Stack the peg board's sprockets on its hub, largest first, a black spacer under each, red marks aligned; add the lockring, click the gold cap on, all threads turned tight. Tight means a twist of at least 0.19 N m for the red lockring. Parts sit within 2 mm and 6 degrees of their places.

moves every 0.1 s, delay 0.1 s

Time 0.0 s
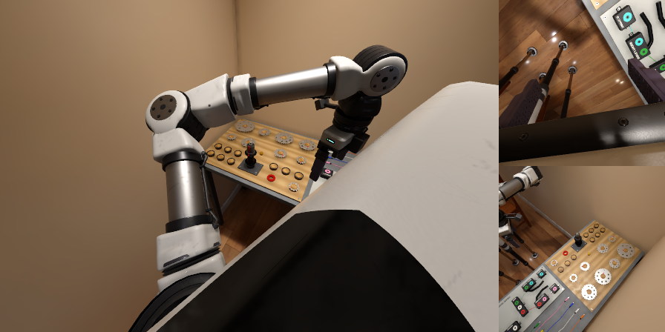C547 R552583327500600500577500563110e465546323

hold
B502497496
B507491486
B514482472
B521472458
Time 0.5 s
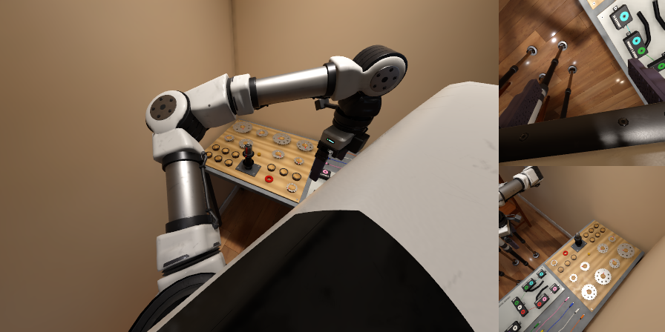C546 R552582327500600501577499563110e463546322

B526464447
B530460441
B530459438
B529460440
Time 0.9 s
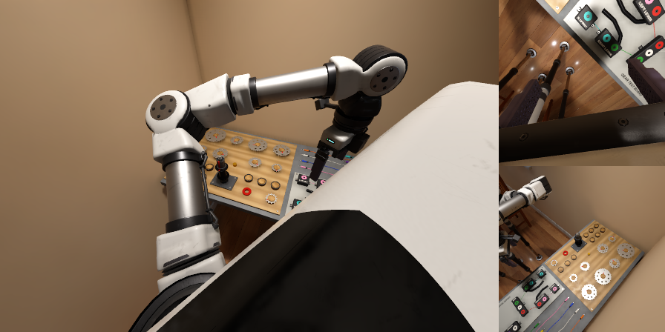C547 R552583327500600500577500563110e461546319

B526463445
B523469455
B517478467
B510488481
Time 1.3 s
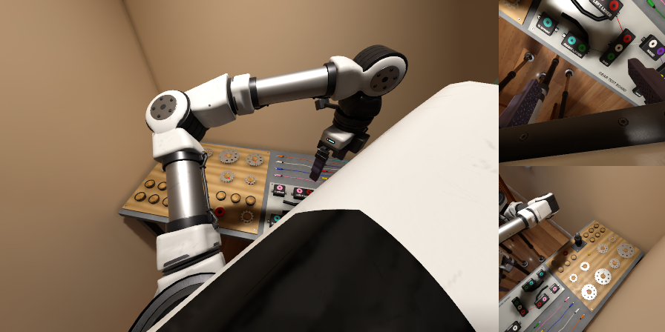C547 R552583327500600500577500563110e463546321

hold
hold
hold
hold
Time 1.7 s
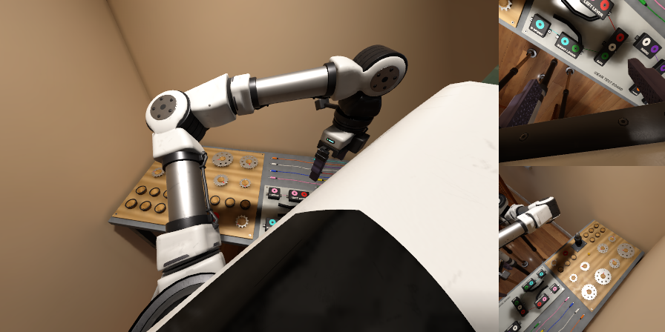C546 R552583327500600500577500563110e465546324

hold
hold
hold
R492499501500496500460
R483498501500492500460
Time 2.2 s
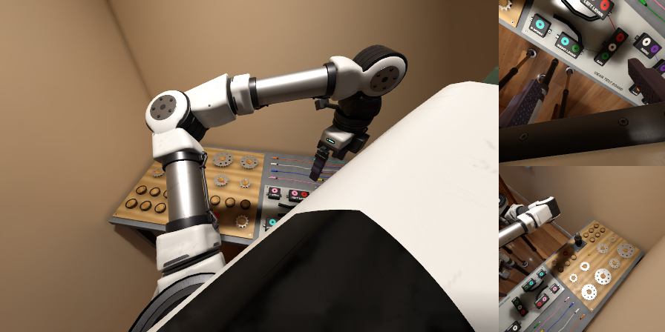C547 R552583327500600500577500563110e465546323

R467499502500485500460
R454501503500481500500
R442505505500478500462
R437509505500478500500
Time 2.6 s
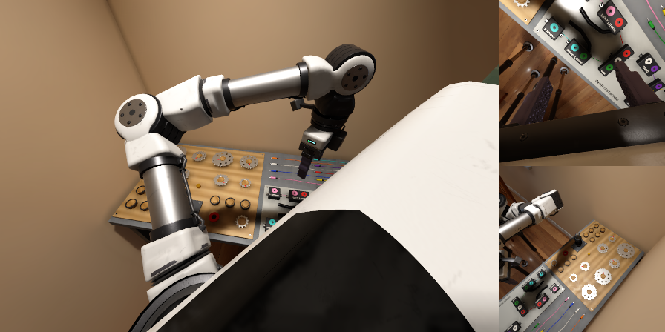C547 R538583328500600501562499578073e453546319

R434511505499478500500
R434512505499479500500
R434514505500479501500
R435515504500479501500e454502448
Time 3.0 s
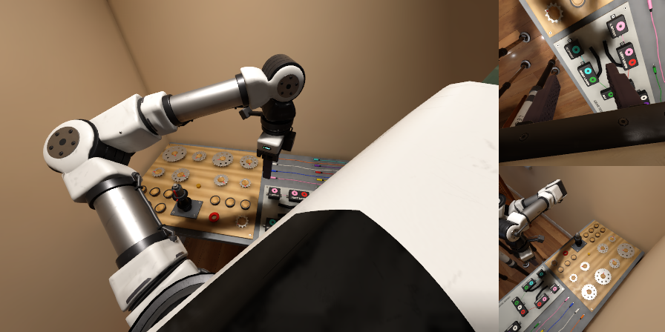C547 R512587330501600500536500593057e430551305

R435516504500480501500e459499444
R435516505500480500500
R436517505500481500500
R436518505500481500500
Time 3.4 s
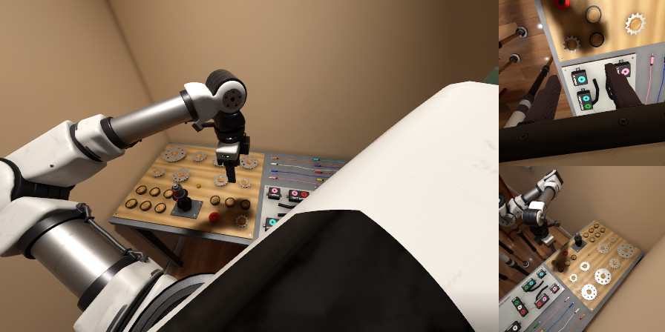C547 R486594331501600500508499600057e414553284

R436520505500482501500e481504452
R436521505500482501500e486497452
R437522504500482501500
R438524504500482500500
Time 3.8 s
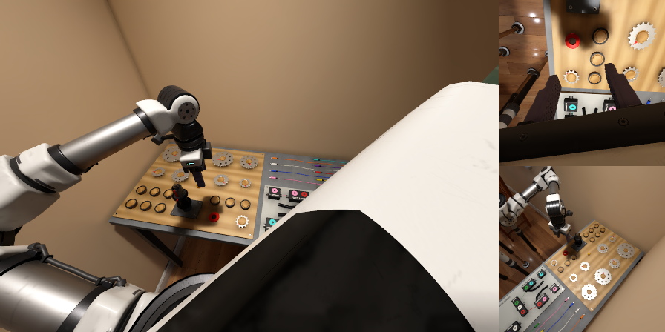C547 R460602333500600500483500599057e405556265

R439526505500482500500
R439528505500482500500
R443532504500482501500
R446537504500481501500
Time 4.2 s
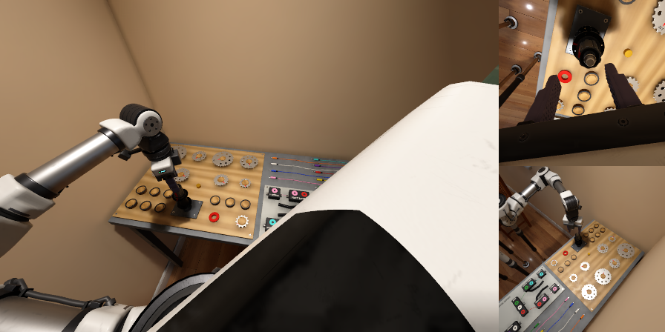C547 R435612334501600500459500591057e401562252

R453540504500482501500
R460542504500482500500
R470541503500484500500
R477540502501485501500
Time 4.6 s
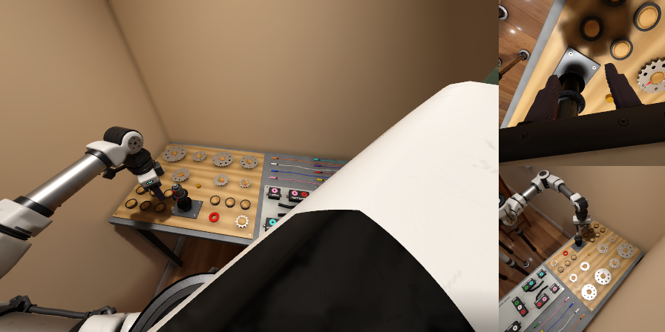C547 R417629335501600499437501578057e400570247

R484538501501488501500
R490535501500489500500
R494530501500491500500
R496525501500493500500
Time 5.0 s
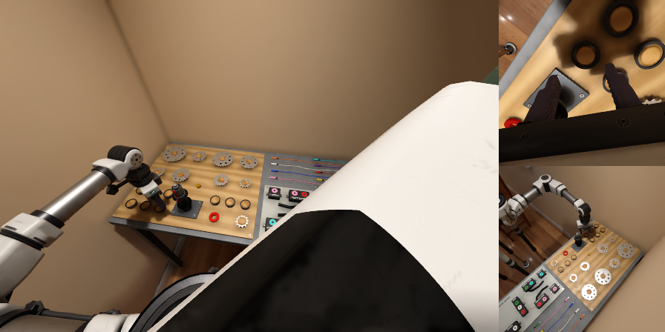C547 R411643336500600500425501566057e400577246

R498519500500495500500
R499512500500496500500
R500506500
hold
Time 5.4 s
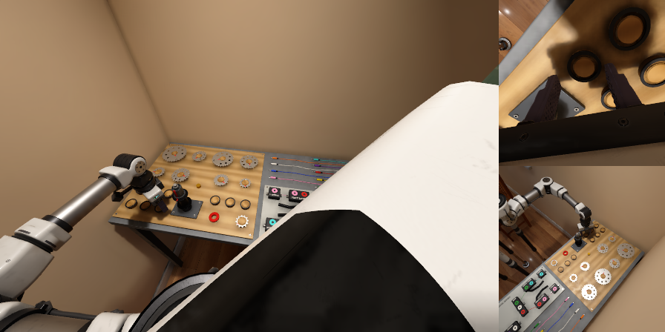C547 R410650336500600500421501561057e400581247

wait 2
R499501500
R498503500
R496505499
R496507498
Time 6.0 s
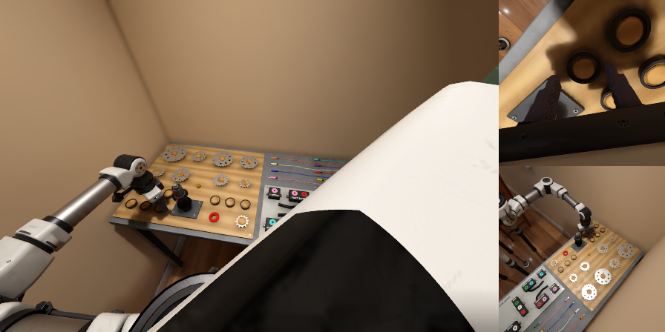C547 R410651336500600500421500561057e399582247

R496506498
R497505499
hold
hold
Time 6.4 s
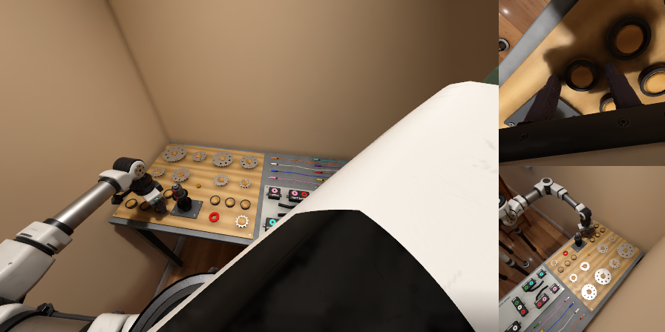C547 R408653335500600500421500561057e400583246

hold
R500500500500501501480
hold
R500500500500500500500
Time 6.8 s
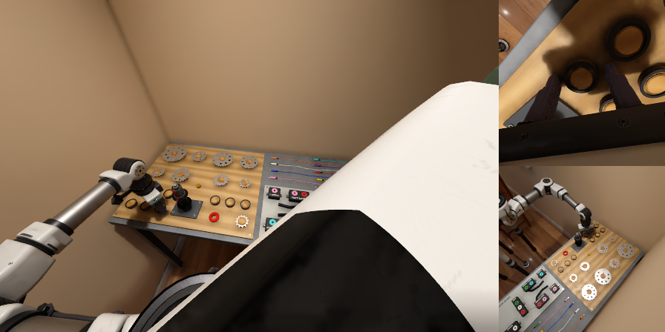C547 R408654335500600500421500561057e400583246

hold
R500500500
hold
R501498500500500500493
R501493500500500500504
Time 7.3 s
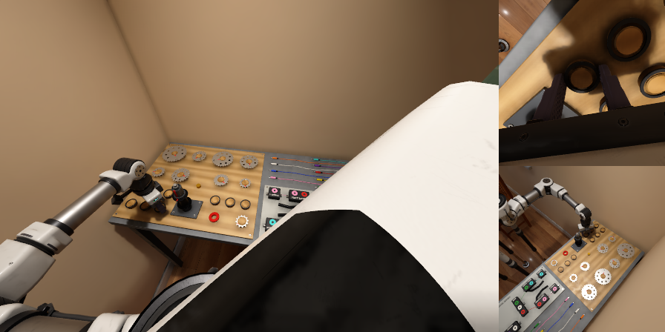C547 R408654335500600500421500561043e399583246

R502483499
R504471497
R509458494e500481493
R515449491e501476492
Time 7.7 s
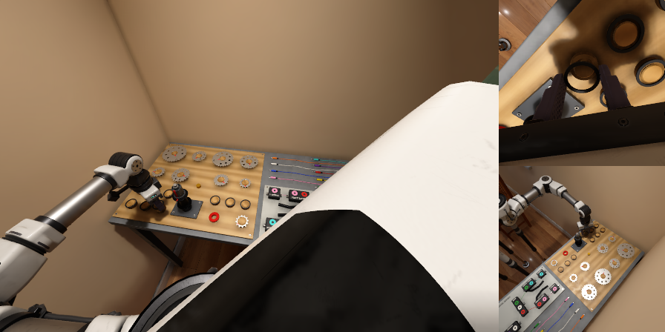C547 R409645334500600500421500561043e399579245

R521446489e501475489
R526446487
R531450491
R536457498
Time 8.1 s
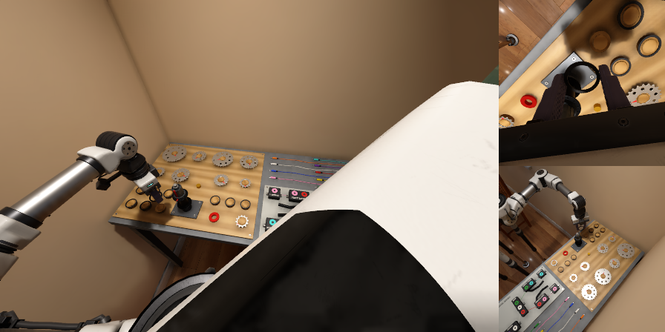C547 R418624330500600500421499561043e400570242

R536470508
R533485515
R525499517
R516509513
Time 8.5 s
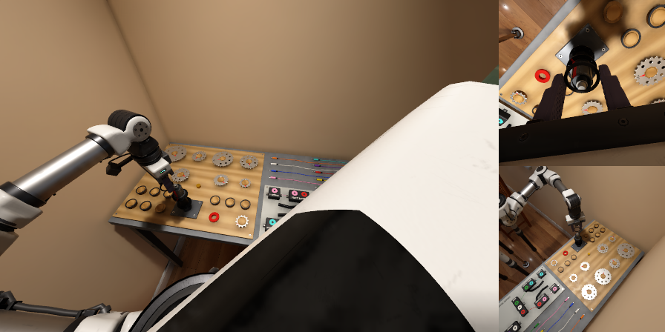C547 R432613334500600500421500561043e401562248

R508513507
R503510503
R500506501
hold
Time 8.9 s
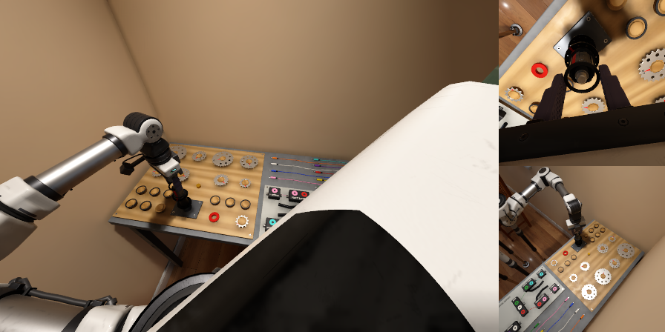C547 R435617336500600500421500561043e401563253

hold
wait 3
R500501500
R501503500
R501508500
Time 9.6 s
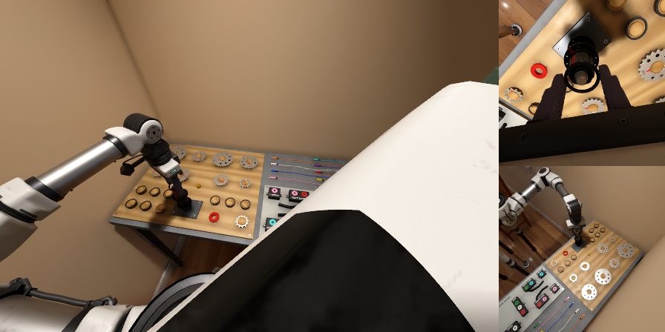C547 R435618336500600500421500561043e401563253

R501511500
R501515500
R500517499
R500518499
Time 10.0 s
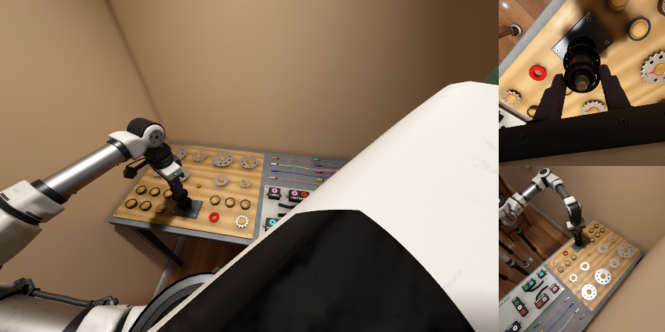C547 R435622336500600500421500561043e401565253

R500516500
R500512500
R500508500500500500511
R500504500
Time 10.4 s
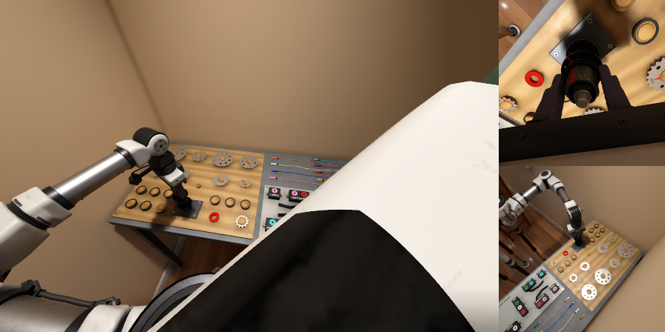C547 R435628336500600500421500561043e401568253

hold
hold
hold
hold
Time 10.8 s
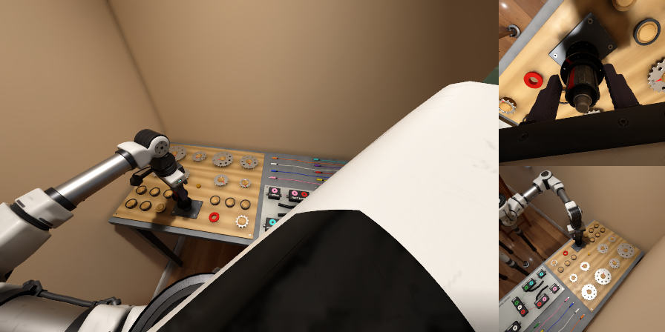C547 R435629336500600500421500561054e401569253

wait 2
R500494500
R500487500
R499476501501501501500
R498467502502503502540
R492462509505509505540
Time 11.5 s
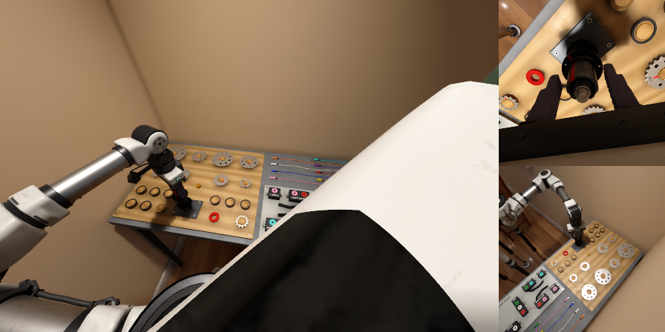C547 R435625336500600500421500561054e401566253

R485464518508515507540
R476474531512523508537
R469485541513527507500
R465497548513528504500
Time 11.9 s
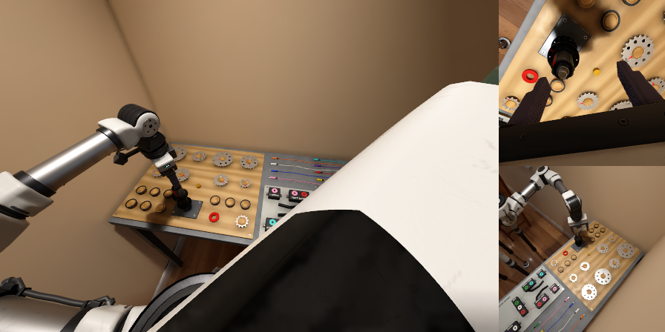C547 R430611343492599511435486575092e402561252

R463505552512526502500
R463512553513524502500
R465516554515522504500
R467520556521520506500
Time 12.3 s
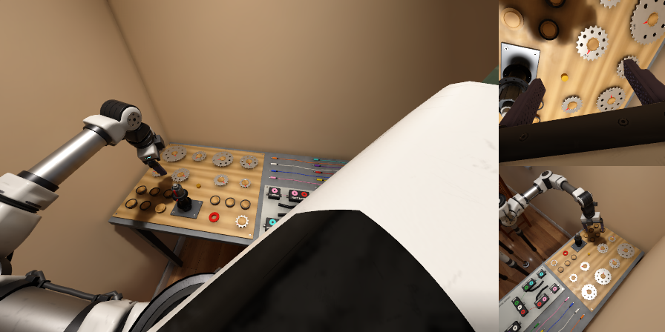C547 R415611362496595530466470589100e401569257

R470522558527517507500
R474526557533513506500
R479528554536510506500
R484531546536508505500e510570494
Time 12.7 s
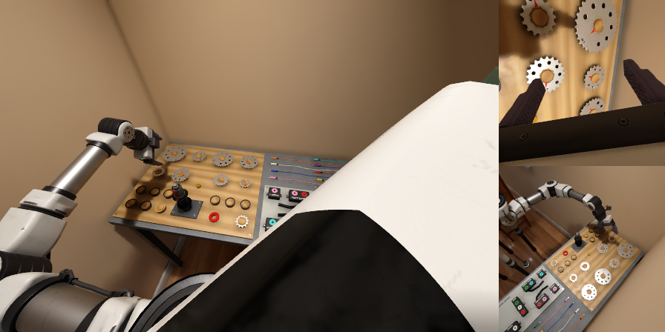C547 R403620385499580560491440579100e401585260

R488531536532506503500e515567496
R492531524524504501500
R496527515516503500500
R499520508509502500500
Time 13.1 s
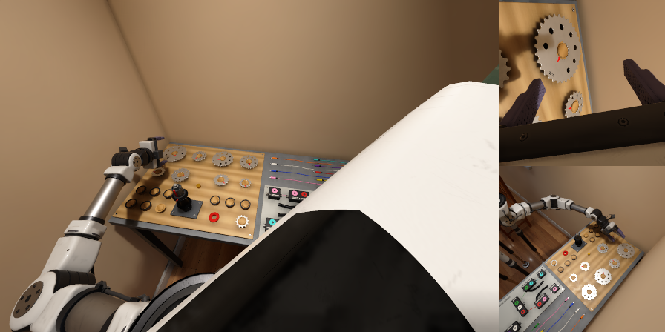C547 R397632399502549587501413549100e406609259

R500513504505501500500
R500506501
hold
hold
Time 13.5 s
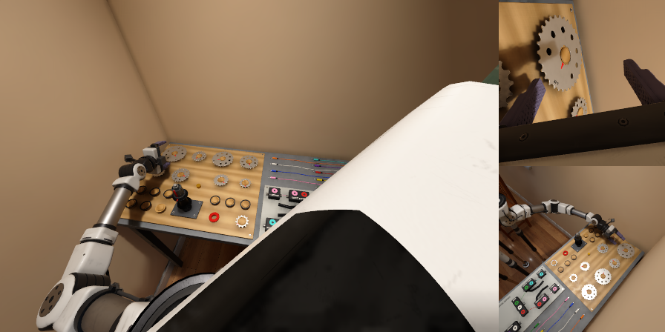C547 R397638402504541591502409541100e409616259

hold
R500504502
R499508504
R499511507
R499510510
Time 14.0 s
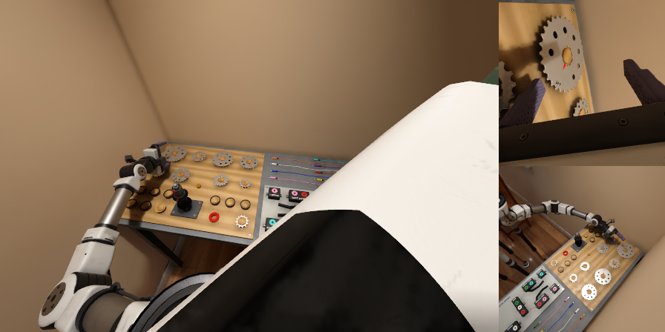C547 R396639402504541591502409541100e409616260

R499507514
R500503517
R501500516
R501499513500500500460
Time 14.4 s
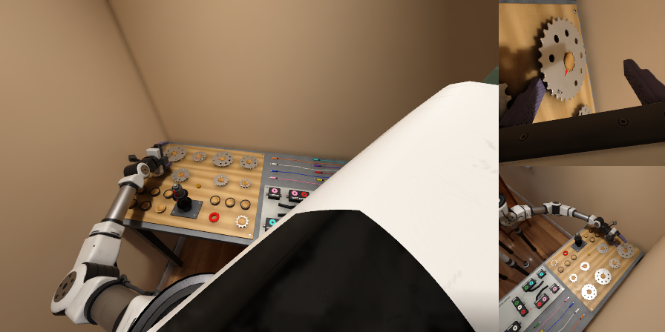C547 R396642407504541591502409541100e410617265

R500499508501500500460
R500499504501500500460
R500500500500500500460
R500500500500500500460
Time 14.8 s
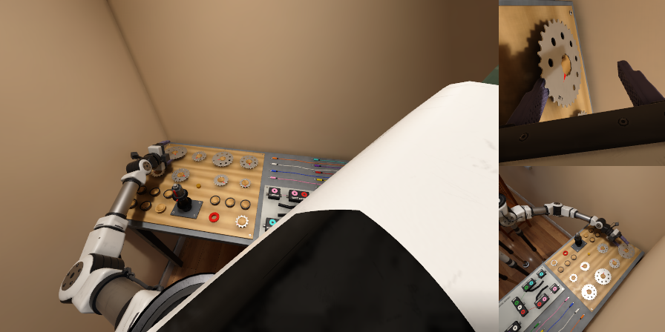C547 R396642411504540591502409540079e411616269

R500500500500500500460
R500500500500500500460
R500499500500500500460
R500500500500500500469
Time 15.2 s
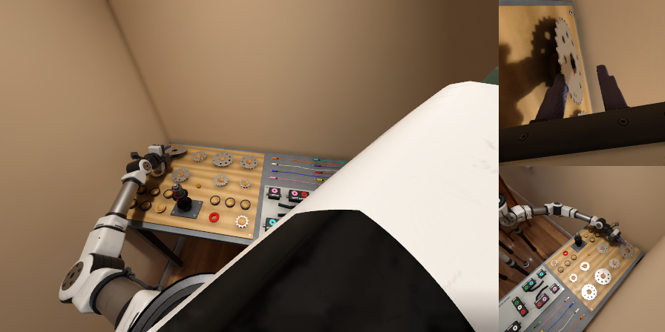C547 R396642411505540591502409540031e411616269

hold
hold
hold
R500498500
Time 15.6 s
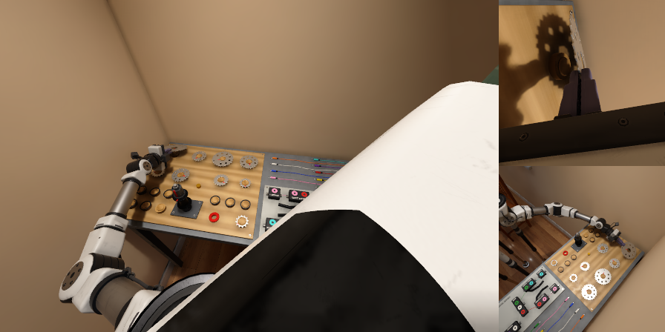C547 R396642411505541591502409541002e411616269

R501495498
R502490495501501500500
R505481486501504500500
R509474476501506500500
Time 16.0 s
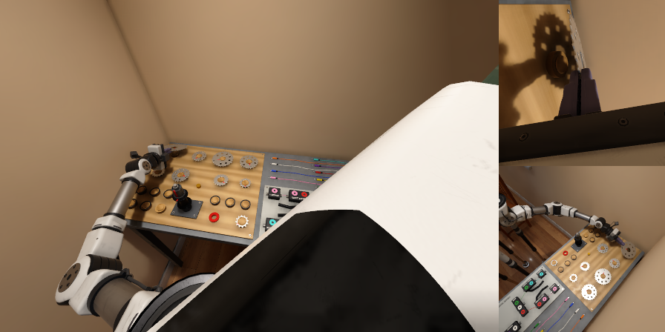C547 R397640410505540591502409540002e411615268

R514469463501509500500
R519468453502511500500
R521469446503512500500
R522471444503513499500
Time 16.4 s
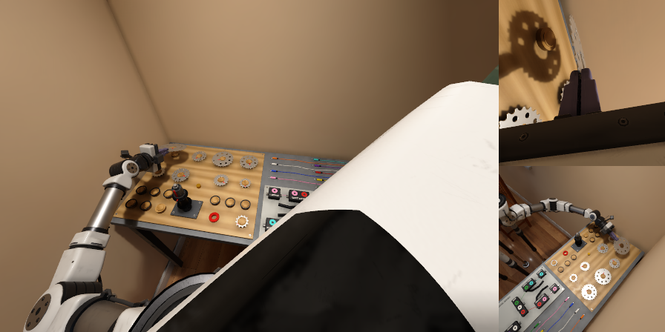C547 R403628394516539591508408538002e407614255

R522474443503513499500
R522475442504512499500
R523478441506511498500
R522479440507511497500
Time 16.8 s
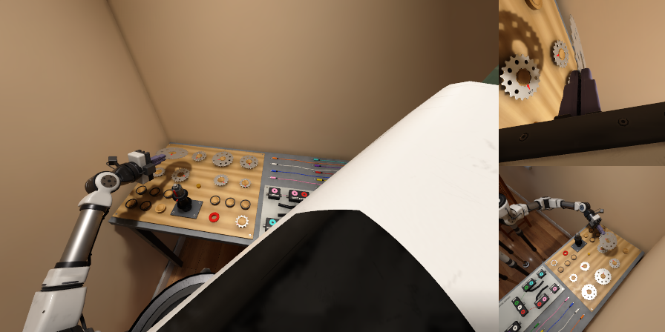C547 R412618372531535588513406533002e408618236

R521482440509510495500
R521484439510509495500
R521488440512509493500
R520492442513510493500
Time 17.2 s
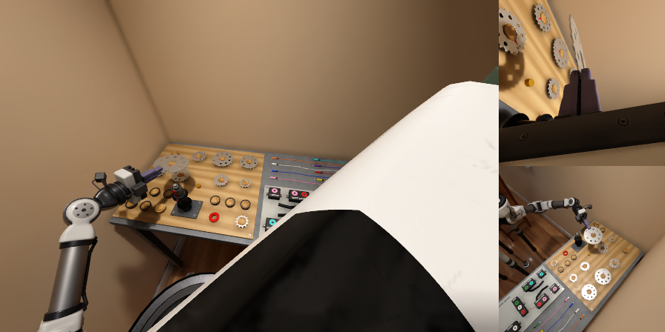C547 R420612348544523587511403520002e418628218

R517498450513511492500
R514502459511511493500
R510505473508509494500
R506505485506507496500
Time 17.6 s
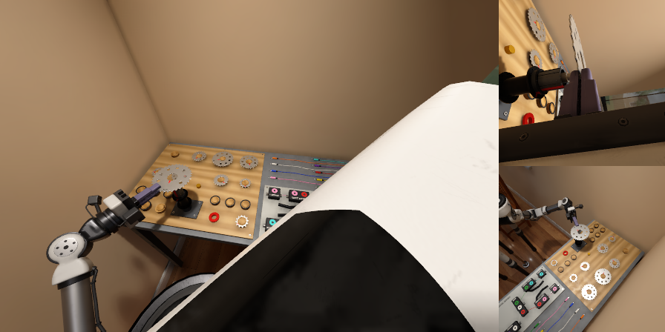C547 R427611329557505582503400504002e435643210

R503504494
hold
R501500500500500499500
hold
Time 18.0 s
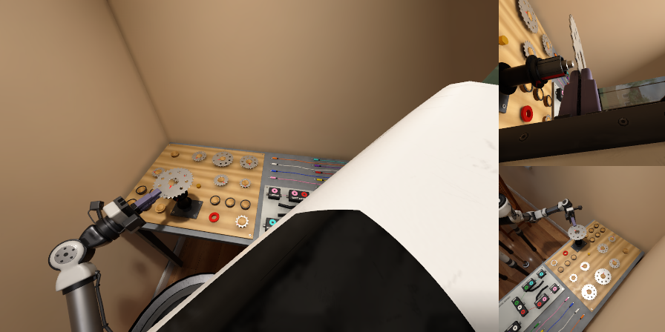C547 R428613327561500580501400500002e439646210

hold
R500507500498501500500
R501514500495501501500
R501516502493501501500
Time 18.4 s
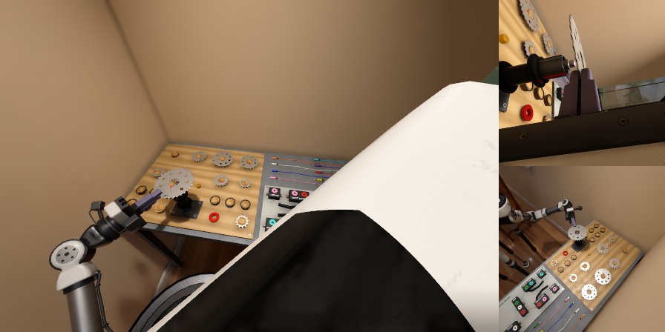C547 R428614327561502579501400502002e439646210

R500512502493500501500
R500507501
R500503500498500500500
R499501499
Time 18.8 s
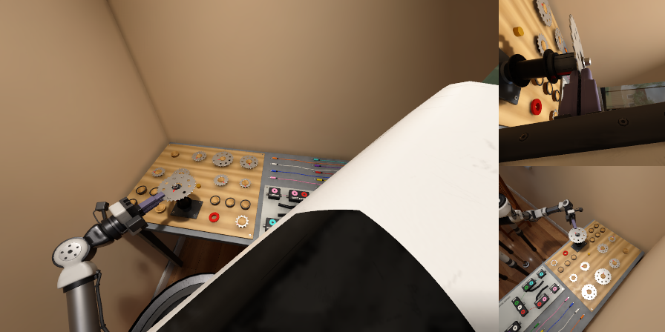C547 R428619327561509579502400510002e437644209

R497500498
R499500496
R502500496501500500500
R502500496502499500500
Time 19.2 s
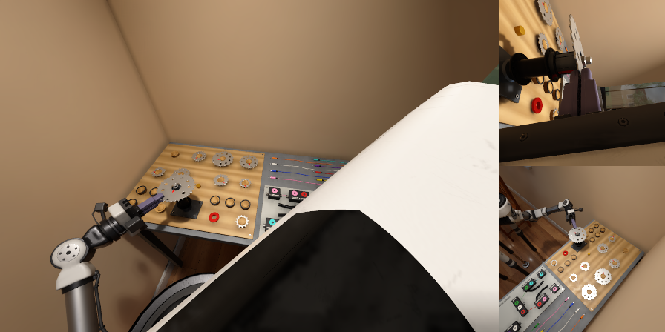C547 R428619326561509579502401510002e437644208

R500501497504499499500
R500501498505502499500
R501502499506504499500
R501502499505503499500
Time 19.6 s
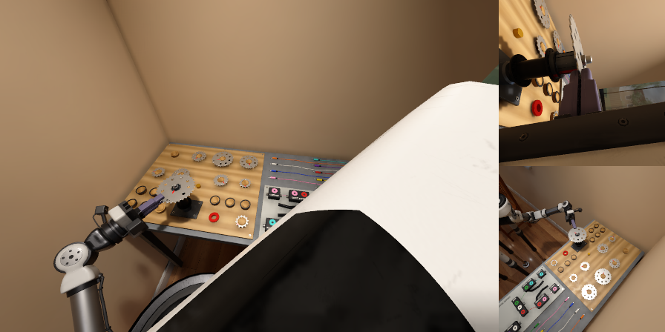C547 R428620326561505579501400505002e440647208

R501502500505501499500
R501501500
R501501501
hold
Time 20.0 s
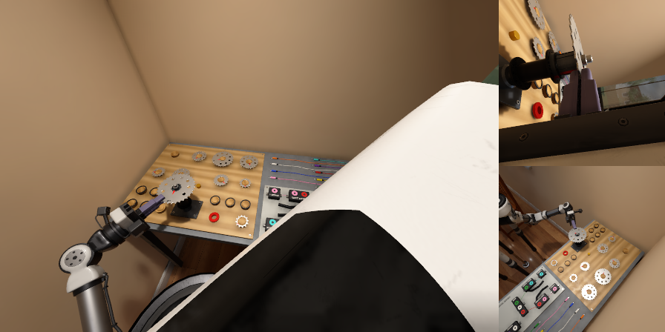C547 R428620326561500579500400500002e442649211

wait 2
R501502500
R501505501500500499500
R501509501e503502499
R501511501
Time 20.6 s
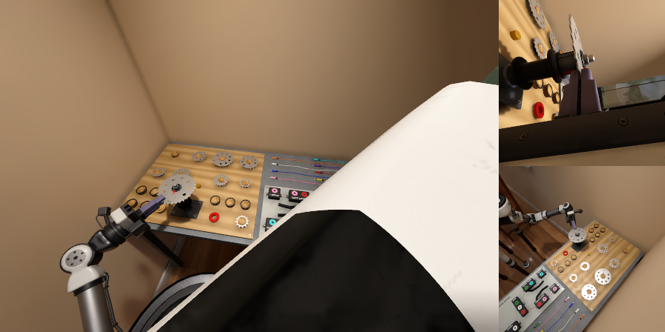C547 R428621326561500579500400500002e443650211

R501513501
R501513501
R501511501
R501508501500500500513
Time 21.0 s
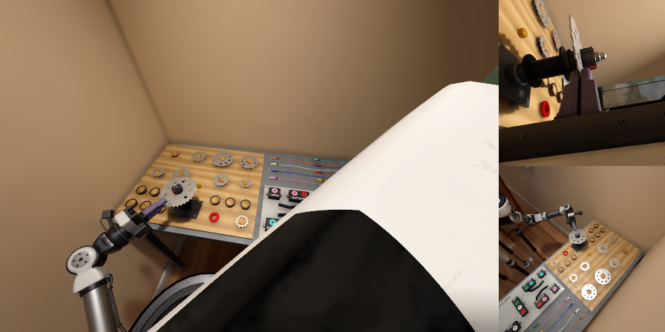C547 R428626326562500579500400500002e444651211

hold
hold
hold
hold
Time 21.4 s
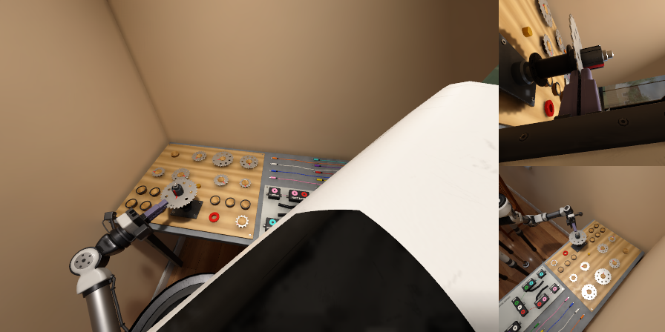C547 R428628326561500579500400500002e445651211

hold
R499500499
R496500494
R492500489
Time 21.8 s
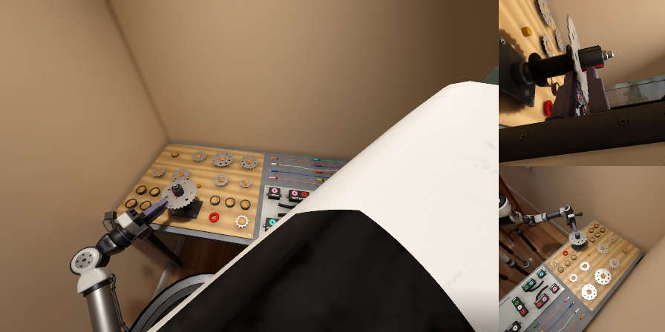C547 R428628326562500579500400500015e445651211

R489500487
R489500487
R493500492
R497500496
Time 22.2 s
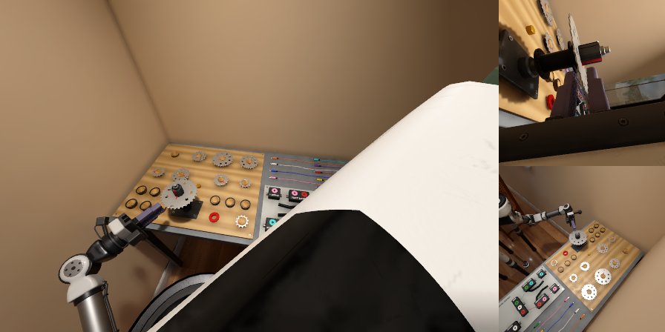C547 R424628321561500579500400500015e446651209

hold
hold
hold
R496496497496500504540
R491492494490499509540
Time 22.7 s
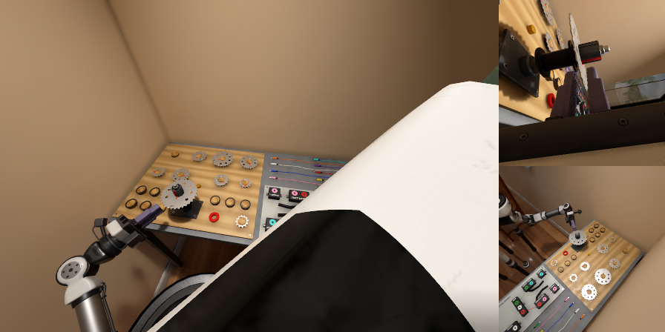C547 R424628321562500579500400500015e446650209

R483488494481498515540
R476489498473498520540
R468496510466498525540e430416496
R463506522463497528500e429406516
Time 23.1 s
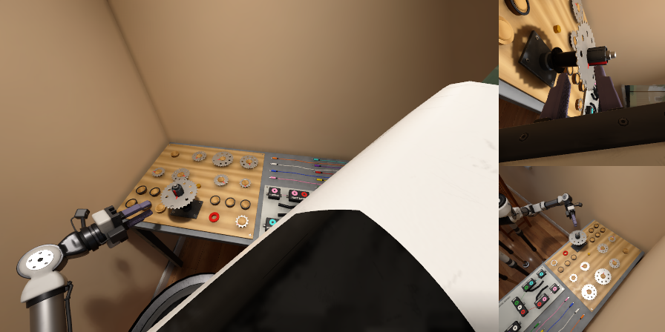C547 R416624319556536575521407529039e432636203

R462520532462498529500
R463532535462499529500
R466541532463500528500
R470543525465500526500
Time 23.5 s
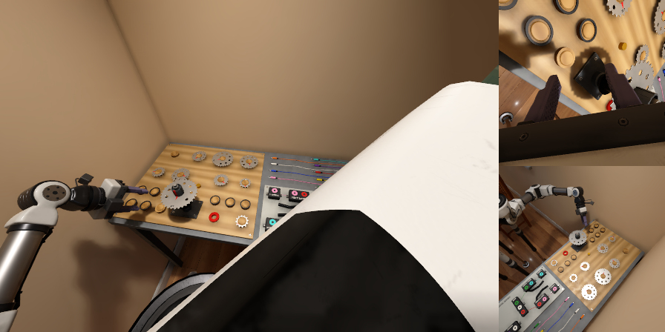C547 R401632331531585543550447569057e406600216

R478540515470500522500
R485534508476500518500
R491525502483500513500
R495516500490500508500
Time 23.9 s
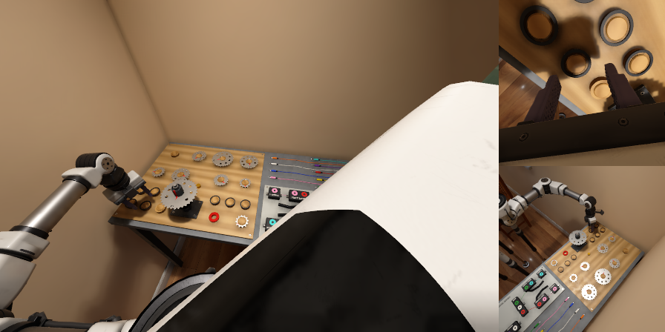C547 R393646338504600506558492581057e399583242

R498508499
hold
R500501499
hold
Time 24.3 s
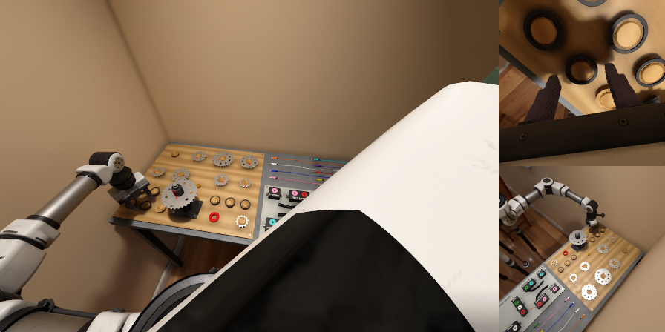C547 R392649337500600500559500581057e400582248

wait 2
R500502500
R500505500499500500500
R500508500
R500510501
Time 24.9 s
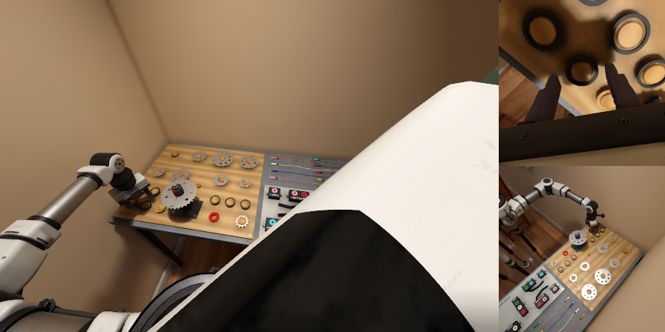C547 R392650337500600500559500581057e400582248

R500509501
R500507501500499500480
hold
hold
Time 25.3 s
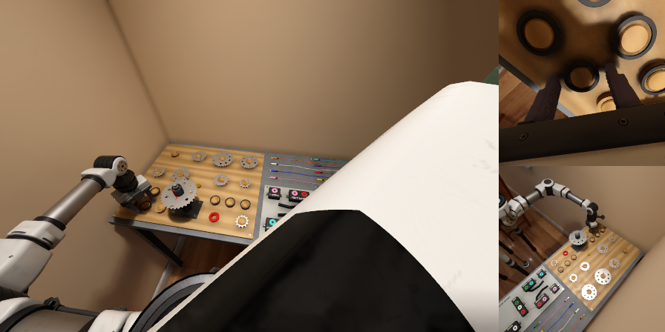C547 R392653338500600499558500582057e400584249

hold
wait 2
R500499500500500500493
R501495500500500500504
R503488500
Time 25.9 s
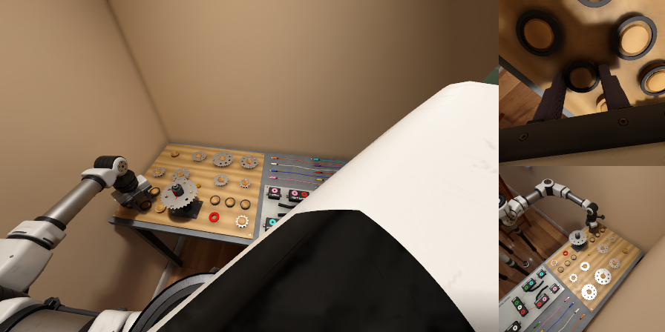C547 R392653338500600500558500582042e400584249

R509476501
R516464501
R525453501
R532447501
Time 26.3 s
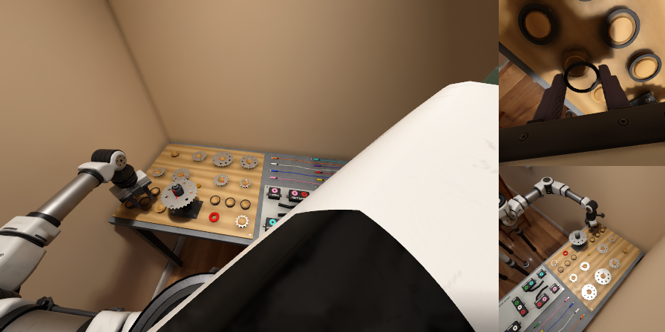C547 R396645338500600500558500582042e400579248

R539446501
R544449501
R549456499
R552464497500499499500
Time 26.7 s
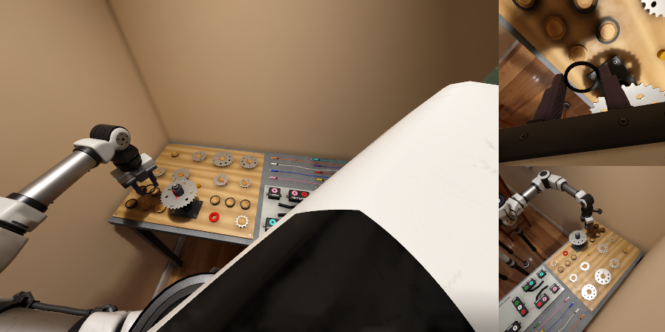C547 R410624338500600500558500582042e400568249

R550477495
R545490495
R532503496
R520511498
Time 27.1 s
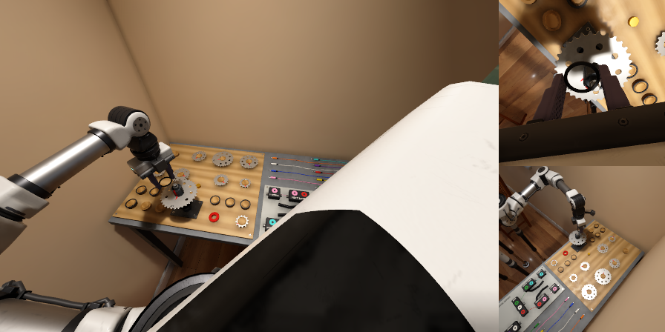C547 R430614337500600500557500582042e402562252

R508512499
R503509500
hold
hold
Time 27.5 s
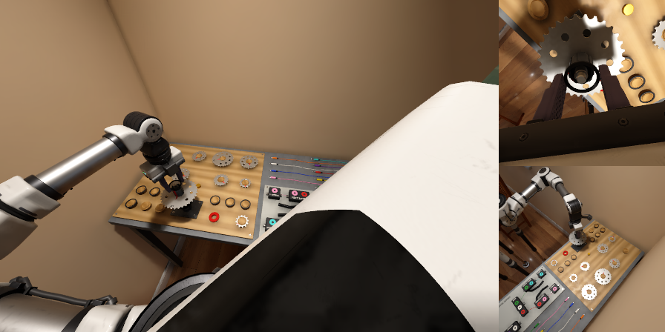C547 R435617337500600500557500582042e401563253

hold
R499502500
R499505499
R500510499
R501514500
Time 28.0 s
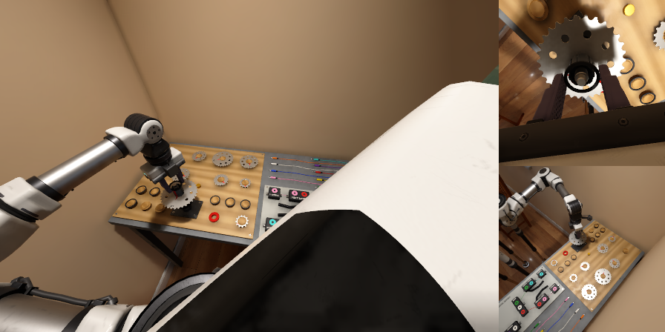C547 R435619337500600500557500582042e401564253

R500518500
R500519500
R500516500
R500510500500500501511
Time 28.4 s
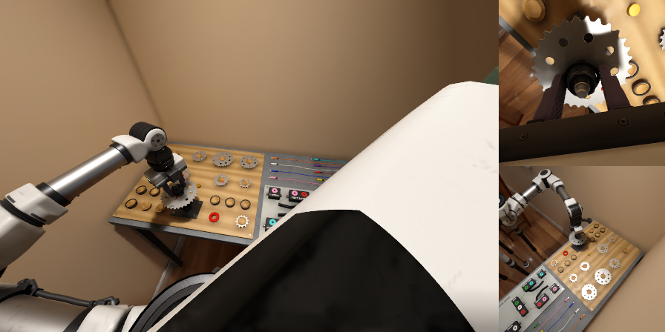C547 R435625336500600500557500582042e401567253

R500505500
hold
hold
hold
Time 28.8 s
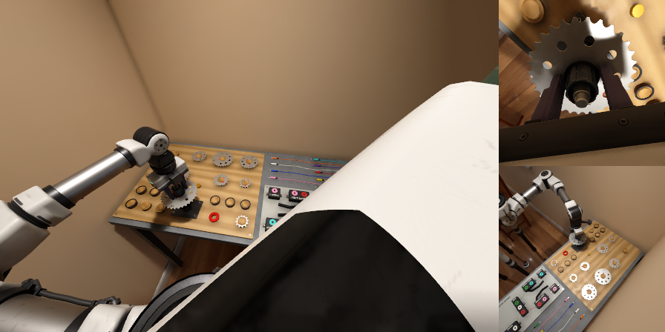C547 R435628337500600500557500582053e401568253

hold
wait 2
R500494500
R500487500
R500476501499497500500
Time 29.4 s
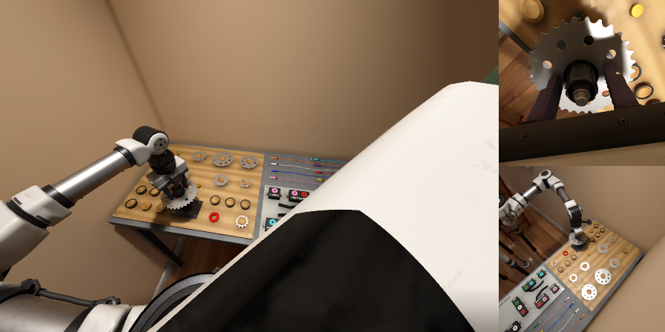C547 R435626336500600500557500582053e401567253

R501469501497493501540
R504467505493485504540
R507471509488477505540
R513481515481468505540
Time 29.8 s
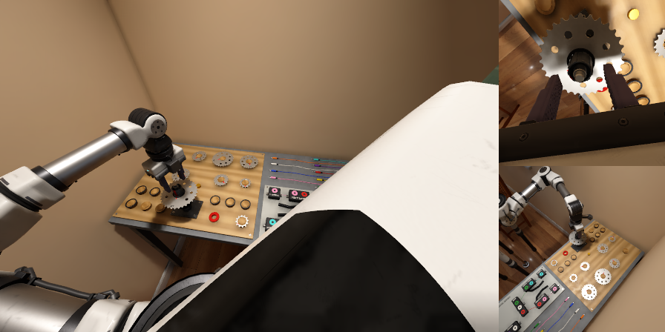C546 R436615338497600493545507589053e403560257

R519491520477462504540
R525500526474460502531
R529505530473459498500e530506565
R533510534474459494500e531514560
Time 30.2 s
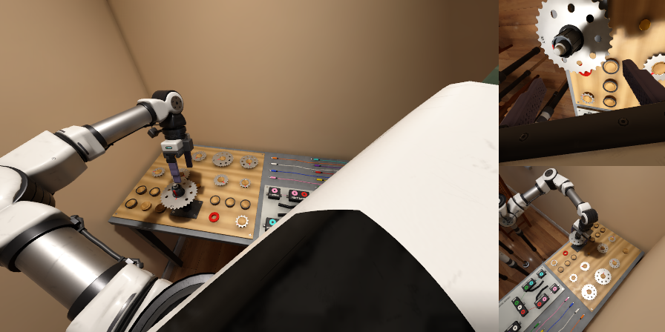C547 R444611346506592462496538592100e411553279

R534512538476459491500e528524551
R534515542478458488500
R531517545480457486500
R526520550483457484500
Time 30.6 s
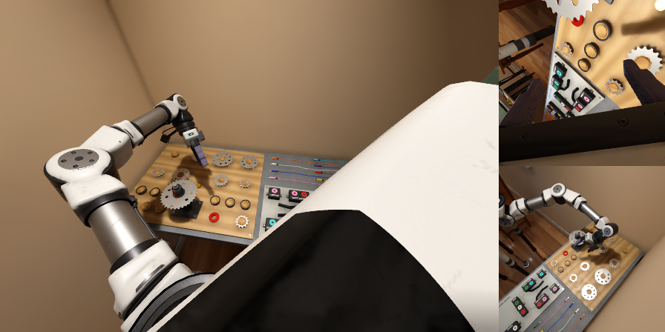C547 R458616362545573448459568560100e422563301

R518521554487458484500
R504524556491459487500
R491527556494461491500
R479529552497462495500
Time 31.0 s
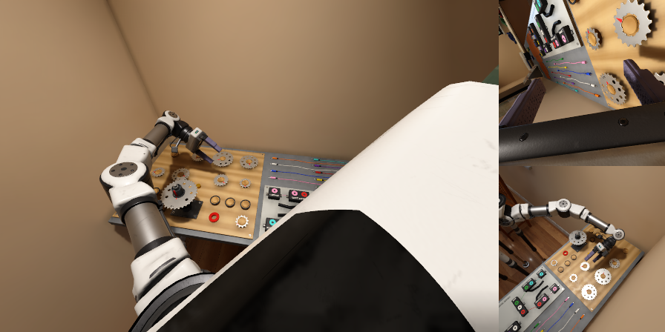C547 R463625383580553473451585520100e429580310

R473529547498464496500
R472525537499465495500
R478520528500467494500
R485513517502474494500
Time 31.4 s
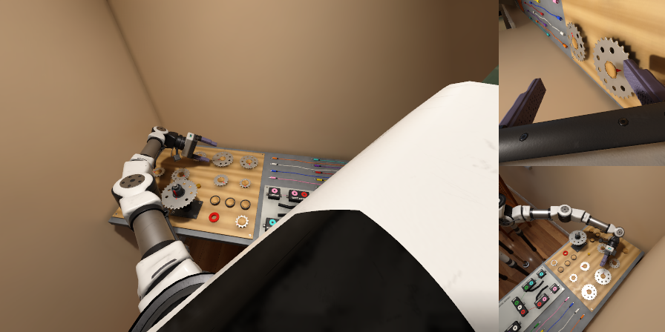C547 R454636400588546512454589493100e430591310

R491507509503482495500
R496503504502491497500
R498500501501496499500
hold
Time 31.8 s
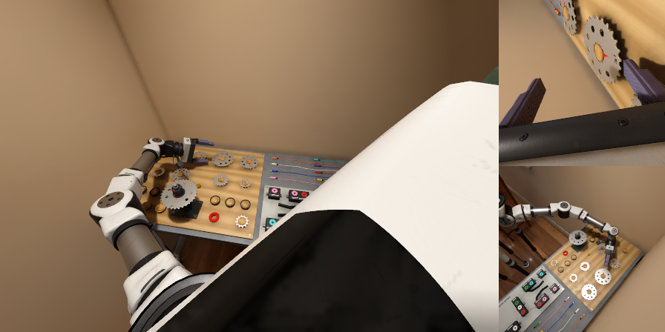C547 R451638403586540531462592486100e421595299

hold
hold
hold
R501504501
R503508502
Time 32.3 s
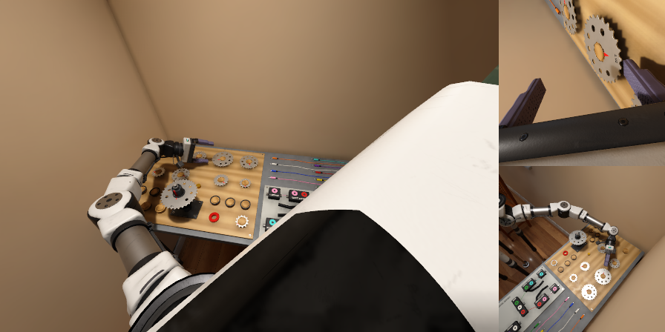C547 R451638403586540532462591486100e420595299

R506510503
R508509503
R513506504
R516502505
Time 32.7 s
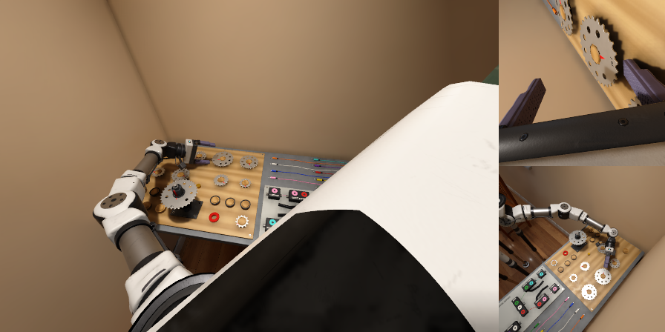C547 R453641404586540532462592486100e422597300

R515500505
R512500505500500501460
R507500503500500500460
R505500501500501500460
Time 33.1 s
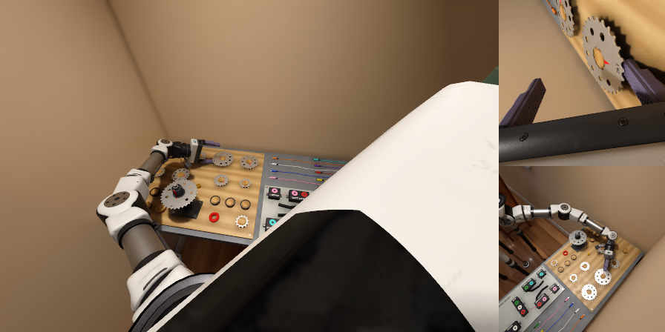C547 R458642406585541532461591486100e423597301

hold
R500499500500500500460
R499500500500500500460
R500500500500500500460
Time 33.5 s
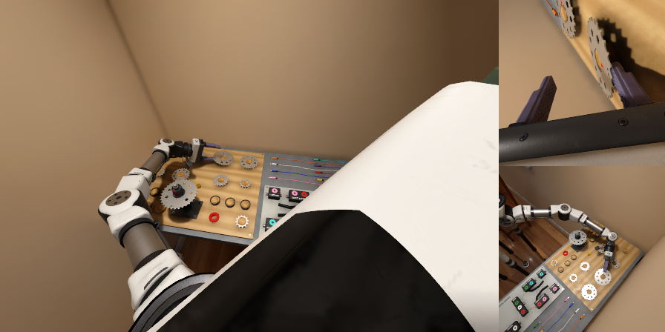C547 R459642406586541531461591486063e423597301

R500500500500500500460
R500500500500500500466
hold
hold
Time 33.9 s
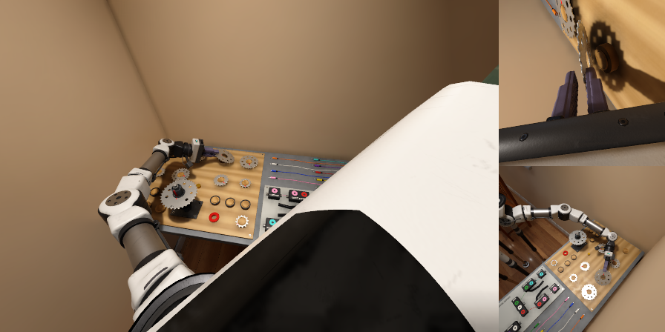C547 R459642406586541531461591486005e423597301

hold
R500498500
R500494500500498499500
R499489499501496498500
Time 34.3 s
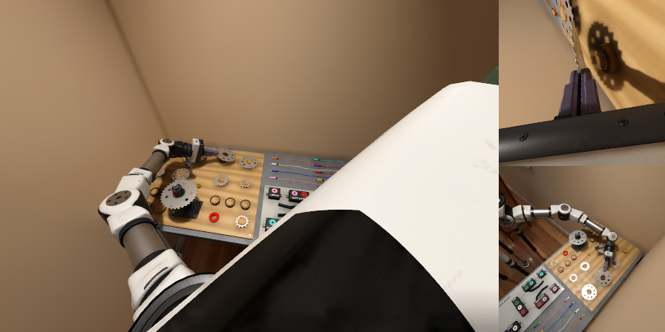C547 R459642406586541531461591486002e423597301

R496478495502493498500
R492468488502490498500
R487459477502488499500e464476453
R483458466501489500500e465471446
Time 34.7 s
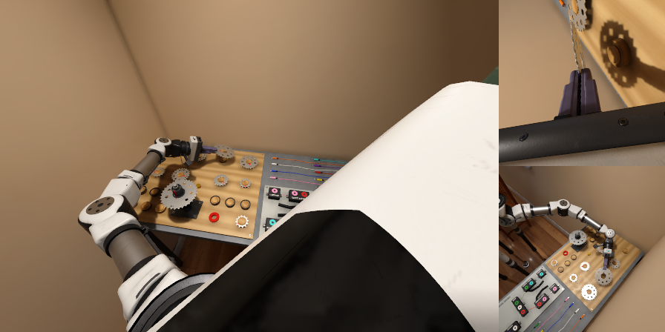C547 R458634405583539539464592484002e416594293

R479460457501493502500e470466444
R478465451500496504500e476467443
R478469447500498504500e482469442
R478472444500497503500e486475439
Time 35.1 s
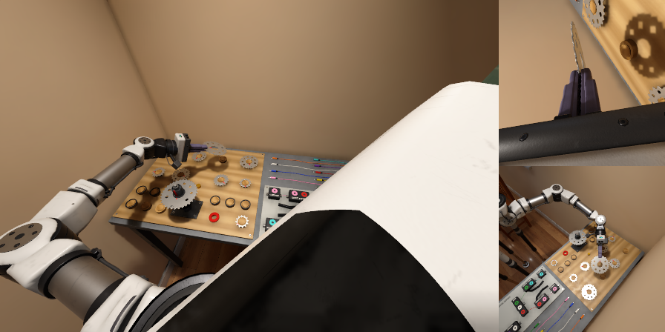C547 R450619389577541549464591481002e404581271

R480475442501495501500e490482432
R482476442502492498500e495485426
R485483441504487494500e501499419
R486485441505482491500
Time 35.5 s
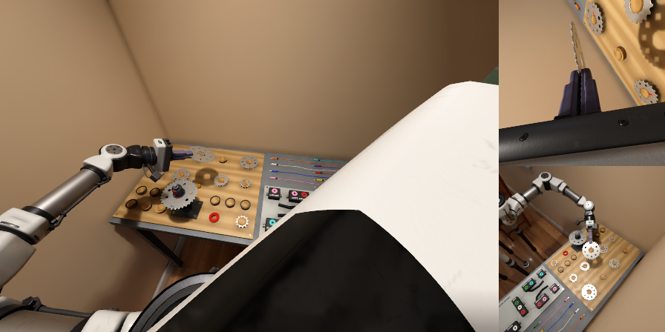C547 R442609366572542555463591479002e400573244

R488488441508477488500
R490494442511474486500
R490502447514472487500
R490509454515471489500
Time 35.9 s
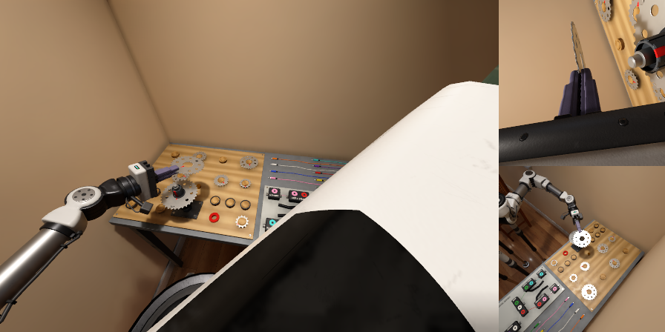C547 R438605343556526579483597481002e407580207

R492514466514473492500
R494517478511478495500
R496515489507485498500
R497511495504491499500
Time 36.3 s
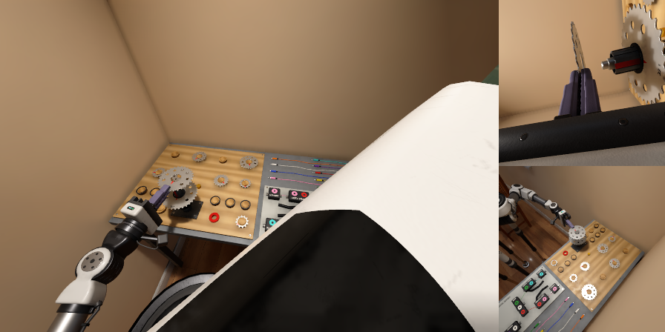C547 R434610328525504597499600496002e428603181

hold
R499502500
hold
hold
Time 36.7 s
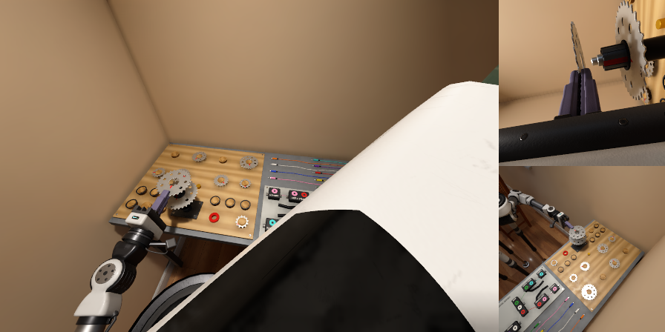C547 R434613327517500599500600500002e433609179

hold
R501508499498500501500
R501515499495500501500
R501517500493500501500
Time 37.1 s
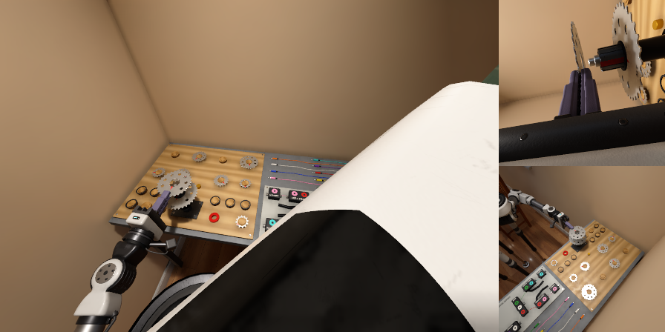C547 R434615326517502599499600498002e433609179

R501512501493500501500
R501507501
R500503500498500500500
R498502499
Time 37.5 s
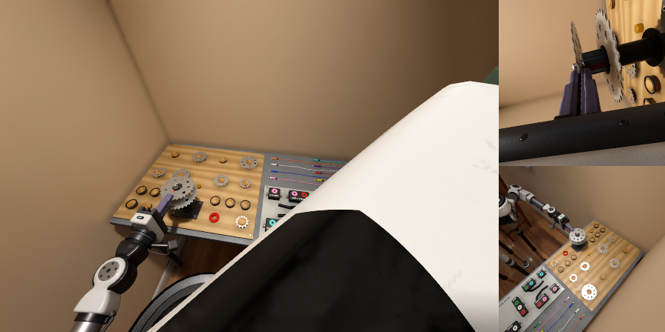C547 R434619327517510598498600490002e429602180

R497501497
R499501496
R502501496500499500500
R502502497501499500500
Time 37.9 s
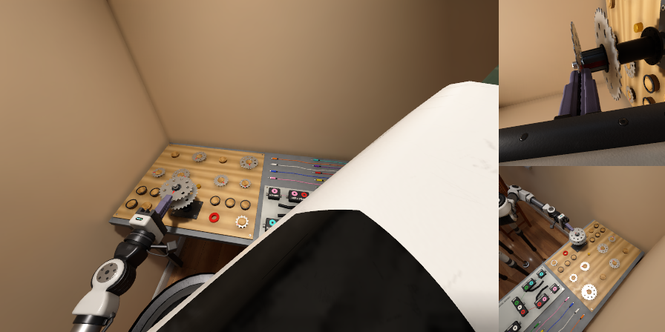C547 R434619326517510598498600491002e430602179

R500503497503499499500
R500503497504502499500
R500503497504503499500
R501503498504502499500
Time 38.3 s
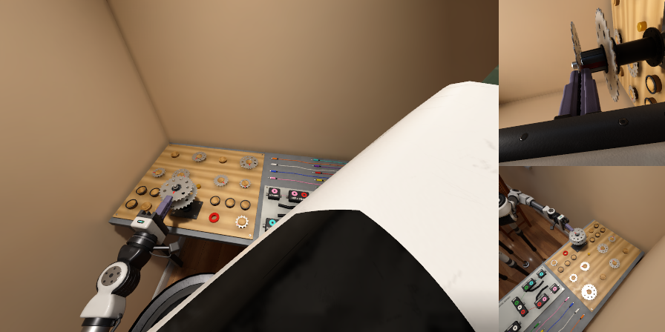C547 R434620326516504599499600496002e434609178

R501503499504500499500
R501503499
R500503500
R500503501
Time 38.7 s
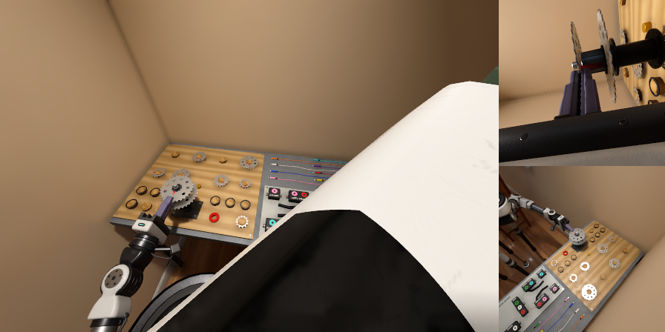C547 R434621326516499599500600501002e438617179

hold
hold
R500499501
R500494501
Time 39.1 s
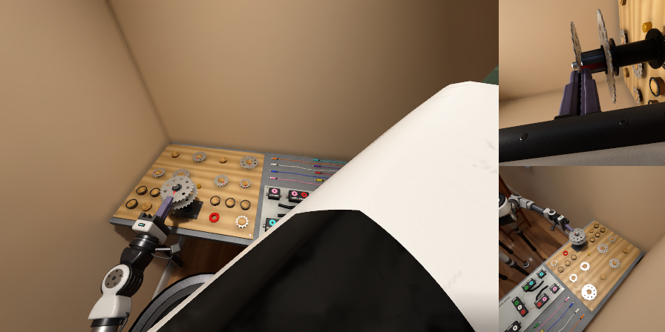C546 R434621326516499599500600502002e438617179

R500486501
R500482500
R501486499
hold
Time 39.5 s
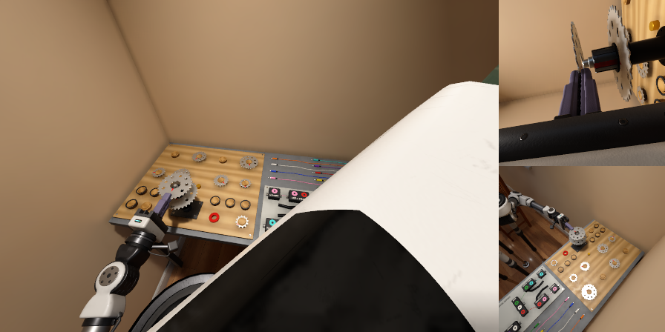C547 R434616326517500599500600500002e435612179

hold
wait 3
R499500500
hold
hold
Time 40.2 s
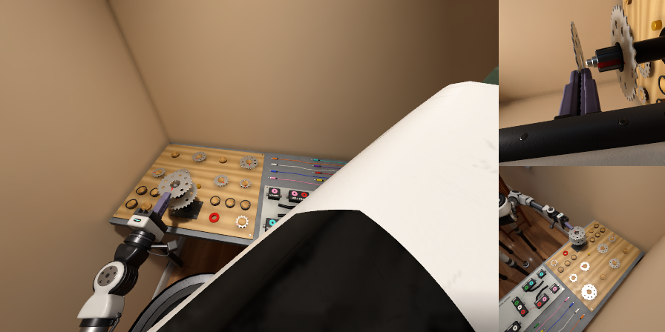C547 R434615326517500599500600500002e435611178

hold
R500503500498500501500
R500508501495500501500
R501511502493500501500
R501510502493500501500
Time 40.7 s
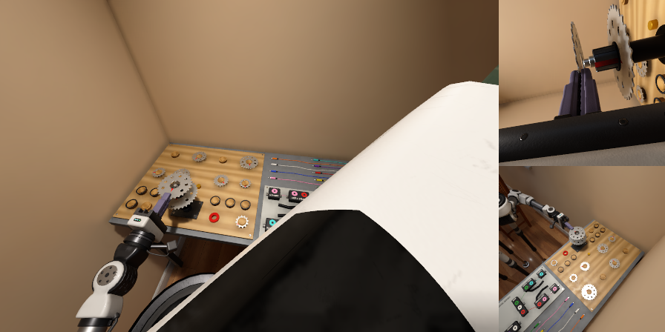C547 R434617326517503599499600497002e433608179

R500507501
R500504500498500500500
R499501499
R498501497
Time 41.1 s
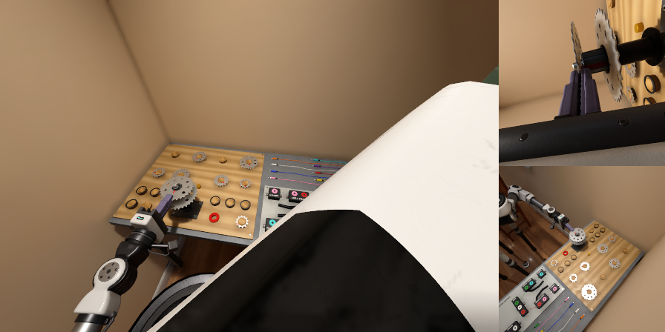C547 R434619327517510598498600491002e430602180

R499501496
R502501496
R502501496501499500500
R500502496503499500500
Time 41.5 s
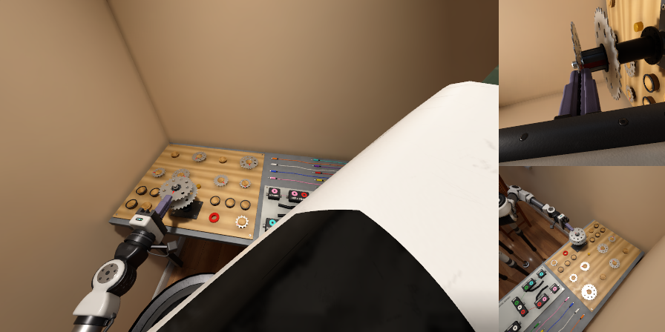C547 R434619326516509598498600491002e430602179

R500503496505501499500
R501503496505504499500
R501503497504503499500
R501503498503501499500
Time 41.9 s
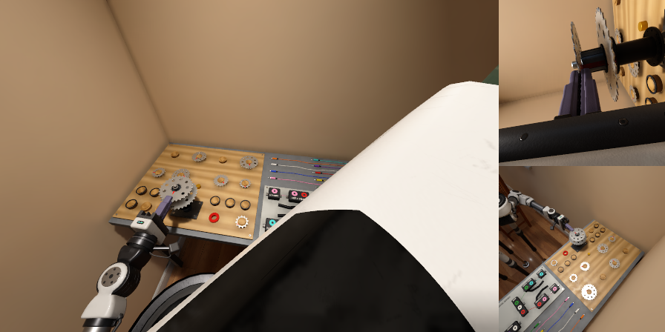C547 R434620326516503599499600497002e435611178

R501503499502500499500
R501503500501500500500
hold
hold
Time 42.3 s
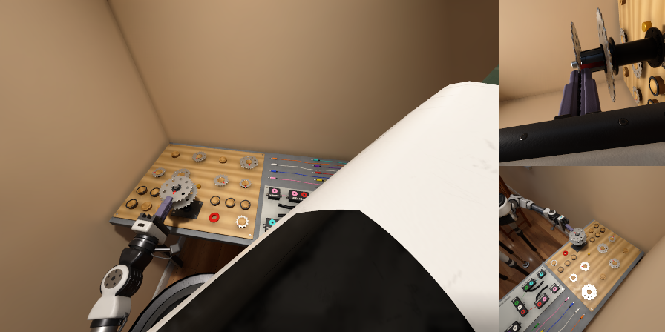C547 R434621326516498599500600502002e439617179

hold
R501497500
R501492500
R501485500
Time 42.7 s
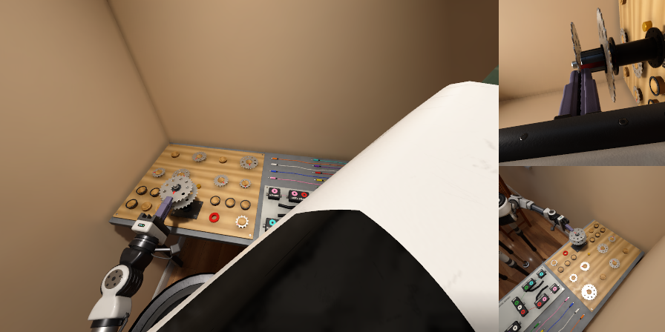C547 R434620326516499599499600502002e439617179

R501483500499500500500
R501487500
hold
hold
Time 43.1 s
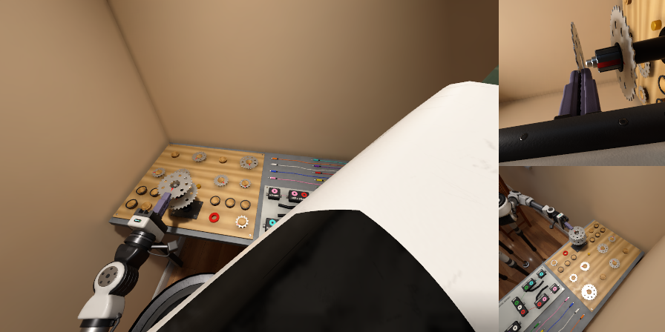C547 R434615326516500599499600500002e435611178

hold
R499504501498501501500
R499509502495501501500
R500511503493500501500
R501510502493500501500
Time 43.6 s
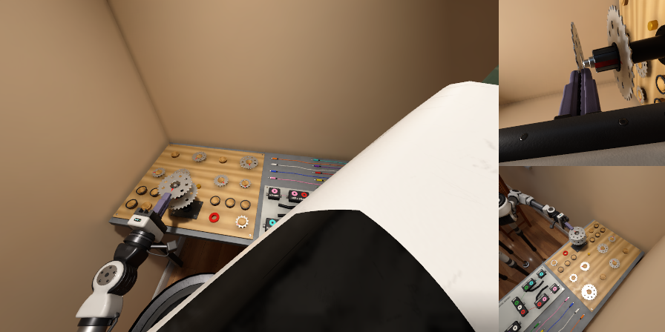C547 R434617326517503598498600497002e433608179

R501507501
R500504500
R498502499500500500500
R497502497
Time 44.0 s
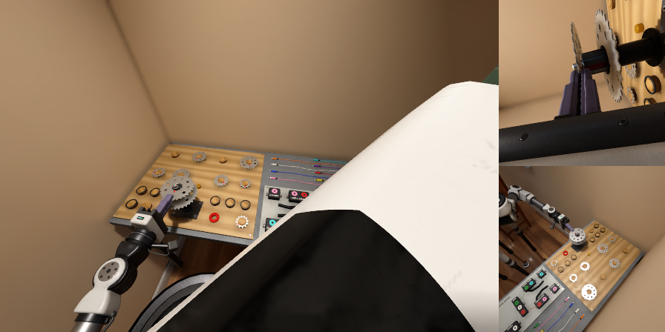C547 R434619327517509598498600491002e430603180

R499501496
R502501496
R502502496501499500500
R500503496503499499500
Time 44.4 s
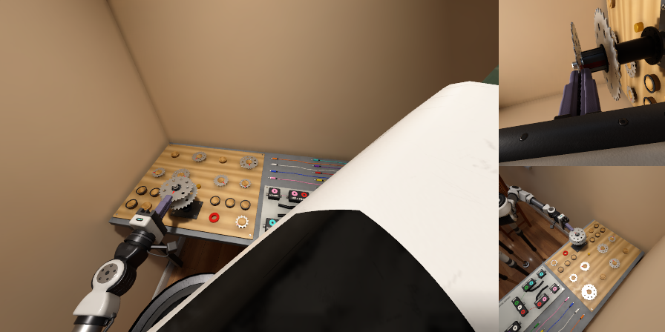C547 R434620326517509598497600491002e431603179

R500503496504501499500
R500503497504503499500
R501503497504502499500
R501503498503501499500
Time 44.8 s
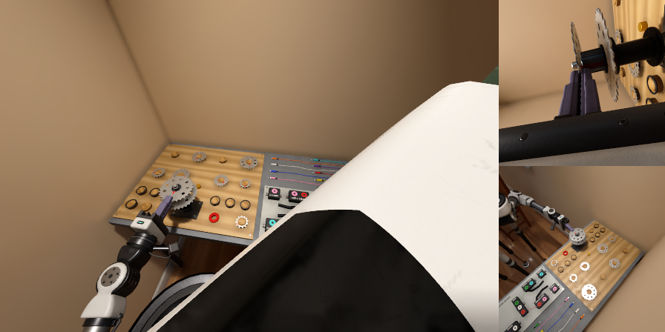C547 R434620326517503599498600497002e435611178

R501503499
R500503501500500500500
hold
R500503501
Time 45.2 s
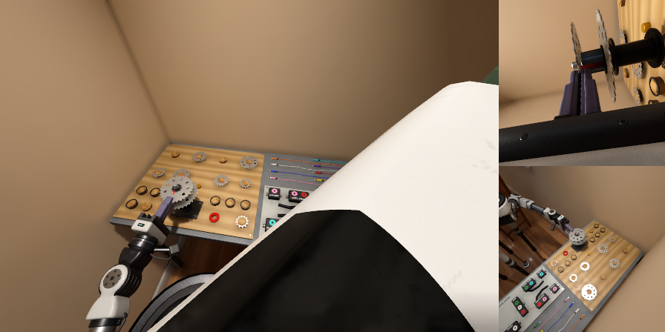C546 R434621326518499598499600501002e438617179

hold
hold
R500498501
R500493501
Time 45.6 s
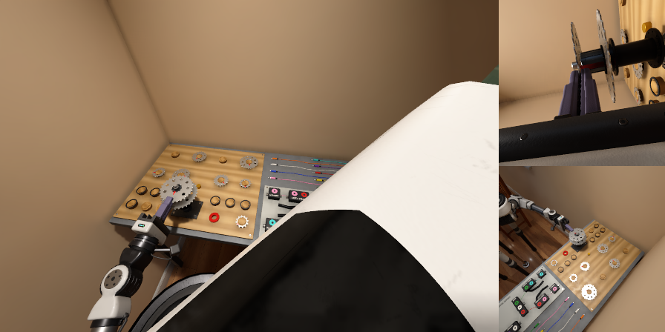C546 R434621326517498598499600502002e439617179

R500486501
R501482500
R501487500
R501494500
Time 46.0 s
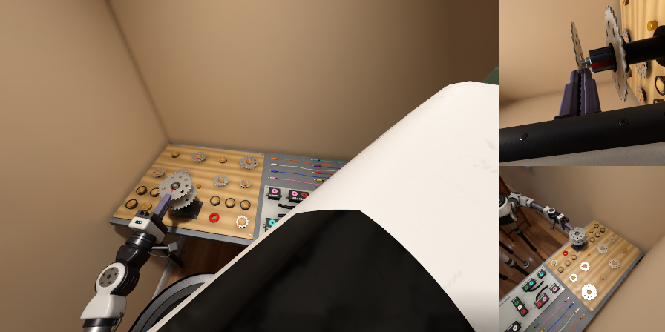C547 R434617326517500598499600500002e436612179

hold
hold
hold
R499505501498500500500
R498509502495500501500
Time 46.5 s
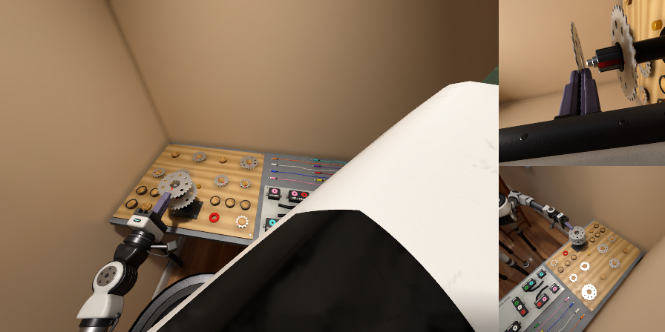C547 R434615326517500598499600500002e435611178

R498511503493500501500
R499510503493500501500
R500507501495500501500
R500504500
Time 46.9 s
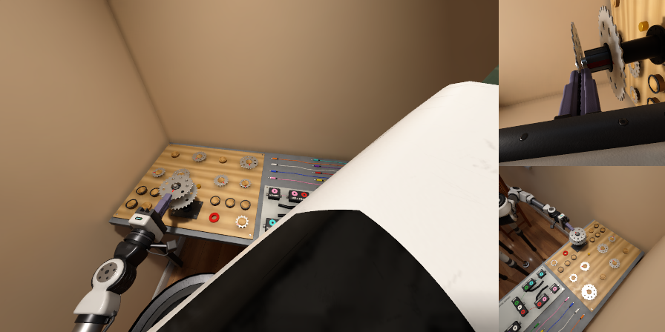C547 R433619327517508598498600492002e430604180

R499501498500500500500
R498502497
R500501496
R501501496
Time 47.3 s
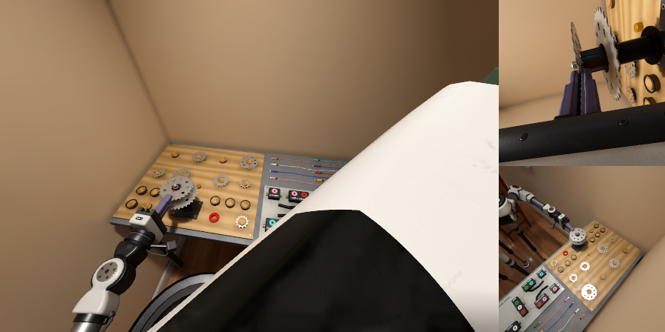C547 R433620326518509598498600491002e430602180

R500502496501499500500
R498502497503499500500
R499502497505500499500
R499502497505502499500
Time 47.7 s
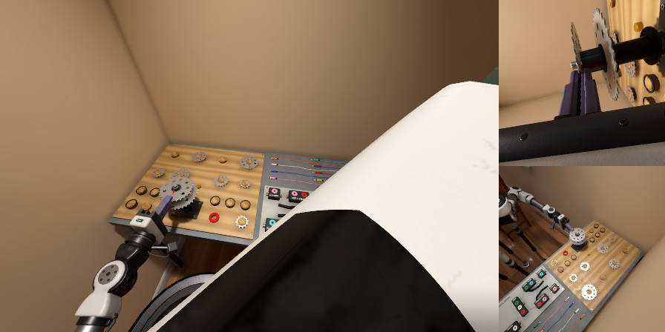C547 R433620326517507598498600493002e432605179

R500502498505502499500
R500502499504500499500
R500502499503499500500
R500502500
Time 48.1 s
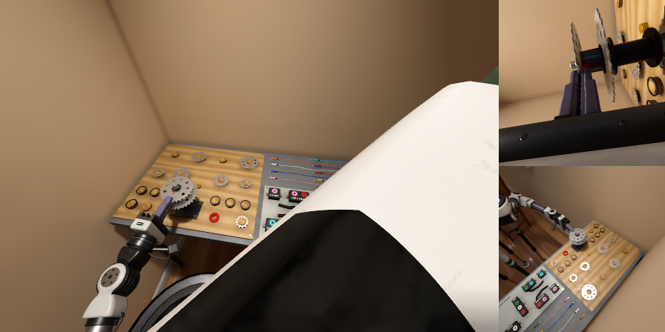C547 R433621326518501598499600500002e437615179

hold
hold
hold
R500501500500500499500
R500503500
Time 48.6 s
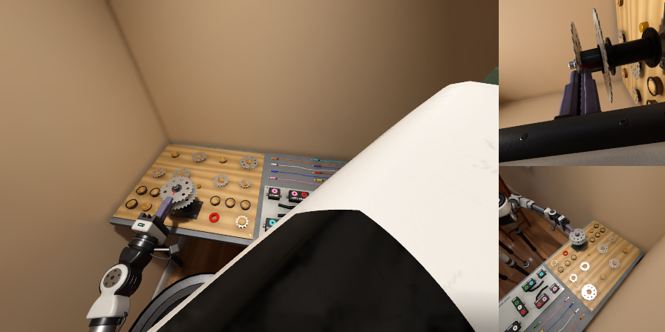C547 R433622326518500598499600500002e438616179

R500506500500500499500
R500508500
R500507500
R499505500500500500514
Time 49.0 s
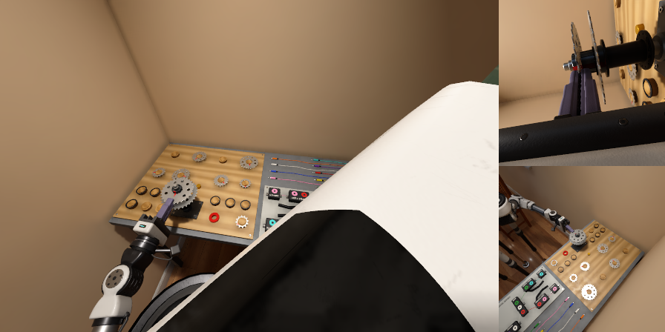C547 R433624326518500598500600500002e438618179

R500503500
hold
R500500500
hold
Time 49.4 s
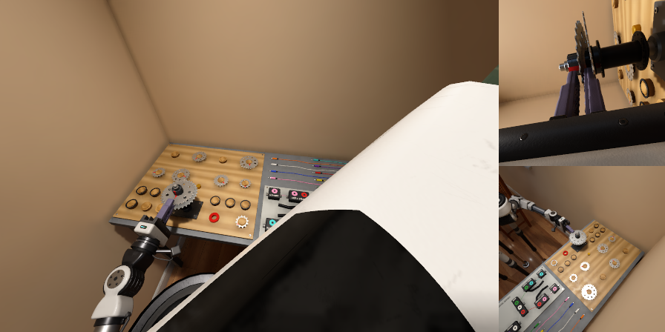C547 R433625326518500598500600500014e439619180

hold
R500501499
R499501493
R497501487
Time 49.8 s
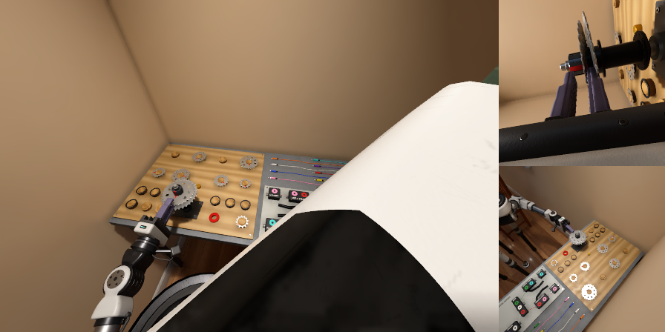C547 R433625326518499598500600501015e439619179

R496501482
R496501482
R497501488
hold
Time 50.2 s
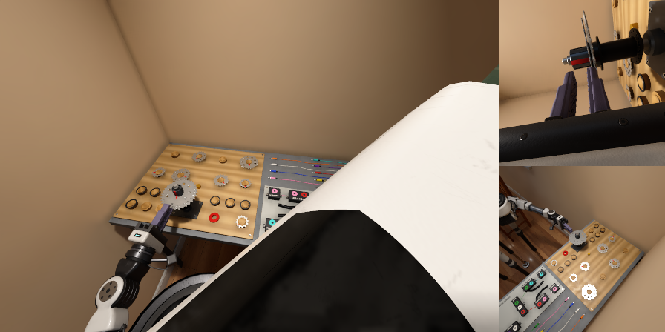C547 R432625319518499598500600500016e444618175

hold
R500500500
hold
R500500499498501500540
R498500498493503501540
R492500499486506503540
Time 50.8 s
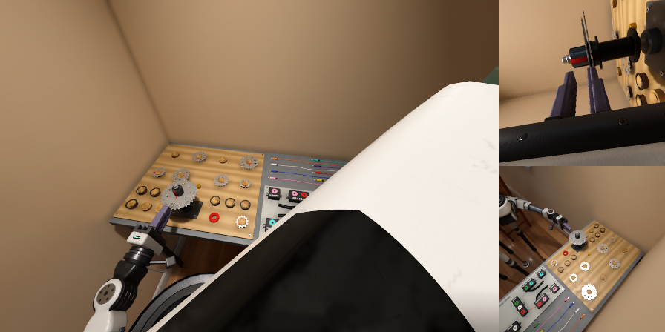C547 R432626319518501598500600499016e444617174

R483500501479511506540
R473502509474515509540
R464505519470517511529e438400558
R459510530468517514500e445403583
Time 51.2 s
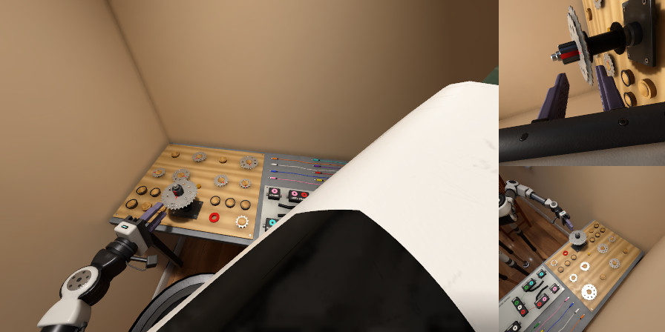C547 R426626319530527592491596474042e426588180

R459515540466515517500e458408603
R463520546465512520500e473422614
R467525548464511522500e485449616
R469529545464510524500e493478610
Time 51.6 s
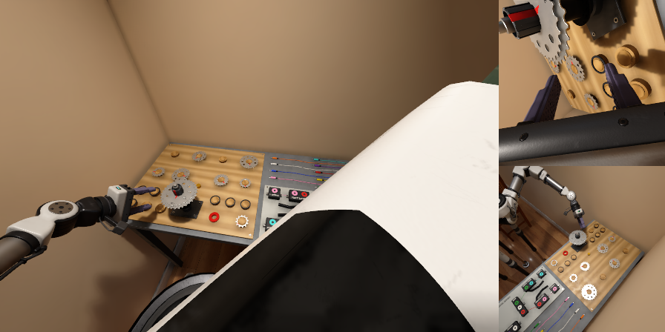C547 R410630334536570561464571440057e408552218

R471532539465509525500e497504601
R476534530470507523500e501519584
R482533520476506520500e504522566
R488528510483505515500e506516547
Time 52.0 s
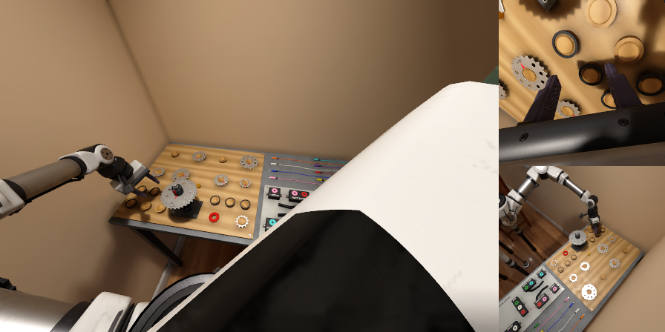C547 R399640350515597518440523423057e406550257

R494521503489504509500e505510529
R497514499494502505500e503506514
R499507499
hold
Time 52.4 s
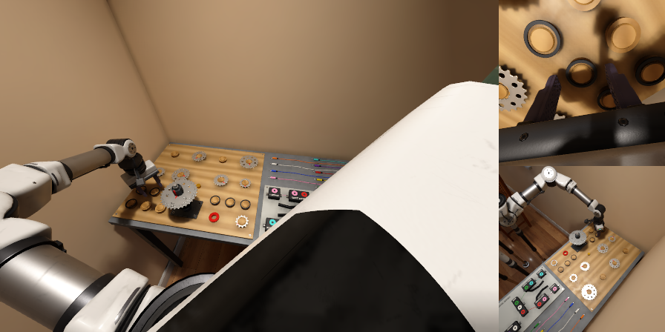C547 R396648354501600501434501425057e407555271

hold
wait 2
R500501499
R501502499
hold
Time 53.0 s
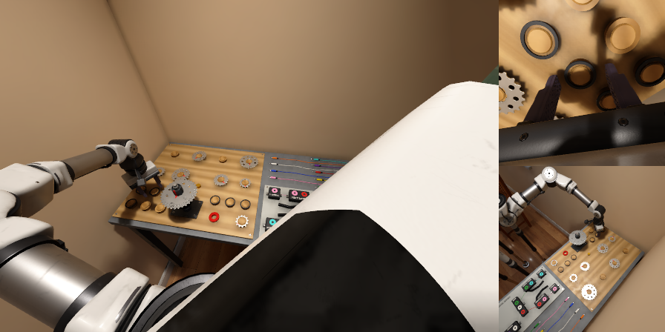C547 R396649353500600500434500425057e408555271

hold
hold
R500502501
R499504502
R499507503
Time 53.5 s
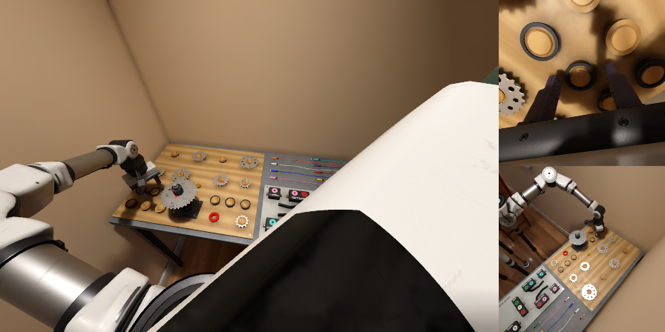C547 R396649353500600500434500425057e407555271

R499508504
R499508504
R498506503500500500480
R499503501
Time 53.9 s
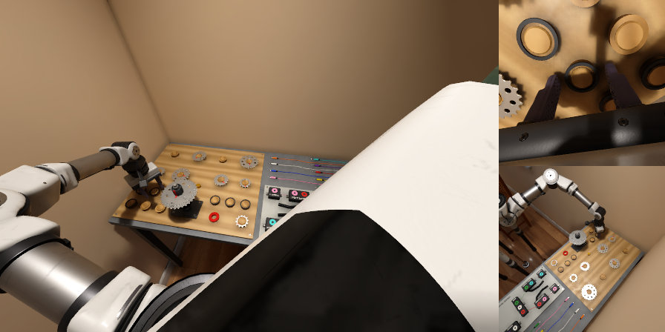C547 R395652355500600500434500425057e407557273

hold
hold
hold
hold
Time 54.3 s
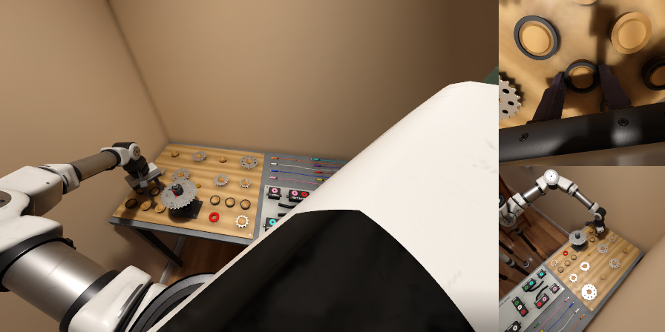C547 R395653355500600500434500425043e407558273

hold
R500495500500500500493
R502488499500500500504
R507474497
R513462495e500483486
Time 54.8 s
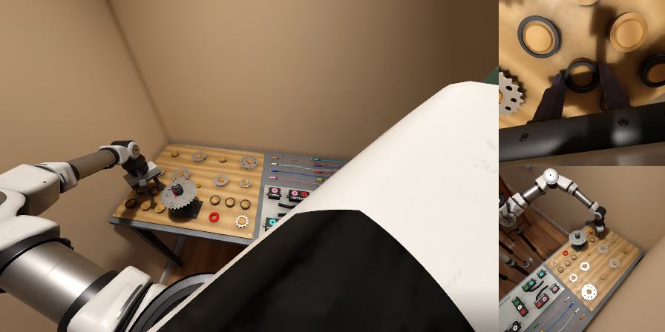C547 R396650355500600500434500425042e408557273

R522451492e497486478
R531447489e495491473
R538447485e494496472
R543449483e494500475
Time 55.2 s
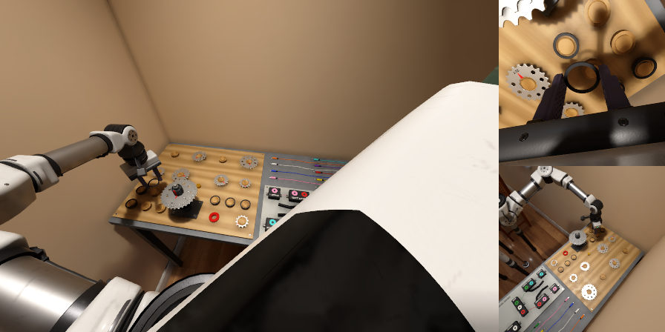C547 R405631351500600501434500425042e407551265

R547455479e496499478
R550463477e496503482
R547478475e497503485
R542491477
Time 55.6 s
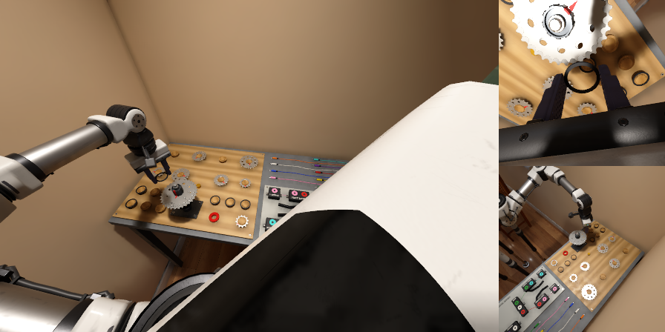C547 R424614343499600501434500425042e405550255

R530505482499499499500
R520512489
R509513494
R504509498
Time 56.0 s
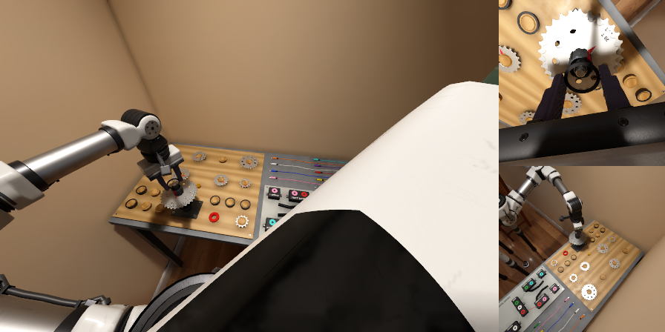C547 R435616337500600500435500424042e405550252

hold
R500502500
hold
hold
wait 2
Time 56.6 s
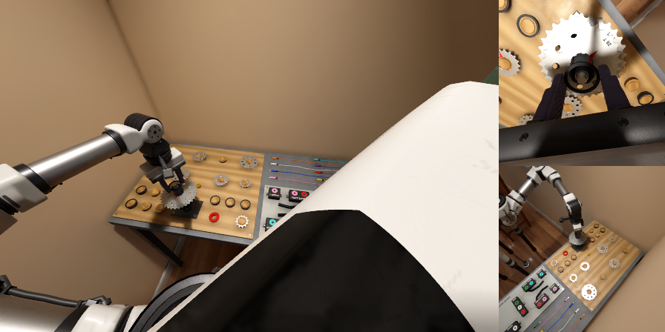C547 R435618336500600500435500424042e405551252

hold
R500499501
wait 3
R500502499
R500504499500500499500
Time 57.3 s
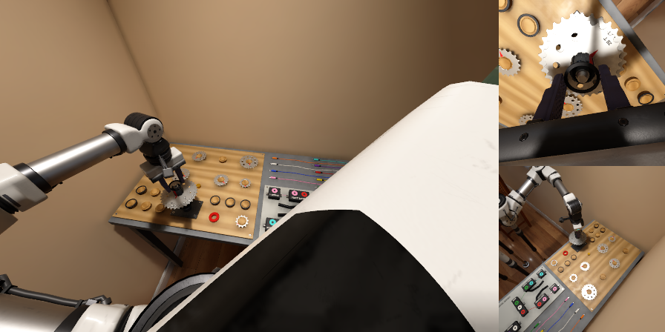C547 R435618337500600500435500424042e405551252

R500509499
R501513499499500499500
R501516499
R501517500
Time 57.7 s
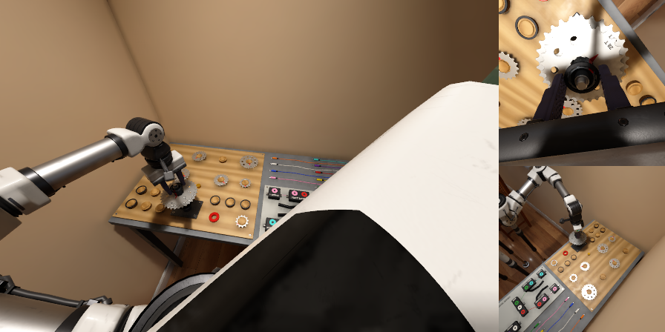C547 R436621336501600499435500424042e404552252

R500514500
R500510500500500500511
hold
R500502500
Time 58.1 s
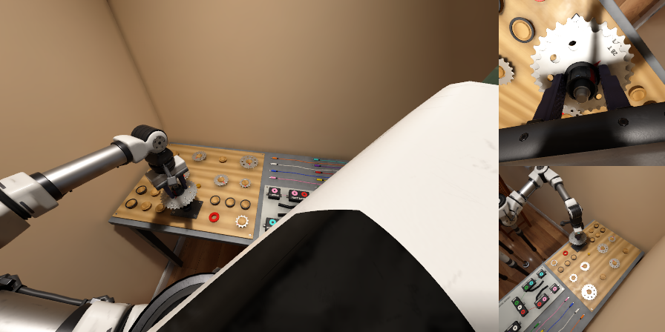C547 R436627336501600499435500424042e403555253

hold
hold
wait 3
R500494500
R500487500
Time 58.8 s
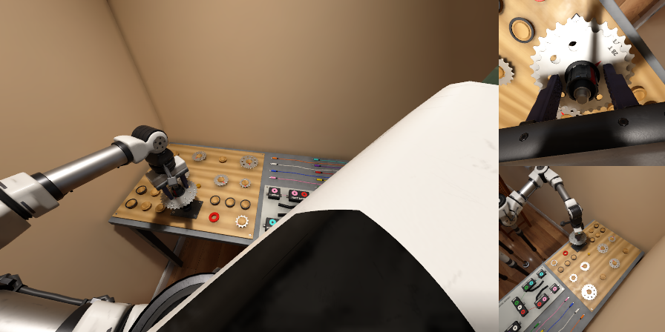C547 R436627336501600499435500424053e403555253

R503476503
R508470508500499500540
R517471519500498500540
R527478528500497500540e506500534
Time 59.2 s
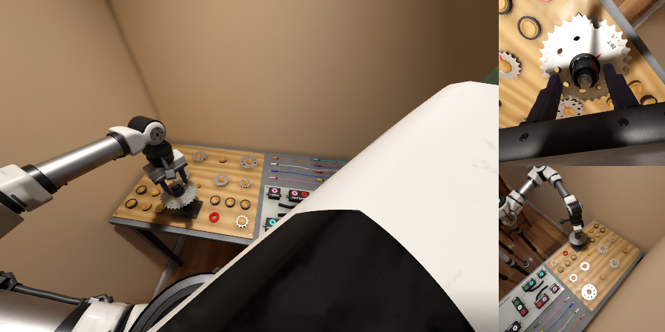C547 R437618338501600499435500424053e405551254

R537489538500497500540e508511549
R543500544500497500540e513512557
R546510547500497500540e520507560
R546515547501497501533e525507559
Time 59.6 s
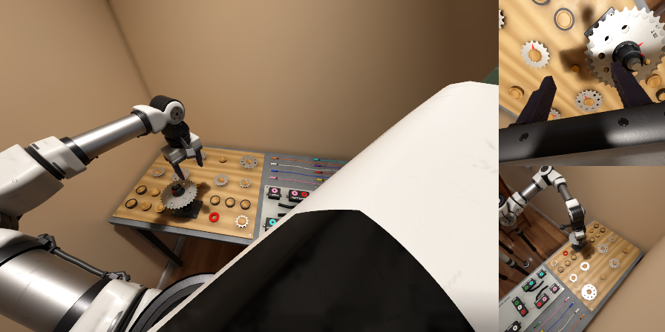C547 R450613351502600499438500421077e408553272

R545519547501497501500
R544523546
R542527545501498500500
R541530544
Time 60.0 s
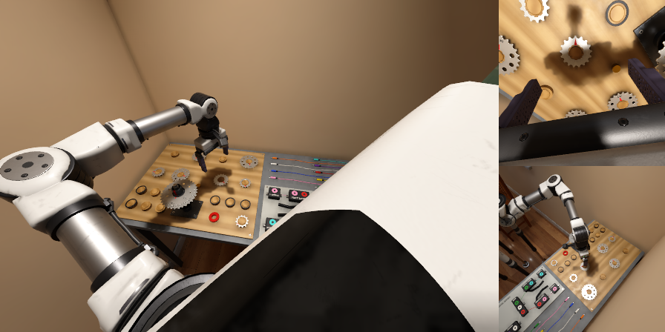C547 R468620370501600499442500419110e419556295

R540533543501499500500
R540535542501499500500
R538537541
R535536538501499500500
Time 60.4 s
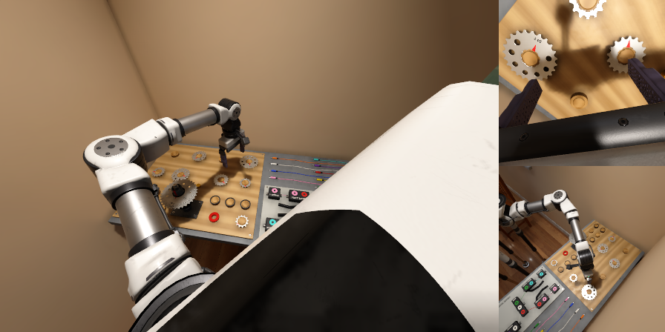C547 R484632387501600499443500418110e434564313

R528534532501498501500
R522529525
R513521516501498500500
R507513509
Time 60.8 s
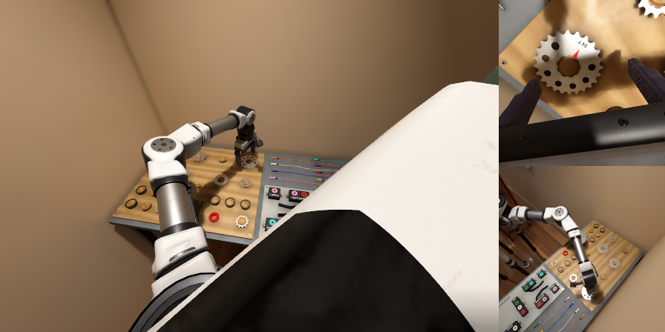C547 R496646400500600499445499417110e450574324

R502506504
hold
hold
hold
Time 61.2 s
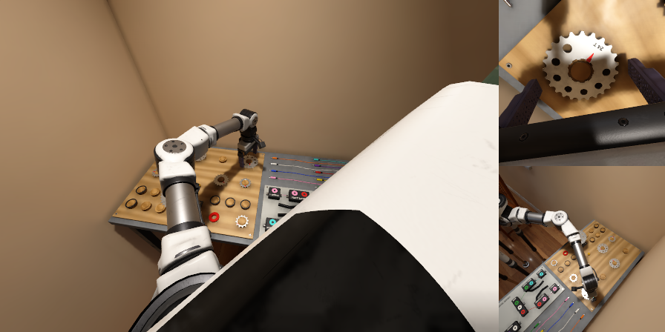C547 R498649403501600500446500416110e453576326

R500502500
R500504500
R501508500
R501510500500500501500
R501509500
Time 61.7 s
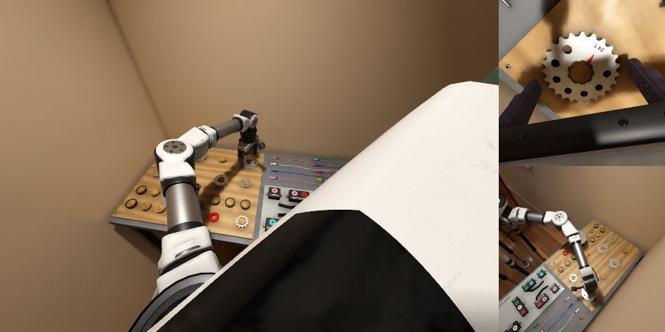C547 R498651403501600500446500416110e453577326

R500506500500500500478
R500503501500500500500
hold
hold
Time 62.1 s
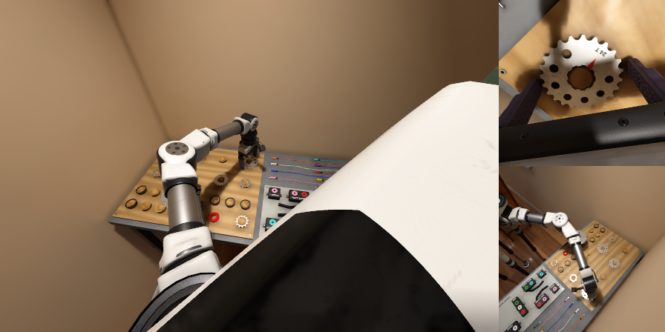C547 R498653403500600500446500416110e454578326

hold
hold
R500499499
R498495498
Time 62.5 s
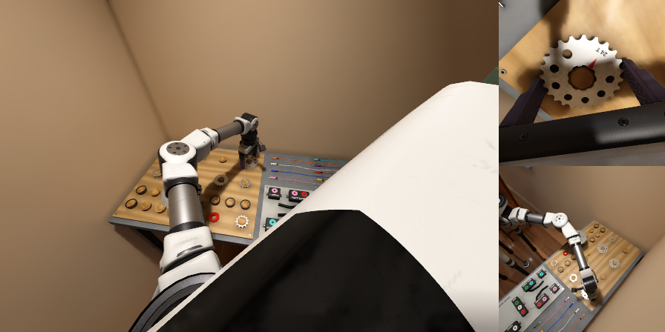C547 R498654403500600500446500416098e454578326

R496489496500502500500
R489480490500504500500
R482471482500505500500
R471464472500506500500
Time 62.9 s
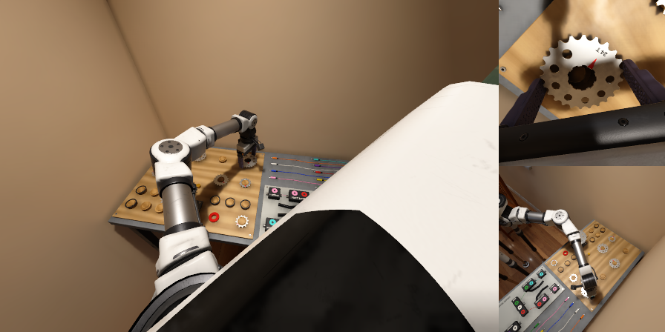C547 R496648400499600500443500418098e451576325

R465461465500507500500
R460462461499507500500
R458463459499506500500
R457465457499505499500
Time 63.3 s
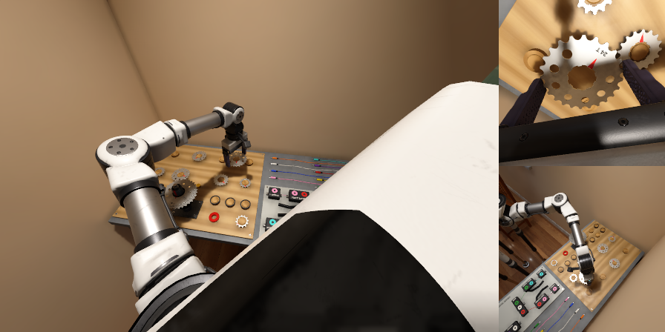C547 R482633386499600501436500423098e435565313

R457467456499505499500
R456470455499505500500e464484450
R456472455499505500500
R455475454500504500500
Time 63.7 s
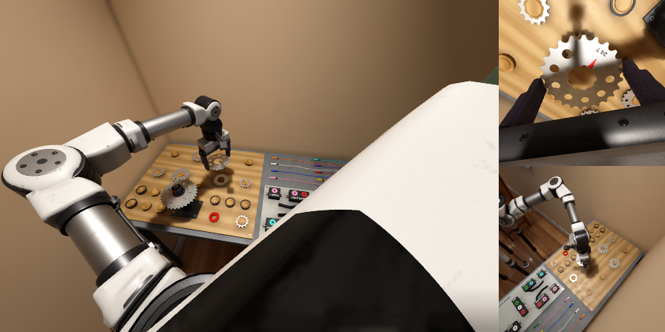C547 R465621369500600501431500428098e419557295

R455478452499504500500
R455483452499504500500
R456488453499505500500
R461497458500506500500
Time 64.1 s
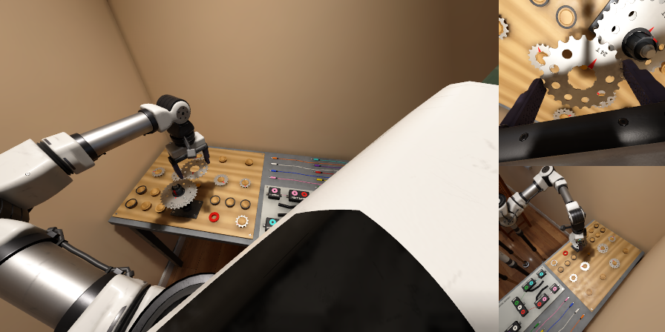C547 R447613350500600500427500432098e409552272

R468504465500506500500
R479510477500505500500
R487513487499504500500
R495513495
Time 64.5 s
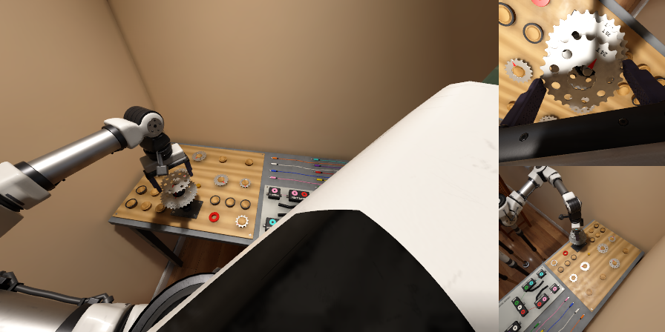C547 R436615337500600501422500438098e404553253

R498509498
R500504500
hold
hold
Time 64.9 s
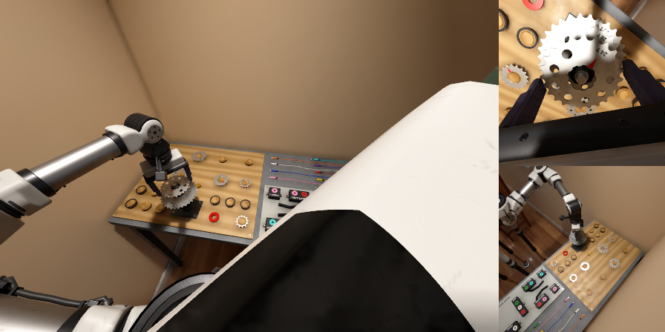C547 R435618336500600500421500439098e403555252

hold
R501504501498500503500e501501509
R502508501496501506500
R502508501
hold
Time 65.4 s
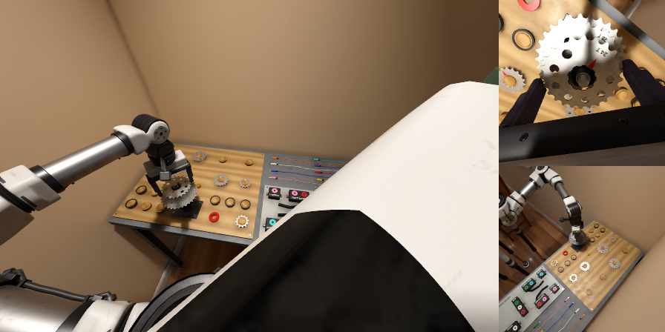C547 R436620337495600496420494440098e404555255

R498501499500500501500
R497501499
R498501498
R499501497
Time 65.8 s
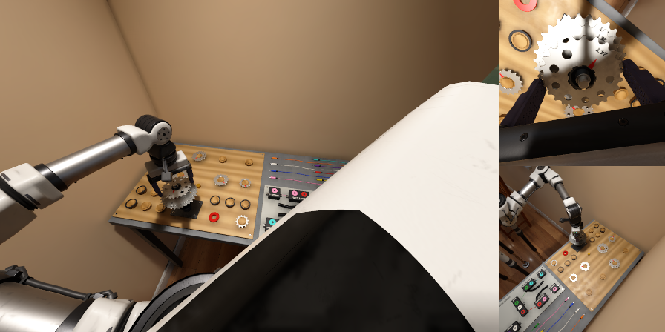C547 R435620337494600496420493440098e404555256

R498501498500499499500
R498501500501498498500
R499500499501500498500
R500500499502502498500
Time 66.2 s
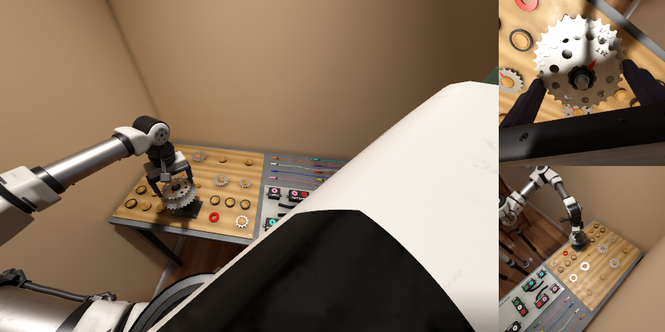C547 R435621336496600497421495439098e403555255

R500500499502502497500
R500501499502500497500
R500501500501499498500
R500502500
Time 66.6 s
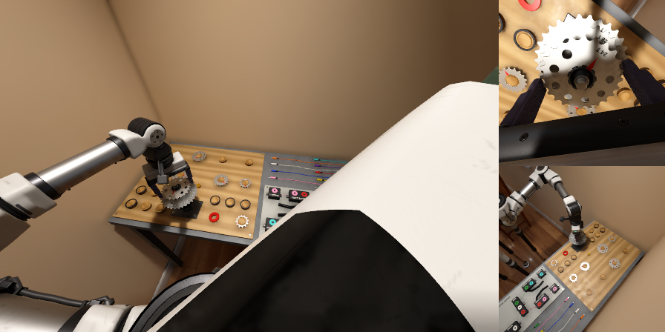C547 R435621336499600500420500440098e403557252

hold
hold
hold
R500502500
R500505500
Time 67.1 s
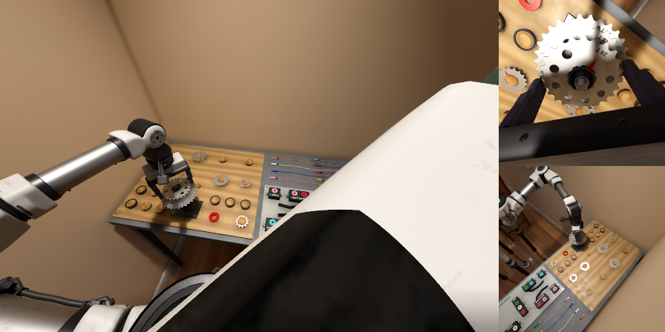C547 R435621336500600500420500440098e403558252

R500509500
R500511500
R500510500
R500508500500500500512
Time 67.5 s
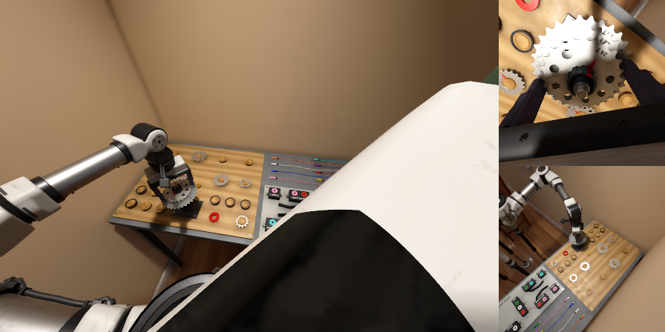C547 R435625336499600500420500440098e402559253

hold
R500502500
hold
hold
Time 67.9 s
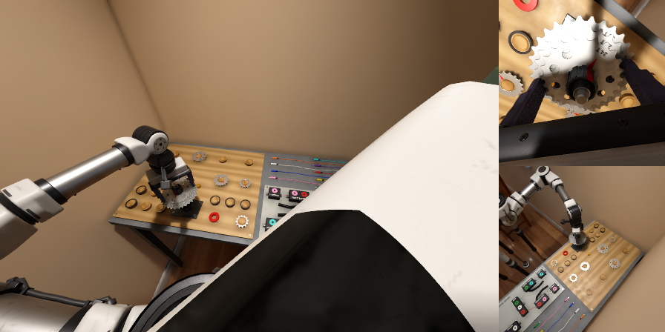C547 R435627336500600500420500440106e402560253

hold
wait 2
R500494500
R500487500
R500478500500504500500
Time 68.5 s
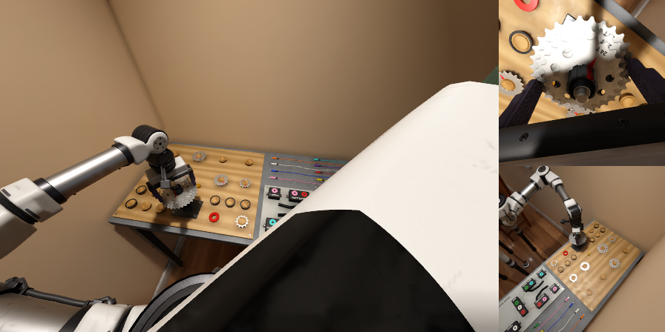C547 R435625336500600500420500440110e402560253

R500473501500509500460
R498472504501519500460
R497476508501529500460
R495482515501538500500
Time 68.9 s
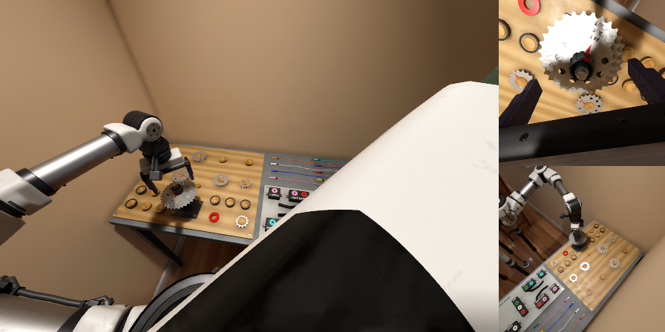C547 R435615337500600501411500455110e403556252

R494487521500543501460
R491490528501545500467
R489491533501545500500
R486494534501544500500
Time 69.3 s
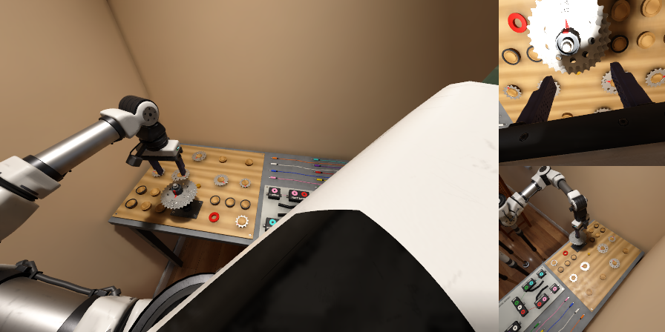C547 R432610346500600502401500512070e403558258

R485497532501543500500
R483501524501543500500
R482504516501543500500
R481510505501544500500
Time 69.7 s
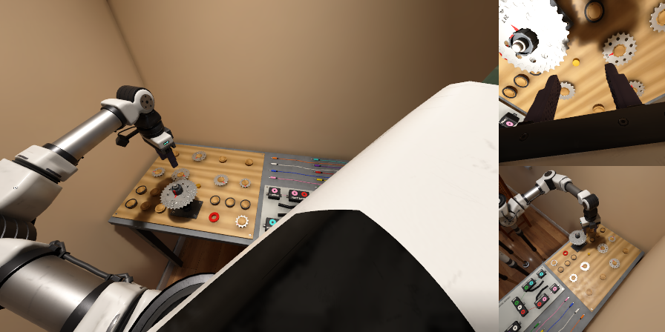C547 R426609357502600502424500565057e405562268

R480515497501544500500
R480521490501545499500
R482526487501545499500
R485534486500545499500
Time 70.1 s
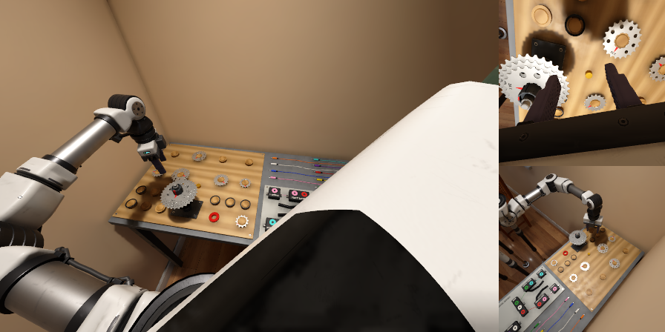C547 R418615356504600501475500597057e403568267

R488539488500544500500
R491542490500541500500
R493542493500538500500
R496540495500533500500
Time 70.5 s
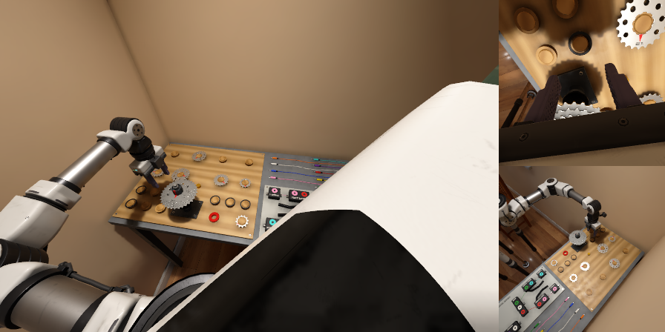C547 R413631351504600499533500594057e402577263

R497536497500528500500
R499531498500522500500
R499526499500518500500e501515501
R500519500500513500500e501511501
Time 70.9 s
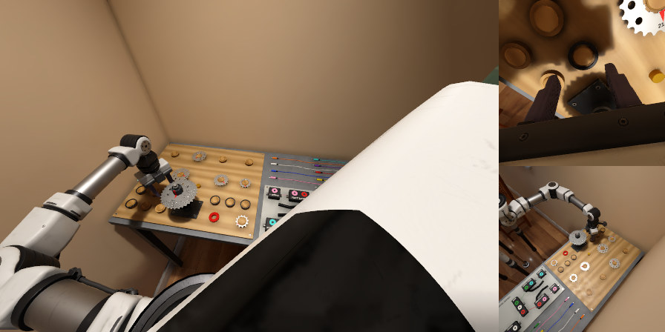C547 R412645350504600497565500576057e401584262

R500512500500509500500e501508502
R500505500
hold
hold
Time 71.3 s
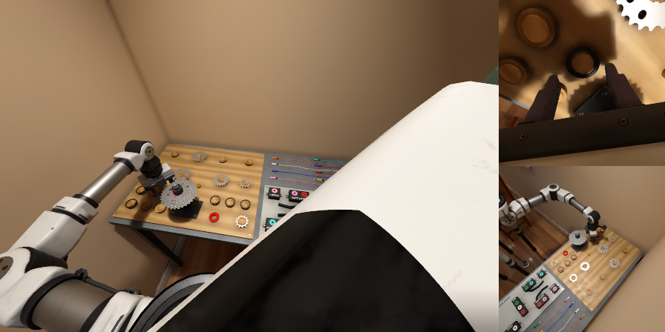C547 R412649350503600496573500569057e402588262

R499502502
R498504504
R498508506
R498509506
R499509504499500499500
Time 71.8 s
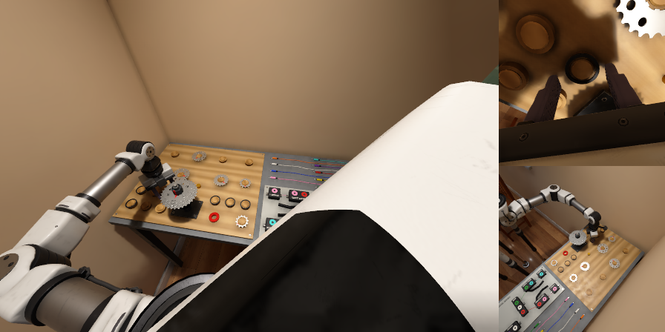C547 R411651352503600496572500569057e402588264

R499507502500500499480
R500504501500500500500
hold
hold
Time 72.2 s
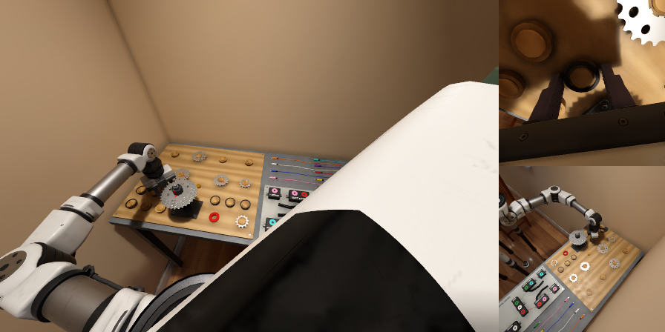C547 R411654352504600496572500569043e403590265

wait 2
R500499500500500500493
R500495500500500500504
R500488501
R500475501500499500500
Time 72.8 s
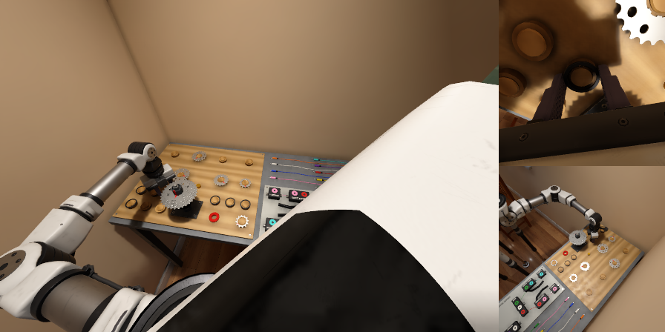C547 R411653352504600496572500569043e403589265

R501462501500498500500
R504449501500497500500
R509442501500496500500
R517443495500495500500
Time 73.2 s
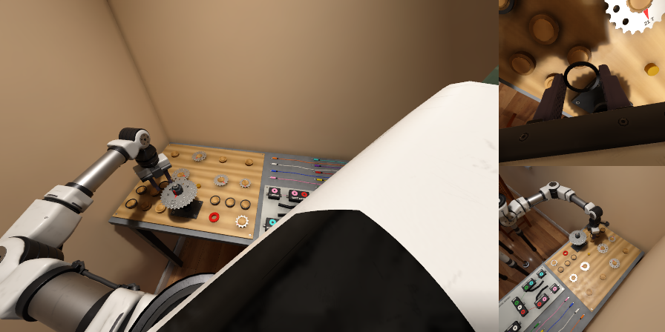C547 R412636353504600496570500571043e402582265

R525449487499495500500
R534459476
R539468469500498499500
R537481467500498499500
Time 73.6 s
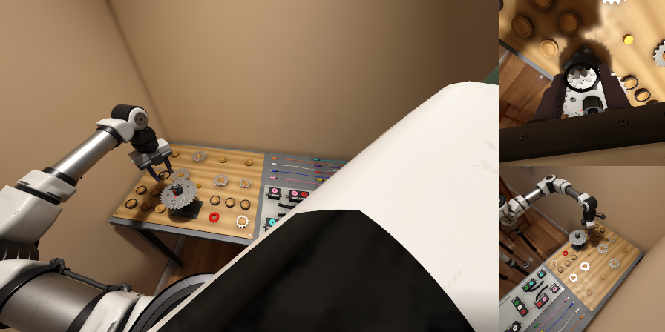C547 R423617347503600496566501575043e402571263

R531493471499497499500e497500483
R522504480499498499500
R513511488
R505511495
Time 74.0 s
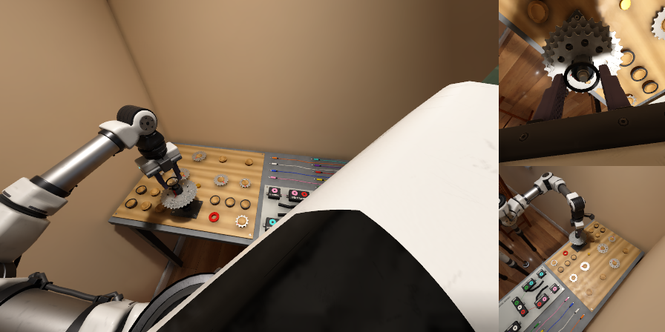C547 R434614337504600496564500577043e401570256

R502509498500499500500
hold
hold
hold
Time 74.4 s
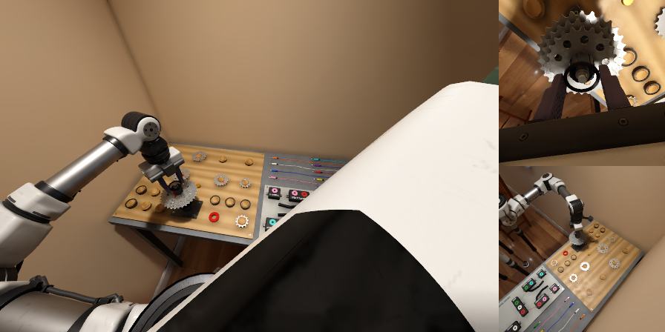C547 R435617336504600496564500577043e400571255

R500502501
R500504501
R500508501
R500511501
R501514500
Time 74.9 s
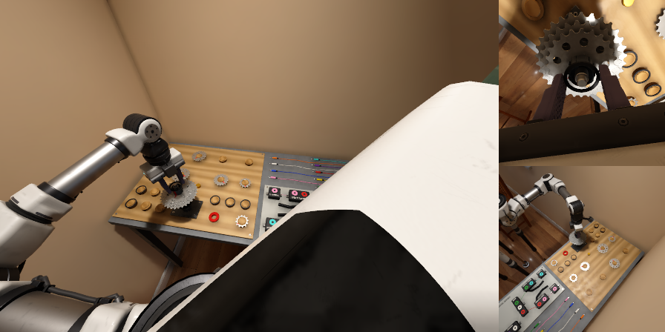C547 R435620336504600496564500577043e400572255

R501514500500500499500
R500512500
R500509501501500500511
hold
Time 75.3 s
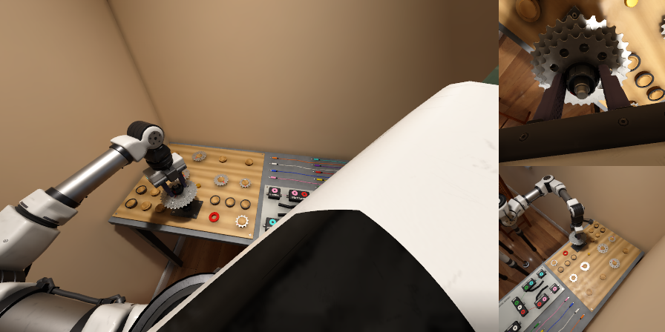C547 R435625336505600496564500577043e400575255

R500502500500500500500
hold
hold
hold
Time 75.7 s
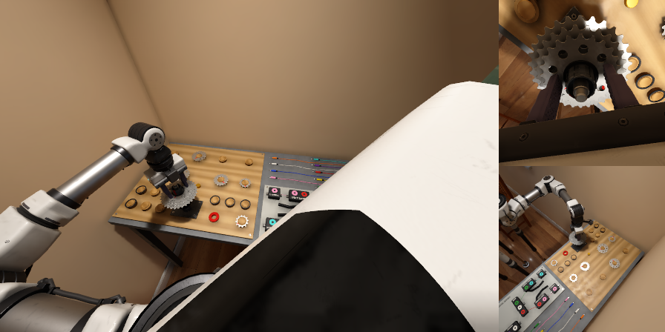C547 R435625336505600497564500577054e400575255

hold
hold
R500495500
R500488500
R499478503500496500500
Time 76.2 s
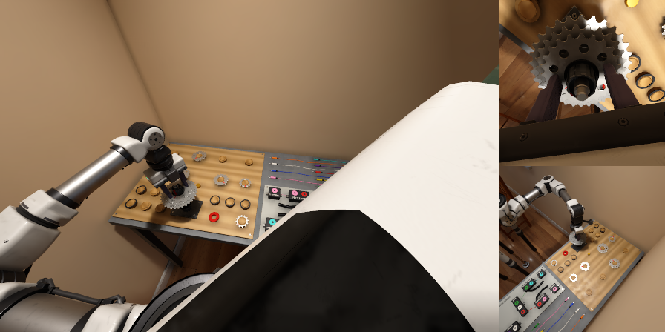C547 R435624336505600497564500577054e400575255

R496472508500491500540
R492474518501481501540
R486482528501473501540
R482497540500468501540
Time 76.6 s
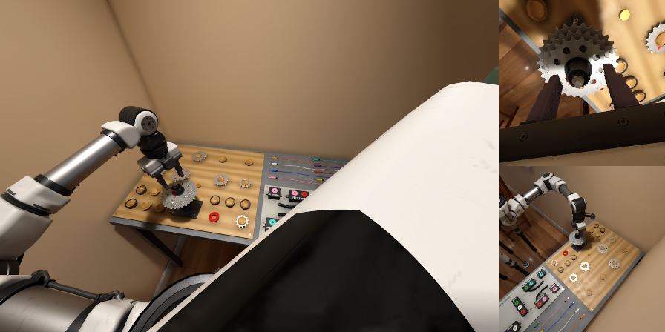C547 R433614341505600498549499587054e401570257

R478512548500466502540
R478525551500467502534
R478532549500469502500
R481539545500471502500
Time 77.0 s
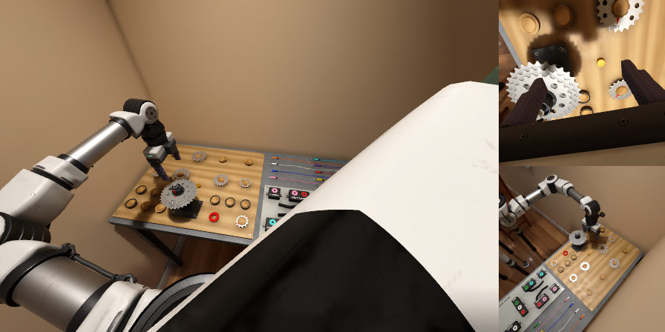C547 R425619359504600499506500600100e404568270

R483544541501472502500
R487547535501474502500
R489546528500475502500
R493541519500478501500
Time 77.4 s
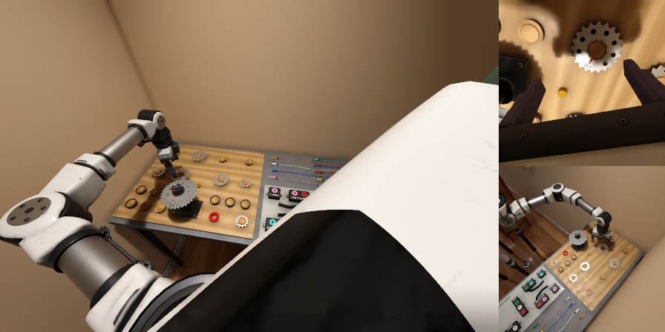C547 R418636375502600500468501595100e409575283

R495534512500481501500
R497524506501487501500
R499515502500492501500
R500507501500496501500
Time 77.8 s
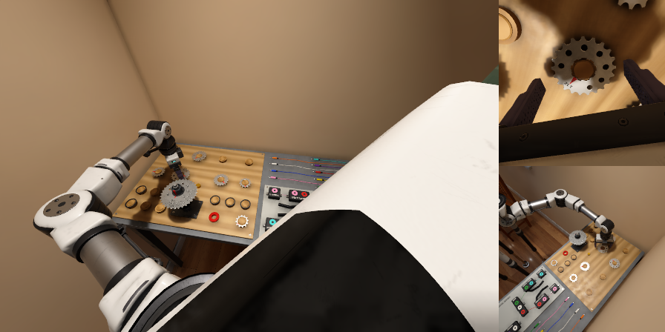C547 R416648379500600500447500585100e412582289

hold
R500500500
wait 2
R500502500
R500504500
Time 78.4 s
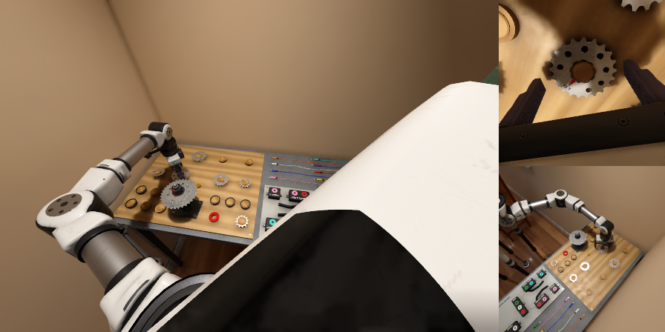C547 R416649379500600500445500584100e412582290

R500508501
R500509501
R500509501
R500506501501500499476
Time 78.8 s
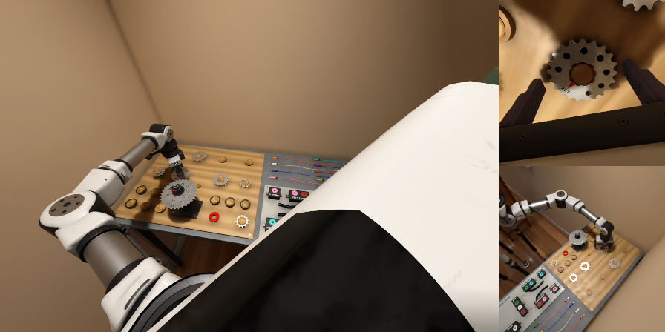C547 R416652379500600500445500584100e413584290

R500503500
hold
R500500500
hold
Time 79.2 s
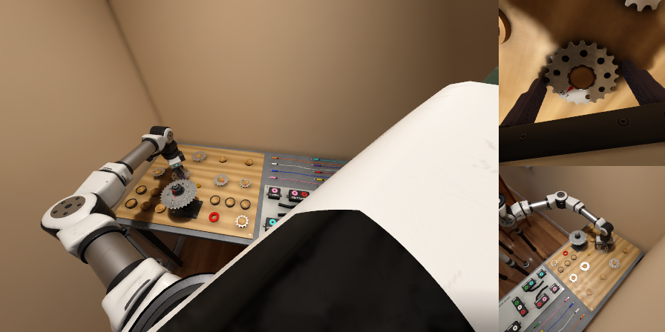C547 R416653379501600501445500584089e412585289

hold
R500499500
R500495500499502500500
R500489499500505500500
R502477495500511500500
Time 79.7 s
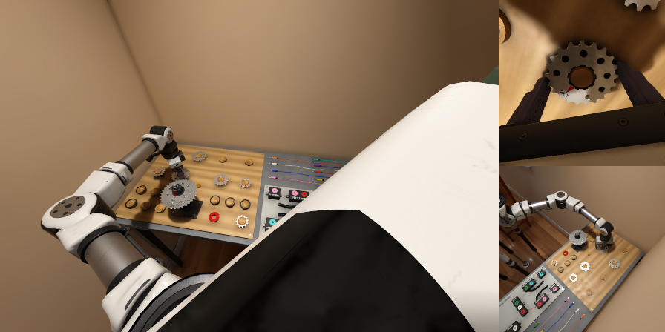C547 R416653379501600500446500584086e412584290

R504466490500518500500
R508454484500525500500
R510449478500529500500e490477480
R512448470500530500500e488476473
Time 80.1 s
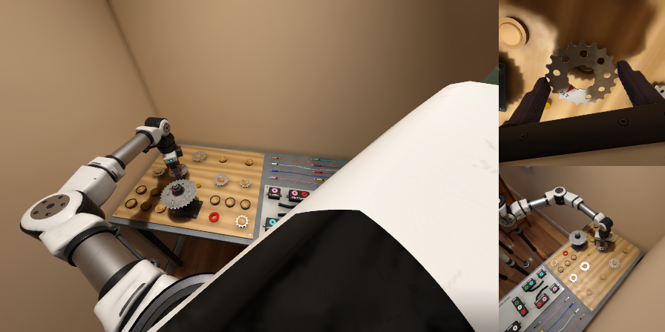C547 R418641376500600501466500594086e410578286

R515451465500529500500e488479470
R517456459499530500500
R520463455499531500500
R521472450499533500500
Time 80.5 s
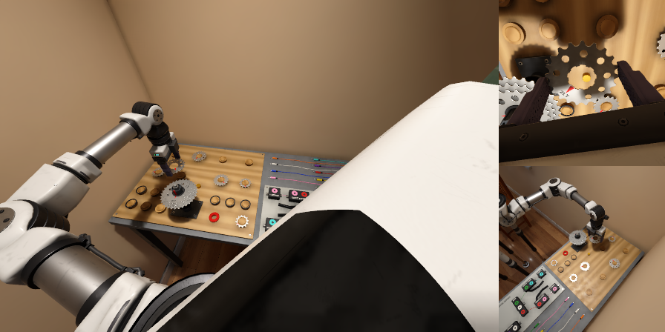C547 R424621363500600501507499600086e406570274

R521480448500534499500
R519492453499533499500
R516501461499528499500
R512510474499520500500
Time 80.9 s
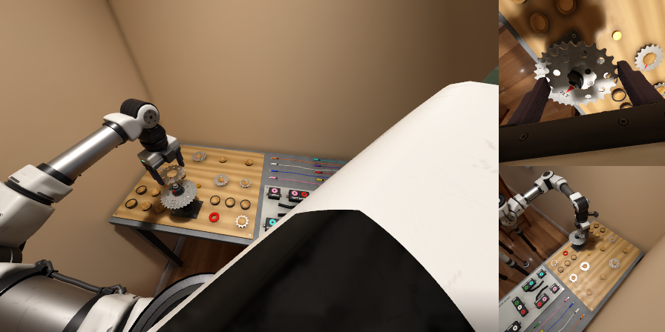C547 R432613344500600501550499587086e402566259

R507513485500512500500
R503512494
R501508498
hold
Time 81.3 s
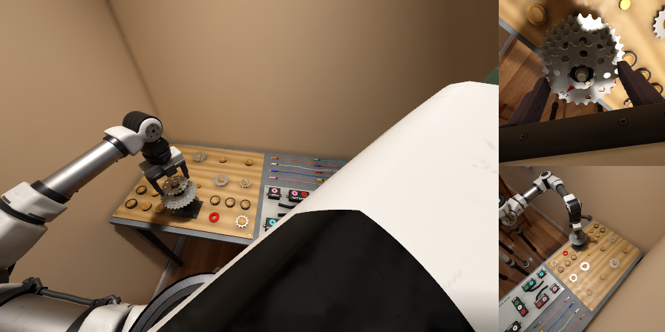C547 R435617336500600500566500575086e401569254

hold
hold
R501504502497500502500
R502507503494501503500
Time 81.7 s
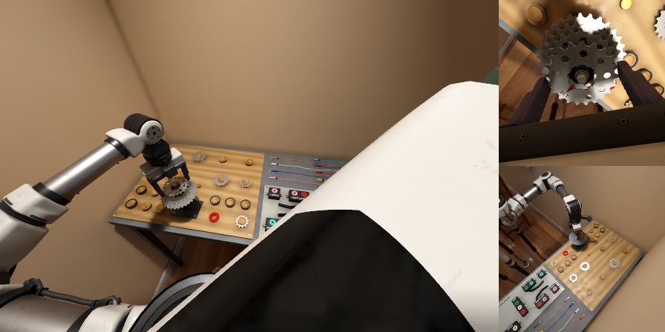C547 R435618336500600500566500575086e400570253

R503507503495501503500
R501504501
R498501499
R496500498
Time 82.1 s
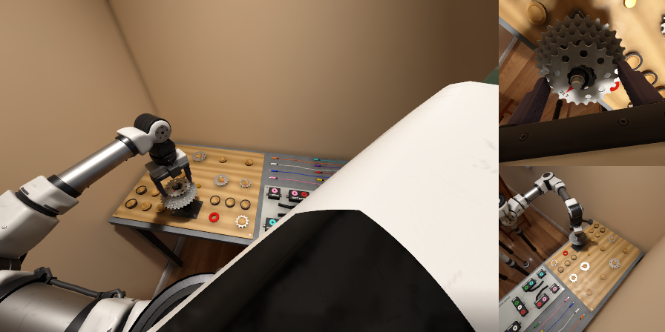C547 R436620337497600495566506574086e401569258

R498500497
R500501496
R499501498501499500500
R498500500501498499500
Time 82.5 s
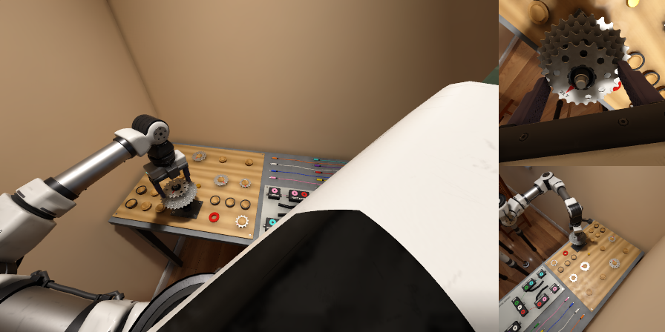C547 R435620336497600495566506575086e401569257

R499500500501500498500
R500500499502502497500
R501501499503502497500
R501501500503500498500
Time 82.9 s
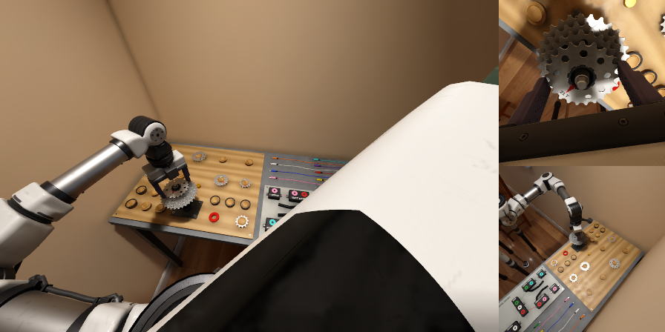C547 R435621336500600498567502574086e401570255

R501501500501499499500
R501501501
hold
hold
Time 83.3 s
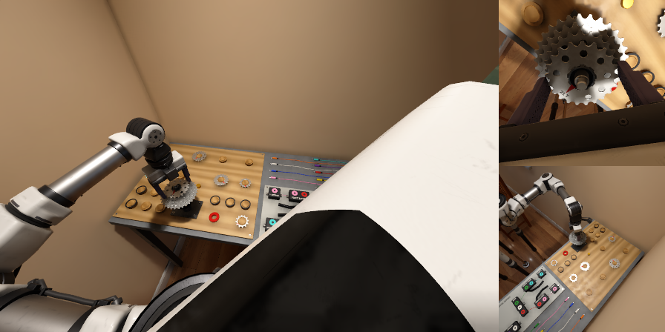C547 R435621336501600499566500575086e400572254

R500500500
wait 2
R501502500
R501505500
R501508500
R501510500
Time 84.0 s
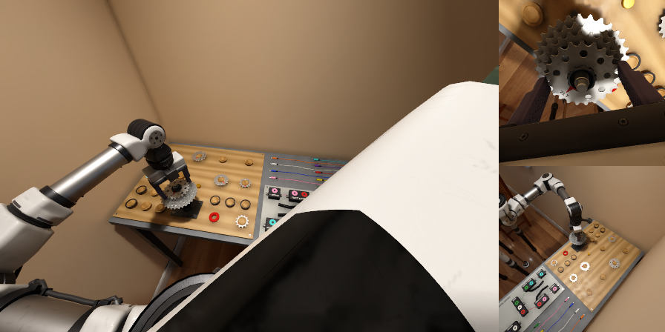C547 R435622336501600500566500575086e400572254

R501509500
R501507500500500499512
hold
hold
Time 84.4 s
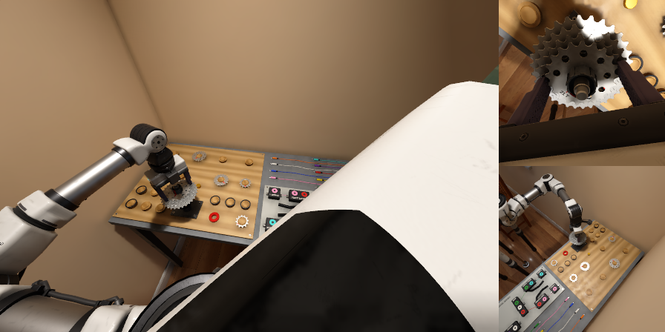C547 R435625336501600500566499575086e400574254

R500501500
hold
hold
hold
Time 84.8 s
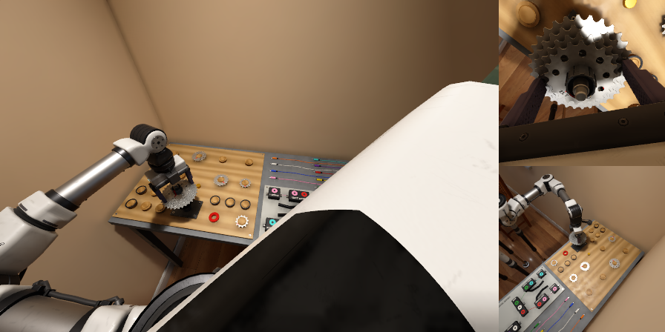C547 R436626336502600500566499575097e400574254

R500494500
R500486500501499500460
R502474501501494501460
R506468501501488501460
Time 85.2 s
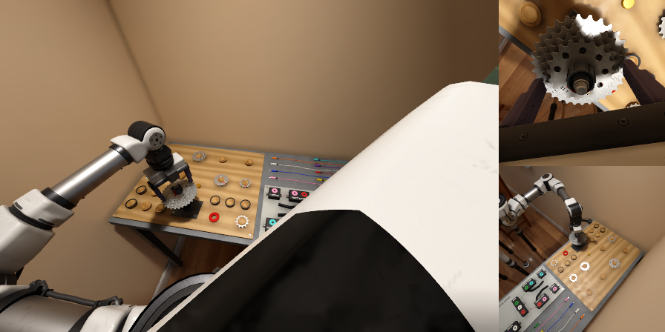C547 R436622336502600500566499575097e400573253

R517471503501481501466
R527482504500475502500
R538502507500472502500
R544522510500470502500
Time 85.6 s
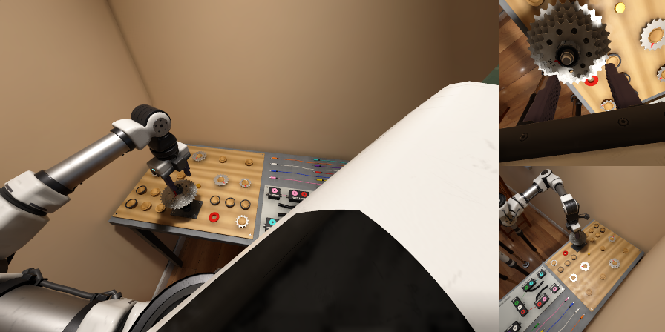C547 R443612338499600501542500591058e402565257

R543541512501469502500
R536551513500468503500e509514539
R526556511500469503500
R517555509500472502500
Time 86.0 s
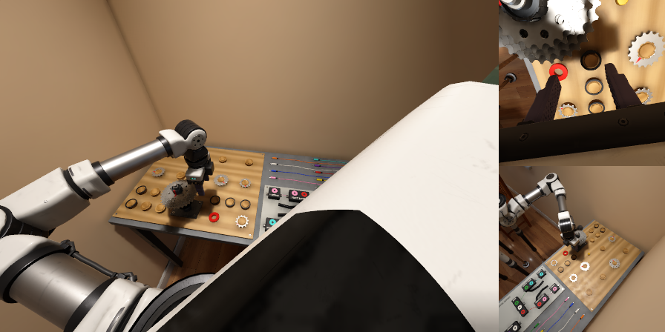C547 R459629343495600500501500600057e405565271

R509547506500478502500
R505537503500484501500
R502524501500490501500
R501515500500495500500
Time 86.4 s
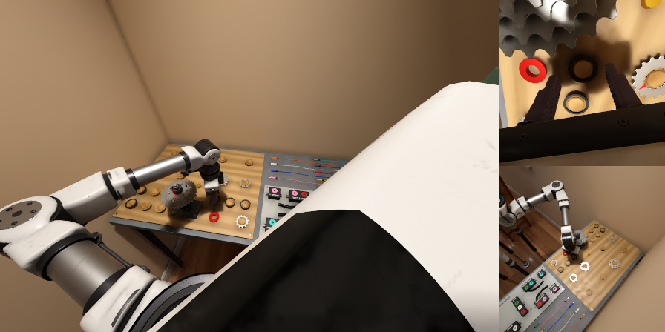C547 R463647345492600498473500596057e407573280

R500506500500498500500
R500502500
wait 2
R500502500
R500505500
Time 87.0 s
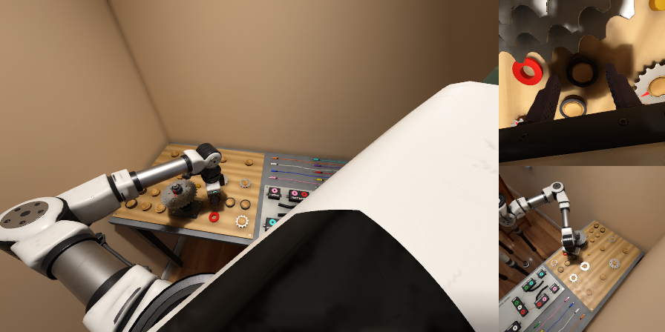C547 R463649345492600498470500595057e408575281

R501508501
R501510501
R501509501
R500506500
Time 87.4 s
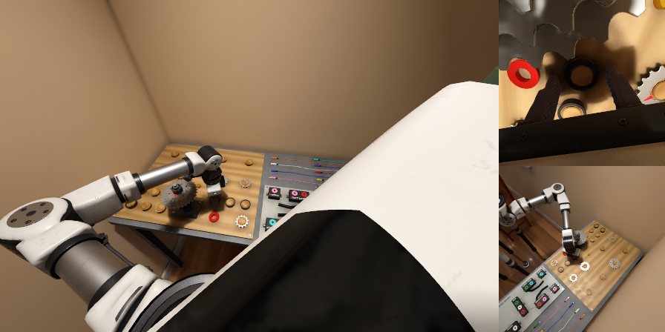C547 R463652345492600497470500595057e408577281

R500503500
hold
hold
R500500500501500500480
hold
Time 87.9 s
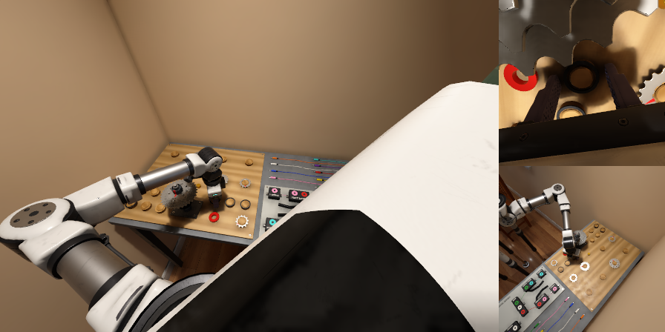C547 R463654345492600497470500595057e408578281

hold
hold
hold
hold
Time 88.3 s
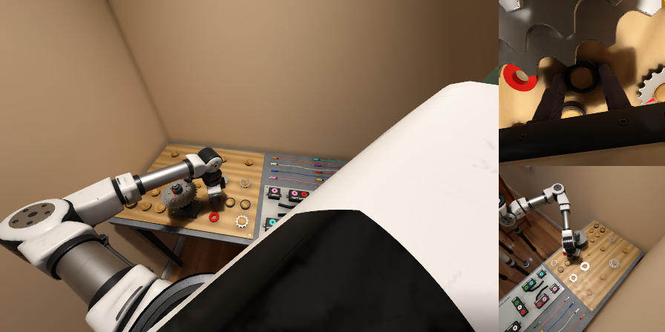C547 R463654345492600498470499595043e408578281

R500499500
R500495500500500500493
R500489500500500500504
R498477500
R497464500
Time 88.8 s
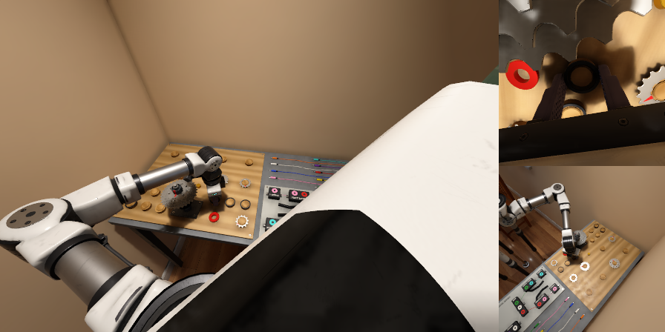C547 R463652345492600498470499595042e408577281

R493451499500499500500
R489444497e497475486
R481444495499499500500
R473448493
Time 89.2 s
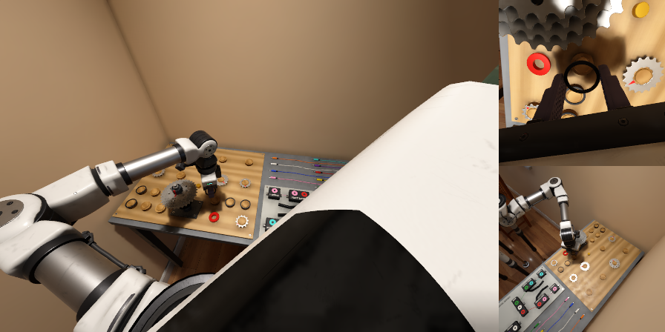C547 R460634345492600499469499595042e407568277

R462456491499499500500
R456466488500499500500
R456480486500498500500
R462492487500498500500
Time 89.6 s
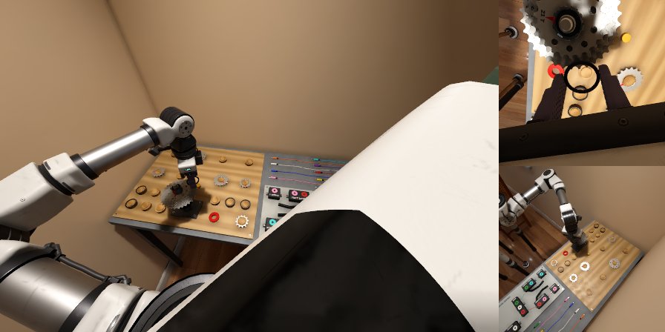C547 R447616341493600498468500595042e404560265

R475504490500498500500
R486511494
R494512497
R498508499
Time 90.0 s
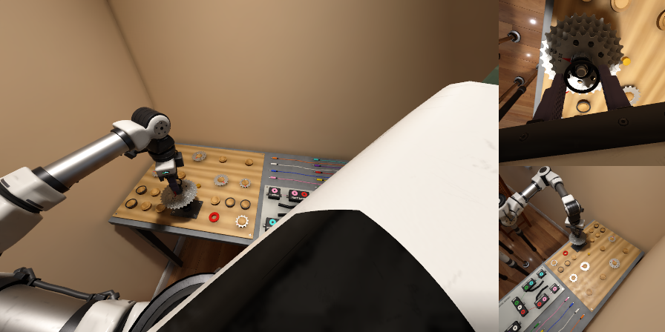C547 R436616336493600498466500594042e402561256

R500504500
hold
hold
hold
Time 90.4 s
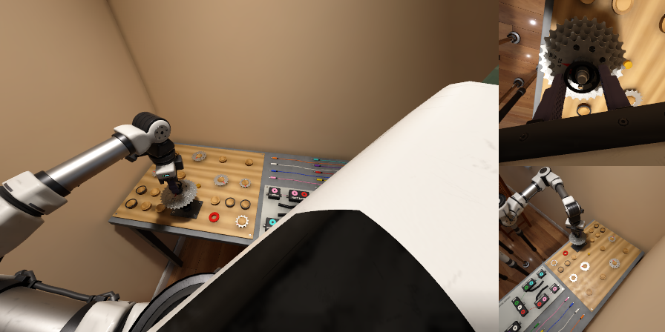C547 R435618336493600498466500594042e402562255

R500501500
R500503500
R500507500
R500510500500500501500
R500512500
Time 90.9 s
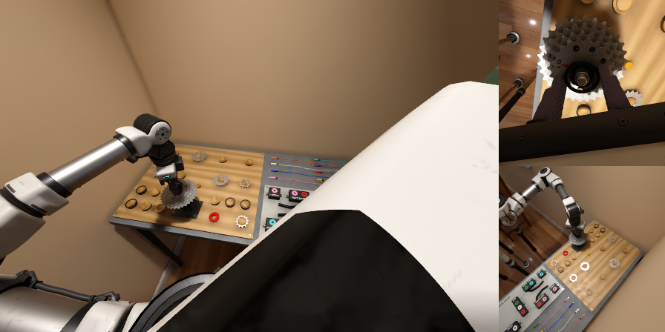C547 R435620336493600498466500594042e402562256

R500512500
R500510501
R500507501500500500511
hold
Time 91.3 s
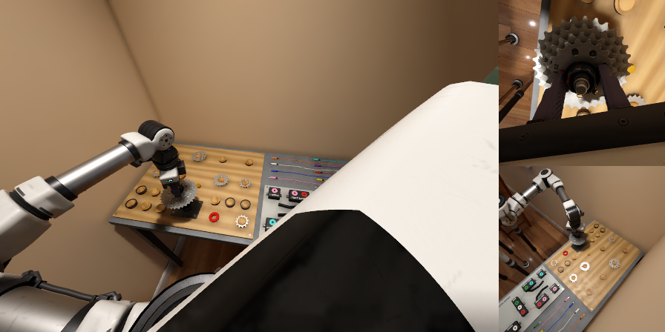C547 R435624336492600498466499594042e402564256

hold
hold
hold
hold
hold
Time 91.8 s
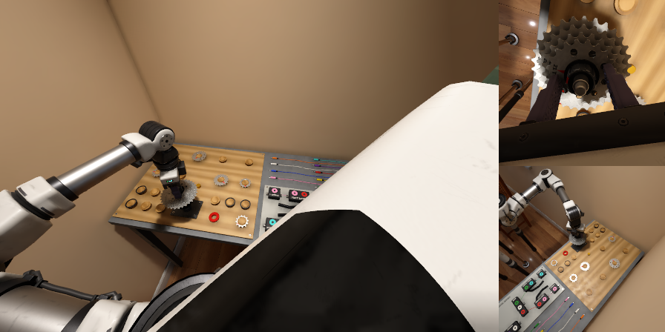C547 R435624337492600498466499594053e402565256

hold
R500495499
R500488501500500500539
R499478508501500499500
R497473517
R495476532500500498500
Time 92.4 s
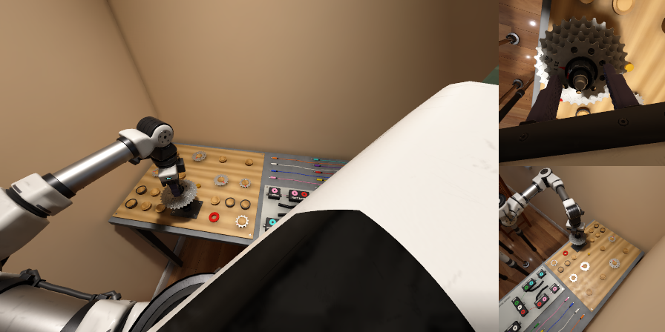C547 R435620337492600498466499594056e402563257

R494485546500500498500
R493497558501500498500
R493508563501500499500
R494517565501500499500
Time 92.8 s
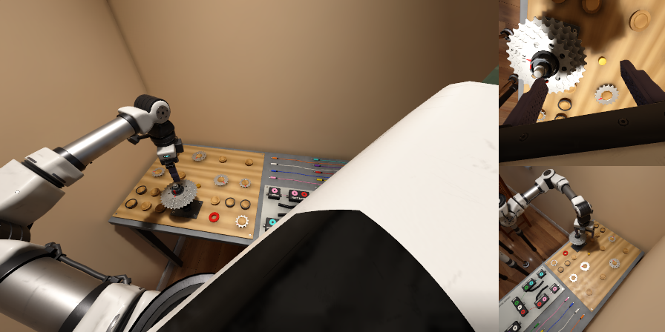C547 R433613354496600498466500594092e405561270

R497524564
R498529562501500499500
R499532561
R500536559
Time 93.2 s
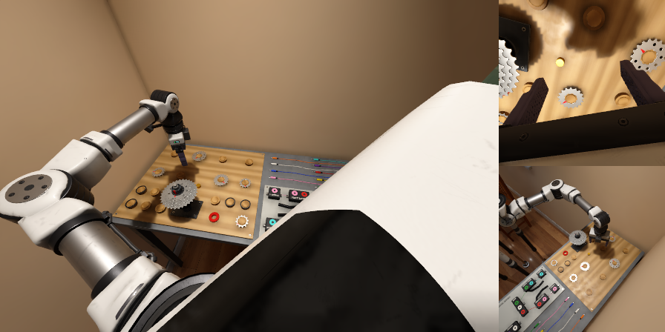C547 R431621379498600499466501594092e414566291

R501538557501500500500
R501539551
R501539545
R500537534501500500500
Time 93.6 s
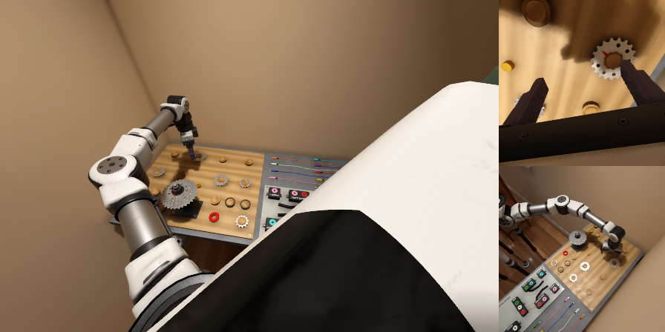C547 R431635401499600499466501594092e431576311

R500532524
R499523513502500500500
R500515507
R499507502501500500500
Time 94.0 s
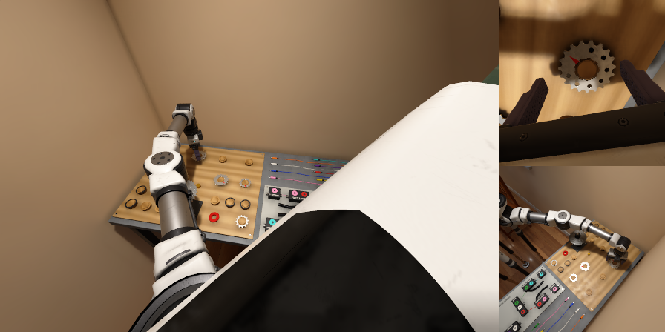C547 R431648411500600499466500594092e447583323

hold
hold
hold
hold
R500502501
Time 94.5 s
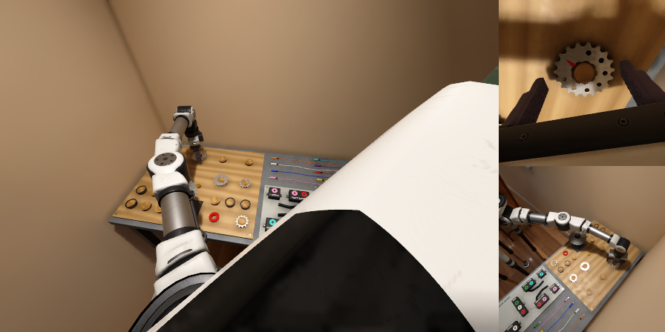C547 R431649412500600500466500594092e448584323

R500504502
R501508502
R501509502
R501509501
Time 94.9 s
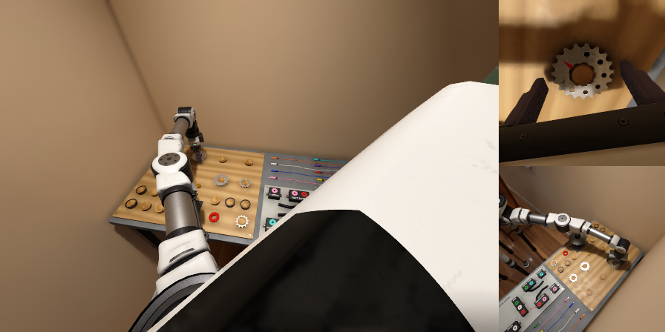C547 R431651412500600500466500594092e449585324

R500506501500500500475
hold
R501501501
hold
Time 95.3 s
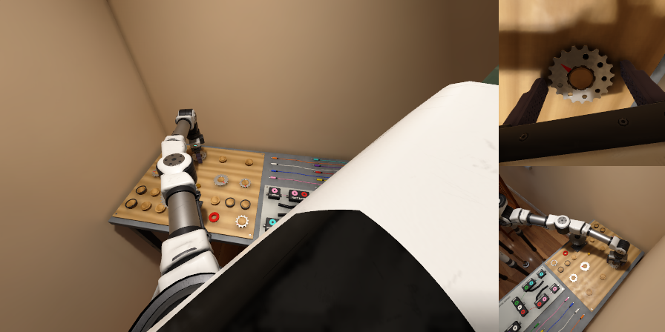C547 R431653413500600500466500594092e452587325

hold
hold
R500499499
R500495499
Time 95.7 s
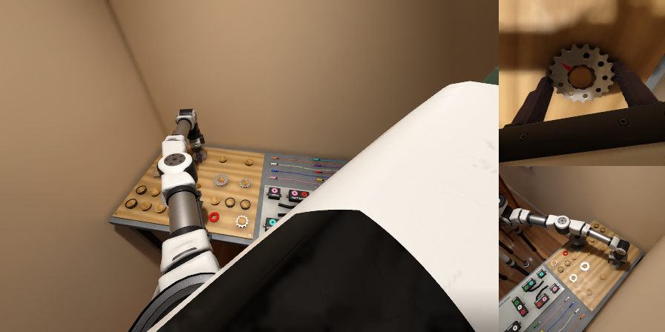C547 R432653413500600500466500594077e452587325

R499488497500499500500
R500477491500497500500
R500467483500495500500
R501459471500494499500
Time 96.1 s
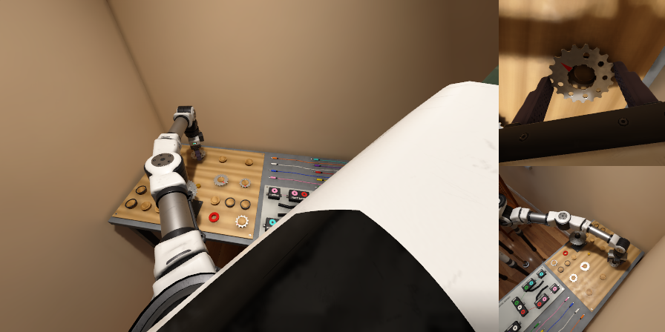C547 R432647411499600500463499593077e446584322

R503457460499493499500
R503458449499493499500
R503461443499493499500
R503465439499494499500
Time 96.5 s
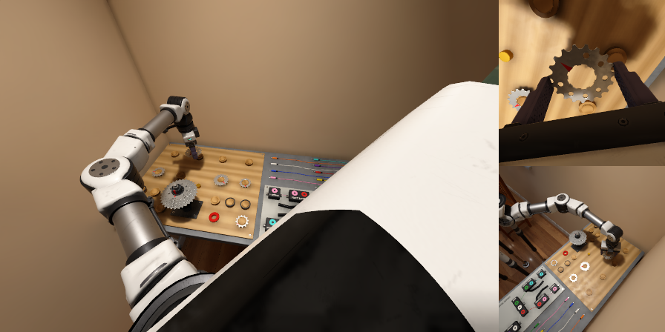C547 R433631394500600501455499589077e426574307

R503468437499494499500e464484447
R503471435499493499500
R502473434499492499500
R502477433499491500500
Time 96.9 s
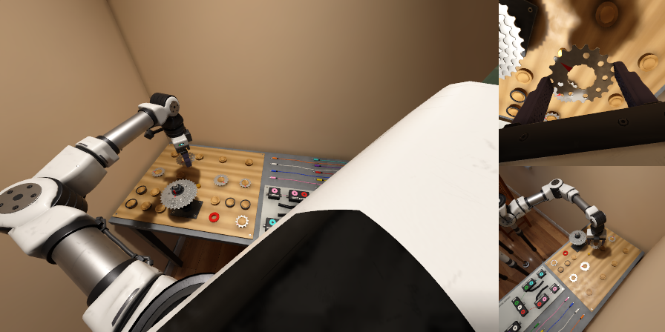C547 R434619369500600501447499585077e411567285

R501482434499490500500
R501491440499489499500
R501499449499488499500
R501507464499490499500
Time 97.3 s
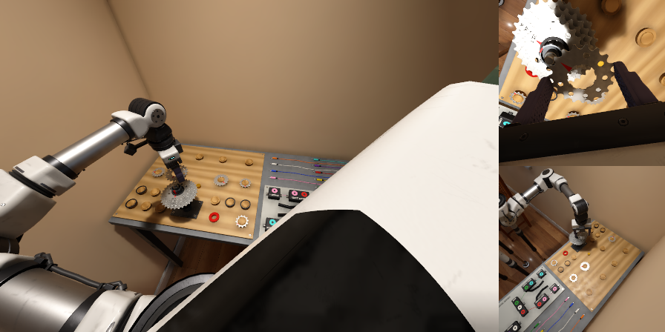C547 R435613345500600500436500577077e403562263

R501512479500492500500
R501512491
R500509497500498500500
hold
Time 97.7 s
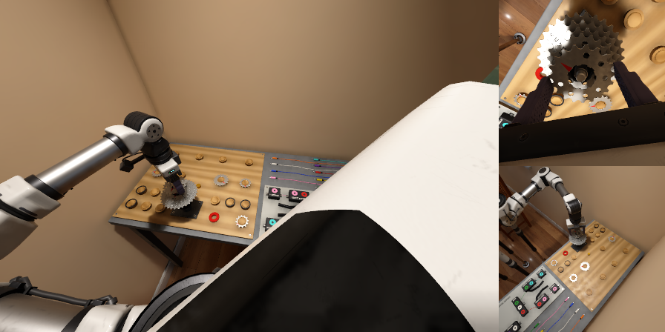C547 R435617337500600500429500571077e402563253

hold
R500500500
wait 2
R500504502497500498500
R499508502495501496500
R499508502495501496500
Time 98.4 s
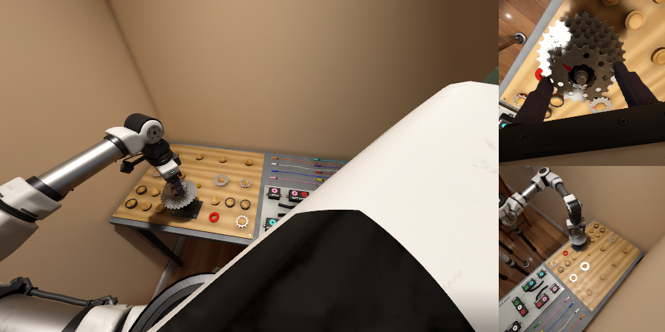C547 R435618337501600499429501570077e401564254

hold
R501501498
R501501497
R503501498
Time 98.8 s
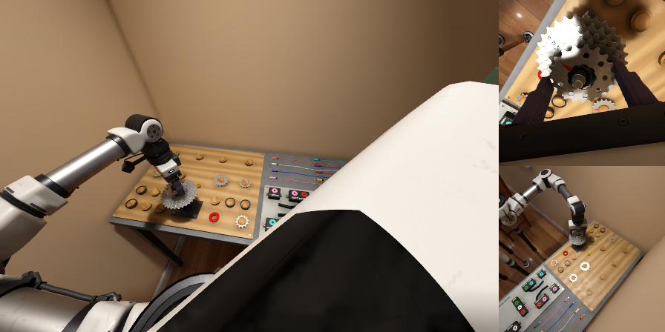C547 R435620337504600495430507571077e401565256

R504501499
R503501499501499501500
R502501498
R501501499502500501500
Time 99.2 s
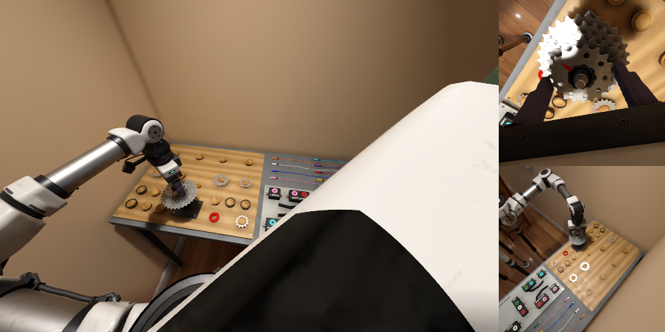C547 R436620337503600495429506571077e402565255

R502501500502502502500
R501501500503502503500
R501501500502500502500
R500502500501499501500
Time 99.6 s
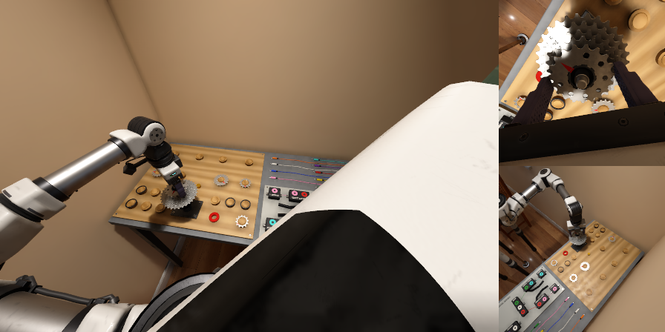C547 R436621336500600499430501571077e401564254

R500502501
hold
hold
R500502501
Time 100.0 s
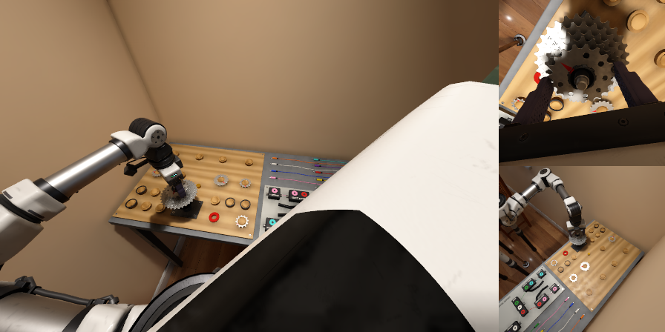C547 R435621337499600499429500571077e401564254

R500504500
R500506500
R500507500
R500506500
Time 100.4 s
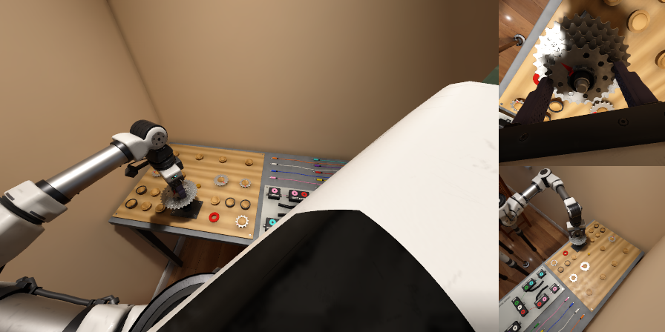C547 R435623336499600499429500571077e401565253

R500505500500500500512
hold
hold
hold
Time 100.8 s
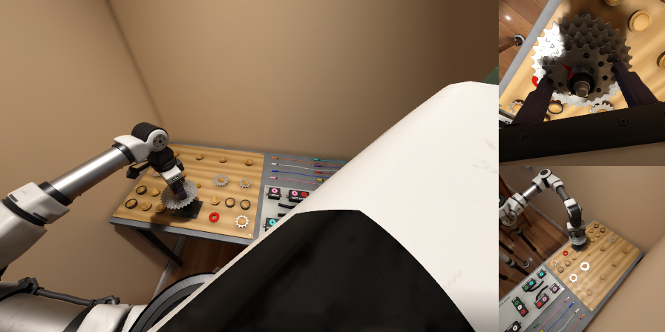C547 R435625336499600500429500571077e401566254

hold
hold
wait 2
R500494500
R501487501500500500467
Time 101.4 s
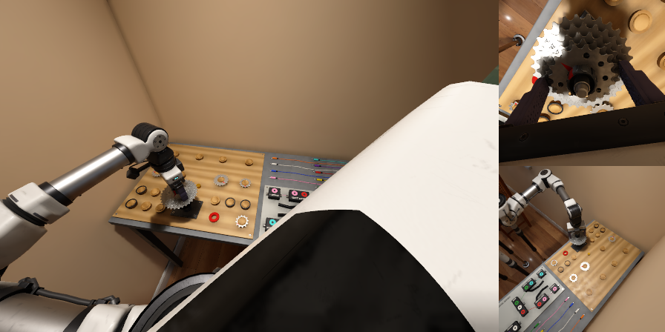C547 R435625336499600500429500571089e401566254

R505478503501501500500
R512474505
R525480509500502500500
R537491512499503500500
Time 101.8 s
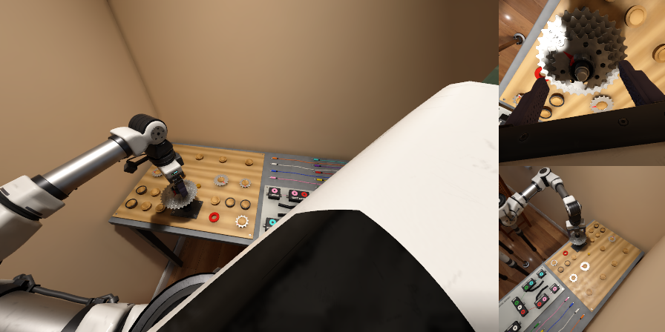C547 R437617337499600500430499571084e402562255

R545511512500504500500
R549526510500503499500
R549539506500502499500
R548544503500502499500e507521533
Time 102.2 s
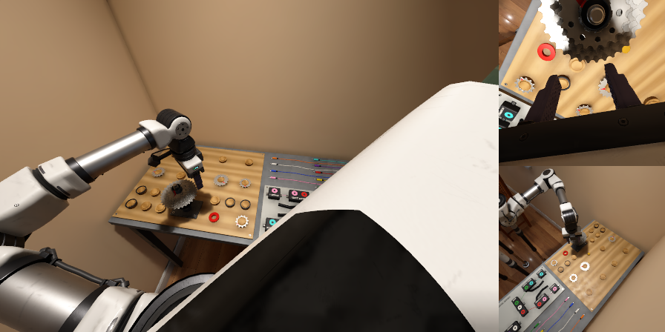C547 R454620342499600500433499574056e404562267

R544547500500502500500e508525532
R540546499500502500500
R532541499500502500500
R524535499501502499500
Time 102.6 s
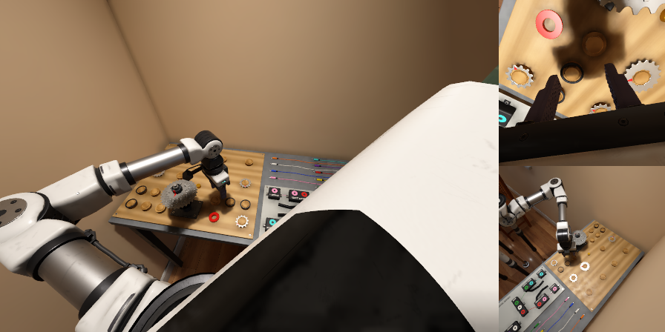C547 R472638343499600500435500576056e408570280

R515525499
R508515499
R503506500500501500500
R501502500
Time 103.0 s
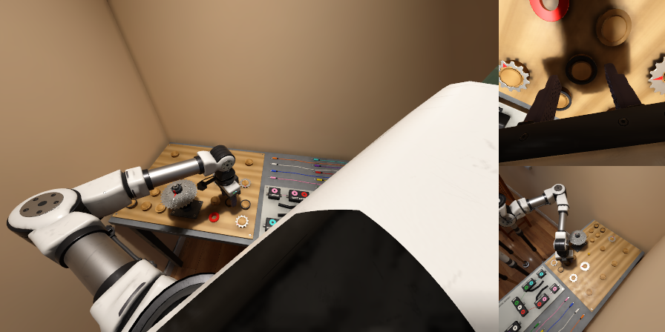C547 R479649343500600500436500577056e410576286

hold
hold
hold
R500502500
R500504501
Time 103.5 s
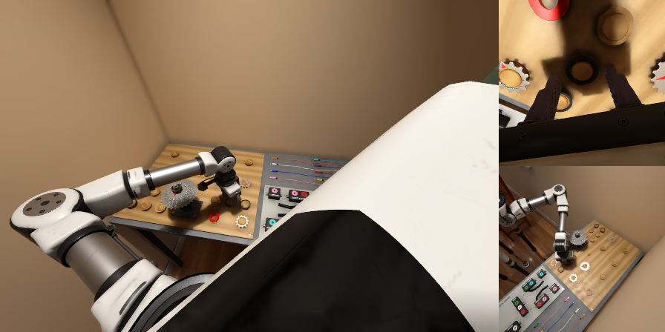C547 R479649343500600500437500578056e410576286

R500508501
R500510500
R500509500
R500506501500500500480
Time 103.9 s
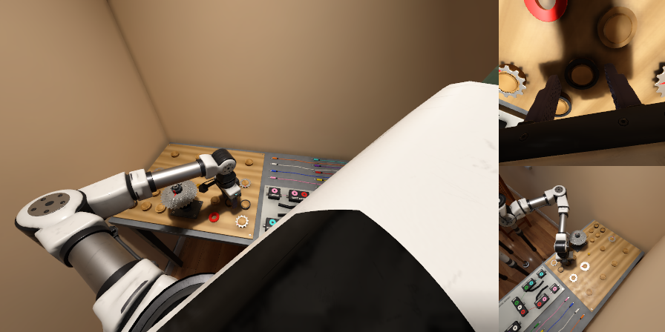C547 R479653343500600500437500578056e410578286

R500503501
R500502500
hold
hold
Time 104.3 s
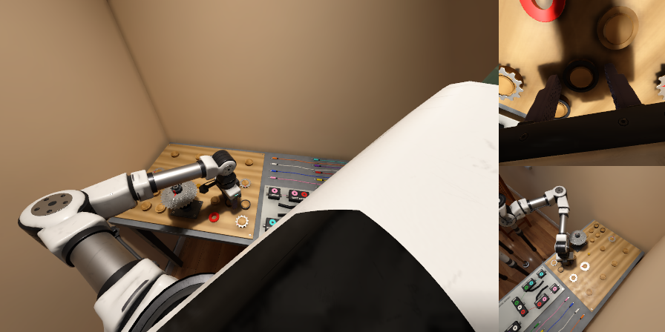C547 R479654343500600500437500578054e411578287

hold
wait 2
R500499500500500500493
R499495500500500500504
R496488500
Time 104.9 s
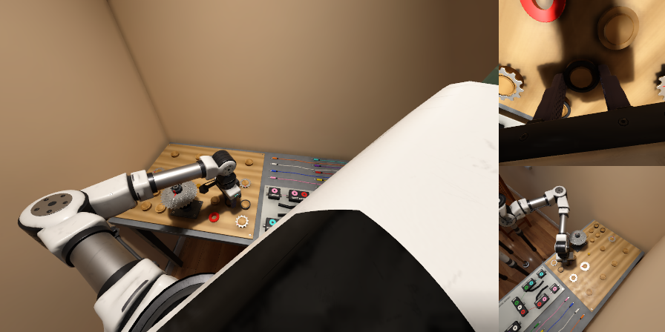C547 R479654343500600500437500578042e411578287

R490476500
R483464500
R473454499
R465449498
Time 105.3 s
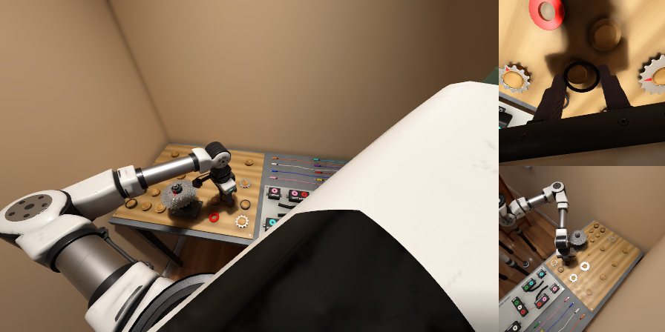C547 R474643343500600500437500578042e409574283

R458448498
R455450497e491482466
R451456495e492486465
R448463492
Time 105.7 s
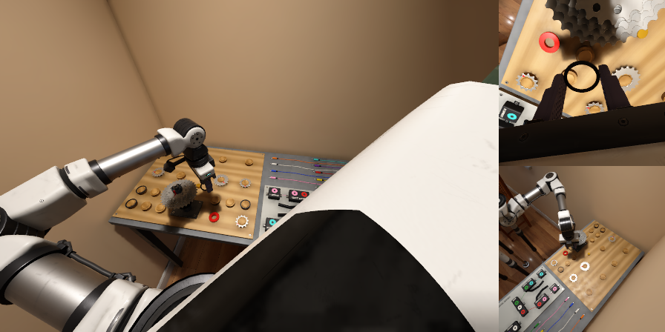C547 R458622341500600500437500578042e405564270

R449476490
R455489490
R467502492
R480510495
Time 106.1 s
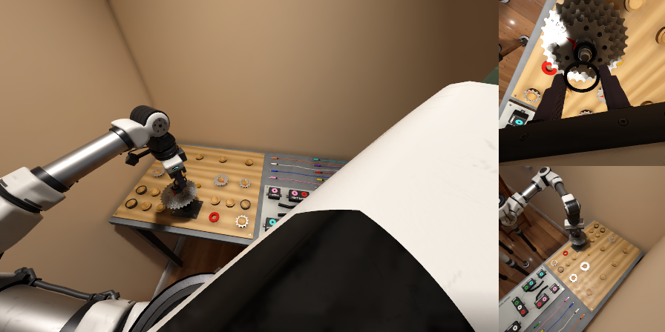C547 R439614337500600500437500578042e402561256

R491512498
R497509500
hold
hold
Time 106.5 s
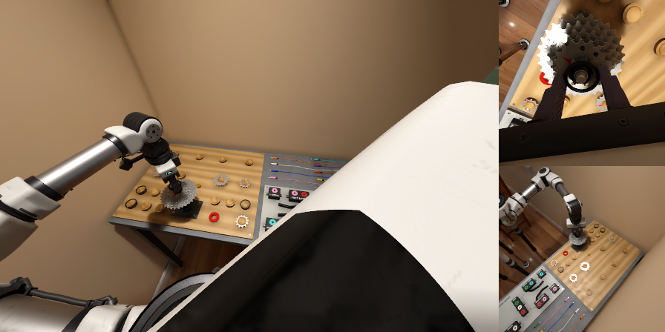C547 R435618336500600500437500578042e401563253

hold
R501502500
R501505500
R501510500
R501512500
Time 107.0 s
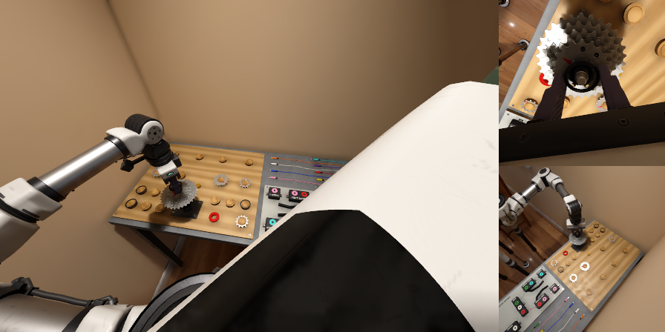C547 R435619336500600500437500578042e401564253

R501512500
R500510500500501500511
hold
R500502500
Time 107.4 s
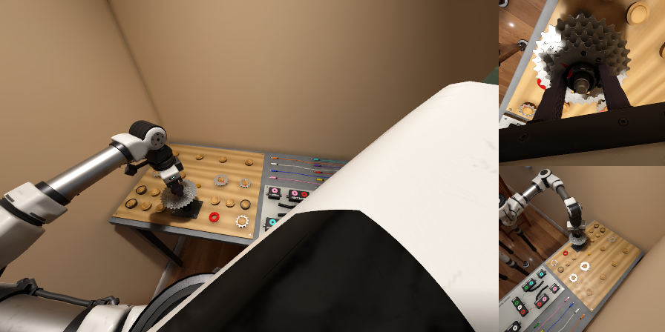C547 R435623336500600500437500578042e401566253

hold
hold
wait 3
R500495500
R501488501500500500531
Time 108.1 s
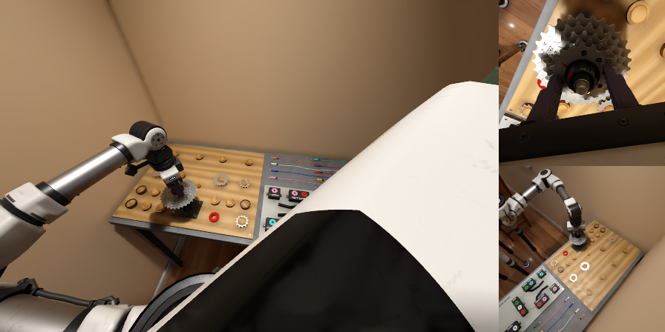C547 R435623336500600500438500578053e401566253

R505480506
R511477512
R520484523500499500500
R527496531
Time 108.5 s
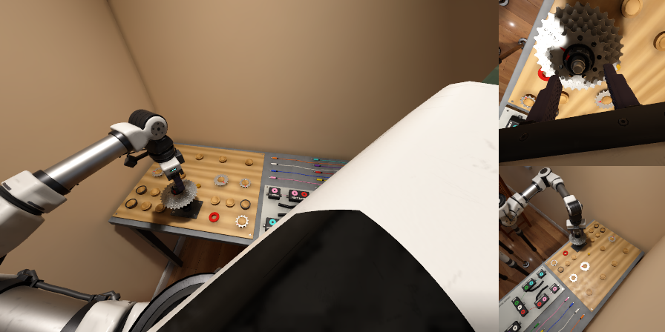C547 R438616340500600500437500578062e402563256

R532514538
R534528539
R533539539
R531544536
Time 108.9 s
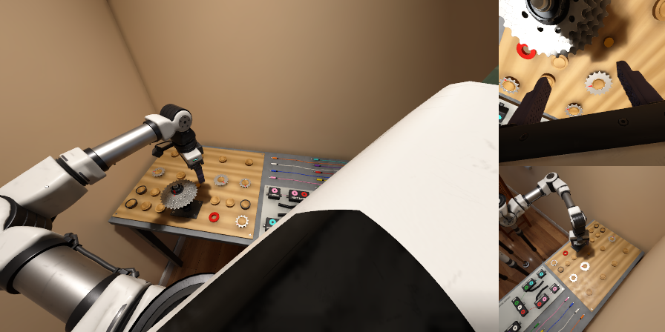C547 R451622354500600499437501578084e406563273

R529547534
R527546530
R522542525
R516535519
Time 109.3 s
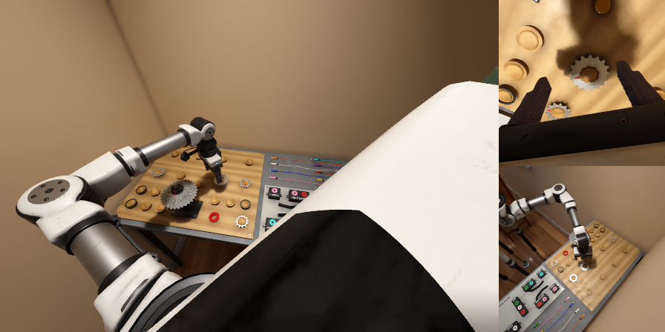C547 R462640368500600499437500578084e413572290

R510525512
R505515506
R502507503
hold
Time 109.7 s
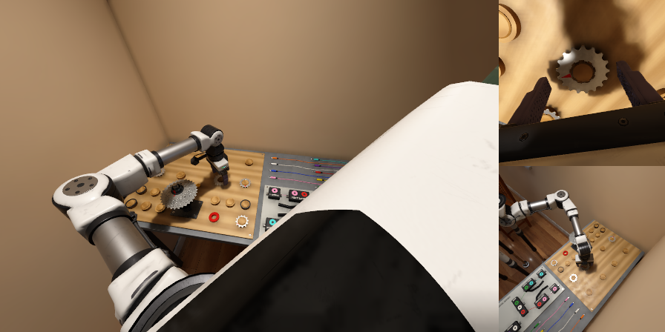C547 R465649372500600500437500577084e417578297

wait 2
R500502500
R500504500
R500507500
R500509500
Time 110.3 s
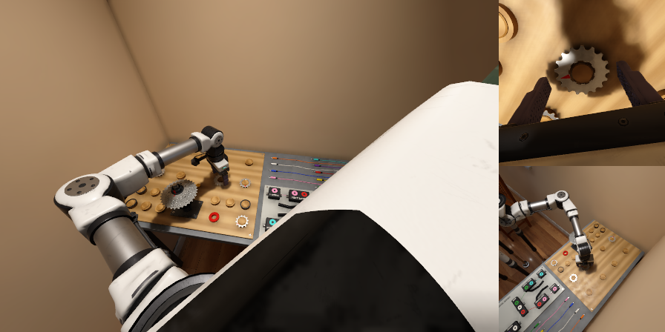C547 R466650372500600500437500577084e417578297

R500509500
R500506501500500500476
R500503501
hold
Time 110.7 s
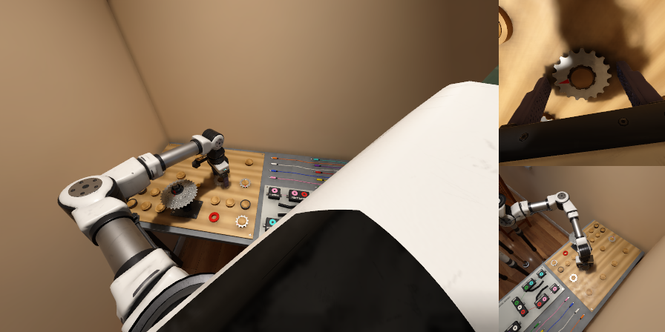C547 R466653372500600500437500577084e418580298

hold
hold
hold
R500499500
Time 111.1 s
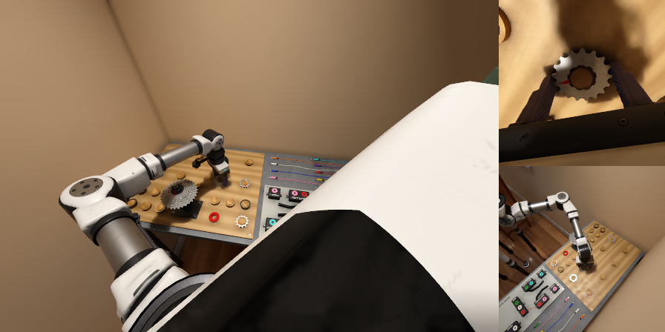C547 R466654373500600500437500577070e418580298

R500496499500501500500
R499490498500504500500
R496479493500510500500e494493492
R492468488500515500500
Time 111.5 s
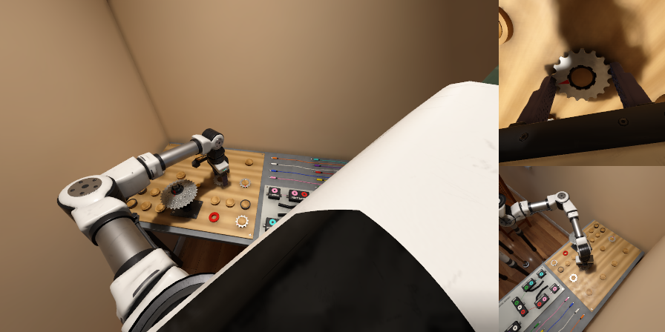C547 R466652372500600500438500579069e417579297

R488458480500518500500
R484453474500520500500
R480452469500519500500
R477454466499518500500
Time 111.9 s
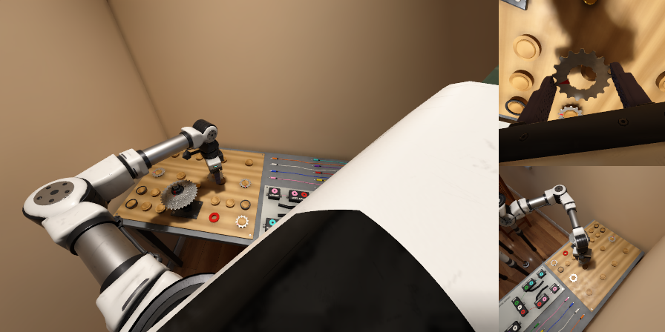C547 R461637365500600501458499591069e412573289

R475457464499517500500
R472460464499518500500
R467466464500520500500
R464475465500522500500
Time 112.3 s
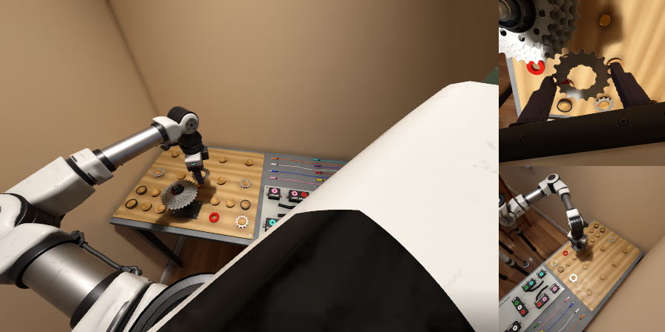C547 R452620351500600500482500598069e406564273

R465488469500522500500
R469499476499519500500
R478509484499513500500
R488513492500508500500
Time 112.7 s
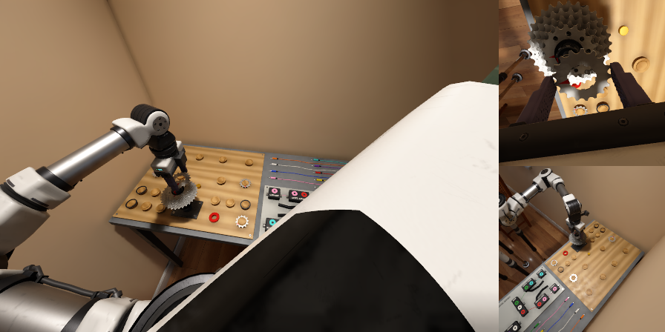C547 R439614339500600500511500599069e402564256

R496512497
R499508499
hold
R500501500
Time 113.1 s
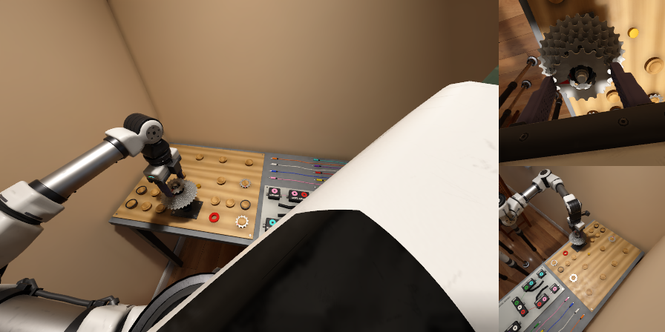C547 R435618336500600500518500598069e401567253

hold
hold
R501504502495500501500
R501507503492501501500
R501507503493501501500
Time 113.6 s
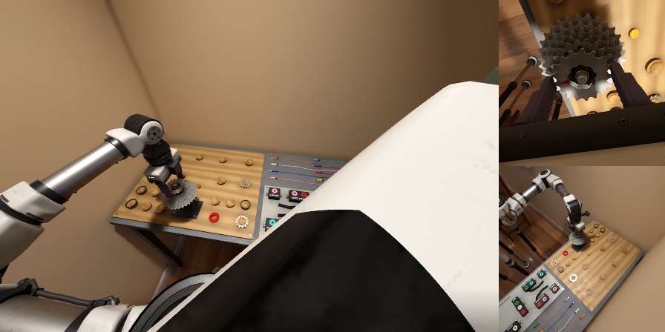C547 R435619336500600499518501598069e401567254

R500504501
R498501498
R498501497
R500500497
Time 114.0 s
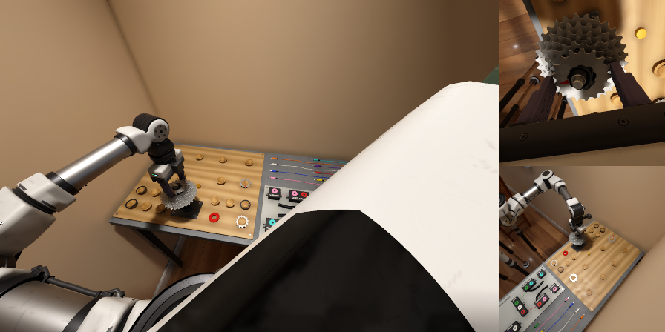C547 R435621337499600492519508598069e402566258

R502501497
R500500498501499500500
R499500499502498500500
R499500499502500499500
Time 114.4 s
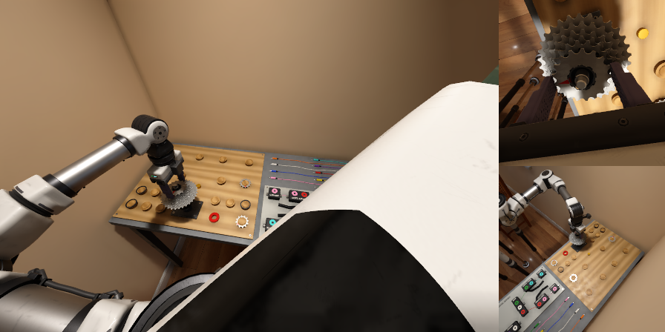C547 R435621336499600493518507598069e401566257

R501500499503503499500
R501501500503502499500
R501501500503500500500
R500501500502499499500
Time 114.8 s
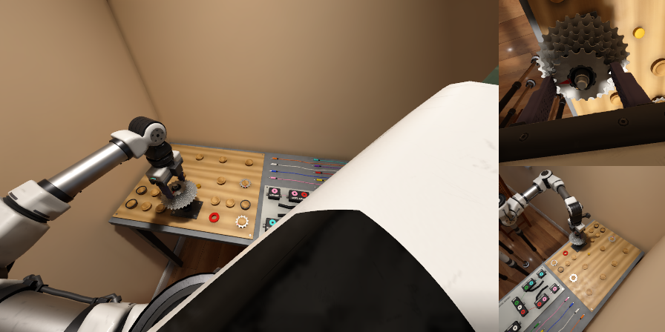C547 R435621336500600497520502598069e401568254

R500502501
hold
hold
hold
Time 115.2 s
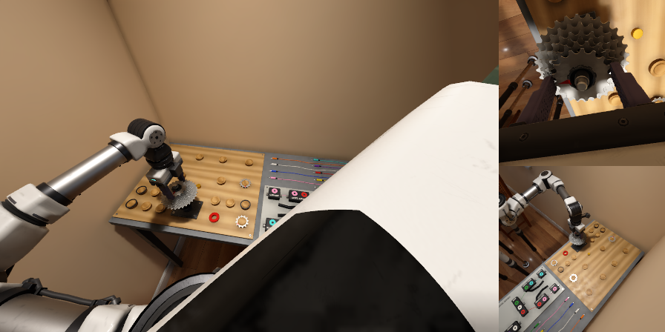C547 R435622336501600499519501598069e401569254

R500502500
R500504500
R500506500
R500505500500500500512
hold
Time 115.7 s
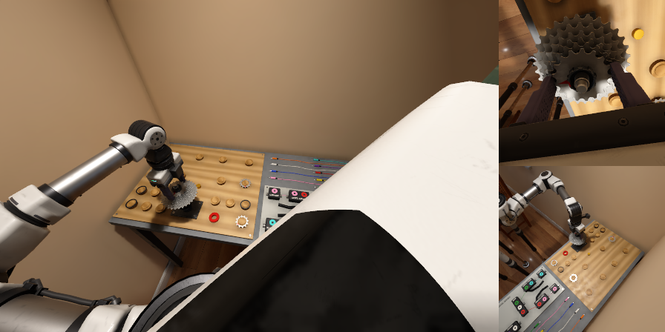C547 R435623336501600499519501598069e401569253

hold
R501501500
hold
hold
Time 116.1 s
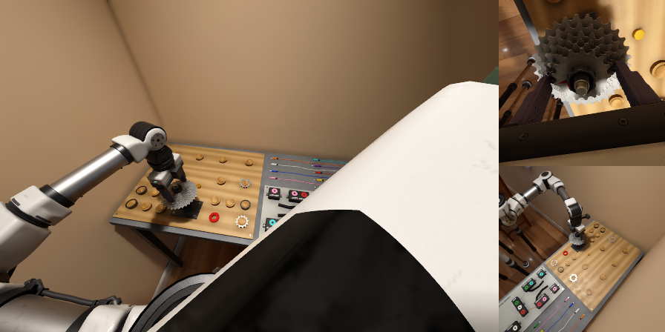C547 R435624336501600499519501598081e401570254

hold
R500494500
R498487500500500501475e501496501
R493479502
R485476503501499502500
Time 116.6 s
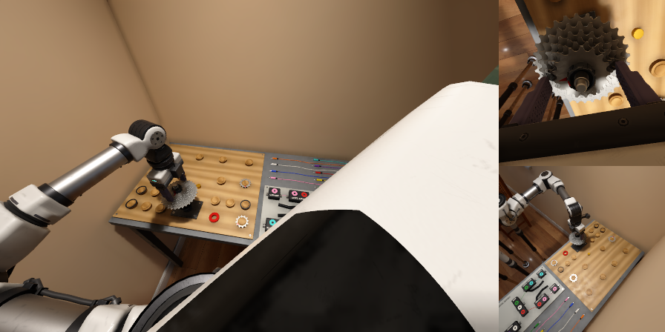C547 R435622336500600499519501598081e401569254

R471479505501498502500
R458489508501498503500
R448503511
R445516513500499502500
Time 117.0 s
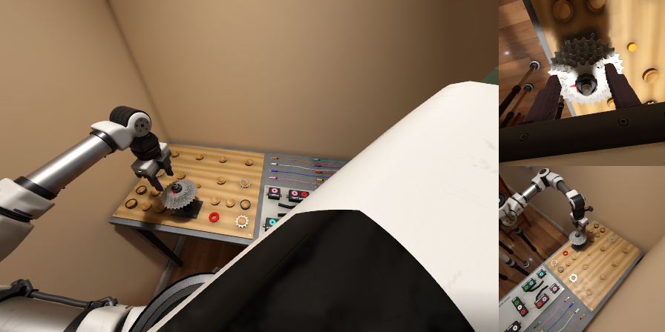C547 R425614338498600500517500599056e401565252

R446526516500499502500
R449532518501499503500
R453537520
R455540520501500502500
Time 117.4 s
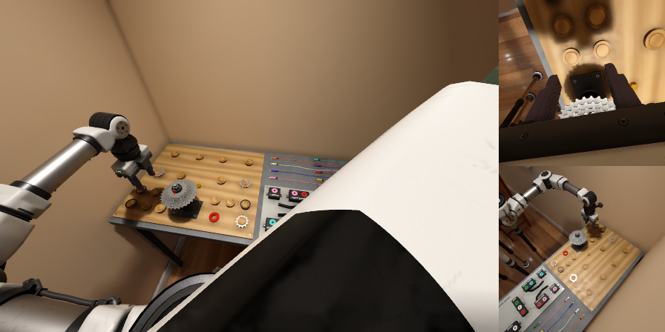C547 R404622344495600500516501599056e401570254

R459543521501500502500
R463543520501499503500
R470539517501499503500
R477533514501499503500
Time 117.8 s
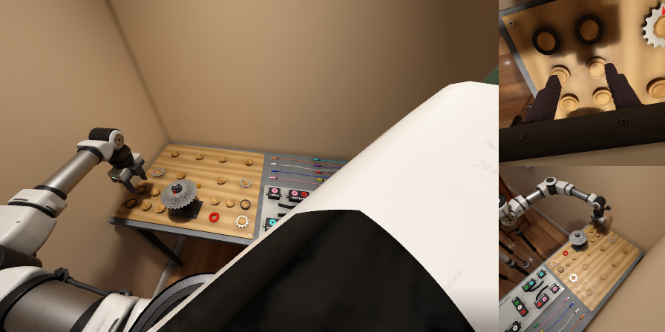C547 R387638351493600501515500599056e401578261

R486524509
R492515505500499502500
R497506502
hold
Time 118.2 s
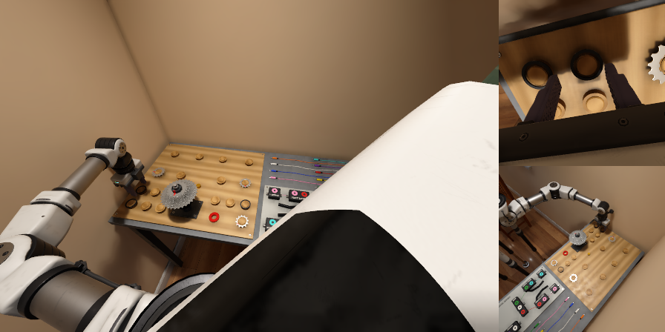C547 R380648355491600501514500599056e402583266

hold
R500503501
R499505502
R499508504501501500500
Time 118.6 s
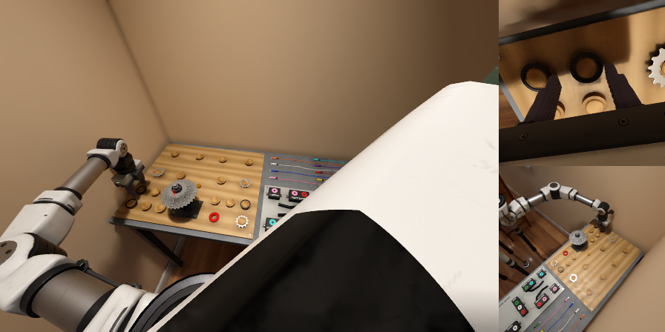C547 R380649355490599501513500599056e403583267

R498510505
R498509504
R499507503500500500480
hold
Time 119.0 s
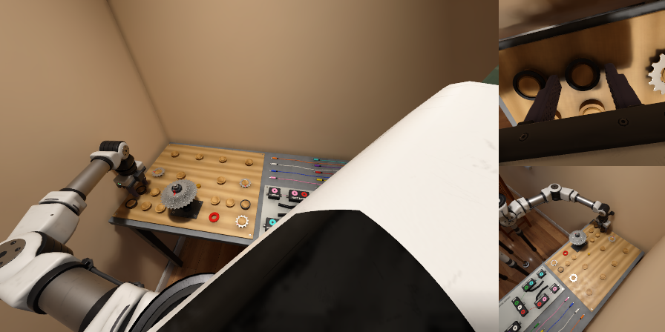C547 R379653357490599502514500599056e403585268

hold
R499500500
hold
hold
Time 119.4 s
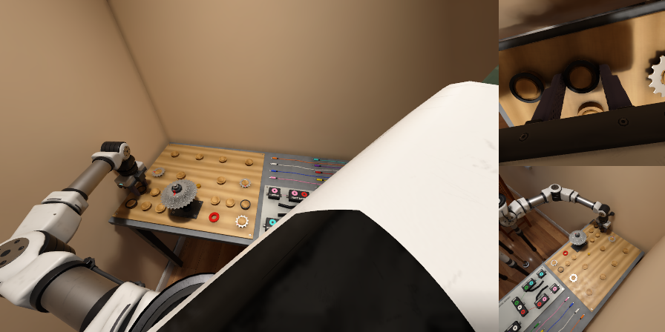C547 R379653357490599502514500599043e403585269

R501499500
R502495499500500500493
R504489498500500500504
R512478495
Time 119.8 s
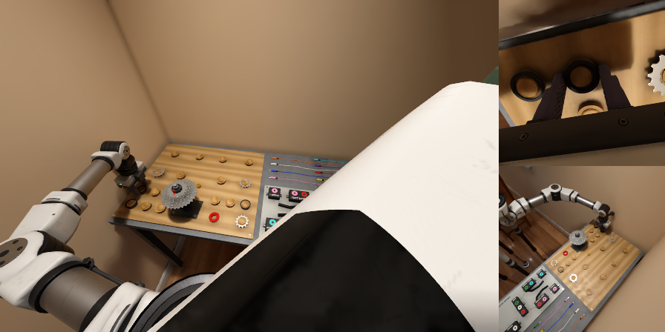C547 R379652357490599502514500599043e403585268

R522469491
R533460486e495483480
R541456483e496479480
R547456481e497477481
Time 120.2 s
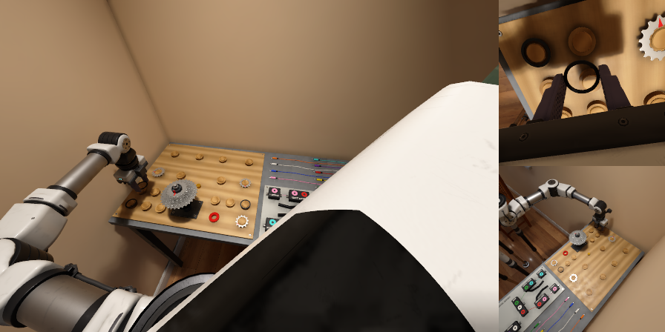C547 R389639353489599502514499599043e402579263

R551458479e498478482
R553458479500501499500e499478484
R554462479
R555465479
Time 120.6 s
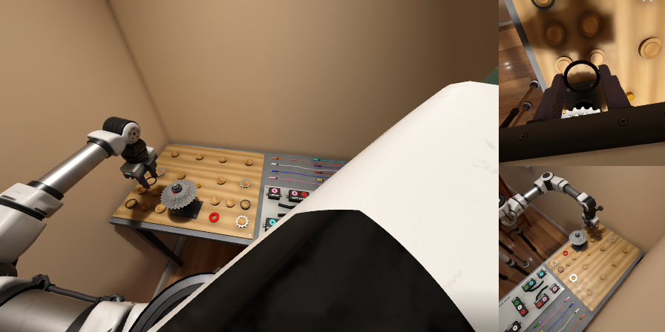C547 R409623346489599503515499599043e401570256

R555471480499500499500
R549482482
R540495486499501499500
R527507490
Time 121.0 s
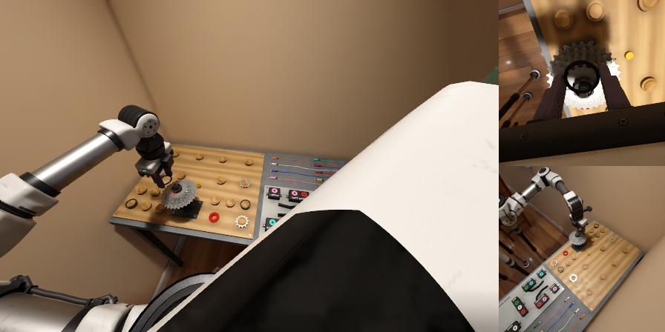C547 R429613338489599502515499599043e401563254

R516513495
R507513498
R502509500
R500504500
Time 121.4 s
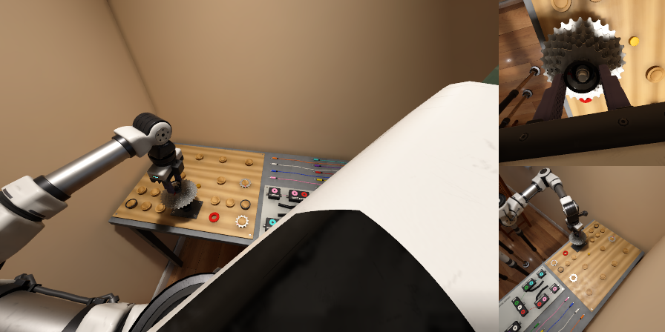C547 R435617336490599502516500599043e401564254

hold
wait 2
R500502501
R500504501
R501507501
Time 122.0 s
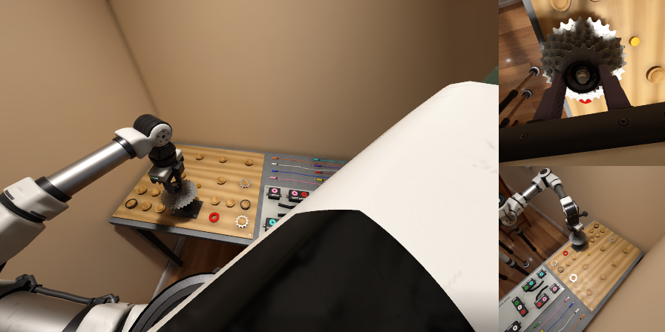C547 R435618336490599502516500599043e401565254

R501509500501500501500
R500509500
R500507500500500500511
R500505500
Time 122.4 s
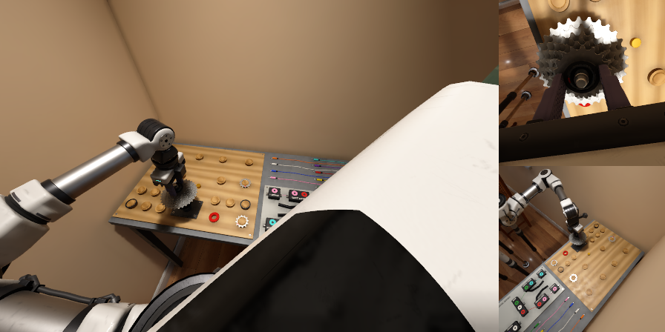C547 R435621336489599503516499599043e401566254

hold
hold
R500501500
hold
hold
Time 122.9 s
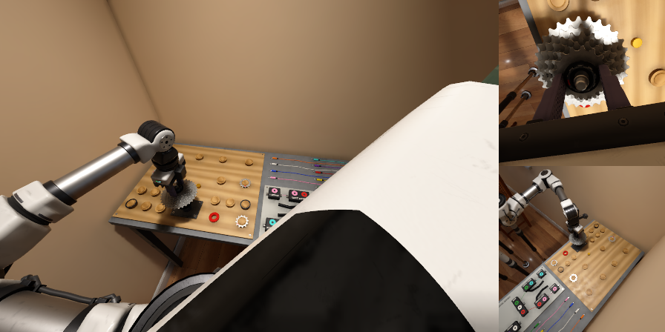C547 R435622336490599502516499599043e401566255

hold
hold
hold
R500495500
R498488502500500500523
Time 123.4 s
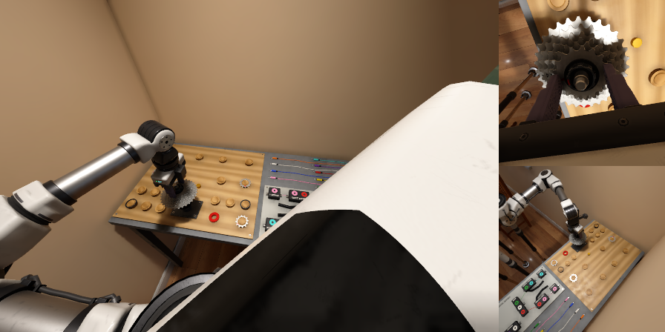C547 R435622336490599502516499599053e401566255

R493480508500501499500
R486478515500501498500
R475484525499501497500
R465495534499501497500
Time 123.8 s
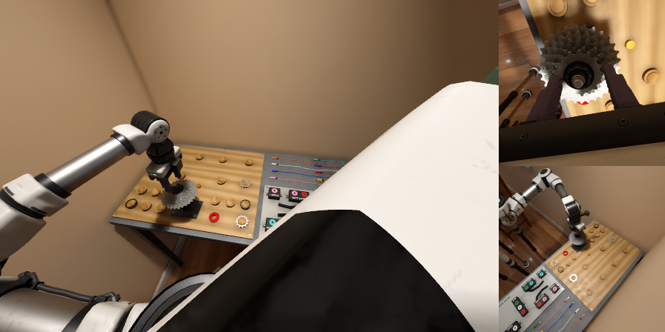C547 R433616339491600502517499599056e402564256

R459510541499501497500
R458522543500501498500
R458530542500501499500
R458534541500501499500
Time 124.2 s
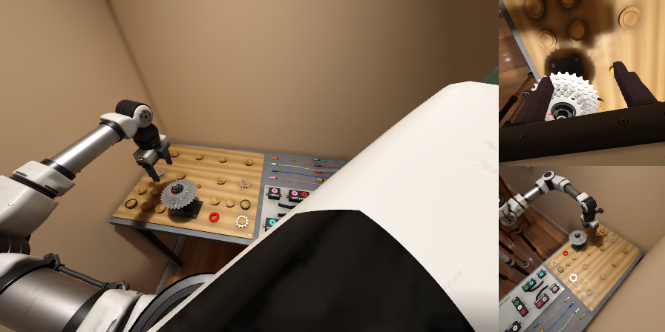C547 R418618354496600501518500598076e403567265

R459537541
R461540540
R463541537500501500500
R465540535
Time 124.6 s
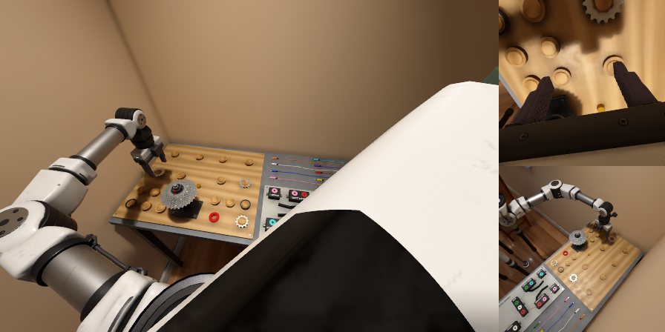C547 R402631370497600500519500598076e407575279

R472536529500501499500
R479531522
R486523513
R492514507501500500500
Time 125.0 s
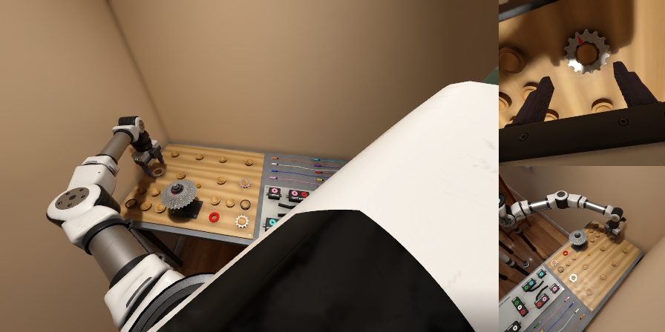C547 R390646381500600500520500598076e415583294

R497507503
hold
hold
hold
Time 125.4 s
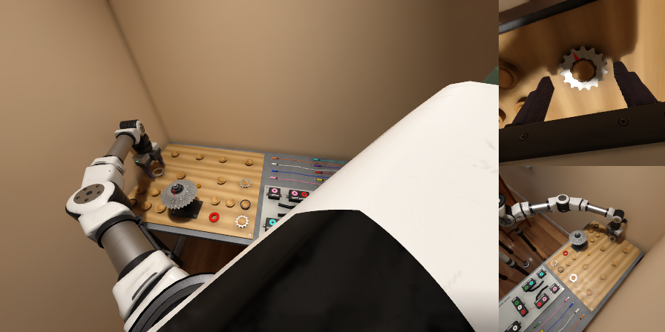C547 R388649383500600500520500598076e418585298

R500502501
R500504501
R500507502
R500509502
R500509502
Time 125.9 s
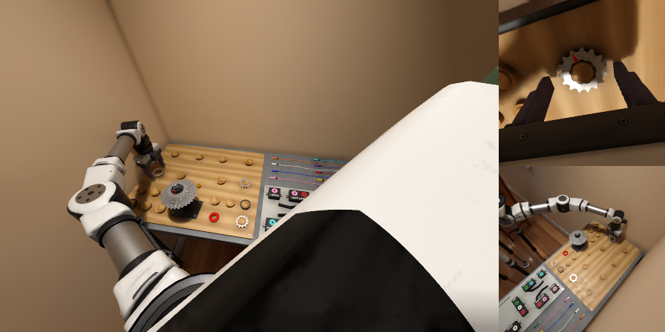C547 R388651383500600500520500598076e418585298

R500507501500500500475
hold
hold
R500500500
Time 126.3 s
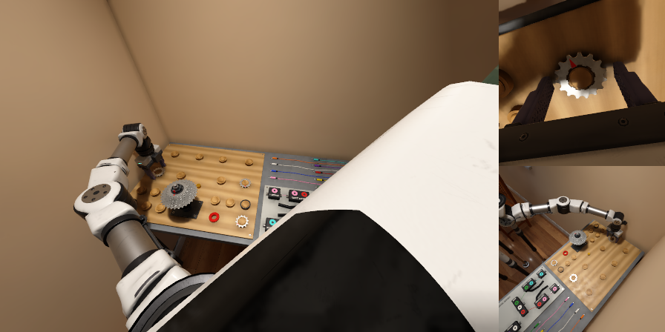C547 R388654384500600500520500598076e419587299

hold
hold
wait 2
R500499500
R501495500500499500500
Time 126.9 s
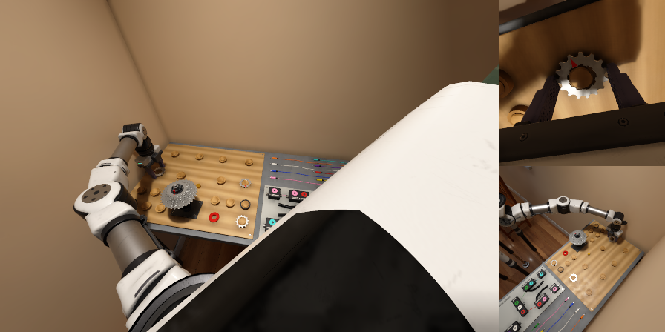C547 R388654384500600500520500598061e419587299

R502489499500497500500
R505477496500492500500
R509465491500486500500
R516455485500479500500
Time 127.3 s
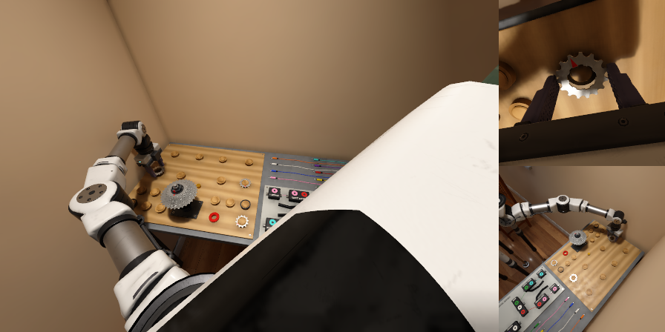C547 R389649383500600500516500599061e418585297

R523452478500474499500
R531455472500471499500e480479466
R536459467499470499500e482483463
R541465463499470499500
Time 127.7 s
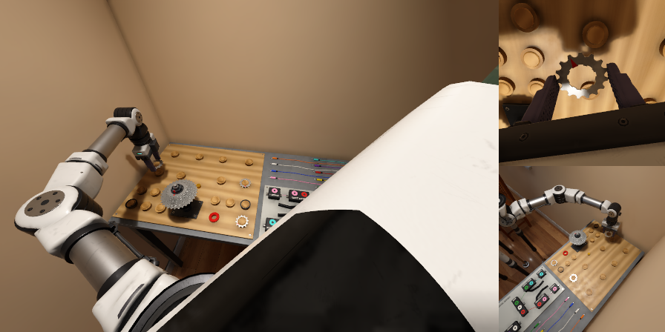C547 R397631376499600501483499598061e410575286

R543468461499470499500
R544472459500470499500
R544475457500470499500
R543479455500469499500
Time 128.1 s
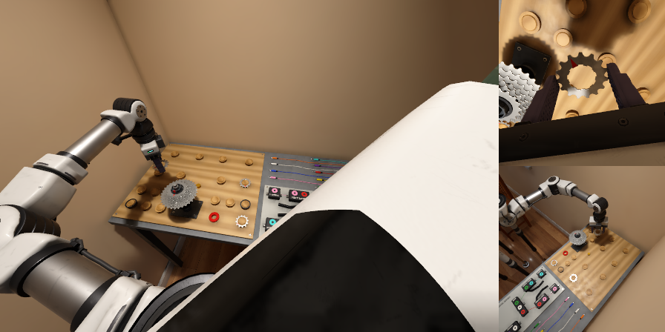C547 R414618361499600501445499583061e405568271

R541484455499470499500
R535494458499472499500
R528504464499475498500
R518512476500481498500
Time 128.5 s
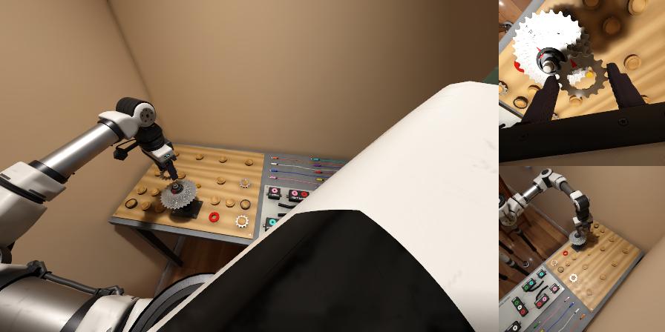C547 R430612344499600501416499555061e402562258

R510515486500488499500
R505513495500494500500
R502509498
hold
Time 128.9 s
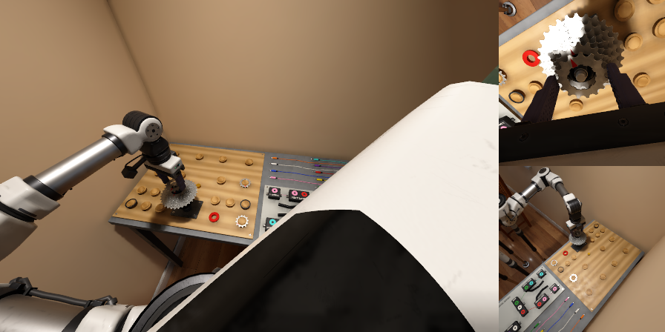C547 R435617336500600500407500537061e401563253

hold
hold
R499504501498501496500
R498507502496501494500
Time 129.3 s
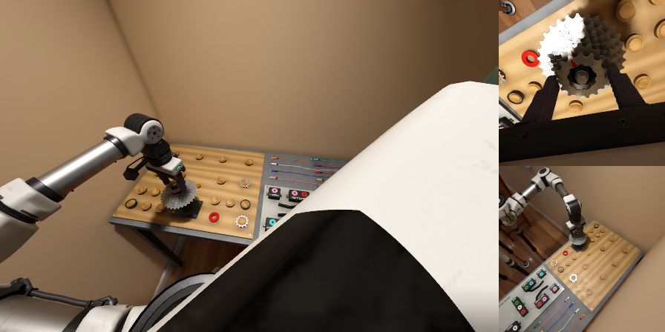C547 R435618336500600500407500537061e401564253

R498507501496500495500
R499504500
R501501498
R502501497
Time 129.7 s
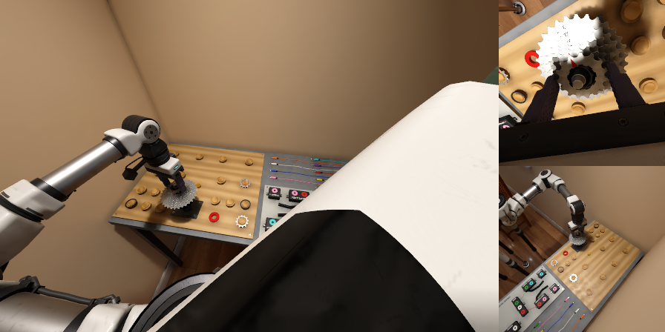C547 R435620337505600496407506537061e401566254

R503501499
R503501501
R503501500500499500500
R502501498501499501500
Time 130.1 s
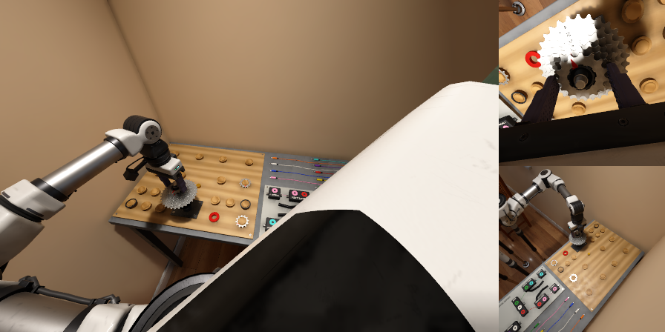C547 R435620337505600496407506537061e401566254

R502501499501501502500
R501501500501503503500
R501501501501502503500
R501501500501500503500
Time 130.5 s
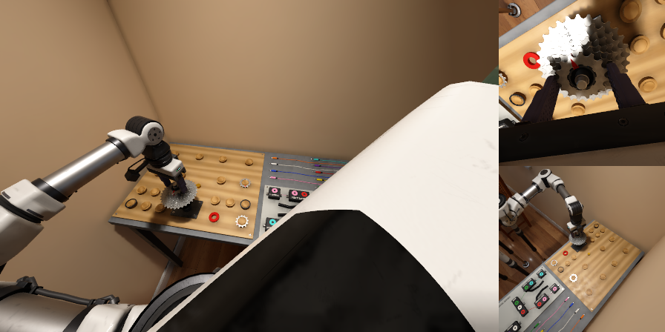C547 R435620336501600498408502539061e401565254

R500502500501499502500
hold
hold
hold
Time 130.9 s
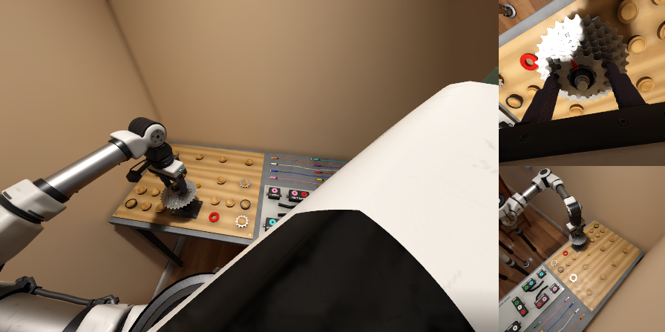C547 R435621336499600499407500538061e401565254

R500502501
R500503501
R500503500
R500503500500500500512
hold
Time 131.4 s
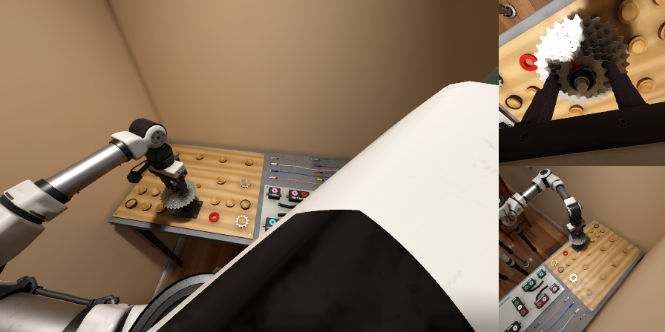C547 R435622336499600499408500538061e401565254

hold
hold
hold
hold
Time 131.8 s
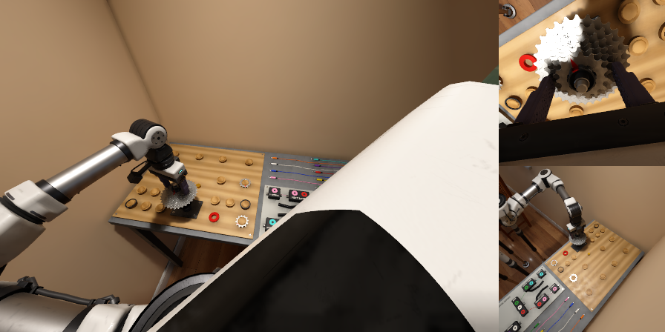C547 R435622336499600499407500538073e401565254

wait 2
R500494500
R498487500500501500483
R490479499500505500500
R480476497500509500500
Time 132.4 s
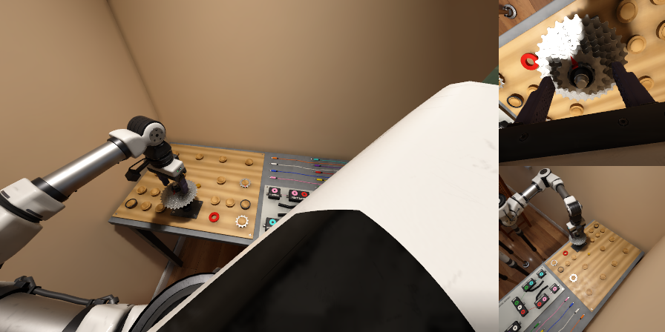C547 R435619336499600499408500539073e401564254

R465481495499516501500
R454491494498521501500
R445505496498526501500
R442517499499528501500
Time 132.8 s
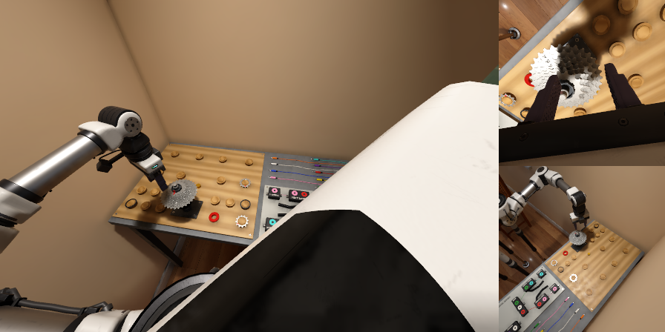C547 R420613334498600498419500559056e401563249

R442528502499530502500
R444535505499531502500
R448539507499532503500
R452542508499532503500
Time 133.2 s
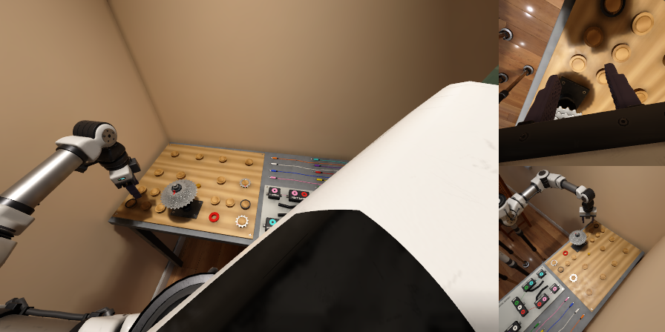C547 R398624335496600497450500587056e400570246

R458543508500533503500
R464543508500532503500
R473538507500529503500
R482532505500524502500
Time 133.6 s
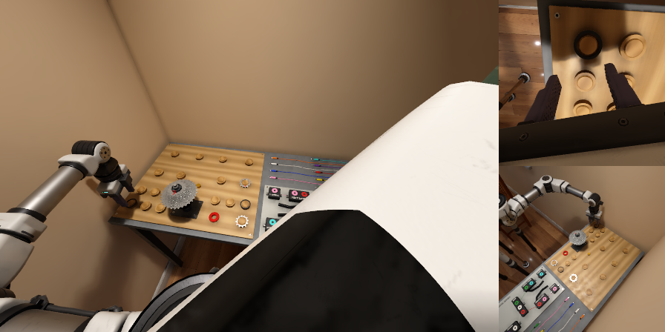C547 R381641337492600499491500600056e400578248

R491522503501517502500
R496514502501511501500
R499506501
hold
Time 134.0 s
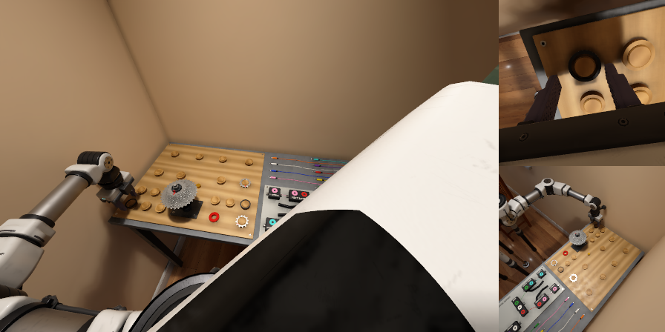C547 R377649338490599501513500599056e400582249

hold
R500500500
hold
R499501501
R499503501
R498506502
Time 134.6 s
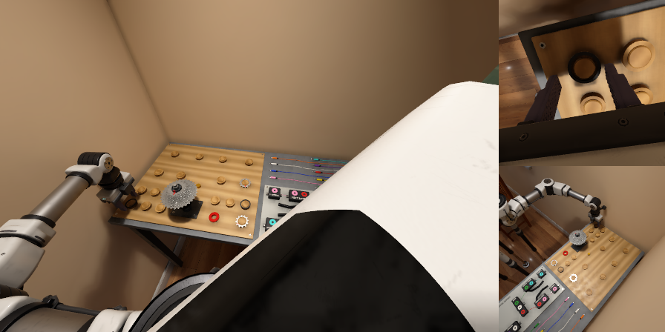C547 R377649339490599502513500599056e400583249

R498509503
R497510503
R498508503
R498505502500500501480
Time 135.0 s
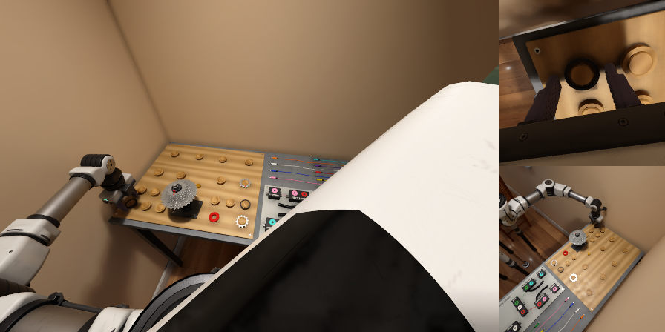C547 R376653340490599502513500599056e400584251

hold
hold
hold
hold
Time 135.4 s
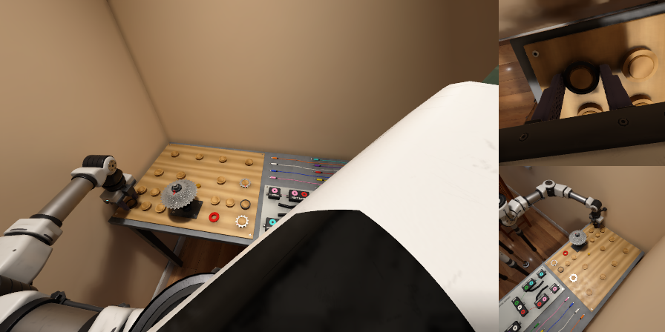C547 R376653340489599502513500599043e400585251

hold
R501497500
R503493499500500500493
R509484499500500500504
R517473498e499490494
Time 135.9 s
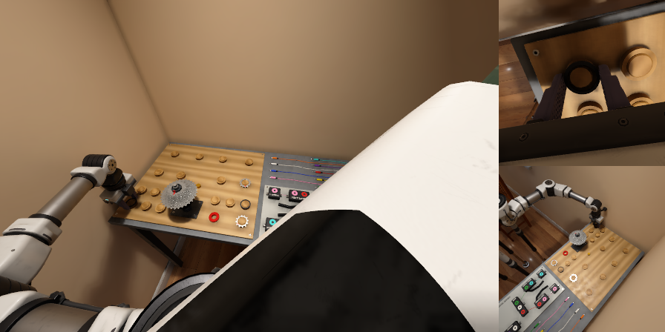C547 R377652340489599502513500599043e400584251

R529463497
R540457495500499500500
R549456495
R553457494499499499500
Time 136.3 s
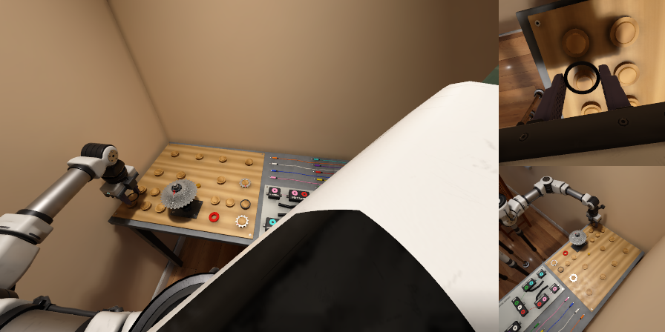C547 R387639339489599502513499599043e400578248

R555458495499499499500
R556459496
R558462497
R558467497500499499500
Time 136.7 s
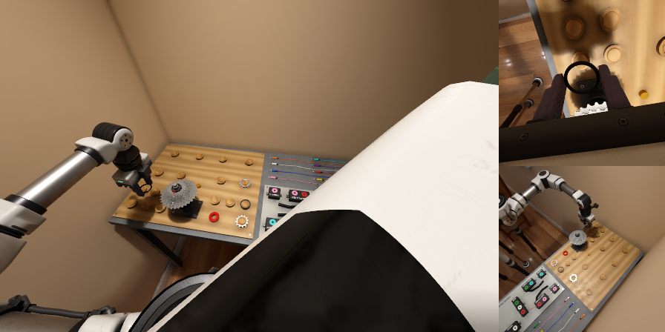C547 R409622337489599501512500599043e400568248

R554477497
R546490498499499499500
R534502499499499499500
R521512500
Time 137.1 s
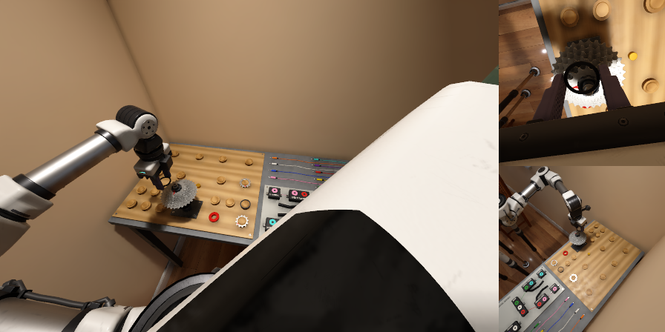C547 R430612336489599501511500599043e402562253

R510515500
R503512500
R500506500
hold
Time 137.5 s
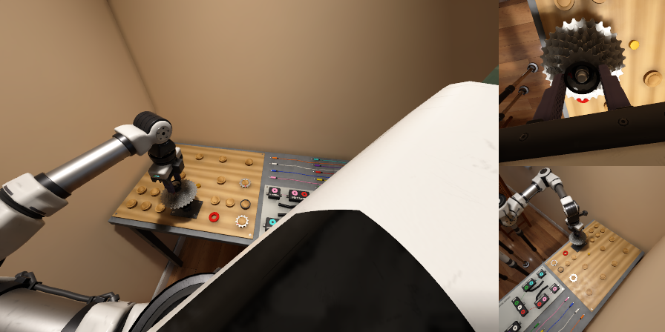C547 R435617336490599501510500600043e402563255

R500501500
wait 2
R500501500
R500503500
R500505500
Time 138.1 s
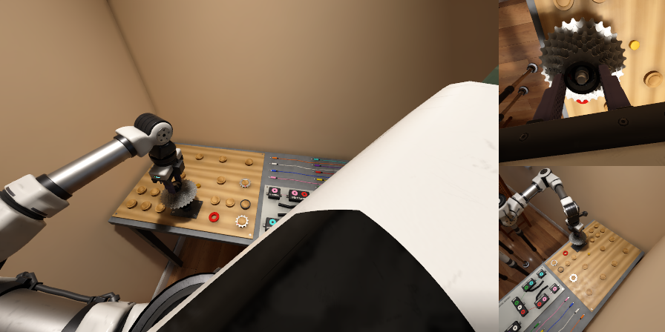C547 R435618336490599501510500599043e402564255

R500507500500500501500
R500507500
R500505501500500500511
R500503501
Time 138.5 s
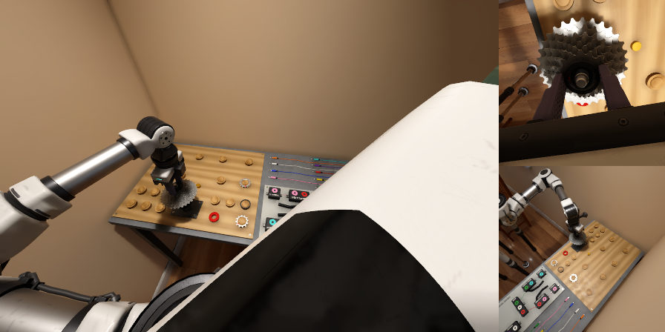C547 R435620336489599501510500599043e402564255

hold
hold
hold
hold
R501495500
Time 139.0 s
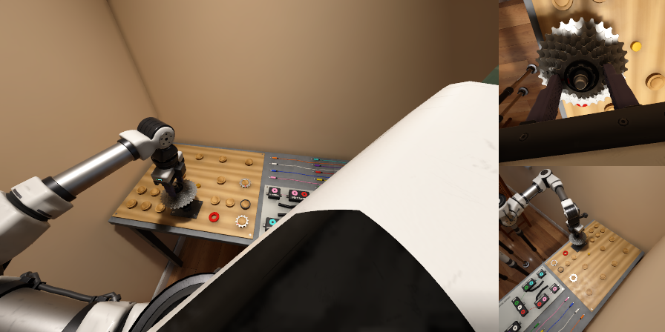C547 R435621337489599501510500599054e401565255

R503489501500500500515
R511484505500499499500
R520483509500499498500e504496518
R534491516500499497500
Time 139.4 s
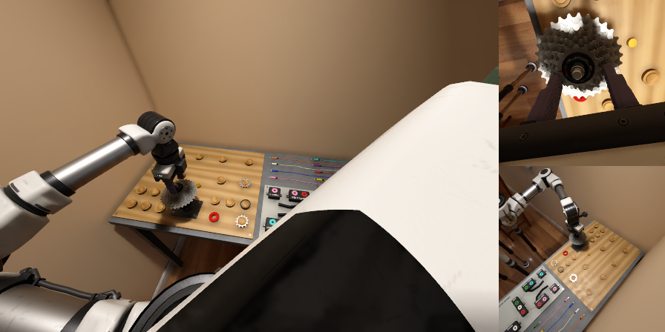C547 R438616338490600501509500600054e402563257

R544503521500499497500
R550516524499499497500
R551524526500499498500
R551529527500499498500
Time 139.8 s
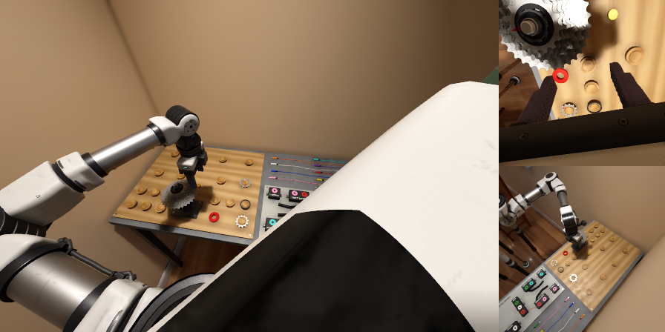C547 R455619346494600500508501600069e405564271

R550532527500499498500
R548534527
R547535526
R545535525501499498500
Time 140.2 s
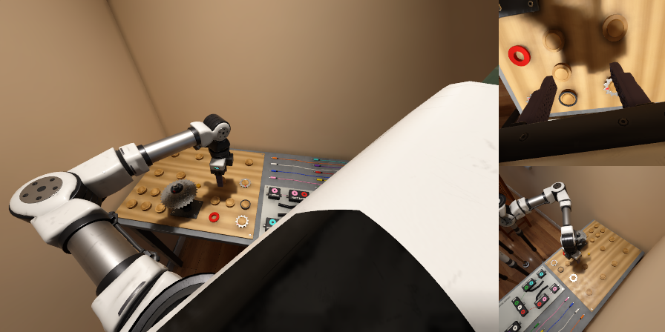C547 R475632357496600500507501600069e413569290

R542535523
R535533519500499498500
R528528515500500498500
R517519510501499498500
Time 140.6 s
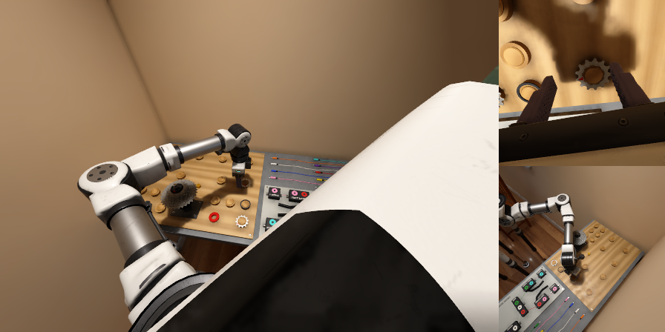C547 R490645366498600499506501600069e424577305

R509512506
R503505503
R502502501500500499500
hold
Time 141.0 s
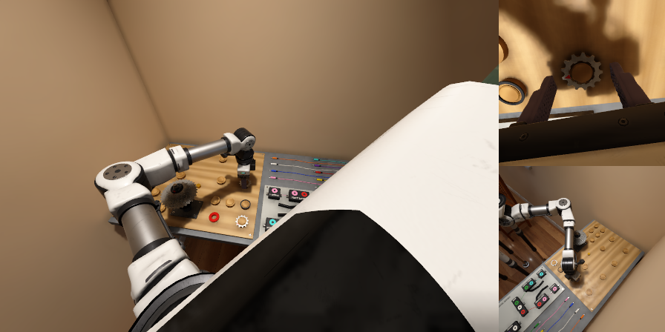C547 R494650369499600500505500600069e428580309

hold
R500501500
R500504500
R500507500
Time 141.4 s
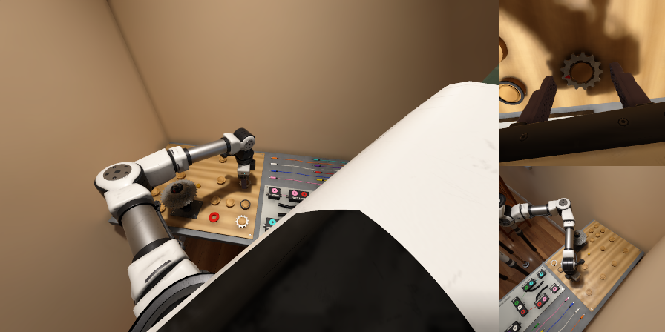C547 R494650369500600500505500600069e427581309

R500509500
R501508500
R501506500500500500475
hold
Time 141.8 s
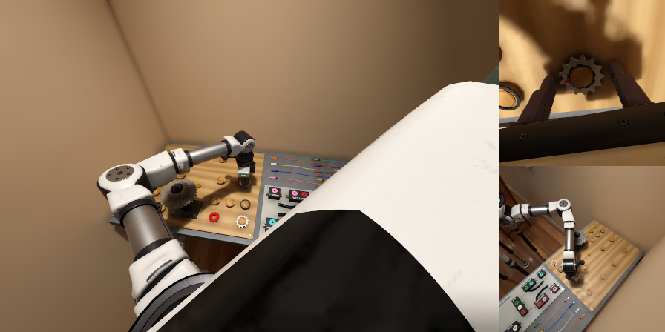C547 R494653369500600500505500600069e428582309

R500501500
hold
hold
hold
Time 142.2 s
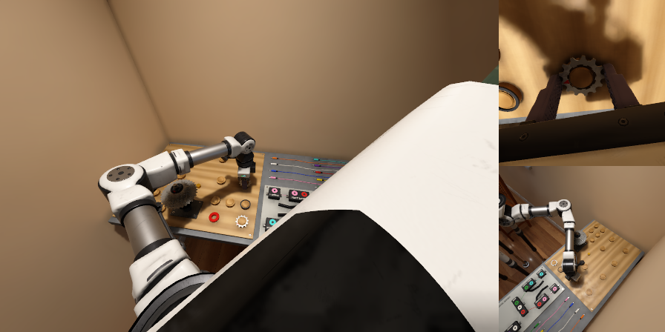C547 R494654369500600500505500600053e428582309

hold
R498496499500501500500
R496491497
R489481493500502500500e490492491
R481473488500502500500e483488482
R471466482500503500500e475484473
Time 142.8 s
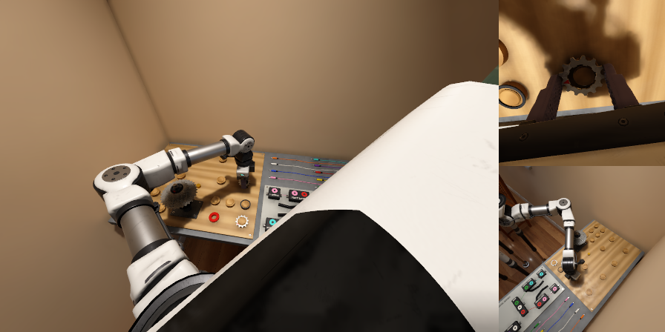C547 R493650367500600500506500600053e426580307

R464462476500503500500e472480466
R459463473499504500500e471482461
R456465472499504500500
R455465473499503500500
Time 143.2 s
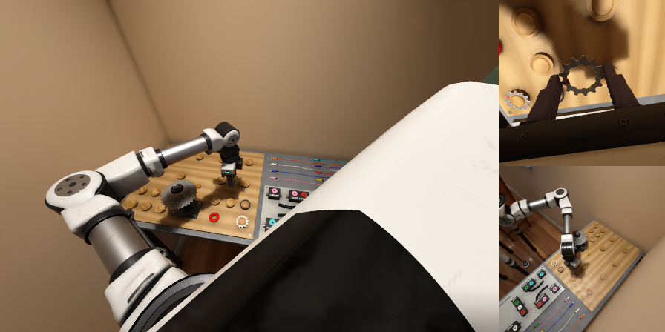C547 R479636358500600501511499599053e415574295

R454466473500503500500
R452467475500503500500
R450469476499503500500
R450473478499503501500
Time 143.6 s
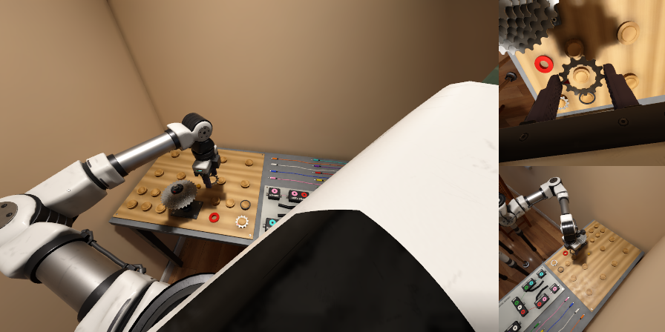C547 R461623348500600501516499599053e406568276

R450478480500503501500
R455487483500503500500
R463497486500503500500
R477507492
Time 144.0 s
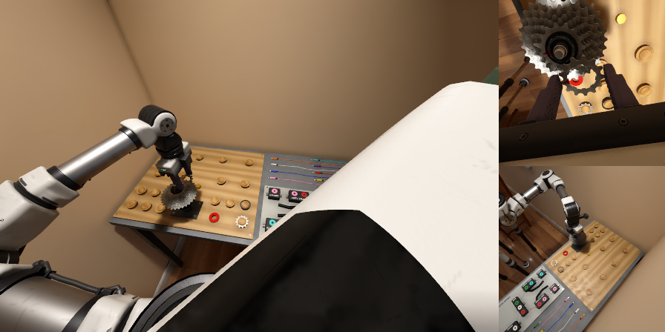C547 R442614339500600501520499598053e402566258

R488513496499502501500
R495512499
R498508500500500500500
R500504500
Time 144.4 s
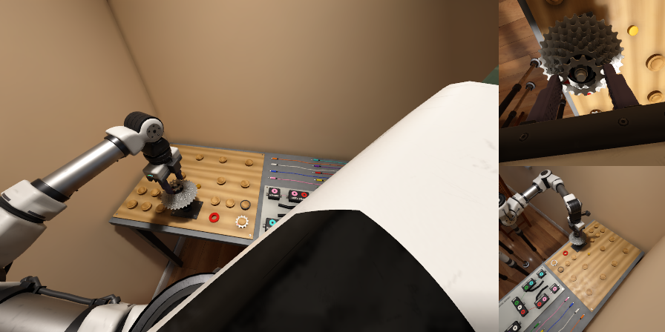C547 R435618337500600500523500597053e401568254

hold
hold
hold
R501504501496500501500
R501507502492500501500
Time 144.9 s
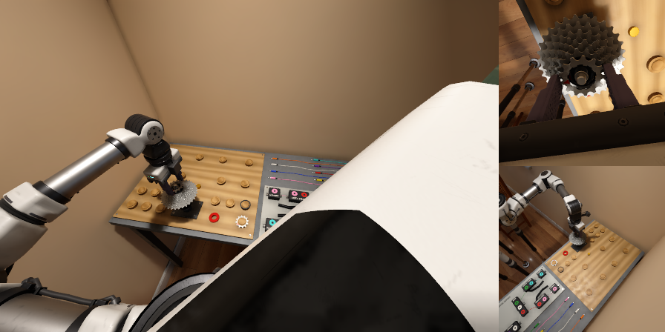C547 R435619337500600500522500598053e401568254

R501507503493500501500
R500504501
R499501498
R498500497
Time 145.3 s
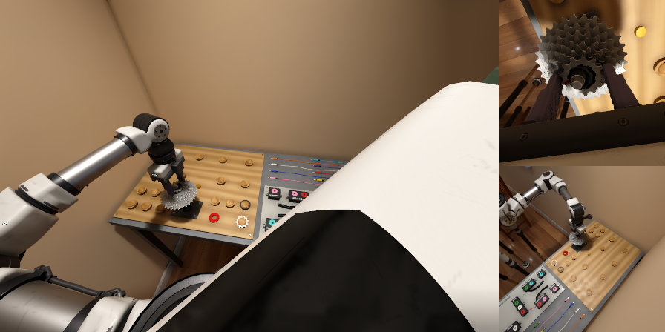C547 R435621337499600492522508597053e401568259

R500500497
R502500497
R501501498501499500500
R499501499502499500500
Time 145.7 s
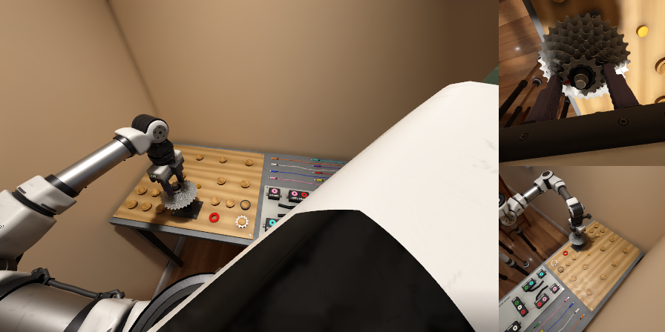C547 R435621336499600493522508597053e401568257

R499500499502500499500
R501500499503502499500
R501500500503502499500
R500501500503500499500
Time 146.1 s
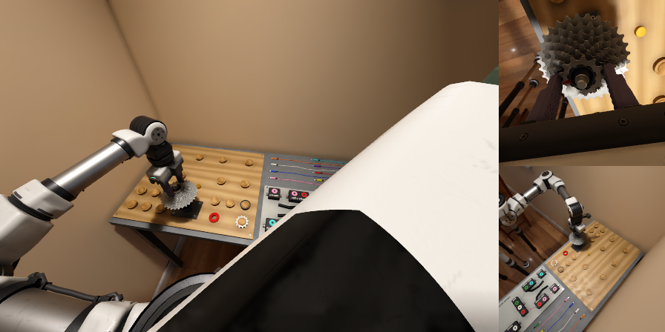C547 R435621336499600496522504597053e401569255

R500501500502499499500
R500502501
hold
hold
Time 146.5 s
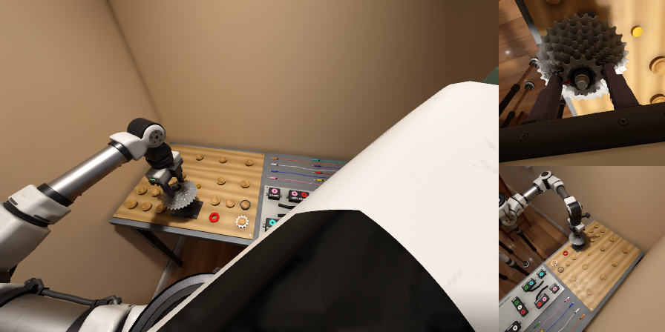C547 R435621336500600499522501598053e401570254

hold
hold
hold
hold
R500501501500500500512
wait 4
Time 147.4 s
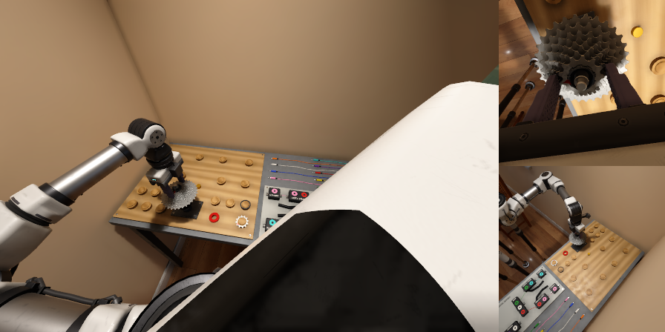C547 R435622337500600499522501598065e401570254

hold
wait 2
R501494500
R504487500500500500491
R513482501
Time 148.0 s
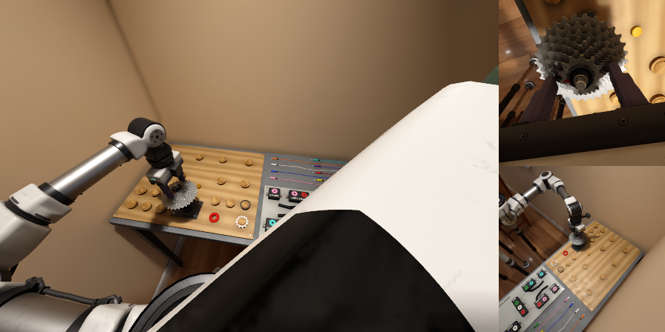C547 R436621337500600499522501598065e401570254

R525483501500501500500
R541494502e504496520
R552508503500501500500e506501529
R559522503500501500500e508509537
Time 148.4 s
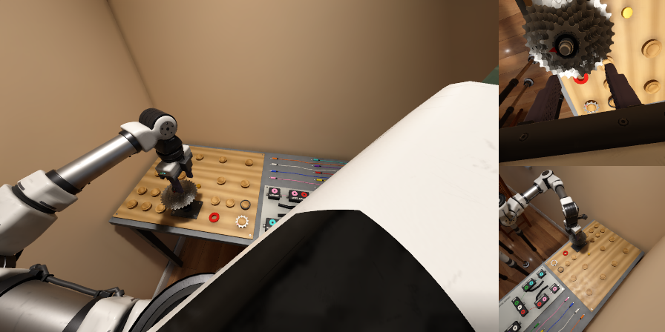C547 R447616337500600499523501597056e402566259

R560531503e510509540
R560538502500501500500e512513542
R559540503e515515544
R556541502501501499500
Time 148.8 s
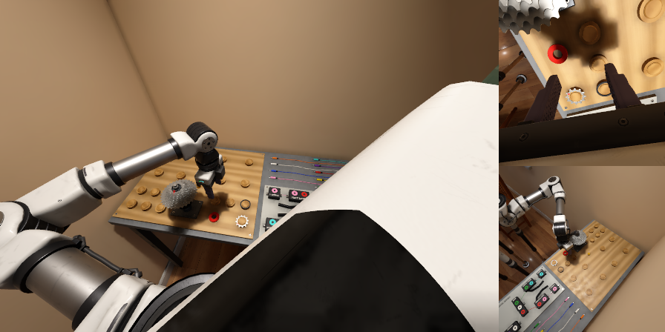C547 R471628339499600499524501597056e406569274

R552540502501501499500
R544537501
R534532502500501500500
R521523501
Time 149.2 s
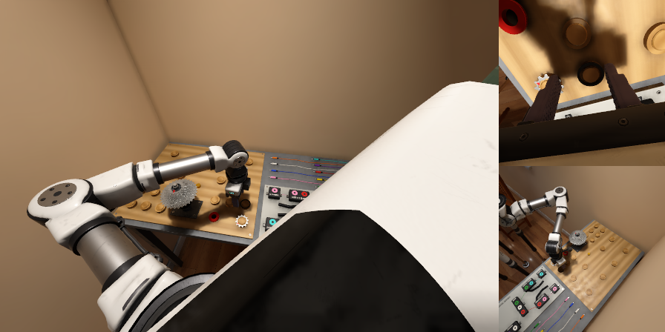C547 R491643340500600500525500597056e413575291

R511514500
R505506500
hold
hold
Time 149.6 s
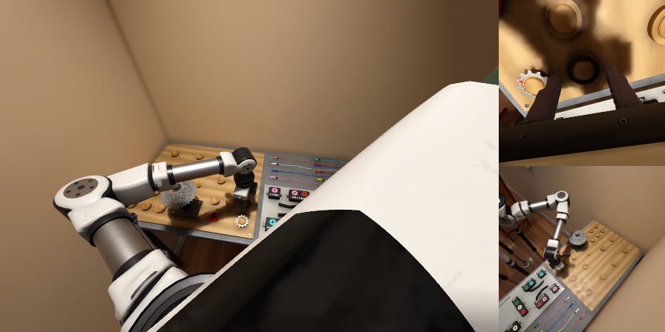C547 R495649340500600500525500597056e417579297

R499500500
hold
hold
R500502500
R500505501
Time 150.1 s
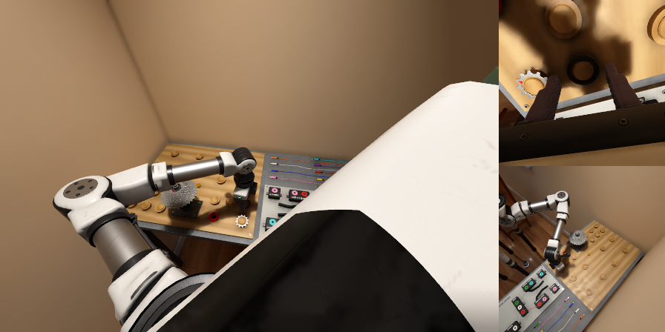C547 R495649340500600500525500597056e417579297

R501508501
R501510501
R501509501
R500507501500500500480
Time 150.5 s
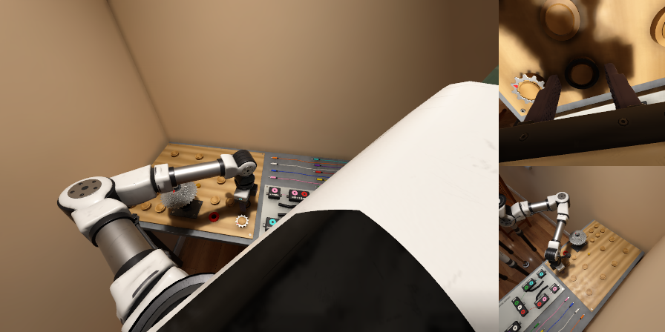C547 R495652341500600500525500597056e417580297

hold
hold
R500500500
hold
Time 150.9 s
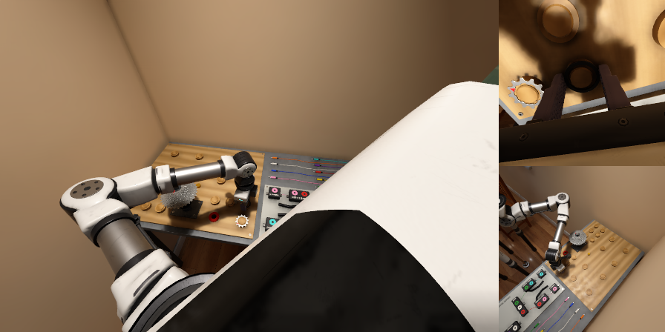C547 R495653341500600500526500597043e417581297

hold
R500500500500500500493
R498496500500500500504
R495490500
R487479499
R478470498
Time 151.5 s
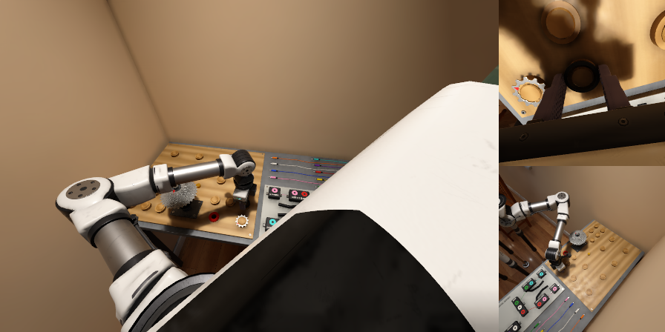C547 R494651341500600500525500597042e417580297

R466462497500499500500e479483468
R457459496
R451458496
R448459496
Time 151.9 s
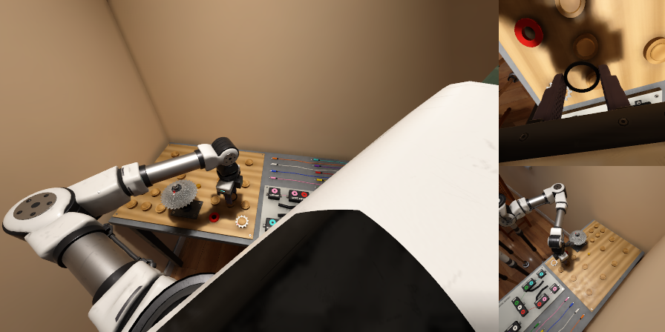C547 R480636339500600500525500597042e410575285

R447461496
R446463496500499500500
R444467497
R443471498
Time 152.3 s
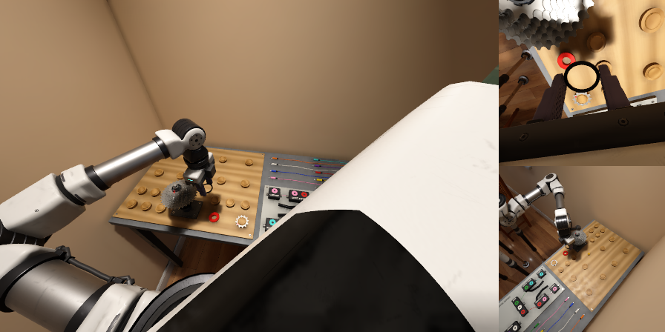C547 R459621337501600500524500597042e404567268

R447482499500499501500
R454493500
R468504501
R480510501500499500500
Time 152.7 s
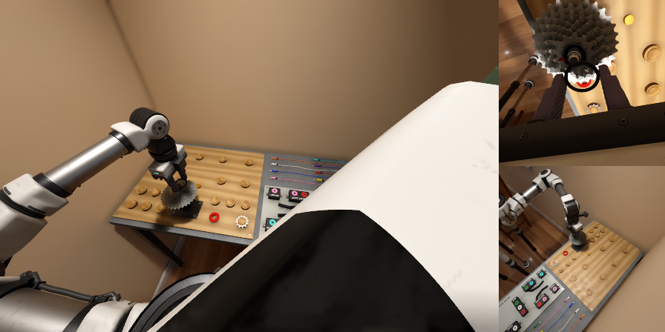C547 R439614336500600500523500597042e401565256

R492511501
R497508501
R500504500
hold
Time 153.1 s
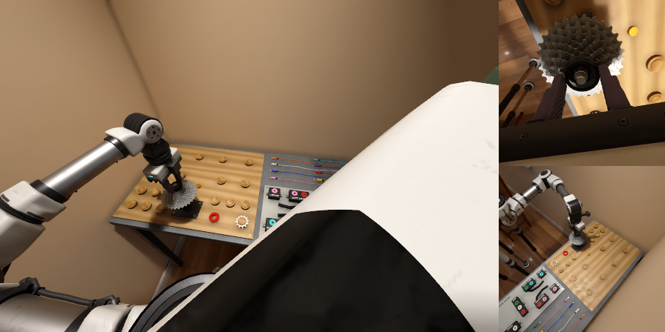C547 R435618337500600500522500597042e401567253

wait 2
R500501500
R500502500
R499504500500500501500
R499504500
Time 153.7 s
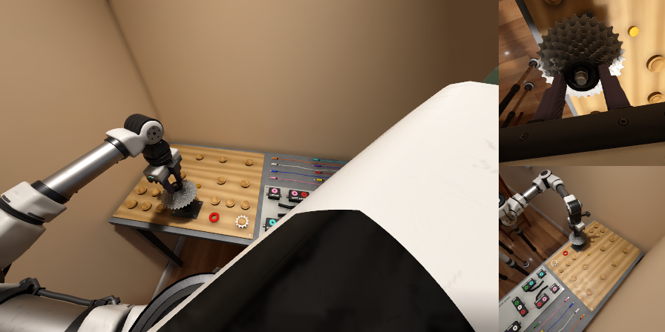C547 R435619337500600500522500597042e401568253

R500504500
R500504500500500500511
hold
hold
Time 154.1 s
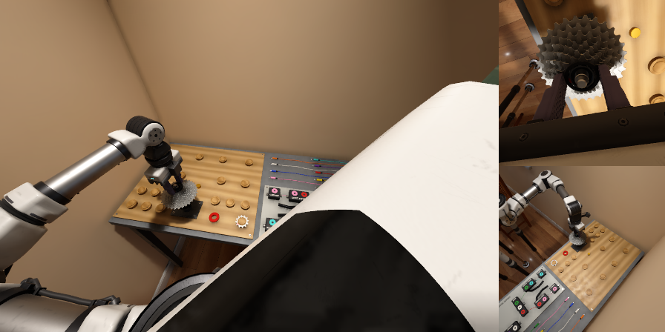C547 R435620337500600500522500597042e401568253

hold
hold
hold
hold
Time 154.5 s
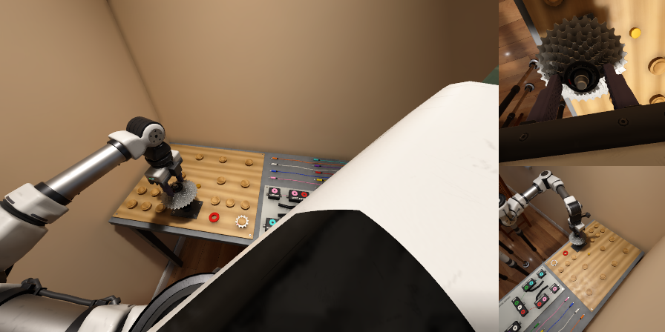C547 R435620337500600500522500597053e401568253

R501494500
R505488499500500500511
R515484496500499500500
R527486492500498500500
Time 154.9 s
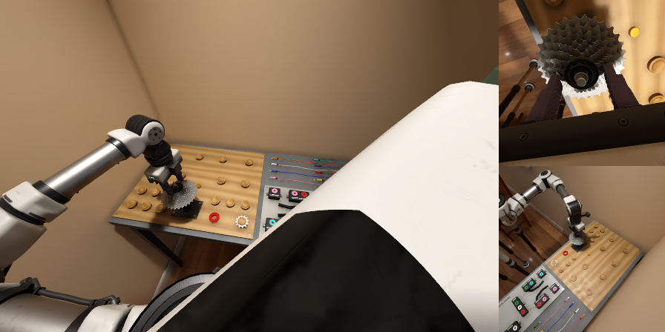C547 R436618336499600500522500597053e401567254

R542497488500497500500
R552509486500497500500
R557523485e503507522
R557532485500498499500
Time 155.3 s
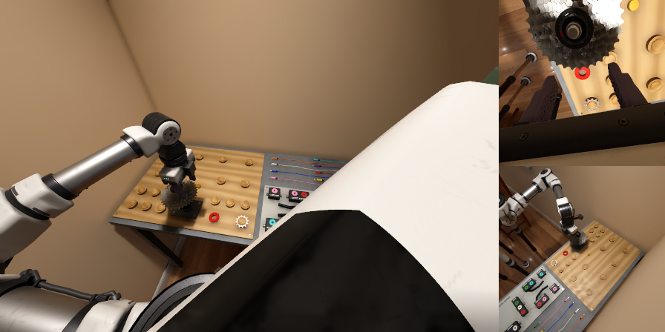C547 R451617333499600500519500598064e402564257

R556538484
R554540484
R552541485500499500500
R548541486
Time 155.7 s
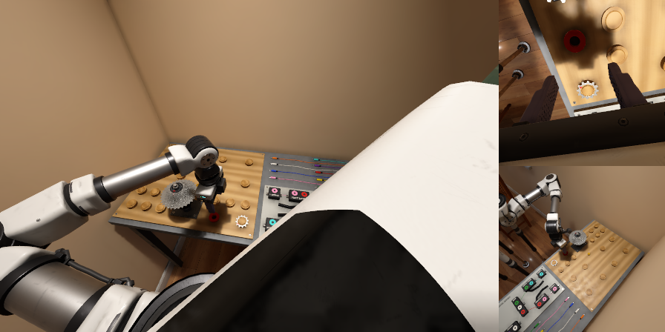C547 R473630327499600500517500599064e404569269

R540537488499499499500
R531532491500499499500
R520523494
R511514497500499500500
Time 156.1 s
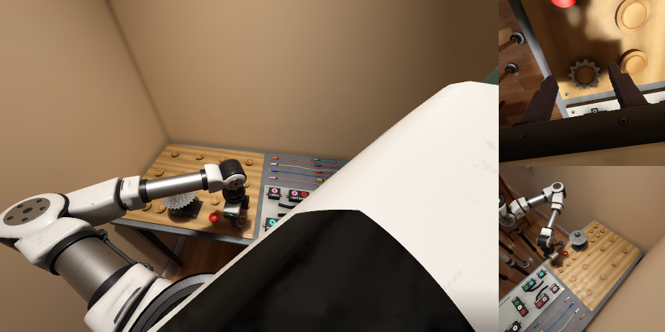C547 R489646322499600500515500599064e409575283

R504506499
hold
hold
hold
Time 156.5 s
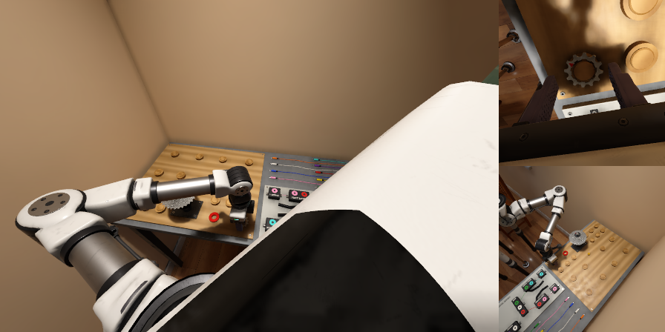C547 R492649321499600500515500599064e410578287

R500502500
R500505501
R500508502
R501509502500500499500
R501508501
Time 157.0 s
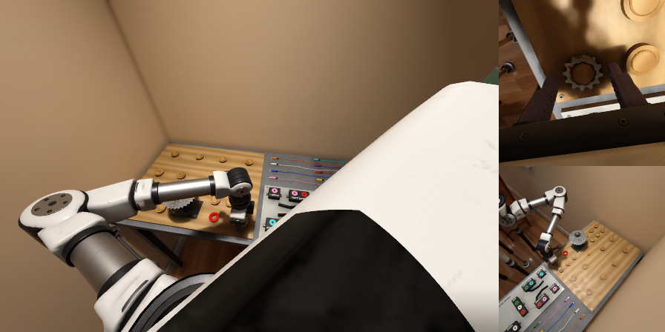C547 R492652322499600500515500599064e411579287

R501506501500500500475
hold
R500501500
hold
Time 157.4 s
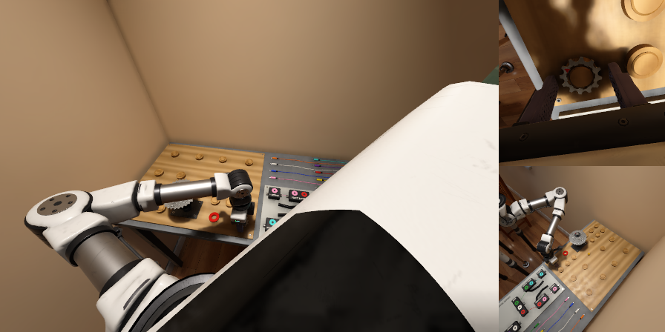C547 R493654322500600500515500599059e411580287

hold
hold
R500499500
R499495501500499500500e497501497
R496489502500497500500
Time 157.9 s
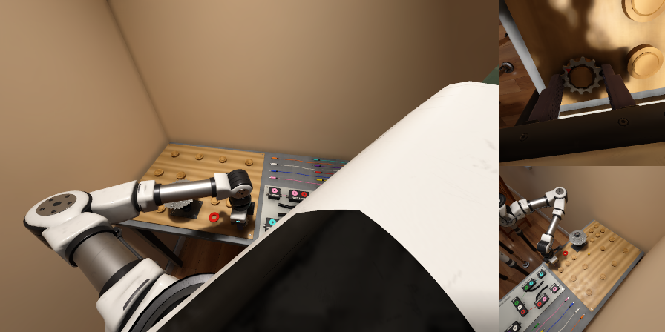C547 R492653322500600500515500599049e411580287

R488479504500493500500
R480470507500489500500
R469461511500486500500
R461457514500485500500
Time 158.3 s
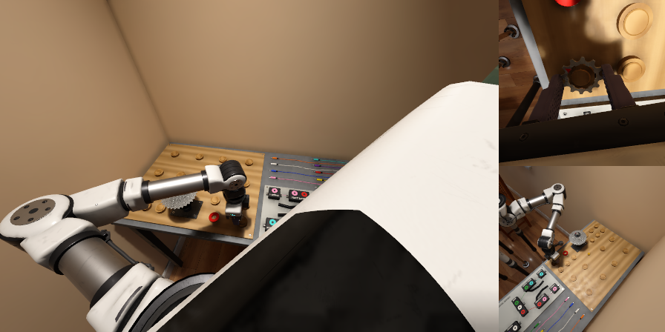C547 R487644324500600500503500600049e408577283

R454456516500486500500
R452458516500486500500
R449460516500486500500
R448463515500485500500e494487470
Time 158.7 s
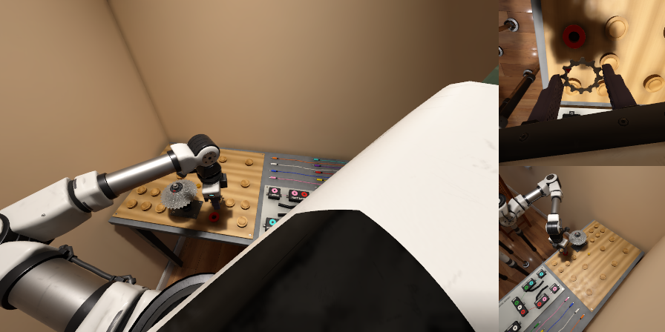C547 R469627330501600500484500599050e404568269

R445468513500482501500e495490472
R444474512500480501500
R447484510499478501500
R455494508499479500500
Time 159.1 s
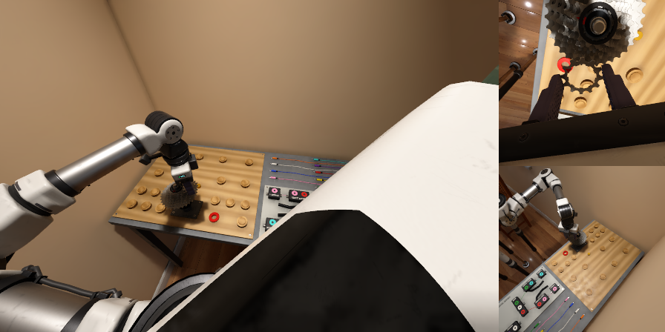C547 R447614335500600500460500591049e402563257

R469505505500483500500
R481511503501488501500
R492512501500494501500
R497508501
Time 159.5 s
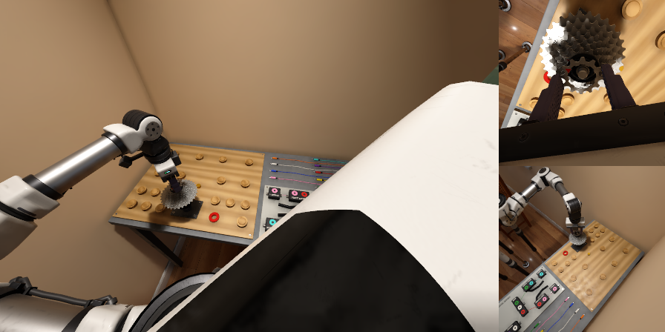C547 R435616336500600500441500581049e401563253

R500504500
hold
hold
hold
R500504500502499497500
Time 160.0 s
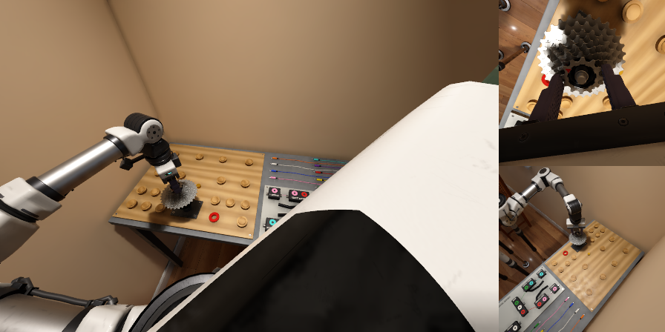C547 R435618336500600500440500580049e401564253

R499508499503498494500
R499508499
R500504500501500498500
R502502501
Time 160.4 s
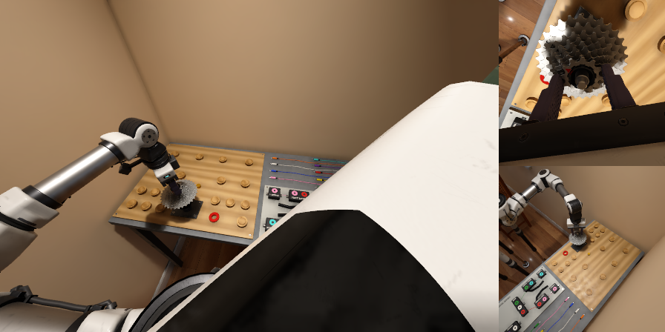C547 R435620336505600503439501579049e401567250

R503502501
R503502502
R502502503
R502502502499499500500
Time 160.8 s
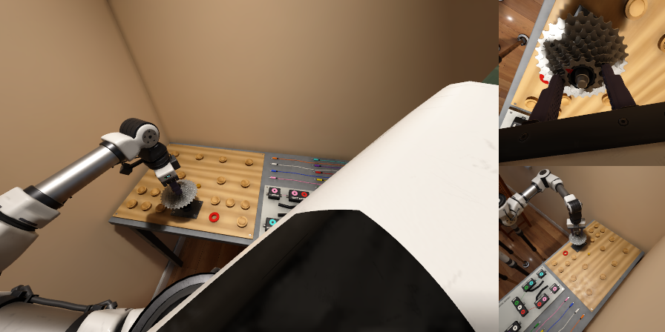C547 R435620336505600503439501579049e401567251

R503502501499499501500
R502502502499500502500
R501502502499503502500
R501502501499502501500
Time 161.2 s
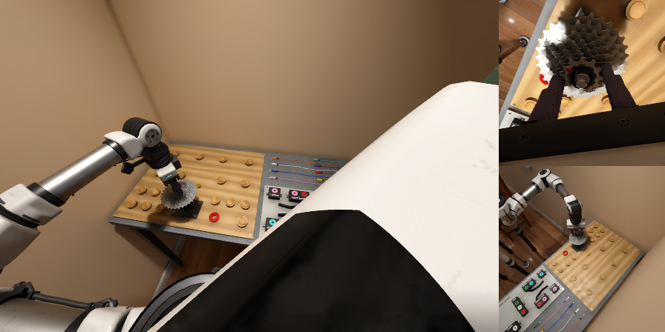C547 R436620337503600501438501579049e401566252

R500502500
R499502500500499500500
R499502500500499500512
R499502500
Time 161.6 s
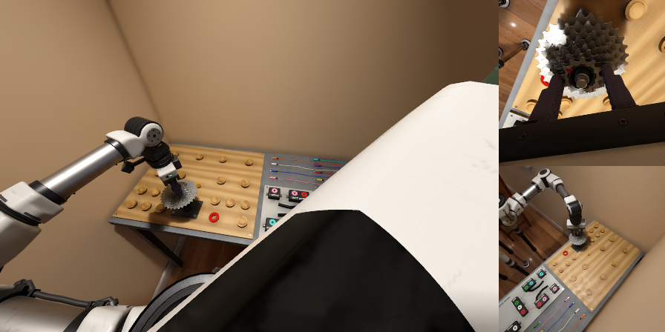C547 R435620336502600500440501580049e401566253

hold
hold
hold
hold
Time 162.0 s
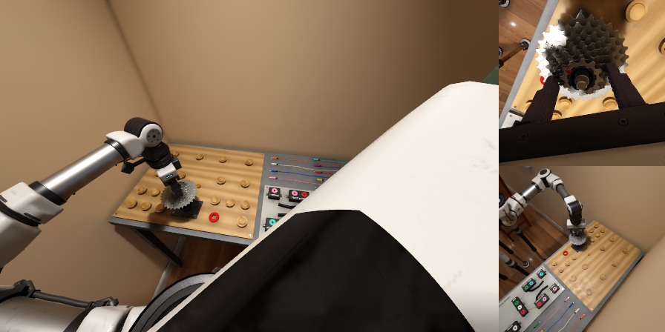C547 R435621336502600500439501579061e401566252

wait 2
R500494499500499500500
R500488498500496500493
R502480494500489500500
R506477488500480500500
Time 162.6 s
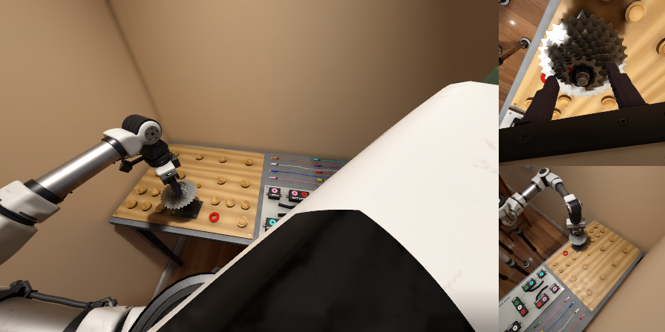C547 R435618336502600500436501577061e401564252

R512479478500471501500
R518487470499464500500
R526498468499461500500
R533508472499462500500
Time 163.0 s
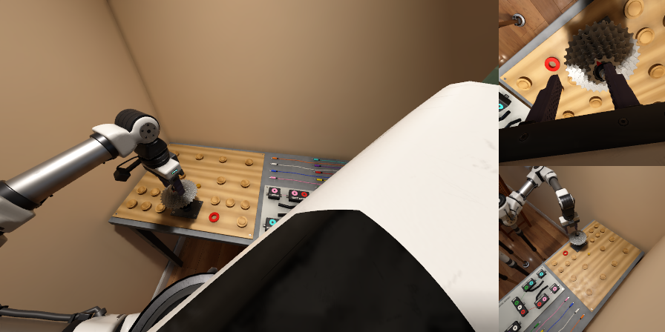C547 R441611327501600501411501545054e402557246

R539519484499465500500
R541527496499466500500
R537535506500467500500
R530540511500467500500
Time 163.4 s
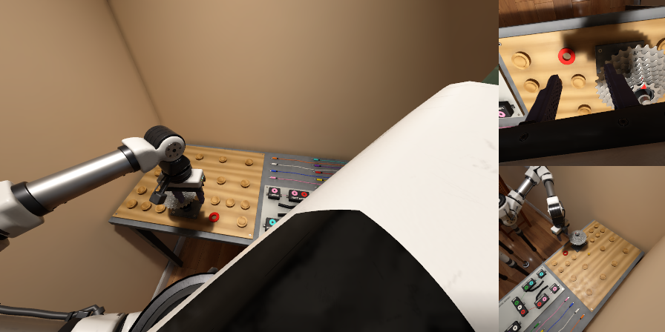C547 R456619322500600500400500498054e404552246

R521543510500468499500
R513543507500469500500e500514527
R507540504500472500500e499516520
R505536502500476500500
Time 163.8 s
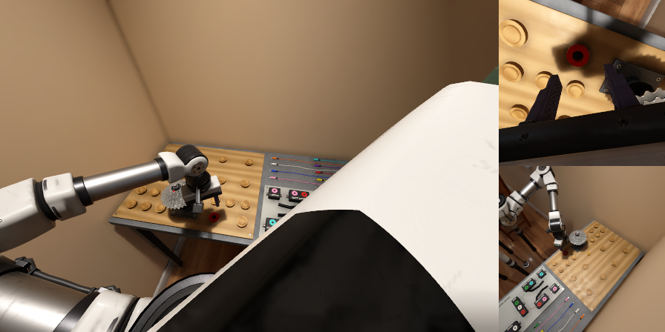C547 R464636325500600500410500456054e405553260

R502531501500479500500
R502526500500483500500
R500518500500487500500
R501511501500492500500
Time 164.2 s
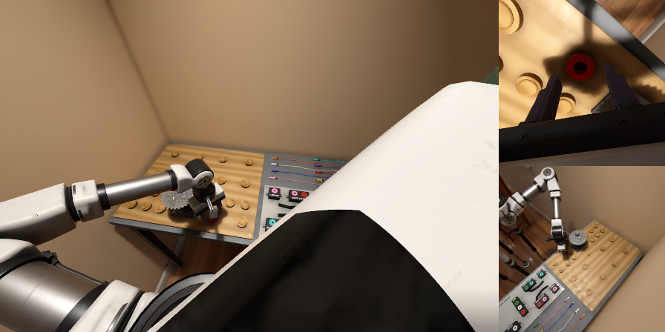C547 R465648326500600500425500433054e404559265

R500505501500496500500
R500502500
hold
hold
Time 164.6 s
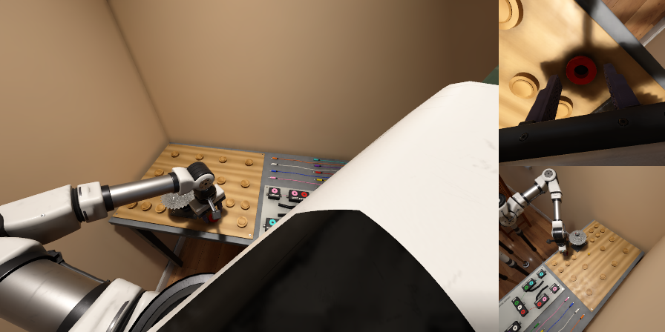C547 R465650326500600500429500429054e404561266

hold
R500502500
R500505500
R500509501
R500511501
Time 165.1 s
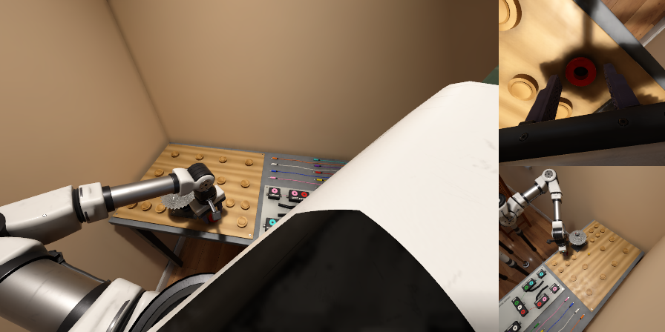C547 R465651326500600500429500430054e404561266

R500510501
R500507501500500500472
R500504501
hold
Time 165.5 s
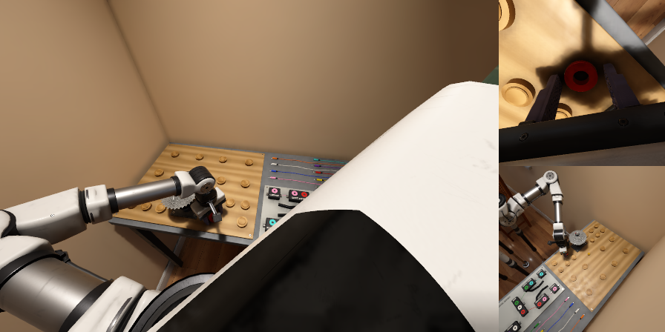C547 R464655326500600500429500430054e404564268

R500500500
hold
hold
R500499500
R500495500500499500500
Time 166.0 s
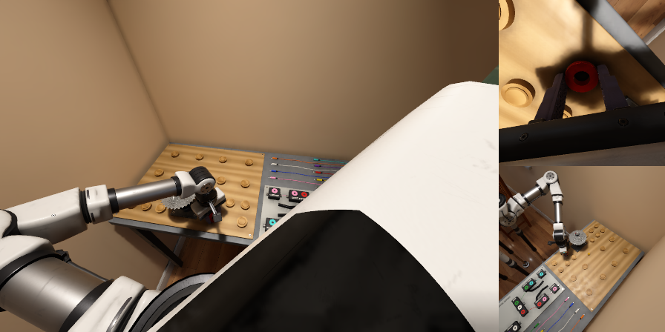C547 R465655326500600500429500430040e404564268

R500488500500497500500
R499474500500492500500
R497460500500486500500
R493447501500477500500
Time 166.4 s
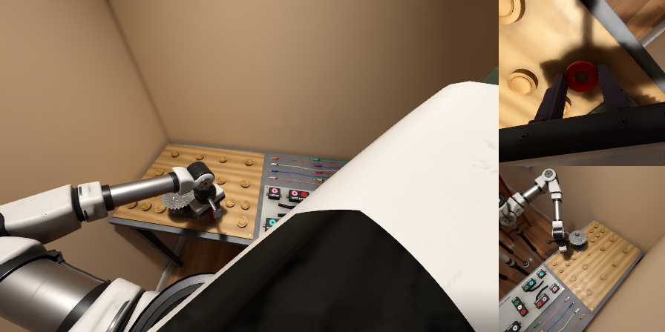C547 R464648326500600500434500425040e404561266

R489440503500470500500e501479477
R480440506499464500500e499487475
R472444508499459499500e498496477
R462452512499456500500e498497481
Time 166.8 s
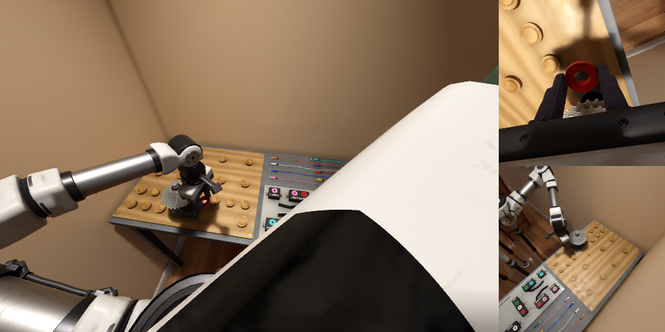C547 R459625328500600500471500404040e405552258

R456462516500454500500e500493484
R454477518500455500500
R458490517500458500500
R470504513499465501500
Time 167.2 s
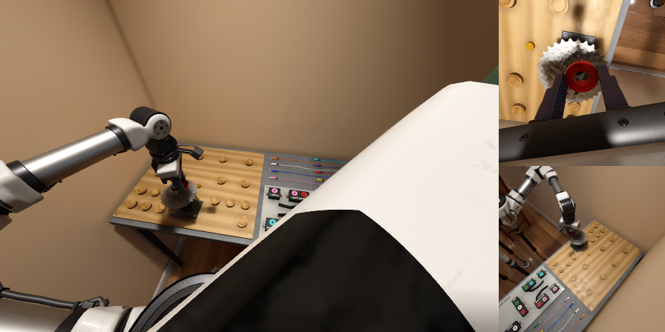C547 R442611333501600500532500405040e405549251

R482512508500474501500
R492514504500484500500
R497510502500492500500
R499505501
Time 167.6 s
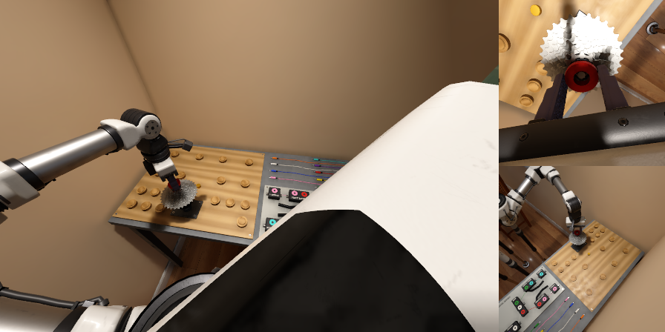C547 R435615336500600500561500421040e406547251

hold
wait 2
R500500499
hold
R501502499
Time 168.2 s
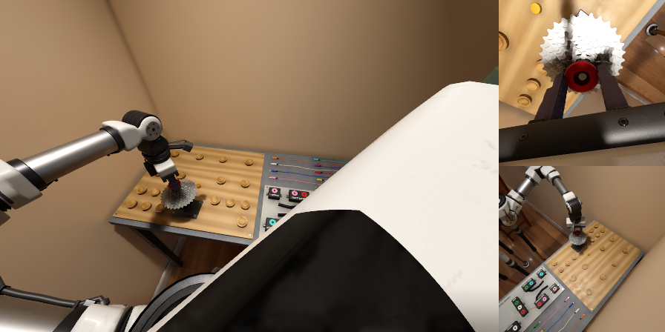C547 R435616336500600500562500421040e406548252

R501504500
R500506500
R500505500
R500503500
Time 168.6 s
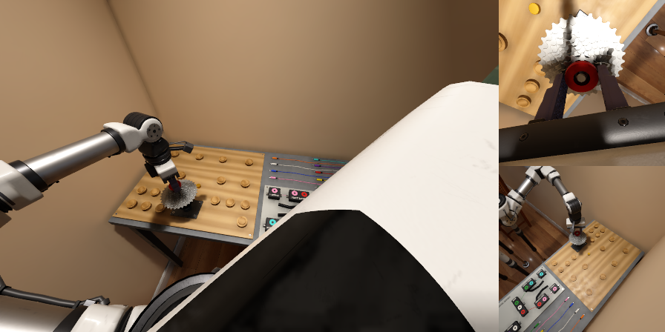C547 R435617336500600500562500421040e405548252

R500502500
hold
hold
R500500500500523500500
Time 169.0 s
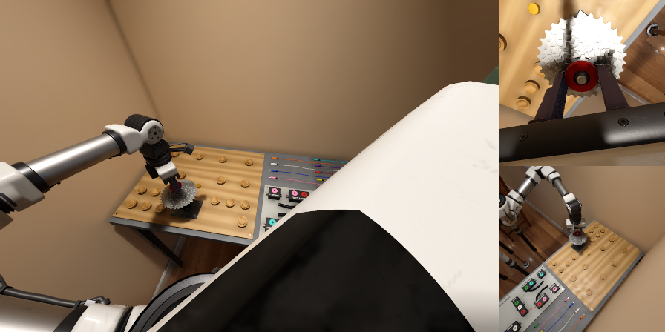C547 R435618336500600500562500421040e405549252

R500500500501547500500
R500500500501561500500e493521499
R500500499500561500500
R500500499501561500500
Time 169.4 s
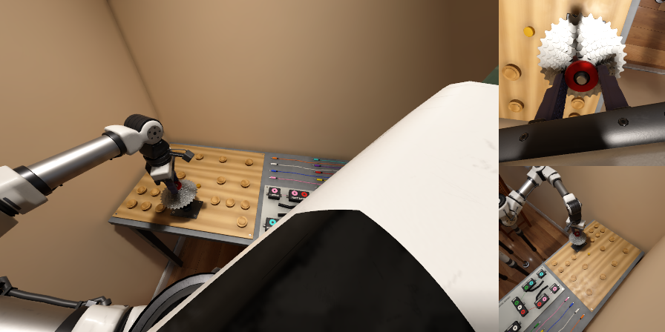C547 R435618336500600500516500401040e404553252

R500500499501561500500
R500500499500562500500
R500500499500562500500
R500500499500561500500
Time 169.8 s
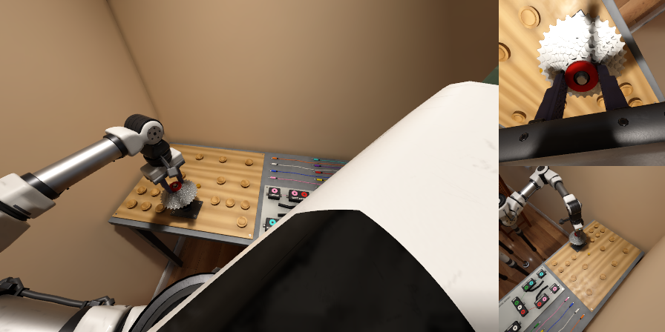C547 R435618336500600500437500422040e402559252

R500500499500561500500e497516501
R500500499500561500500
R500500499500562499500
R500500498500562500500
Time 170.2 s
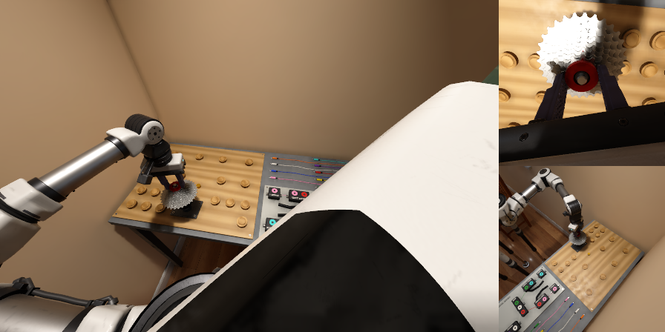C547 R435618336500600500400500495040e401565253

R499500498500561500500
R499500499500561500500
R499500499500561500500
R499500499500562500500
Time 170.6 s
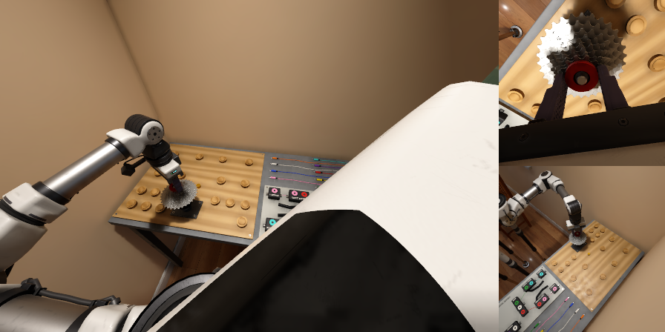C547 R435619336500600500430500571040e401569253

R499500499500561500500
R499500499500561500500e499512501
R499500499500561500500
R499500500500562500500
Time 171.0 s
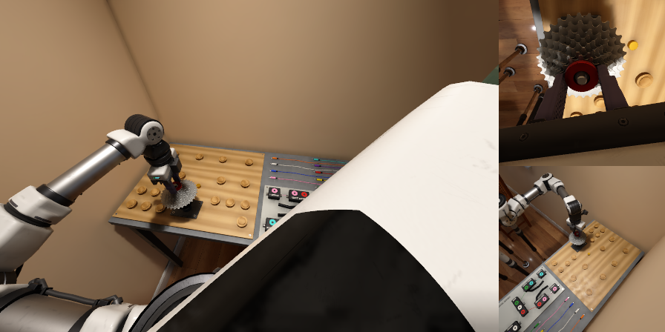C547 R435619336500600500506500600040e400573254

R499500500501562500500e500493497
R499501500501561500500
R499501500501561500500
R499500500501561500500
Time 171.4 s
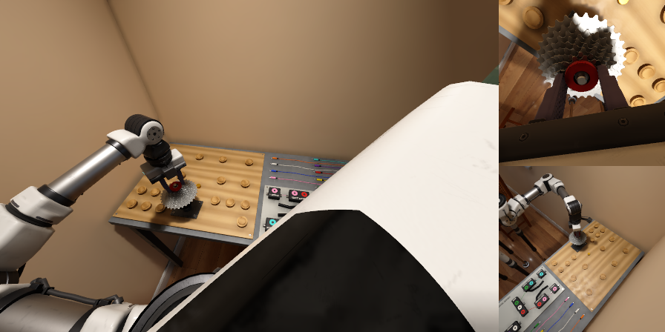C547 R435619336500600500579500562040e400573254

R499500500501558500500
R499500500501538500500
R500500500500516500500
R500500500500503500500
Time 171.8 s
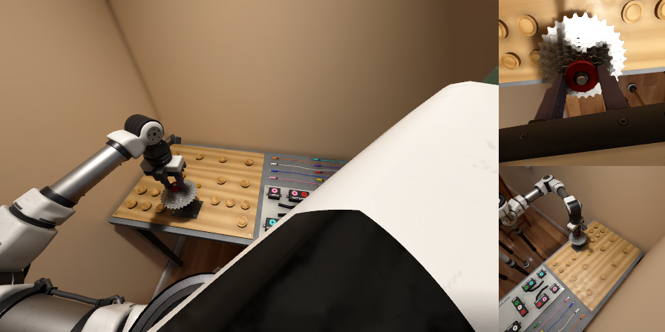C547 R435619336500600500600500494040e400575254

hold
hold
R500500500500500500510
R500500500500500500509
hold
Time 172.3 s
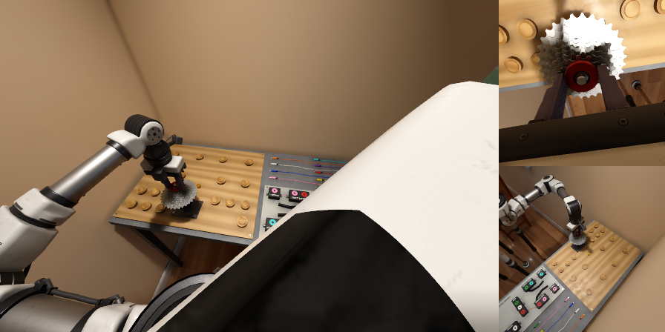C547 R435619336500600500600500491040e400575254

hold
R500500500500487500500
R500499500500465500500
R500498500500446500500
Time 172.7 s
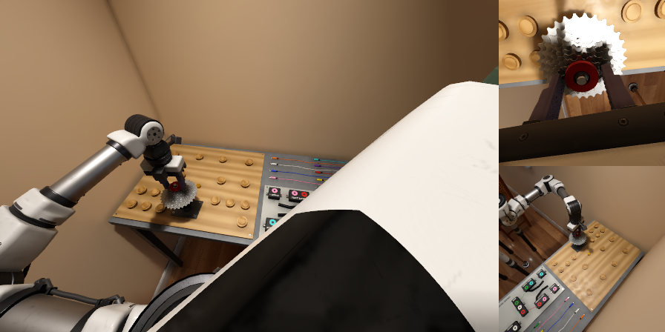C547 R435619336500600500600500502049e400575254

R500499500500439500500
R500500500500438500500
R500500500500438499500
R500500500500438499500
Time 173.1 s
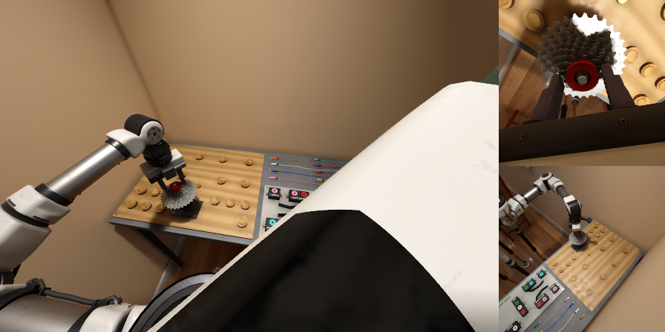C547 R435618336500600500567500575049e400571254

R499500500500438500500
R500500500499438500500
R500500500500438500500
R500500500500438500500
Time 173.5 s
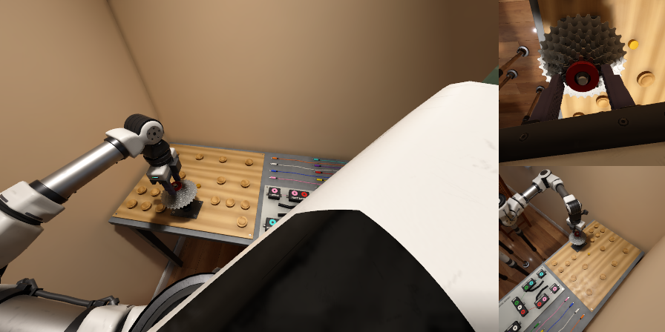C547 R435618336500600500488500599049e401567253

R499500500500438500500
R500500500500438499500
R500500500500438499500
R500500500500438500500
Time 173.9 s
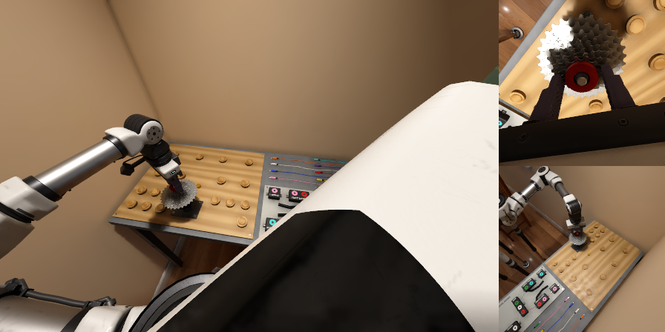C547 R435618336500600500417500556049e402562252

R500500500499438500500
R501500500499438500500
R500500500500438500500
R500500500500438500500
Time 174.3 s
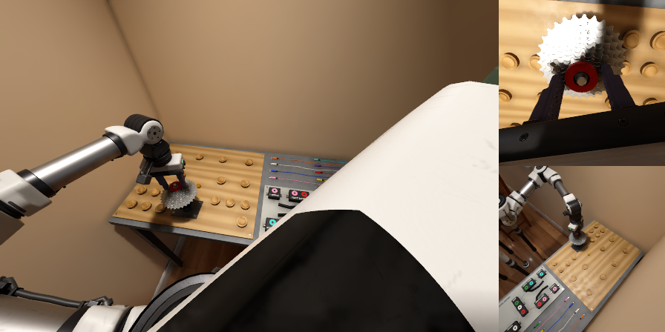C547 R435618336500600500403500475049e403555252

R500499499500438500500e504488499
R500499500500438500500e500501500
R500500500500438500500
R500501500500438500500e501497500
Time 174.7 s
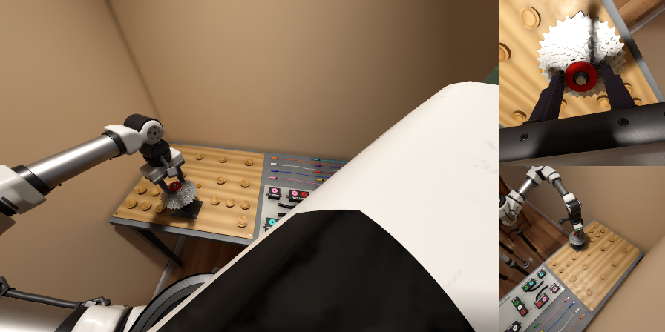C547 R435618336500600501455500411049e404551252

R500500500499438500500e499502501
R500500500500438500500
R500500500500438500500
R500500499500451500478e505488501
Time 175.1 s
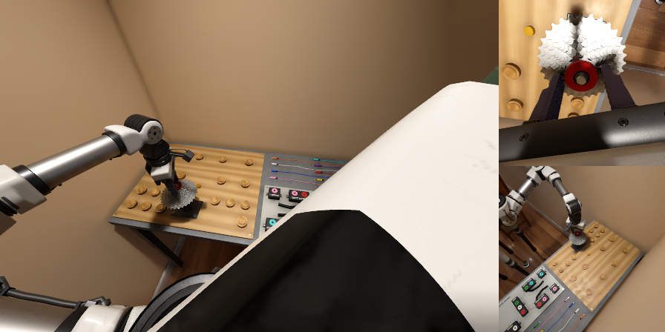C547 R435618336500600500538500407049e405551252

R500499500500474500500
R500500500500492499500
hold
hold
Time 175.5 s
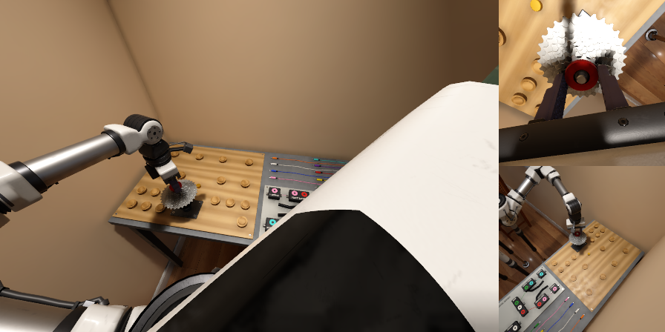C547 R435618336500600501566500425040e406548251

hold
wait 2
R500500500500524500500
R500500500500547500500
R501500500500561500500
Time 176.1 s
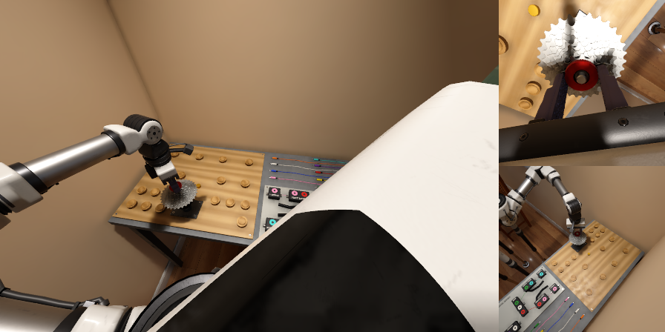C547 R435618336500600501551500414039e405548251

R501500500500562500500
R501500499500563500500
R501500499500563500500
R501500499500563500500
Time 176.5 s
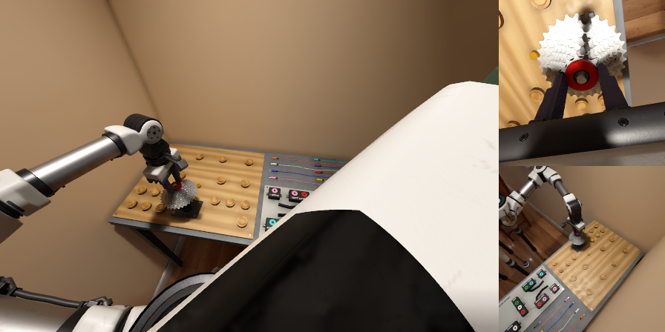C547 R435618336500600500470500405039e403555252

R501500499501563500500e495520499
R501500499501563500500
R500500498500563500500
R500500498500563500500
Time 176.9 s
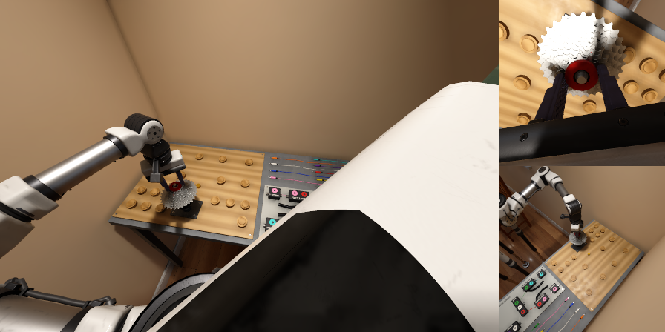C547 R435618336500600501408500460039e402561252

R500500498500562500500
R500500498500562500500
R500500498499562500500
R499500498499563500500
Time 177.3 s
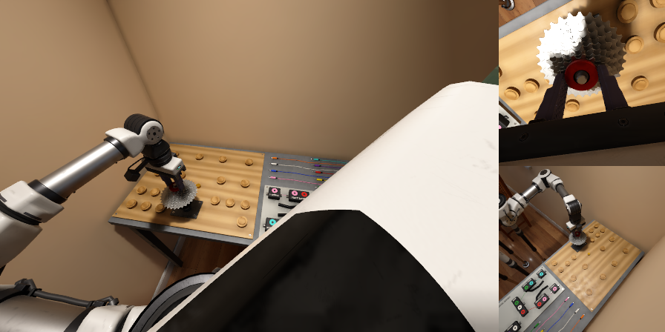C547 R435618336500600501409500542039e401566253

R499500498500563500500
R499500498500563501500
R499500499500562501500e499512502
R498500499500562501500
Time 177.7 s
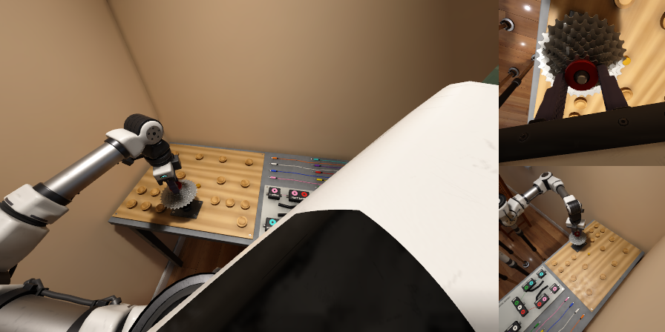C547 R436618336500600500472500596039e400570253

R498500499500562501500
R498500499501562501500
R498500500501562500500e500499499
R498501500501563500500e501492499
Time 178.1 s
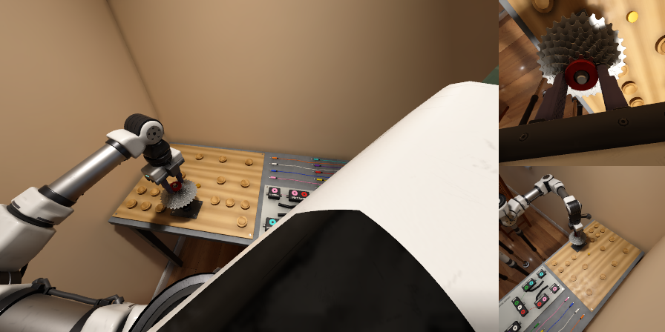C547 R435618336500600500554500584039e400574254

R499501500501563500500
R499500500501562500500
R499500501501558500500
R499500501501538500500
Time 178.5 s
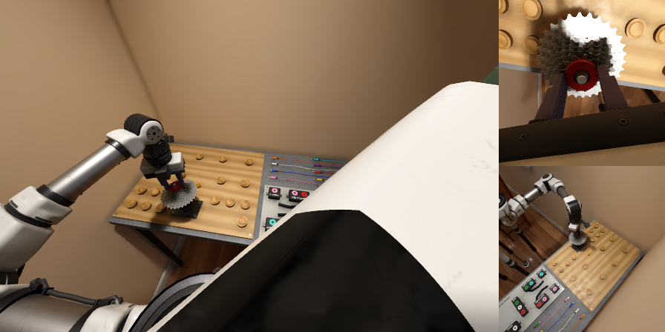C547 R435618336500600500599500515039e400573254

R499500501501517500500
hold
R500500501500500500500
hold
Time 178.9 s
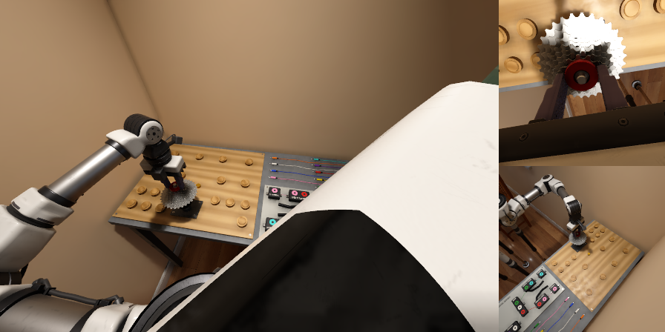C547 R435618336500600500600500491039e400574254

hold
R500500501500499500510
R500500501500499500509
hold
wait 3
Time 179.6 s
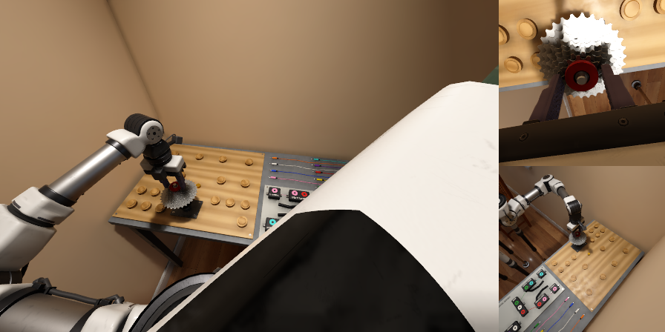C547 R435618336500600500600500491048e400574254

R499500500500487500500
R499500500500465500500
R500500500500446500500
R501500500500439500500
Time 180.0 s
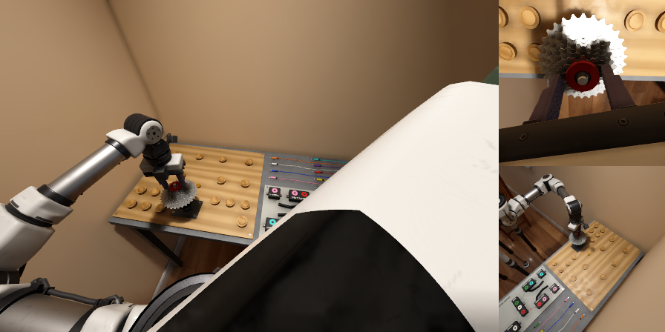C547 R435618336500600500598500521048e400573254

R500500499500438500500
R500500499500438500500
R500500500500438500500
R500500500500438500500
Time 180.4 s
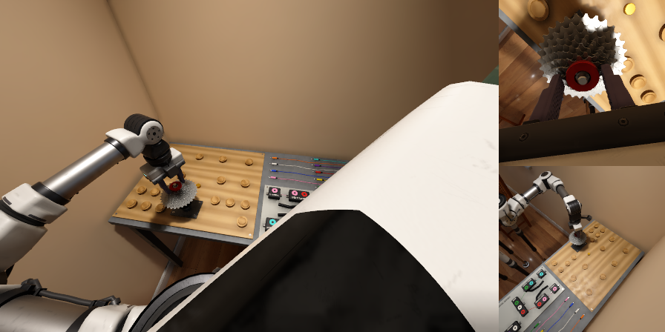C547 R435618336500600500549500587048e401569253

R500500500500438499500
R500500500500438499500e501492498
R500500500500438500500
R500500500499438500500
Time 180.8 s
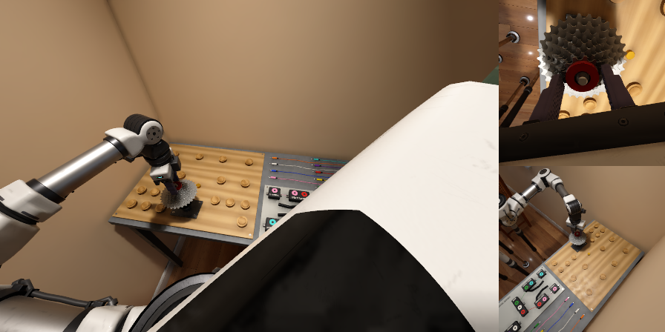C547 R435618336500600500467500594048e401565253

R500500500500438500500
R500500500500438500500
R500500499500438500500
R500500500500438499500
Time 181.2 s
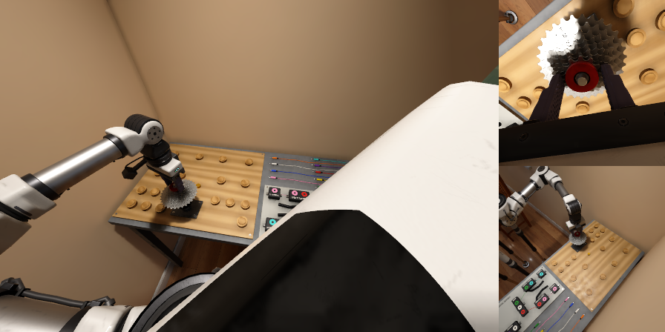C547 R435618336500600500407500537048e402559252

R500500500500438500500
R500500500500438500500e504487501
R500500500500438500500
R500500500500438500500
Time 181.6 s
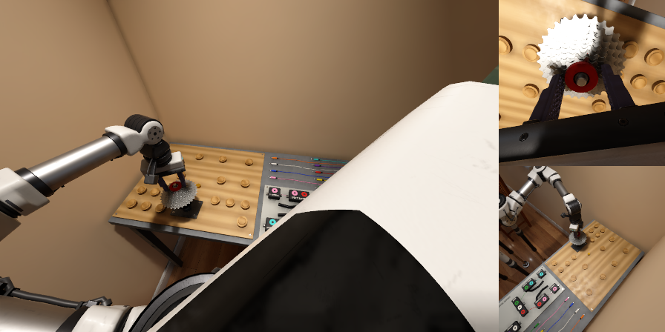C547 R435618336500600500411500455048e404554252

R500500500500438500500e501498500
R500500500500438500500
R500500500500438499500e500499499
R499500500499438500500e499501500
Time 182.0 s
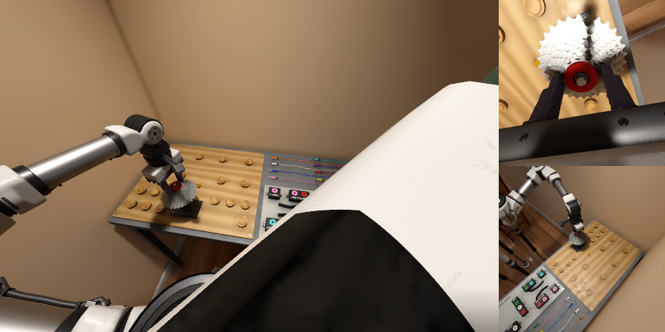C547 R435618336500600501475500403048e405551251

R501500500500438500500
R500500500500438500500e503492501
R500500500500450500478
R500500500500473499500
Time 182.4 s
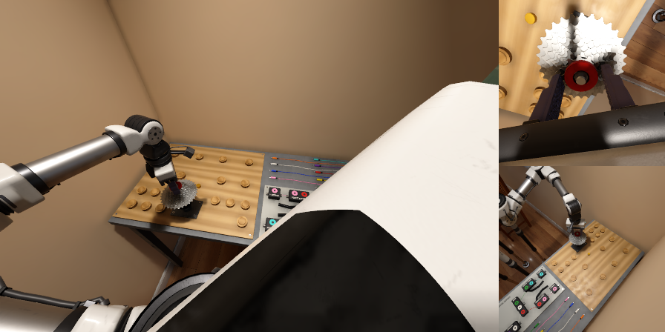C547 R435619336500600501556501417048e405549251

hold
R500500500500499500500
hold
hold
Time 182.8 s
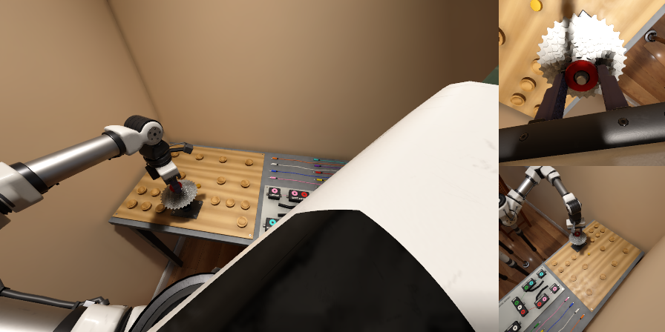C547 R435619336500600501567500426039e406548251

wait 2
R500500500500524500500
R500500500500548500500
R500500500500562500500
R500500500500562500500
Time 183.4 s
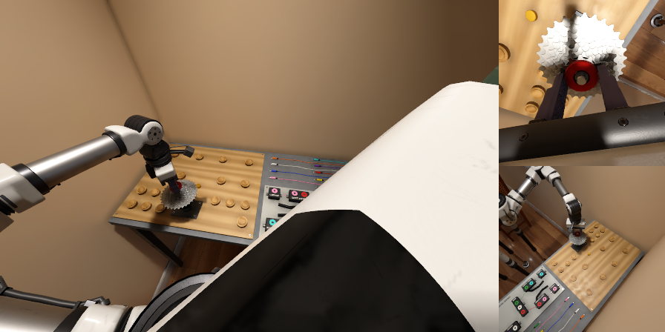C547 R435619336500600500542500409039e405550252

R501500500500562500500
R501500499501562500500e495519500
R501500499501562500500
R501500499500562500500
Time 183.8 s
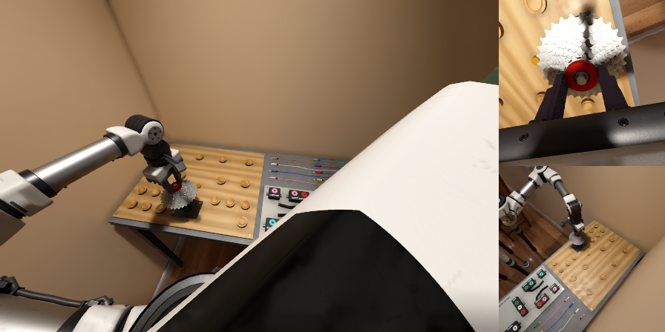C547 R435619336500600500460500408039e403557252

R500500499500562499500
R500500498500562499500
R500500498500562500500
R500500498500562500500
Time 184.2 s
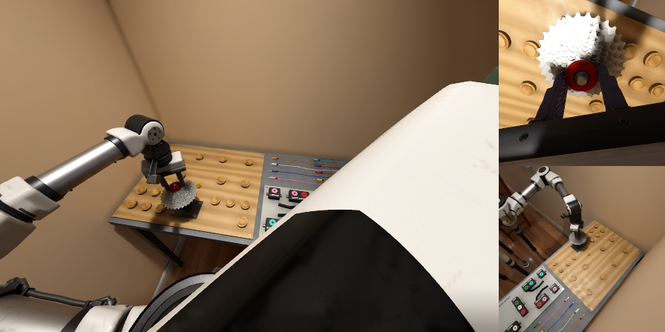C547 R435619336500600500405500470039e402562252

R500500498500563500500e498515501
R500500498500563500500
R499500498500562500500
R499500499500562500500
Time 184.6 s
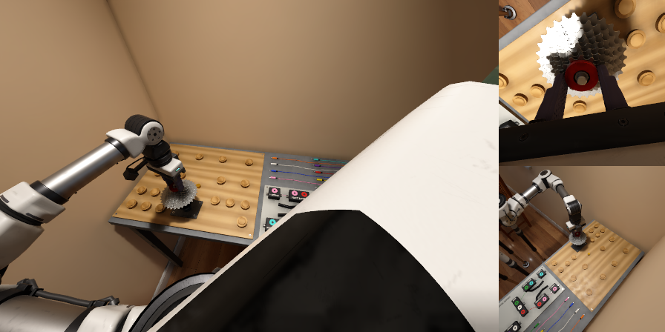C547 R435619336500600501415500552039e401568253

R499500499500562501500
R499500499500562501500
R499500499500562501500
R499500499500562501500
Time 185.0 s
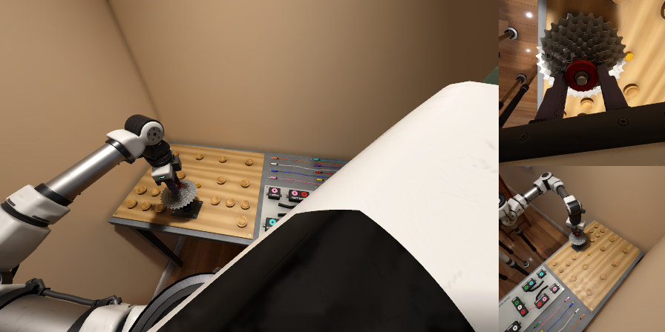C547 R436619336500600500483500599039e400571254

R499500500500562500500e499511501
R499500500501562500500
R499500500501562500500e500496498
R499500500501562500500
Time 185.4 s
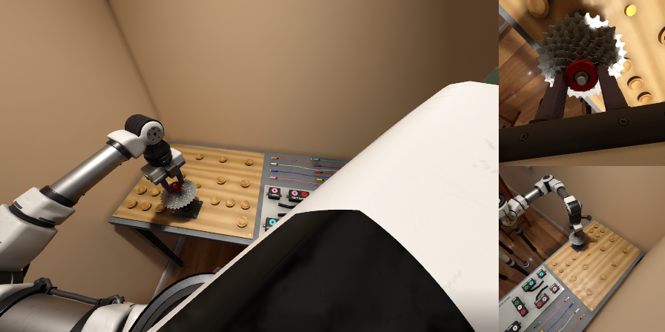C547 R435619336500600500563500578039e400575254

R499500500501562500500
R499500500501558500500
R499500500501539500500
R499500500500517500500
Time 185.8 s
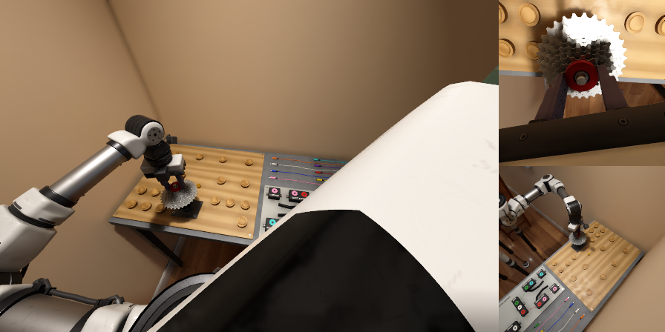C547 R435619336500600500600500506039e400575254

hold
hold
R500500501500500500510
R500500501500499500509
hold
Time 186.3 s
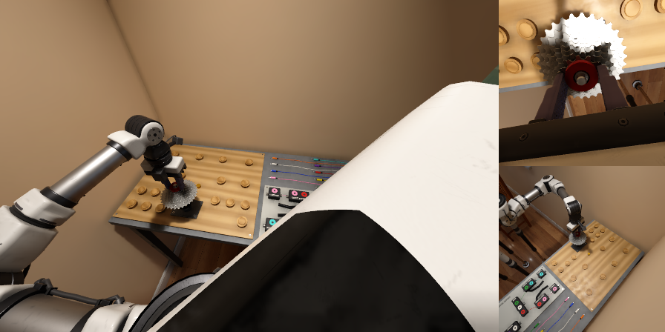C547 R435619336500600500599500490039e400575254

hold
hold
R500500500
R500500499500496500500
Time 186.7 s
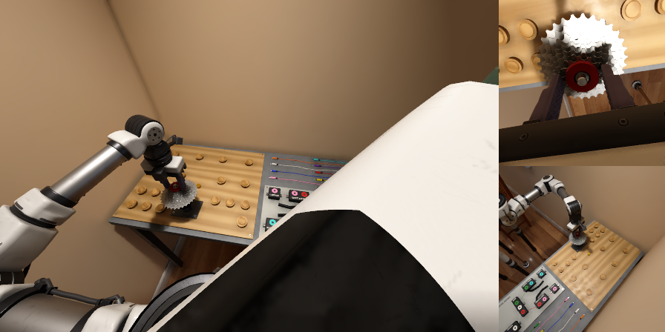C547 R435619336500600500600500491048e400575254

R500500499500477500500
R500500500500455500500
R500500500500442500500
R500500500500439500500
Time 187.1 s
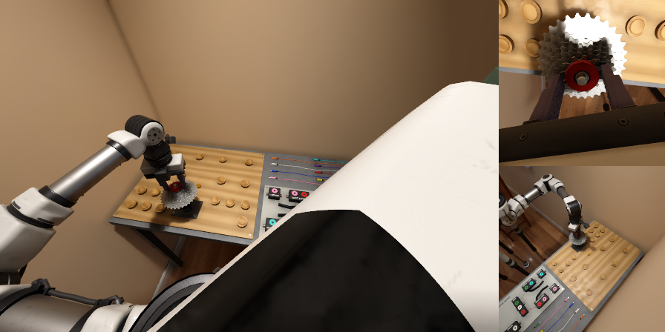C547 R435619336500600500595500530048e400574254

R500500500500439499500
R500500500500439499500
R500500500500439500500
R500500500499439500500
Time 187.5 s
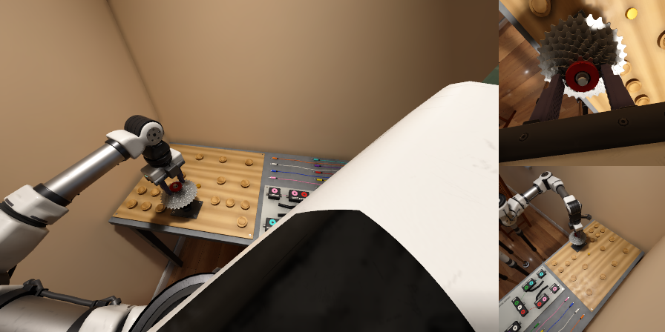C547 R435619336500600500542500591048e400570253

R500500500500439500500
R500500500500438500500
R500500500500438500500
R500500500500439500500
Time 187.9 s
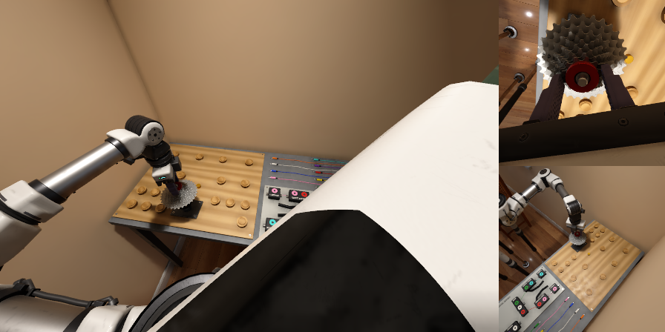C547 R435619336500600500460500591048e401565253

R500500500500439500500
R500500500500443499478
R500500500500462499500
R499500500500484500500
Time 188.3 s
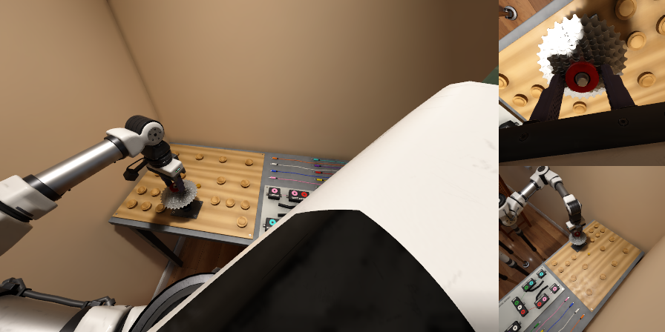C547 R435619336500600500406500535048e402560252

R500500500
hold
hold
hold
hold
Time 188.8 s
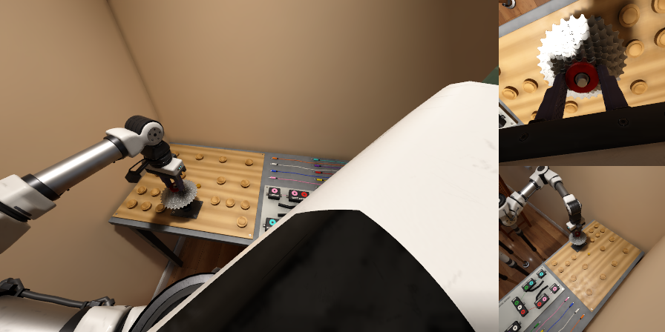C547 R435619336500600500404500529039e402559252

R500500500500521500500
R500500500500542500500
R500500500500555500500
R500500500501556500500
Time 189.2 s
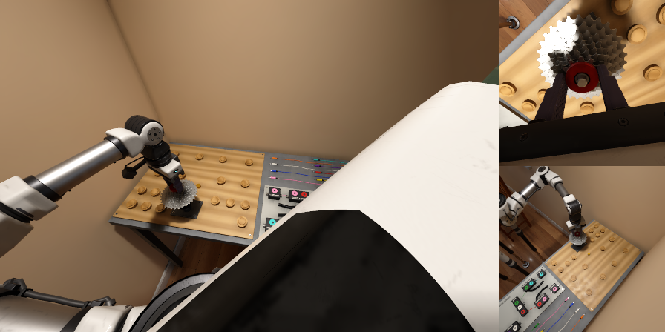C547 R435619336500600500420500560039e402561252

R500500500500556500500
R500500500500555500500
R501500500500556500500
R501500500500556500500
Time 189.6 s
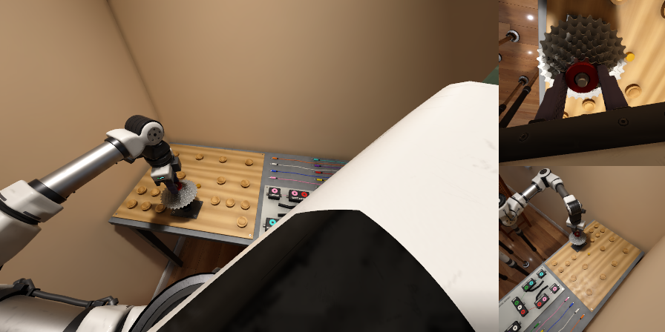C547 R435619336500600500484500599039e401565253

R501500499500556500500
R501500499500554500500
R501500499500548500500
R501500499500541500500
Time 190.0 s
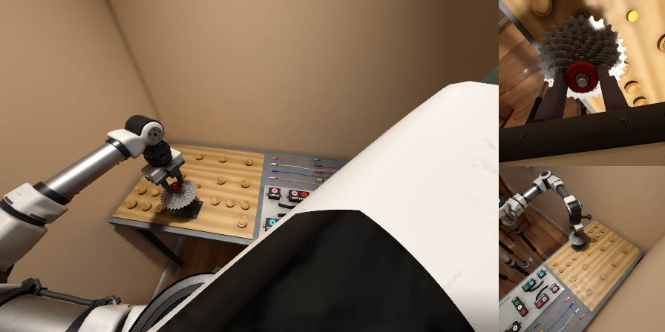C547 R435619336500600500556500583039e401569253

R501500499500534500500
R500500499500529499500
R500500499500524499500
R500500498500520500500
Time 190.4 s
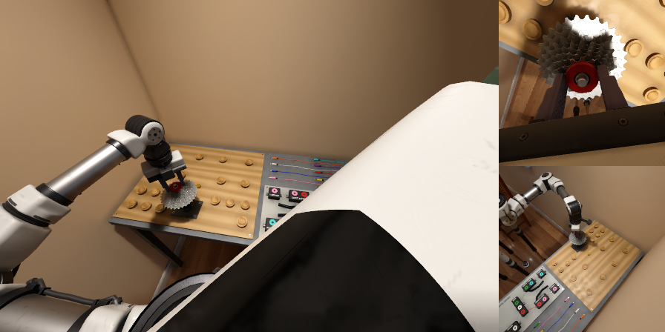C547 R435619336500600500586500552039e400571254

R500500498500513500500
R500500499
hold
hold
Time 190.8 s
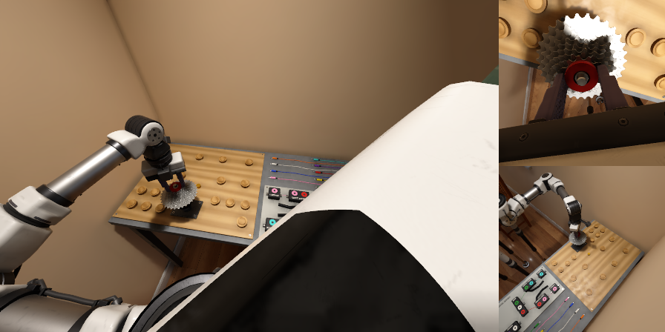C547 R435619336500600500592500539039e400572254

R499500500500501500510
R499500500500501500509
hold
hold
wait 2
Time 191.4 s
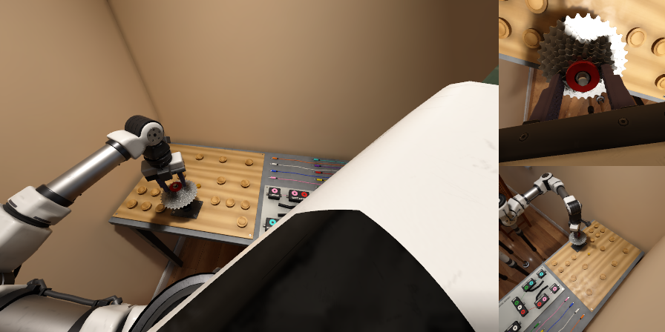C547 R435619336500600500592500539048e400572254

R501497500500499500500
R501491500500496500500
R501482502501489500485
R501473504501479501500
R503468509501467501500
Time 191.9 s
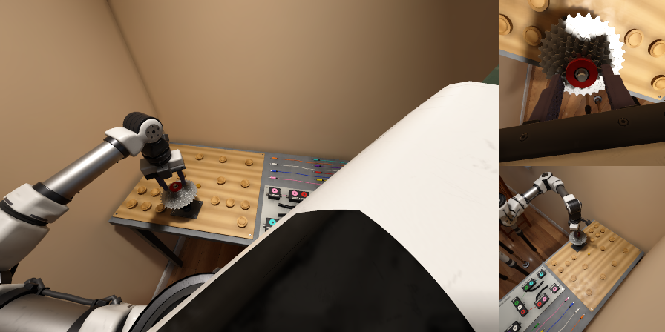C547 R435616336500600501590500544048e401570254

R506466516501458501500
R509472523501452502500
R512482530501450503500
R512500534501449503500
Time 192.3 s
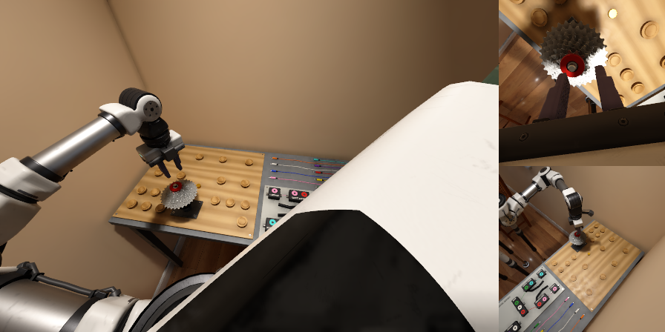C547 R438603342497600502555500584033e403559260

R509519534501449503500e512496536
R505537530501450503500e510506533
R502551525500450503500
R501559520500451502500
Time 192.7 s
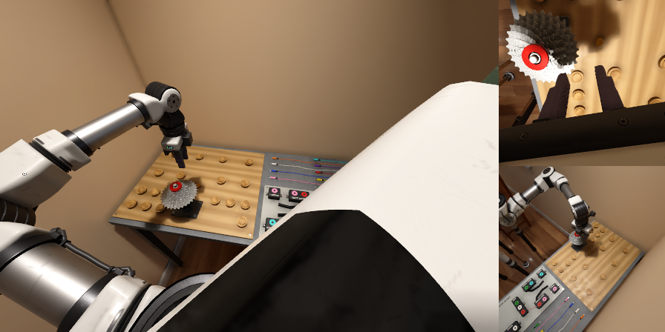C547 R441608355493600499488500599033e408555274

R500562515499452502500
R499559511499456502500
R499553507499460502500
R500544505499466501500
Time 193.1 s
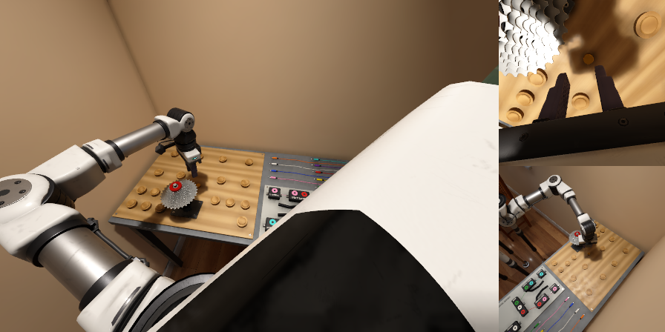C547 R441632362493599492430501572033e411563284

R501536502499472501500
R501527501499479501500
R500518500500486501500
R500509500500492500500
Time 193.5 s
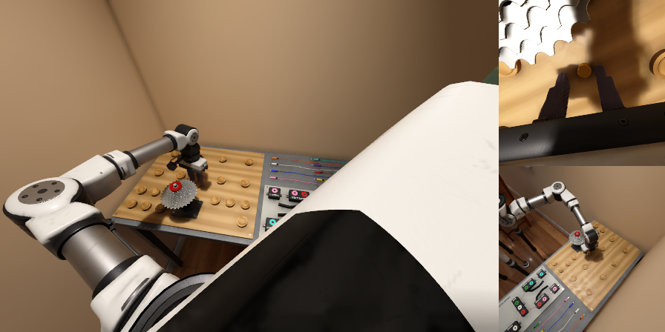C547 R441647363495599488408500538033e412571288

R500503500
hold
hold
R500503500
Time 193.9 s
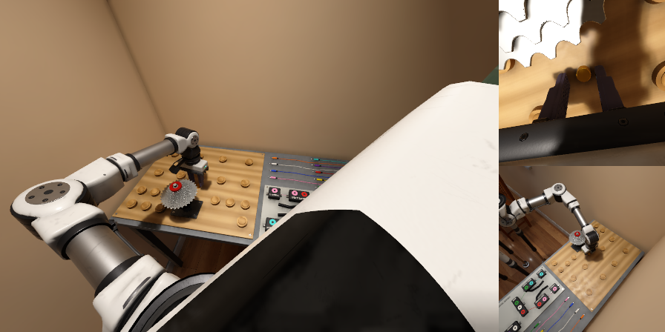C547 R441650363496599487405500532033e412572289

R500505501
R500509501
R500510502
R499510501
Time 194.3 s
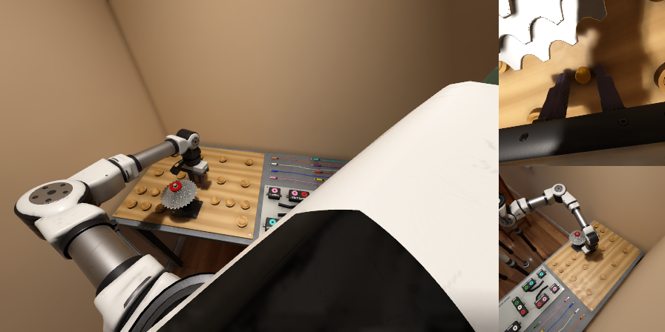C547 R441652364496599487405500532033e412573289

R499508501501500500479
hold
hold
hold
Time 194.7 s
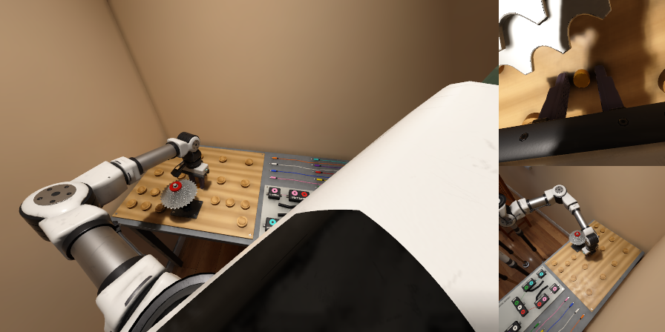C547 R441655364496599488405500532033e412575289

hold
hold
R500499500
R500495500
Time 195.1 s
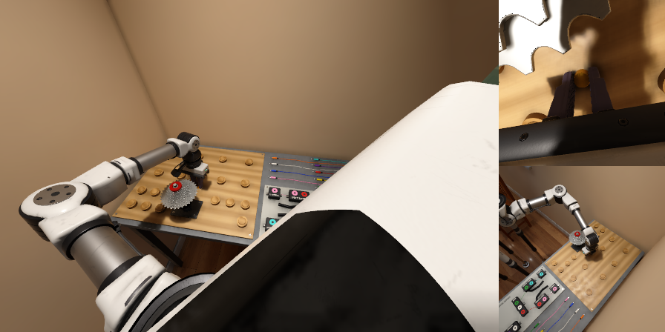C547 R441655364496599488405500532019e412575289

R500489500500500500492
R500476500
R499463499
R498449496
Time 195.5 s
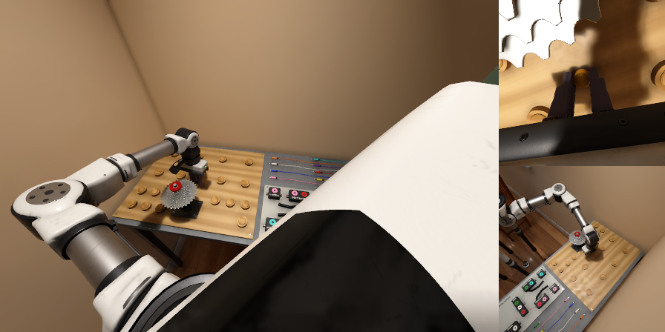C547 R441648364496599488405500532019e412572288

R496442492499499500500
R493441484
R492446475499499500500
R490454463500499500500
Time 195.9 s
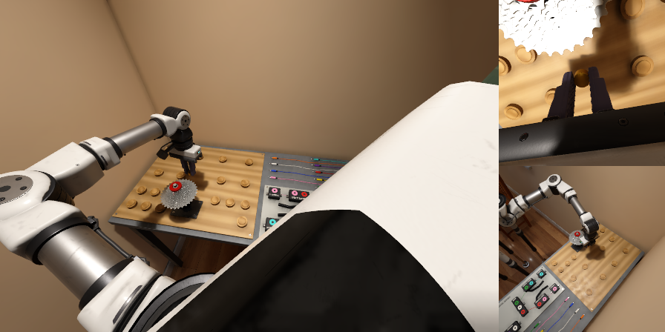C547 R439626359496599488405500531019e411561283

R491463456e488481456
R492476454
R495487459499499499500
R497496471
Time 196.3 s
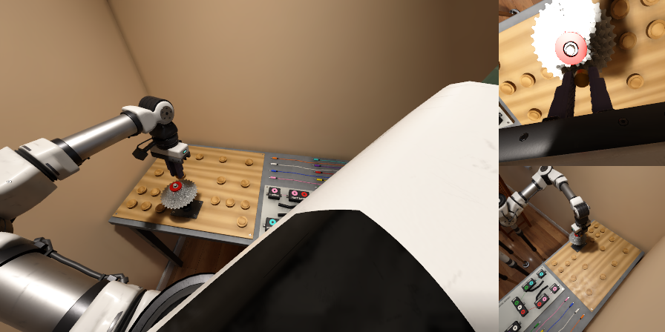C547 R436613343496599488405499530019e407552267

R499501482
hold
hold
hold
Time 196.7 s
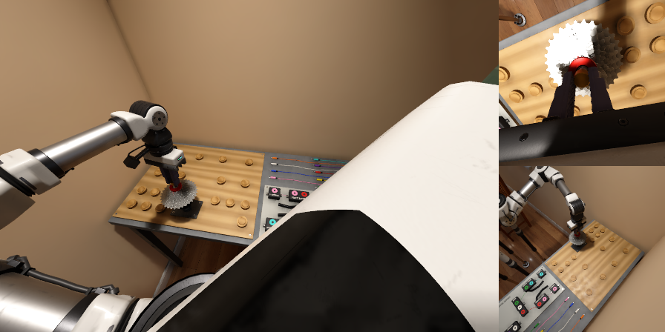C547 R435612336496599488404500529019e405551259

hold
R500502500
R500504501
R500505501
R500504501
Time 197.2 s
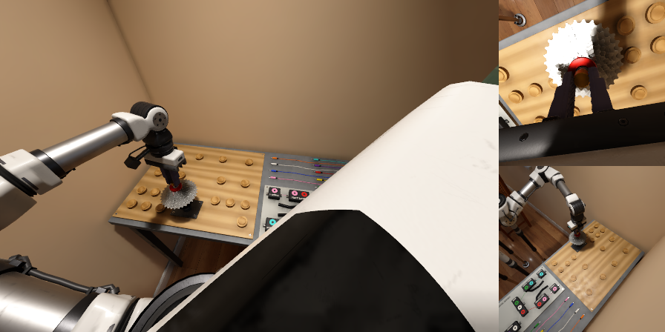C547 R435614336496599487404500529019e405552259

R500503500
R500503500
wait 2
R499501500
R499499499
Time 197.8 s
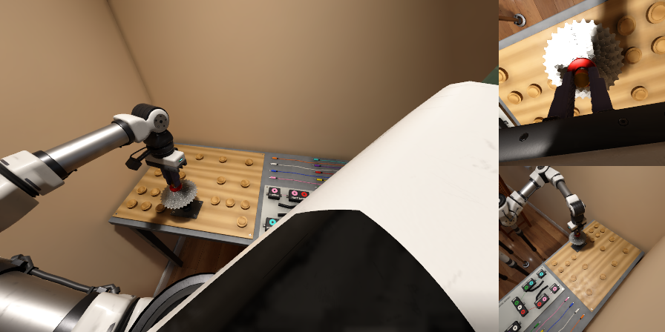C547 R435614336496599487404500529019e405552260

R499500499
R500502500
R500503500
R500504500
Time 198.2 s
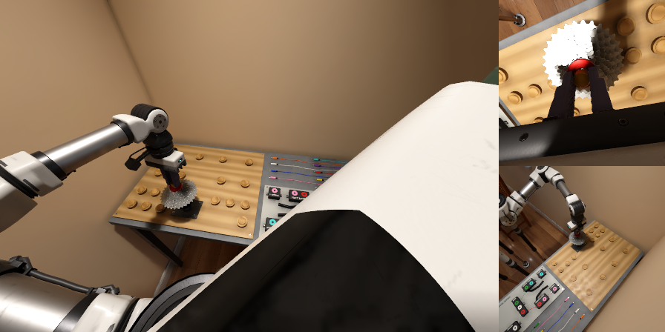C547 R435615336496599488404500529019e405552259

hold
R500501500500500501500
hold
hold
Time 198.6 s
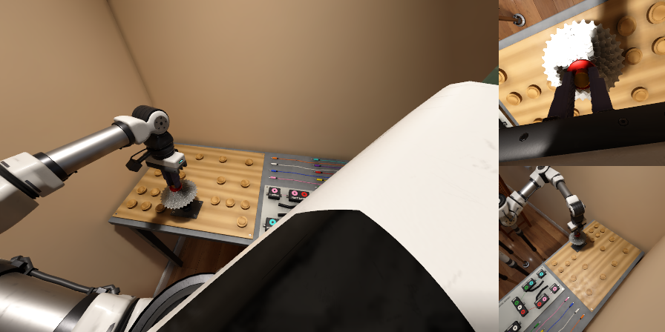C547 R435616336496599488404500529019e405553259

hold
R499502500
R500505500
R500506500
R500507500
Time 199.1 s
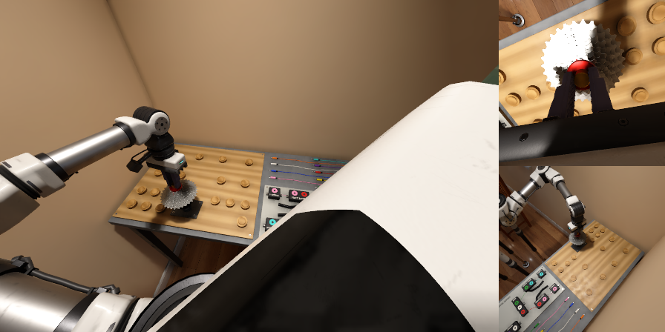C547 R435616336496599488404500529019e405553259

R500509500
R500511500
hold
hold
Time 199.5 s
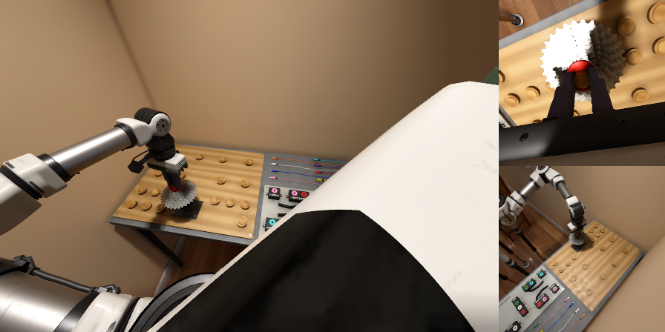C546 R435617336495599488404499529019e405553260

R499505500
R499503500
R499501500
R499499500
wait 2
R499499500500500500525
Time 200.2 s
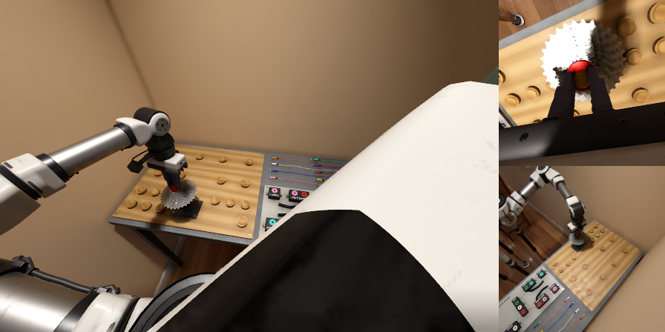C547 R435617336496599488404500529019e405553259

hold
hold
hold
hold
hold
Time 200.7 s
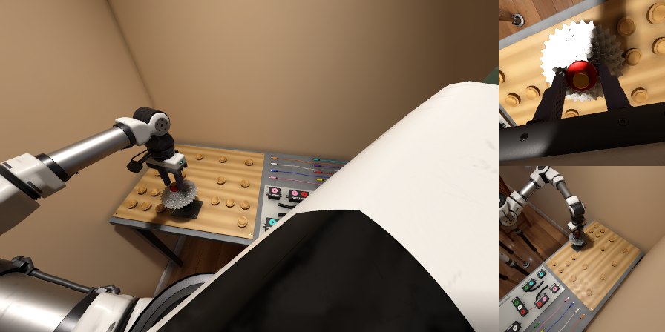C547 R435617336496599488404500529044e405553259

R500498500
R500494500
R500487500
R500478500
R500469500
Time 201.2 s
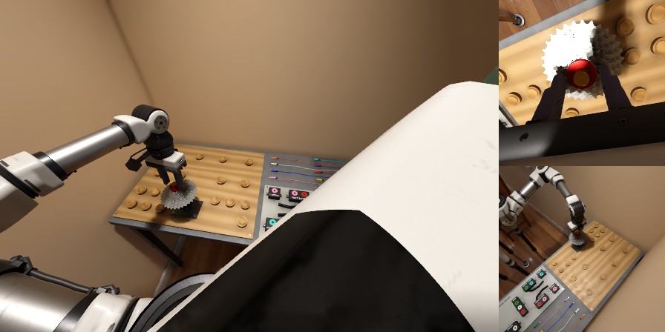C547 R435614336496599488404500529044e405552259

R500462500
R500459500
R500460500
R500466500
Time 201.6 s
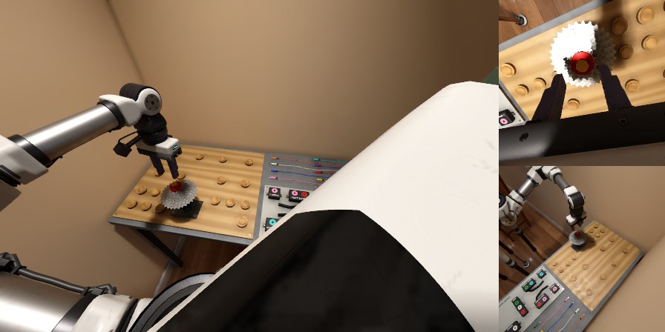C547 R435600336496599488404500529044e407545258

R500475500
R500486500
hold
R500499500
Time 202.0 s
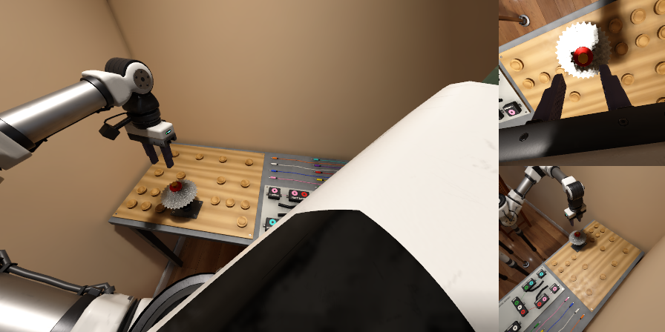C547 R435589336496599488404500529044e409541258

hold
hold
hold
hold
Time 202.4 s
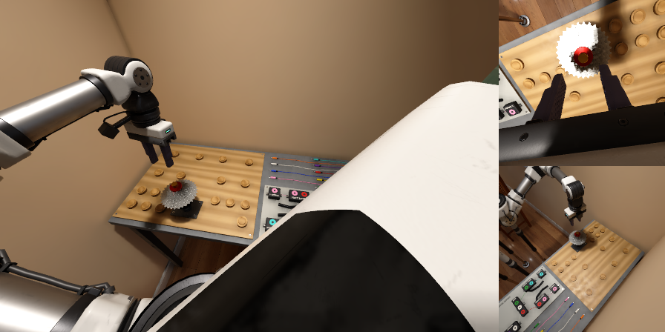C547 R435589336496599488404500530044e409541258

hold
hold
hold
hold
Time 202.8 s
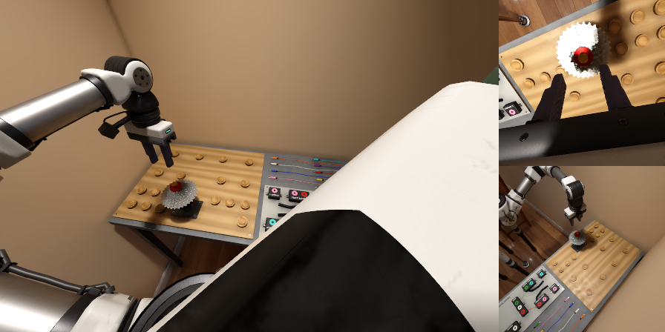C547 R435589336496599488404500530044e409541258

done
